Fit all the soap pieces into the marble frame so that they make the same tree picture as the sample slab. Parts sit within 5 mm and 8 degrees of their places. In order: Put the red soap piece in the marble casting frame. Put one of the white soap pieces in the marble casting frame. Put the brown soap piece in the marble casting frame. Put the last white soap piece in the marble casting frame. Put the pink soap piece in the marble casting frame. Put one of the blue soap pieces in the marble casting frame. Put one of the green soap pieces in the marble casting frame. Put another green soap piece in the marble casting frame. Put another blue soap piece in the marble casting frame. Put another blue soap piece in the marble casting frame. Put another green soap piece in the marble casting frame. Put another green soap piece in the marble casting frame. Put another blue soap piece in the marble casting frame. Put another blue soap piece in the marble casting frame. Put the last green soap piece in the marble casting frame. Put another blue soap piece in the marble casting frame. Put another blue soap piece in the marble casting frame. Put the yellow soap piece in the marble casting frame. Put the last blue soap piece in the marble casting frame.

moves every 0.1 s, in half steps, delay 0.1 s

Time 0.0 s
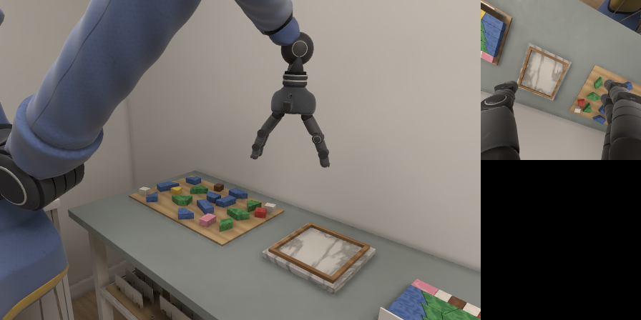C517 R535562461499600501407499538152t500408677i515590678m485590678e490458359

R496496498
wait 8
R498498498t500501500i500499500m500499500
R498500500t500509500i500491500m500491500
Rt500512500i500488500m500488500
R496498498t500511500i500489500m500489500
R496498498t500509499i500490499m500490499
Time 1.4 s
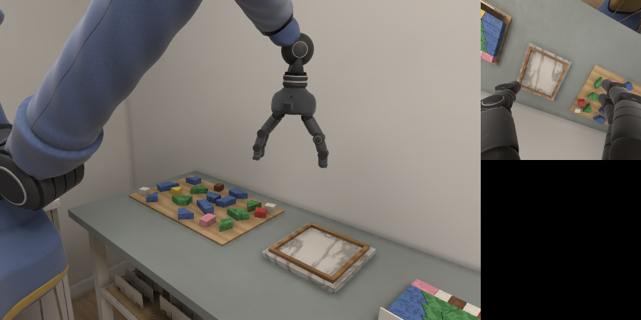C517 R535562461499600500407499538144t500416677i515582679m485582679e490459359

Rt500507500i500489500m500489500
Rt500506500i500489500m500489500
Rt500506500i500489500m500489500
Rt500507500i500489500m500489500
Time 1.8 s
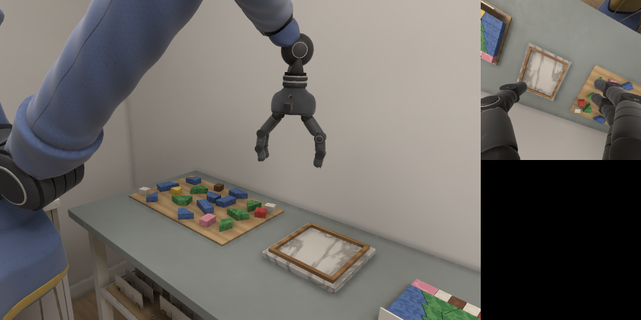C517 R535562461499600501407499538123t500425677i515571678m485571678e490459359

R496494498t500507500i500489500m500489500
R494494496t500508500i500489500m500489500
Rt500508500i500489500m500489500
R496496498t500509499i500488497m500488497
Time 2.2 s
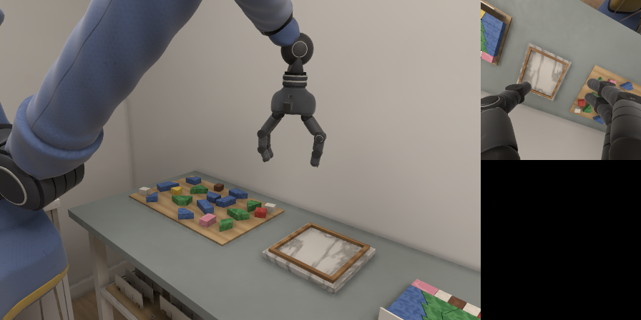C517 R535562461499600501407499538103t500433677i515558678m485558678e490459359

Rt500509499i500488492m500488492
Rt500509500i500488487m500488487
Rt500509501i500488485m500488485
Rt500512494i500491489m500491489 B498501507
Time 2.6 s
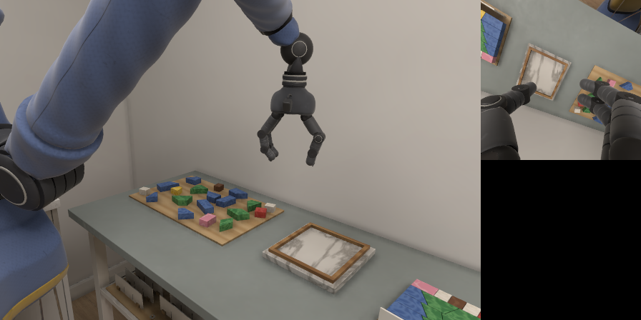C517 R535562461499600501407499538074t500445676i515541671m485541671e490459359

Rt500512490i500497494m500497494 B493503523
Rt500512485i500498498m500498498 B488506540
Rt500512487 B484507550
Rt500510498i500495499m500495499 B483507553
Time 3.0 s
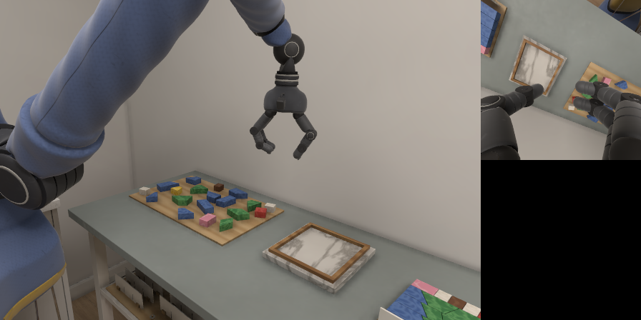C517 R531562468499600501406499533053t500458670i515533660m485533660e491459367

Rt500498502i500499500m500499500 B486507547
Rt500499498 B491505532
Rt500499495
Rt500501497i500499500m500499500
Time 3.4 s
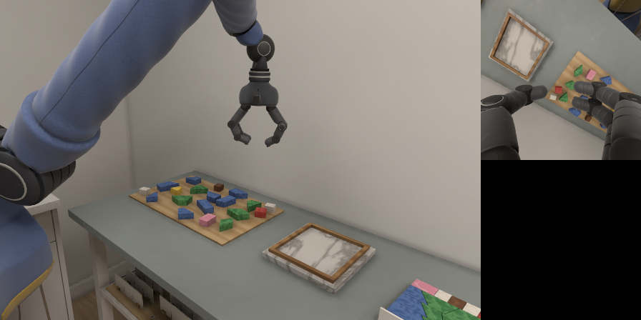C517 R514562492500600500402500518044t500464663i515530660m485530660e491458383

Rt500505498i500495498m500495498
Rt500501499i500501500m500501500
Rt500504498i500499500m500499500
Rt500499500i500503501m500503501
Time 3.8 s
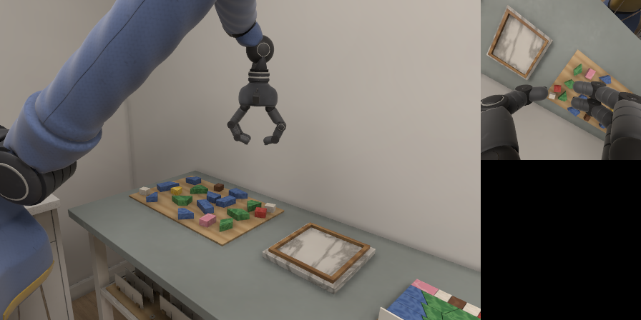C517 R514562492499600500402499518038t500468659i515528659m485528659e491459384

Rt500499500
hold
hold
hold
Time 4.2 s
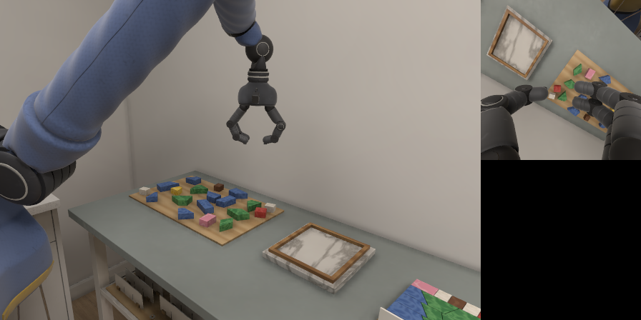C517 R514562492499600500402499518041t500467658i515531660m485531660e491459384

R498500504
R501504512
R507516536
R514528559500502500500
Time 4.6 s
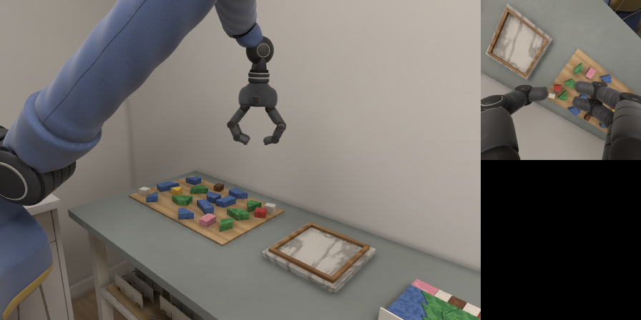C517 R514563494499600500402499518042t500467658i515531660m485531660e492459385

R520542581
R523554591
R520562587502502498500
R518564577
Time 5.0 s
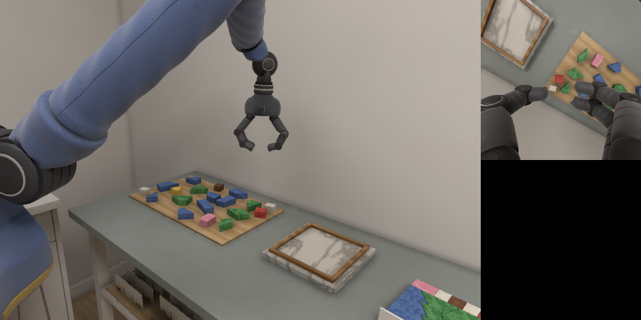C517 R520574513499600499402499519042t500467658i515531660m485531660e497461404

R512564553
R506566530
R501568510
R498568500
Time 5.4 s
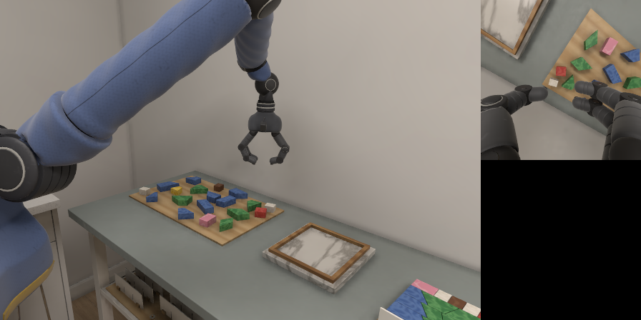C517 R522588523499600499402500520042t500467658i515531660m485531660e503467418

R498568498
R498568498
R496568500e523536518
R496568498
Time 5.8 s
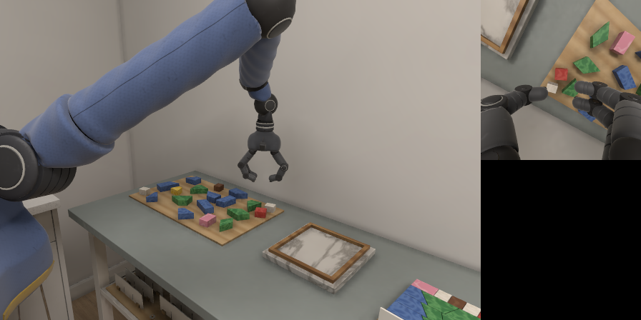C517 R523604523500600500402500520042t500467658i515531660m485531660e509476421

R498564498
R498562496
R498552498
R498538498
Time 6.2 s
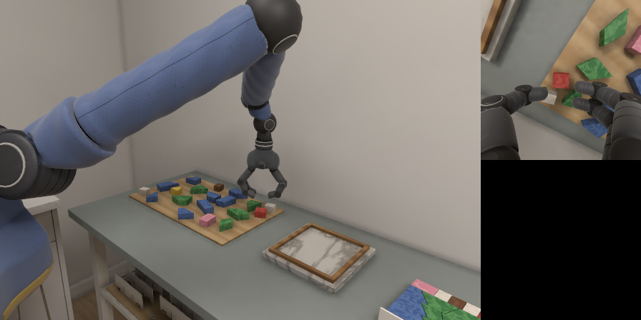C517 R523621523500600500402500520042t500467658i515531660m485531660e513482425

R496522498
R498508500
hold
R498496498
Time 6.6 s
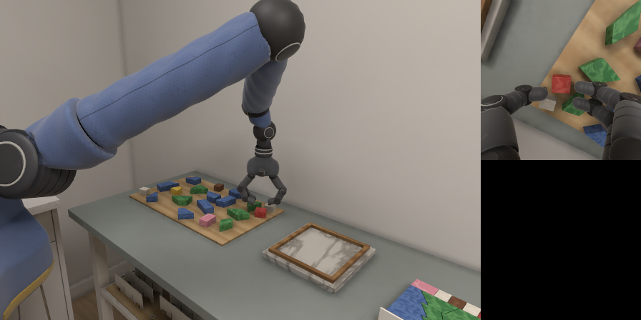C517 R523626523500600500402500520042t500467658i515531660m485531660e515486426

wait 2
R496500498
R496502498
R498510496500502500500
R498518496
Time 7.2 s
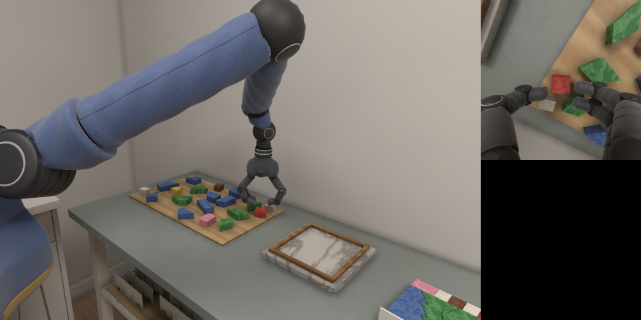C517 R522626523500600500402500520042t500467658i515531660m485531660e515486426

R498522496
R498520498t500505500i500496500m500496500
R496512500t500506500i500490500m500490500
R496504498i500490500m500490500
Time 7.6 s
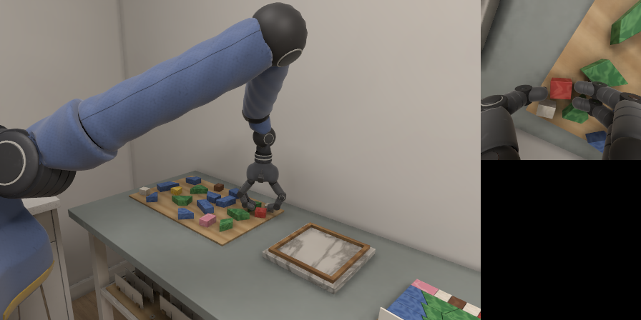C517 R522631523500600500402500521041t500468658i515531660m485531660e516489427

Rt500503500i500495500m500495500
R498498498t500499499i500500499m500500499
Rt500503498i500499499m500499499
Rt500505497i500497498m500497498
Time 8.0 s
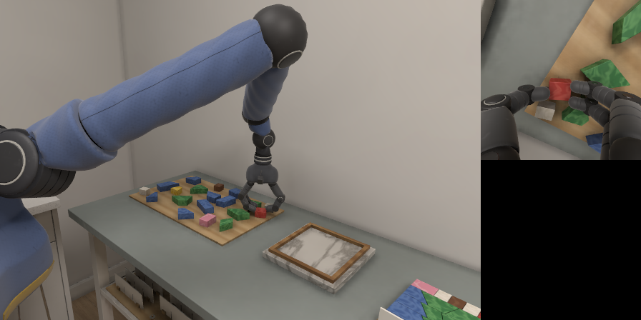C517 R522632523500600500402500521031t500471659i515524661m485524661e517489427

hold
Rt500507497i500494498m500494498
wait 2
R498494498
R498488498
R498476496
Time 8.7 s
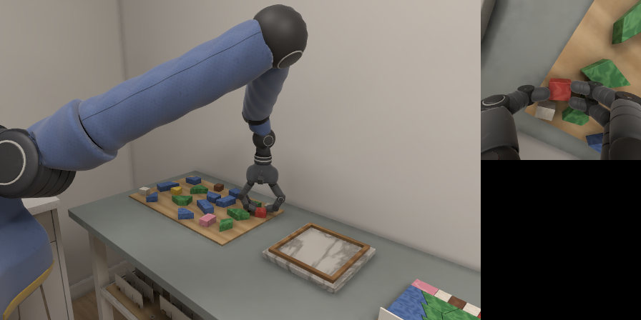C517 R522632523500600500402500521031t500471659i515524660m485525660e517489427

R499464492500502500500
R502452478500506500500
R507446459500510498500e491478457
R511450435500516500500e474454450
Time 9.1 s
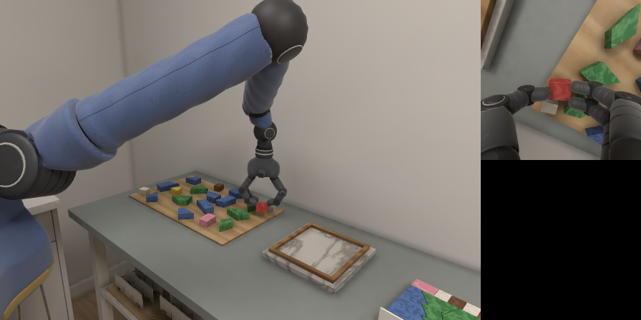C517 R523624520500600501403500524031t500471659i515524660m485525660e516487423

R516460417498520500500e457428453
R519470404498522500500e454432449
R523480396498526500500e471462430
R524492392500528500500e488492415
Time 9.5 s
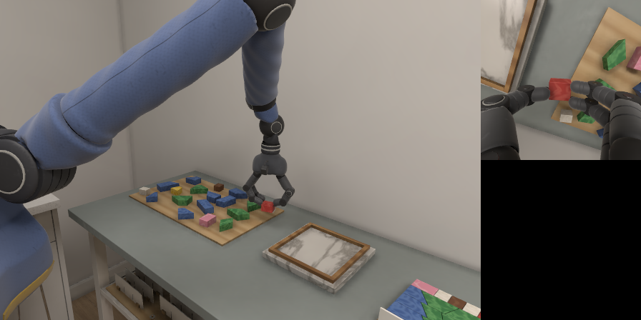C517 R527617501500600500408500539031t500471659i515524660m485524660e507473410

R524498390500528500500e490500413
R524502388498528500500e486500419
R520506390498528500500e483498427
R519508402498524498500
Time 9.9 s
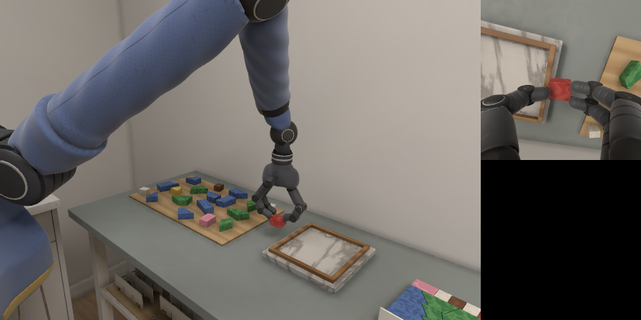C517 R533618477500600501418499558031t500471659i515524660m485525660e503471389

R514508421498518498500
R510506445498514500500
R506504470498508500500
R501500488
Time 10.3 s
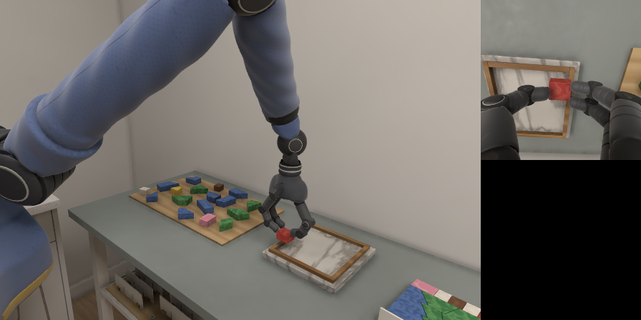C517 R536620463500600501426499567031t500471659i515524660m485525660e499470377

hold
R498496498
hold
hold
hold
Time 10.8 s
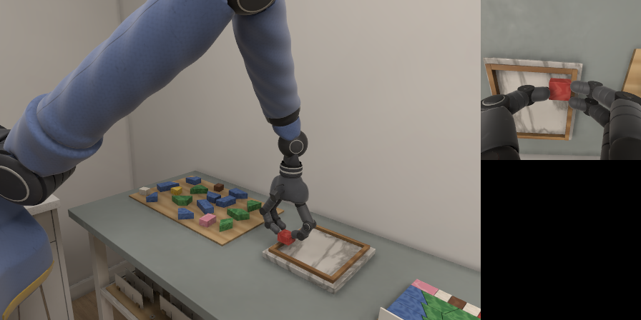C517 R536620461500600500427500568031t500471659i515524660m485525660e499470376

R496498500
R496502500
R496506502
R496508502
R496510500
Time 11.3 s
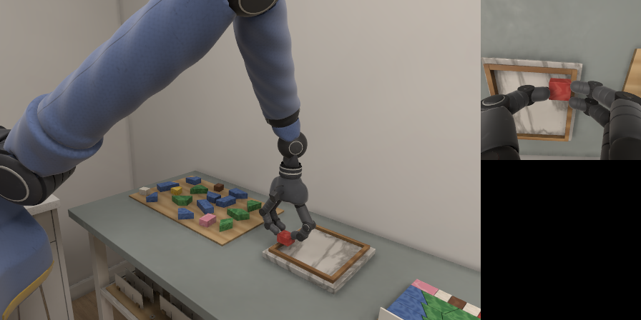C517 R536621462500600500427500568031t500471659i515524660m485525660e500471377

R498510498
R498510498
R498510498
R498512498
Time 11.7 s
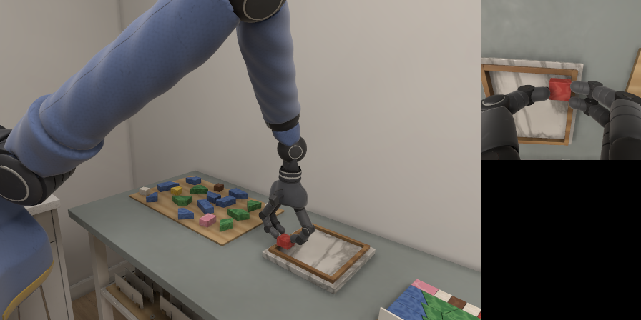C517 R536624462500600500427500568031t500471659i515524660m485525660e501472377

R496512498
R494512498
R492512499
R490508499
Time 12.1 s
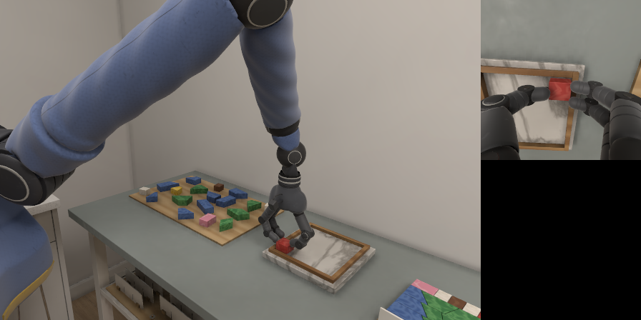C517 R536628462500600500427500568031t500471659i515524660m485525660e503474378

R490502499t500505498i500496499m500496499
Rt500502500i500499500m500499500
Rt500499500i500501500m500501500
Rt500498500i500503500m500503500
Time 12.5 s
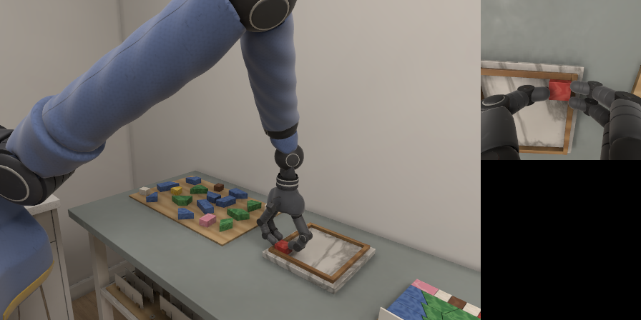C517 R535629462500600500427500568031t500471659i515524660m485524660e504475378

Rt500496500i500504500m500504500
Rt500496500i500506500m500506500
Rt500498500m500504500
hold
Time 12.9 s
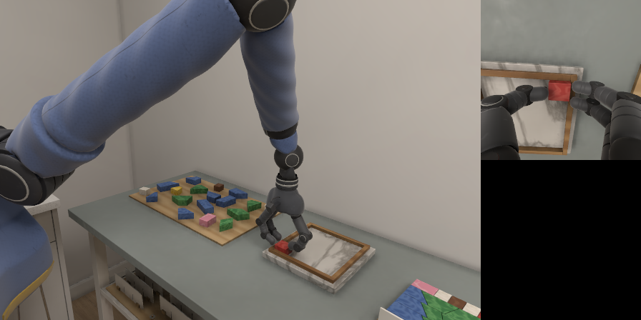C517 R534629462500600500427500568038t500467659i515528660m485528660e504475378

Rt500501500
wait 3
R498494498t500502500i500499500m500499500
R498488498t500501500
R498476502
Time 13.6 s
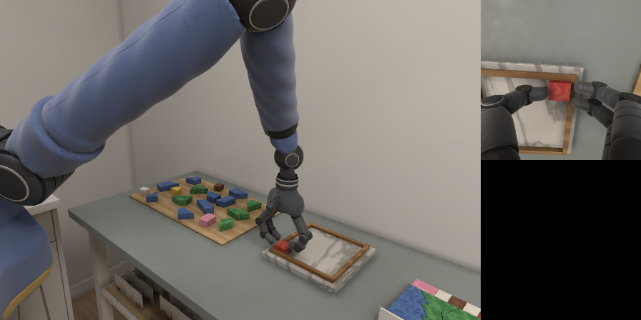C517 R534629462500600500427500568040t500468659i515531660m485530660e503475378

R497464510500498500500
R496460530500496500500
R496464554500492500500e509498537
R494478587500488500500e525510564
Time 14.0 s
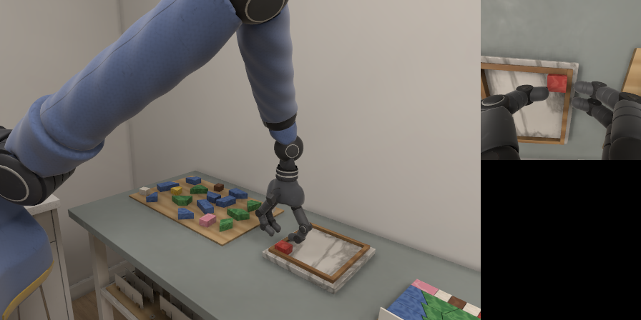C517 R534623465500600500426500567039t500469659i515530660m485529660e502473379

R494488607500486500500e536522582
R494494609500486500500e538530582
R493496601502488500500e539542571
R493496597502488500500e533538572
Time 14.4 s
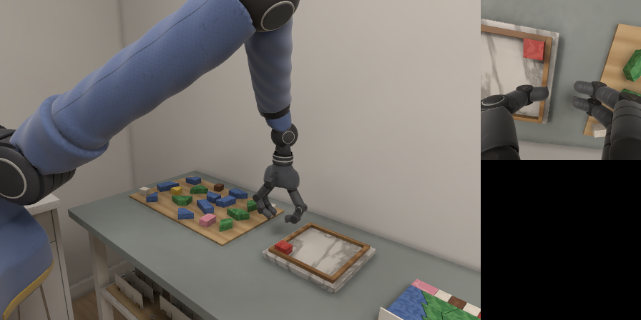C517 R533620486500600499420500559039t500469659i515530660m485529660e507475395

R493498595502488500500
R493500593502488498500
R492504591502488498500
R492508591502488500500
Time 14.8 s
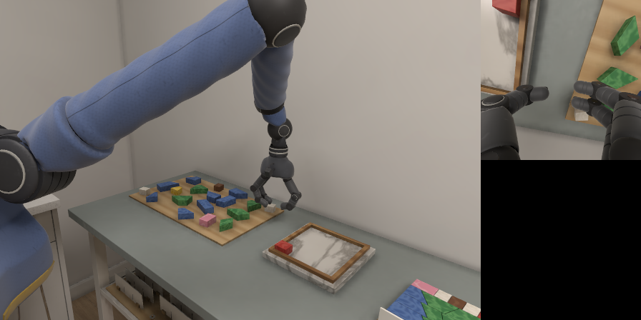C517 R533620508500600499415500552039t500469659i515530660m485529660e512480412

R494512589502488500500
R496516581502488500500e506526578
R495518567502490500500e505526566
R497512544
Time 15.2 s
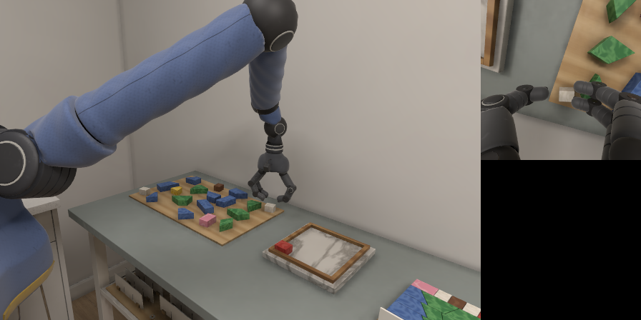C517 R532624527500600499410500544039t500469659i515530660m485529660e512482432

R498504522
R496498506504498500500
hold
hold
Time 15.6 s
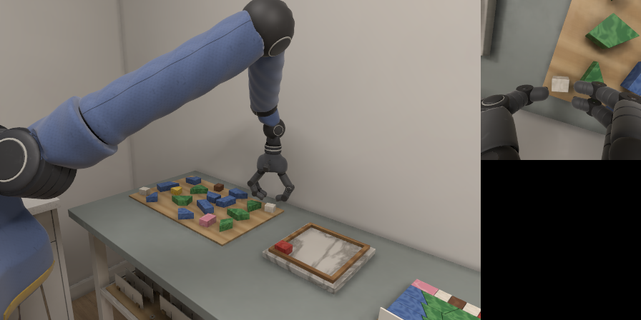C517 R532626534500600500409500542039t500469659i515530660m485529660e512484438

hold
R498500498
R500502496
R500510496
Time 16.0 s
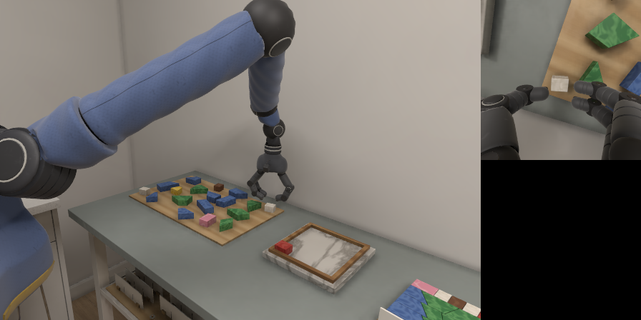C517 R531626534500600500409500541039t500469659i515530660m485529660e512484438

R500516496
R498520496
R498518498t500504500i500496500m500496500
R498512498t500511500i500489500m500489500
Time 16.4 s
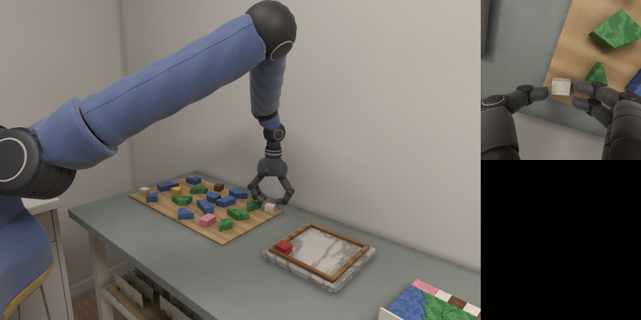C517 R532630534500600500409500541039t500469659i515530660m485529660e513486439

R498504498t500502499i500498499m500499499
Rt500501500i500498500m500498500
Rt500498499i500499499m500498499
Rt500501499i500496499m500496499
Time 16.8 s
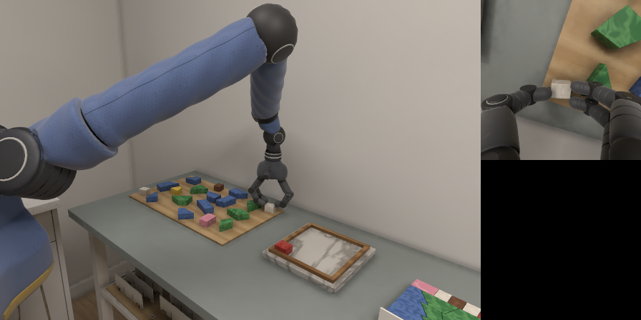C517 R532632533500600500409500541030t500473659i515525660m485525660e513487439

Rt500504497i500494498m500494498
Rt500505500i500495500m500495500
Rt500502500i500499500m500499500
Rt500504498i500498499m500498499
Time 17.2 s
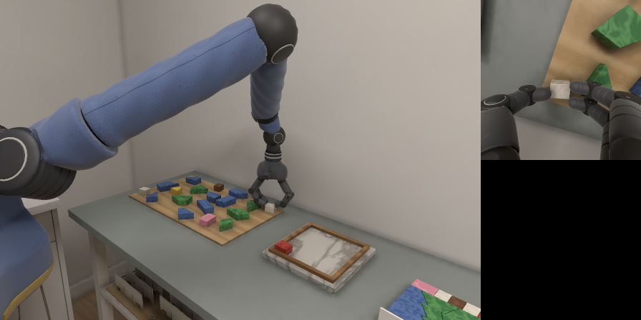C517 R532632534500600500409500541028t500473658i515523660m485523660e513487439

Rt500507497i500496498m500496498
hold
R496494498t500507497i500495498m500494498
R496490498
R498476498
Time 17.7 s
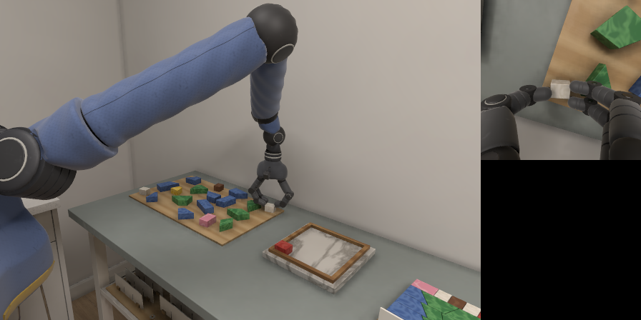C517 R532632533500600500409500541027t500473659i515523660m485523660e513487439

R499462492500498500500
R500450476500490500500
R503446456498480500500e487466465
R509448431500470498500e478454451
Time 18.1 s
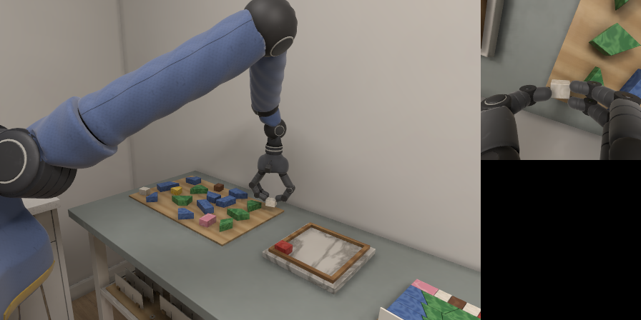C517 R532625531500600500408500538027t500473659i515523660m485523660e512484435

R512456411500460498500e479456435
R513470395498454500500e484468423
R514482389498450502500e486474423
R516492381498446500500e482474421
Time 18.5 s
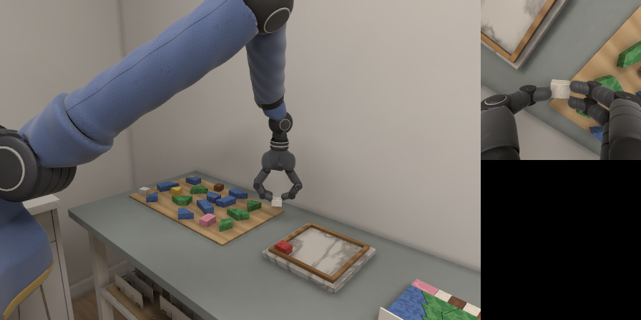C517 R535617510500600501400500505027t500473659i515523660m485523660e508474419

R517494374498444500500e476470423
R515496375498444500500e471470430
R515500375498444500500e467470436
R513504377498446500500e468474444
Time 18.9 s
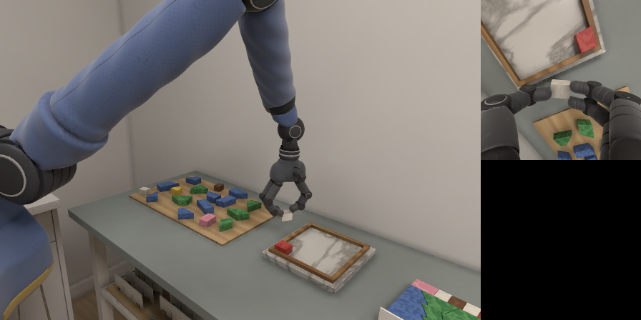C517 R539616483500600501407500463027t500473659i515523660m485523660e502466399

R514508385498448500500e471478454
R511512405498456500500e480486467
R509512427498466498500e488492479
R505508454500480498500e495496490
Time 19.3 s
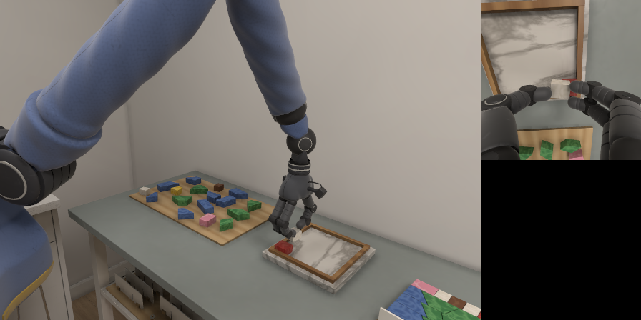C517 R542619460500600500427500432027t500473659i515523660m485523660e494461387

R500502478500490500500e500500498
R499498490
hold
hold
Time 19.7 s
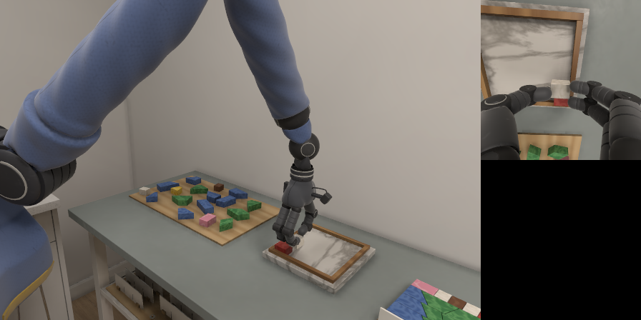C517 R543620456500600500432500427027t500473659i515523660m485523660e492459385

R496498498
R496500496
R496504496500498500500
R496508496
R498510496
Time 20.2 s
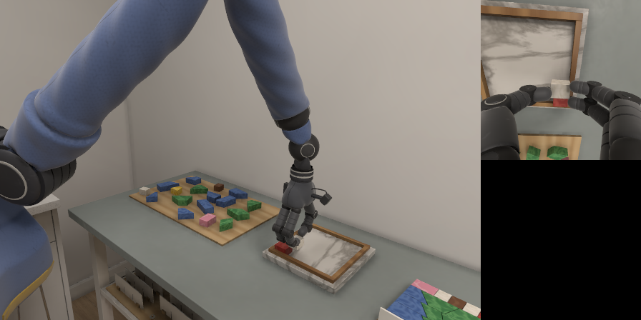C517 R543621455500600500432500427027t500473659i515523660m485523660e493460385

R498510498
R498510500
R496512500
R496512500
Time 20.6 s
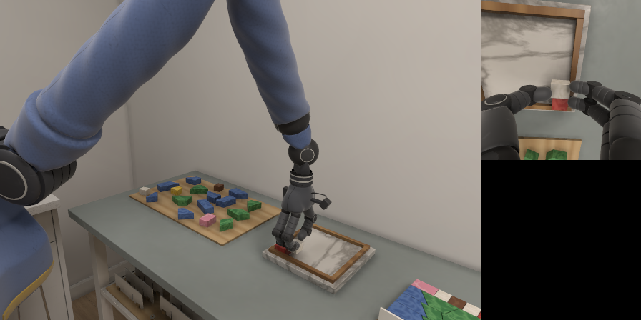C517 R542624455500600500433500426027t500473659i515523660m485523660e494461386

R496510500
R494508498
R492506499
R492502499
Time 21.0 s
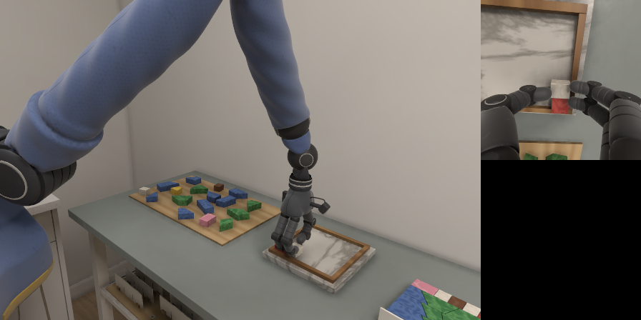C517 R542627455500600500433500426027t500473659i515523660m485523660e496463386

R492500499t500505498i500496499m500495498
R494500496t500502499i500499499m500498499
R496502496t500499500i500501500m500501500
Rt500498500i500503500m500503500
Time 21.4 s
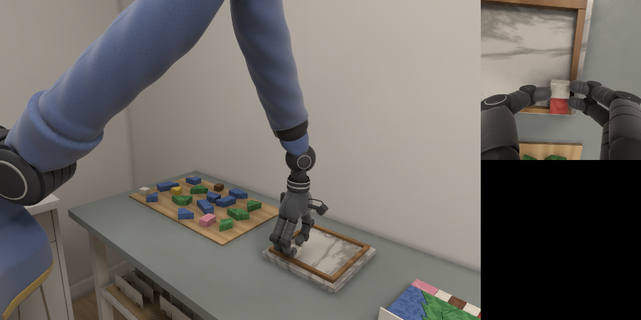C517 R541628455500600500433500426027t500473659i515523660m485523660e496463386

R496498498t500497500i500505500m500505500
Rt500496500i500505500m500505500
Rm500504500
Rt500499500
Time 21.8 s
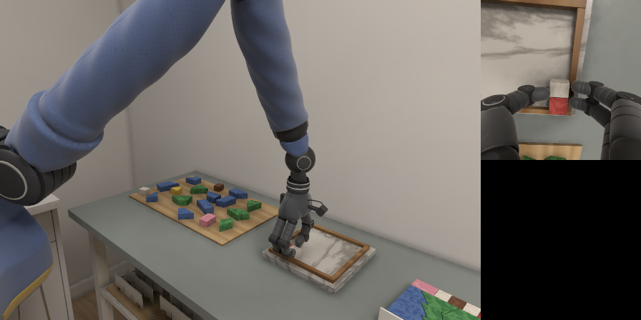C517 R541629455500600500433500426033t500471659i515526660m485526660e497464386

hold
Rt500503500m500499500
R498494498i500498500m500498500
R498488498
R496476500
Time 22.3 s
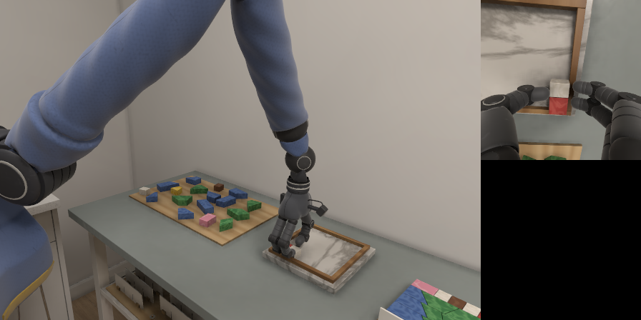C517 R541629455500600500433500426035t500471659i515528660m485528660e496464386

R492464507500502500500
R486458523500508500500
R477460544500514500500
R465468569500522500500
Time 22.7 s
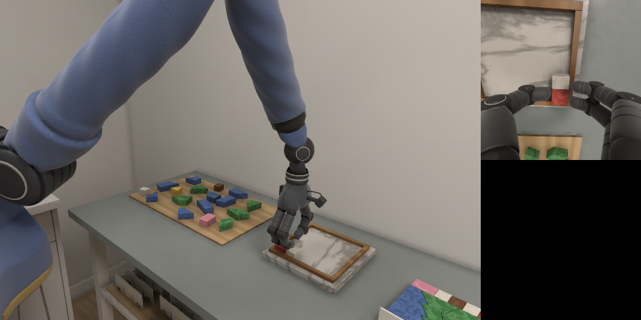C517 R540623457500600500431500427033t500472659i515527660m485527660e493460386

R456480589500528500500
R449490604500532500500e532520560
R444496612500536500500e535526572
R442498614500536500500e535530574
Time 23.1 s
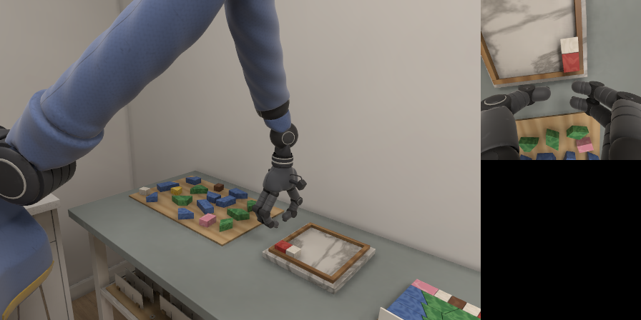C517 R531618477500600500417500444033t500472659i515527660m485527660e497462394

R442498614502536500500e534532578
R442496612502536500500e526528584
R442498614502536500500
R442498612502536500500
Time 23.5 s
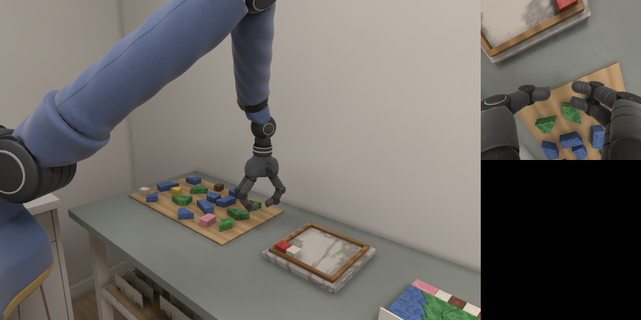C517 R520618499500600499406500466033t500472659i515527660m485527660e502466413

R442498614502536500500
R442498612502534500500e497516604
R442498612502534502500e489514603
R442498612502536502500
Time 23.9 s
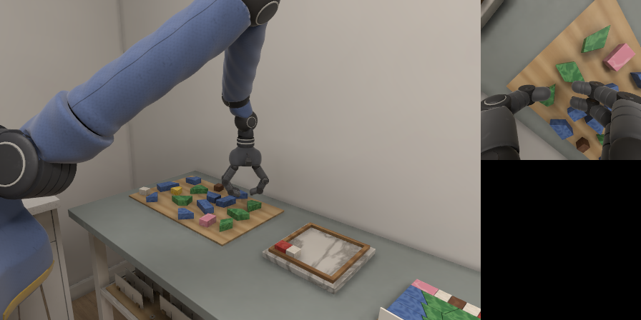C517 R506618528501600499400501497033t500472659i515526660m485527660e502469436

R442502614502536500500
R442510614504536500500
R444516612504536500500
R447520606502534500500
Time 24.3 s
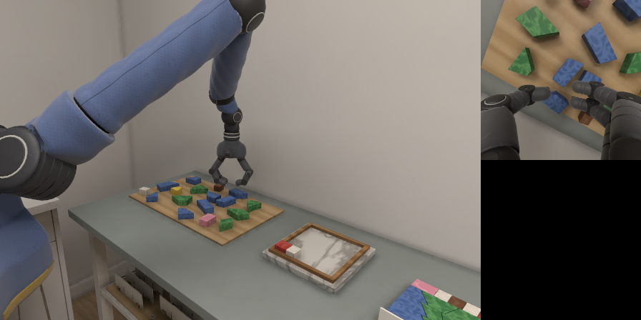C517 R494619554500600499403501525032t500472659i515526660m485527660e497473460

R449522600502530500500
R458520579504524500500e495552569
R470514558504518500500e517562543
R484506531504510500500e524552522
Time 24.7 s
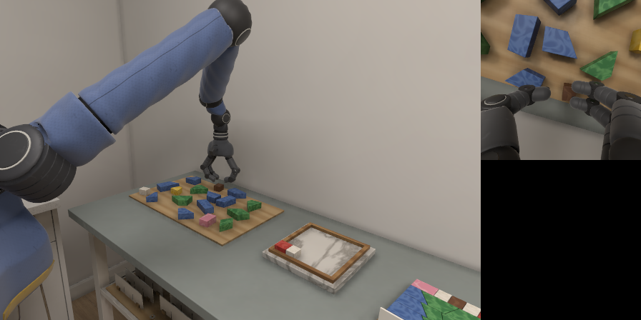C517 R483625576500600499412501547032t500472659i515526660m485527660e491480480

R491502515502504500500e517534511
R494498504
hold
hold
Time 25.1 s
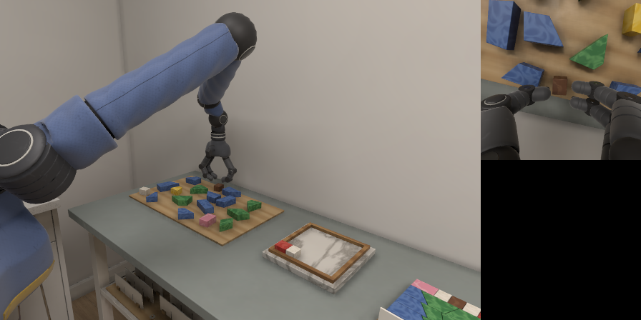C517 R481626580500600499414500551032t500472659i515526660m485527660e494487483

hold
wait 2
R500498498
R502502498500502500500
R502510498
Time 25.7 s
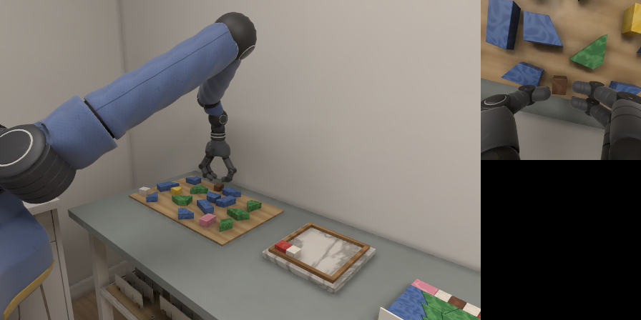C517 R481626581500600500414500551032t500472659i515526660m485527660e494487483

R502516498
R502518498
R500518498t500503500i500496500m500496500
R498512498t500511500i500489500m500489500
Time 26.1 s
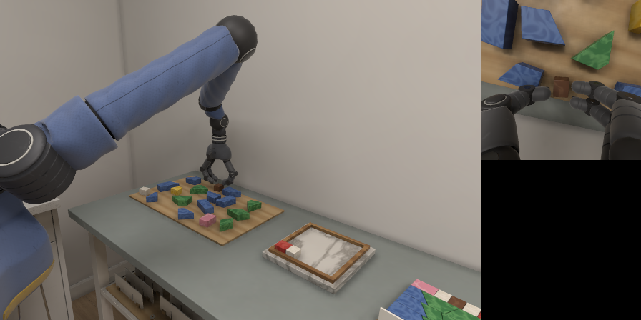C517 R482629580500600500415500552032t500472659i515526660m485527660e495489484

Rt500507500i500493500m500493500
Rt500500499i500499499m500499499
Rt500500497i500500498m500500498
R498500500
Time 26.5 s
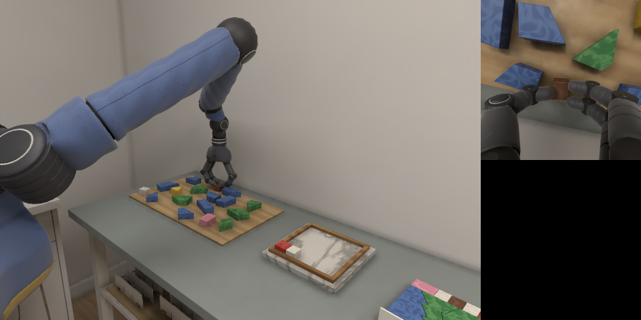C517 R482632580500600500415500552022t500477660i515521661m485521661e495490485

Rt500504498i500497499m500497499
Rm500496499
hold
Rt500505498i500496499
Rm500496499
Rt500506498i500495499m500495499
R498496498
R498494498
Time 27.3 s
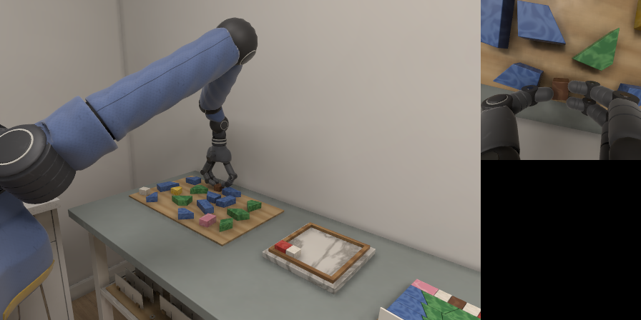C517 R482632581500600500415500552022t500476658i515521660m485521660e495490485

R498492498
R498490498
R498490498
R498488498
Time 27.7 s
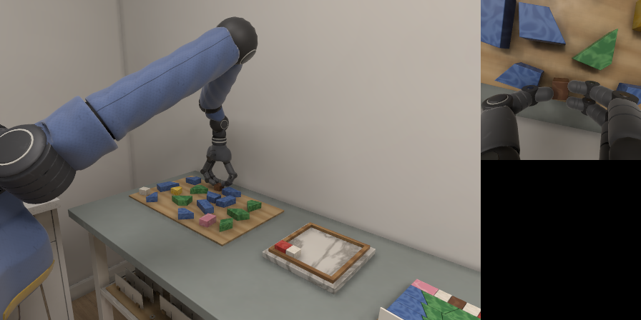C517 R482631580500600500414500552022t500476659i515520660m485520660e495490485

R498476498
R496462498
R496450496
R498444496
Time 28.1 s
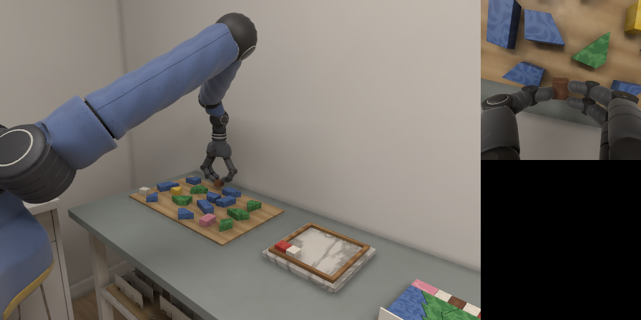C517 R482625580500600500414500552022t500476659i515520660m485520660e494487483

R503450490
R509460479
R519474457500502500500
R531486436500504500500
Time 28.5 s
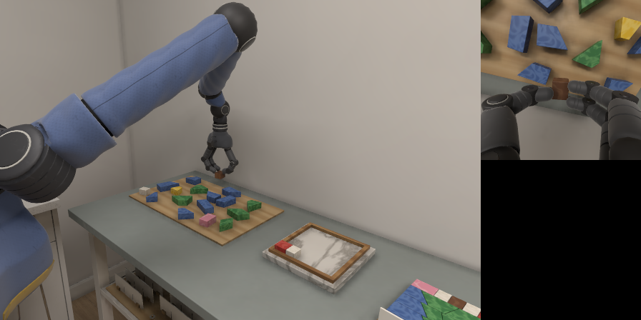C517 R484616577500600500415500552022t500476659i515520660m485520660e494482478

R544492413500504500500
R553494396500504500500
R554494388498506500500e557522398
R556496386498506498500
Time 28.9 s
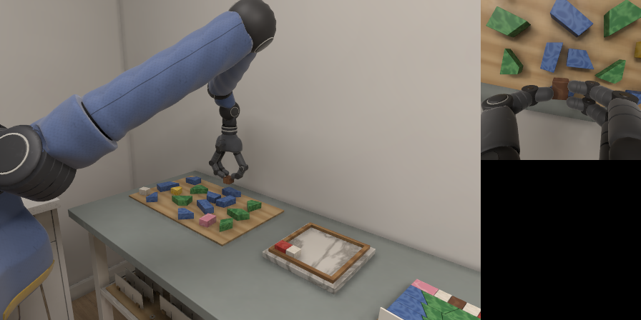C517 R494615557500600501416499555022t500476659i515520660m485520660e504482459

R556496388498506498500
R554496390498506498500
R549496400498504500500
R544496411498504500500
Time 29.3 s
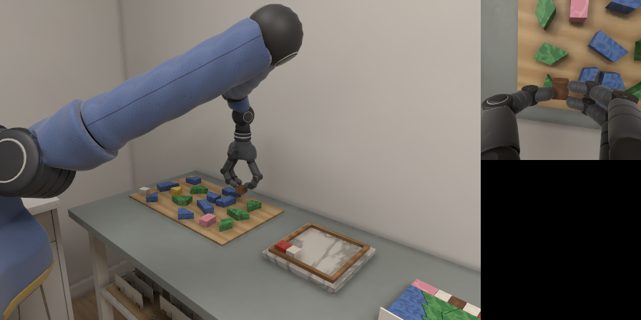C517 R506615533500600501419499558022t500476659i515520660m485520660e515488433

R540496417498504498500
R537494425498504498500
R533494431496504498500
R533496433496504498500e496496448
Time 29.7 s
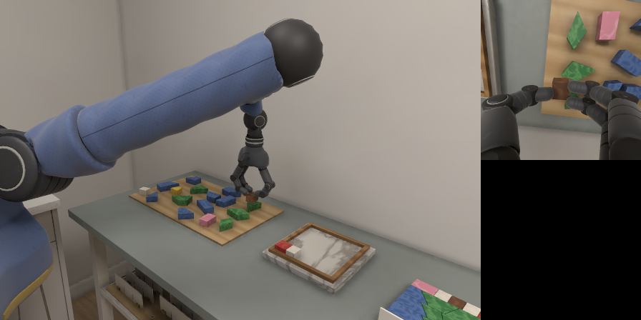C517 R515615516499600501420498560022t500476659i515520660m485520660e521497412

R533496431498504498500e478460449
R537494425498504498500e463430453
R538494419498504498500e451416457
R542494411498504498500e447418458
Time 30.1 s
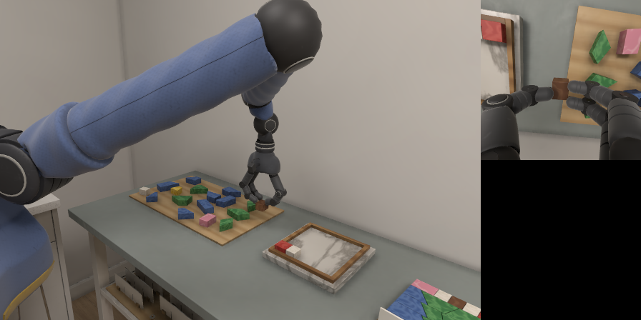C517 R523615500500600500422500562022t500476659i515520660m485520660e517490399

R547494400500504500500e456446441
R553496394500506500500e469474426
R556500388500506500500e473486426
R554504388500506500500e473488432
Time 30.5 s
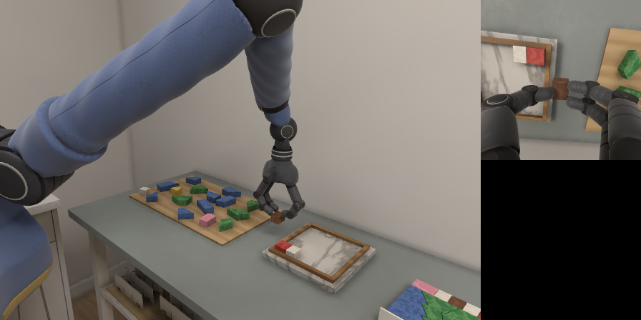C517 R534615478500600500424500565022t500476659i515520660m485520660e507477385

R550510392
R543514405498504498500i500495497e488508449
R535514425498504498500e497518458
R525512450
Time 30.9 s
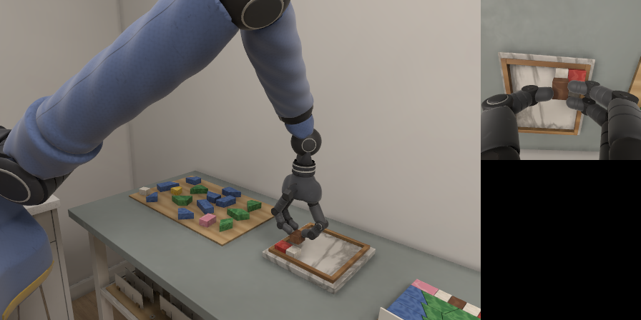C517 R544618458500600500426499567022t500476659i515520660m485520660e501475371

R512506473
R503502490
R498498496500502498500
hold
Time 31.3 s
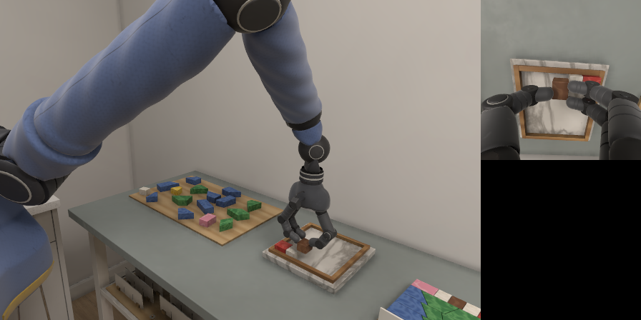C517 R548621451500600500427500568022t500476659i515520660m485520660e500476367

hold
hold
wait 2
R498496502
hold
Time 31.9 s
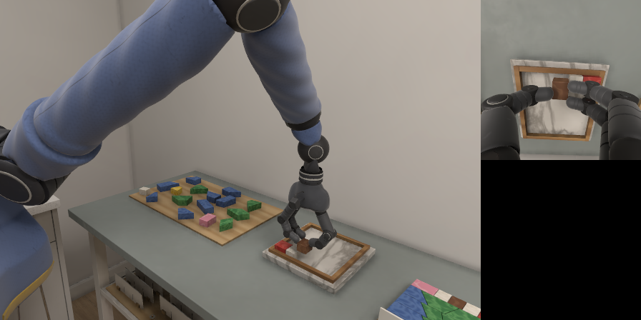C517 R548620451500600500427500568022t500476659i515520660m485520660e500476366

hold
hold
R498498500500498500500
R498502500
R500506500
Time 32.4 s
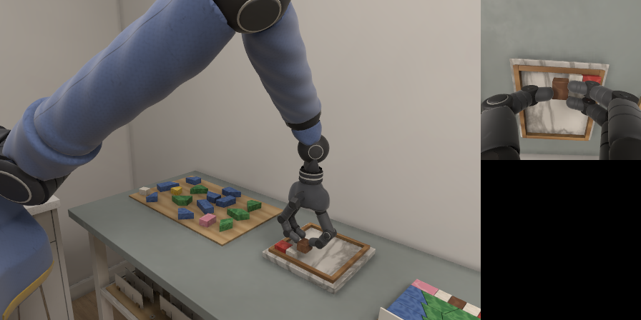C517 R548620451500600500427500568022t500476659i515520660m485520660e500476367

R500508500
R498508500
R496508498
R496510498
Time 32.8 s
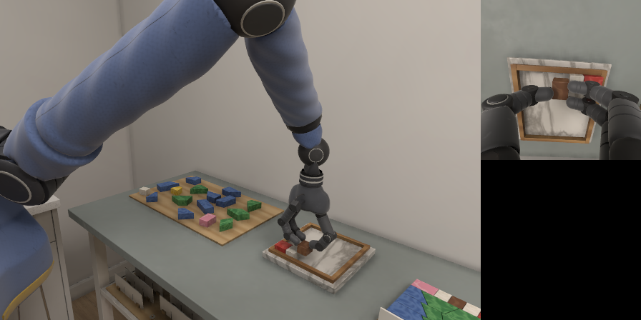C517 R548623452500600500426500568022t500476659i515520660m485520660e502478367

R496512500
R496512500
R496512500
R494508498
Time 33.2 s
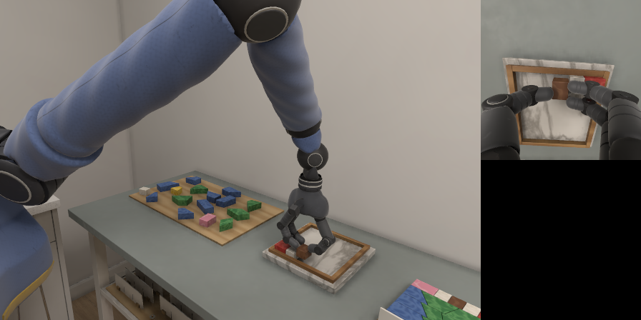C517 R548626452500600500426500568022t500476659i515520660m485520660e503479368

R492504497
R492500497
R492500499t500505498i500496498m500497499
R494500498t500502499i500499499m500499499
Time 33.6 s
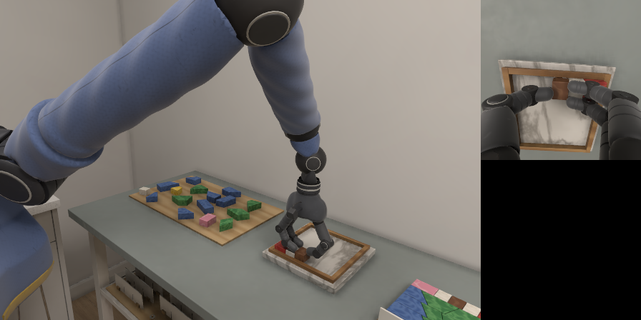C517 R547628452500600500426500568022t500476659i515520660m485520660e503480368

R496502500t500499500i500501500m500501500
R496500500t500498500i500503500m500503500
Rt500496500i500504500m500504500
Rt500496500i500505501m500505501
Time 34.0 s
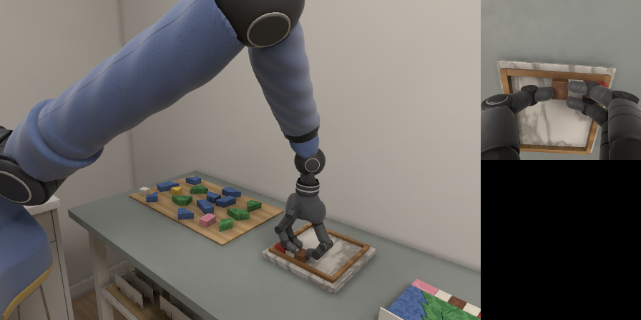C517 R546629452500600500426500568023t500475659i515521660m485520660e504481368

Ri500503500
Rt500499500m500503500
Rm500503500
Rt500498500i500504500m500506500
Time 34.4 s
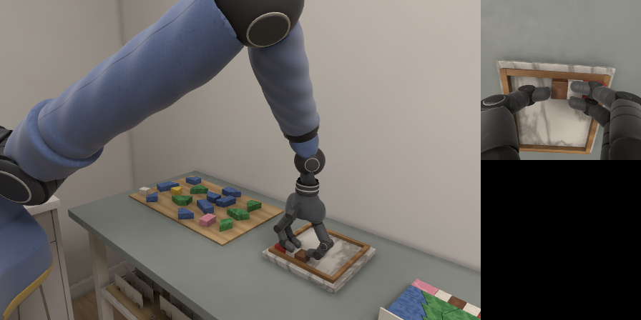C517 R546629452500600500426500568031t500472659i515525660m485524660e504481368

R498494498t500497499i500505500m500508500
R498486500t500497500
R494474502500498500500m500503500
R486462507m500499500
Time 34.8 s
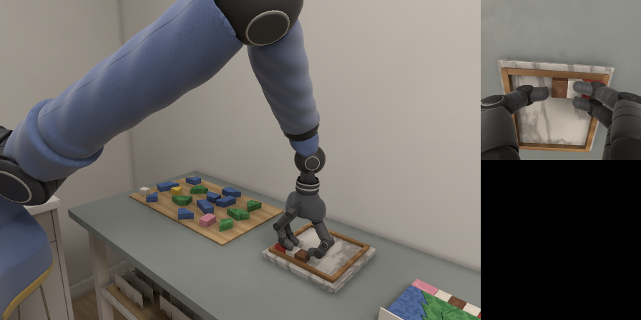C517 R546627452500600500426500568039t500469659i515529660m485532660e503480368

R469456518500498500500
R452458535m500498500
R430472555500496500500
R411486571500494500500
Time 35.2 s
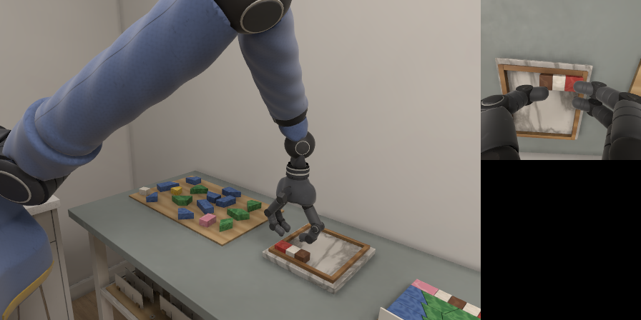C517 R538619458501600500425500566039t500468659i515530660m485530660e501477368

R402494581500492500500
R396498586500492502500e534520558
R396500584500494502500
R396498584500494502500
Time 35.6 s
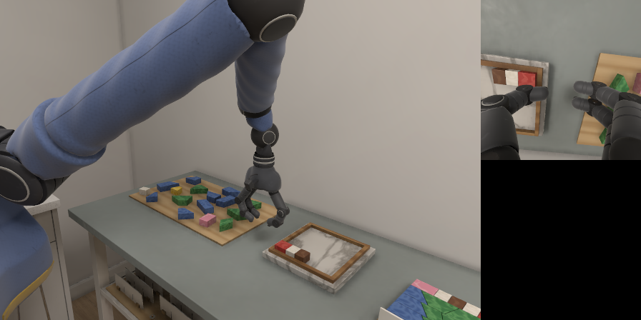C517 R517618476501600500422501562039t500468659i515530660m485530660e506479377

R403498577500492502500
R411498571500492502500
R420498564500494502500e539550563
R430498553502496502500e548576549
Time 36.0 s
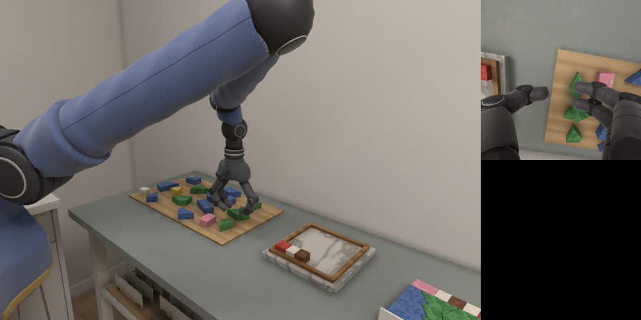C517 R496618493501600499419501558039t500468659i515530660m485530660e513483395

R439500548502496502500e538562549
R441498546502496502500e512520561
R437498549500496500500e495486571
R433496551500496500500e487472575
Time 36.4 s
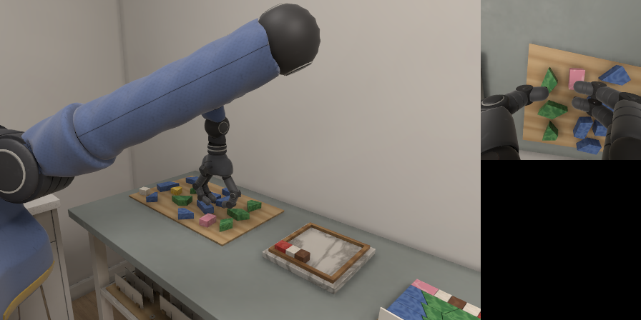C517 R483618504501600500417501556039t500468659i515530660m485530660e518491408

R433496551502494502500e483474571
R430498555502494502500
R420498562502494502500
R411498571502494502500
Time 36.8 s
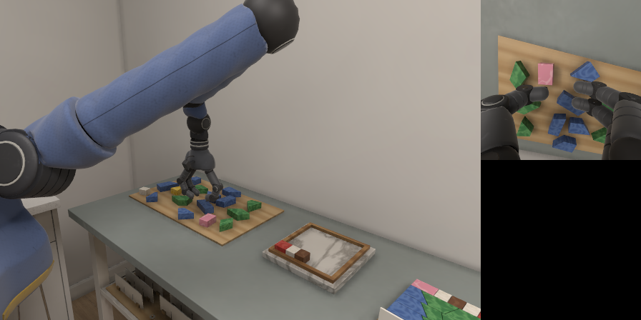C517 R468618517501600499415501553039t500468659i515530660m485530660e512482429

R401498577502494502500
R396500584500492502500
R394504586500492502500
R394508586502494504500
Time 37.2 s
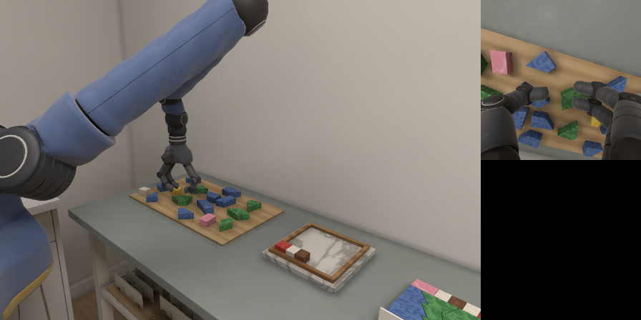C517 R449618532501600499413502549039t500468659i515530660m485530660e499473456

R396512584502494504500
R399516579502492502500
R409516573504492502500e448524592
R417516566504494502500e484558581
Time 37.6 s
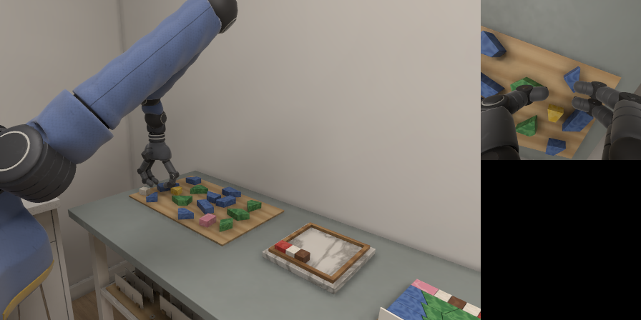C517 R424622553501600499410502544039t500468659i515530660m485530660e481471483

R430514557502496502500e507582572
R441512548502496502500e513586563
R458508533e513566543
R475502516e508540524
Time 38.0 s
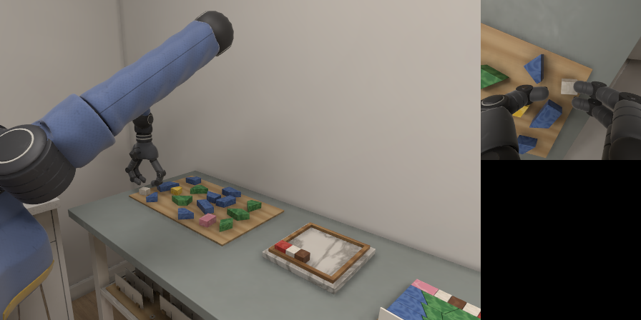C517 R410625565500600499409501541039t500468659i515530660m485530660e479485499

R488498505e507520508
hold
hold
hold
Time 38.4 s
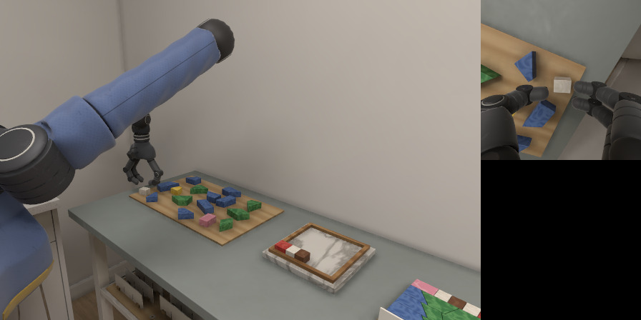C517 R408626566500600500409500541039t500468659i515530660m485530660e480490502

R496500500500498500500
R494502500
R494508500e505518508
R496516500e509526511
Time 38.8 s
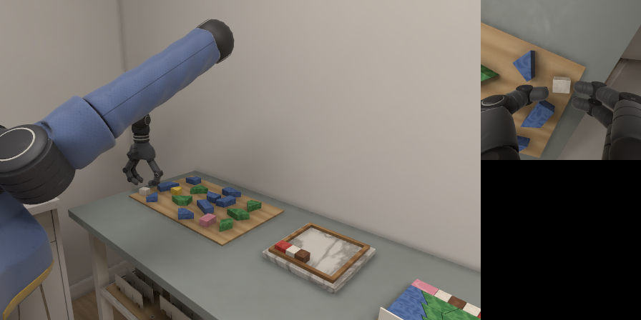C517 R407626567500600500408500540039t500468659i515530660m485530660e479490503

R498520498e507524512
R498518498t500504499i500496500m500496500e505518508
R496510498t500512499i500489500m500489500
R496504498t500502499i500499500m500499500
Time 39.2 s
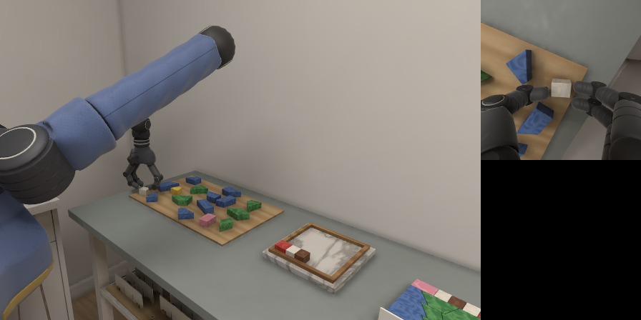C517 R407631567500600500408500540036t500470659i515528660m485528660e480494505

Rt500501500i500498500m500498500
Rt500498499i500499499m500499499
Rt500501499i500496499m500496499
Rt500504498i500494498m500494498
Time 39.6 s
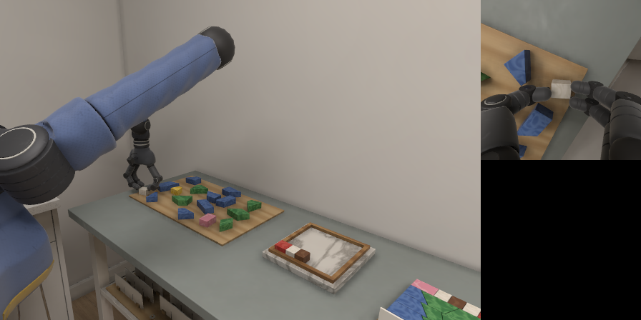C517 R407632567500600500408500540030t500473658i515525660m485525660e480494505

Rt500505498i500494498m500494498
hold
Rt500506498
hold
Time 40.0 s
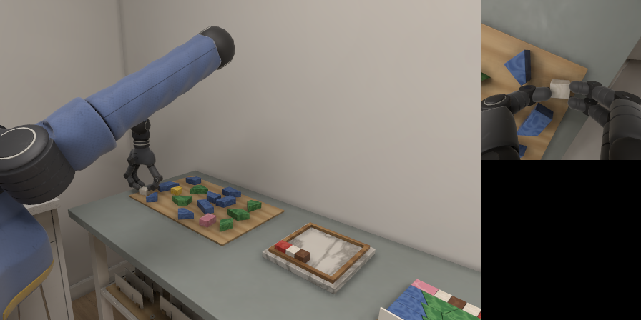C517 R407631567500600500408500540028t500473658i515523659m485523659e480494505

hold
hold
R498496498
R498494498
R498492498
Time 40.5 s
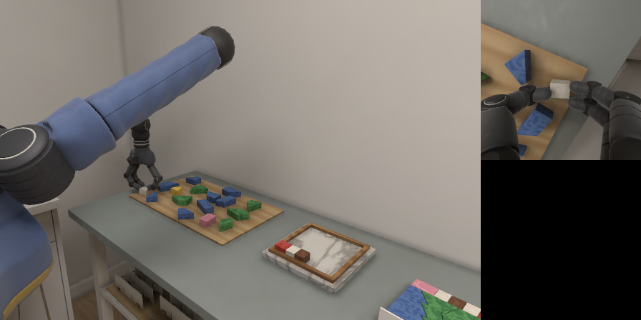C517 R407631567500600500408500540028t500473658i515523660m485523659e480494505

R498488498
R498476498
R498462498e505490488
R498450498e505486486
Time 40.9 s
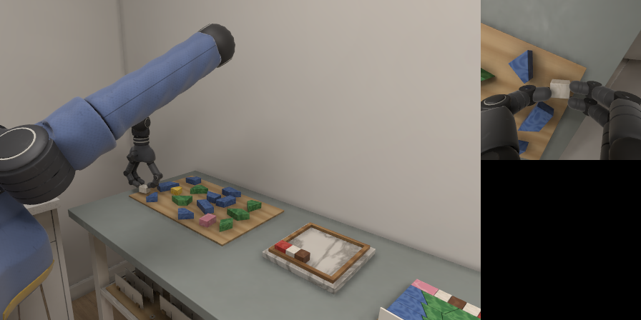C517 R407628567500600500408500540028t500473659i515523659m485523659e480493504

R500446498
R504450494500498500500
R513460487500496500500
R532476472498492500500
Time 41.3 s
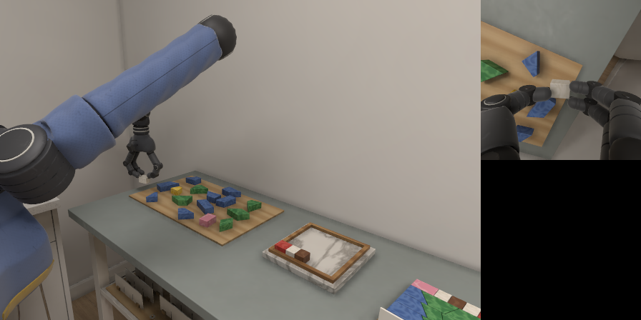C517 R408617566500600500408500539028t500473659i515523659m485523659e481488499

R551486456500486500500e547504451
R572494439500482500500e565512429
R589496425500478498500e574514413
R594496419498476498500e577520404
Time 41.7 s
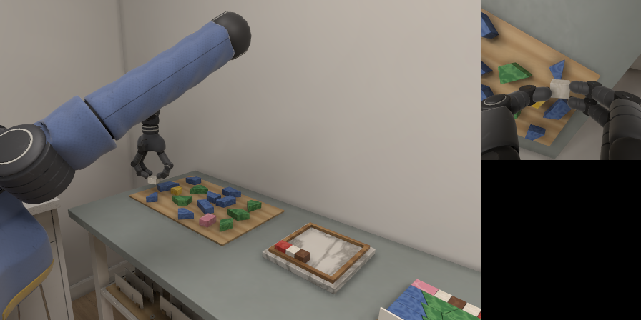C517 R422615555500600500404499528028t500473659i515523659m485523659e491487487

R596496417498476498500
R596496417500476500500
R598496417500476498500e574540380
R600496417498476498500e568550381
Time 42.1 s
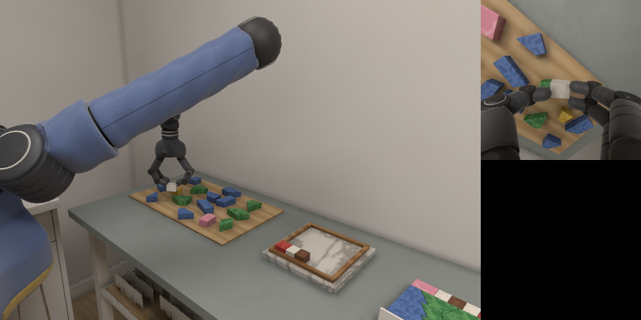C517 R441615539499600501401499512028t500473659i515523659m485523659e508492462

R598496419498476498500e560558381
R596496419498478498500e554566380
R591496423498478496500e548576386
R570496441498482496500
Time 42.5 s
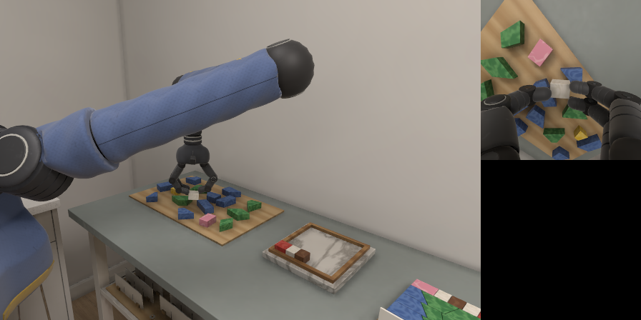C517 R465615519499600501400499492028t500473659i515523659m485523659e523505434

R547496459498490496500
R536494469498492496500e509520457
R534496472498492496500e503502458
R534496470498492498500e501498454
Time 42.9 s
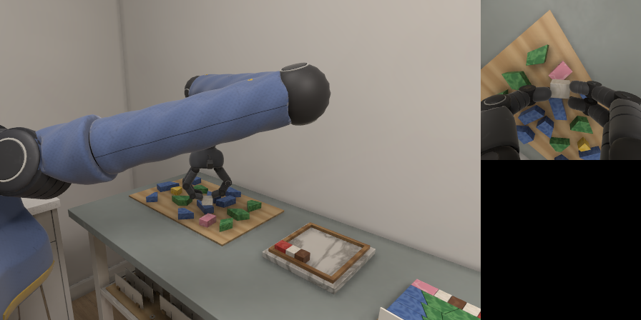C517 R476615510499600501402499482028t500473659i515523659m485523659e528516418

R534496470500492498500e500500450
R534494472500492498500e499500454
R532496472498492498500e499500458
R530496472498494498500e499502460
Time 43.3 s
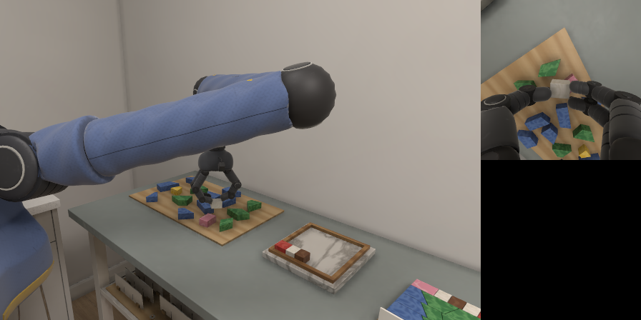C517 R484615503499600500403499476028t500473659i515523659m485523659e528516407

R530496472500494498500e499502454
R530496472500492498500e497502456
R532496470500492498500e495500456
R534496470498492498500e491484457
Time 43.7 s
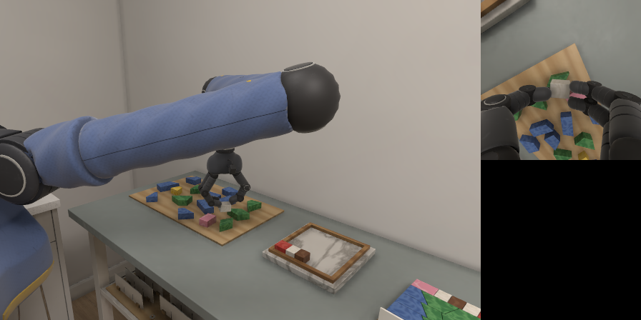C517 R490615498500600500404500471028t500473659i515523659m485523659e527516398

R534496468498492498500t500507496i500496499m500496499e485468457
R532496468500492500500e475450458
R532496468500492500500e471440458
R536496467500490498500e467436462
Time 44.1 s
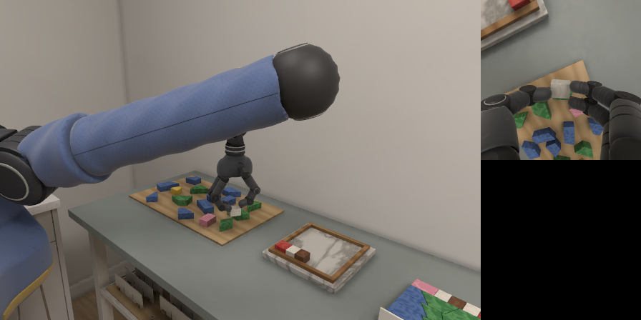C517 R498615492500600500406500465027t500473658i515523660m485523660e524508388

R551496456500486498500e466446450
R570494439500484500500e463458434
R583494428502480500500e461462429
R591496421502478500500
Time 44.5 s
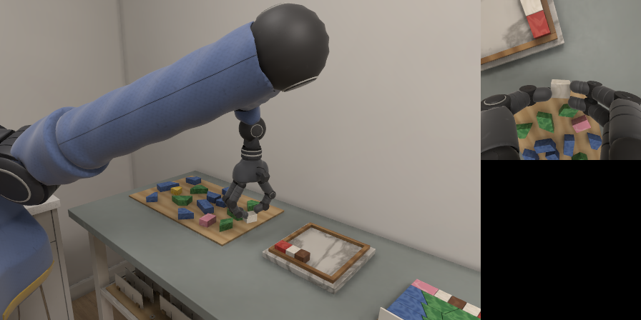C517 R513615480500600500411500454027t500474658i515524660m485524660e516496378

R594498417500478500500
R596500417500476498500
R596504419500476498500
R591510421500478498500
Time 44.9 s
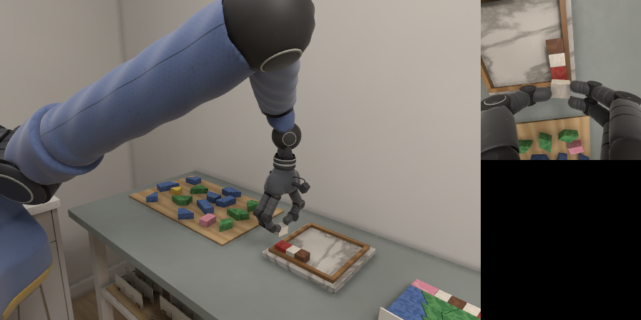C517 R534616462499600500422500438028t500474658i515524660m485524660e507488364

R579514432500480498500
R562514445500484498500
R539510463500490498500
R521504480
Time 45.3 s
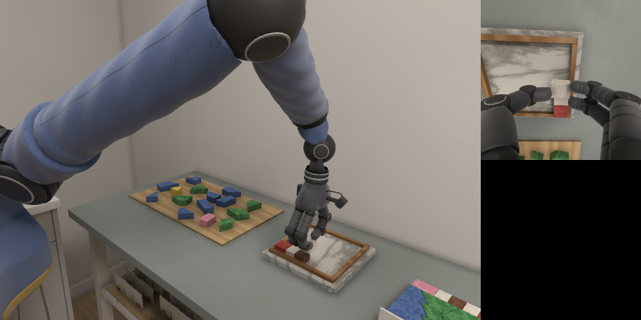C517 R550619449499600500430499428028t500474658i515524660m485524660e503485359

R506500494500498496500
R500498498
hold
hold
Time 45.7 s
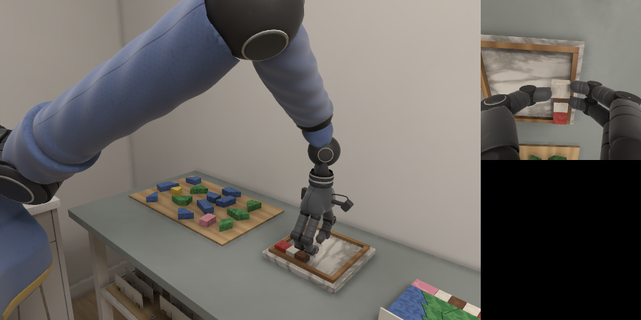C517 R553620446500600500432501427028t500474658i515524660m485524660e502485359

R496498500t500505498i500494498m500494498
R496502500
R496506500
R498508500
R498510500
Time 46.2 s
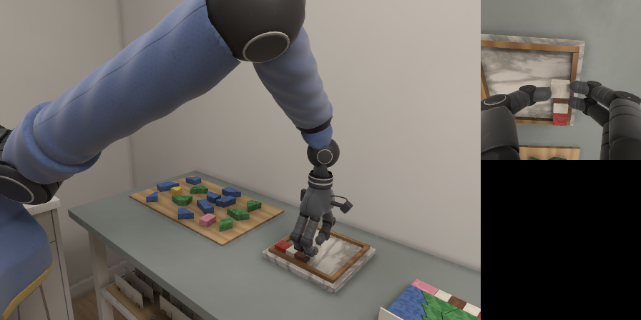C517 R553622446500600500432500427027t500473658i515523660m485523660e503485359

R498510500
R496510500500500500500
R496512500
R496512500
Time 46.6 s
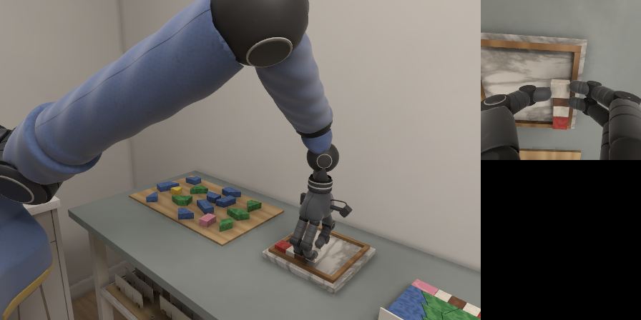C517 R553624447500600500432500427027t500473658i515523660m485523660e504486359

R496512500
R494508498
R492502497
R490498497
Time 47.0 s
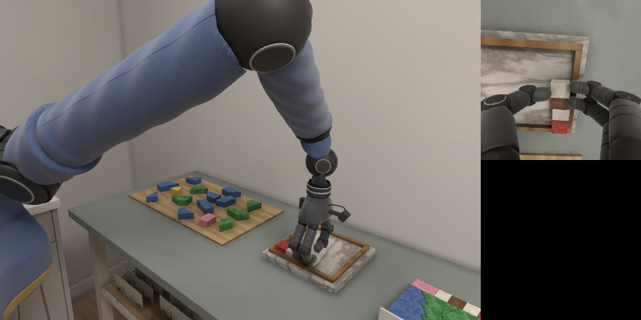C517 R552628447500600500432500427027t500473658i515523660m485523660e505488360

R492500499t500505498i500496498m500496498
R494502498t500502499i500499499m500499499
Rt500499500i500501500m500501500
Rt500498500i500503500m500503500
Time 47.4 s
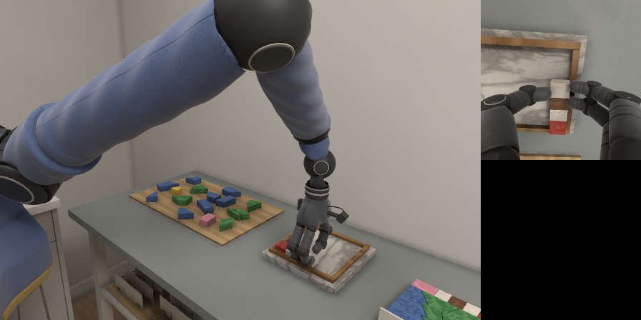C517 R551629446500600500432500427028t500473658i515523660m485523660e505488360

Rt500496500i500504500m500504500
R498498500t500497500i500505500m500505500
hold
hold
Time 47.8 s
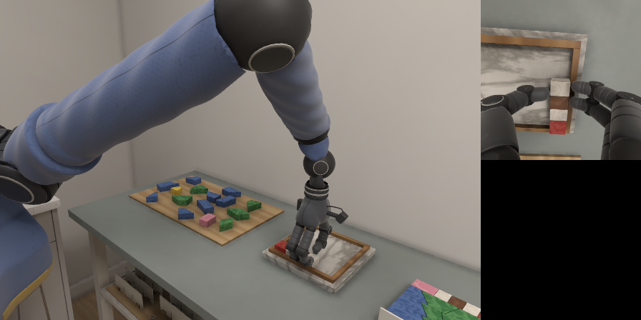C517 R551629447500600500432500427035t500470658i515527660m485527660e505488360

hold
R498492498i500502500m500502500
R498488500m500501500
R496478502i500501500
R490466505500504500500
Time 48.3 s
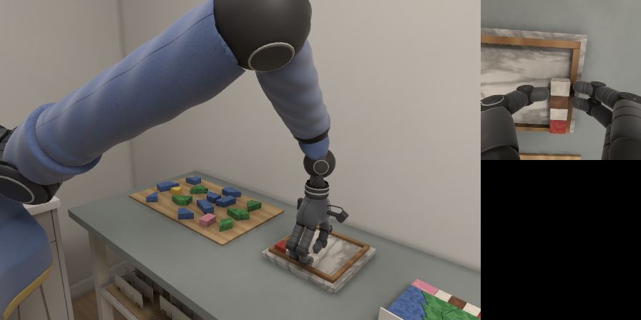C517 R551628447500600500432500427038t500469658i515529660m485529660e505488360

R475460514500512500500
R460464529500520500500
R439474548500532500500
R420486564500542502500
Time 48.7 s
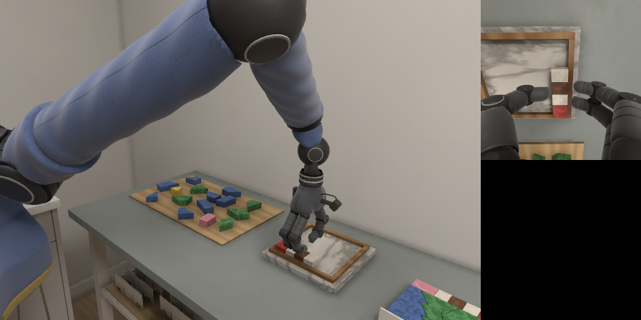C517 R546621450501600500426501433038t500469658i515530660m485529660e503486359

R409494573500548502500
R403498577500552500500
R399498579500552500500
R399498579500552502500
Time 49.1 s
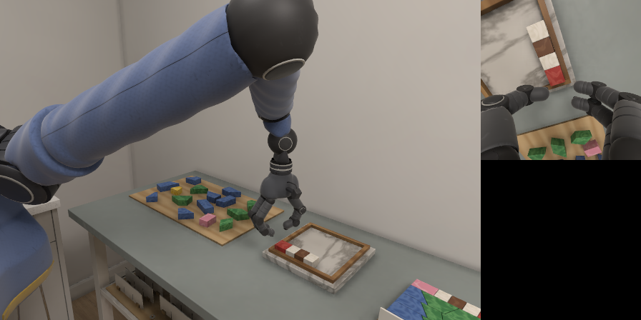C517 R527619466501600500407501464038t500469658i515530660m485529660e509492365

R400500581500552502500
R403500577500550502500e555580574
R428500557500538502500
R452500535500526502500
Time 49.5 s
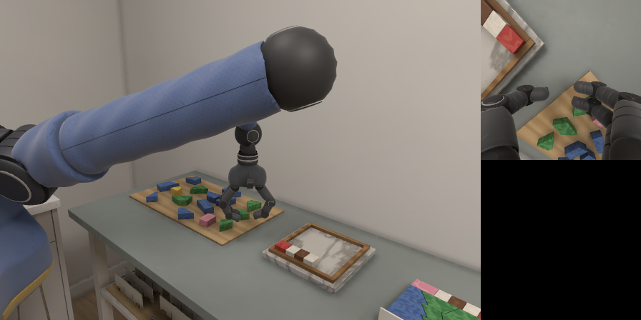C517 R506619484501600500400501503038t500469658i515530660m485529660e521506380

R462498525500520502500
R464500525500516500500e521544535
R466500527500516500500e523556538
R466502528500516500500e519540537
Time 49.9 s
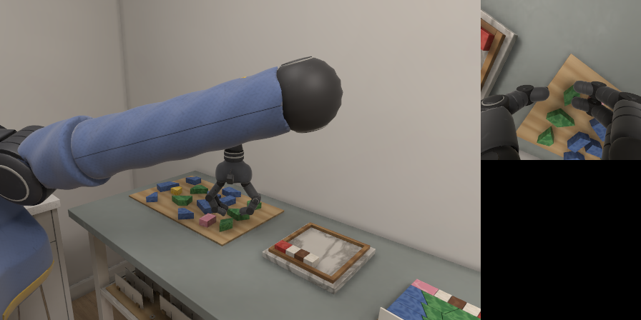C517 R498619490500600500402500518038t500469658i515530660m485529660e526515389

R468504526500516500500e505494536
R468506522500516500500e492458535
R468504522502516500500e486446533
R468502524502514500500e486450533
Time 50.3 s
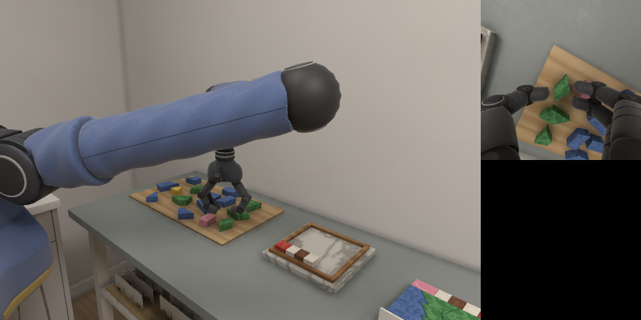C517 R490621496501600499405501532038t500469658i515530660m485529660e527513398

R470504522502514502500e484454531
R470506522502516502500e480450535
R464510527502520502500e487466543
R456516533502522502500
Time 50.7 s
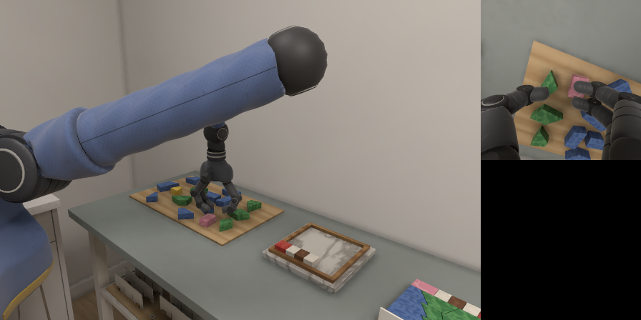C517 R484623501501600499409501542038t500469658i515530660m485529660e522499409

R468514524502516502500
R483506511502508500500
R492498503
hold
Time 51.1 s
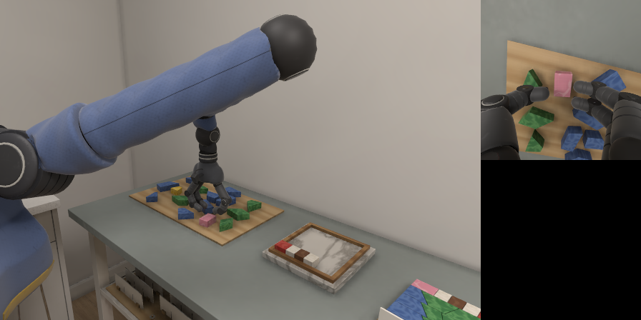C517 R477626507501600499416501554038t500469658i515530660m485529660e520495419

hold
hold
R498500498
R498504498
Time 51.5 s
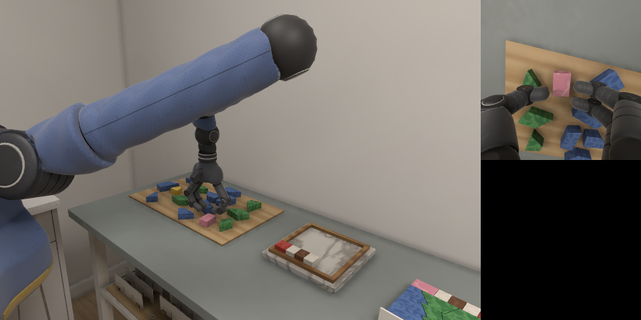C517 R477626507500600500416500554038t500469658i515530660m485529660e520495419

R496510498
R496516498
R498520498
R498518498t500504501i500495500m500495500
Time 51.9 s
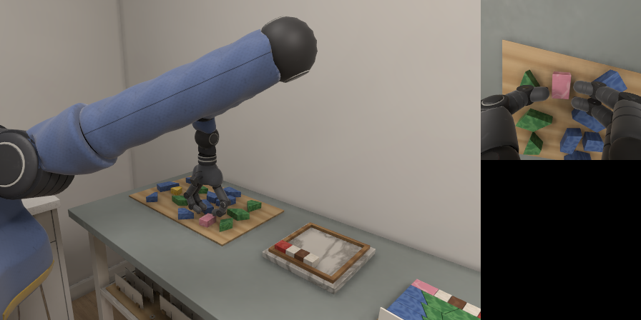C517 R476629507500600500416500554038t500469658i515530660m485529660e521496420

R498512498t500507501i500492500m500493500
R496506498t500502499i500498499m500498499
Rt500501500i500497500m500497500
Rt500499499m500499499
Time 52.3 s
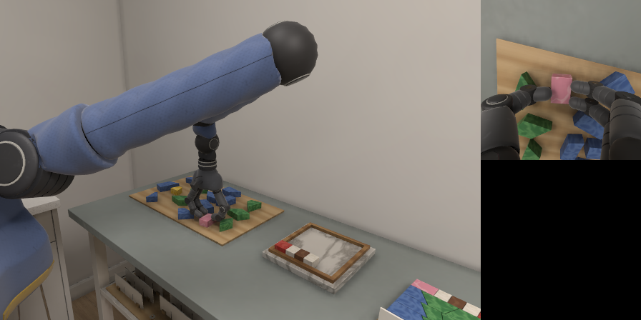C517 R477632507500600500416500554028t500474659i515525660m485525660e521497421

Rt500502499i500496499m500496499
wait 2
R498494498t500503499m500497500
R498492498i500497499m500497499
R498492500t500504498i500496499m500496499
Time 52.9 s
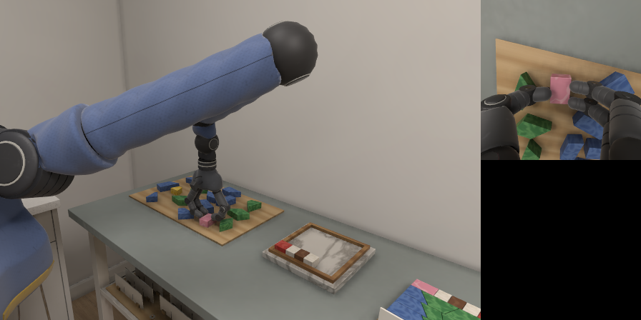C517 R477632507500600500416500554028t500473658i515523660m485523660e521497421

R498490500t500505498m500495498
R500478496t500506497i500495499
R503464492500498500500t500507497m500494498
R517450483500490500500
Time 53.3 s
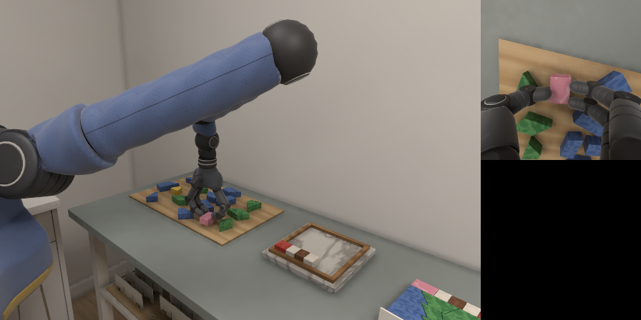C517 R477630507500600500416500554027t500473659i515523660m485523660e521497420

R532446472500484500500
R540456467500482500500e517542427
R540470465498480500500e516546439
R542478465498480498500e498506448
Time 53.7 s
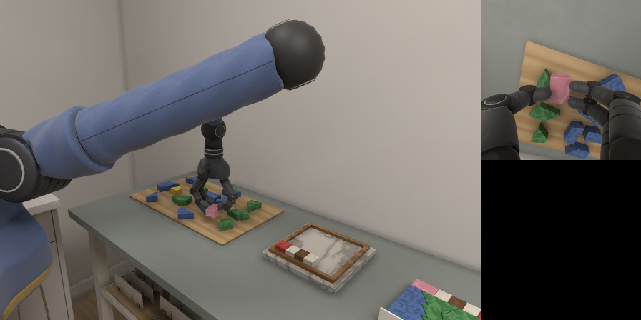C517 R483620502500600501411499545027t500473659i515523660m485523660e523500406

R543478463498478498500e476458450
R549482454498474498500e460426445
R558486446498472498500e454424443
R568488441500468498500e463452436
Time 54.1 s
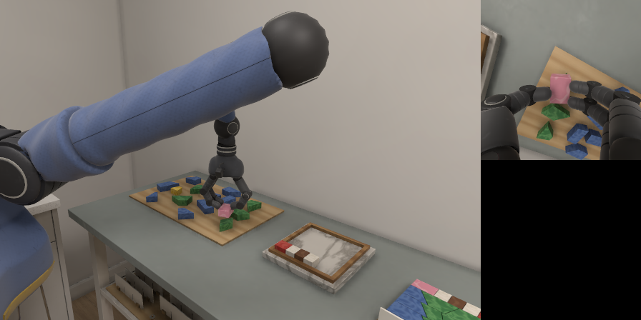C517 R493616494500600500404499528027t500473659i515523660m485523660e518494394

R580492434500462500500e469472428
R589496427500458500500e467476432
R595496421500454498500e464472438
R593494421500454498500e464470446
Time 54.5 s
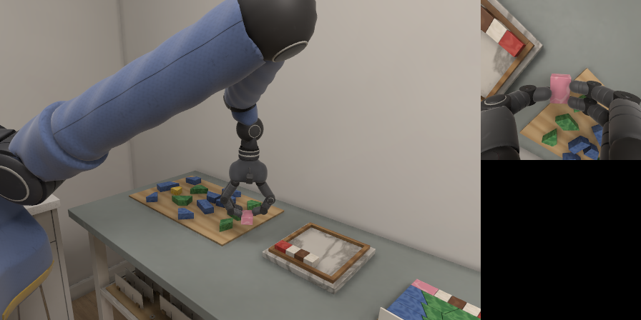C517 R511615479499600500400499500027t500473659i515523660m485523660e510484378

R593494421500454498500e467472458
R595496421500454498500e470474468
R595500421500454498500
R595502421500454498500e484492479
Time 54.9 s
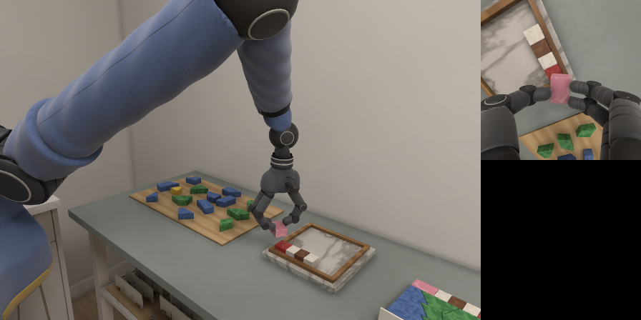C517 R533615462499600500407499464027t500473659i515523660m485523660e502478368

R589506425500456498500e494506478
R581512432500460498500e501508490
R564516447500468496500e504506502
R543514461498476496500
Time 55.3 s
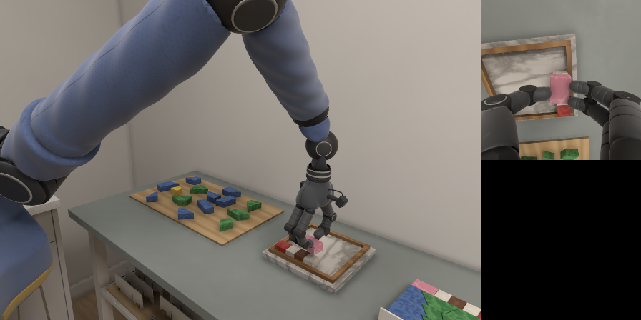C517 R553618446499600501423500436027t500473659i515523660m485523660e499477363

R523506478500486498500
R509500491500494498500
hold
R498498498
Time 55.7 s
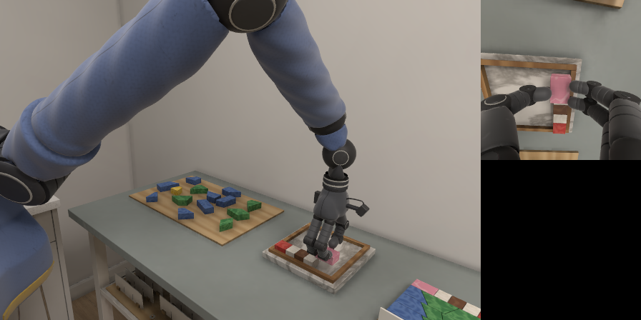C517 R560620440500600500432500427027t500473659i515523660m485523660e499476363

hold
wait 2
R496498498
R496500498
R498504496
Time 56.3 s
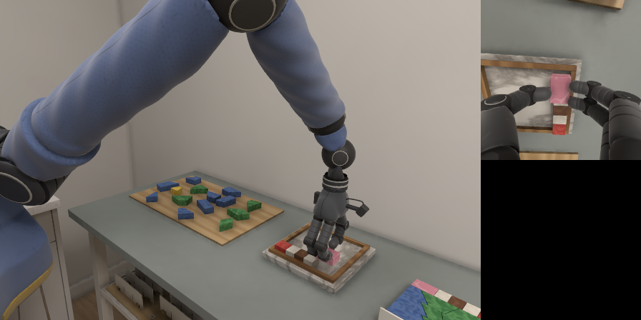C517 R560621440500600500432500427027t500473659i515523660m485523660e499476363

R498508496
R498510498
R498510500
R496510500
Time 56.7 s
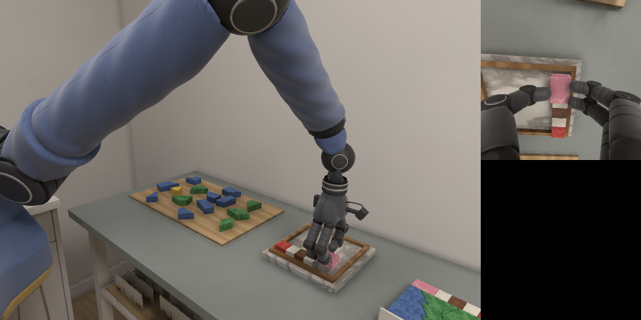C517 R560623439500600500432500427027t500473659i515523660m485523660e499477363

R496512500
R496512500
R496510500
R496510498
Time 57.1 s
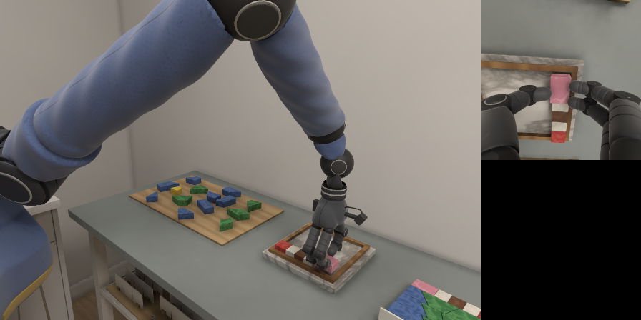C517 R560626440500600500432500427027t500473659i515523660m485523660e501479364

R496512494
R495508492
R496502494t500505498i500496499m500495498
Rt500502499i500499499m500498499
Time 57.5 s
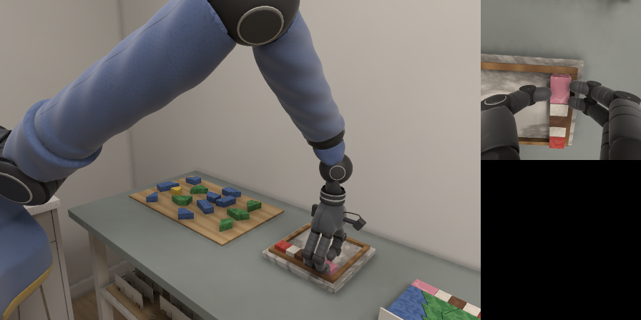C517 R559629439500600500432500427027t500473659i515523660m485523660e502480364

Rt500499500i500501500m500501500
Rt500498500i500503500m500503500
Rt500496500i500504500m500505500
Rt500495500i500505500m500505500
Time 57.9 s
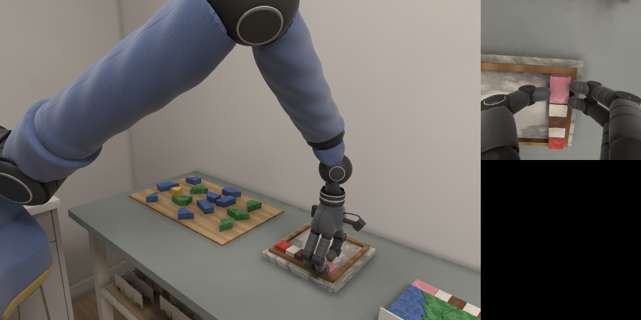C517 R559629439500600500432500427029t500472659i515523660m485523660e502480364

Rt500498500i500505500m500504500
Ri500503500
hold
Rt500501500
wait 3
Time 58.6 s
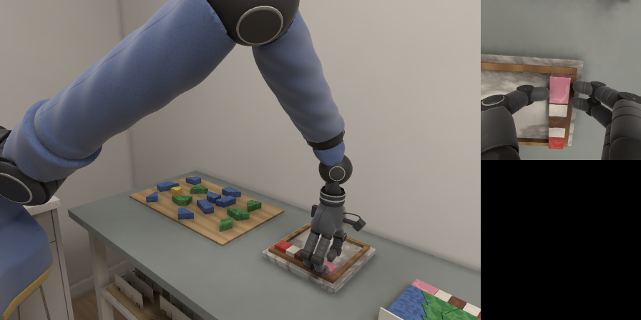C517 R559629439500600500432500427037t500469659i515529660m485529660e502480364

hold
R498494498t500495500i500505500m500505500
R498488498
R494474502
R487460509500498500500
R469454520500494500500
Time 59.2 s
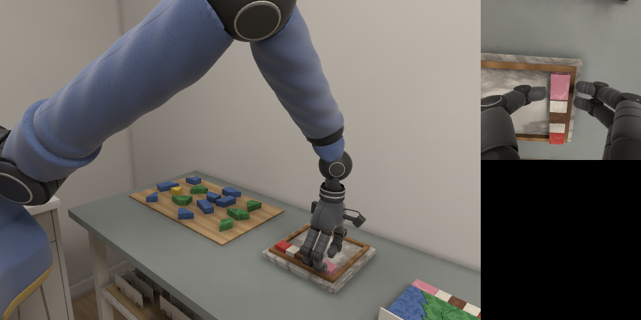C517 R558626439500600500432500427046t500465659i515533661m485533661e501479363

R449458538500490500500
R428470557500486500500
R409482573500482502500
R399492579498482502500
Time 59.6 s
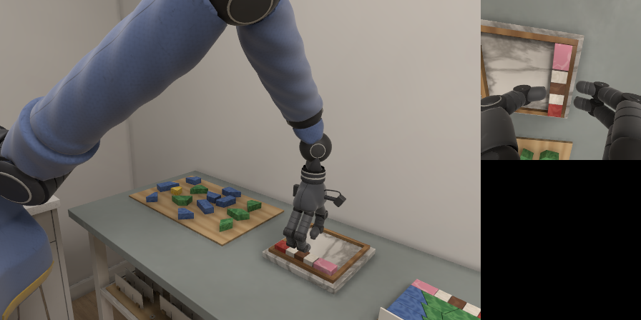C517 R546618449501600500439501421046t500465659i515534661m485533661e498474364

R396496584500480500500
R396498586500480502500
R396498584500480502500
R394500584500478502500
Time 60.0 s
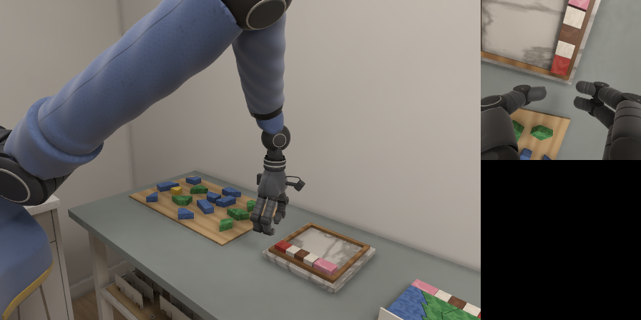C517 R526618466501600500450500414046t500465659i515534661m485533661e502475373

R394500584502480502500
R401498579502482502500
R409498573500482502500
R415498566500482502500e535534570
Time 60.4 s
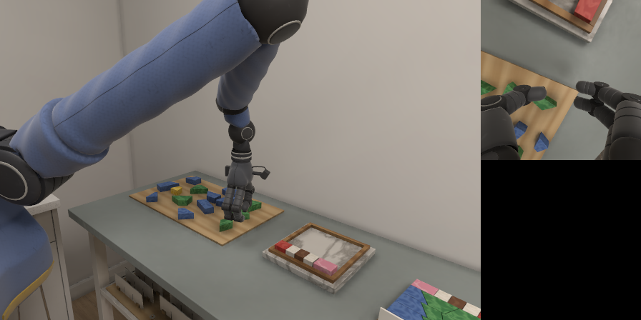C517 R504618484501600500463500407046t500465659i515534661m485533661e509479387

R424500560502486502500e531536564
R430500555502486502500e530542560
R434498553500486502500e534554562
R436496553500488502500e521532565
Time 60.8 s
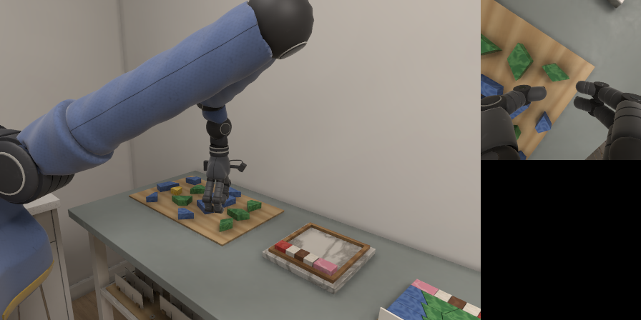C517 R485618500501600499476500403046t500465659i515534661m485533661e515485404

R435498551502488500500
R432498553502488500500
R424496560502486502500
R416498564500484502500
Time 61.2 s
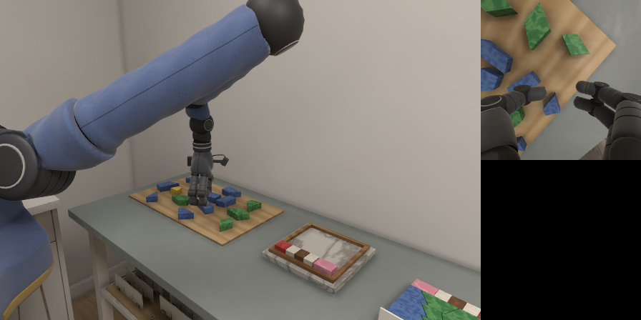C517 R470618512501600499485500401046t500465659i515534661m485533661e514483422

R409502571500482502500
R401504579502480502500
R396508584502480502500
R394514584502480502500
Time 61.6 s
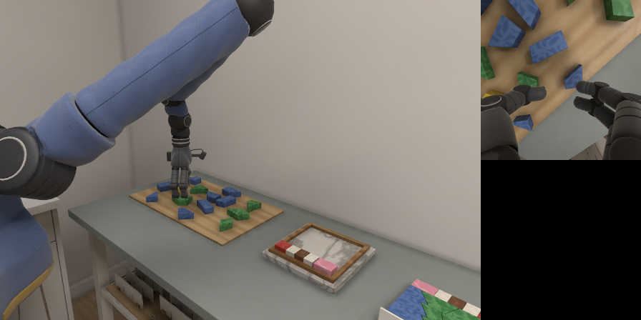C517 R450619529501600499499499400046t500465659i515534661m485533661e502474449

R398518582502480504500
R401520577502480504500
R417518566502482502500e462528591
R434512553502486502500e499554568
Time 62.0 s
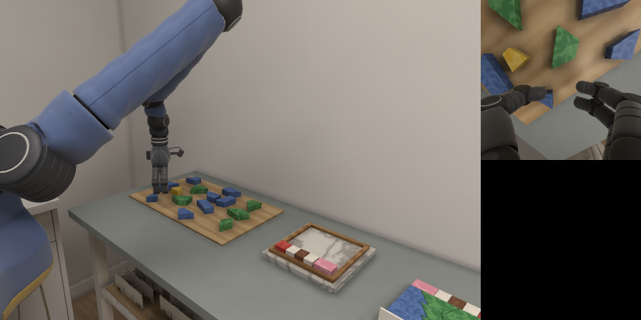C517 R430623545501600499513499401046t500465659i515534661m485533661e485470477

R458508533e517554541
R479504516502496502500e517538519
R490500505e513522507
Re508512501
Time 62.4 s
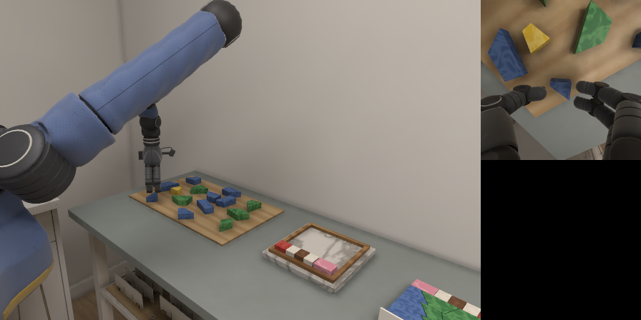C517 R421625553500600499520499402046t500465659i515534661m485533661e484479488

R496496498
hold
hold
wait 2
R500498498
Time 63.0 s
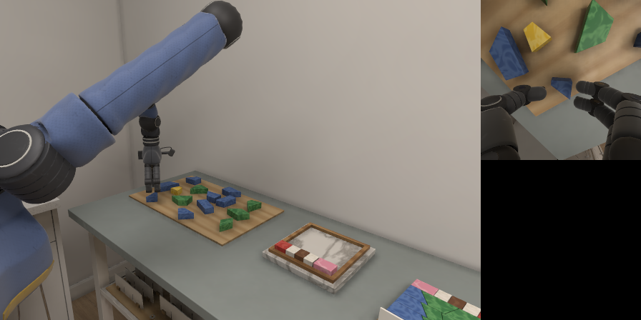C517 R420625553500600500520500402046t500465659i515534661m485533661e485480488

hold
hold
R496500496e510514503
R494502496e516526505
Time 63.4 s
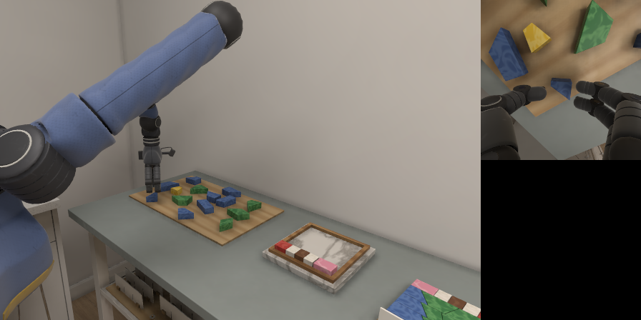C517 R420625553500600500520500402046t500465659i515534661m485533661e485480488

R496510496e519532507
R496518496e517534511
R496520498500502500500e511528513
R496520498t500503500i500495500m500495500e507520512
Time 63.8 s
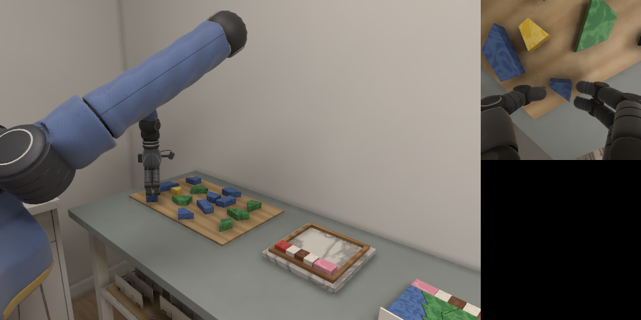C517 R420629552500600500520500402046t500465659i515534661m485533661e488486490

R496514498t500511500i500489500m500489500e505514508
R498504498i500493500m500494500e504510502
R498498498t500506500i500494500m500494500
Rt500501498i500498498m500498498
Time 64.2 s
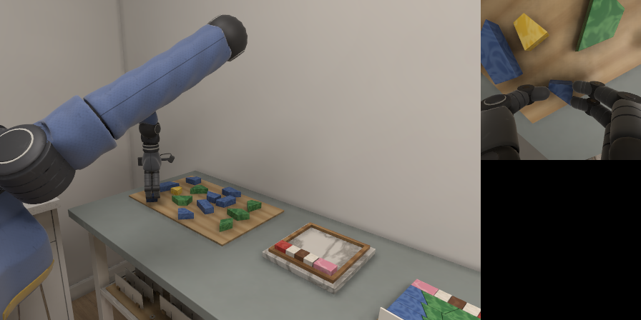C517 R420631553500600500519500402035t500470660i515528661m485528661e488488491

Rt500502497i500497498m500497498
hold
Rt500504498i500497499
Rt500505498m500497499
hold
Rt500506497i500496499m500496499
hold
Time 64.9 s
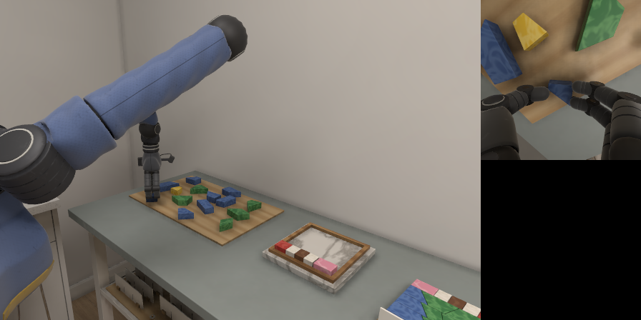C517 R420632552500600500519500402035t500470659i515527660m485527660e488488491

Rt500507497i500495499m500495499
hold
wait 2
R496496500
R496490500
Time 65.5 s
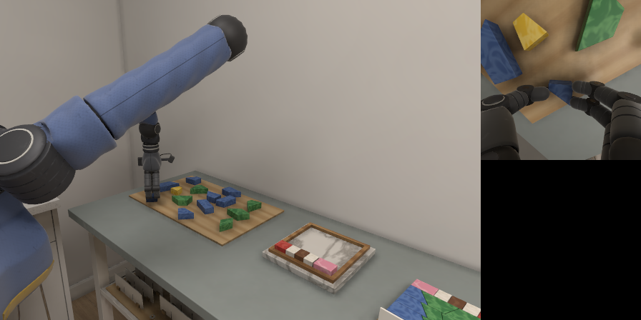C517 R420632552500600500519500402035t500470659i515527660m485527660e488488491

R498476498
R498462498
R498450498
R498444498
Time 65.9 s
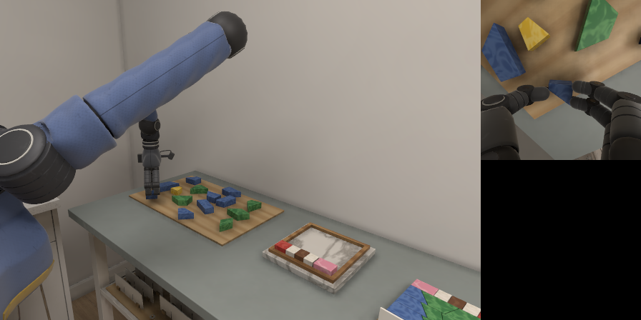C517 R420627553500600500519500402035t500470659i515527661m485527661e488485489

R502450496500504500500e506484475
R509458491500510498500e514492475
R523474482500524498500
R538486471500538500500
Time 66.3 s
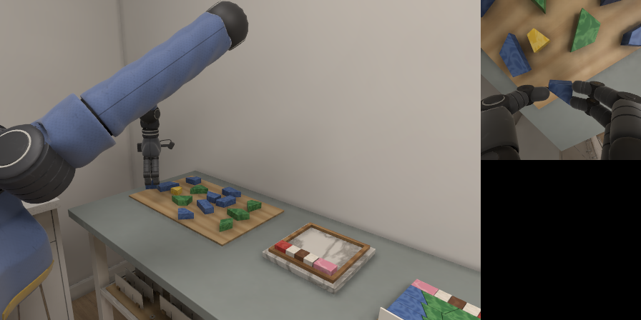C517 R421617552500600500515500401035t500470659i515527661m485527661e489481483

R555494460500552500500
R567496453500566500500
R573496449500572498500e563534427
R574496447500574498500e561540423
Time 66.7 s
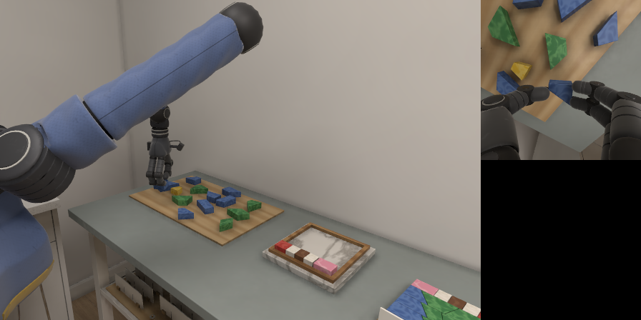C517 R433615544499600501476500403035t500470659i515527661m485527661e500484470

R575496449500574498500e558540420
R574496447498574498500e554542418
R574496447498574498500e550544416
R577496448500576498500e548550412
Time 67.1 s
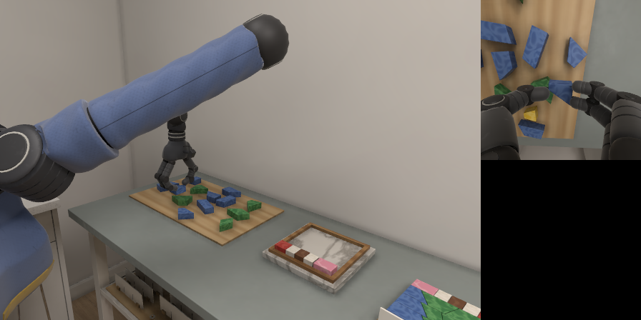C517 R450615532499600501428500431035t500470659i515527661m485527661e513492452

R577496448500574498500e544554413
R576496446498574498500e540560417
R576496446498576496500e536566419
R575496449498574496500e534570417
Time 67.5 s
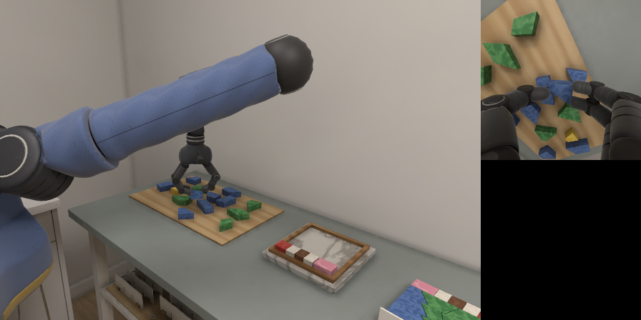C517 R465615522499600501403499475035t500470659i515527661m485527661e523505431

R559496458500560496500e523556434
R546496467498544496500e511524451
R540496473498540498500e501502458
R540494473500540498500e499498454
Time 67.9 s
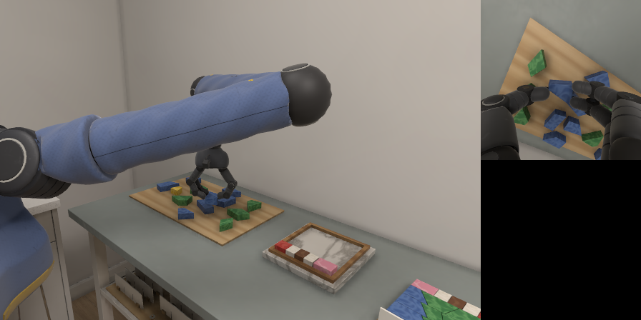C517 R481615511499600501404499528035t500470659i515527661m485527661e528516416

R540494471500538496500e499498456
R538496471498538498500e499500458
R536496471500536498500e497500458
R538496471500536498500e495496458
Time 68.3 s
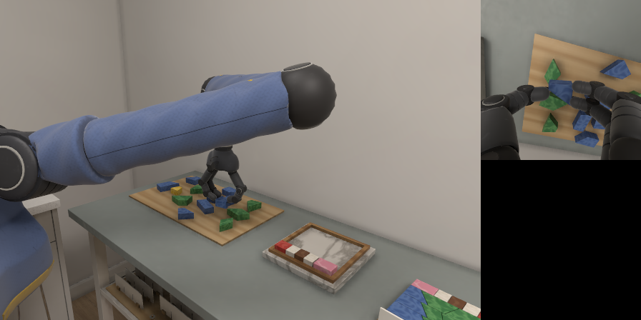C517 R490615505499600500417499555035t500470659i515527661m485527661e528516405

R538496471500538498500e493490460
R538496471500540498500e487476461
R538496471500540498500e481458461
R544496467500544500500e469432460
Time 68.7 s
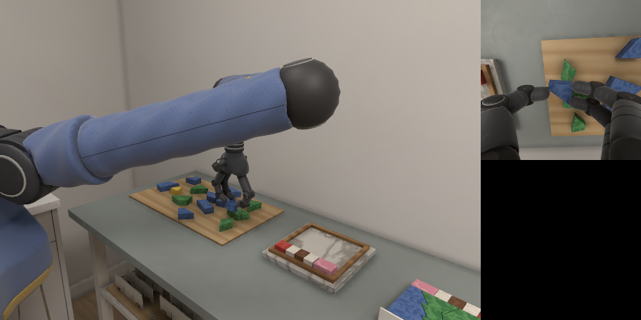C517 R498615500500600500433500574035t500470659i515527661m485527661e526513396

R555496458500556500500e453402459
R567494451500566498500e457420455
R572492447502572498500e472466446
R576498444502574500500e484496445
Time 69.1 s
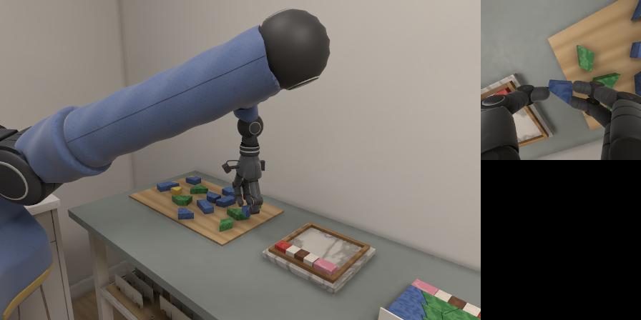C517 R511615491500600500473500596035t500470659i515527661m485527661e518495387

R578502446500574500500e491504453
R577506448500574498500e491504461
R571510449500570498500
R563512453500564498500
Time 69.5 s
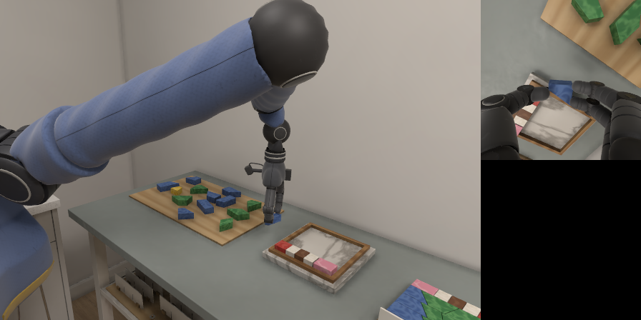C517 R529617479499600500530500595035t500470659i515527661m485527661e514494376

R549512462500550498500
R534510473500536498500
R519506485500520498500
R508500493500508498500
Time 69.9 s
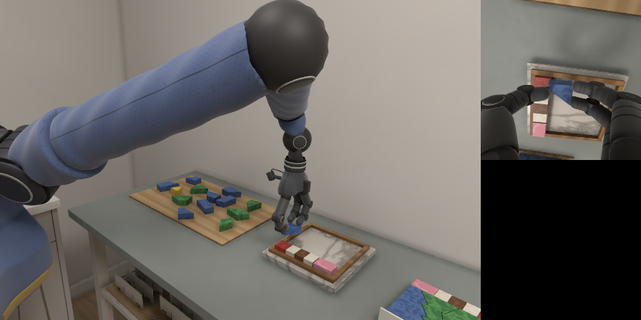C517 R541620471499600500565500576035t500470659i515527661m485527661e513496370

R500496498
hold
hold
R498498498
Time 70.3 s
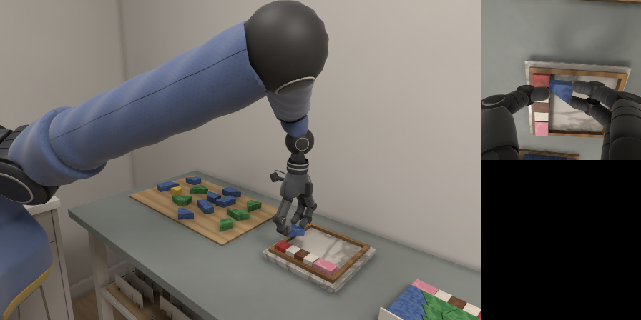C517 R542620470500600500568500574035t500470659i515527661m485527661e513496370

R496502498
R496504500
R496506500
R496510498
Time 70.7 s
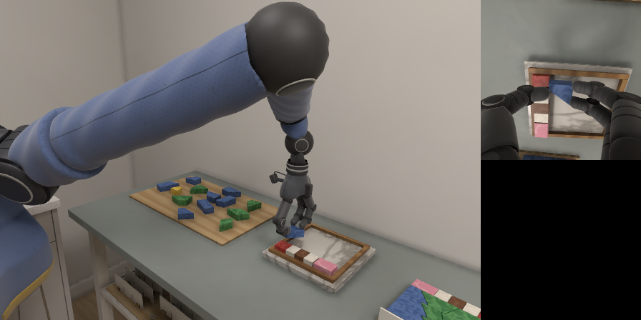C517 R542622470500600500568500574035t500470659i515527661m485527661e513496370

R496510498
R496510498
R496510496
R498510496
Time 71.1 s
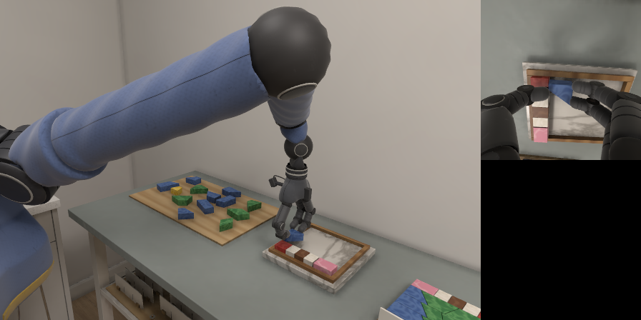C517 R541625470500600500568500574035t500470659i515527661m485527661e514498370

R498510498
R494508498
R492506499
R492502499
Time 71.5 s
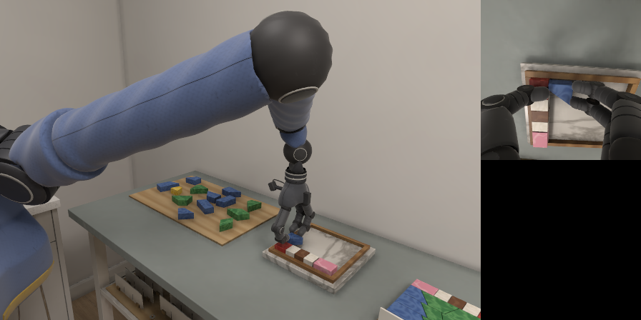C517 R541627470500600500568500574035t500470659i515527661m485527661e515499370

R490500499t500505498i500495498m500495498
R492502499t500501499i500498499m500498499
R494502496t500499500i500501500m500501500
Rt500497500i500502500m500501500
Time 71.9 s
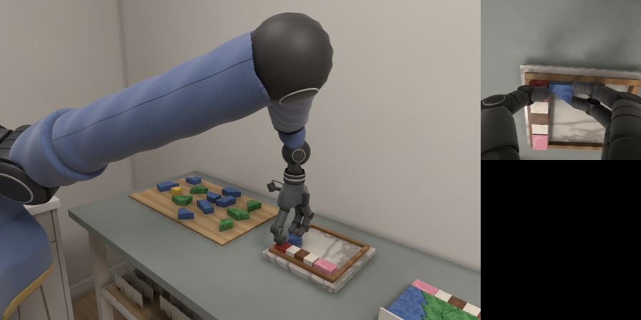C517 R540628470500600500568499574035t500471658i515528661m485528661e515499371

Rt500495501i500503500m500503500
Rt500494501i500504500m500504500
hold
Rt500496500
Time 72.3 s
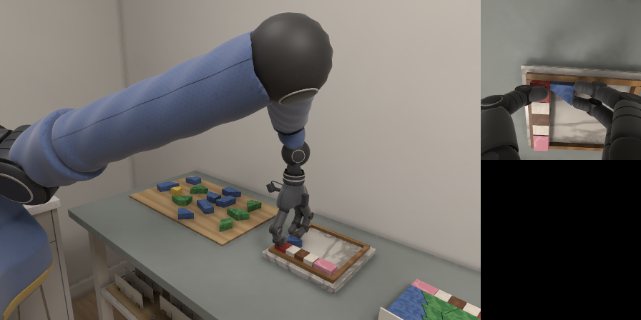C517 R540629470500600500568500574041t500467659i515531661m485531661e515499370

Rt500497500
Rt500497500i500502500m500502500
R498494498i500501499m500501499
R496488500
R494476502500502500500t500501500
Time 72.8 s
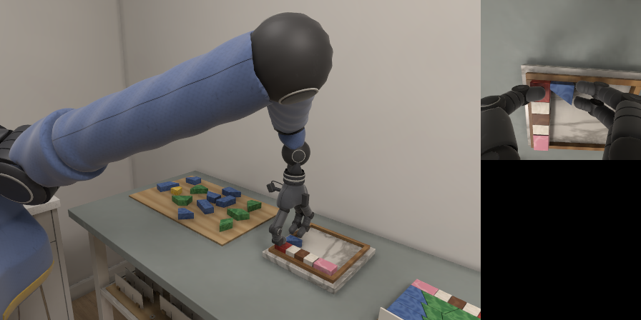C517 R540628470500600500568500574049t500463659i515534661m485534661e515499370

R491466509t500502500
R478464526500502500500
R461470547500506500500
R445482572500508500500t500501500
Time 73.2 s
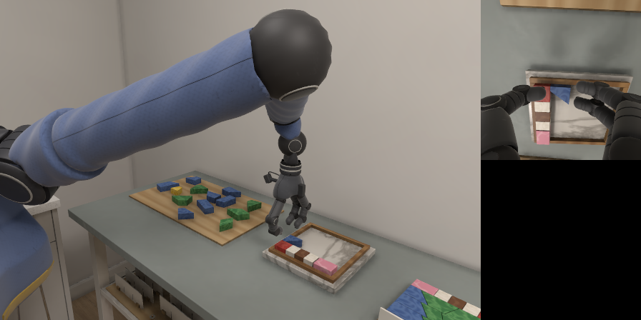C517 R536622474500600500569500572047t500464659i515534660m485534660e515498371

R434492587498508500500
R438498581498508500500e539554569
R447502566500508500500
R450500558502506500500e528554554
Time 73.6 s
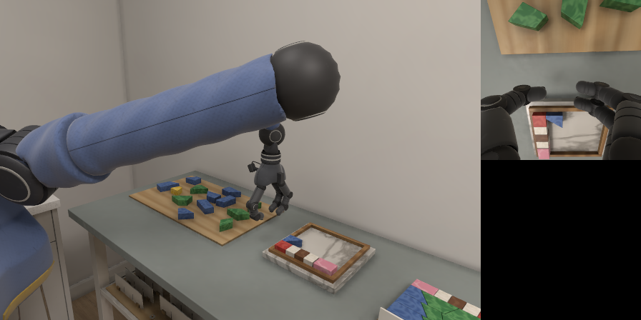C517 R524621491500600500574500567046t500465659i515534660m485534660e522508384

R456498553502504500500e530568550
R465502543500504500500e521546545
R472506534500504500500e505498540
R474502532500504500500e493462539
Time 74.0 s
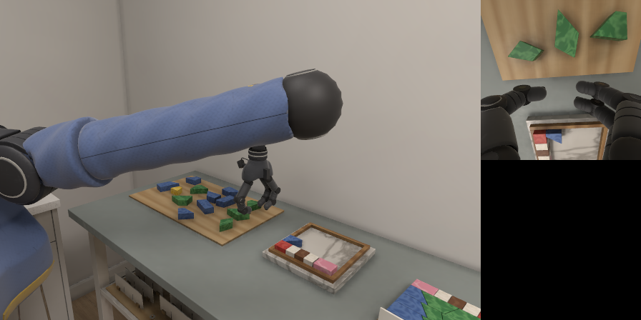C517 R516622502500600500576500564046t500465659i515534660m485534660e528518395

R472500532e489452539
R472502532502502500500e487450539
R472504534502504502500e483448543
R467510540502504502500e482454555
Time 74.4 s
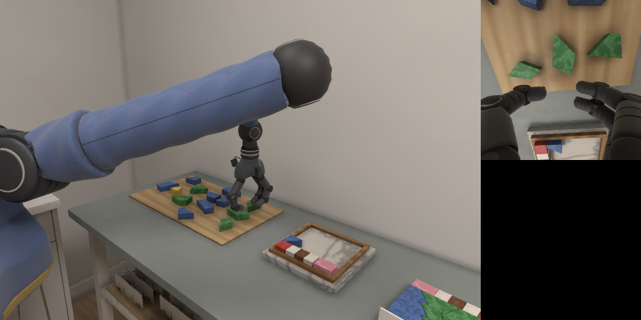C517 R510623509501600499578500563046t500465659i515534660m485534660e525506406

R463514545502504500500e488472557
R474508530e497494536
R489502513502502502500e503506510
hold
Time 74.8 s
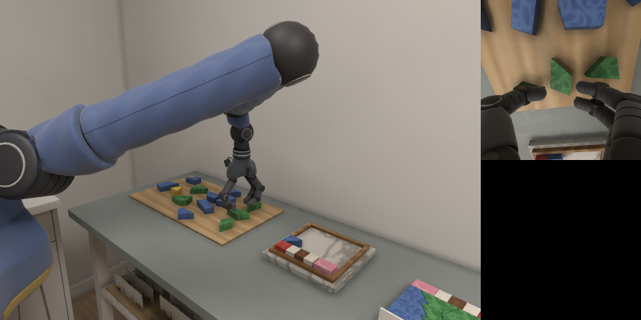C517 R504626517501600499580500560046t500465659i515534660m485534660e521498419

R498496498
hold
hold
R496500498
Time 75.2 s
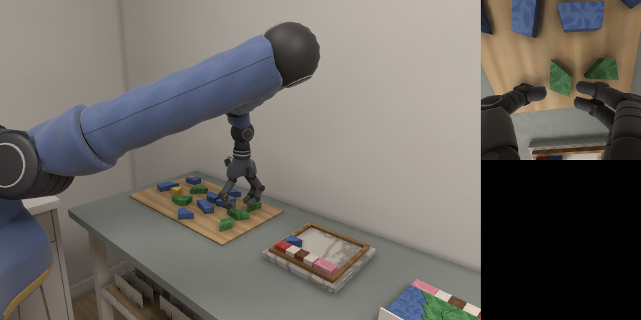C517 R504626517500600500580500560046t500465659i515534660m485534660e522498418

R498504496
R498510496
R498516498
R498520498
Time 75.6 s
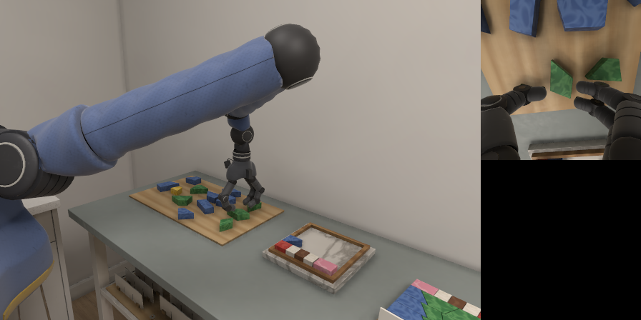C517 R504628517500600500580500560046t500465659i515534660m485534660e522499419

R498518498t500503500i500496500m500496500
R496512498t500511500i500489500m500489500
R496504498
Rt500505500i500495500m500495500
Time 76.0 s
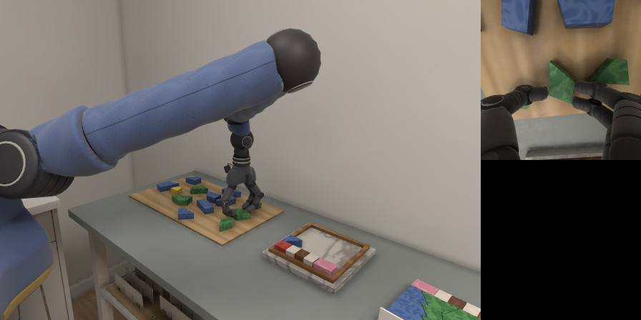C517 R504632517500600500580500560036t500470659i515528660m485528660e523501420

R498498498t500500499i500499499m500499499
Rt500502497i500497498m500497498
Rt500505496i500496497m500496497
R498498498t500506497i500495498m500495498
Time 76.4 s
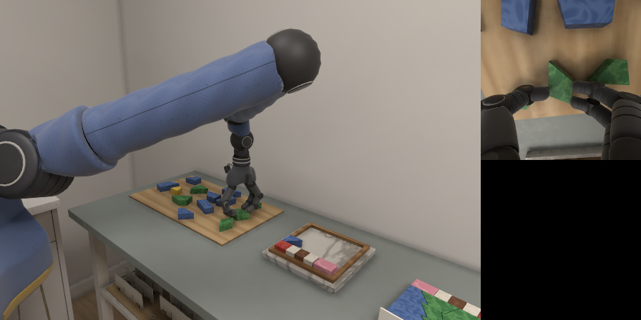C517 R504632517500600500580500560035t500470659i515527660m485527660e523501420

Rt500507497
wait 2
R498494498
R498488498
R500474496
R503458492
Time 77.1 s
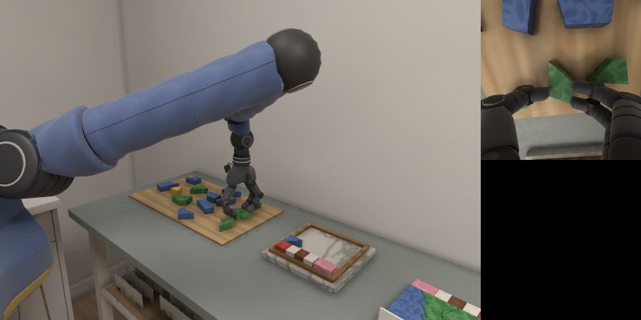C517 R504631517500600500580500560035t500470659i515527660m485527660e523501420

R516446477500498500500
R529444462500496500500
R537456451500496500500e488476443
R542472445500496500500e471442452
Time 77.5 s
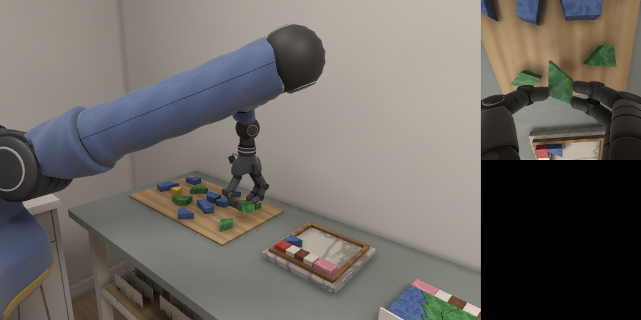C517 R509621511499600501579500562035t500470659i515527660m485527660e522500410

R544476443498496498500e459420463
R551480434498494498500e453420461
R564486419500492500500e462448445
R574492407500492500500e477478427
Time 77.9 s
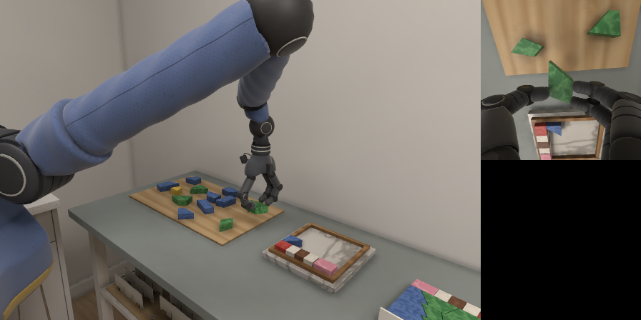C517 R520617498500600500576500565035t500470659i515527660m485527660e514484400

R581496400500492500500e479486429
R583500398500492498500e477488437
R577504402500492498500e480490449
R570508411500492498500e485492463
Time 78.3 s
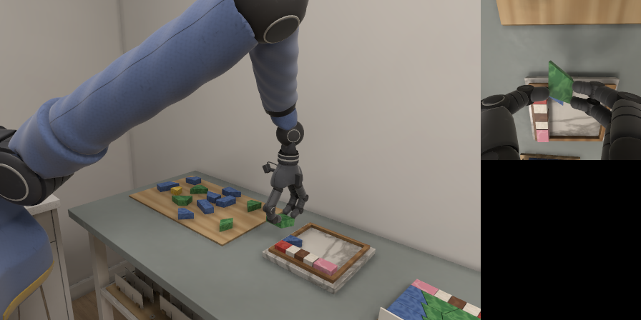C517 R538617476500600501571500570035t500470659i515527660m485527660e507479383

R555510428498494498500
R540510449498496498500
R522506470
R507500487
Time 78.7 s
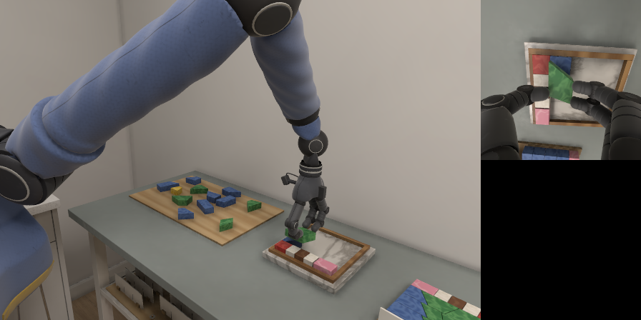C517 R550620462500600500568500573035t500470659i515527660m485527660e504477376

R500496496
hold
hold
R500498498
R502500498
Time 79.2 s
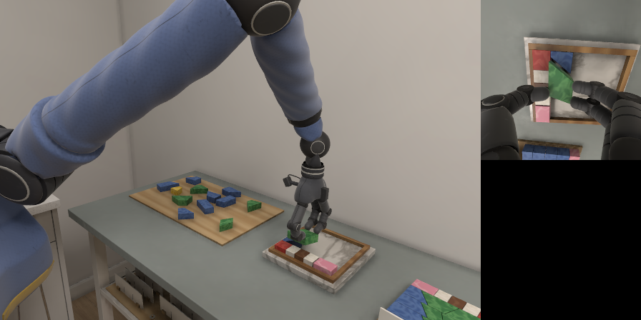C517 R551620461500600500568500573035t500470659i515527660m485527660e504477376

R502504498
R502508498500498500500
R500510498
R498510498
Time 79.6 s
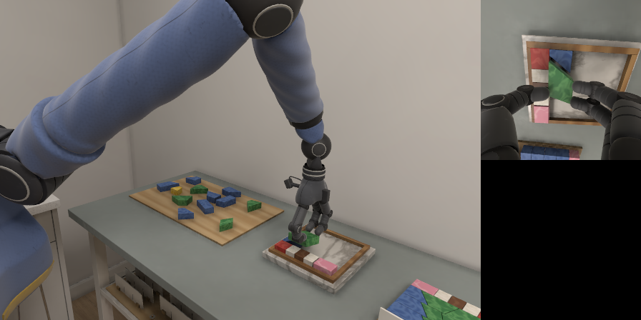C517 R552622461500600500568500573035t500470659i515527660m485527660e505478376

R494510498
R492512501
R492512501
R494510498
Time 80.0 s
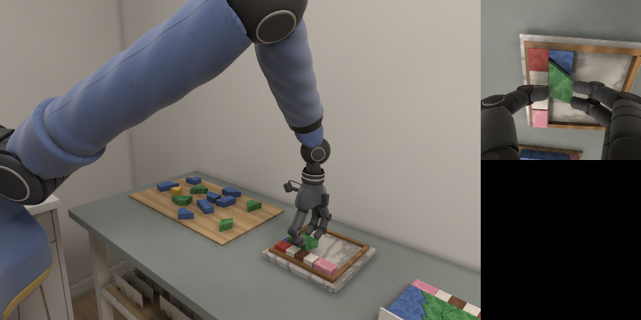C517 R551625461500600500568500574035t500470659i515527660m485527660e506480377

R494506498
R492504499
R490500501
R490500501t500505498i500496499m500496499
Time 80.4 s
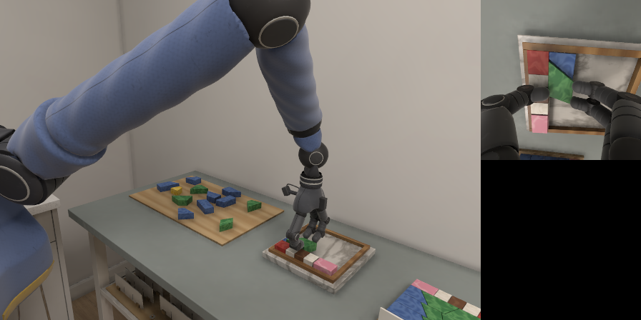C517 R550628461500600500568500574035t500470659i515527660m485527660e507481377

R492500499t500502499i500499499m500498499
R494502498t500499500i500501500m500501500
Rt500497500i500502500m500502500
Rt500495500i500503500m500503500
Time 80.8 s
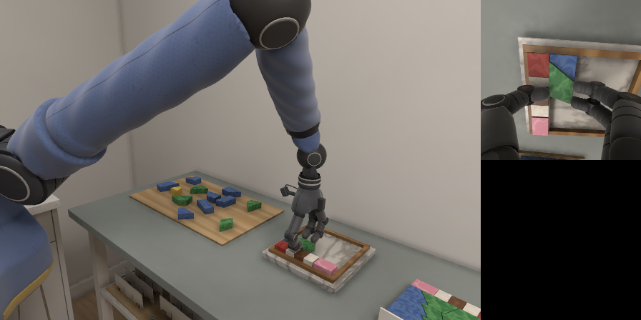C517 R549628462500600500568500574035t500470658i515528660m485528660e507481377

Ri500504500m500504500
hold
hold
hold
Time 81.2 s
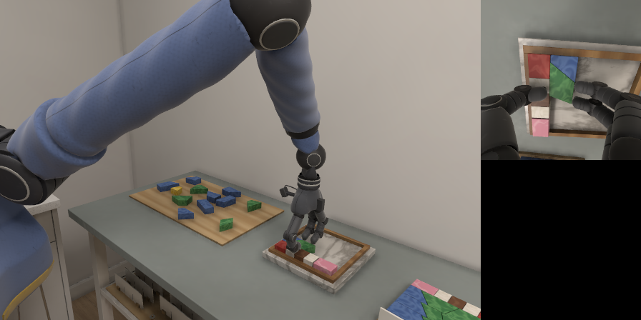C517 R549629462500600500568500574044t500466658i515532660m485532660e508481377

R498492498t500499500i500501500m500502500
R498486498i500501500
R494474500m500501500
R488464505500498500500
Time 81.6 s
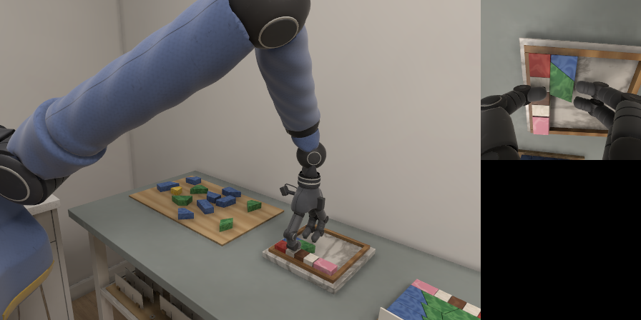C517 R549628461500600500568500574046t500465658i515533660m485533660e507481376

R473458520500494500500e490484507
R455460537500490500500e493484515
R432470555500486500500e502492526
R415482568500482500500e513504535
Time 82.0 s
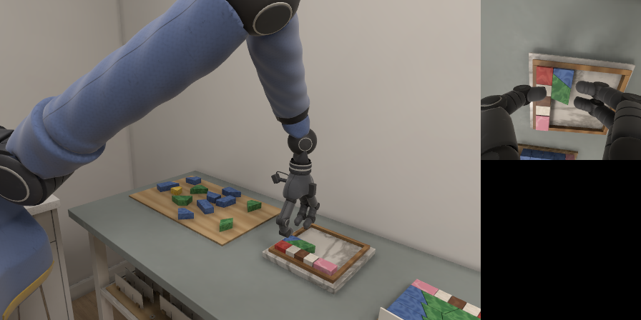C517 R542619468501600500563500577046t500465658i515533660m485534660e504477377

R405492577500480502500e521512547
R400498581500478502500e524514558
R396500584500478502500e525516564
R396500584500478502500e523516571
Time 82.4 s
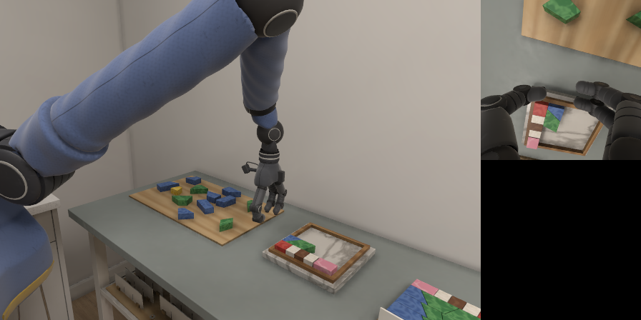C517 R521618485501600499550500586046t500465658i515533660m485534660e507477388

R399498579502478502500e525522572
R403498577502480502500e544560561
R413498568502482502500e550578557
R426498561502484502500e525542564
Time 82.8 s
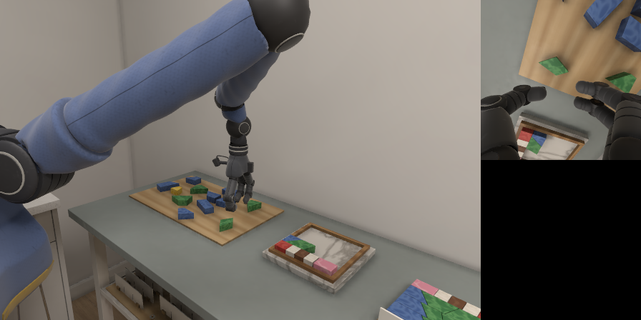C517 R501618501501600499538500593046t500465658i515533660m485534660e513482404

R428496559500484500500
R420498562500484500500
R416498564502482502500
R415500568502482502500
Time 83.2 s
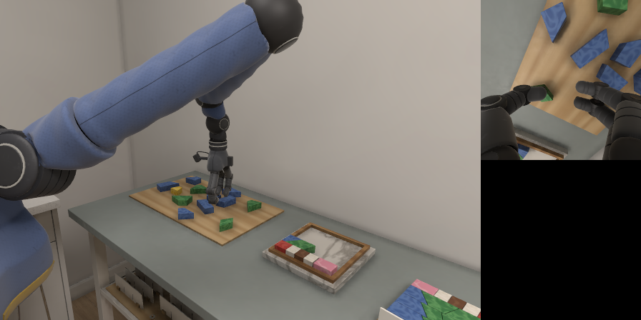C517 R483618517501600499524501597046t500465658i515533660m485534660e513482423

R411504573502480502500
R405512577502480504500
R405520577502480504500
R413524570502480502500e461502605
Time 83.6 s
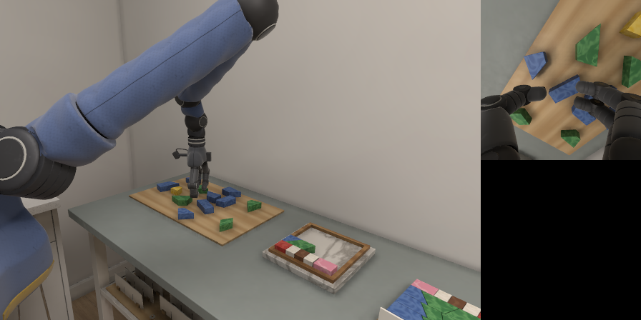C517 R463620533501600499510501600046t500465658i515533660m485534660e504476447

R428522557502484502500e488532581
R449516540502490502500e514554551
R473508520502494502500e522548525
R489502509e519530507
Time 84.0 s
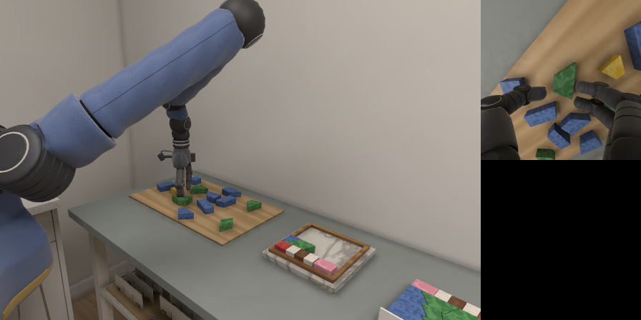C517 R449625545501600499499501600046t500465658i515533660m485534660e499480467

hold
hold
hold
hold
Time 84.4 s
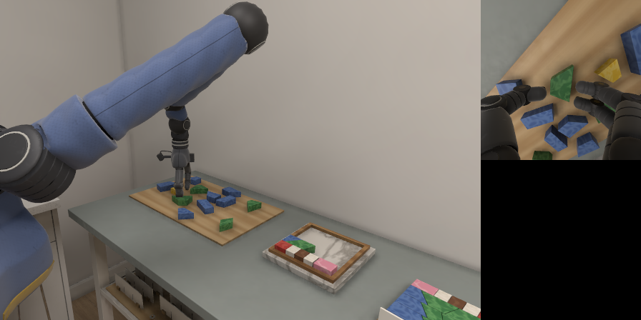C517 R448626546500600500499500600046t500465658i515533660m485534660e500483468

hold
R498502498
R498510498
R498518498
R498520498
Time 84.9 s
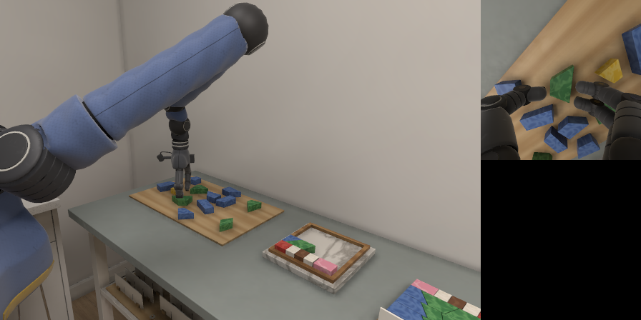C517 R449627546500600500499500600046t500465658i515533660m485534660e501484469

R498518498t500503500i500496500m500495500
R498512498t500511500i500489500m500489500
R498504498
R498500498t500505500i500495500m500495500
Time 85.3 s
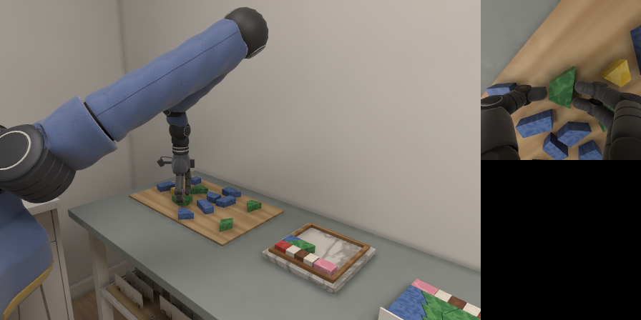C517 R449631546500600500499500600043t500466658i515532660m485532660e501486471

Rt500500499i500499499m500499499
Rt500503497i500497498m500497498
Rt500505496i500496497m500495497
Rt500506497i500495498
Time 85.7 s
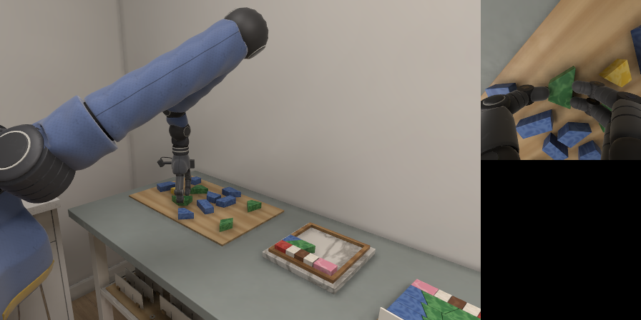C517 R449632546500600500499500600035t500470659i515527660m485527660e501486471

R498498498t500507497m500494498
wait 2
R498494498
R498490498
R498478498
R498462498
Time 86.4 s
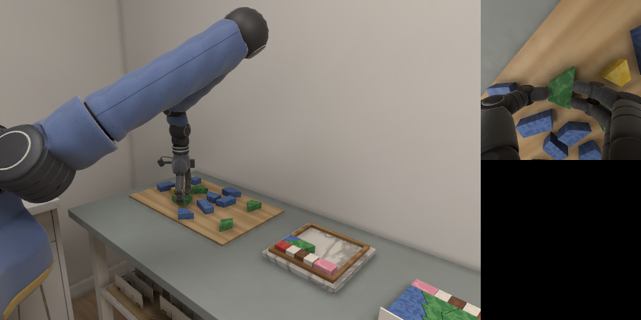C517 R449631546500600500499500600035t500469659i515527660m485527660e501486471

R498448498
R498444498
R504448496500498500500
R511456487500492500500
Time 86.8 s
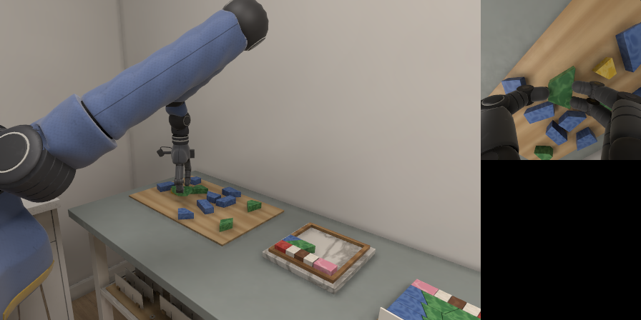C517 R449620545500600500498500600035t500470659i515527660m485527660e500481466

R530470472500480500500
R551484456498468500500
R570492439498456500500e544522421
R585494428500446498500e553532400
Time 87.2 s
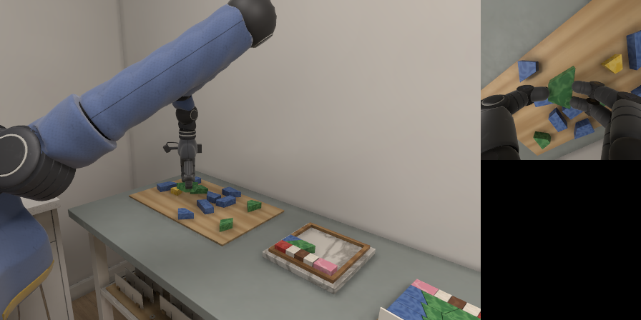C517 R458615538499600500479500598035t500470659i515527660m485527660e504479455

R593496421500442498500
R594496419498442498500
R585496426498446498500
R576496434498452498500
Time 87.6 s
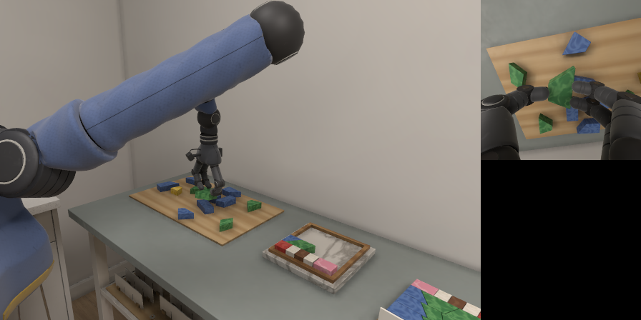C517 R476615523499600501444499583035t500470659i515527660m485527660e515488429

R570496441498456496500
R562496445498462496500
R557496450498466498500
R555496452498464498500e494492444
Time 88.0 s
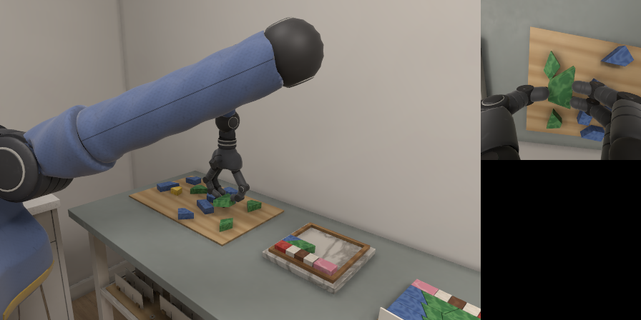C517 R493615509499600501417499556035t500470659i515527660m485527660e521497410

R560496446498462496500e466438450
R568492439500458496500e454420447
R574492435500454498500e464446440
R585494426500448500500e473470436
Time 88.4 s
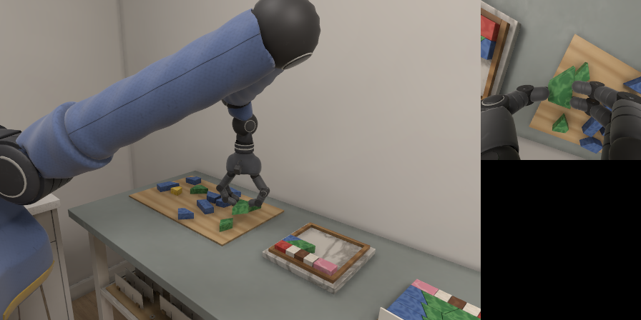C517 R507615497500600500404500528035t500470659i515527660m485527660e516488397

R593496421500444500500e473476438
R596496417500440498500e470472446
R596496417500440498500e469470456
R594496419500440498500
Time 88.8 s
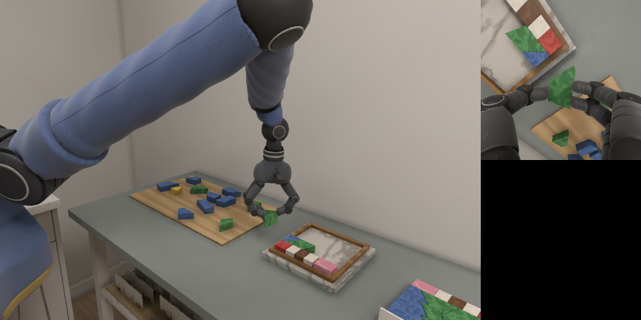C517 R526615482499600500401499490035t500470659i515527660m485527660e509481382

R592500419500440498500
R591508421500442498500
R583512428500446496500
R564514443500458496500
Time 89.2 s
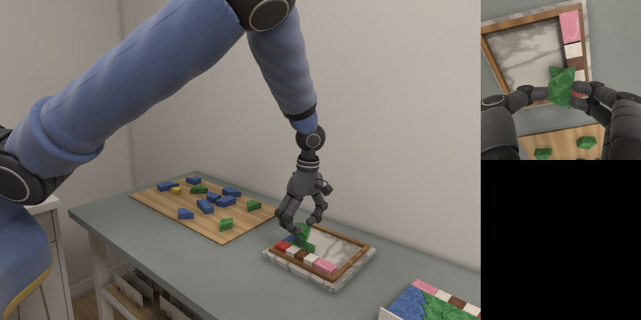C517 R550617462499600500418499443035t500470659i515527660m485527660e503475376

R545512459500470498500
R526508476500482498500
R511502487500492498500
hold
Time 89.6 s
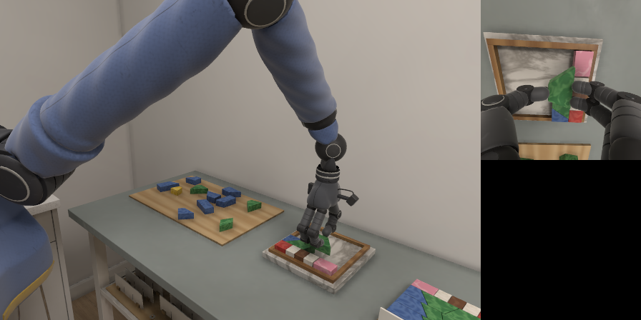C517 R559620454499600500432500427035t500470659i515527660m485527660e502474375

hold
hold
hold
R498500498
R498502496500498500500
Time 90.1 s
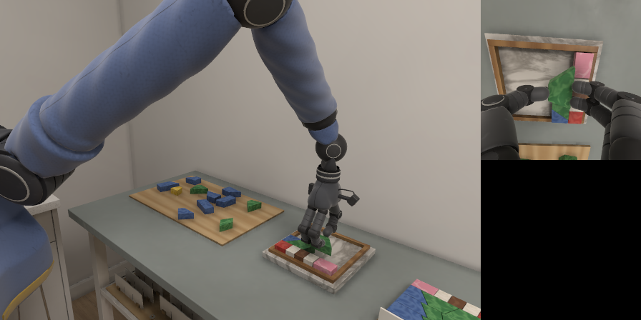C517 R559620454500600500432500427035t500470659i515527660m485527660e502474375

R498504496
R500508498
R498510498
R498510498
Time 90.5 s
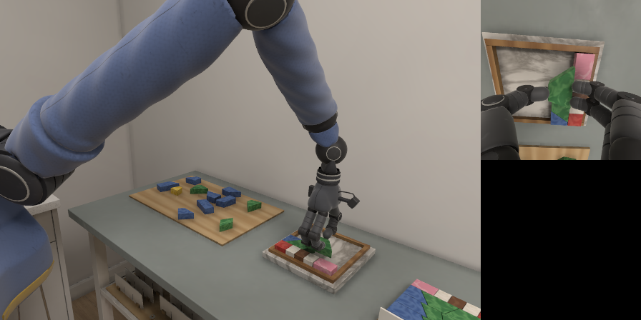C517 R559622454500600500433500426035t500470659i515527660m485527660e503475376

R496510498
R494510498
R492510499
R494510498
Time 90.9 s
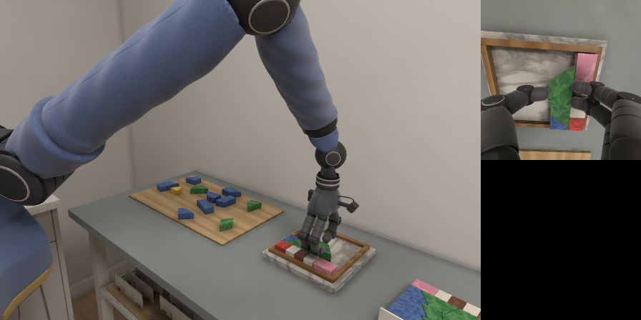C517 R559625454500600500432500426035t500470659i515527660m485527660e504477376

R494508498
R492504499
R492502499
R492500499t500506498i500496499m500496499
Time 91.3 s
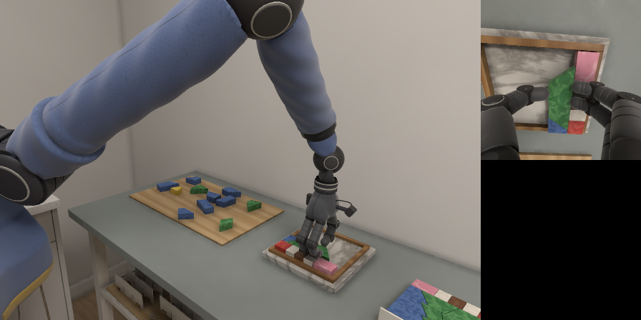C517 R558628454500600500432500426035t500470659i515527660m485527660e505478376

R494500498t500502500i500499500m500499500
R494502498t500499500i500501500m500501500
Rt500498500i500503500m500503500
Rt500496500i500504500m500504500
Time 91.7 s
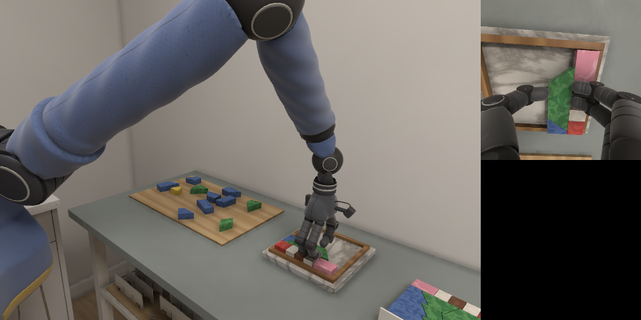C517 R558629454500600500432500426035t500469659i515527660m485527660e505478376

Ri500505500m500505500
Ri500504500m500505500
Ri500504500
Rm500503501
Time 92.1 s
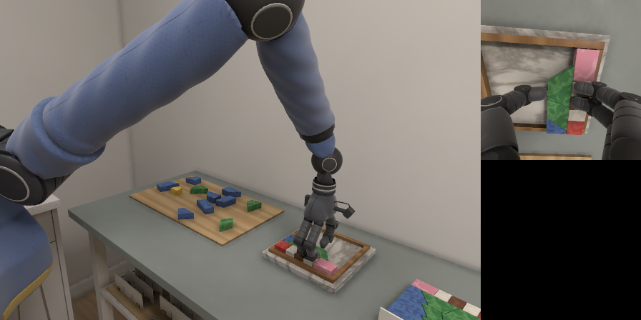C517 R557629454500600500432500426043t500465659i515531660m485530660e505478376

R498496498t500499500i500504501m500505501
R498494498i500504501
R498490498i500502501
R496478500t500500499i500499500m500501500
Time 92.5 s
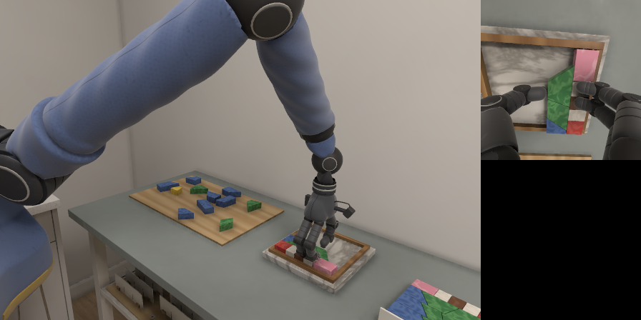C517 R557629453500600500432500426048t500465659i515535660m485535660e505478376

R490464503500498500500m500499500
R475458512500494500500m500498500
R458458525500490498500
R435468539500484500500
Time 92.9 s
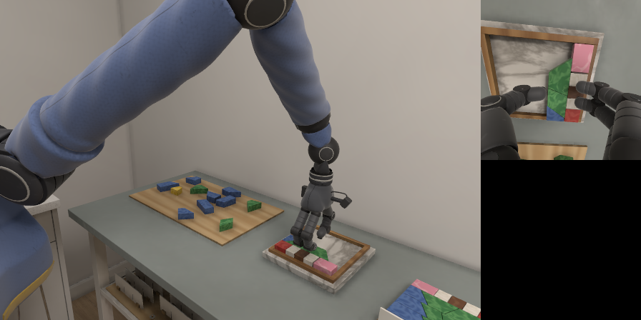C517 R555623455500600500434500425047t500465658i515534660m485535660e502475375

R416480552500480500500
R404490559500476500500
R394496564500474502500
R392498564500474502500e513502541
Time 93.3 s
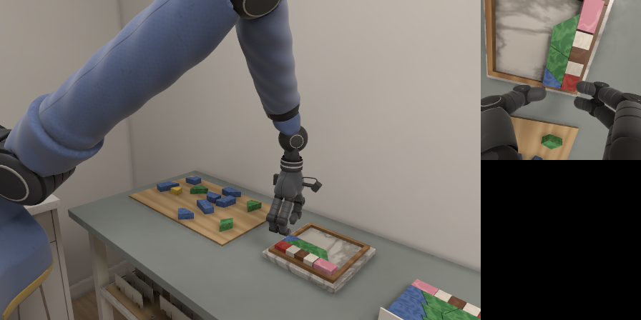C517 R538618466501600500446501416047t500465658i515534660m485534660e500471378

R390498566500472502500
R390498566500472502500
R390500566500474502500
R392500564500474502500
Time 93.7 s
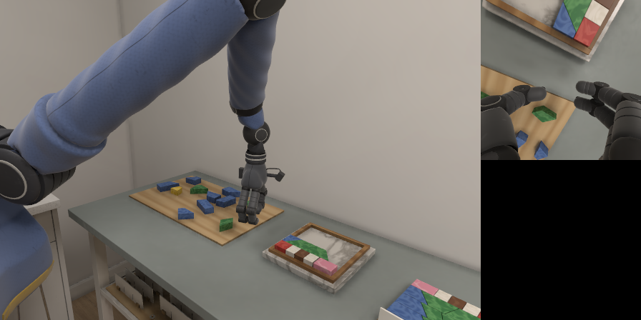C517 R511618483501600499467500406047t500465658i515534660m485534660e503470389

R392498566500472502500e513504573
R392498566502472502500e506498582
R390500566502474502500e506502584
R394502564502474502500e510514585
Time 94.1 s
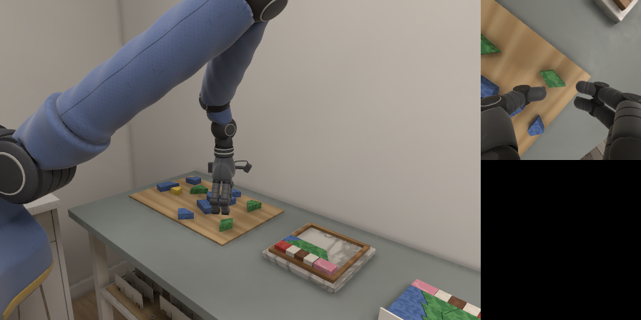C517 R488618497501600499487500401047t500465658i515534660m485534660e505470406

R400506561500474502500
R404514559500476504500
R408520557502478504500
R421522548502480502500e496518584
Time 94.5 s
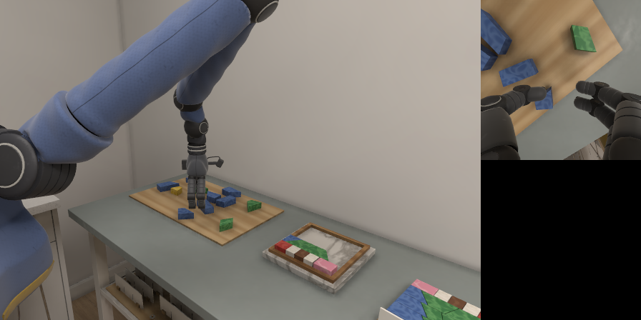C517 R466621511501600499506499400047t500465658i515534660m485534660e502468430

R438520536502486502500e501522566
R462516523502492504500
R481506511502494502500
R492500503
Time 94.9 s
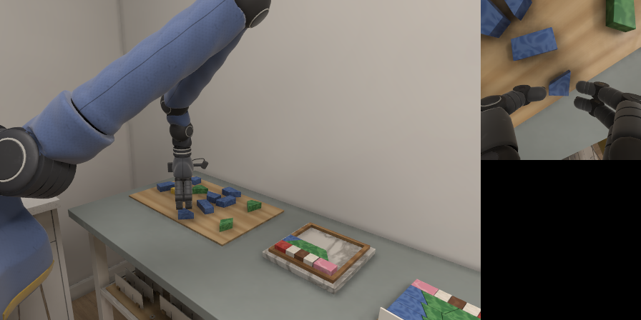C517 R455626518501600499515499401047t500465658i515533660m485534660e500470446

hold
hold
R496500500
R494504500
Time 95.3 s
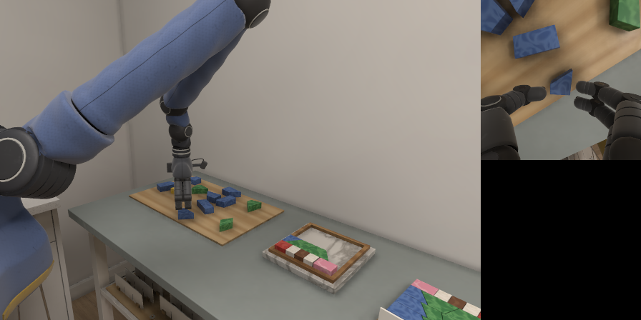C517 R454626519500600500516500401047t500465658i515533660m485534660e499470447

R494510500
R496518498500502500500
R496522498
R498520498t500503501i500496500m500496500
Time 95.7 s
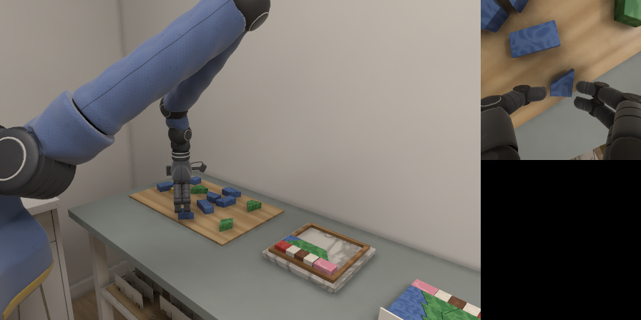C517 R453629519500600500515500401047t500465658i515533660m485534660e500471450

R498512498t500511501i500489500m500489500
R498504498
Rt500505500i500495500m500495500
R498500498t500500499i500499499m500499499
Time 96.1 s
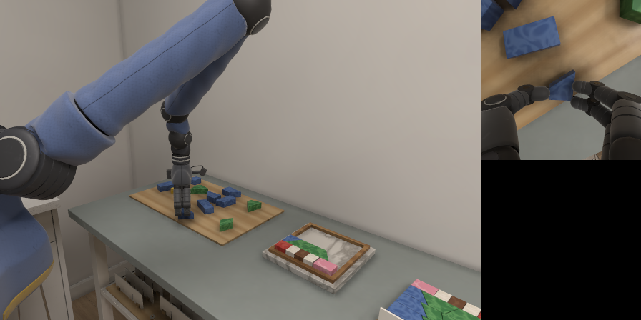C517 R453632519500600500515500401035t500470660i515528661m485528661e500473452

Rt500502497i500498498m500498498
hold
Rt500504498i500497499m500497499
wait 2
R498494500
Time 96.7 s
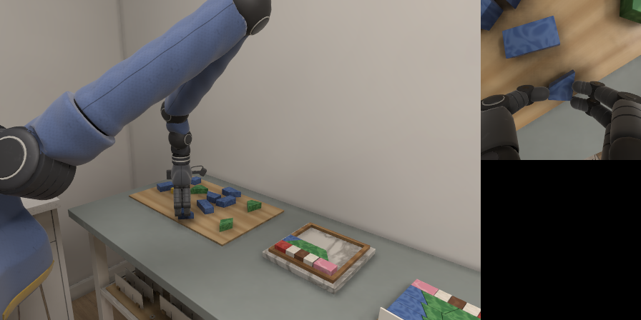C517 R453632519500600500515500401035t500470659i515527660m485528660e500473452

R498490500
R498476498t500505498i500496499m500496499
R502460494500504500500
R511448487500514500500t500506498i500495498m500495498
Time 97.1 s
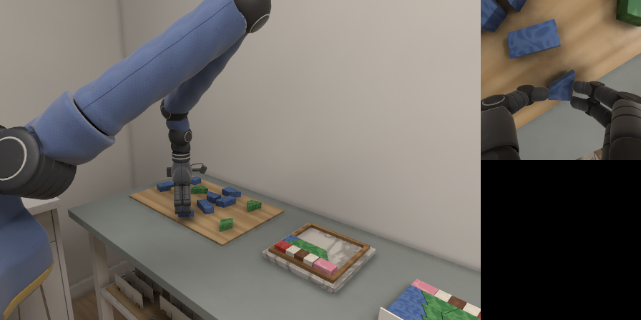C517 R454629519500600500515500401035t500470659i515527660m485527660e500472450

R525442482500528500500
R542448471500544500500
R555458462500558498500
R565472457500568498500
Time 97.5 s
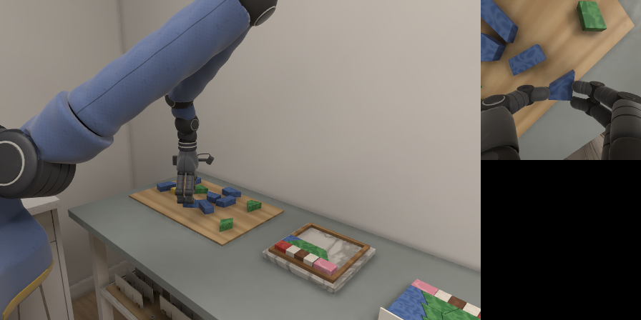C517 R461618514500600500488500401035t500470659i515527660m485527660e502469435

R571484453500574498500
R573492451498578498500
R573496451498578498500
R575496453500576498500
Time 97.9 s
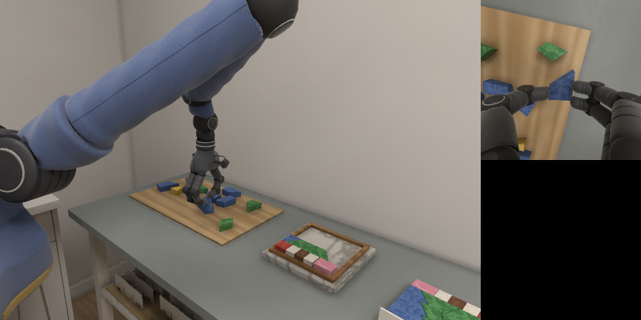C517 R477615504499600500437500422035t500470659i515527660m485527660e509476414

R575496451500576496500e513528427
R573496451498578496500e505518435
R573496451498578498500e502518438
R575498451498578498500e498514438
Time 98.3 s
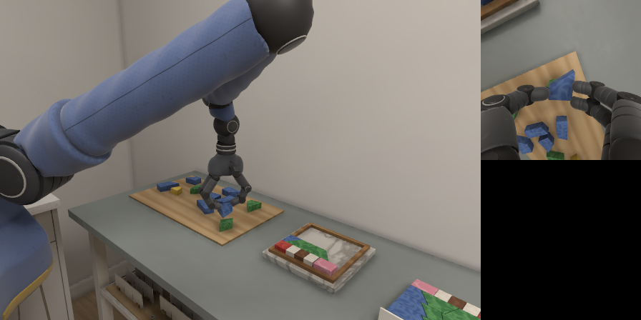C517 R493615493499600501404499470035t500470659i515527660m485527660e513483396

R577496450498576496500e494508442
R575496451498576496500e492506448
R575496451500576498500e490504449
R573496449500576498500e489502455
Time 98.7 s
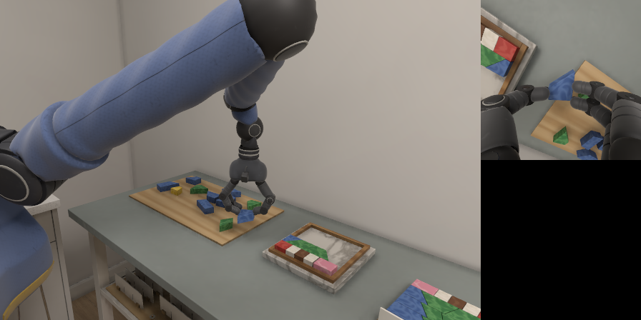C517 R510615482499600500404499528035t500470659i515527660m485527660e511485382

R573496449498578498500e489502461
R573496451498576498500
R575496451500576498500t500507497i500494498
R573494451500576498500
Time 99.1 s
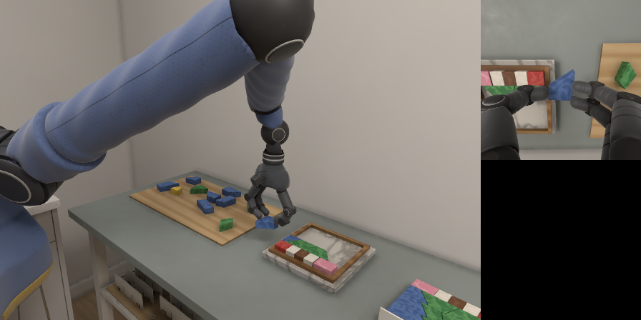C517 R527615472499600500436499577035t500470659i515527660m485527660e508485372

R571494451498574498500
R573496451498576498500
R573498453500576498500
R573500451500576498500
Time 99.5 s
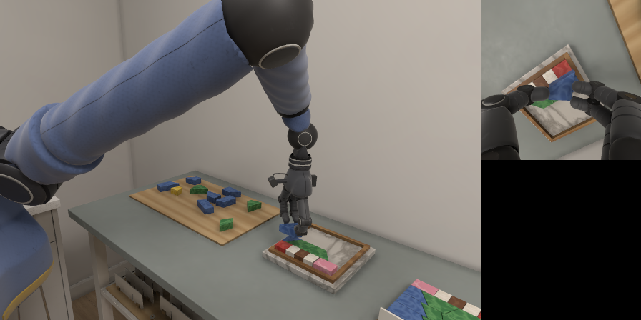C517 R544615461499600500490500599035t500470659i515527660m485527660e507487365

R571504451500576498500
R569510453498572498500
R565514455498568498500
R554514464500556498500
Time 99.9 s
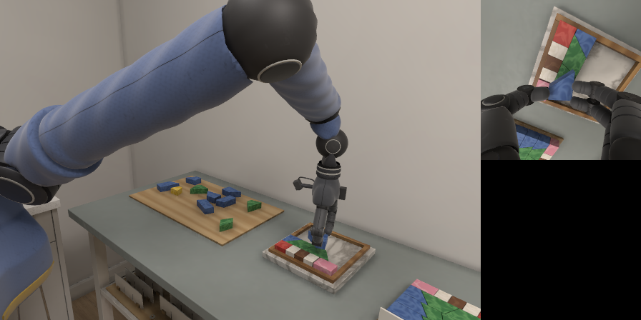C517 R560617451499600500545500589035t500470659i515527660m485527660e507491361

R538510473500540496500
R521506484500524496500
R508502493500510498500
hold
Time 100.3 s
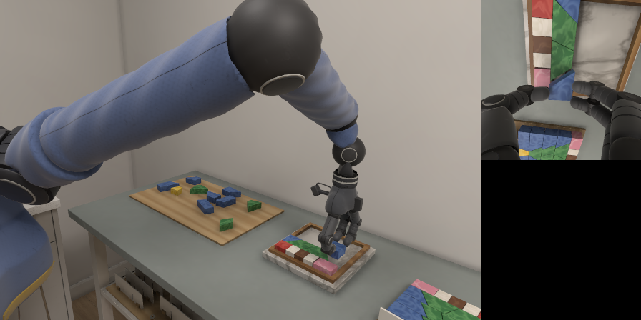C517 R568620446500600500568500574035t500470659i515527660m485527660e508495359

hold
hold
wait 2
R498498498500502500500
R500502500
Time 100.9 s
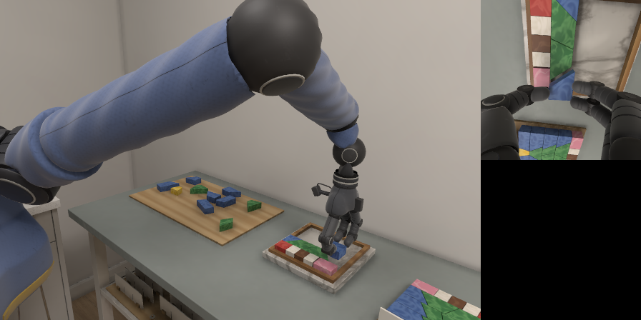C517 R568620446500600500568500573035t500470659i515527660m485527660e508495359

R500506500
R500510500
R500510500500502500500
R498510498
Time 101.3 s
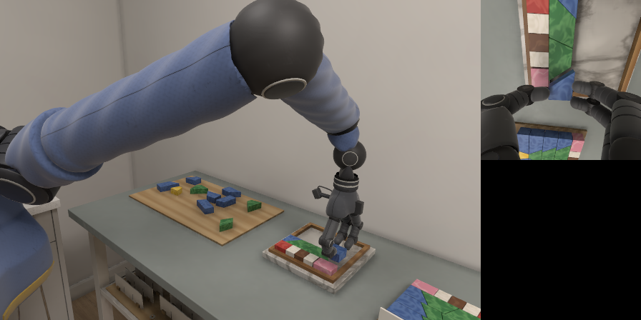C517 R568623446500600500569500573035t500470659i515527660m485527660e509496359

R496510498
R494510498
R496510496
R496510496
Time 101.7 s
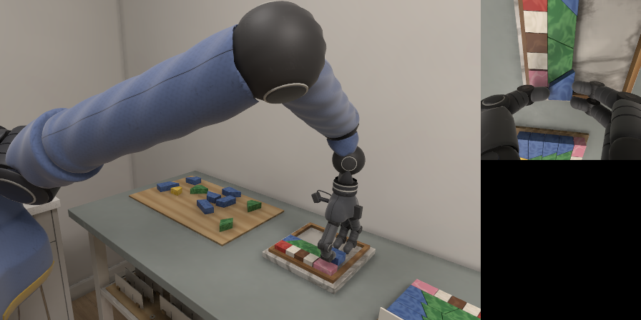C517 R568626446500600500569500572035t500470659i515527660m485527660e510497360

R496508496
R496504496
R498500494
R496500494t500505498i500495498m500496499
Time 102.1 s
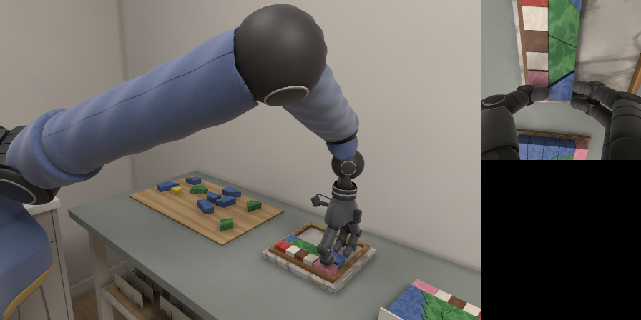C517 R568628445500600500569500572035t500470659i515527660m485528660e510498360

R496500494t500502499i500498499m500498499
R496502496t500499500i500501500m500501500
Rt500497500i500502500m500502500
Rt500495500i500504500m500503500
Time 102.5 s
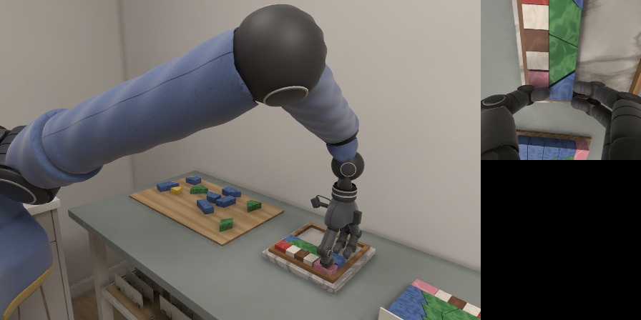C517 R568629445500600500569500572035t500470659i515528660m485528660e510498359

Rt500495501i500504500m500504500
R498498498t500496501
Rt500496501
hold
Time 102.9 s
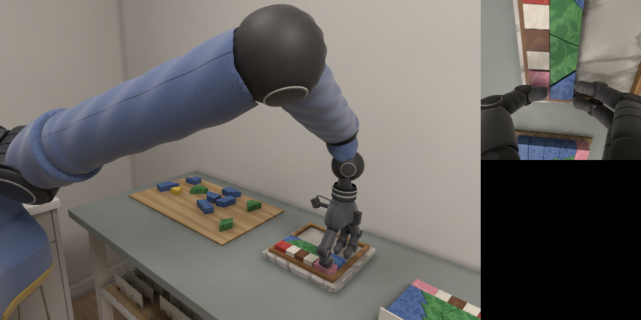C517 R568629444500600500569500572044t500466659i515532661m485532660e510498359

hold
R498494498
R498488500t500498501
R494474502t500499500
R491462509t500502500
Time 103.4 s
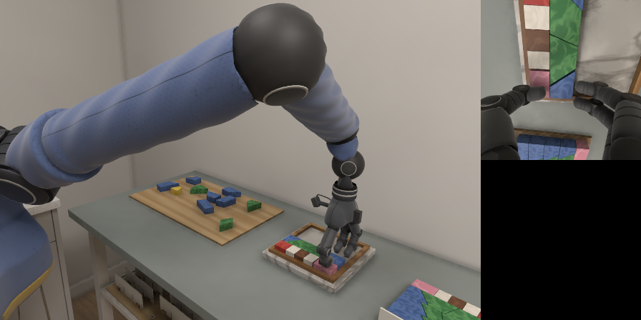C517 R568628445500600500569500572047t500464659i515532661m485533660e510498359

R480456526
R465458545500498500500
R447470570t500501499
R434482587500498500500
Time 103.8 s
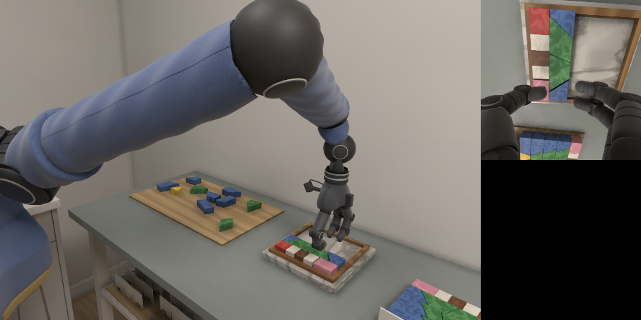C517 R562619452500600500568500573045t500465659i515532661m485533660e509496360

R425492600
R421498606500498500500e541536563
R419500608500496500500e545548571
R423498602
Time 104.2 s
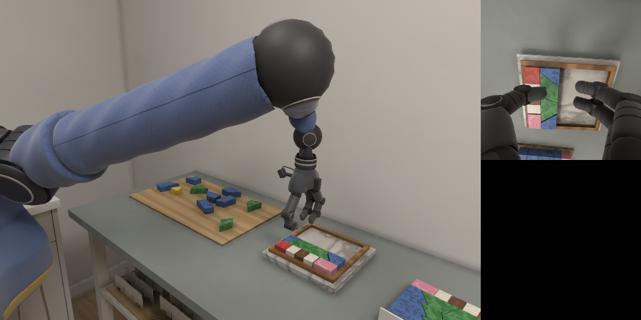C517 R546618475501600500567500574045t500466658i515532661m485533660e516501370

R441498578500498502500
R458498553
R465496543
R465496541502498500500e521546535
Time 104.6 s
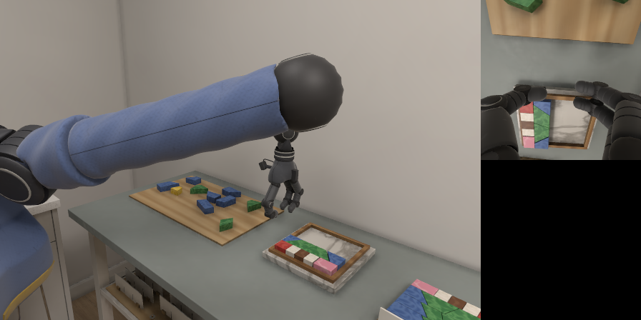C517 R534618491500600500567500575045t500466658i515532661m485533660e524512383

R467496542e517534539
R469498540500498500500e511514541
R469498538e509506541
R469498536e503490538
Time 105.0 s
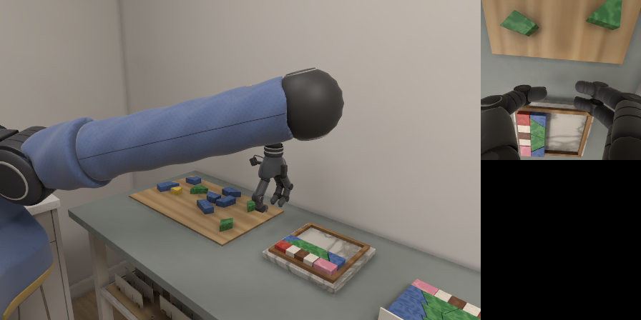C517 R527618500500600500566500575045t500466658i515532661m485533660e527517392

R471496536e493462541
R471494536e487448541
R469494538502498500500e483442545
R461496547e480440556
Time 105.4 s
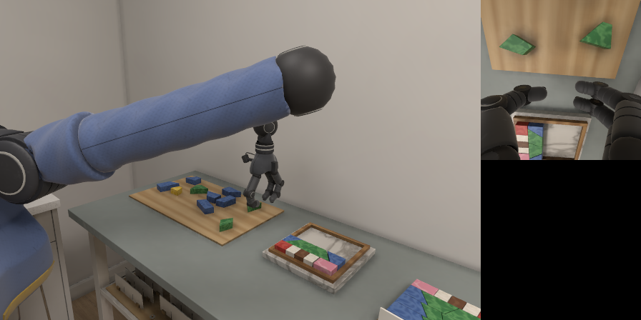C517 R521618508501600499566500575045t500466658i515532661m485533660e526509402

R456496555502498502500
R454496559
R450496564502498502500
R445496570
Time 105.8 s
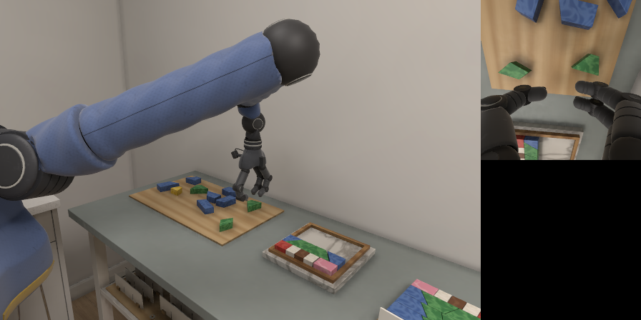C517 R512618521500600499565501576045t500466658i515532661m485533660e521497417

R437496579502498500500
R430496589
R423496600502498502500
R419496606502496502500
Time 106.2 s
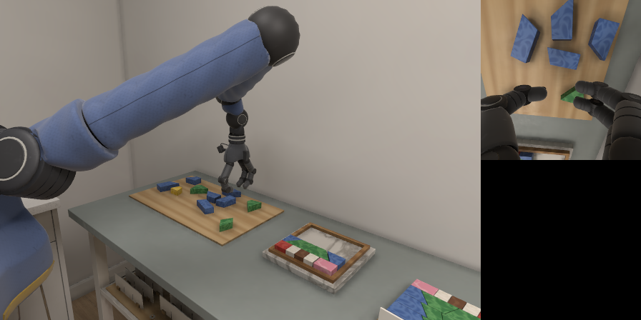C517 R498618539501600499564501577045t500466658i515532661m485533660e515489438

R419498608
R419502604504498502500
R419504604504498502500
R421510606504498500500
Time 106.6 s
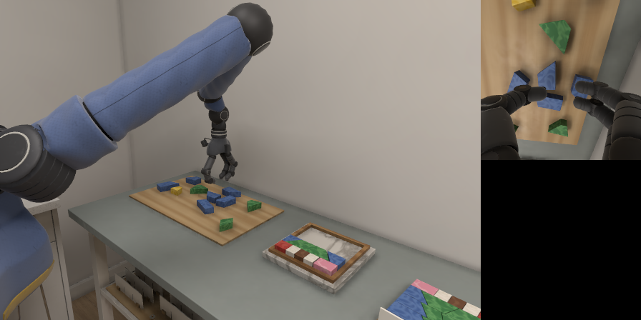C517 R481619563500600499562501578045t500466658i515532661m485533660e503484464

R421514606502496500500
R425516602
R429514595504498502500e450530590
R439510579e475550570
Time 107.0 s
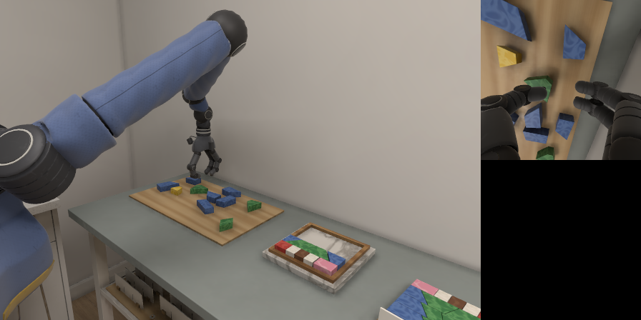C517 R466623584500600498561501579045t500466658i515532661m485533660e488485489

R454506559504498500500e496562552
R473504538e504552534
R483500519e505536520
hold
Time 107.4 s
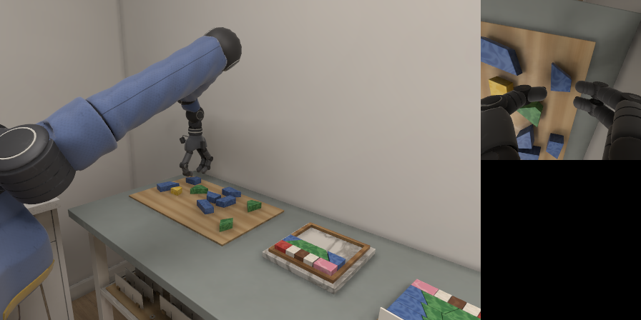C517 R456626598500600499560500580045t500466658i515532661m485533660e485495501

hold
hold
hold
R500500498
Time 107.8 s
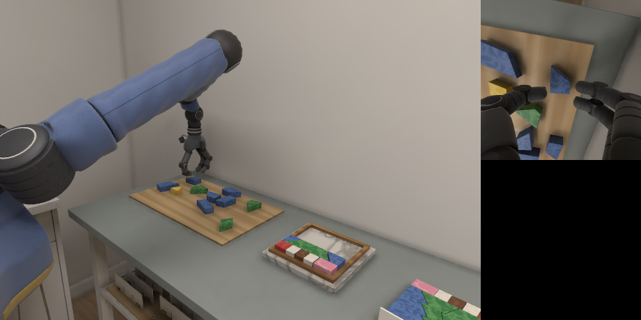C517 R455625599500600500560500580045t500466658i515532661m485533660e485497502

R500504496
R500510494
R499516492
R500518494
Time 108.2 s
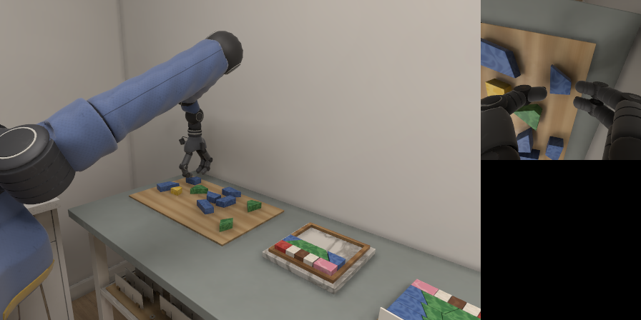C517 R455628598500600500560500580045t500466658i515532661m485533660e486497502

R500518498t500506500i500495499m500495499
R498512500i500489499m500489499
R498504498i500495500m500489500
R498498498t500504500i500495500m500495500
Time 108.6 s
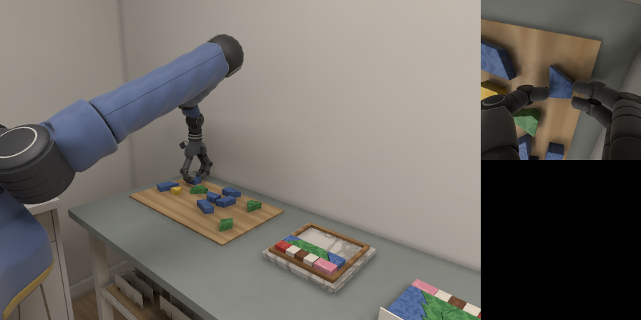C517 R456632598500600500560500580034t500470658i515527660m485527660e486500502

Rt500500499i500499500m500501500
Rt500503498i500498499m500499498
Rt500505497i500496498m500496498
Rt500503499i500498499m500498499
Rt500505498i500496499m500496499
hold
Rt500506498i500495499m500495499
hold
R498494498
R498490498
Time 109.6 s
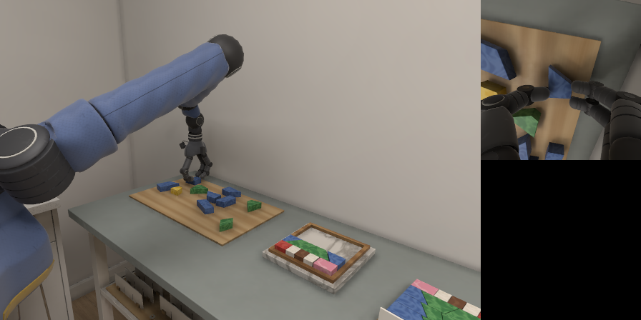C517 R456632598500600500560500580033t500470659i515526660m485526660e486500502

R498476498
R498458498
R498446498
R498442496
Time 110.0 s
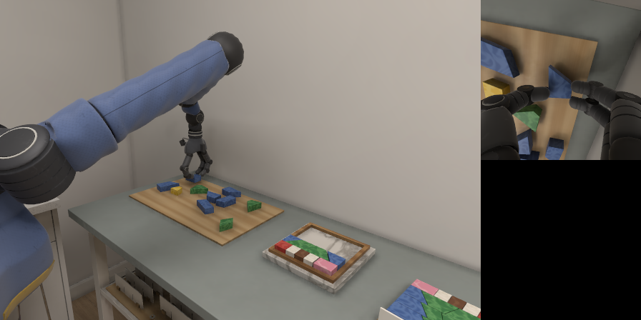C517 R456627598500600500560500580033t500470659i515526660m485526660e486497501

R503448492500494500500
R511460483498488500500
R527474462498474500500
R544486439500458500500
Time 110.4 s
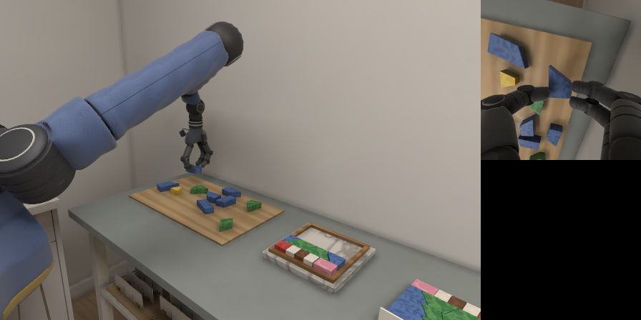C517 R457617596500600500556500583033t500470659i515526660m485526660e486491497

R564492415500442500500e553492426
R573494403500430500500
R579496396498426500500
R581494394498424500500
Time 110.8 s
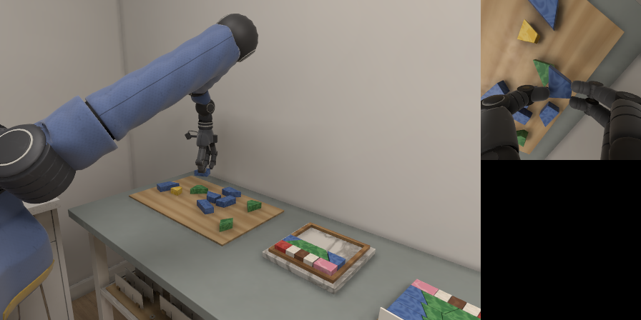C517 R470615579500600501517499599033t500470659i515526660m485526660e497488480

R579494396498424500500
R579496396498424498500
R581496396498426498500
R579494398498428498500e539514399
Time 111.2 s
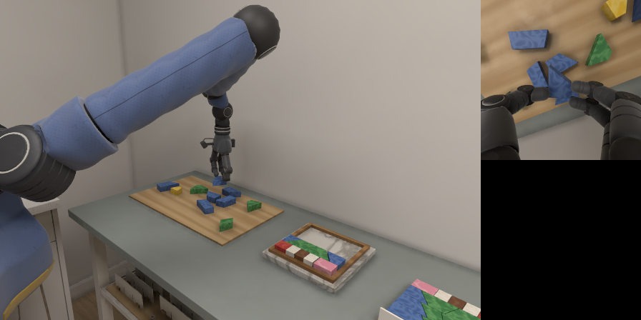C517 R486615559500600501466499594033t500470659i515526660m485526660e508486456

R577494400498428498500
R575494402498430498500
R570494409498436498500
R564494415496440498500t500507497i500495498m500494497
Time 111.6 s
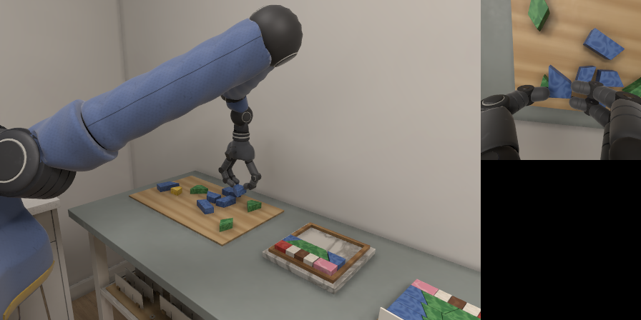C517 R505615534499600501417499556033t500470659i515526660m485526660e516489431

R560494419496444498500
R561494421498446498500
R559496422498446498500e488476441
R560496419498444498500e467438454
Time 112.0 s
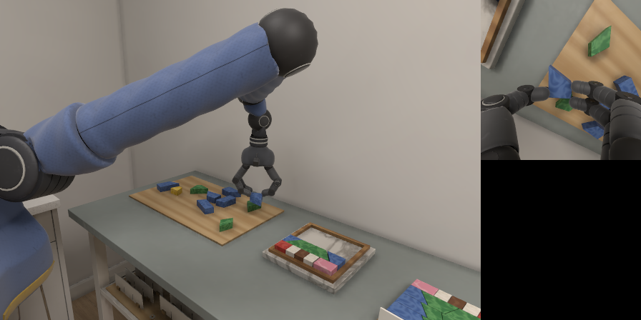C517 R519615516499600501401499514033t500470659i515525660m485525660e519493411

R568492411498438496500e466444448
R573496405500434498500e476468440
R575506400500432498500
R571512405500432498500
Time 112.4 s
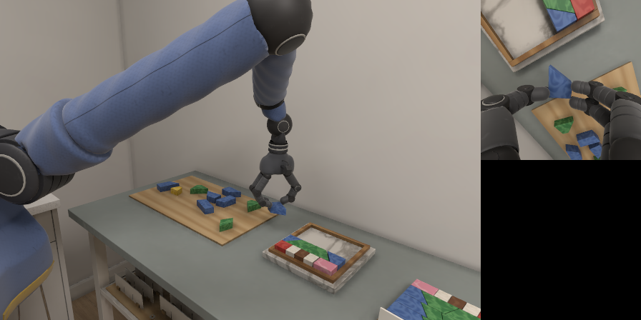C517 R534616497499600500406500467033t500470659i515525660m485525660e512482398

R559514422498444498500
R542514441498458498500
R524508466500474498500
R511502483500488498500
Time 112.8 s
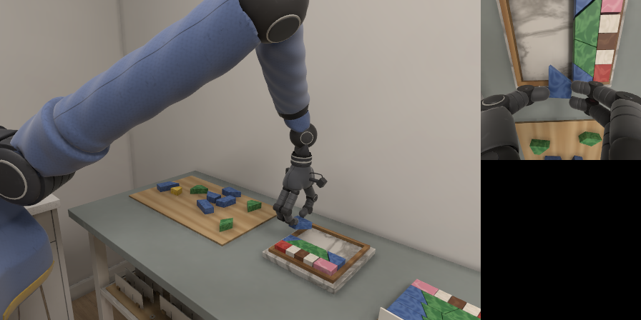C517 R547620480500600500428500430033t500470659i515525660m485525660e509478390

hold
R498498498
hold
hold
hold
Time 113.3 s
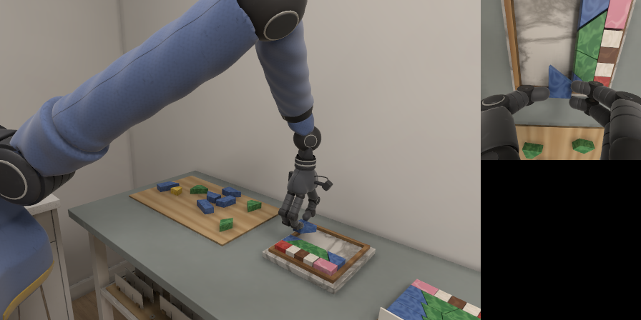C517 R549621478500600500432500427033t500470659i515525660m485526660e508478389

R496498498
R496500496
R496504496
R496508496500502500500
R496510496
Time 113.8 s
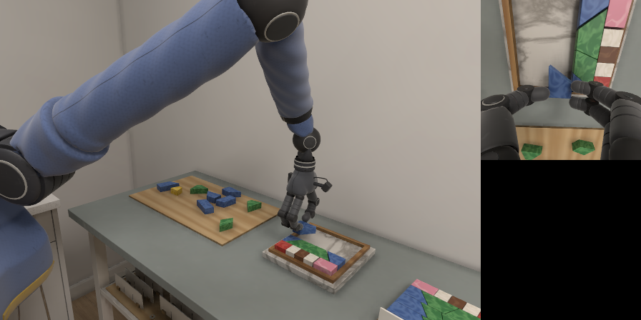C517 R549622478500600500432500427033t500470659i515525660m485525660e508478389

R498510498
R498510498
R496510496
R496512496
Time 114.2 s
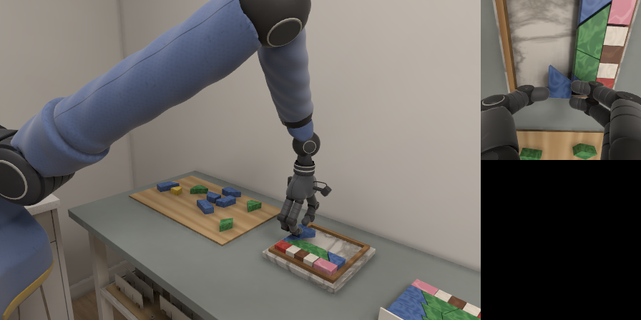C517 R548625477500600500431500427033t500470659i515525660m485525660e510480389

R496510498
R494508498
R492504499
R492500499
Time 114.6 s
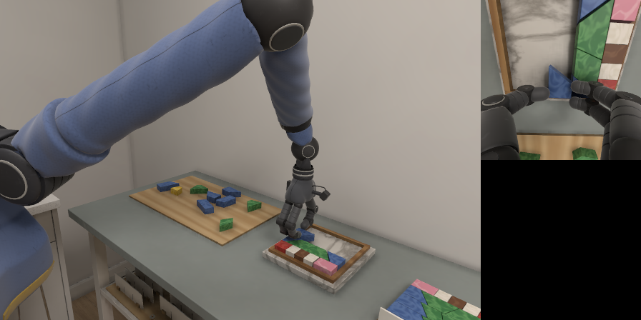C517 R548628477500600500431500427033t500470659i515525660m485525660e511482389

R492500499t500505498i500496499m500496499
R492500499t500502499i500499499m500499499
R494502498t500499500i500501500m500501500
Rt500498500i500503500m500503500
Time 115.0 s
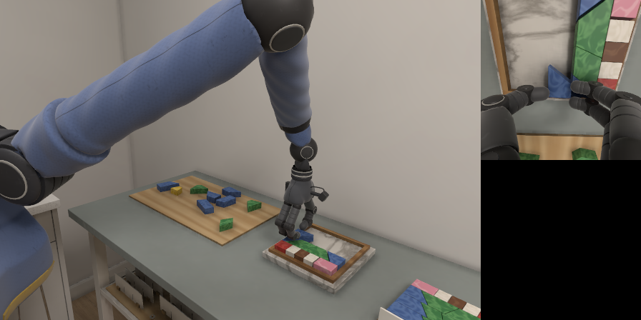C517 R547629477500600500431500427033t500470659i515525660m485525660e511482389

Rt500497500i500505501m500505501
Rt500496500i500506501m500506501
Ri500505501m500505501
Ri500505501m500505501
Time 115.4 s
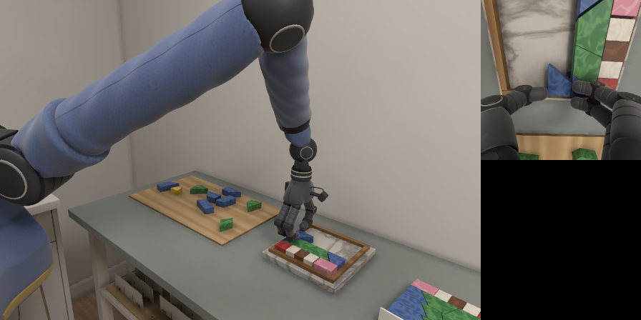C517 R547629477500600500431500427040t500466659i515528660m485528660e511482389

hold
Ri500506501m500506501
R498496496m500505500
R496490498i500505500m500505500
R494478500500498500500t500501500
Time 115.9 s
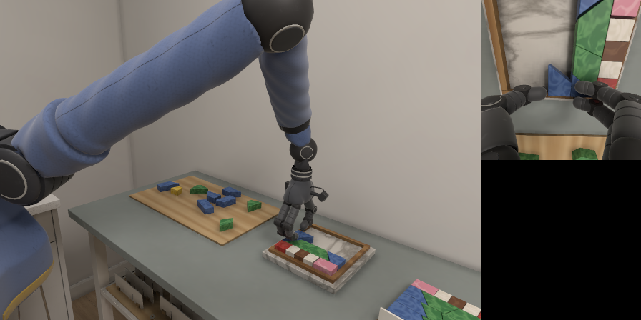C517 R547629477500600500431500427046t500465659i515533660m485533660e511482389

R492466507500494500500i500499500m500499500
R484462523500482500500i500498500m500497500
R475466544500470500500i500497500
R461478571500454500500e502488560
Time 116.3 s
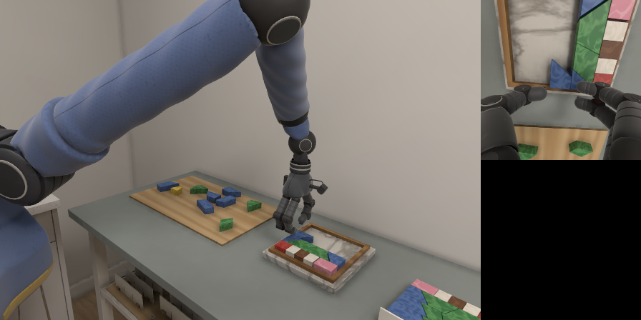C517 R546624479500600500434500425047t500466659i515535660m485535660e509479390

R450490592500440500500e507496576
R447496598500434500500e514510579
R447496596500434502500e510508582
R445498596502436502500e519526573
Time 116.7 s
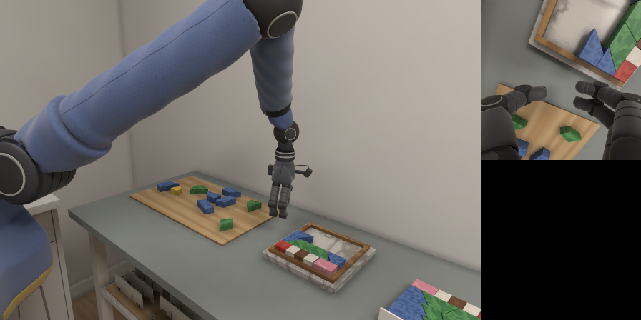C517 R536620498501600499474499404045t500466659i515533660m485533660e510477406

R443500598502434500500e534556562
R449504594502436500500e531556566
R452510590502440502500e508524582
R454514584502446502500
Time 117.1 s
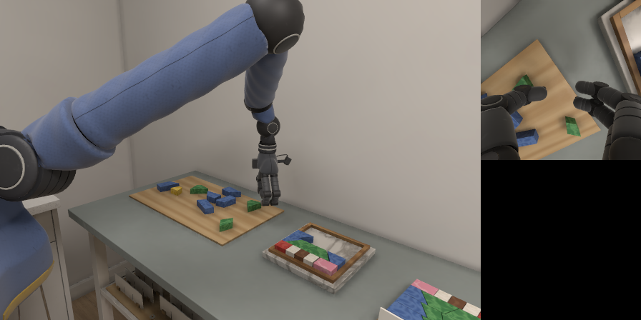C517 R524621520501600499523499403045t500466659i515533660m485533660e514483422

R457516571502454500500
R466514555502462500500
R480508531502476502500
R491504513502490502500
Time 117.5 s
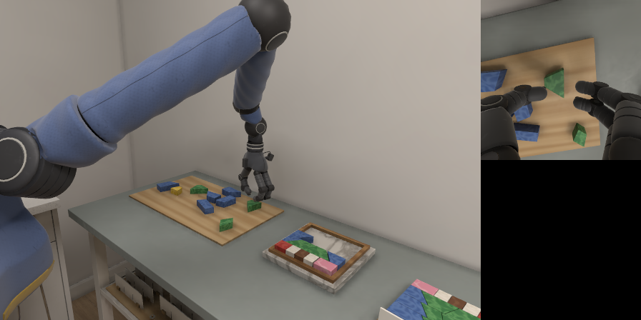C517 R516625536501600499557499418045t500466659i515533660m485533660e509481441

R496498502
R498496500502500500500
hold
hold
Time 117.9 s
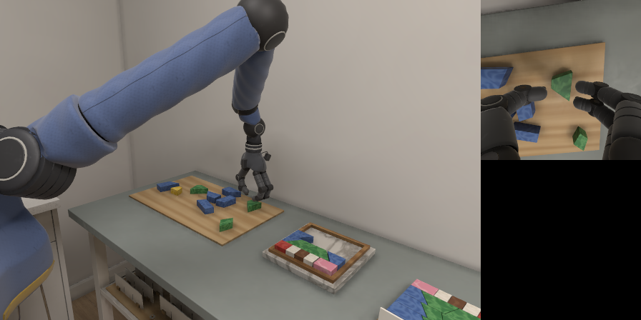C517 R515626538500600500561500421045t500466659i515533660m485533660e509481443

R498498496
R498502496
R498510496
R496516498
R496520498
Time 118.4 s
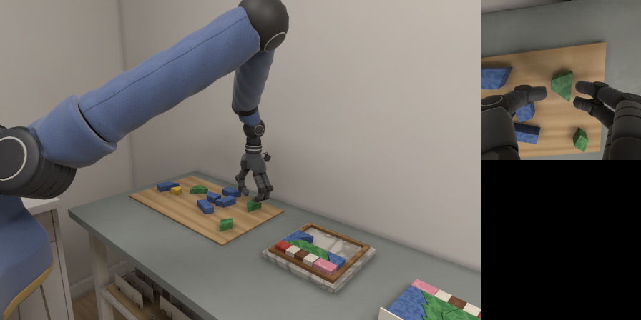C517 R515627538500600500561500420045t500466659i515533660m485533660e509482443

R498518498t500506500i500495500m500496500
R498510498t500507500i500489500m500489500
R498504498
Rt500504500i500495500m500495500
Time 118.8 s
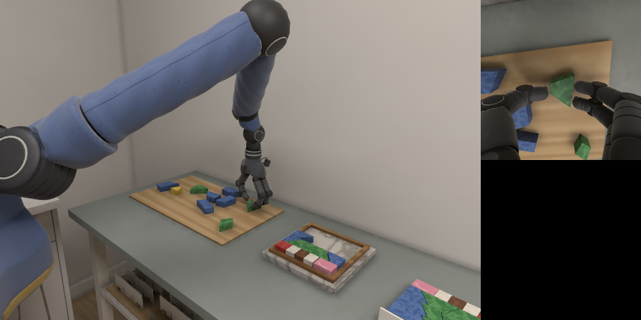C517 R515632538500600500561500420037t500470659i515529660m485529660e510484445

Rt500500499i500499499m500500499
Rt500503497i500498498m500498498
Rt500505497i500496498m500496498
Rt500506497i500495498m500496498
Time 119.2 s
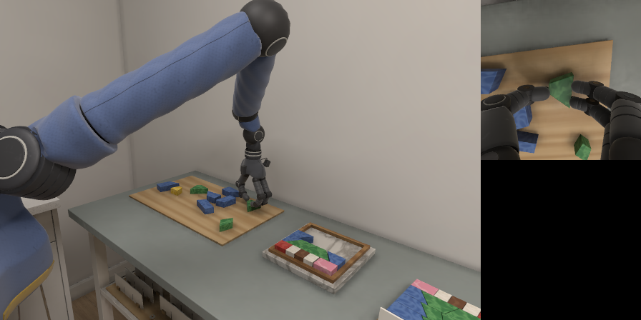C517 R515632538500600500561500420033t500470659i515526660m485526660e510484445

Rt500507497i500494498m500495498
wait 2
R498494498
R498488498
R498476496
R501462492500504500500
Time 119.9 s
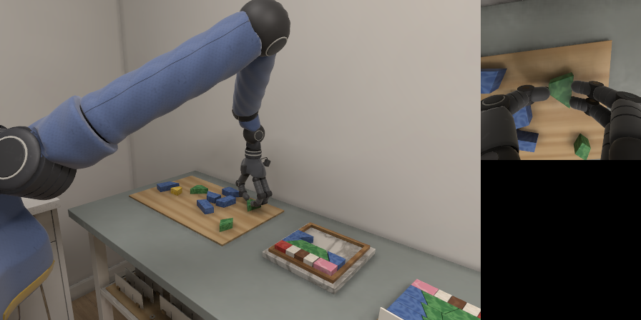C517 R515631538500600500561500420033t500470659i515526660m485526660e510484445

R511448479500512500500
R521444460500522500500
R538450437500534500500
R548460420500546500500
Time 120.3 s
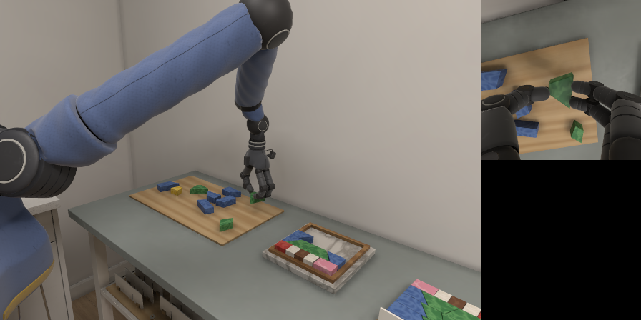C517 R518621532500600501550501414033t500470659i515526660m485526660e510480436

R558474408498554498500e500488422
R561484399498558498500e479462437
R563488395498562498500e479466435
R565492393498562500500e495492426
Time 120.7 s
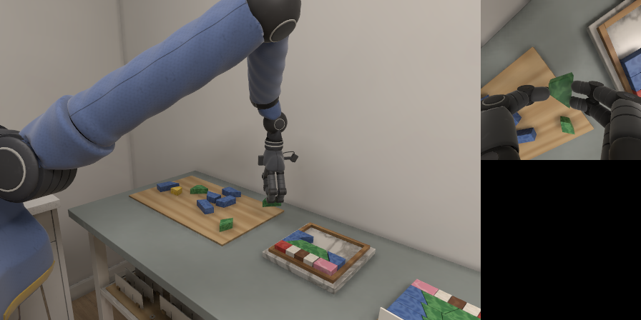C517 R532616511500600501511501401033t500470659i515526660m485526660e510477417

R567498393500562500500e504512419
R568500391500562498500e506520419
R565504393498560498500e505522427
R561508399498558498500e504522440
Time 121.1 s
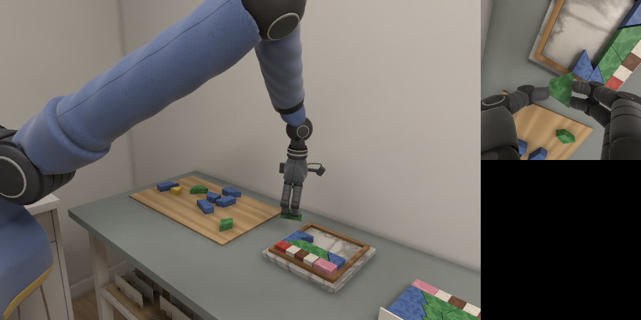C517 R547617488500600501464501407033t500470659i515526660m485526660e509477396

R550512416498550498500e503518456
R537512435498538500500
R523508460498524500500
R511502479498512498500
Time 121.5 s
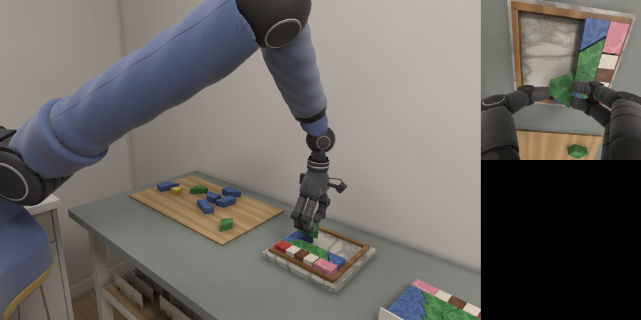C517 R556620472499600501436500423033t500470659i515526660m485526660e509481384

R501498492
hold
hold
R498498496
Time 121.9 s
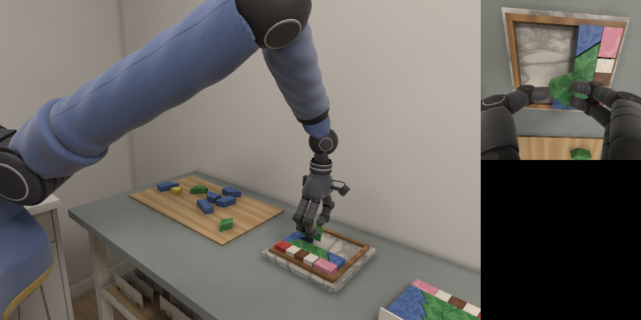C517 R558621469500600500432500427033t500470659i515526660m485526660e509481383

R500502494
R500506494500502500500
R498508494
R498510496
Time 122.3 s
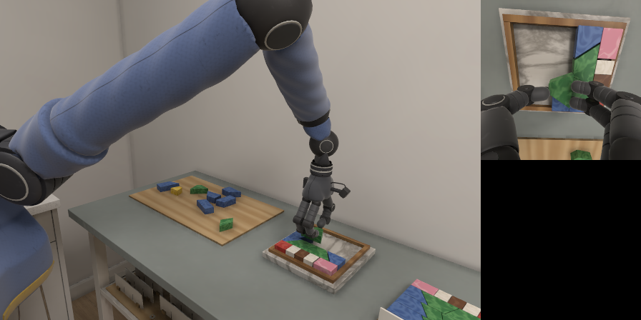C517 R558622469500600500431500427033t500470659i515526660m485526660e509481383

R498510498
R496510500
R492510501
R492512499
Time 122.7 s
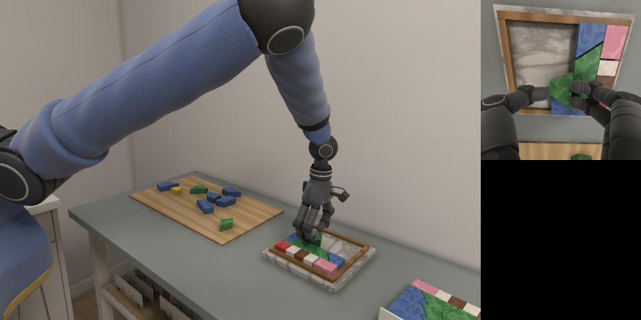C517 R558625469500600500431500427033t500470659i515526660m485526660e510483383

R494510498
R494506498
R492502499
R492500499
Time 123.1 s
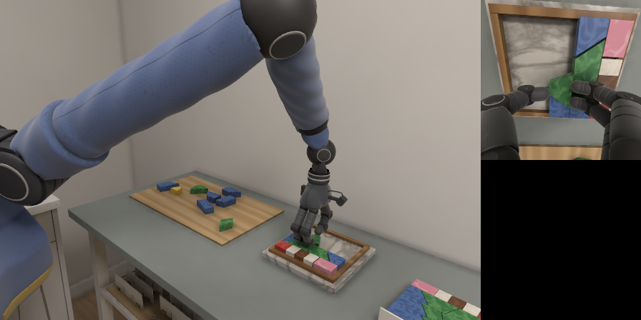C517 R557628469500600500431500427033t500470659i515526660m485526660e511484383

R492500499t500505498i500496499m500496499
R494502498t500502500i500499500m500499500
Rt500499500i500501500m500501500
R496500498t500498500i500503500m500503500
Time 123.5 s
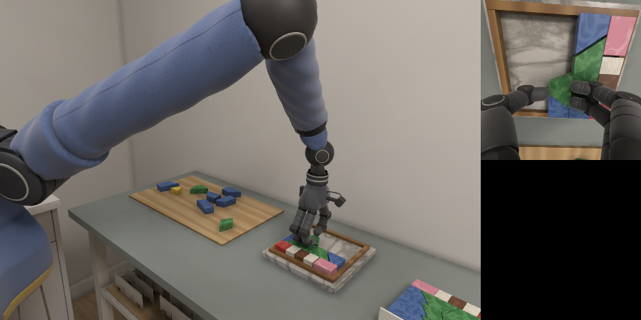C517 R556629469500600500432500427033t500470659i515525660m485525660e511485383

Rt500496500i500505500m500505500
Ri500506500m500505500
Rm500505500
Ri500504500
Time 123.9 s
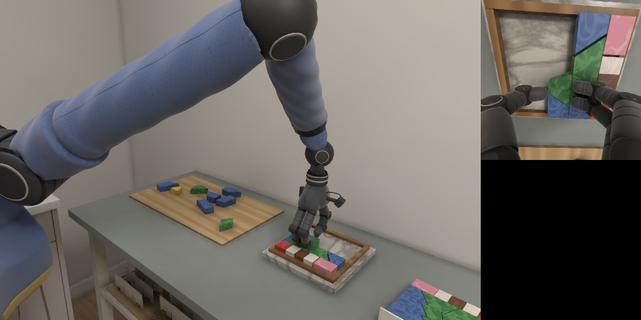C517 R556629469500600500431500427041t500466659i515529660m485529660e511485383

Ri500503501
Rt500499500i500504501m500504501
R498494498i500504501
R496488498t500500499i500504501
R494476498i500501500m500501500
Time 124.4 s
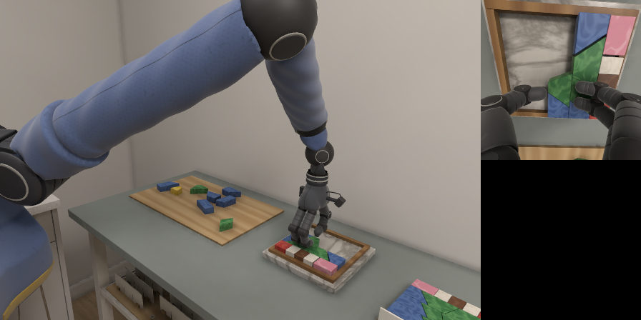C517 R556629469500600500431500427046t500465659i515534660m485534660e511485383

R488466503500504500500i500499500m500499500
R471462510500510500500
R451468522500518500500
R426478535500528500500i500499500m500499500
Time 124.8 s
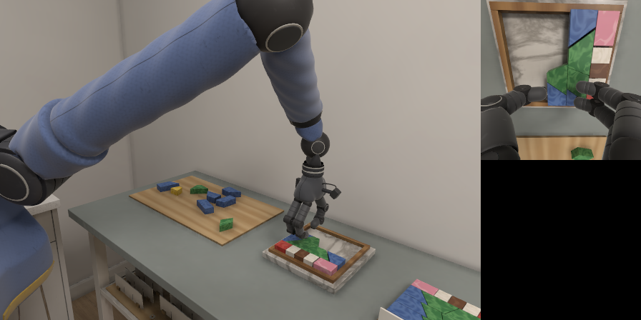C517 R552622471500600500428500431046t500465658i515534660m485533660e509482382

R405490545500536500500
R391496550500540500500
R383498552500544500500
R380500555500546500500
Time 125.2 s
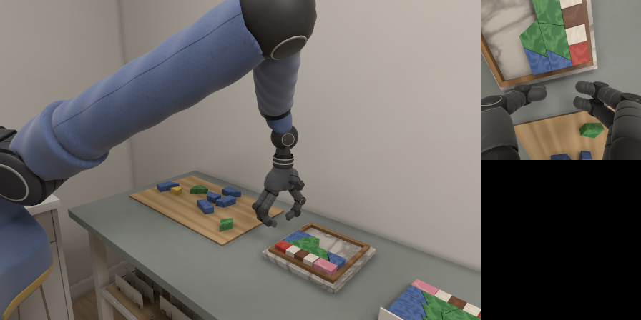C517 R530620481501600500411501454045t500465658i515533660m485533660e511484383

R382504555500544502500
R389510552500540502500e532540552
R399516547500538502500e528536558
R415520540500532502500e524532554
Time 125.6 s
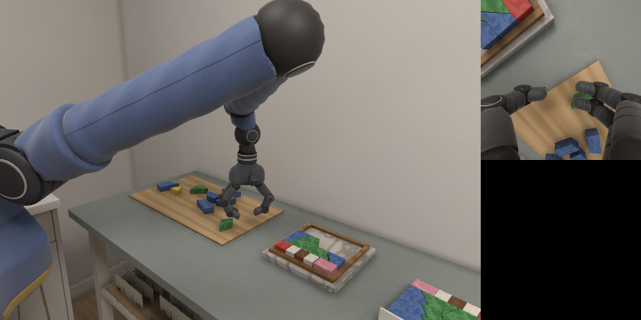C517 R506622493501600500401501486045t500465658i515533660m485533660e517492392

R432518531502524502500e517526547
R455512519502516502500
R479504510502508502500
R490500503
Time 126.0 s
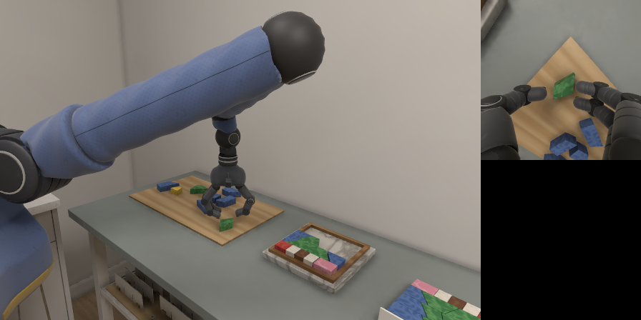C517 R494626499501600500400501502045t500465658i515533660m485533660e520495403

hold
hold
R498500500
R496504500
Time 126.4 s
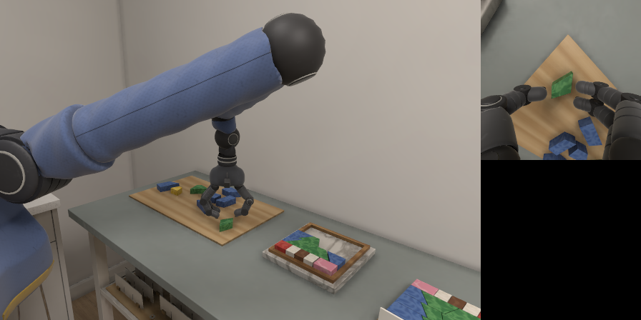C517 R493626500500600500400500503045t500465658i515533660m485533660e520496404

R494512500
R494518500
R496520498
R498520498t500506500i500495500m500496500
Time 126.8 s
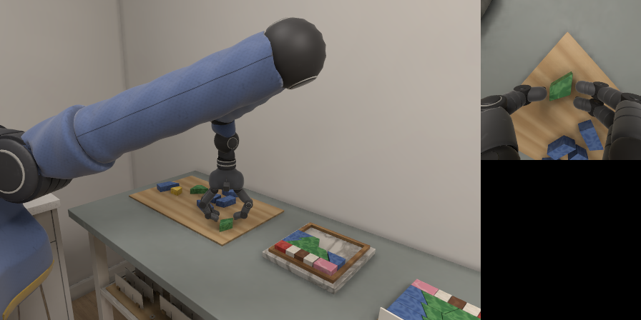C517 R492630500500600500400500503045t500465658i515533660m485533660e521497405

R498512498i500489500m500489500
R498504498t500506500
Rt500504501i500495500m500495500
Rt500500499i500499499m500500499
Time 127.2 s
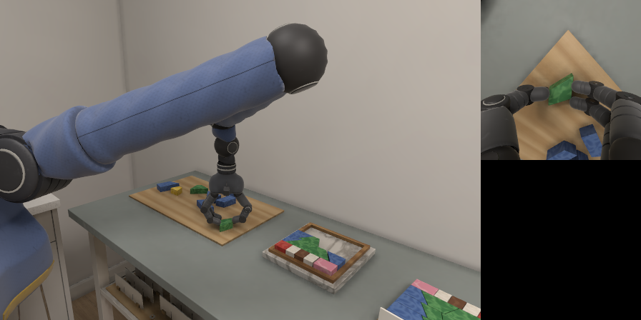C517 R492632500500600500400500503034t500470659i515526661m485525661e522499406

R498500500t500503498i500498498m500499498
Rt500505497i500496498m500496498
hold
R498498498t500507498i500495499m500494499
hold
Rt500507497
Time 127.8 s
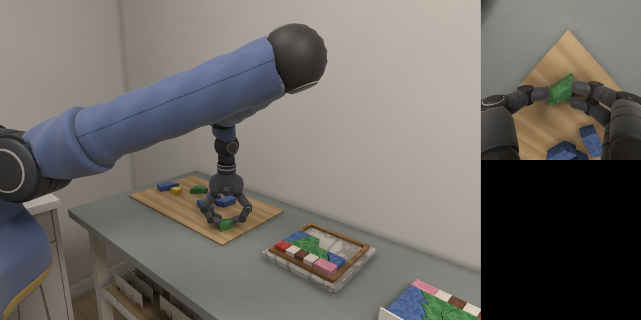C517 R492632500500600500400500503033t500470659i515525660m485526660e522500406

R498498498i500494498m500494498
R498496498
R498490498
R500476498
R504460496500498500500
R519448487500494500500
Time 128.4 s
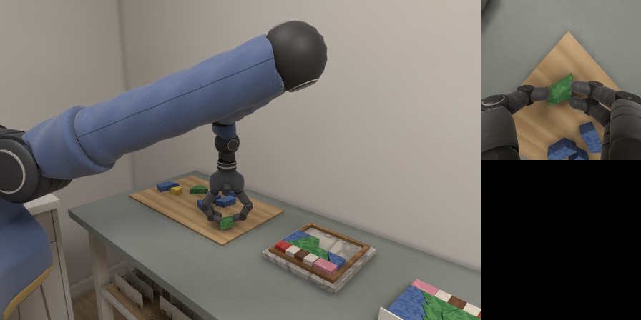C517 R493629500500600500400500503033t500470659i515525660m485526660e522498405

R538444477500488500500
R560450468500480500500
R573462461498476500500e478474445
R587472452498470500500e474470448
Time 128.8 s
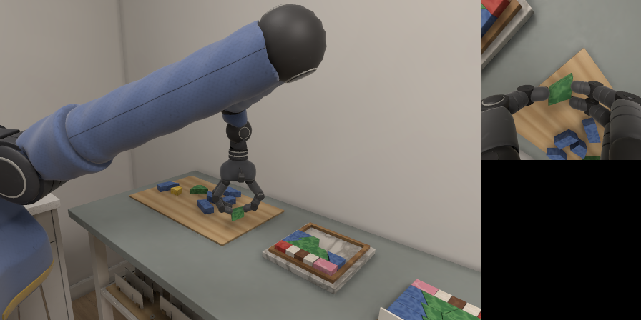C517 R503619494499600501400499490033t500470659i515525660m485526660e518494394

R602482445500466498500e474472448
R610490442500464498500
R614494438500462498500
R614496440500462498500
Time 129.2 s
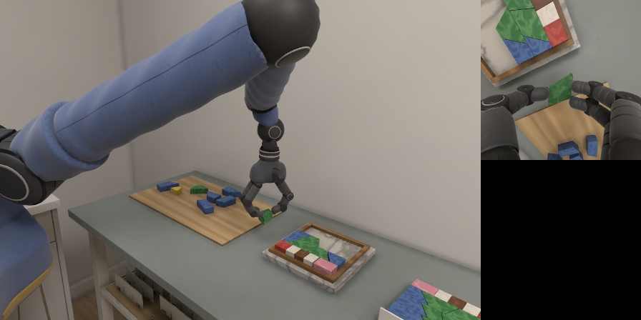C517 R526616482499600500407499465033t500470659i515525660m485526660e513487382

R614498440500462498500
R608504442500462498500
R606508442500464496500
R591510451500470496500
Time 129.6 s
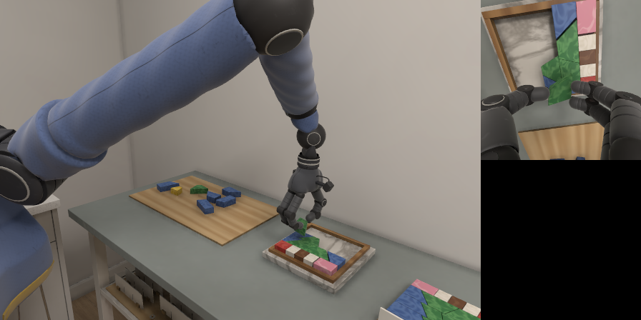C517 R552617469499600500421499439033t500470659i515525660m485526660e509483378

R570512463500476496500
R542510475500484498500
R521504488500492498500
R506498496
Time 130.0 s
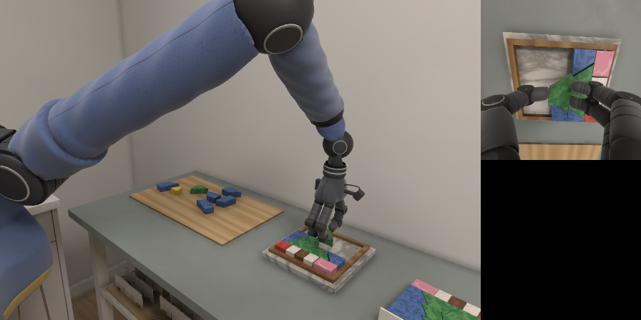C517 R565620462499600500431499427033t500470659i515525660m485526660e509483379

Ri500495499
hold
hold
R496500500
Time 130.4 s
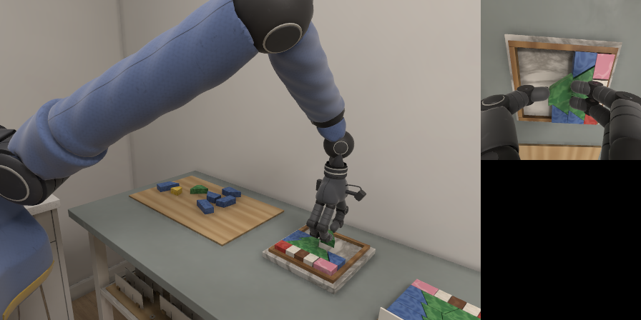C517 R566620462500600500432500427033t500470659i515525661m485526660e509482379

R494502500500502500500
R494506500
R494510500500502498500
R496512498
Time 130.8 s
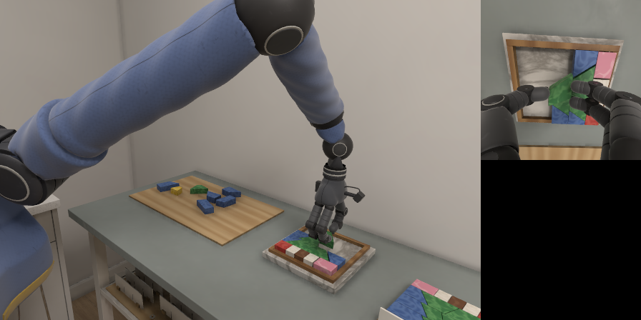C517 R565622462500600500431500427033t500470659i515525661m485526660e509483379

R498510498
R496510498
R494510498
R496510498
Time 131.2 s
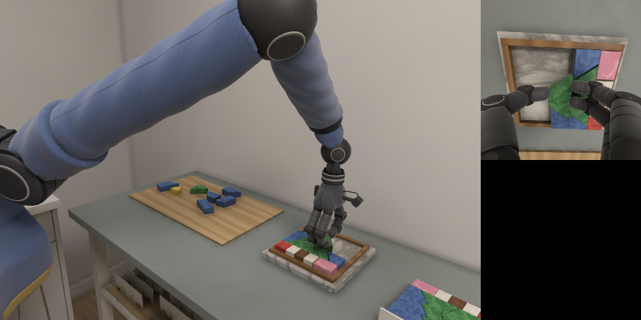C517 R565626462500600500431500428033t500470659i515525661m485526660e510485379

R496508498
R494506498
R494504496
R494500496
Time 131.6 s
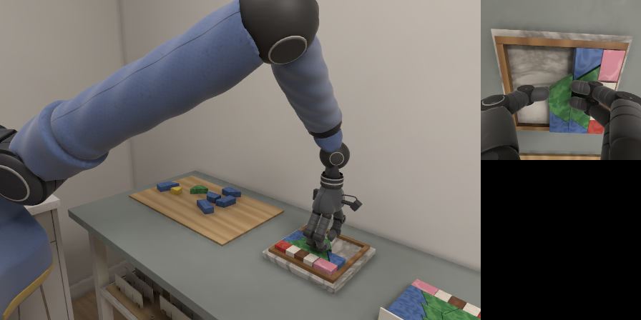C517 R565628462501600500431500428033t500470659i515525661m485526660e511486379

R492500497t500505497i500496498m500496498
R494500498t500502499i500499499m500499499
R494502498500500502500t500499500i500501500m500501500
Rt500498500i500503500m500503500
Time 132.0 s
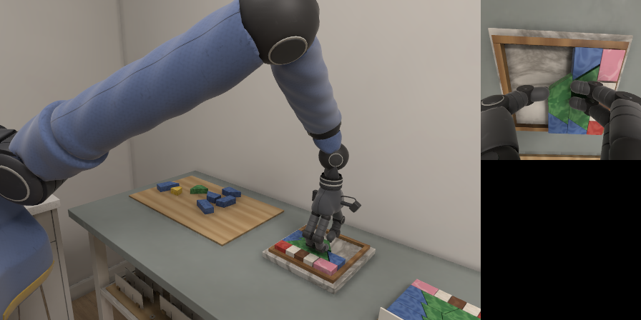C517 R564629462501600500431500428033t500469659i515525660m485525660e511486379

Rt500497500i500505501m500505501
R498498498t500495500i500506501m500506501
Rt500498500i500506501m500505501
Rt500499500m500505501
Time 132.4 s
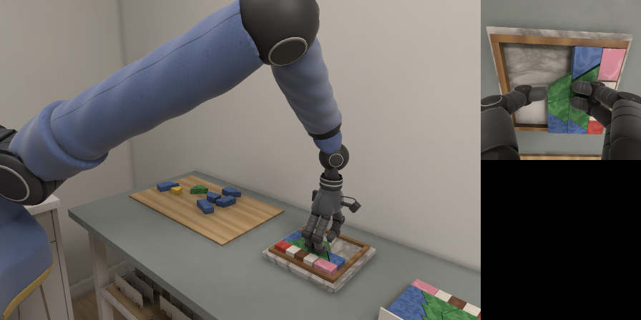C517 R564629462500600500431500428039t500467659i515528660m485528660e511487379

Ri500504501m500504500
Rt500499500i500506500m500506500
R496496498t500499500
R496490498t500501500
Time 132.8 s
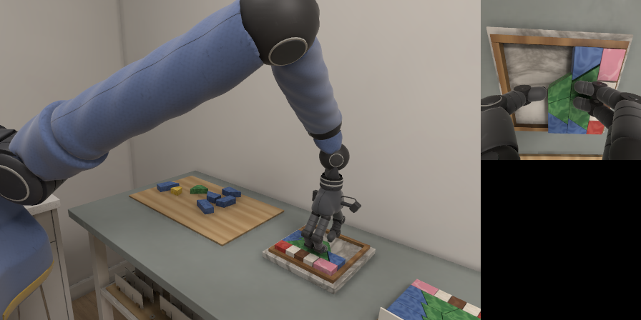C517 R564629462500600500431499428045t500465659i515532660m485533660e511487379

R496476500t500501500m500501500
R490464507i500499500m500498500
R477458520i500498500
R464456535i500497500
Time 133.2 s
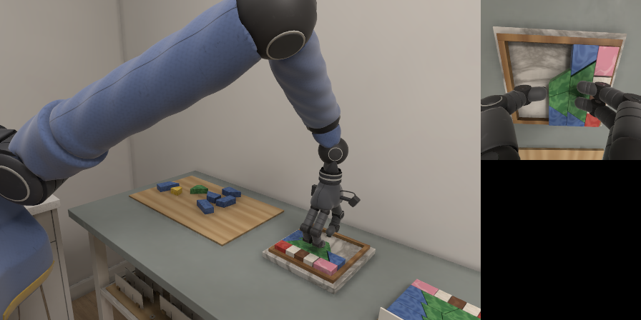C517 R562624463500600500431500428047t500466659i515535660m485535660e510484378

R446466556500498500500
R429482573500496500500m500499500
R418492586500494500500
R412496590
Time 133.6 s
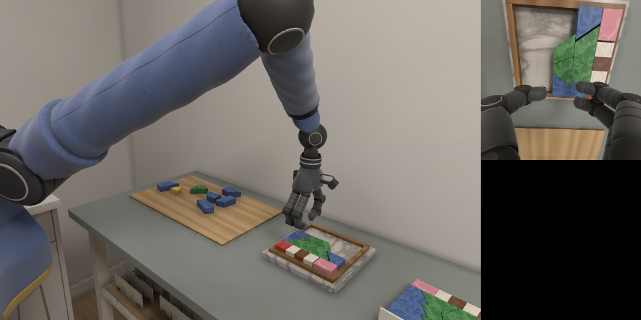C517 R550618477501600500432500427045t500466659i515533660m485533660e510483383

R410498591500496500500e523518563
R410498593500494500500e521516571
R414498586e523524567
R421498580502496502500e524532560
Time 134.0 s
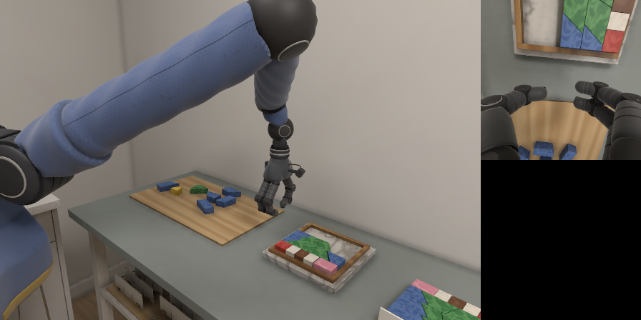C517 R531618497501600499435500424044t500466659i515533660m485533660e514485396

R425498578502496502500e517522565
R425496576502496502500
R423496578502496502500
R421498580502496502500
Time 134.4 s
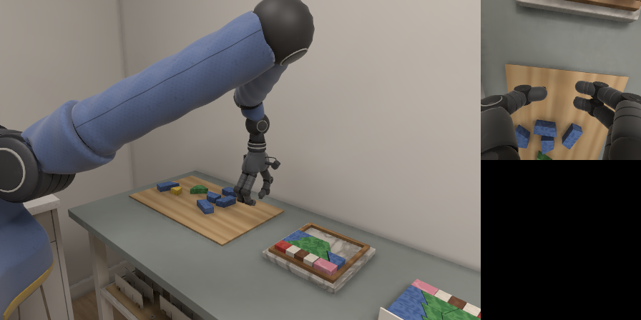C517 R514618515501600499437500423044t500466659i515533660m485533660e516487412

R421498580502496502500
R420502584502494502500
R416508586
R416516584502496502500
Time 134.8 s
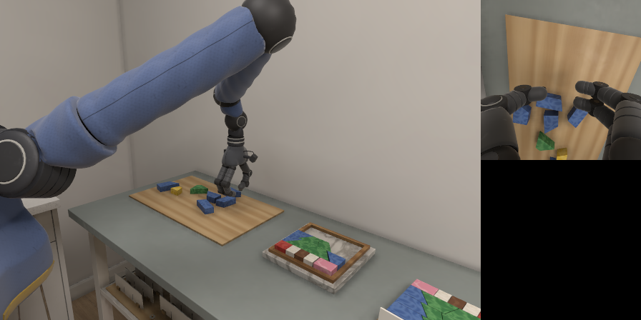C517 R497619533501600499439500421044t500466659i515533660m485533660e512482434

R420522582502496502500
R433522569502496502500e482518585
R450518552e492524561
R470512530e496516534
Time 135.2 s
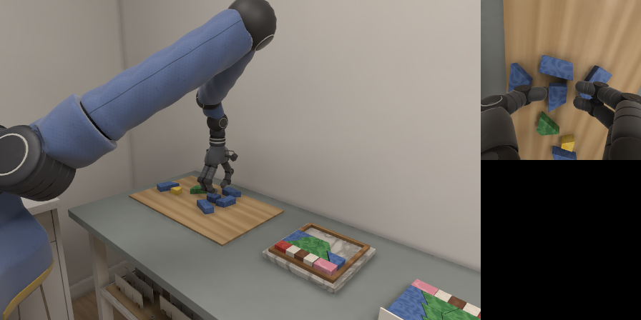C517 R481624550500600499441499419044t500466659i515533660m485533660e504481457

R485504513504498500500e499510516
R494498502502498500500
R498496500
hold
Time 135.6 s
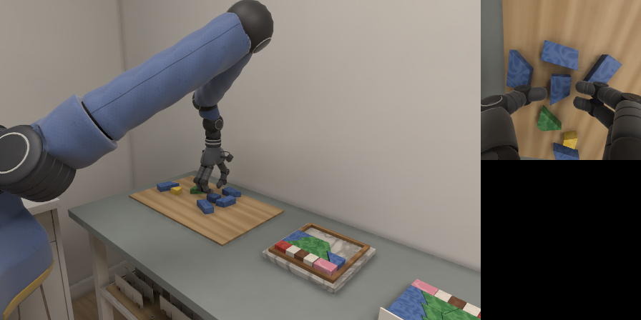C517 R478626553500600500442500418044t500466659i515533660m485533660e503483462

hold
R498500498
R498502498
R498510498
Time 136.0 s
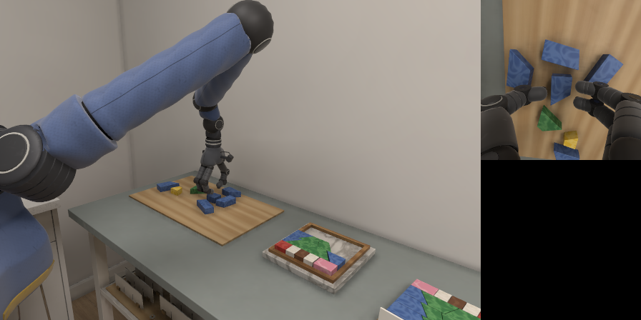C517 R478626554500600500442500418044t500466659i515533660m485533660e503483462

R498516500500502500500
R498520500
R498518498t500506500i500496500m500496500
R498512498i500489500m500489500
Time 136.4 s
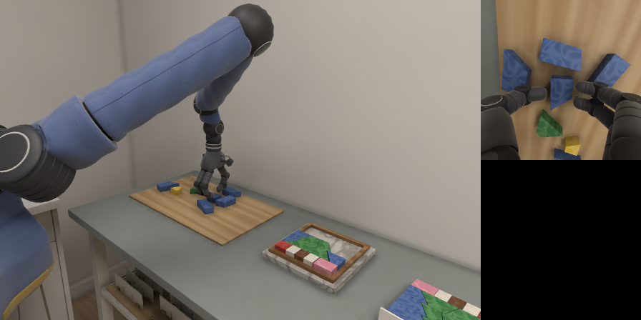C517 R478631554500600499441500419044t500466659i515532660m485533660e503485464

R498504498t500506500
Rt500504500i500495500m500495500
Rt500500499i500500499m500500499
Rt500503498i500499499m500499499
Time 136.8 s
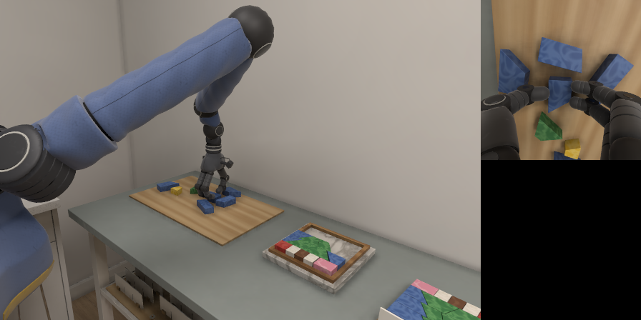C517 R478632554500600500441500419033t500470660i515526661m485526661e504485465

hold
Rt500504498i500497499m500497499
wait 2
R498494498
R498488498
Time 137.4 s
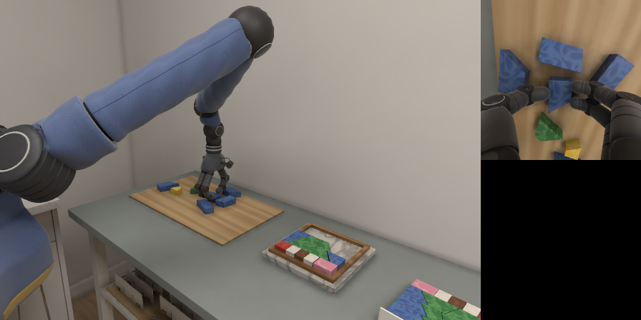C517 R478632554500600500441500419033t500470659i515526660m485526660e504486465

R496474498t500505498i500496499m500496499
R496460498
R498446498t500506498i500495499m500495499
R500440498t500507497i500494498
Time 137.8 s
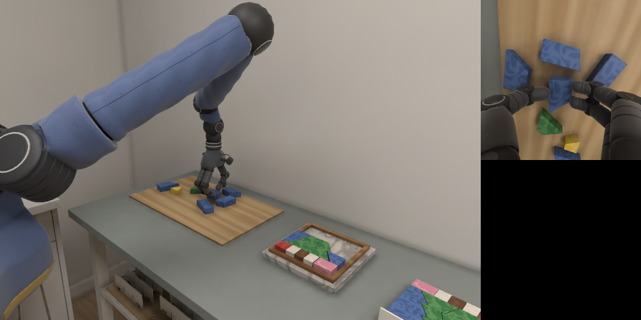C517 R478627554500600500441500419033t500470659i515526660m485526660e503483463

R505448492
R517458481m500494497
R535474459
R554486442500502500500
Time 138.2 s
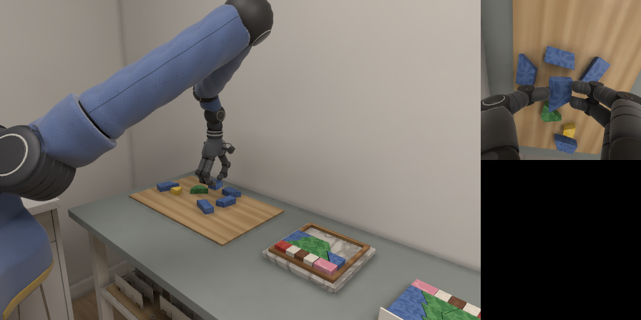C517 R480617552500600500441500419033t500471659i515526661m485526661e503478456

R573492423500504500500e546528413
R584494410500504498500
R586496408500504498500
R584496410
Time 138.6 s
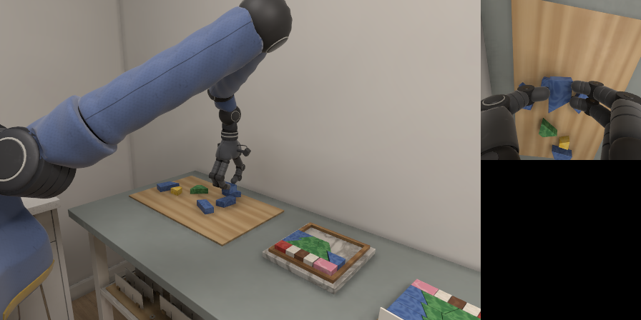C517 R496615536500600501440500420033t500471659i515526661m485526660e512483436

R578496416498504498500
R575496420
R573496423498502498500e497496432
R576494418498504498500e470448444
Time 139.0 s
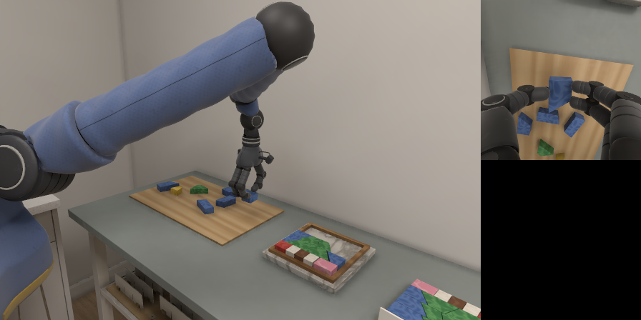C517 R513616517499600501438500421033t500471659i515526661m485526660e518491413

R582490410e468448446
R587492406498504498500e483478435
R591496401500504498500e489496433
R593498401500504498500
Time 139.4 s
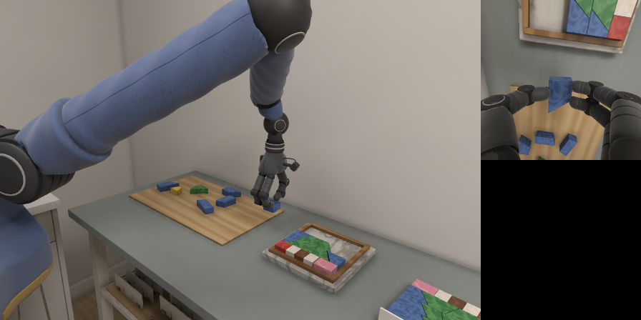C517 R531615498499600500436500423033t500471659i515526661m485526660e513482398

R591496401498504498500
R589496403498504498500
R589498403498504498500
R587506406500504498500
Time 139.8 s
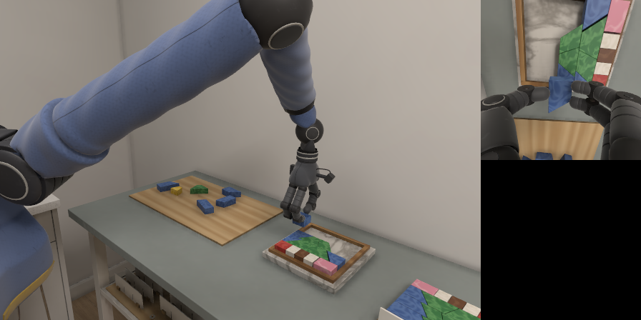C517 R552616477499600500434500425033t500471659i515526661m485526660e509481384

R582512412500504498500
R567514427
R548514446
R528508468
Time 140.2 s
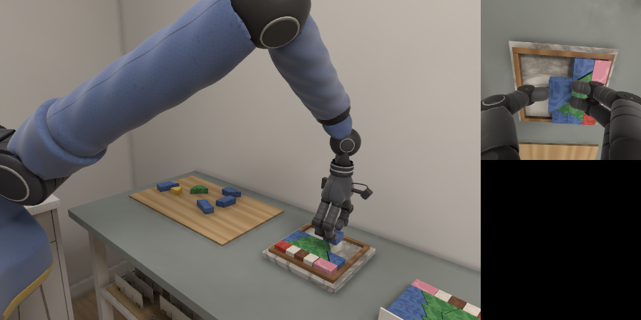C517 R570619458499600501432500426033t500471659i515526661m485526660e508481378

R511502485500502498500
hold
R498496498
R498496498498500498500
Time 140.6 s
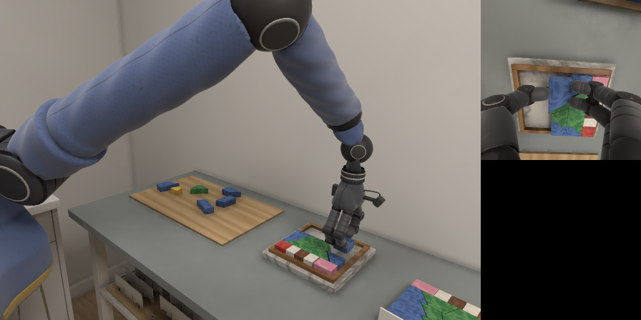C517 R575621453500600501432500427033t500471659i515526661m485526660e508482377

hold
hold
R498498500
R496500500
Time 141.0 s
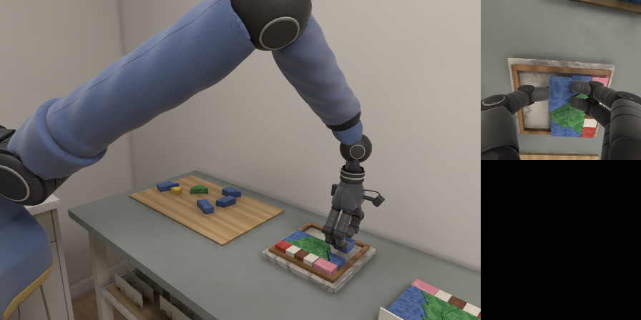C517 R575621453500600499432500427033t500471659i515526661m485526660e508481378

R496506498
R498510498
R498510500
R498510500
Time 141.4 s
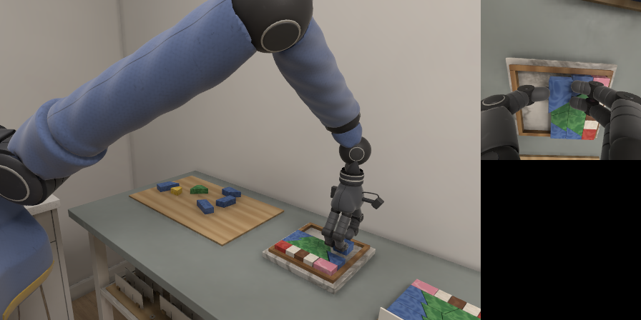C517 R575623453500600499432500427033t500471659i515526661m485526660e509482378

R496510498
R494510498502500500500
R494510498
R496510496
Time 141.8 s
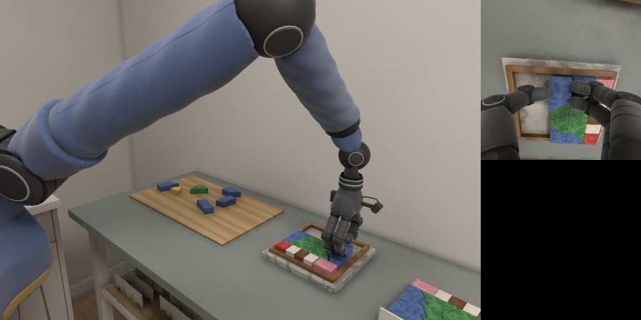C517 R574626454500600500432500427033t500471659i515526661m485526660e510484378

R498508494
R498504494
R496500494
R496498494t500505498i500495498m500496499
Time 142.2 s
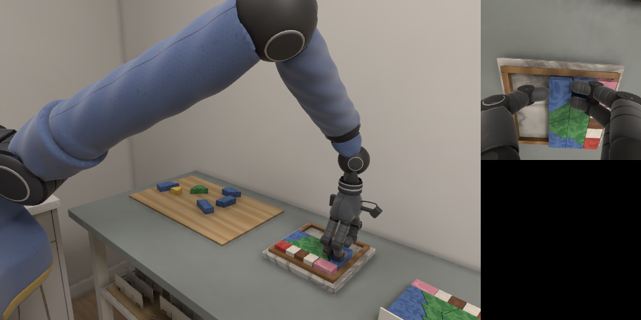C517 R574628453500600500432500427033t500471659i515526661m485526660e510485377

R498500496t500502499i500498499m500499499
Rt500499500i500501500m500501500
R496500498t500498500i500503500m500503500
Rt500496499i500505500m500505500
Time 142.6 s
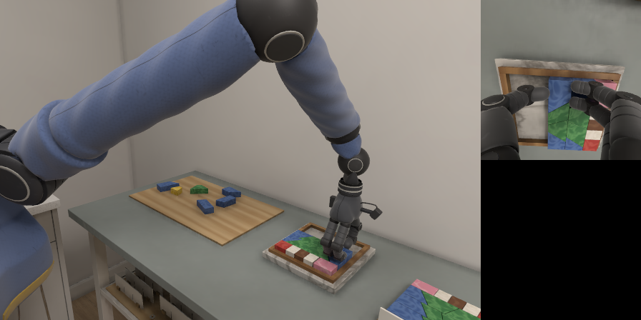C517 R574629453500600500432500427033t500470659i515525660m485526660e510485377

Rt500496500i500506501m500506501
Ri500505501
Ri500504501m500504501
R498498498i500504501
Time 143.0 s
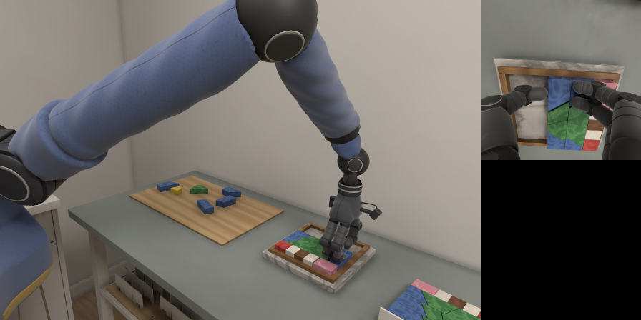C517 R574629453500600500432500427042t500466659i515530660m485530660e510485377

Ri500505501m500504501
R498494498i500505501
R498490498m500504500
R496476500i500502500m500501500
R490464507i500499499m500499499
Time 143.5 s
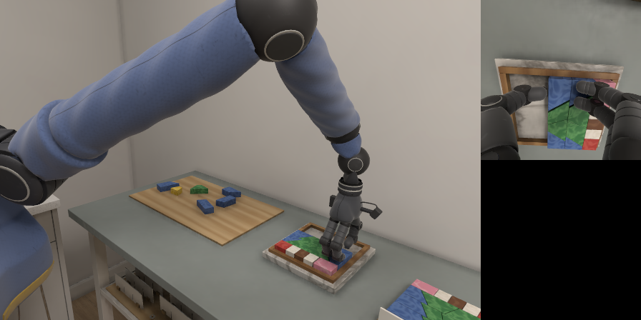C517 R574629452500600500432500427046t500465659i515534661m485534661e510485377

R480456524i500498499
R467458540
R453468566500502500500i500498500m500499500
R440480585
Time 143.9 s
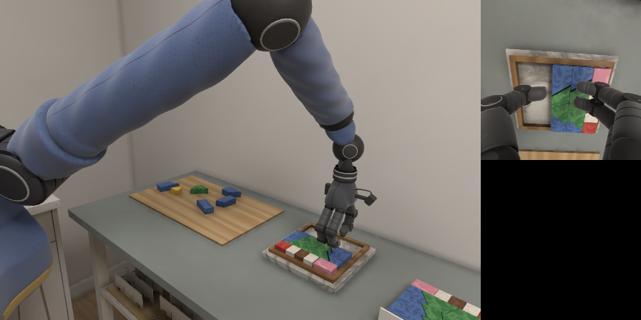C517 R570620458500600500432501427046t500465659i515534660m485533660e508481378

R431492599500502500500
R427496603500502500500
R423498606500502502500
R425496604500502502500
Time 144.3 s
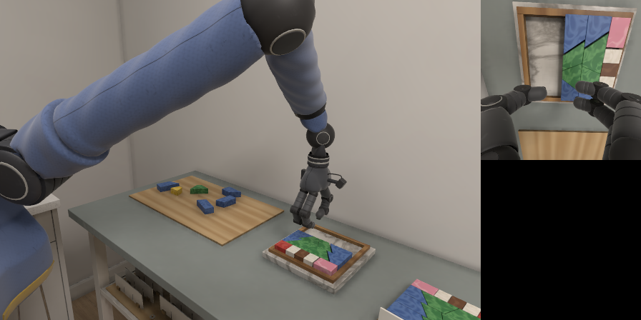C517 R558618476501600500431501428045t500465659i515533660m485533660e512483387

R427498597
R432498591502502500500e525532562
R436498587502502500500e521530563
R440498583
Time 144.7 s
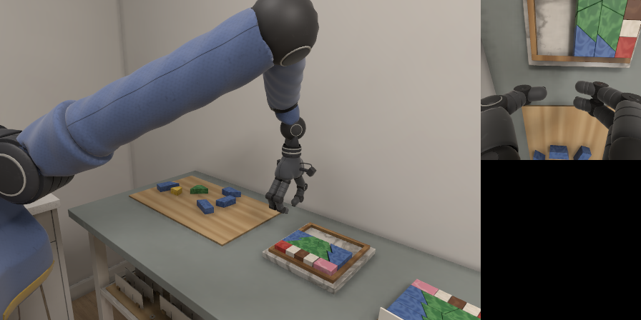C517 R540618501501600499429500429045t500465659i515532660m485533660e516488402

R438496585502502502500
R436496587
R436496587502502500500
R432498591
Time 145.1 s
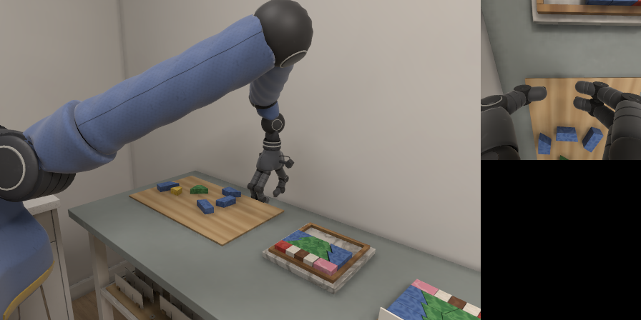C517 R527618520500600499428500431045t500465659i515532660m485533660e516488419

R429500597502502502500
R427504601502502502500
R425510604
R427516601502502500500
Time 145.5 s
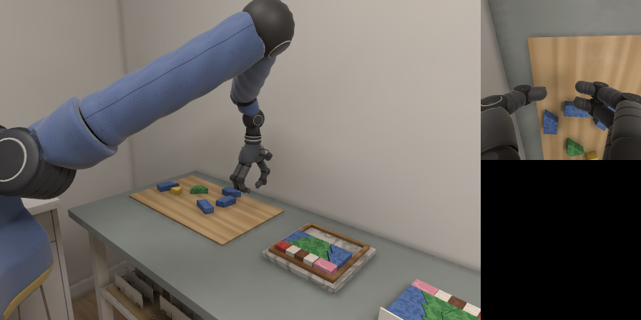C517 R512619541500600499427500432045t500465659i515532660m485533660e511484442

R429520595
R438520583504502502500e480524584
R454516563e490530561
R473510540e495522540
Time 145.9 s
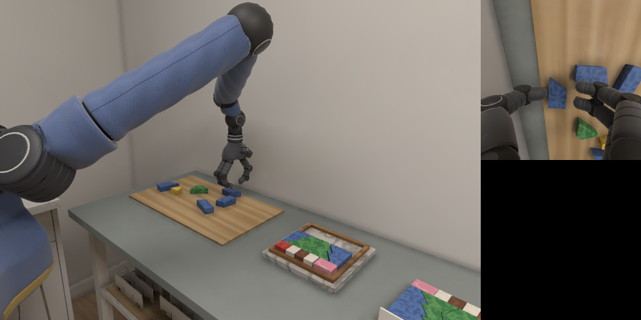C517 R497624563501600499425500433045t500465659i515532660m485533660e503485465

R485504519
R492498507
hold
hold
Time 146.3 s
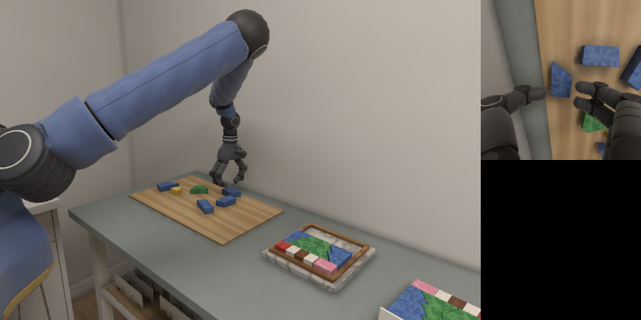C517 R493626569500600500425500434045t500465659i515532660m485533660e501487471

hold
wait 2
R500496498
hold
hold
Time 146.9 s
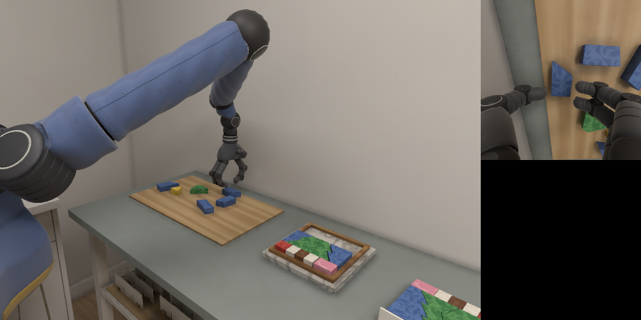C517 R493626569500600500425500433045t500465659i515532660m485533660e502487471

hold
R498498496
R498502496500502500500
R498510496
R500516496
R500518498
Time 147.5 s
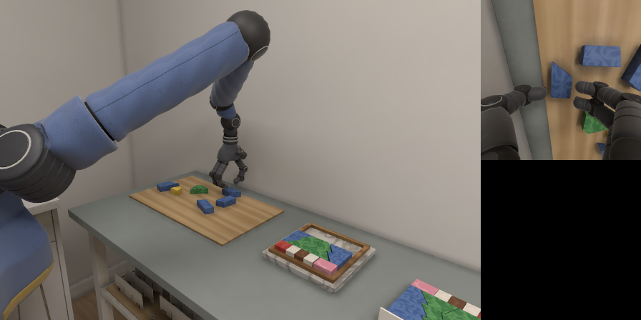C517 R494627568500600500425500434045t500465659i515532660m485533660e502488471

R498518498t500502500i500496500m500496500
R496512498t500510500i500489500m500489500
R498504498t500507500
R498498498i500495500m500495500
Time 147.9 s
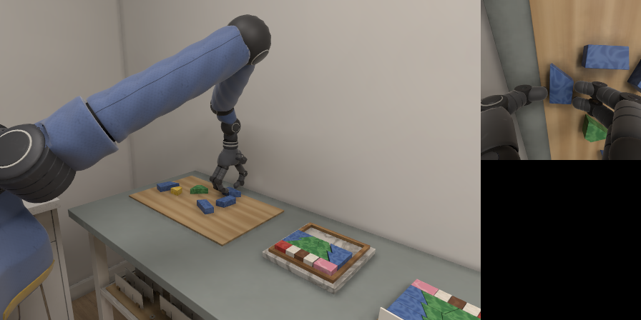C517 R494632568500600500425500434039t500468659i515529660m485529660e503490472

Rt500499499i500499499m500499499
Rt500502497i500498498m500498498
Rt500505497i500496498m500496498
Rt500506497
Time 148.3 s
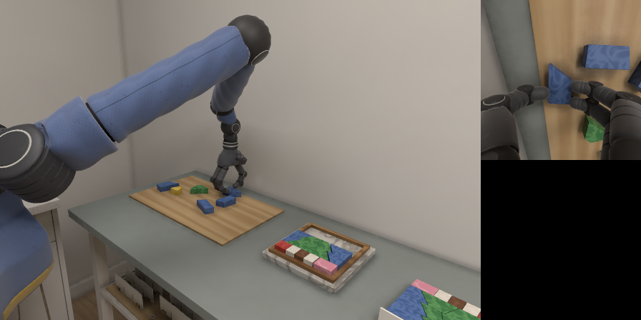C517 R494632568500600500425500434033t500470659i515525660m485526660e503490472

Rt500507497i500495498m500495498
Ri500494498
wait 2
R498494498
R498488498
R498474498
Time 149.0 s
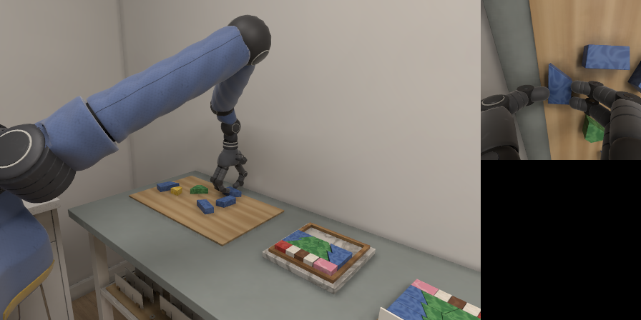C517 R494632568500600500425500434033t500470659i515525660m485525660e503490472

R498460498
R498446498
R498440498
R501448492
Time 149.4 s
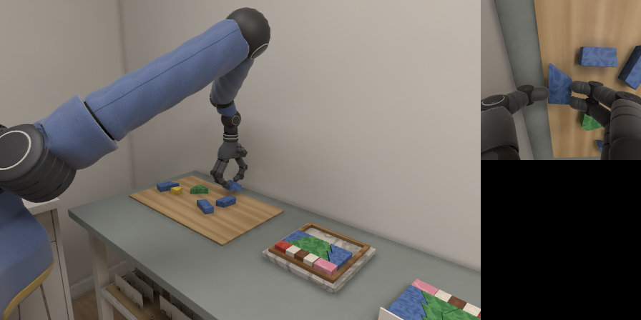C517 R494624568500600500425500434033t500470659i515525660m485525660e502486469

R511458481
R527474462
R544486441498498500500
R560492417e539516425
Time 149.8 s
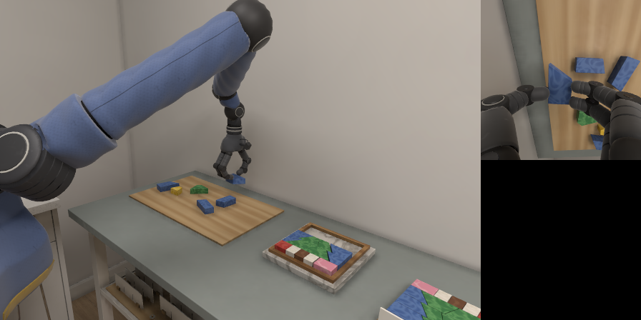C517 R498616562500600500425500434033t500470659i515525660m485525660e503482462

R571494401500496498500
R577496394
R577494394500496498500
R575494398
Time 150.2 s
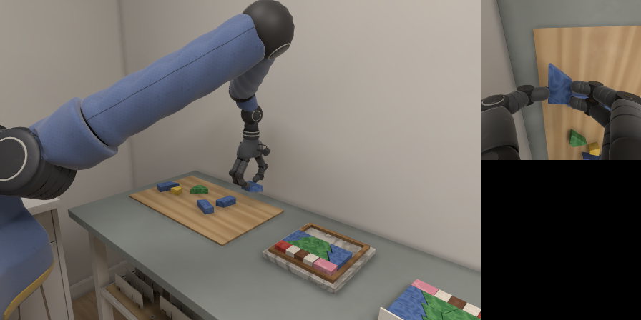C517 R515615541500600501427501432033t500470659i515525660m485525660e512485441

R573494401498498498500
R569494405496498498500
R564496411498496498500e509510429
R564496411e484468445
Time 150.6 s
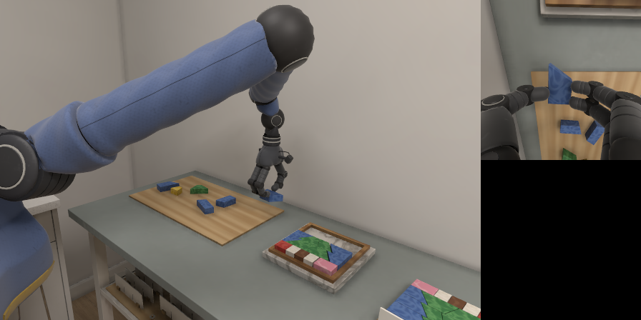C517 R530616520500600501429500430033t500470659i515525660m485525660e518491418

R569496405498498498500e471448454
R573496399498496498500e480470445
R575506396e494496440
R569514405498498500500
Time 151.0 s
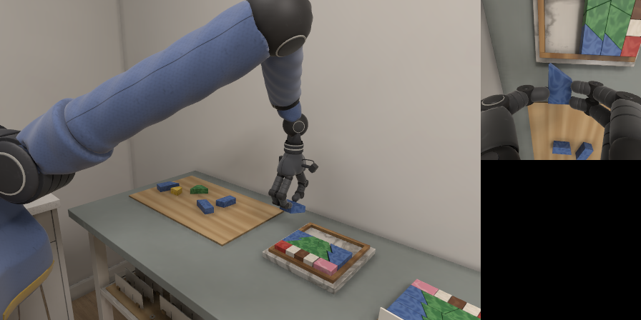C517 R546616499500600501431500428033t500470659i515525660m485525660e514484403

R557516422
R538512445500498498500
R520506471
R507500485
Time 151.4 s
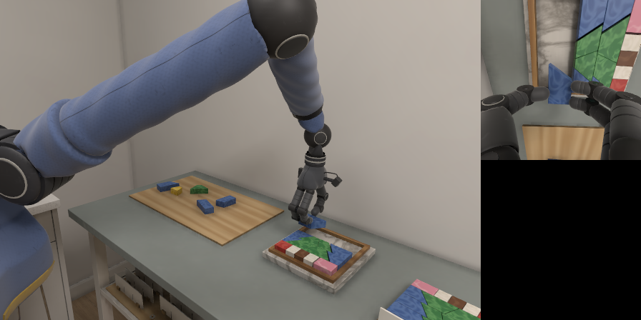C517 R557620484499600501432500427033t500470659i515525660m485525660e513484393

hold
hold
hold
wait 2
R496496500
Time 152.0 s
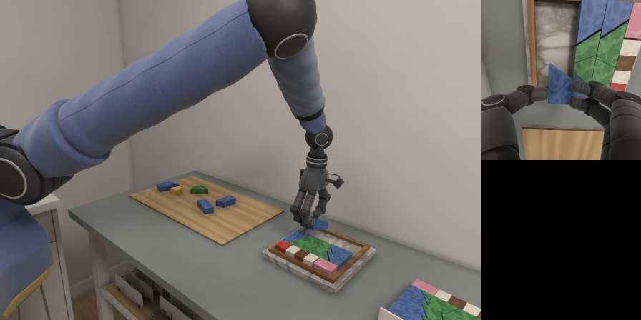C517 R558621483500600500432500427033t500470659i515525660m485525660e513484392

hold
hold
R496498498
R496502498500502500500
R496506498
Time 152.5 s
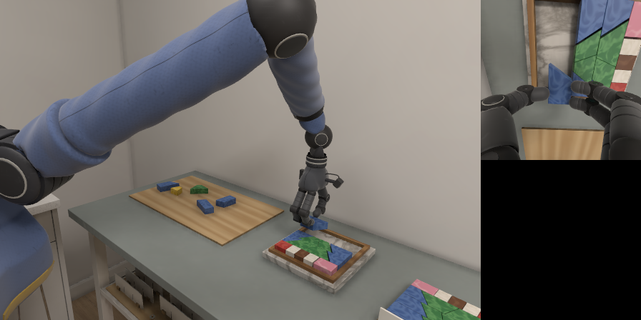C517 R558621483500600500432500427033t500470659i515525660m485525660e513484392

R498508498
R498510498
R498510498
R496510496
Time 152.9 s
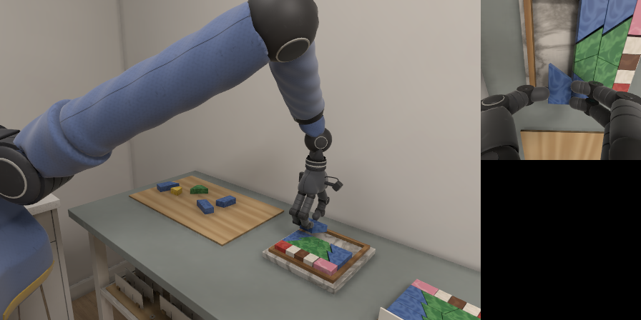C517 R558623483500600500431500427033t500470659i515525660m485525660e514486393

R496510496
R496510496
R496510498
R494506498
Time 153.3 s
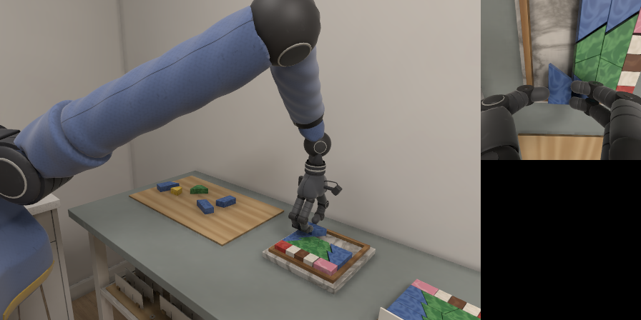C517 R557626483500600500431500427033t500470659i515525660m485525660e515487393

R492504499
R492500499
R492500499t500506498i500496498m500496499
R492500499t500502500i500499500m500499500
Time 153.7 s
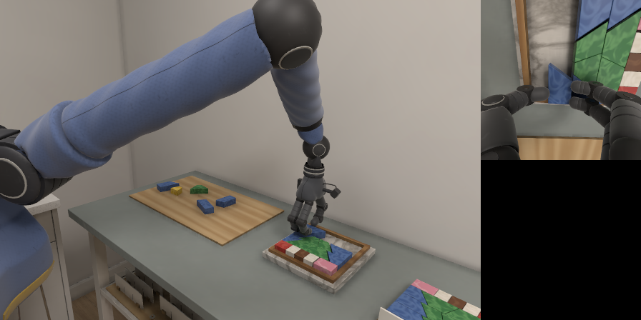C517 R557628483500600500431500427033t500470659i515525660m485525660e515488393

R494502500t500499500i500501500m500501500
Rt500498500i500503500m500503500
R496498498t500496500i500504500m500504500
Ri500505500m500505500
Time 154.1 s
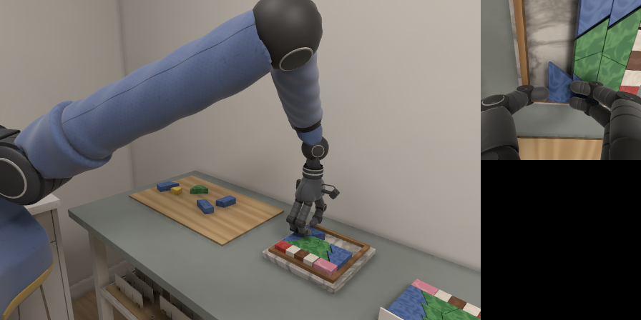C517 R556629483500600500431500427034t500469659i515525660m485526660e516489393

Ri500504500m500504500
Ri500503500m500503500
hold
Rt500499499i500503500m500502500
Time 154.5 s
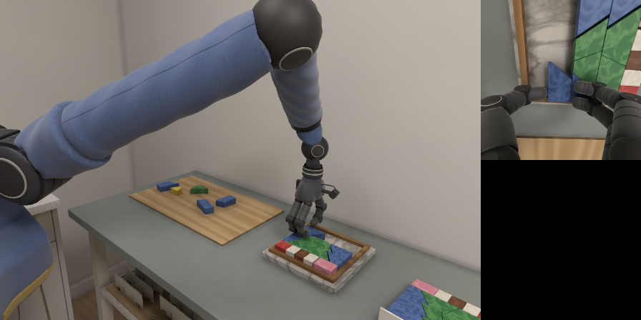C517 R556629483500600500431500427043t500465659i515531660m485531660e516489393

R498494498m500503500
R498488498t500500499i500503501
R494474500t500501500i500501500m500501500
R488462507500498500500
R473456522500494500500
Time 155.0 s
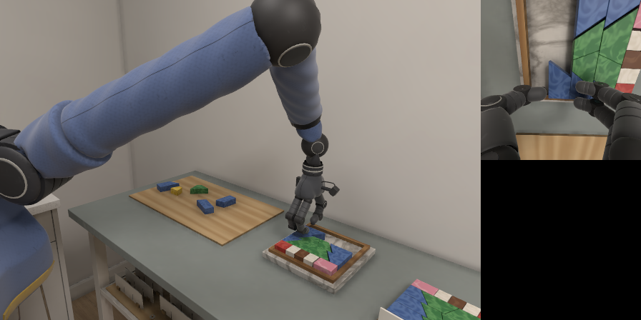C517 R555626483500600500431500427045t500465658i515533660m485533660e515487392

R457458539500488500500
R436468559500482500500
R419482576500478500500
R410494585500476500500
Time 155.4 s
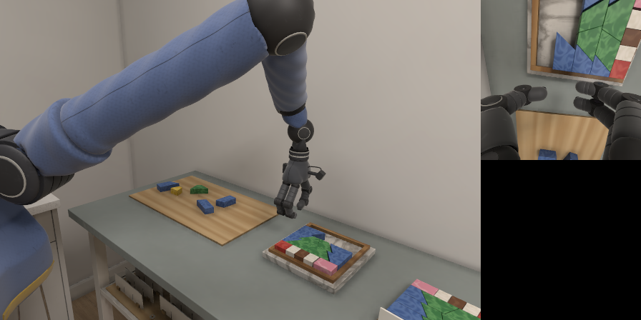C517 R547618492500600500438500422045t500466658i515533660m485533660e513483396

R402498589500476500500e502496580
R402498589500476502500
R402496591500474502500
R400496591502474502500
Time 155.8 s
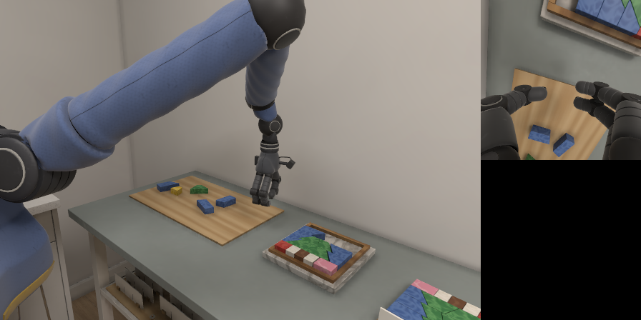C517 R524618514501600499455500411045t500466658i515533660m485533660e512481414

R400498589502474502500
R400498591502474502500
R404496591502474502500
R402496591502474502500
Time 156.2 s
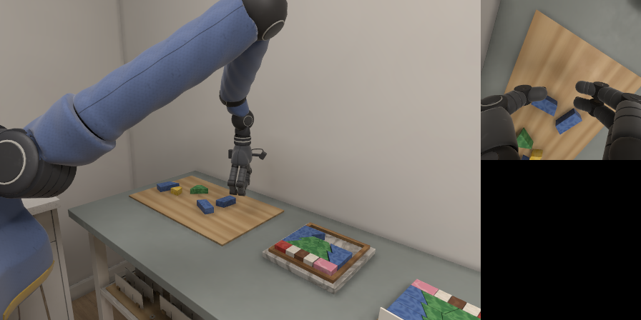C517 R505618532501600499471499404045t500466658i515533660m485533660e507476436

R402498591502474502500e473504596
R404502589502474502500e480522592
R408508587502476502500e471518594
R410516585502476502500
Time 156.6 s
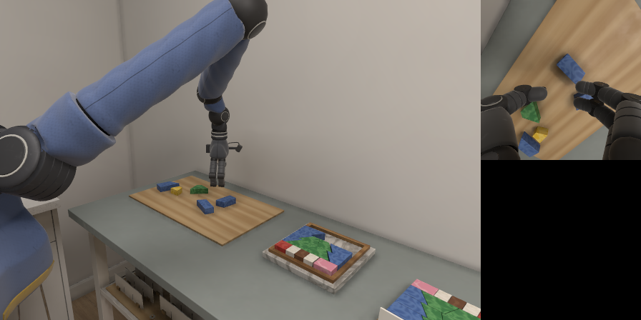C517 R482619554501600499493499400045t500466658i515533660m485533660e499475459

R410520583502476502500
R425522570502480502500e479534578
R446518552502486502500e510556551
R468512530504492502500e520552529
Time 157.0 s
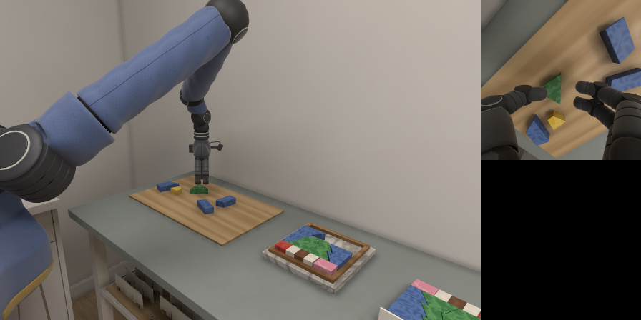C517 R464624571501600499509499400045t500466658i515533660m485533660e489477480

R485506513502496502500e517534513
R492498505e510520505
hold
hold
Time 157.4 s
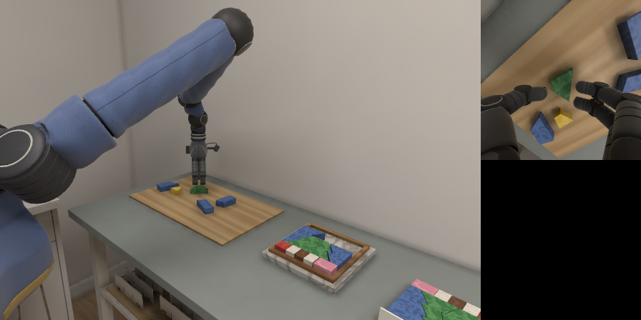C517 R461626574500600499512499401045t500466658i515533660m485533660e492484484

hold
R498498498
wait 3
R500498498
hold
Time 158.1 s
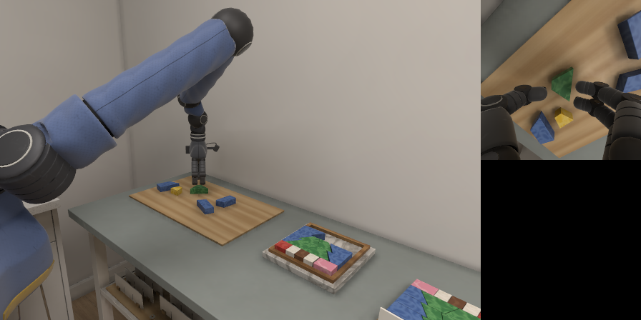C517 R461626575500600500512500401045t500466658i515533660m485533660e492485484

hold
hold
R496498496
R496502496
R498510496
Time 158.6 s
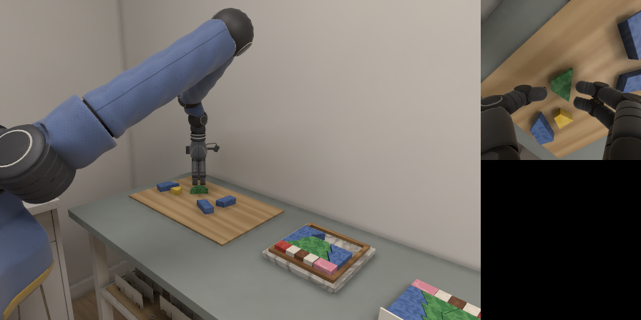C517 R461626574500600500512500401045t500466658i515533660m485533660e492485483

R498516496
R498520498
R498518498t500505500i500496500m500496500
R498512498t500506500i500489500m500489500
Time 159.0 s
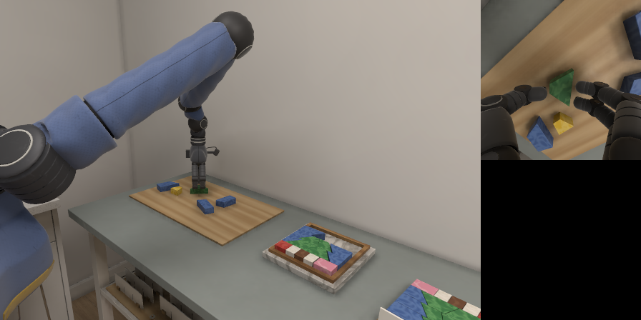C517 R461631574500600499512499401045t500466658i515533660m485533660e492487485

R498504498
R498500498t500504500i500495500m500495500
Rt500499500i500500499m500500499
Rt500502498i500499499m500499499
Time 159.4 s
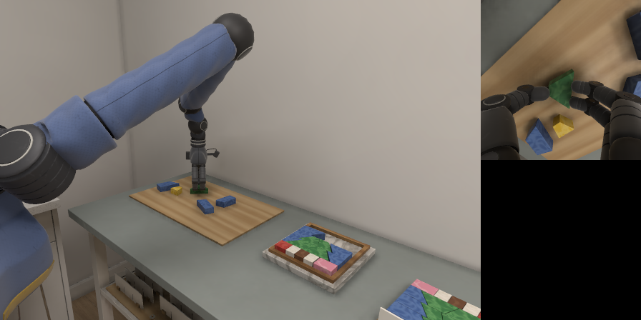C517 R461632574500600500512500401033t500470659i515526660m485526660e493487485

Rt500504497i500497498m500497498
Rt500502499i500498500m500498500
Rm500499500
Rt500503499m500498500
Rt500505498i500496499m500496499
hold
R498494498
R498490498t500506498i500495499
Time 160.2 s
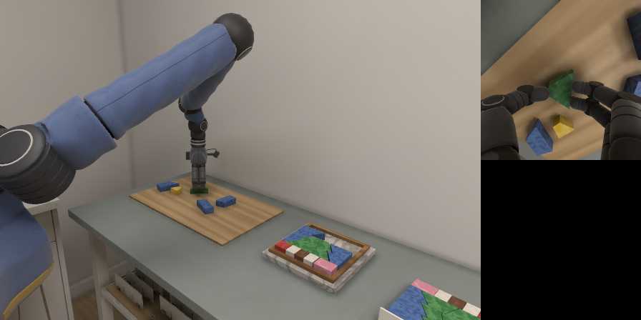C517 R461632574500600499512499401033t500470658i515526660m485526660e493488486

R498476498t500507498m500495499
R498462498i500494498
R496448498e507494485
R498442498e521508480
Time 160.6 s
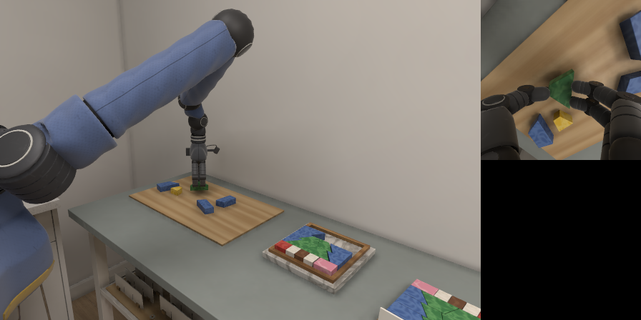C517 R461626574500600500512500401033t500470659i515526660m485526660e492485484

R506448494e521508478
R513458485500504498500e514498477
R530472468500508498500
R549482450500512500500e526494448
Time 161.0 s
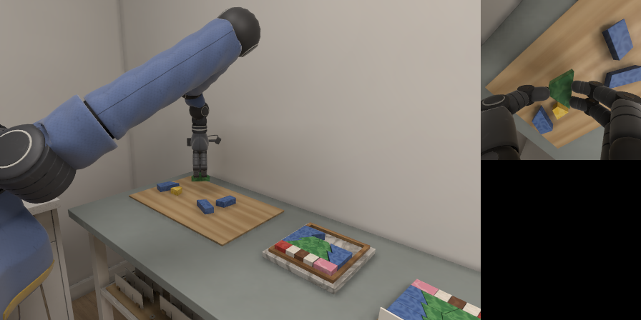C517 R463617572500600500511500401033t500470659i515526660m485526660e496485478

R571492431500516500500
R584494420500520500500
R590496413500522500500
R592496411498522498500
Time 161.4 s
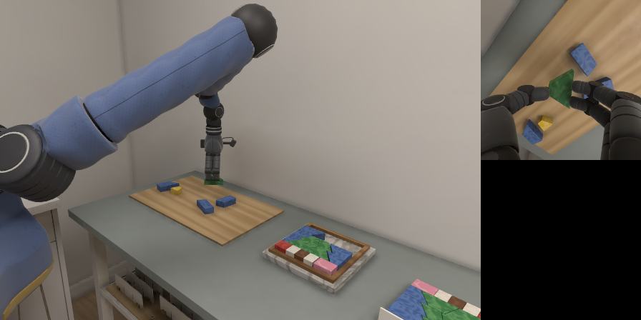C517 R481615556499600501497501400033t500470659i515526660m485526660e505485460

R592496409498522498500e551538402
R594494411498522498500e551548398
R594494409498524498500
R592496411498522498500
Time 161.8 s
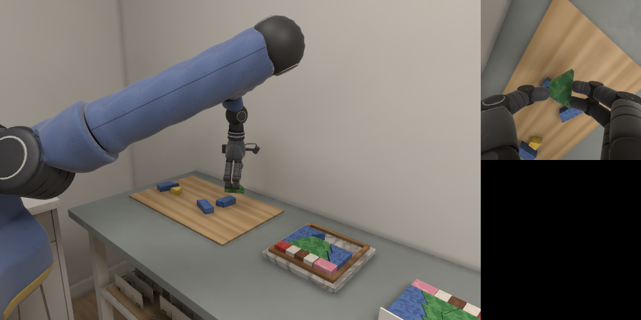C517 R499615539499600501482501402033t500470659i515526660m485526660e517493436

R584496420498520498500
R577494426498518496500
R568494435498516496500
R556494444498514498500e516550447
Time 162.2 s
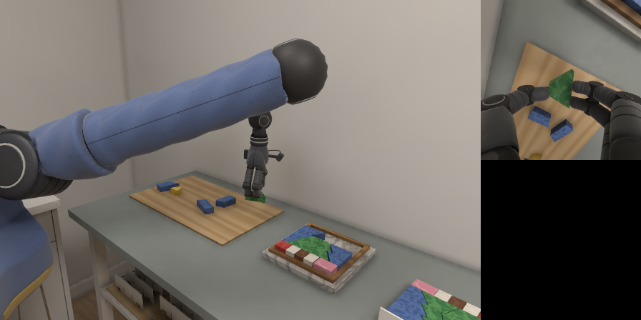C517 R520615519499600501466501406033t500470659i515526660m485526660e525505414

R551494450498512498500e513546457
R549496452498512496500e509536459
R547496453498512496500e499508464
R547494451498512498500e489476465
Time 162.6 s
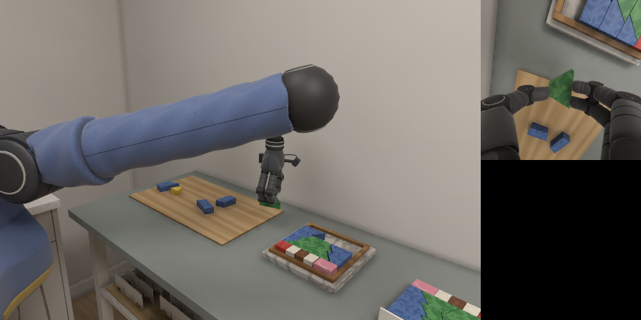C517 R531616509499600501457501410033t500470659i515526660m485526660e528516402

R548492448498512498500e480448469
R552494448498512498500e474434472
R564498437500516498500e462412475
R581498420500520500500e454402475
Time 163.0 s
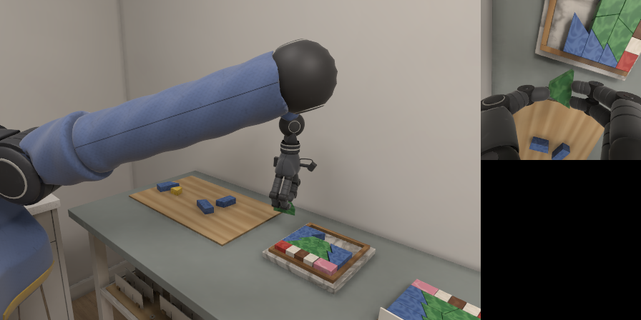C517 R541616499500600500450500413033t500470659i515526660m485526660e524506394

R588500412500522500500t500507497m500494498e468442468
R586510414502520498500e487488465
R573516429502518498500
R554514446500514498500
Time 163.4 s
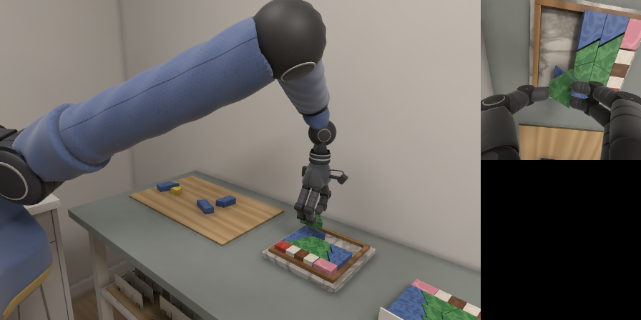C517 R562618479500600500436500423033t500470659i515526660m485525661e516492386

R532510468498508498500
R515504483500504498500
hold
hold
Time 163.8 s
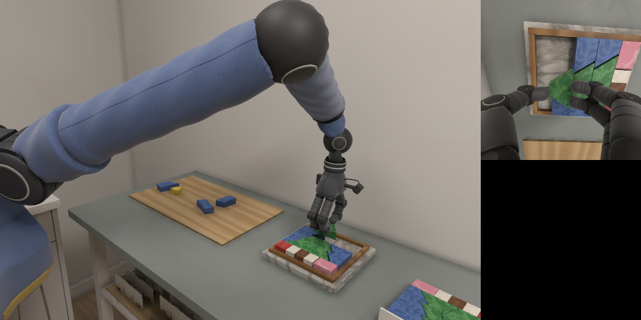C517 R568621473500600500432500427033t500470659i515526660m485525661e516493383

hold
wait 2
R498496498
R498494500
R496494500
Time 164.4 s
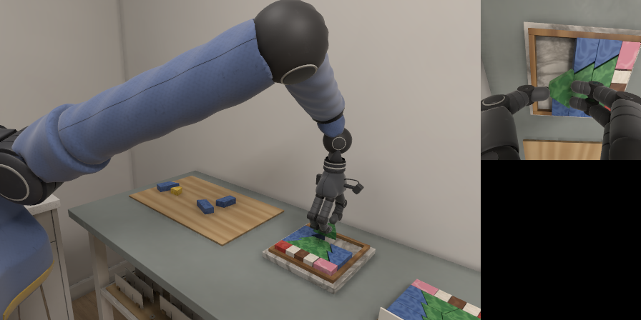C517 R568621473500600500432500427033t500470659i515526660m485526661e516493383

R496496500
hold
hold
R498498496
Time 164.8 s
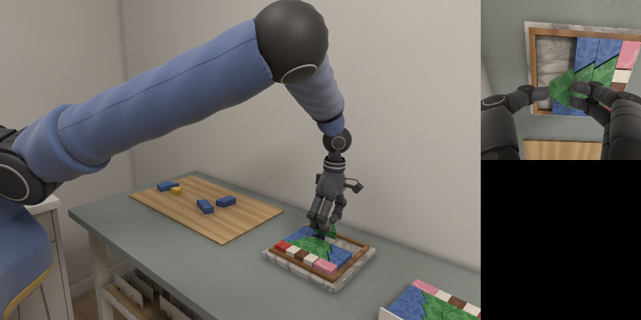C517 R568621474500600500432500427033t500470659i515526660m485526661e516493383

R500502496
R500506496500502500500
R498510498
R498510498
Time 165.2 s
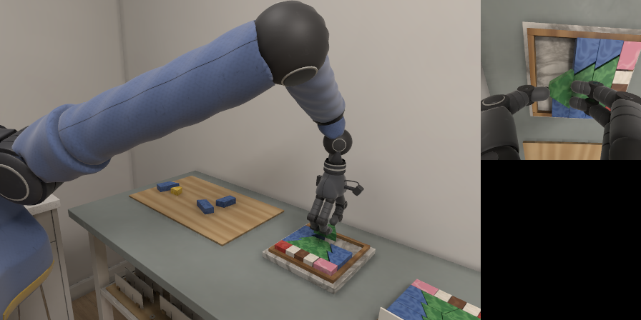C517 R569622473500600500431500427033t500470659i515526660m485526661e516494383

R498510498
R496508498
R492510499
R492510499
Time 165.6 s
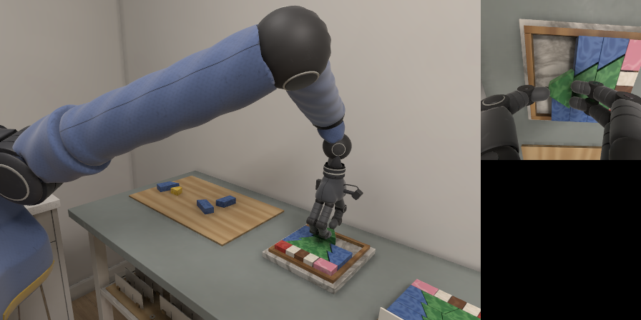C517 R568625473500600500431500427033t500470659i515526660m485526661e517496383

R494510498
R494508498
R492504499
R492500501
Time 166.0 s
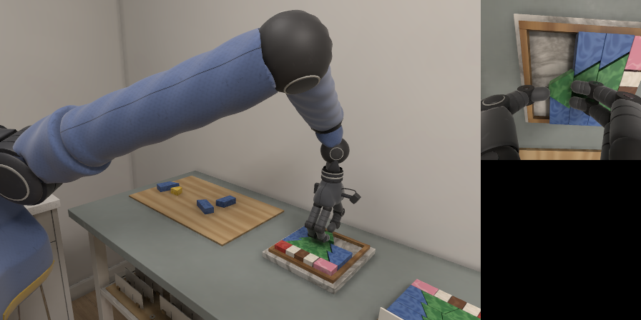C517 R567628473500600500431500427033t500470659i515526660m485526661e518497383

R492500501t500505498i500496499m500495498
R494500498t500502499i500499499m500498499
R496500498t500499500i500501500m500501500
R496500498t500498500i500503500m500503500
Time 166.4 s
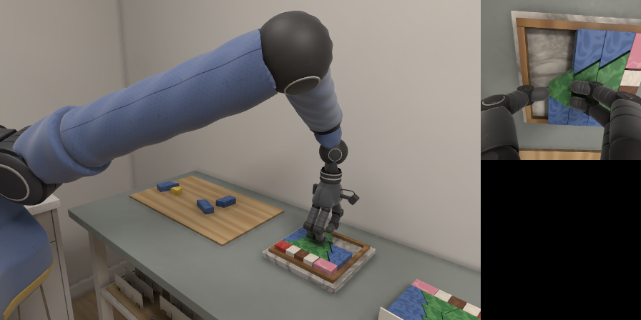C517 R566629473500600500431500427033t500470659i515525660m485525660e518497383

Rt500496499i500505500m500504500
Rt500495500i500506501m500506501
Rt500497500
Ri500504500m500505500
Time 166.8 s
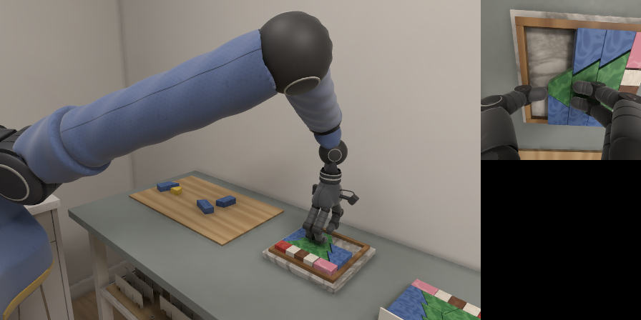C517 R566629473500600500431500427041t500466659i515529660m485529660e518497383

Ri500503500m500504501
Ri500505500m500506501
R498494500m500505501
R496488500
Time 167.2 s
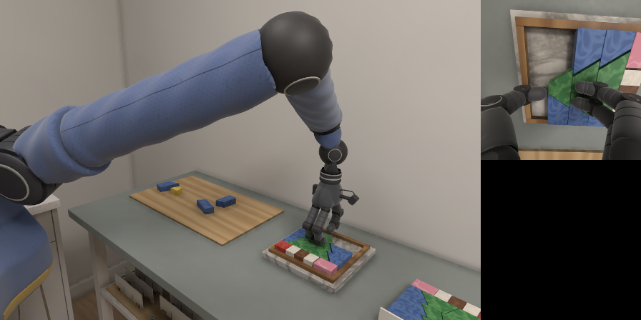C517 R566629473500600500431500427045t500465659i515533660m485532660e518497383

R494476500i500499500m500502500
R488462505500502500500m500498499
R471456516500510500500t500501499
R452458531500518500500
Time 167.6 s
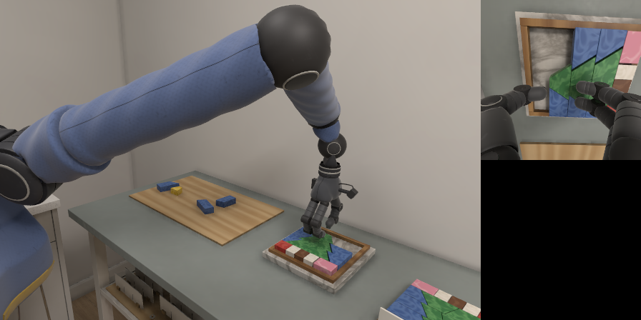C517 R565623475500600500430500429047t500465659i515534660m485535660e517495383

R431468551500524500500
R413482566500532500500m500499500
R399492575500536500500
R395496578500538500500
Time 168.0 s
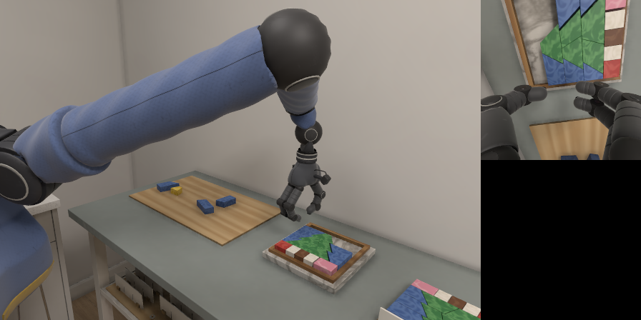C517 R548618487501600500416501445045t500466658i515533660m485533660e518496385

R405498571500534502500
R414498562500530502500
R420498558500528502500
R424498556500528502500e504498558
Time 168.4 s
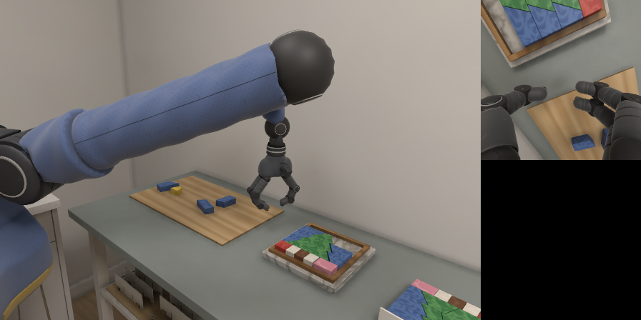C517 R528618502501600500405501468045t500466658i515533660m485533660e523503396

R426498553502526502500e487458565
R424496556502526500500e475436572
R416494560502528500500e479454578
R410498565502532502500e485478577
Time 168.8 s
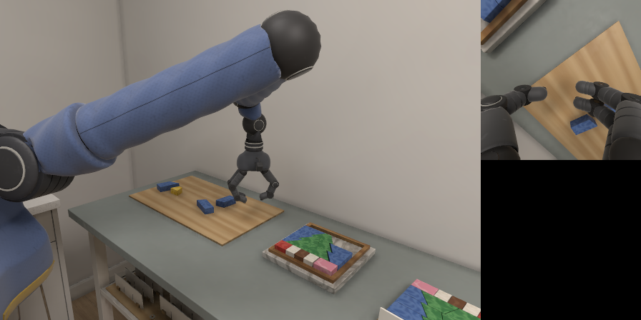C517 R514618513501600499401501486045t500466658i515533660m485533660e520494412

R409498569502534504500
R403498573502536502500
R397496576502536502500
R393496578502538502500
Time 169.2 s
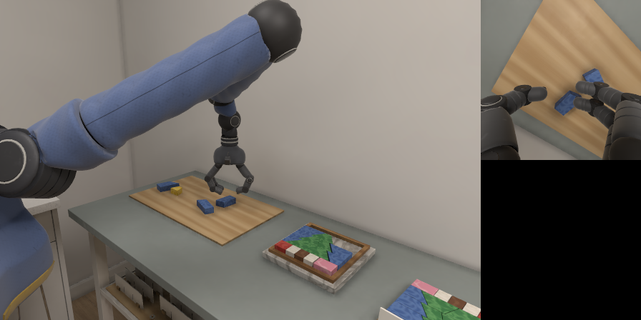C517 R494618529501600499401501513045t500466658i515533660m485533660e514487432

R393496580502538502500
R392498582504538502500
R391500580504538502500
R393502578502540502500
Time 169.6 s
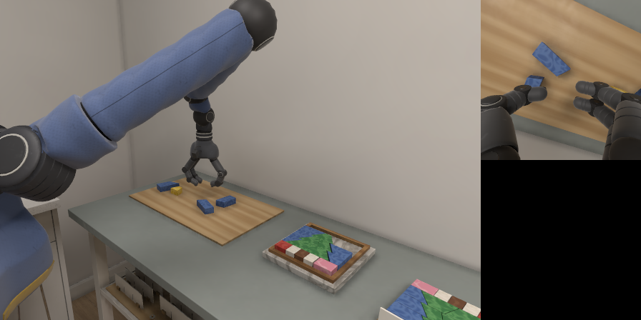C517 R468618549501600499410501544044t500466658i515533660m485533660e504481457

R391506580502540502500
R393512580502538502500
R397518578502536502500
R401520575502536502500e449528594
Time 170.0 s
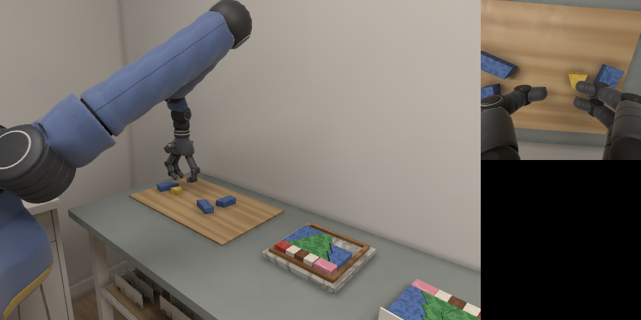C517 R444621567501600499428501569044t500466658i515533660m485533660e491480480

R416516562504530500500e471546576
R437512547504522500500e490552557
R462506529502514502500e494536534
R481502513502508502500
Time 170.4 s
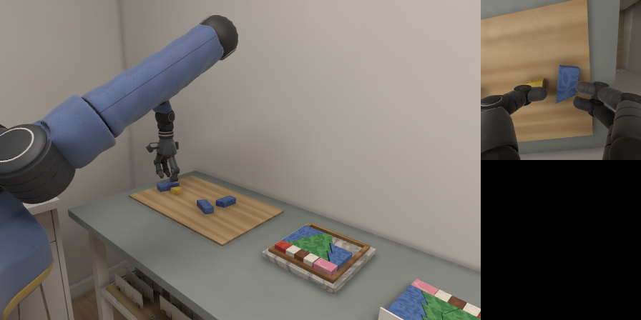C517 R428625579501600499444501583044t500466658i515533660m485533660e482488498

R490498505
hold
hold
hold
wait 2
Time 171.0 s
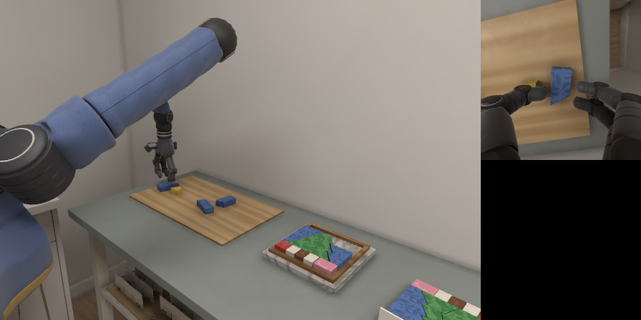C517 R427625581500600500446500584044t500466658i515533660m485533660e481489500

R500496496
hold
hold
hold
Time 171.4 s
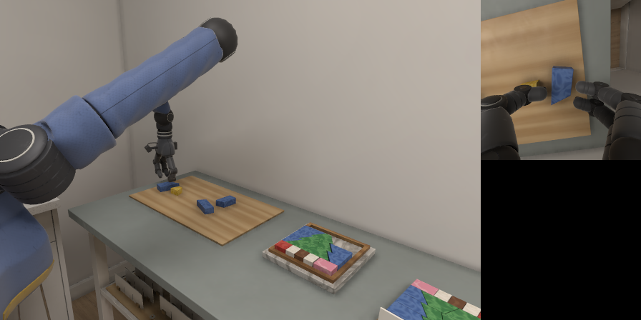C517 R427625581500600500446500584044t500466658i515533660m485533660e482489500

R498500498
R498504498
R498510498
R498516498
R498520498
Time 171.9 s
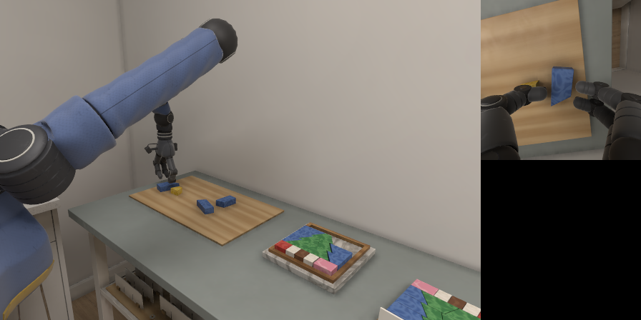C517 R427627580500600500446500584044t500466658i515533660m485533660e482490500

R498518498t500505500i500496500m500496500
R498512500t500506500i500489500m500489500
R498504498i500489500
R498500498t500504500i500495500m500495500
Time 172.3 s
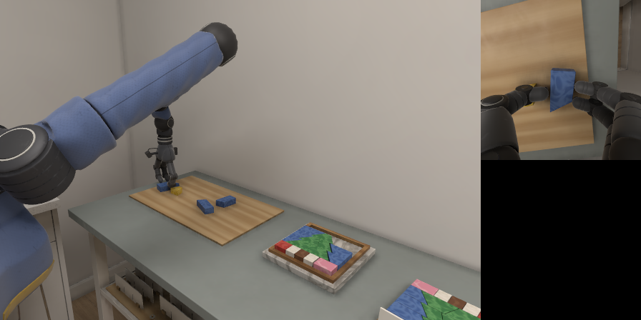C517 R427631581500600500446500584038t500469658i515530660m485529660e482492502

Rt500500499i500500499m500500499
Rt500503498i500499498m500499498
Rt500503498m500498498
Rt500504499i500497499m500496499
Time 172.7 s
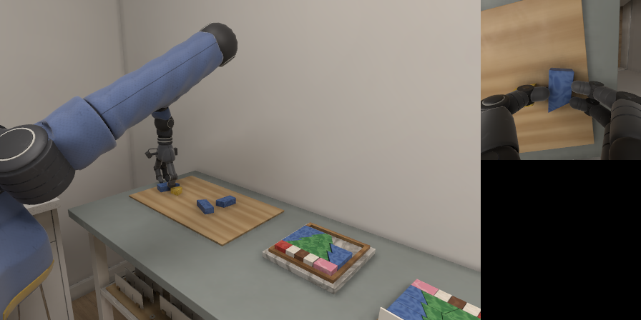C517 R427632581500600500446500584034t500470658i515526660m485526660e482492502

Rt500505499
Ri500496499
Rt500506498i500495499m500495499
R498498498
R498494498
R498490498
R498476498
R498460498
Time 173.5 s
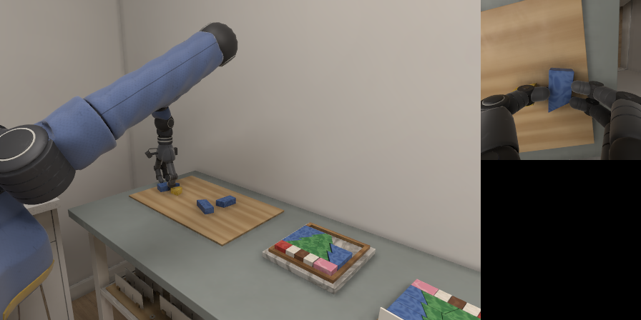C517 R427631581500600500446500584033t500470659i515526660m485526660e482492502

R498448498
R498444498
R504448494500498500500
R513458487500494500500
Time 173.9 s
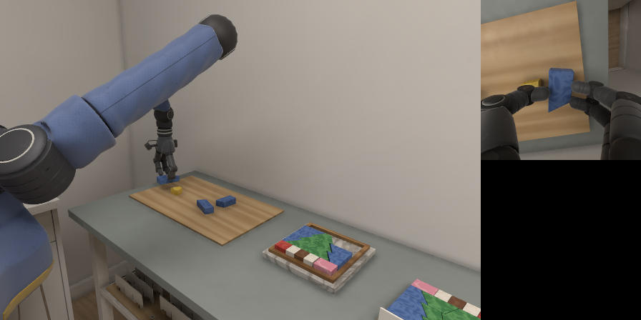C517 R427621580500600500446500584033t500470659i515526660m485526660e481486498

R534474472498488500500e526496468
R555486456498482498500e541502455
R576492440500474500500
R591494429500468500500
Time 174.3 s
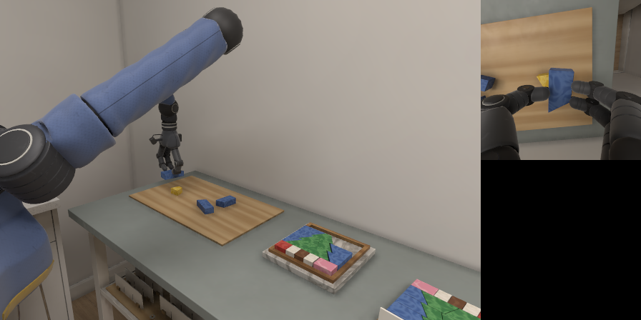C517 R435616575500600500438500579033t500470659i515526660m485526660e487484489

R597494423500466500500
R599496421498464498500
R600496419498464498500e561518403
R603496420500466498500e561526399
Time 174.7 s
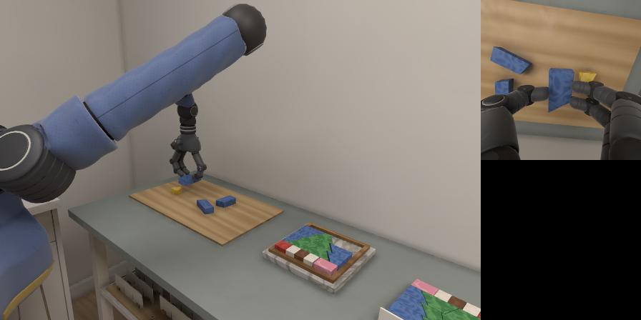C517 R456615558499600501420499560033t500470659i515526660m485526660e501484468

R603496420500466498500e555528398
R603494420498464498500e549530398
R602494418498464498500e545536399
R603494420498466496500e541542401
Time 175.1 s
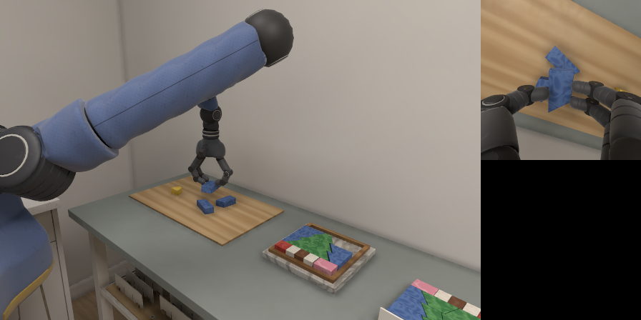C517 R479615540499600501407499536033t500470659i515526660m485526660e514490444

R599496423498466496500e535546405
R597496425498468498500
R585494434498472498500
R578494440498474496500
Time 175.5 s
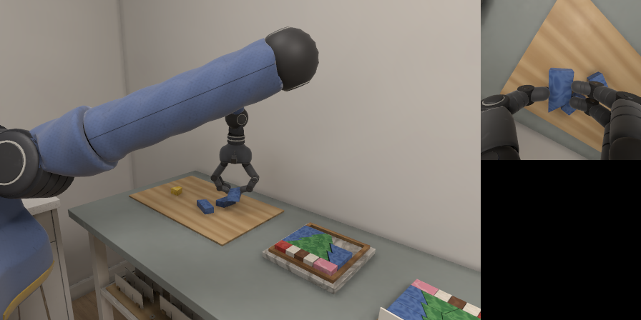C517 R501615523499600501401498510033t500470659i515526660m485526660e523502419

R572492443498476496500
R563494449498480496500e516550445
R555494456500482496500e511544457
R551496458498482496500e501514462
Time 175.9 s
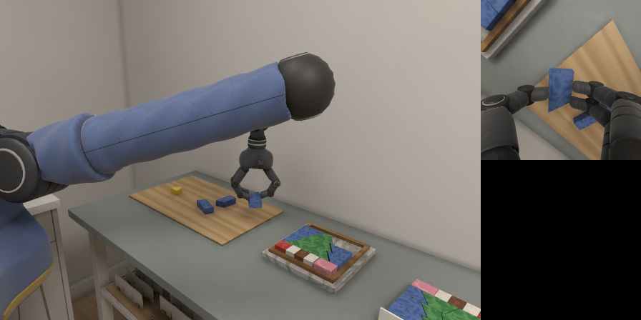C517 R517615511499600501400499491033t500470659i515526660m485526660e527513404

R551494458498484496500e489476465
R563492449498480498500e473432464
R574492439498476498500e463412463
R585492430500472498500e469438456
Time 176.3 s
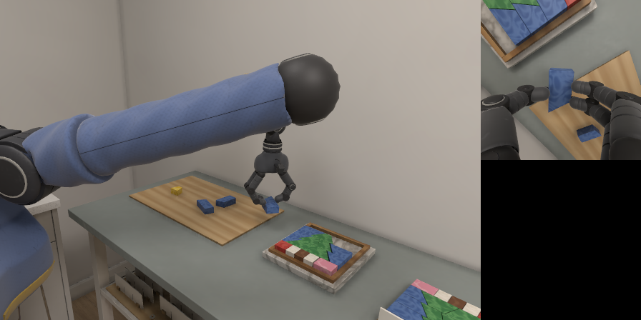C517 R529616502499600500403499476033t500470659i515526660m485526660e525509395

R595494425502468498500e476466452
R601498421500466500500
R600500419500466498500
R599502421500466498500
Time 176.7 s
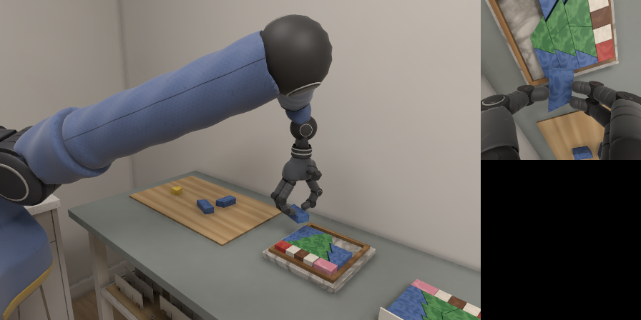C517 R550616486499600500411499454033t500470659i515526660m485526660e518498385

R595508423500466498500t500507497m500494498
R585512430500470498500
R566514445500476498500
R545510463500484496500
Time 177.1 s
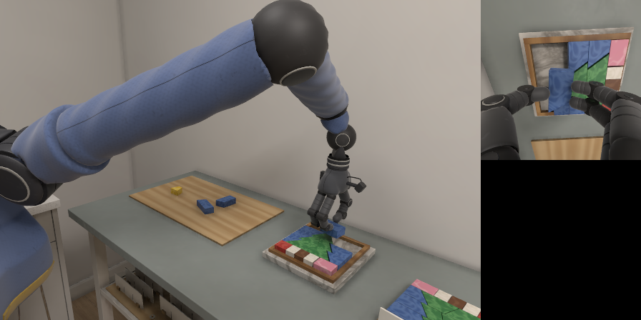C517 R569618471499600500424499435033t500470659i515526660m485526660e515493380

R525504478500492496500
R509500491500496498500
hold
R498496498
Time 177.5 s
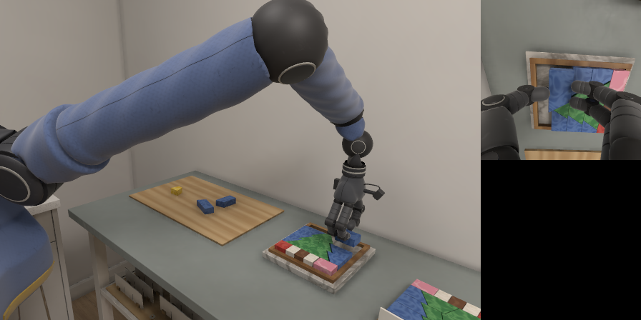C517 R579620464500600500432500427033t500470659i515526660m485526660e515493380

hold
hold
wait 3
R496496500
hold
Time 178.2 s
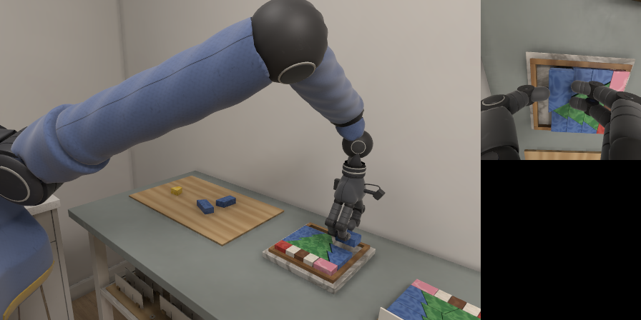C517 R579621464500600500432500427033t500470659i515526660m485526660e515493380

hold
R496498498
R496500500
R496504500
R496508500
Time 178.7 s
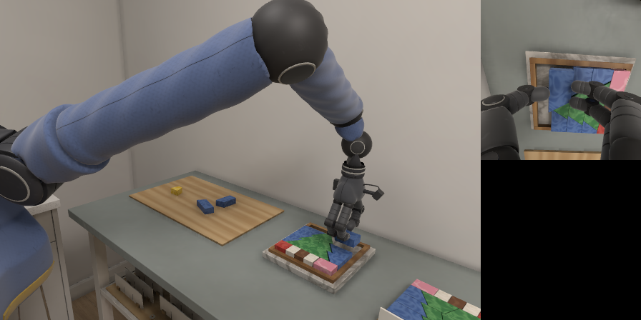C517 R578621464500600500432500427033t500470659i515526660m485526660e515493380

R496510500
R496510498
R496510498
R496510498
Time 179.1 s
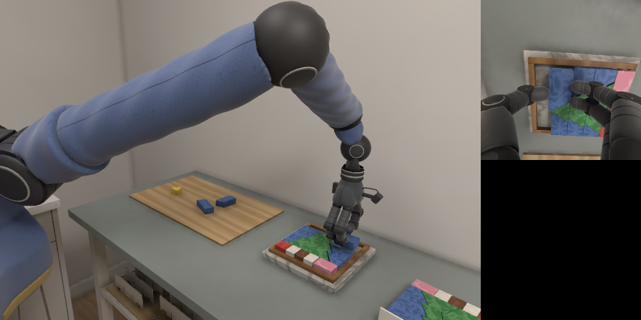C517 R578624464500600500432500427033t500470659i515526660m485526660e516495380

R496510498
R496510498
R496508496
R496504494
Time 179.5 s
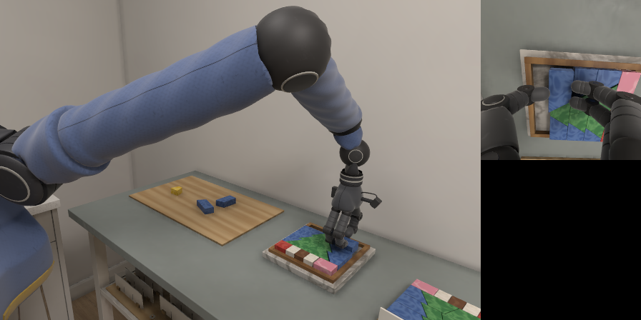C517 R578627464500600500432500427033t500470659i515526660m485526660e517496380

R496500494
R496500494t500505497i500497499m500496498
Rt500502499i500499499m500499499
R498500496t500499500i500501500m500501500
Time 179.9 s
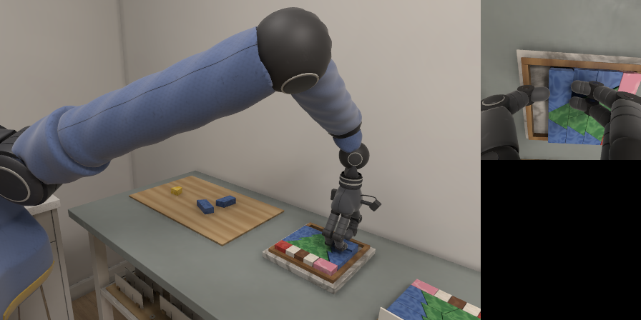C517 R577628463500600500432500427033t500470659i515526660m485526660e517496380

Rt500498500i500503500m500503500
Rt500496500i500504500m500504500
Ri500505500m500505500
hold
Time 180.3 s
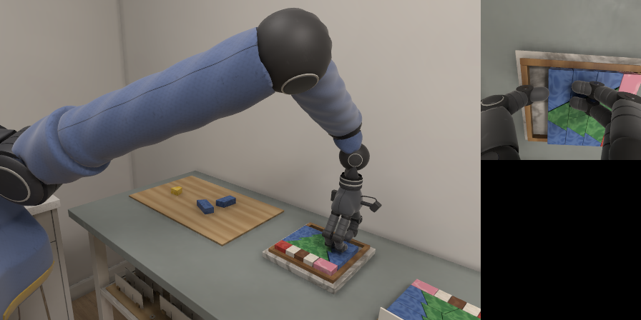C517 R577629463500600500432500427037t500468659i515528660m485528660e517497380

Ri500503500m500503500
hold
Rt500501500i500499500m500499500
R496494498t500502500
R496488500t500503500
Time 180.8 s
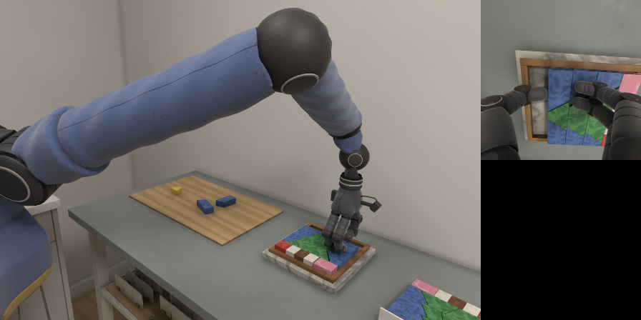C517 R577629463500600500432500427042t500466659i515531660m485531660e517497380

R494474502500502500500t500503500
R488460507500506500500t500501500
R473456522500514500500
R455460539500522500500
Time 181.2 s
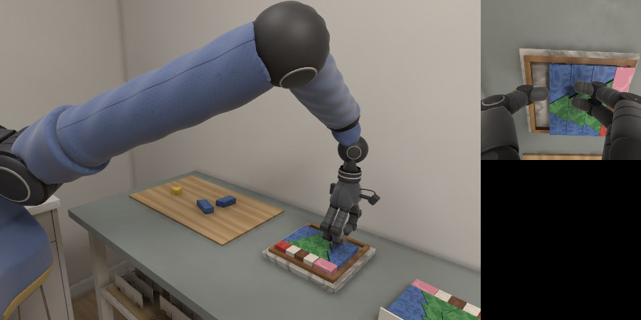C517 R576624464500600500430500428039t500469659i515530660m485530660e516494379

R434472559500534500500
R415484578500544500500
R406494587500550500500
R404498589500552500500
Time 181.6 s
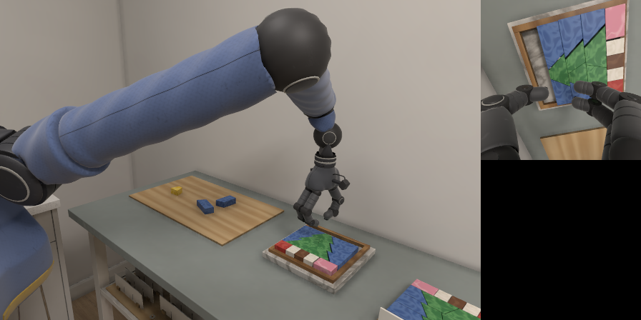C517 R560618479501600500412501452039t500469659i515530660m485530660e517496382

R408498585500550502500
R413498578500546502500
R423498570500540502500
R432498559500534502500
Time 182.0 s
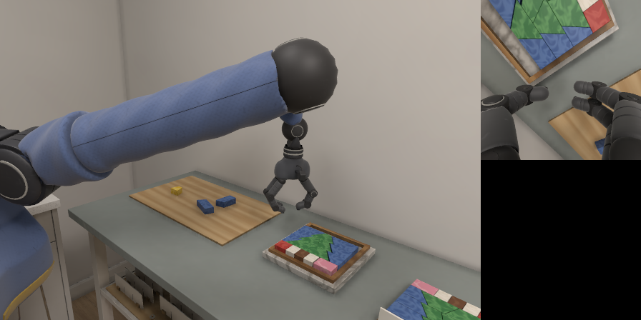C517 R541618498501600500401501487039t500469659i515530660m485530660e523506391

R440496554502530500500
R442496552502530500500e496476552
R438496555502532502500e479436566
R436496559502534502500e469420574
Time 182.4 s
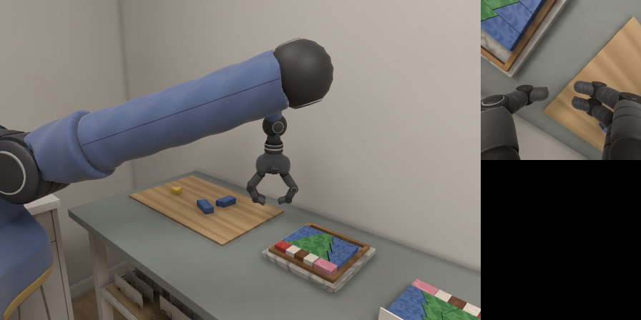C517 R528618510501600499401501512039t500469659i515530660m485530660e524506403

R432496559502534502500e466426579
R425500568502538502500e474454582
R419502574502542502500
R415510576502546502500
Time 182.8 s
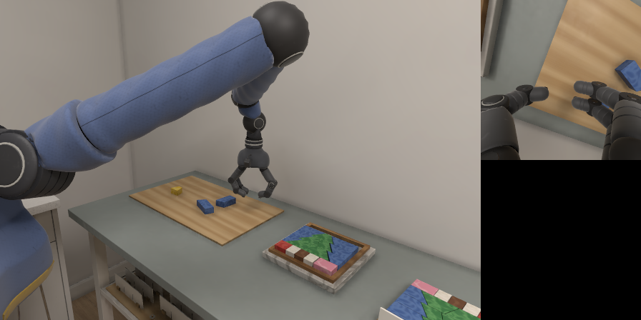C517 R512619525501600499408501540039t500469659i515530660m485530660e517489423

R413518578504546500500
R421522570504542500500
R436522557502532502500
R459516537502522502500
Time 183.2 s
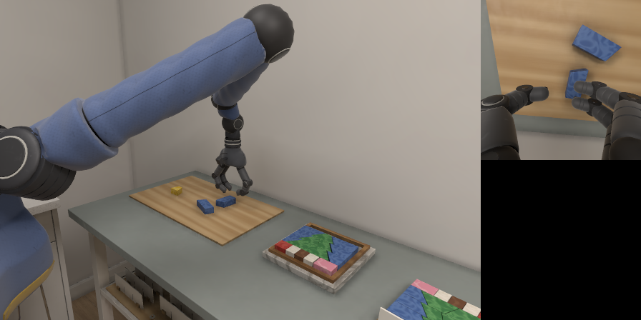C517 R495623541501600499427502568039t500469659i515530660m485530660e512487443

R479508520504512502500
R492500507
hold
R498496498
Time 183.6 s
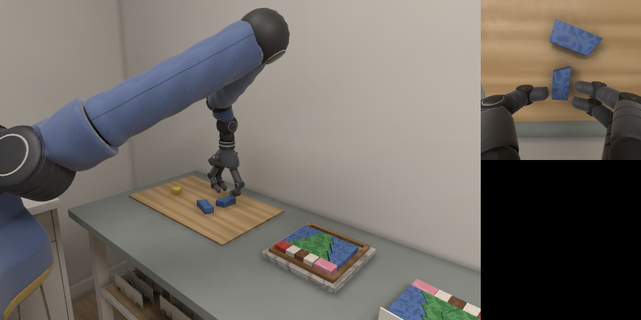C517 R491626545500600500432500574039t500469659i515530660m485530660e511488450

R496498498500500500500
hold
hold
R500498498
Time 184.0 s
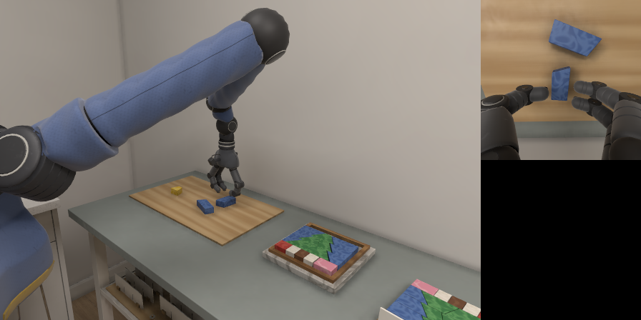C517 R491626546500600500432500574039t500469659i515530660m485530660e511488450

R500500498
R500506498
R498514498
R498520498
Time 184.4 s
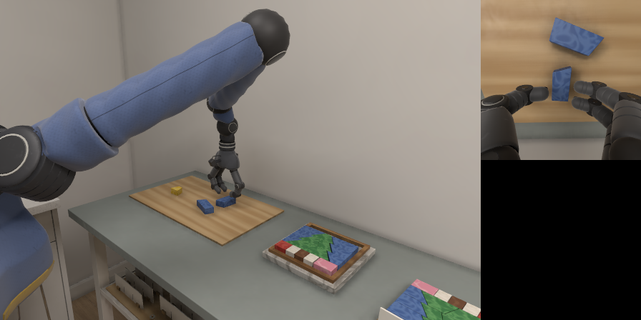C517 R491627545500600500432500574039t500469659i515530660m485530660e511489450

R498522498t500501500i500499500m500499500
R498516498t500509500i500491500m500491500
R498508498t500501500i500499500m500499500
Rt500503499i500498499m500498499
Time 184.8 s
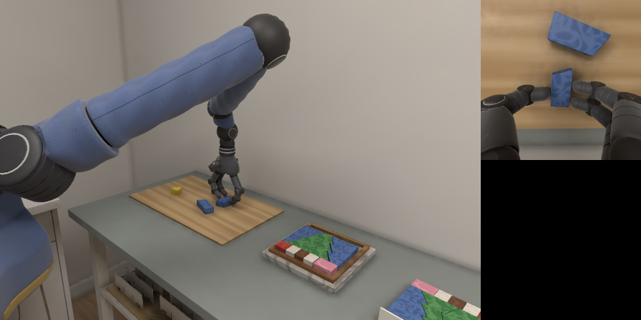C517 R491632545500600500432500574031t500473659i515526660m485526660e512491452

Rt500502500i500495500m500499500
Rt500503500i500500501m500500501
Rt500503500i500501500m500500501
Rt500500499i500499500m500499500
Rt500502499i500496499m500497499
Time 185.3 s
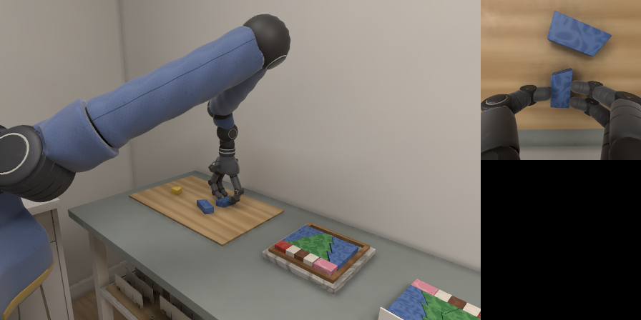C517 R491632545500600500432500574029t500474659i515526660m485526660e512491452

Rt500504498i500494498m500495498
Rt500505498
Rt500506497i500494498m500495498
hold
R498494498m500496499
hold
R498492498
R498490500
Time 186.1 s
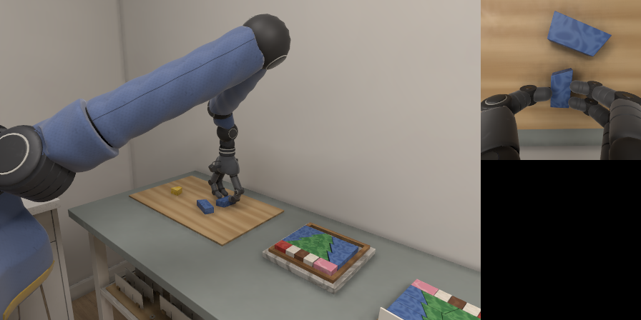C517 R491632545500600500432500574027t500474659i515524660m485524660e512491452

R498488500
R500482496
R504470494500498500500
R515458485500490500500
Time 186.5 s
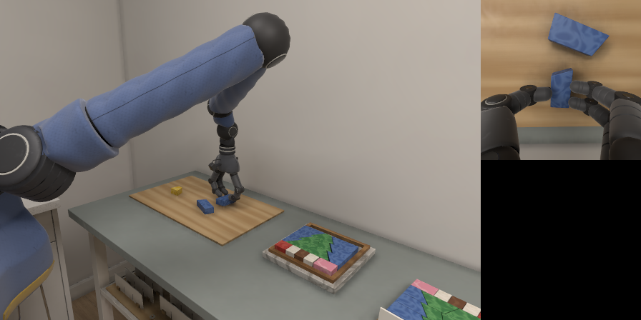C517 R491630545500600500432500574027t500474659i515524660m485524660e512490451

R530448474500478500500
R551446458500466500500
R572454443500454500500
R585468432498446500500
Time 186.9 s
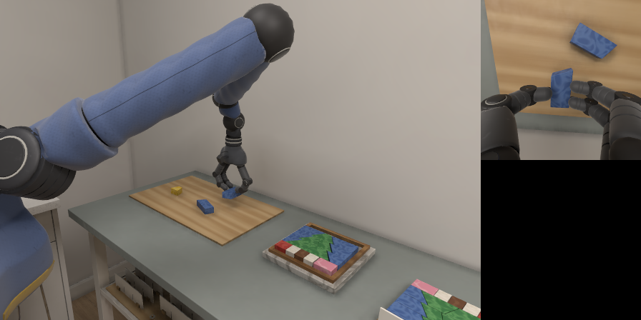C517 R499620540500600500421500562027t500474659i515524660m485524660e513487440

R593480427498440498500
R597488425500438498500
R597492423498438498500
R599494421498436498500
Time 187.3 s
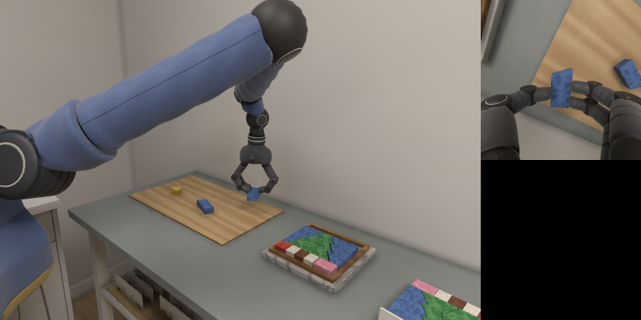C517 R519616525499600501402499521027t500474659i515524660m485524660e516487421

R599494423498438498500
R599498423498438496500
R597500423500438496500e490484467
R595504425500440498500
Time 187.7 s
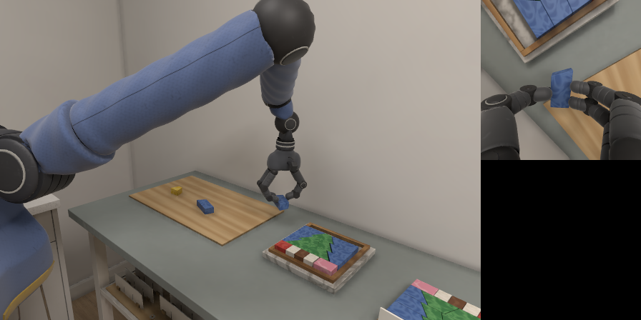C517 R541616508499600500404499473027t500474659i515524660m485524660e516487408

R589508429500442498500
R574512441498452498500
R555512454498464496500
R536508471500476496500
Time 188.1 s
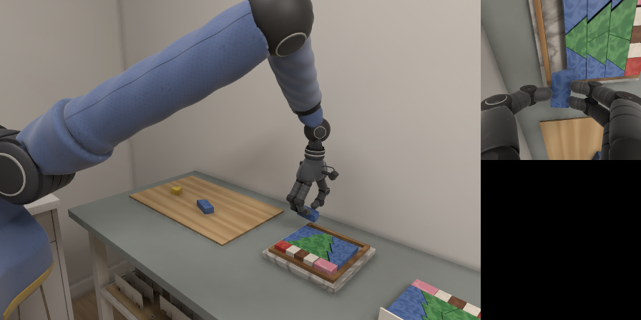C517 R560619493499600500424499435027t500474659i515524660m485524660e514483402

R515502485500488498500
R505498492
hold
hold
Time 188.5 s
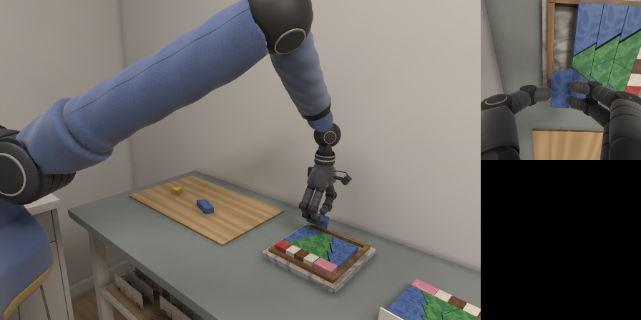C517 R565621489500600500432500427027t500474659i515524660m485524660e513483402

hold
hold
R498498500
R498500500
R498506500
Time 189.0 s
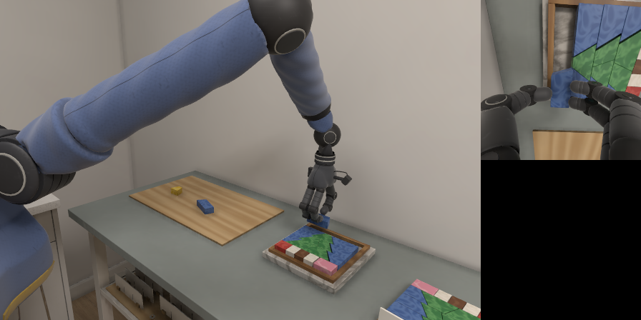C517 R566621489500600500432500427027t500474659i515524660m485524660e513483402

R500510500
R500510498
R498508498
R496510496
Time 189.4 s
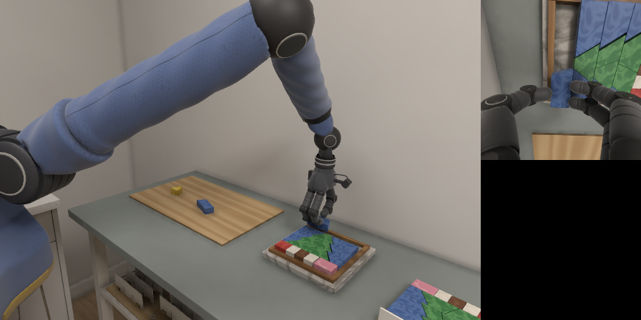C517 R566623489500600500432500427027t500474659i515524660m485524660e514484403

R494510496
R496510496
R496510498
R496506500
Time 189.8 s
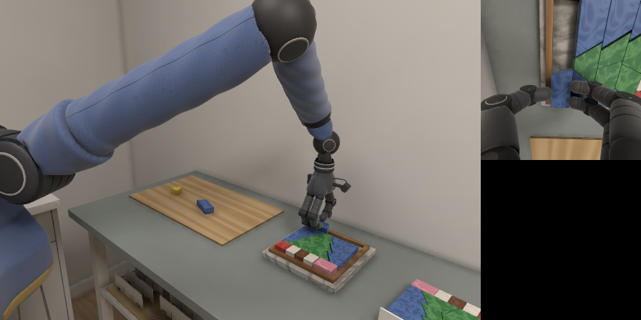C517 R565627488500600500432500427027t500474659i515524660m485524660e515486403

R496502502
R494500502
R494500502t500505497i500496498m500498499
R496500502t500502500i500498500m500499500
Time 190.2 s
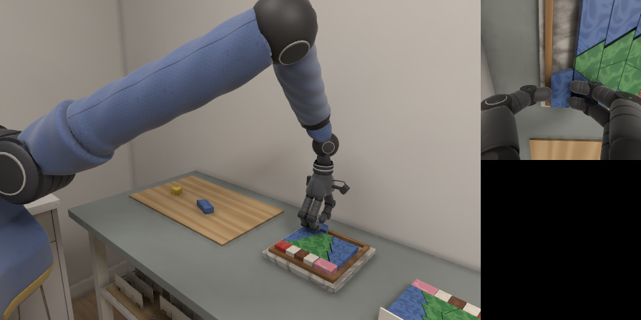C517 R565628489500600500432500427027t500474658i515524660m485524660e516487403

R496502500t500499500i500501500m500501500
R496500500t500497500i500502500m500502500
Rt500496500i500504500m500504500
Rt500496500i500504500
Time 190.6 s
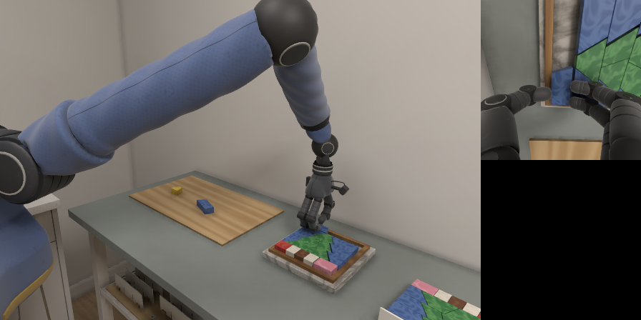C517 R565629490500600500432500427030t500473658i515525660m485525660e516488404

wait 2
Rm500501500
Rt500499500i500502500m500502500
R498494498
R496488498m500502500
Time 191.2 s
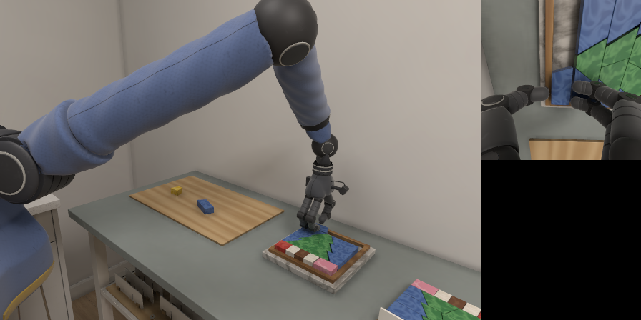C517 R565629490500600500432500427037t500469658i515529660m485529660e516488404

R494474500
R488460505
R469454516
R446458530
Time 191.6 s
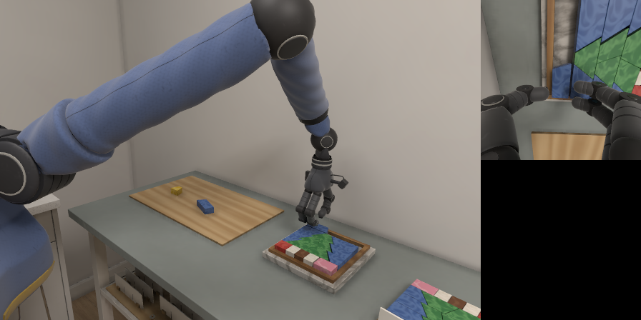C517 R563623491500600500432500427039t500469658i515530660m485530660e515485403

R421470546500498500500
R404484559
R391494568e501498544
R387498570500498502500e500498552
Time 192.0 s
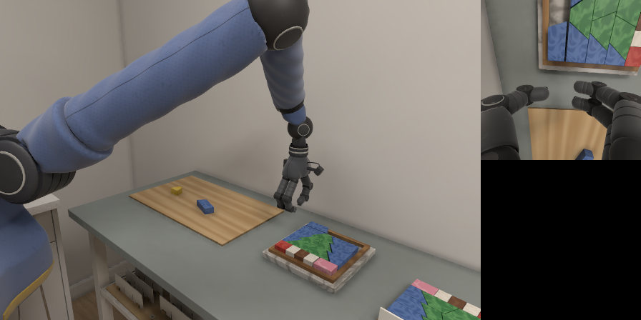C517 R545618502501600500432500427039t500469658i515530660m485530660e512481406

R385498570
R385498570
R385496570502498502500
R383498571
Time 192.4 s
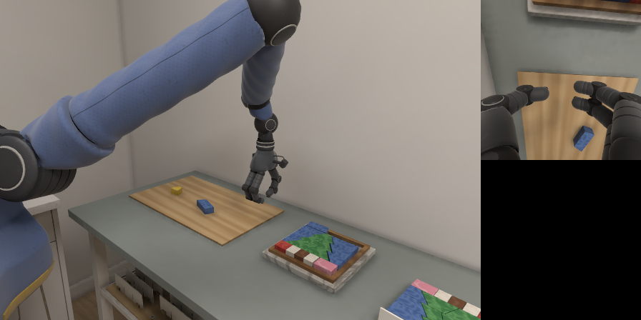C517 R520618518501600499433500426039t500469658i515530660m485530660e511479419

R385498570500498502500
R383498571
R385498570502498502500
R385498570
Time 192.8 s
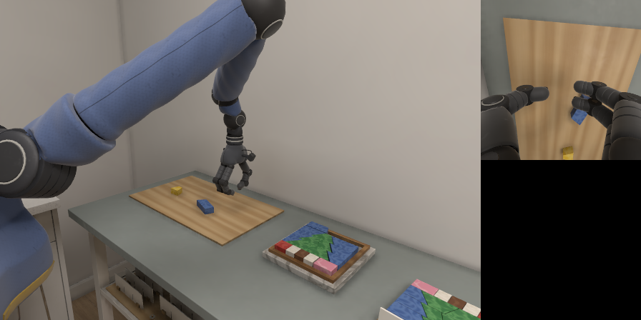C517 R498618532501600499434500425039t500469658i515530660m485530660e506475438

R387498568502498502500e470498588
R387500570e484520585
R389506570e478522590
R389512570502498502500e461510597
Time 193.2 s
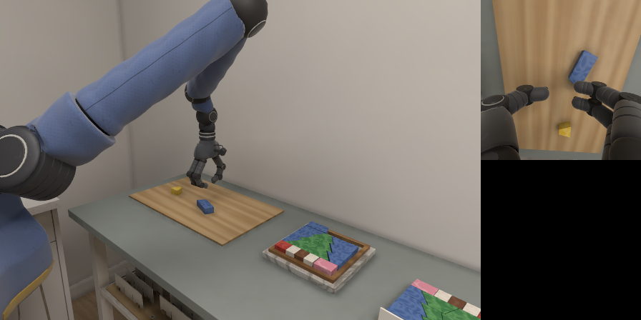C517 R473618548501600499434500424039t500469658i515530660m485530660e499474458

R387516570
R392520566502498502500
R412522552e477538576
R433518541e508562554
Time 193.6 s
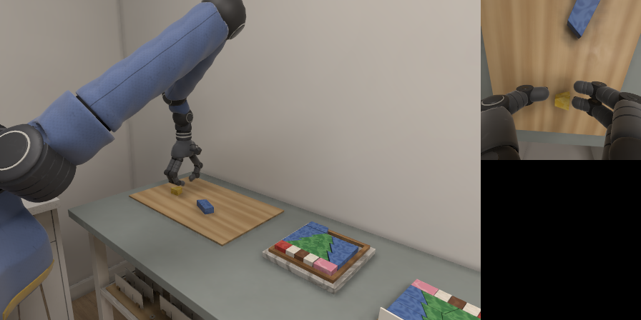C517 R447623565501600499436500424039t500469658i515530660m485530660e487475480

R462512525e518556531
R481504511e517538515
R490498503e511520507
hold
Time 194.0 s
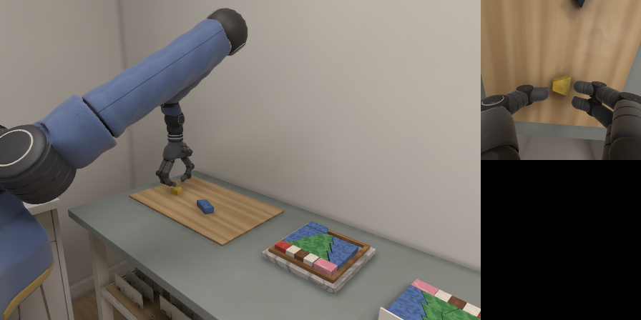C517 R440626570500600500435500424039t500469658i515530660m485530660e488484488

hold
hold
hold
hold
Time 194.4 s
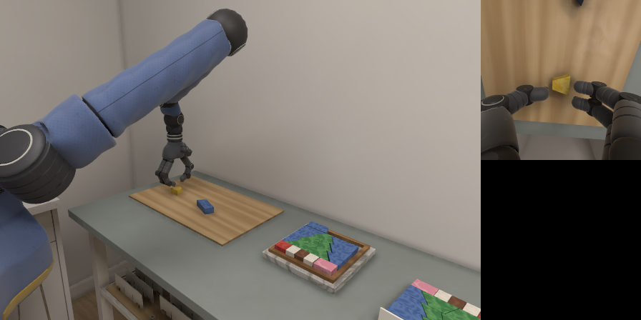C517 R439626570500600500435500424039t500469658i515530660m485530660e488485488

hold
R500496498
hold
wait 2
R498500498
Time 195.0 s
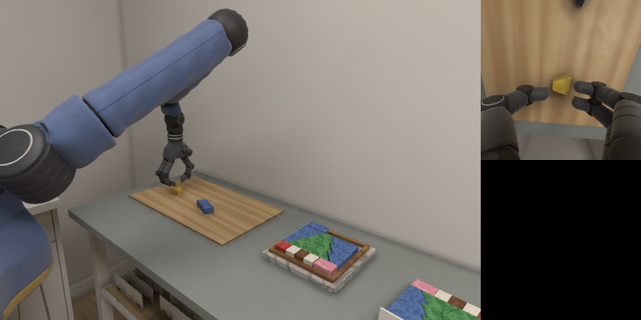C517 R440625570500600500435500424039t500469658i515530660m485530660e489485488

R498502498
R498510498
R496516498
R496520498
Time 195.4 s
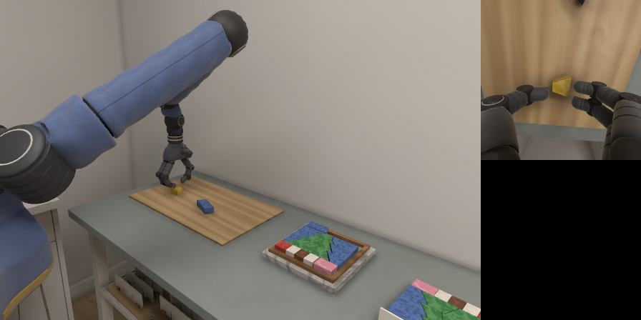C517 R440628570500600500435500424039t500469658i515530660m485530660e489485489

R498518498t500505500i500496500m500496500
R498512498t500511500i500489500m500489500
R498504498t500502499i500498499m500499499
R498500498t500501500i500498500m500498500
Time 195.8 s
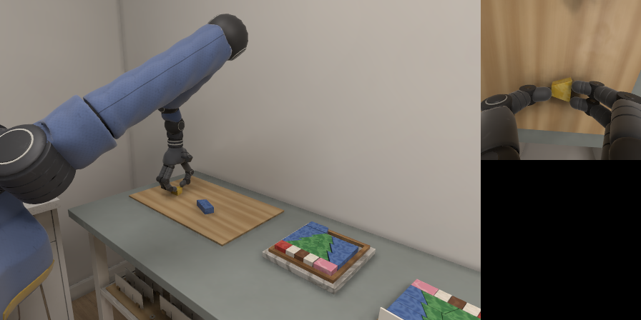C517 R440632570500600500435500424028t500475659i515525660m485525660e489488491

Rt500498499i500499499m500499499
Rt500501499i500496499m500496499
hold
hold
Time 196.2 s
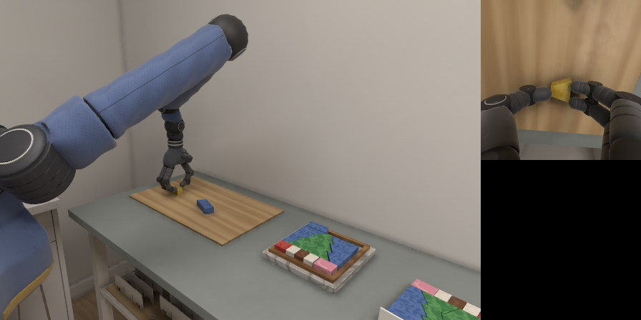C517 R440632570500600500435500424028t500473658i515524660m485524659e489488491

Rt500503499m500498500
Ri500497500m500497500
R498496498t500504498i500497499
R498494498t500505498i500496499m500496499
R498492498t500506498i500495498m500495498
hold
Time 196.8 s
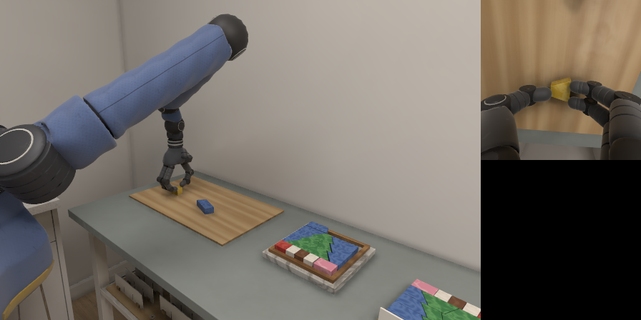C517 R440631570500600500435500424028t500473658i515523660m485523660e489488490

R498492498t500507497i500494498m500494498
R498490498
R498482500
R498470500
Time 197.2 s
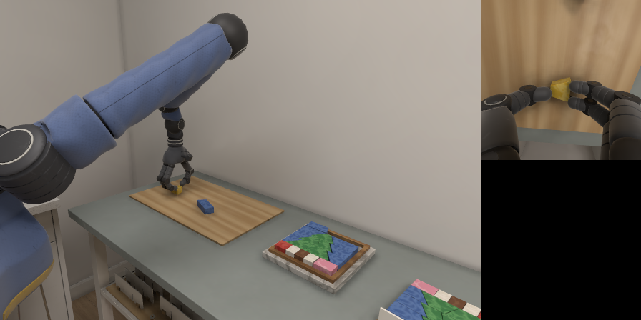C517 R440630570500600500435501424027t500473659i515523660m485523660e489487490

R498456498
R496446496e507492483
R502448494498502500500e525512480
R511456491498508500500e530518478
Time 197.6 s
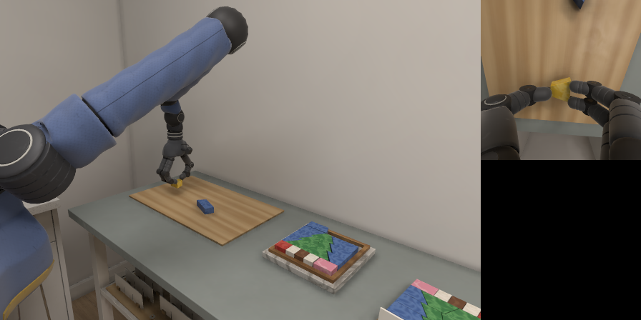C517 R440622570500600501435501424027t500473659i515523660m485523660e489484486

R531470480500522500500
R552482464500536500500
R573490449500550500500e543506435
R592496435500564498500e554516420
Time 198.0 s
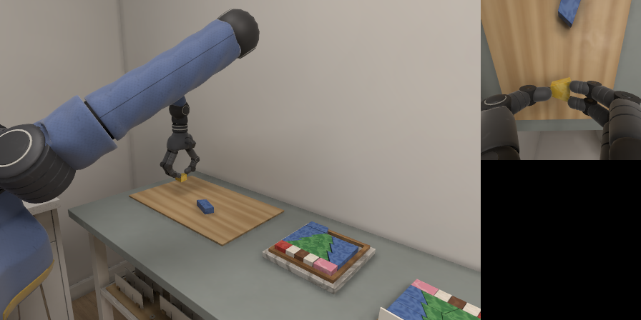C517 R445616566500600500427500432027t500473659i515523660m485523660e497486477

R599496431500570498500e566534409
R603496428500572498500e565544405
R607496428498572498500e561546401
R605496428498572498500e555550402
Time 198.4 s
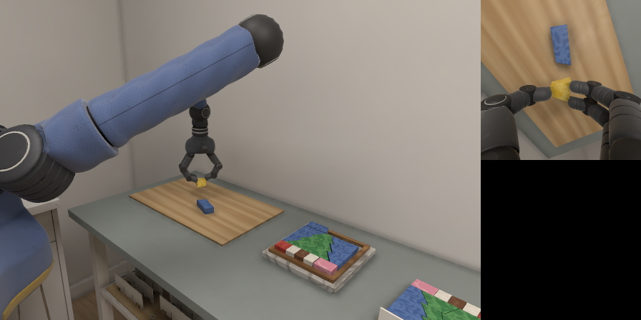C517 R469615550500600501402500482027t500473659i515523660m485523660e511492456

R605496428498574498500e551556402
R607496426498574498500e547562402
R607494428498574496500e541566405
R607496428498574496500
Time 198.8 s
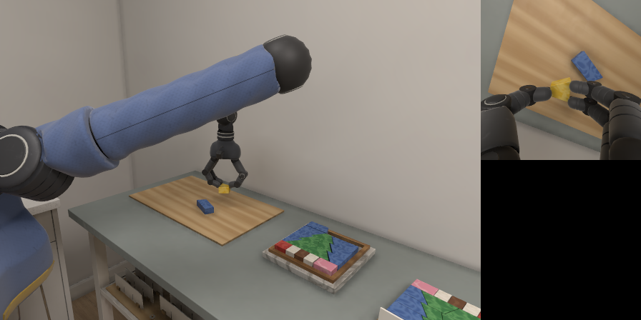C517 R493615534499600501407499536027t500473659i515523660m485523660e523505433

R598496435498566496500e524556420
R576494446498554498500e510522439
R563494455498544496500e501498454
R561494458498542496500e499496458
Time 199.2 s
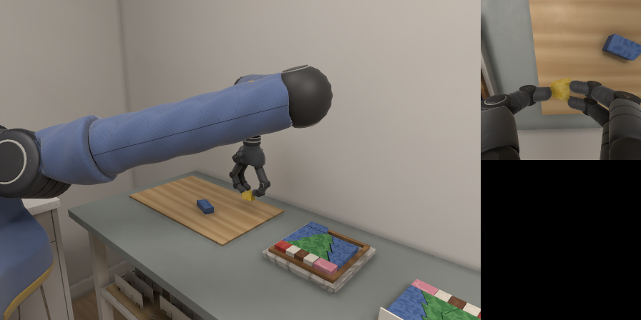C517 R513615520498600501435498576027t500473659i515523660m485523660e529517414

R563494457498542496500e497492458
R563494455500542498500e495492458
R563494455500544498500e493484460
R567496451500546498500e487468463
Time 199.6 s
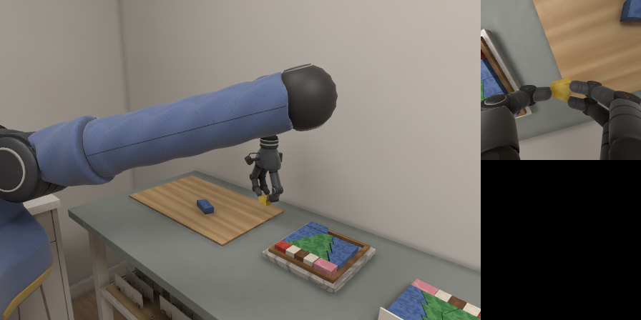C517 R527615511499600500463499593027t500473659i515523660m485523660e528516403

R574496447498550498500e478442468
R578494444498554498500e470426474
R588494438500562498500e463414483
R599498431500568498500e467428484
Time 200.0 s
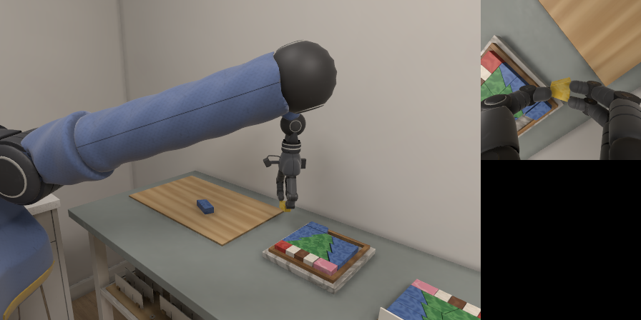C517 R544616500499600500501500600027t500473659i515523660m485523660e523504396

R603504428500570498500e486478479
R597512433502566498500e506520473
R578518444502554498500
R557514460500540498500
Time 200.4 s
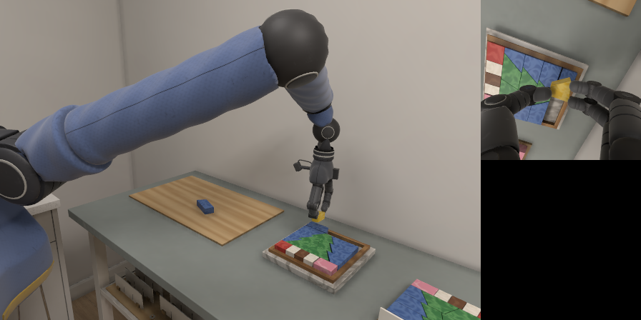C517 R566617485499600500551500586027t500473659i515523660m485523660e519497390

R530508476498524496500
R511502489498512496500
R500498498500504498500
R498498498
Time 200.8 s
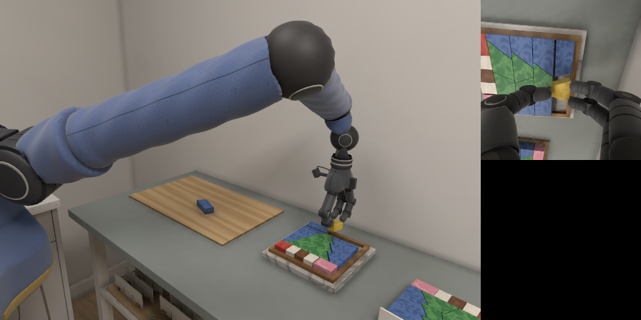C517 R575620479500600500567500574027t500473659i515523660m485523660e520500388

R498498498
hold
hold
hold
hold
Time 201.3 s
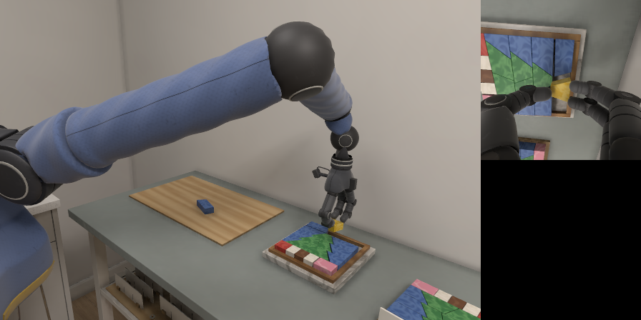C517 R575621479500600500568500573027t500473659i515523660m485523660e520500388

hold
R496494500
hold
R496496498
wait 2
R498498500
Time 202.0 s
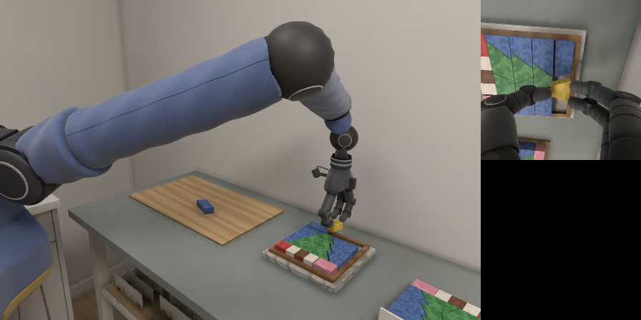C517 R575620479500600500568500573027t500473659i515523660m485523660e520500388

R500502502
R500506502500502500500
R500508502
R500510500
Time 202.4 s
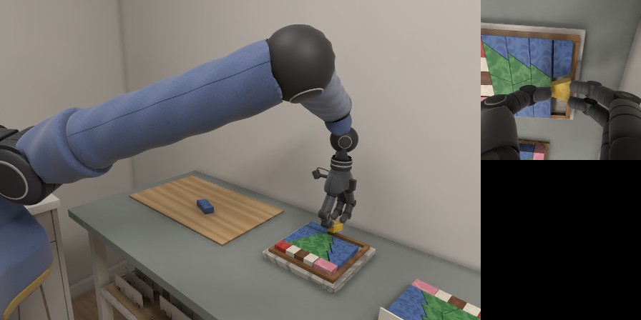C517 R575622480500600500569500573027t500473659i515523660m485523660e521501389

R498510498
R496510498
R494510498
R494510498
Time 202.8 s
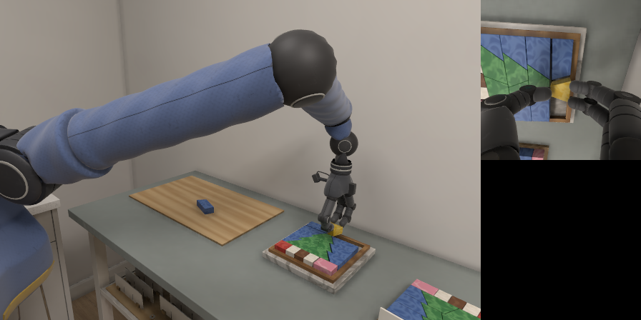C517 R575625480500600500569500573027t500473659i515523660m485523660e522503389

R494510498
R494508498
R496506500
R496502502
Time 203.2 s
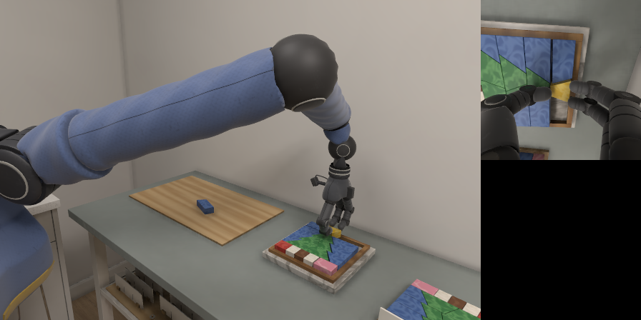C517 R574628480500600500569500573027t500473659i515523660m485523660e522505389

R496500504t500505497i500496498m500496498
R496500502t500502499i500499499m500499499
R496500500t500499500i500501500m500501500
Rt500497500i500502500m500502500
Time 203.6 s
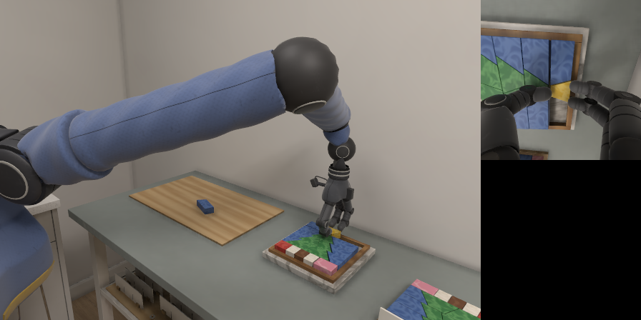C517 R574629481500600500569500573027t500473658i515523660m485523660e523506389

Rt500496500i500504500m500504500
Rt500495500i500505500m500504500
Rt500498500m500504500
hold
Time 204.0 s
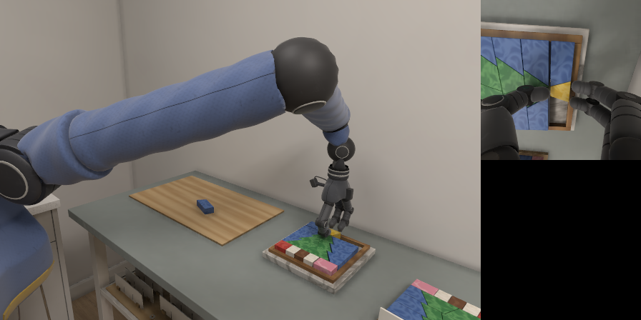C517 R574629481500600500569500573034t500470658i515526660m485526660e523506390

Rt500501500
Rt500499500i500501500m500502500
R498494498t500499500m500501500
R496488498
R494476500500498500500
R490464503500494500500
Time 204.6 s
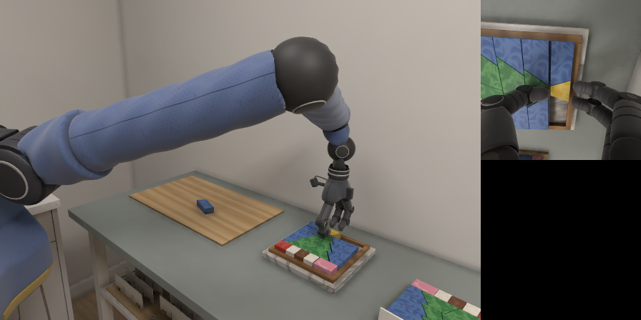C517 R574628481500600500569500573038t500468658i515529660m485529660e523505389

R476458508500484500500
R459458517500472500500e488472507
R440468528500456500500
R422478538500442500500
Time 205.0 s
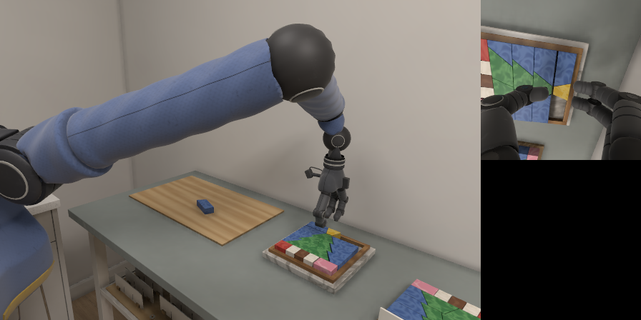C517 R571622483500600500562500579039t500468658i515529660m485529660e520500389

R411490542500432500500
R407496545500428502500
R405500547500426502500e497482536
R403498547500426502500
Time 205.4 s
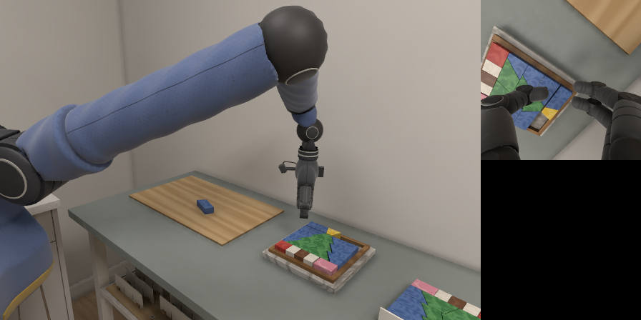C517 R551618493501600500513500599039t500468658i515529660m485529660e518494394

R401496547500426502500
R403498547500426502500
R403498547500426502500
R403498547500426502500e488474557
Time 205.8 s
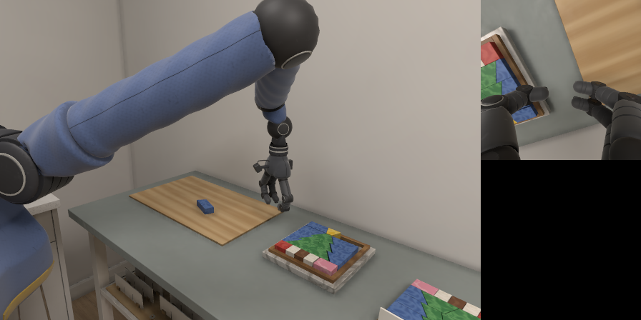C517 R533618502501600500464501593039t500468658i515529660m485529660e516488403

R403498547500426502500e484472561
R403498547500426502500e484474563
R403498547500426504500e482476563
R403500547500426504500e479476568
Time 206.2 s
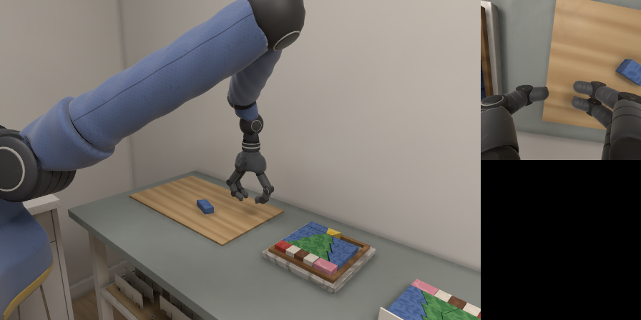C517 R509618514501600499415502553039t500468658i515529660m485529660e512480417

R405504547502426502500e475478572
R405510547502428502500
R407518545500430504500
R415522542500436504500
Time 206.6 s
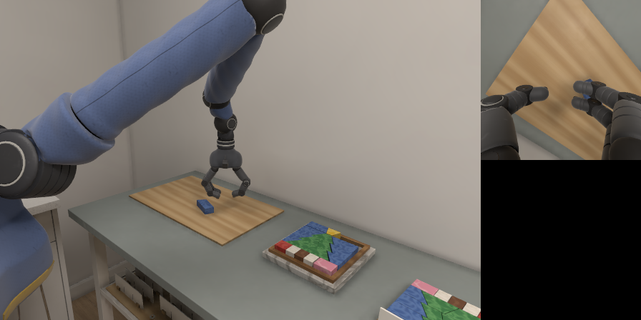C517 R488620525501600499400501499039t500468658i515529660m485529660e505473435

R432520533502448502500
R450516524502460502500e501516540
R469508514502476502500e517530517
R486504507502490502500e522530502
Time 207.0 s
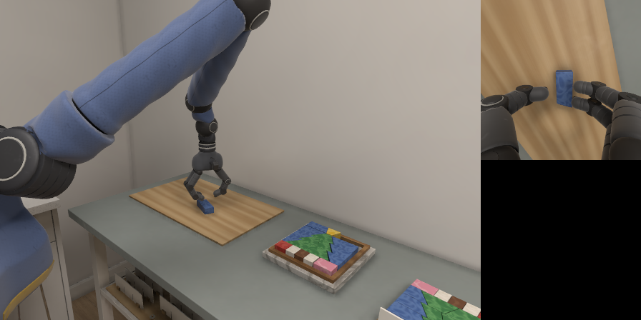C517 R473625533501600499409501459039t500468658i515529660m485529660e500472450

Re516520499
hold
R496496498
hold
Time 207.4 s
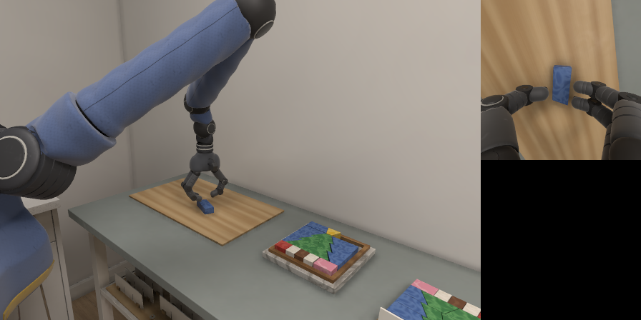C517 R472626534500600500411500455039t500468658i515529660m485529660e503475450

hold
R498498500
R498502500
R496510500
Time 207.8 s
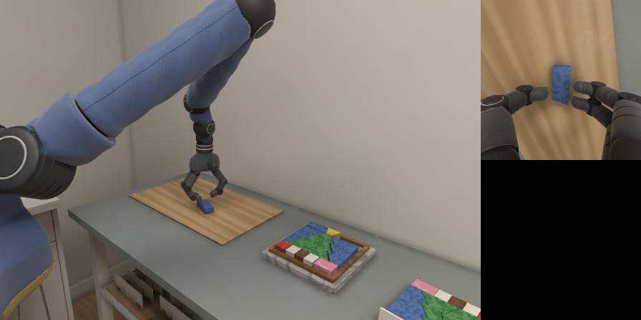C517 R472626534500600500411500455039t500468658i515529660m485529660e503475450

R496518498
R498520498
R498518498t500505501i500495500m500495500
R498512500t500508501i500493500m500493500
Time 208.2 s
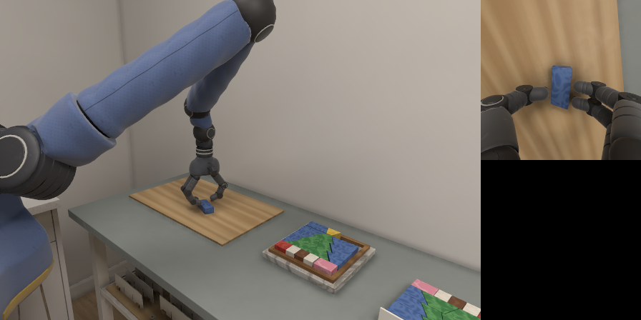C517 R472630534500600500411500455039t500468658i515529660m485529660e503477452

R498504498t500503499i500498499m500498499
R498500498t500501500i500497500m500497500
Rt500497500i500495500m500495500
Rt500498500i500495500m500495500
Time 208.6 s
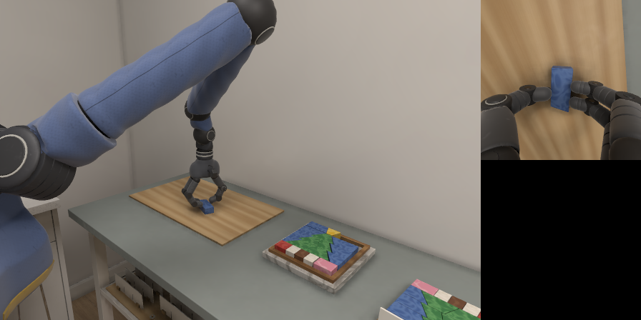C517 R472632534500600500411500455029t500473659i515525660m485525660e504478453

Rt500500499i500500499m500500499
Rt500504498i500500499m500500499
hold
Rt500505499i500497499m500497499
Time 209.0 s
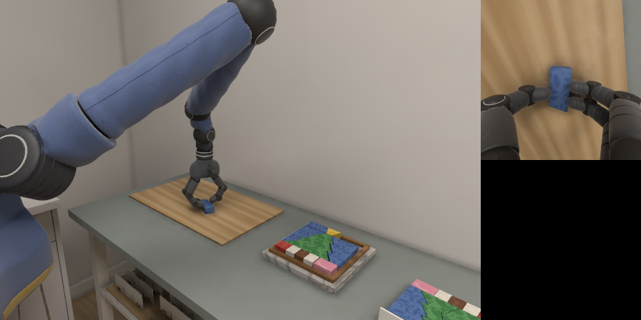C517 R472632534500600500411500455028t500472658i515523660m485523660e504478453

Rt500505499i500496499
R496496498m500496499
R496494498t500506498i500495498m500495498
R498490498t500507497i500494498
R498476498m500494498
R498462498
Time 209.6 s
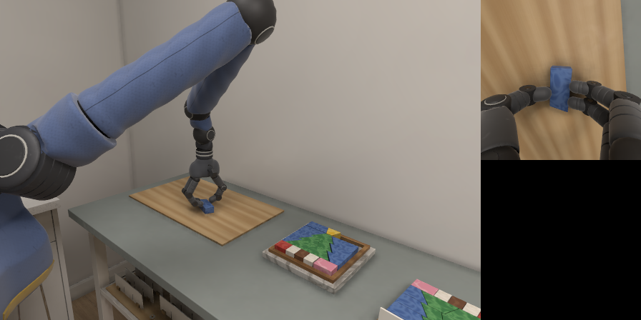C517 R471631534500600500411500455027t500473659i515523660m485523660e503478453

R498450498
R498444498
R504446496
R513456491500498500500
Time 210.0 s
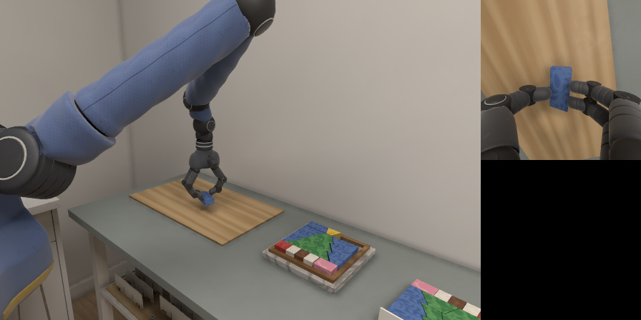C517 R471622534500600500411500455027t500473659i515522660m485523660e502473448

R535472479500496500500
R558482466498494500500
R579490452498494500500
R594494445500492498500
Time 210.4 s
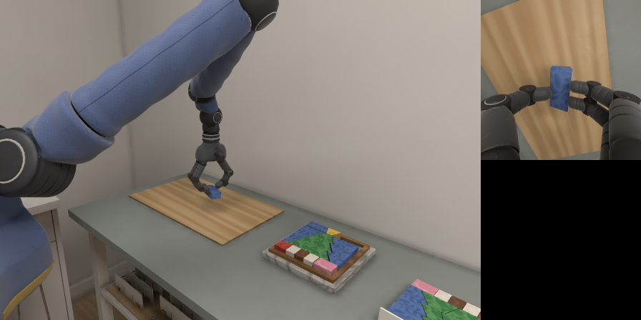C517 R479615530500600500412500453027t500473659i515522660m485522660e504472438

R604496440500490498500
R610496438500490498500
R610496436500490498500
R612494436500490498500e508510437
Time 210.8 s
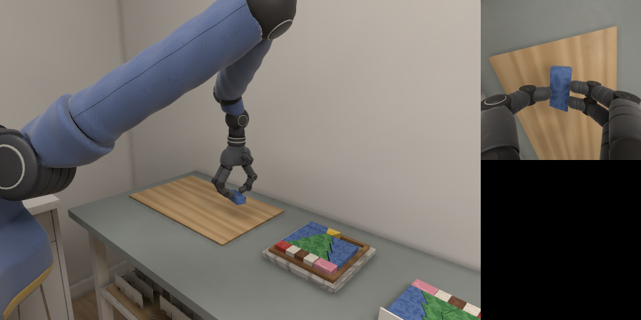C517 R502615517499600501416499446027t500473659i515522660m485522660e510477419

R612494436498490496500
R610494436498490496500
R610494436498490498500
R612494436500490498500
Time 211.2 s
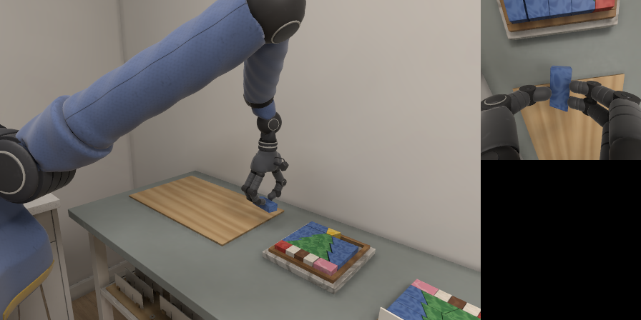C517 R524615505499600500420499441027t500473659i515522660m485522660e511478405

R614494434500490496500
R612496434500490496500e495498486
R610496436500490496500
R610500438498492496500
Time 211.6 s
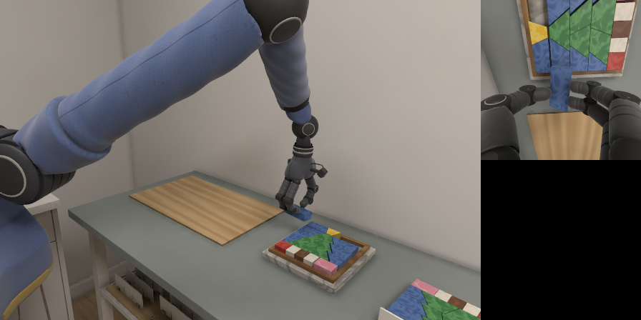C517 R552615489499600501425500434027t500473659i515522660m485522660e510478397

R606506440500492498500
R598512443500490498500
R579514454500492498500
R558512466500496496500
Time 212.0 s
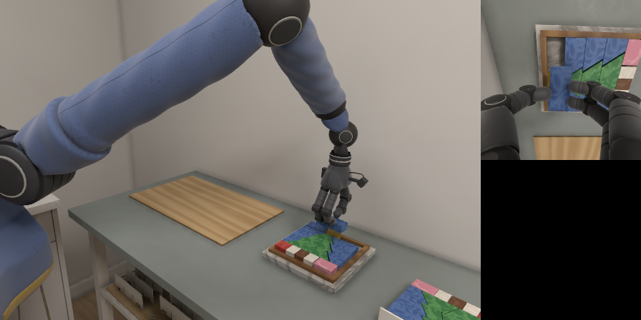C517 R575618476499600500430499429027t500473659i515522660m485522660e511480397

R531506480500498496500
R511500491
R502498496
hold
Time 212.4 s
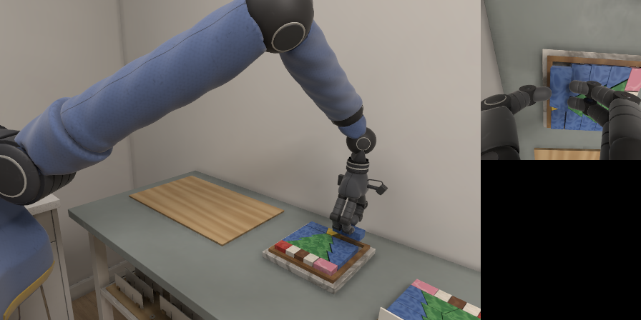C517 R584620471500600500432500427027t500473659i515522660m485522660e512482398

hold
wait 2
R498498498
R500500498
R500504496
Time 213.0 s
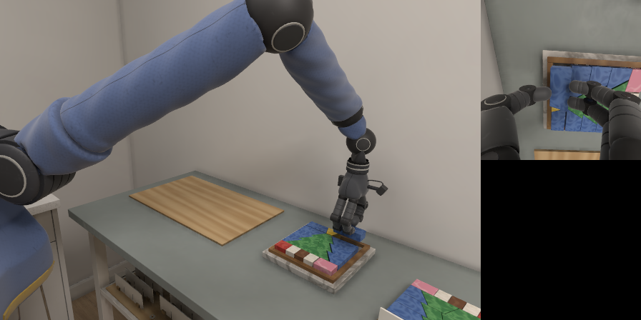C517 R584621471500600500432500427027t500473659i515522660m485522660e512482397

R500508496
R498510498
R498508500
R496508500
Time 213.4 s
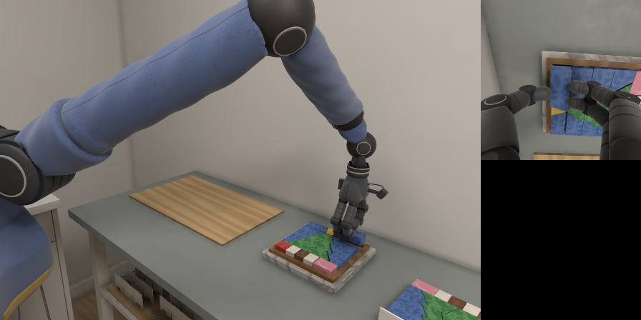C517 R585624471500600500432500427027t500473659i515522660m485522660e513484398

R494510498
R492512499
R494510498
R496508498
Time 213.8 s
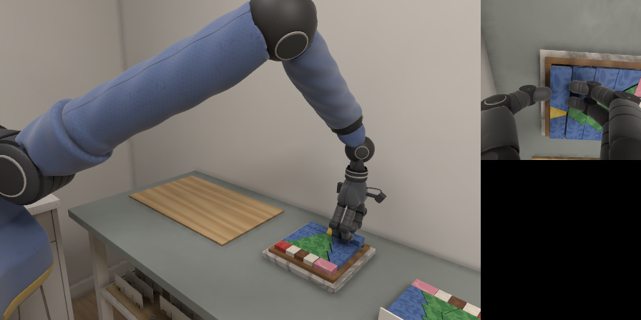C517 R584627471500600500432500427027t500473659i515522660m485522660e514485398

R498504500
R500500500
R500498500t500506497i500496498m500496498
R500500498t500502499i500498499m500499499
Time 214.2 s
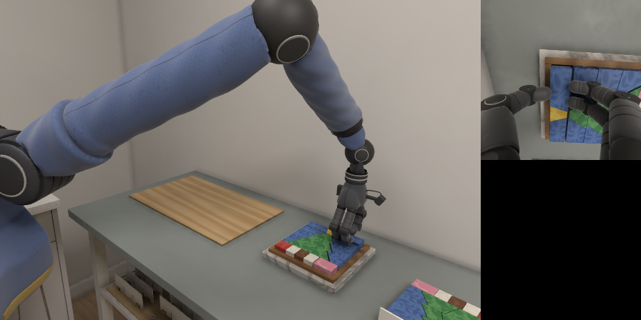C517 R584628471500600500432500427027t500473659i515522660m485522660e515486398

R498500498t500499500i500501500m500501500
R498498498t500497500i500502500m500502500
Rt500496500i500504500m500504500
Ri500506500m500506500
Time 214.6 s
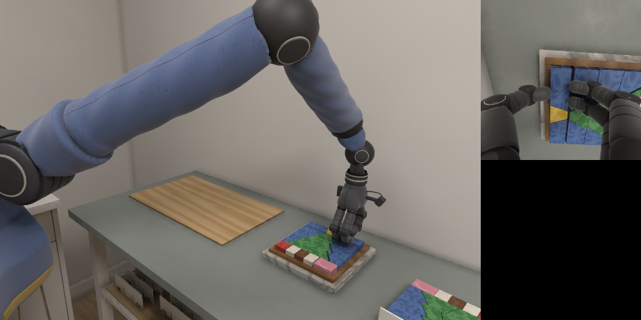C517 R584629471500600500432500427030t500472659i515523660m485524660e515487398

hold
Rm500503500
Rt500501500
Rt500498500i500503500m500503500
R498494498t500493504i500511508m500511508
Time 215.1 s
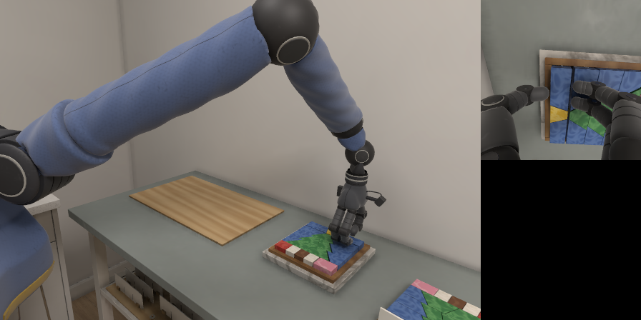C517 R584629471500600500432500427037t500469659i515529660m485529660e515487398

R498488498t500490508i500510508m500510508
R496474498t500492507i500507506m500507506
R494462494i500508505m500508505
R485446483t500497502i500504502m500504502
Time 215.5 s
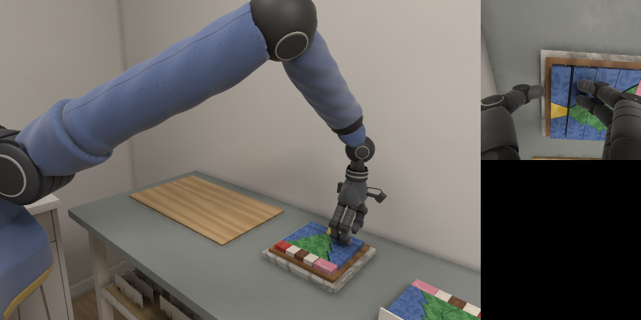C517 R584625471500600500432500427056t500460666i515538668m485538667e514485398

R470434470i500502501m500502501
R450430449t500500499
R439430434t500501499
R439432434t500500499
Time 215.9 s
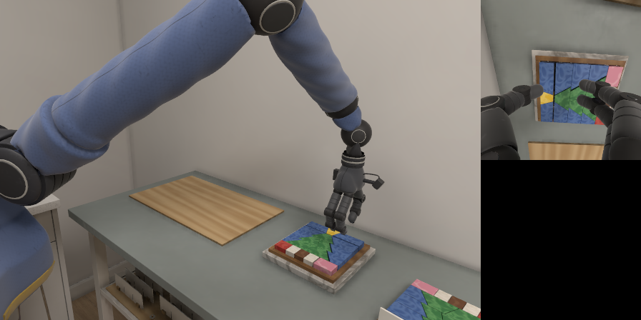C517 R577612463501600500432501427060t500458667i515541669m485541669e507476390

R448434444t500499501
R465436464
R483436483
R494444494
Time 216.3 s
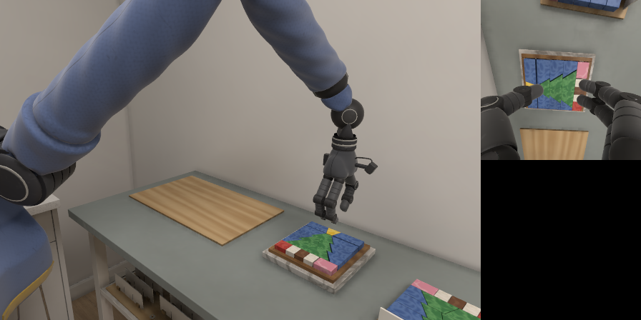C517 R567597453501600501432501427061t500458668i515541669m485541669e495465377

R498452498
R498468500
R498482498
hold
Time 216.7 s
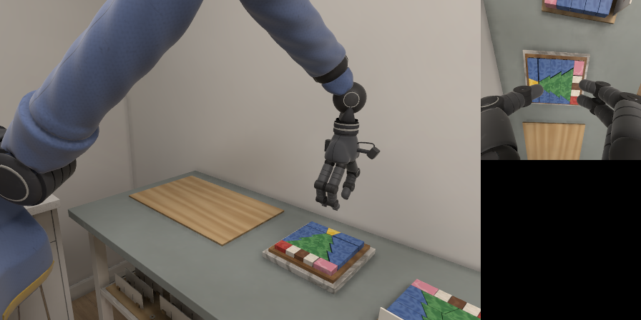C517 R567589453501600500432501427061t500458668i515541669m485541669e490460378

hold
hold
hold
hold
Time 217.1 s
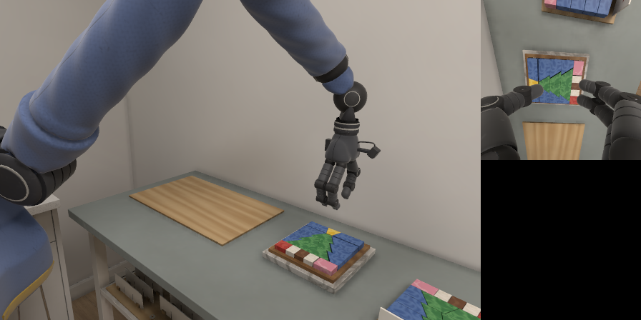C517 R567589453500600500432500427061t500458668i515541669m485541669e490459378

hold
hold
hold
hold
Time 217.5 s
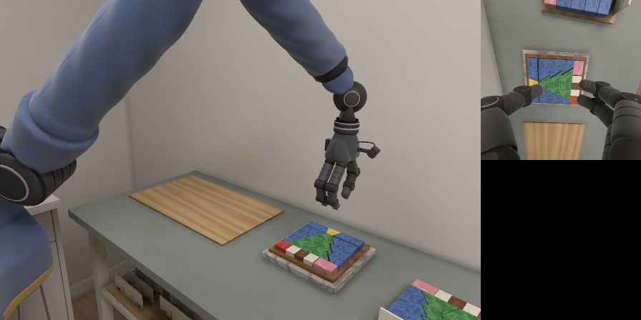C517 R567589453500600500432500427061t500458668i515541669m485541669e490459378

done
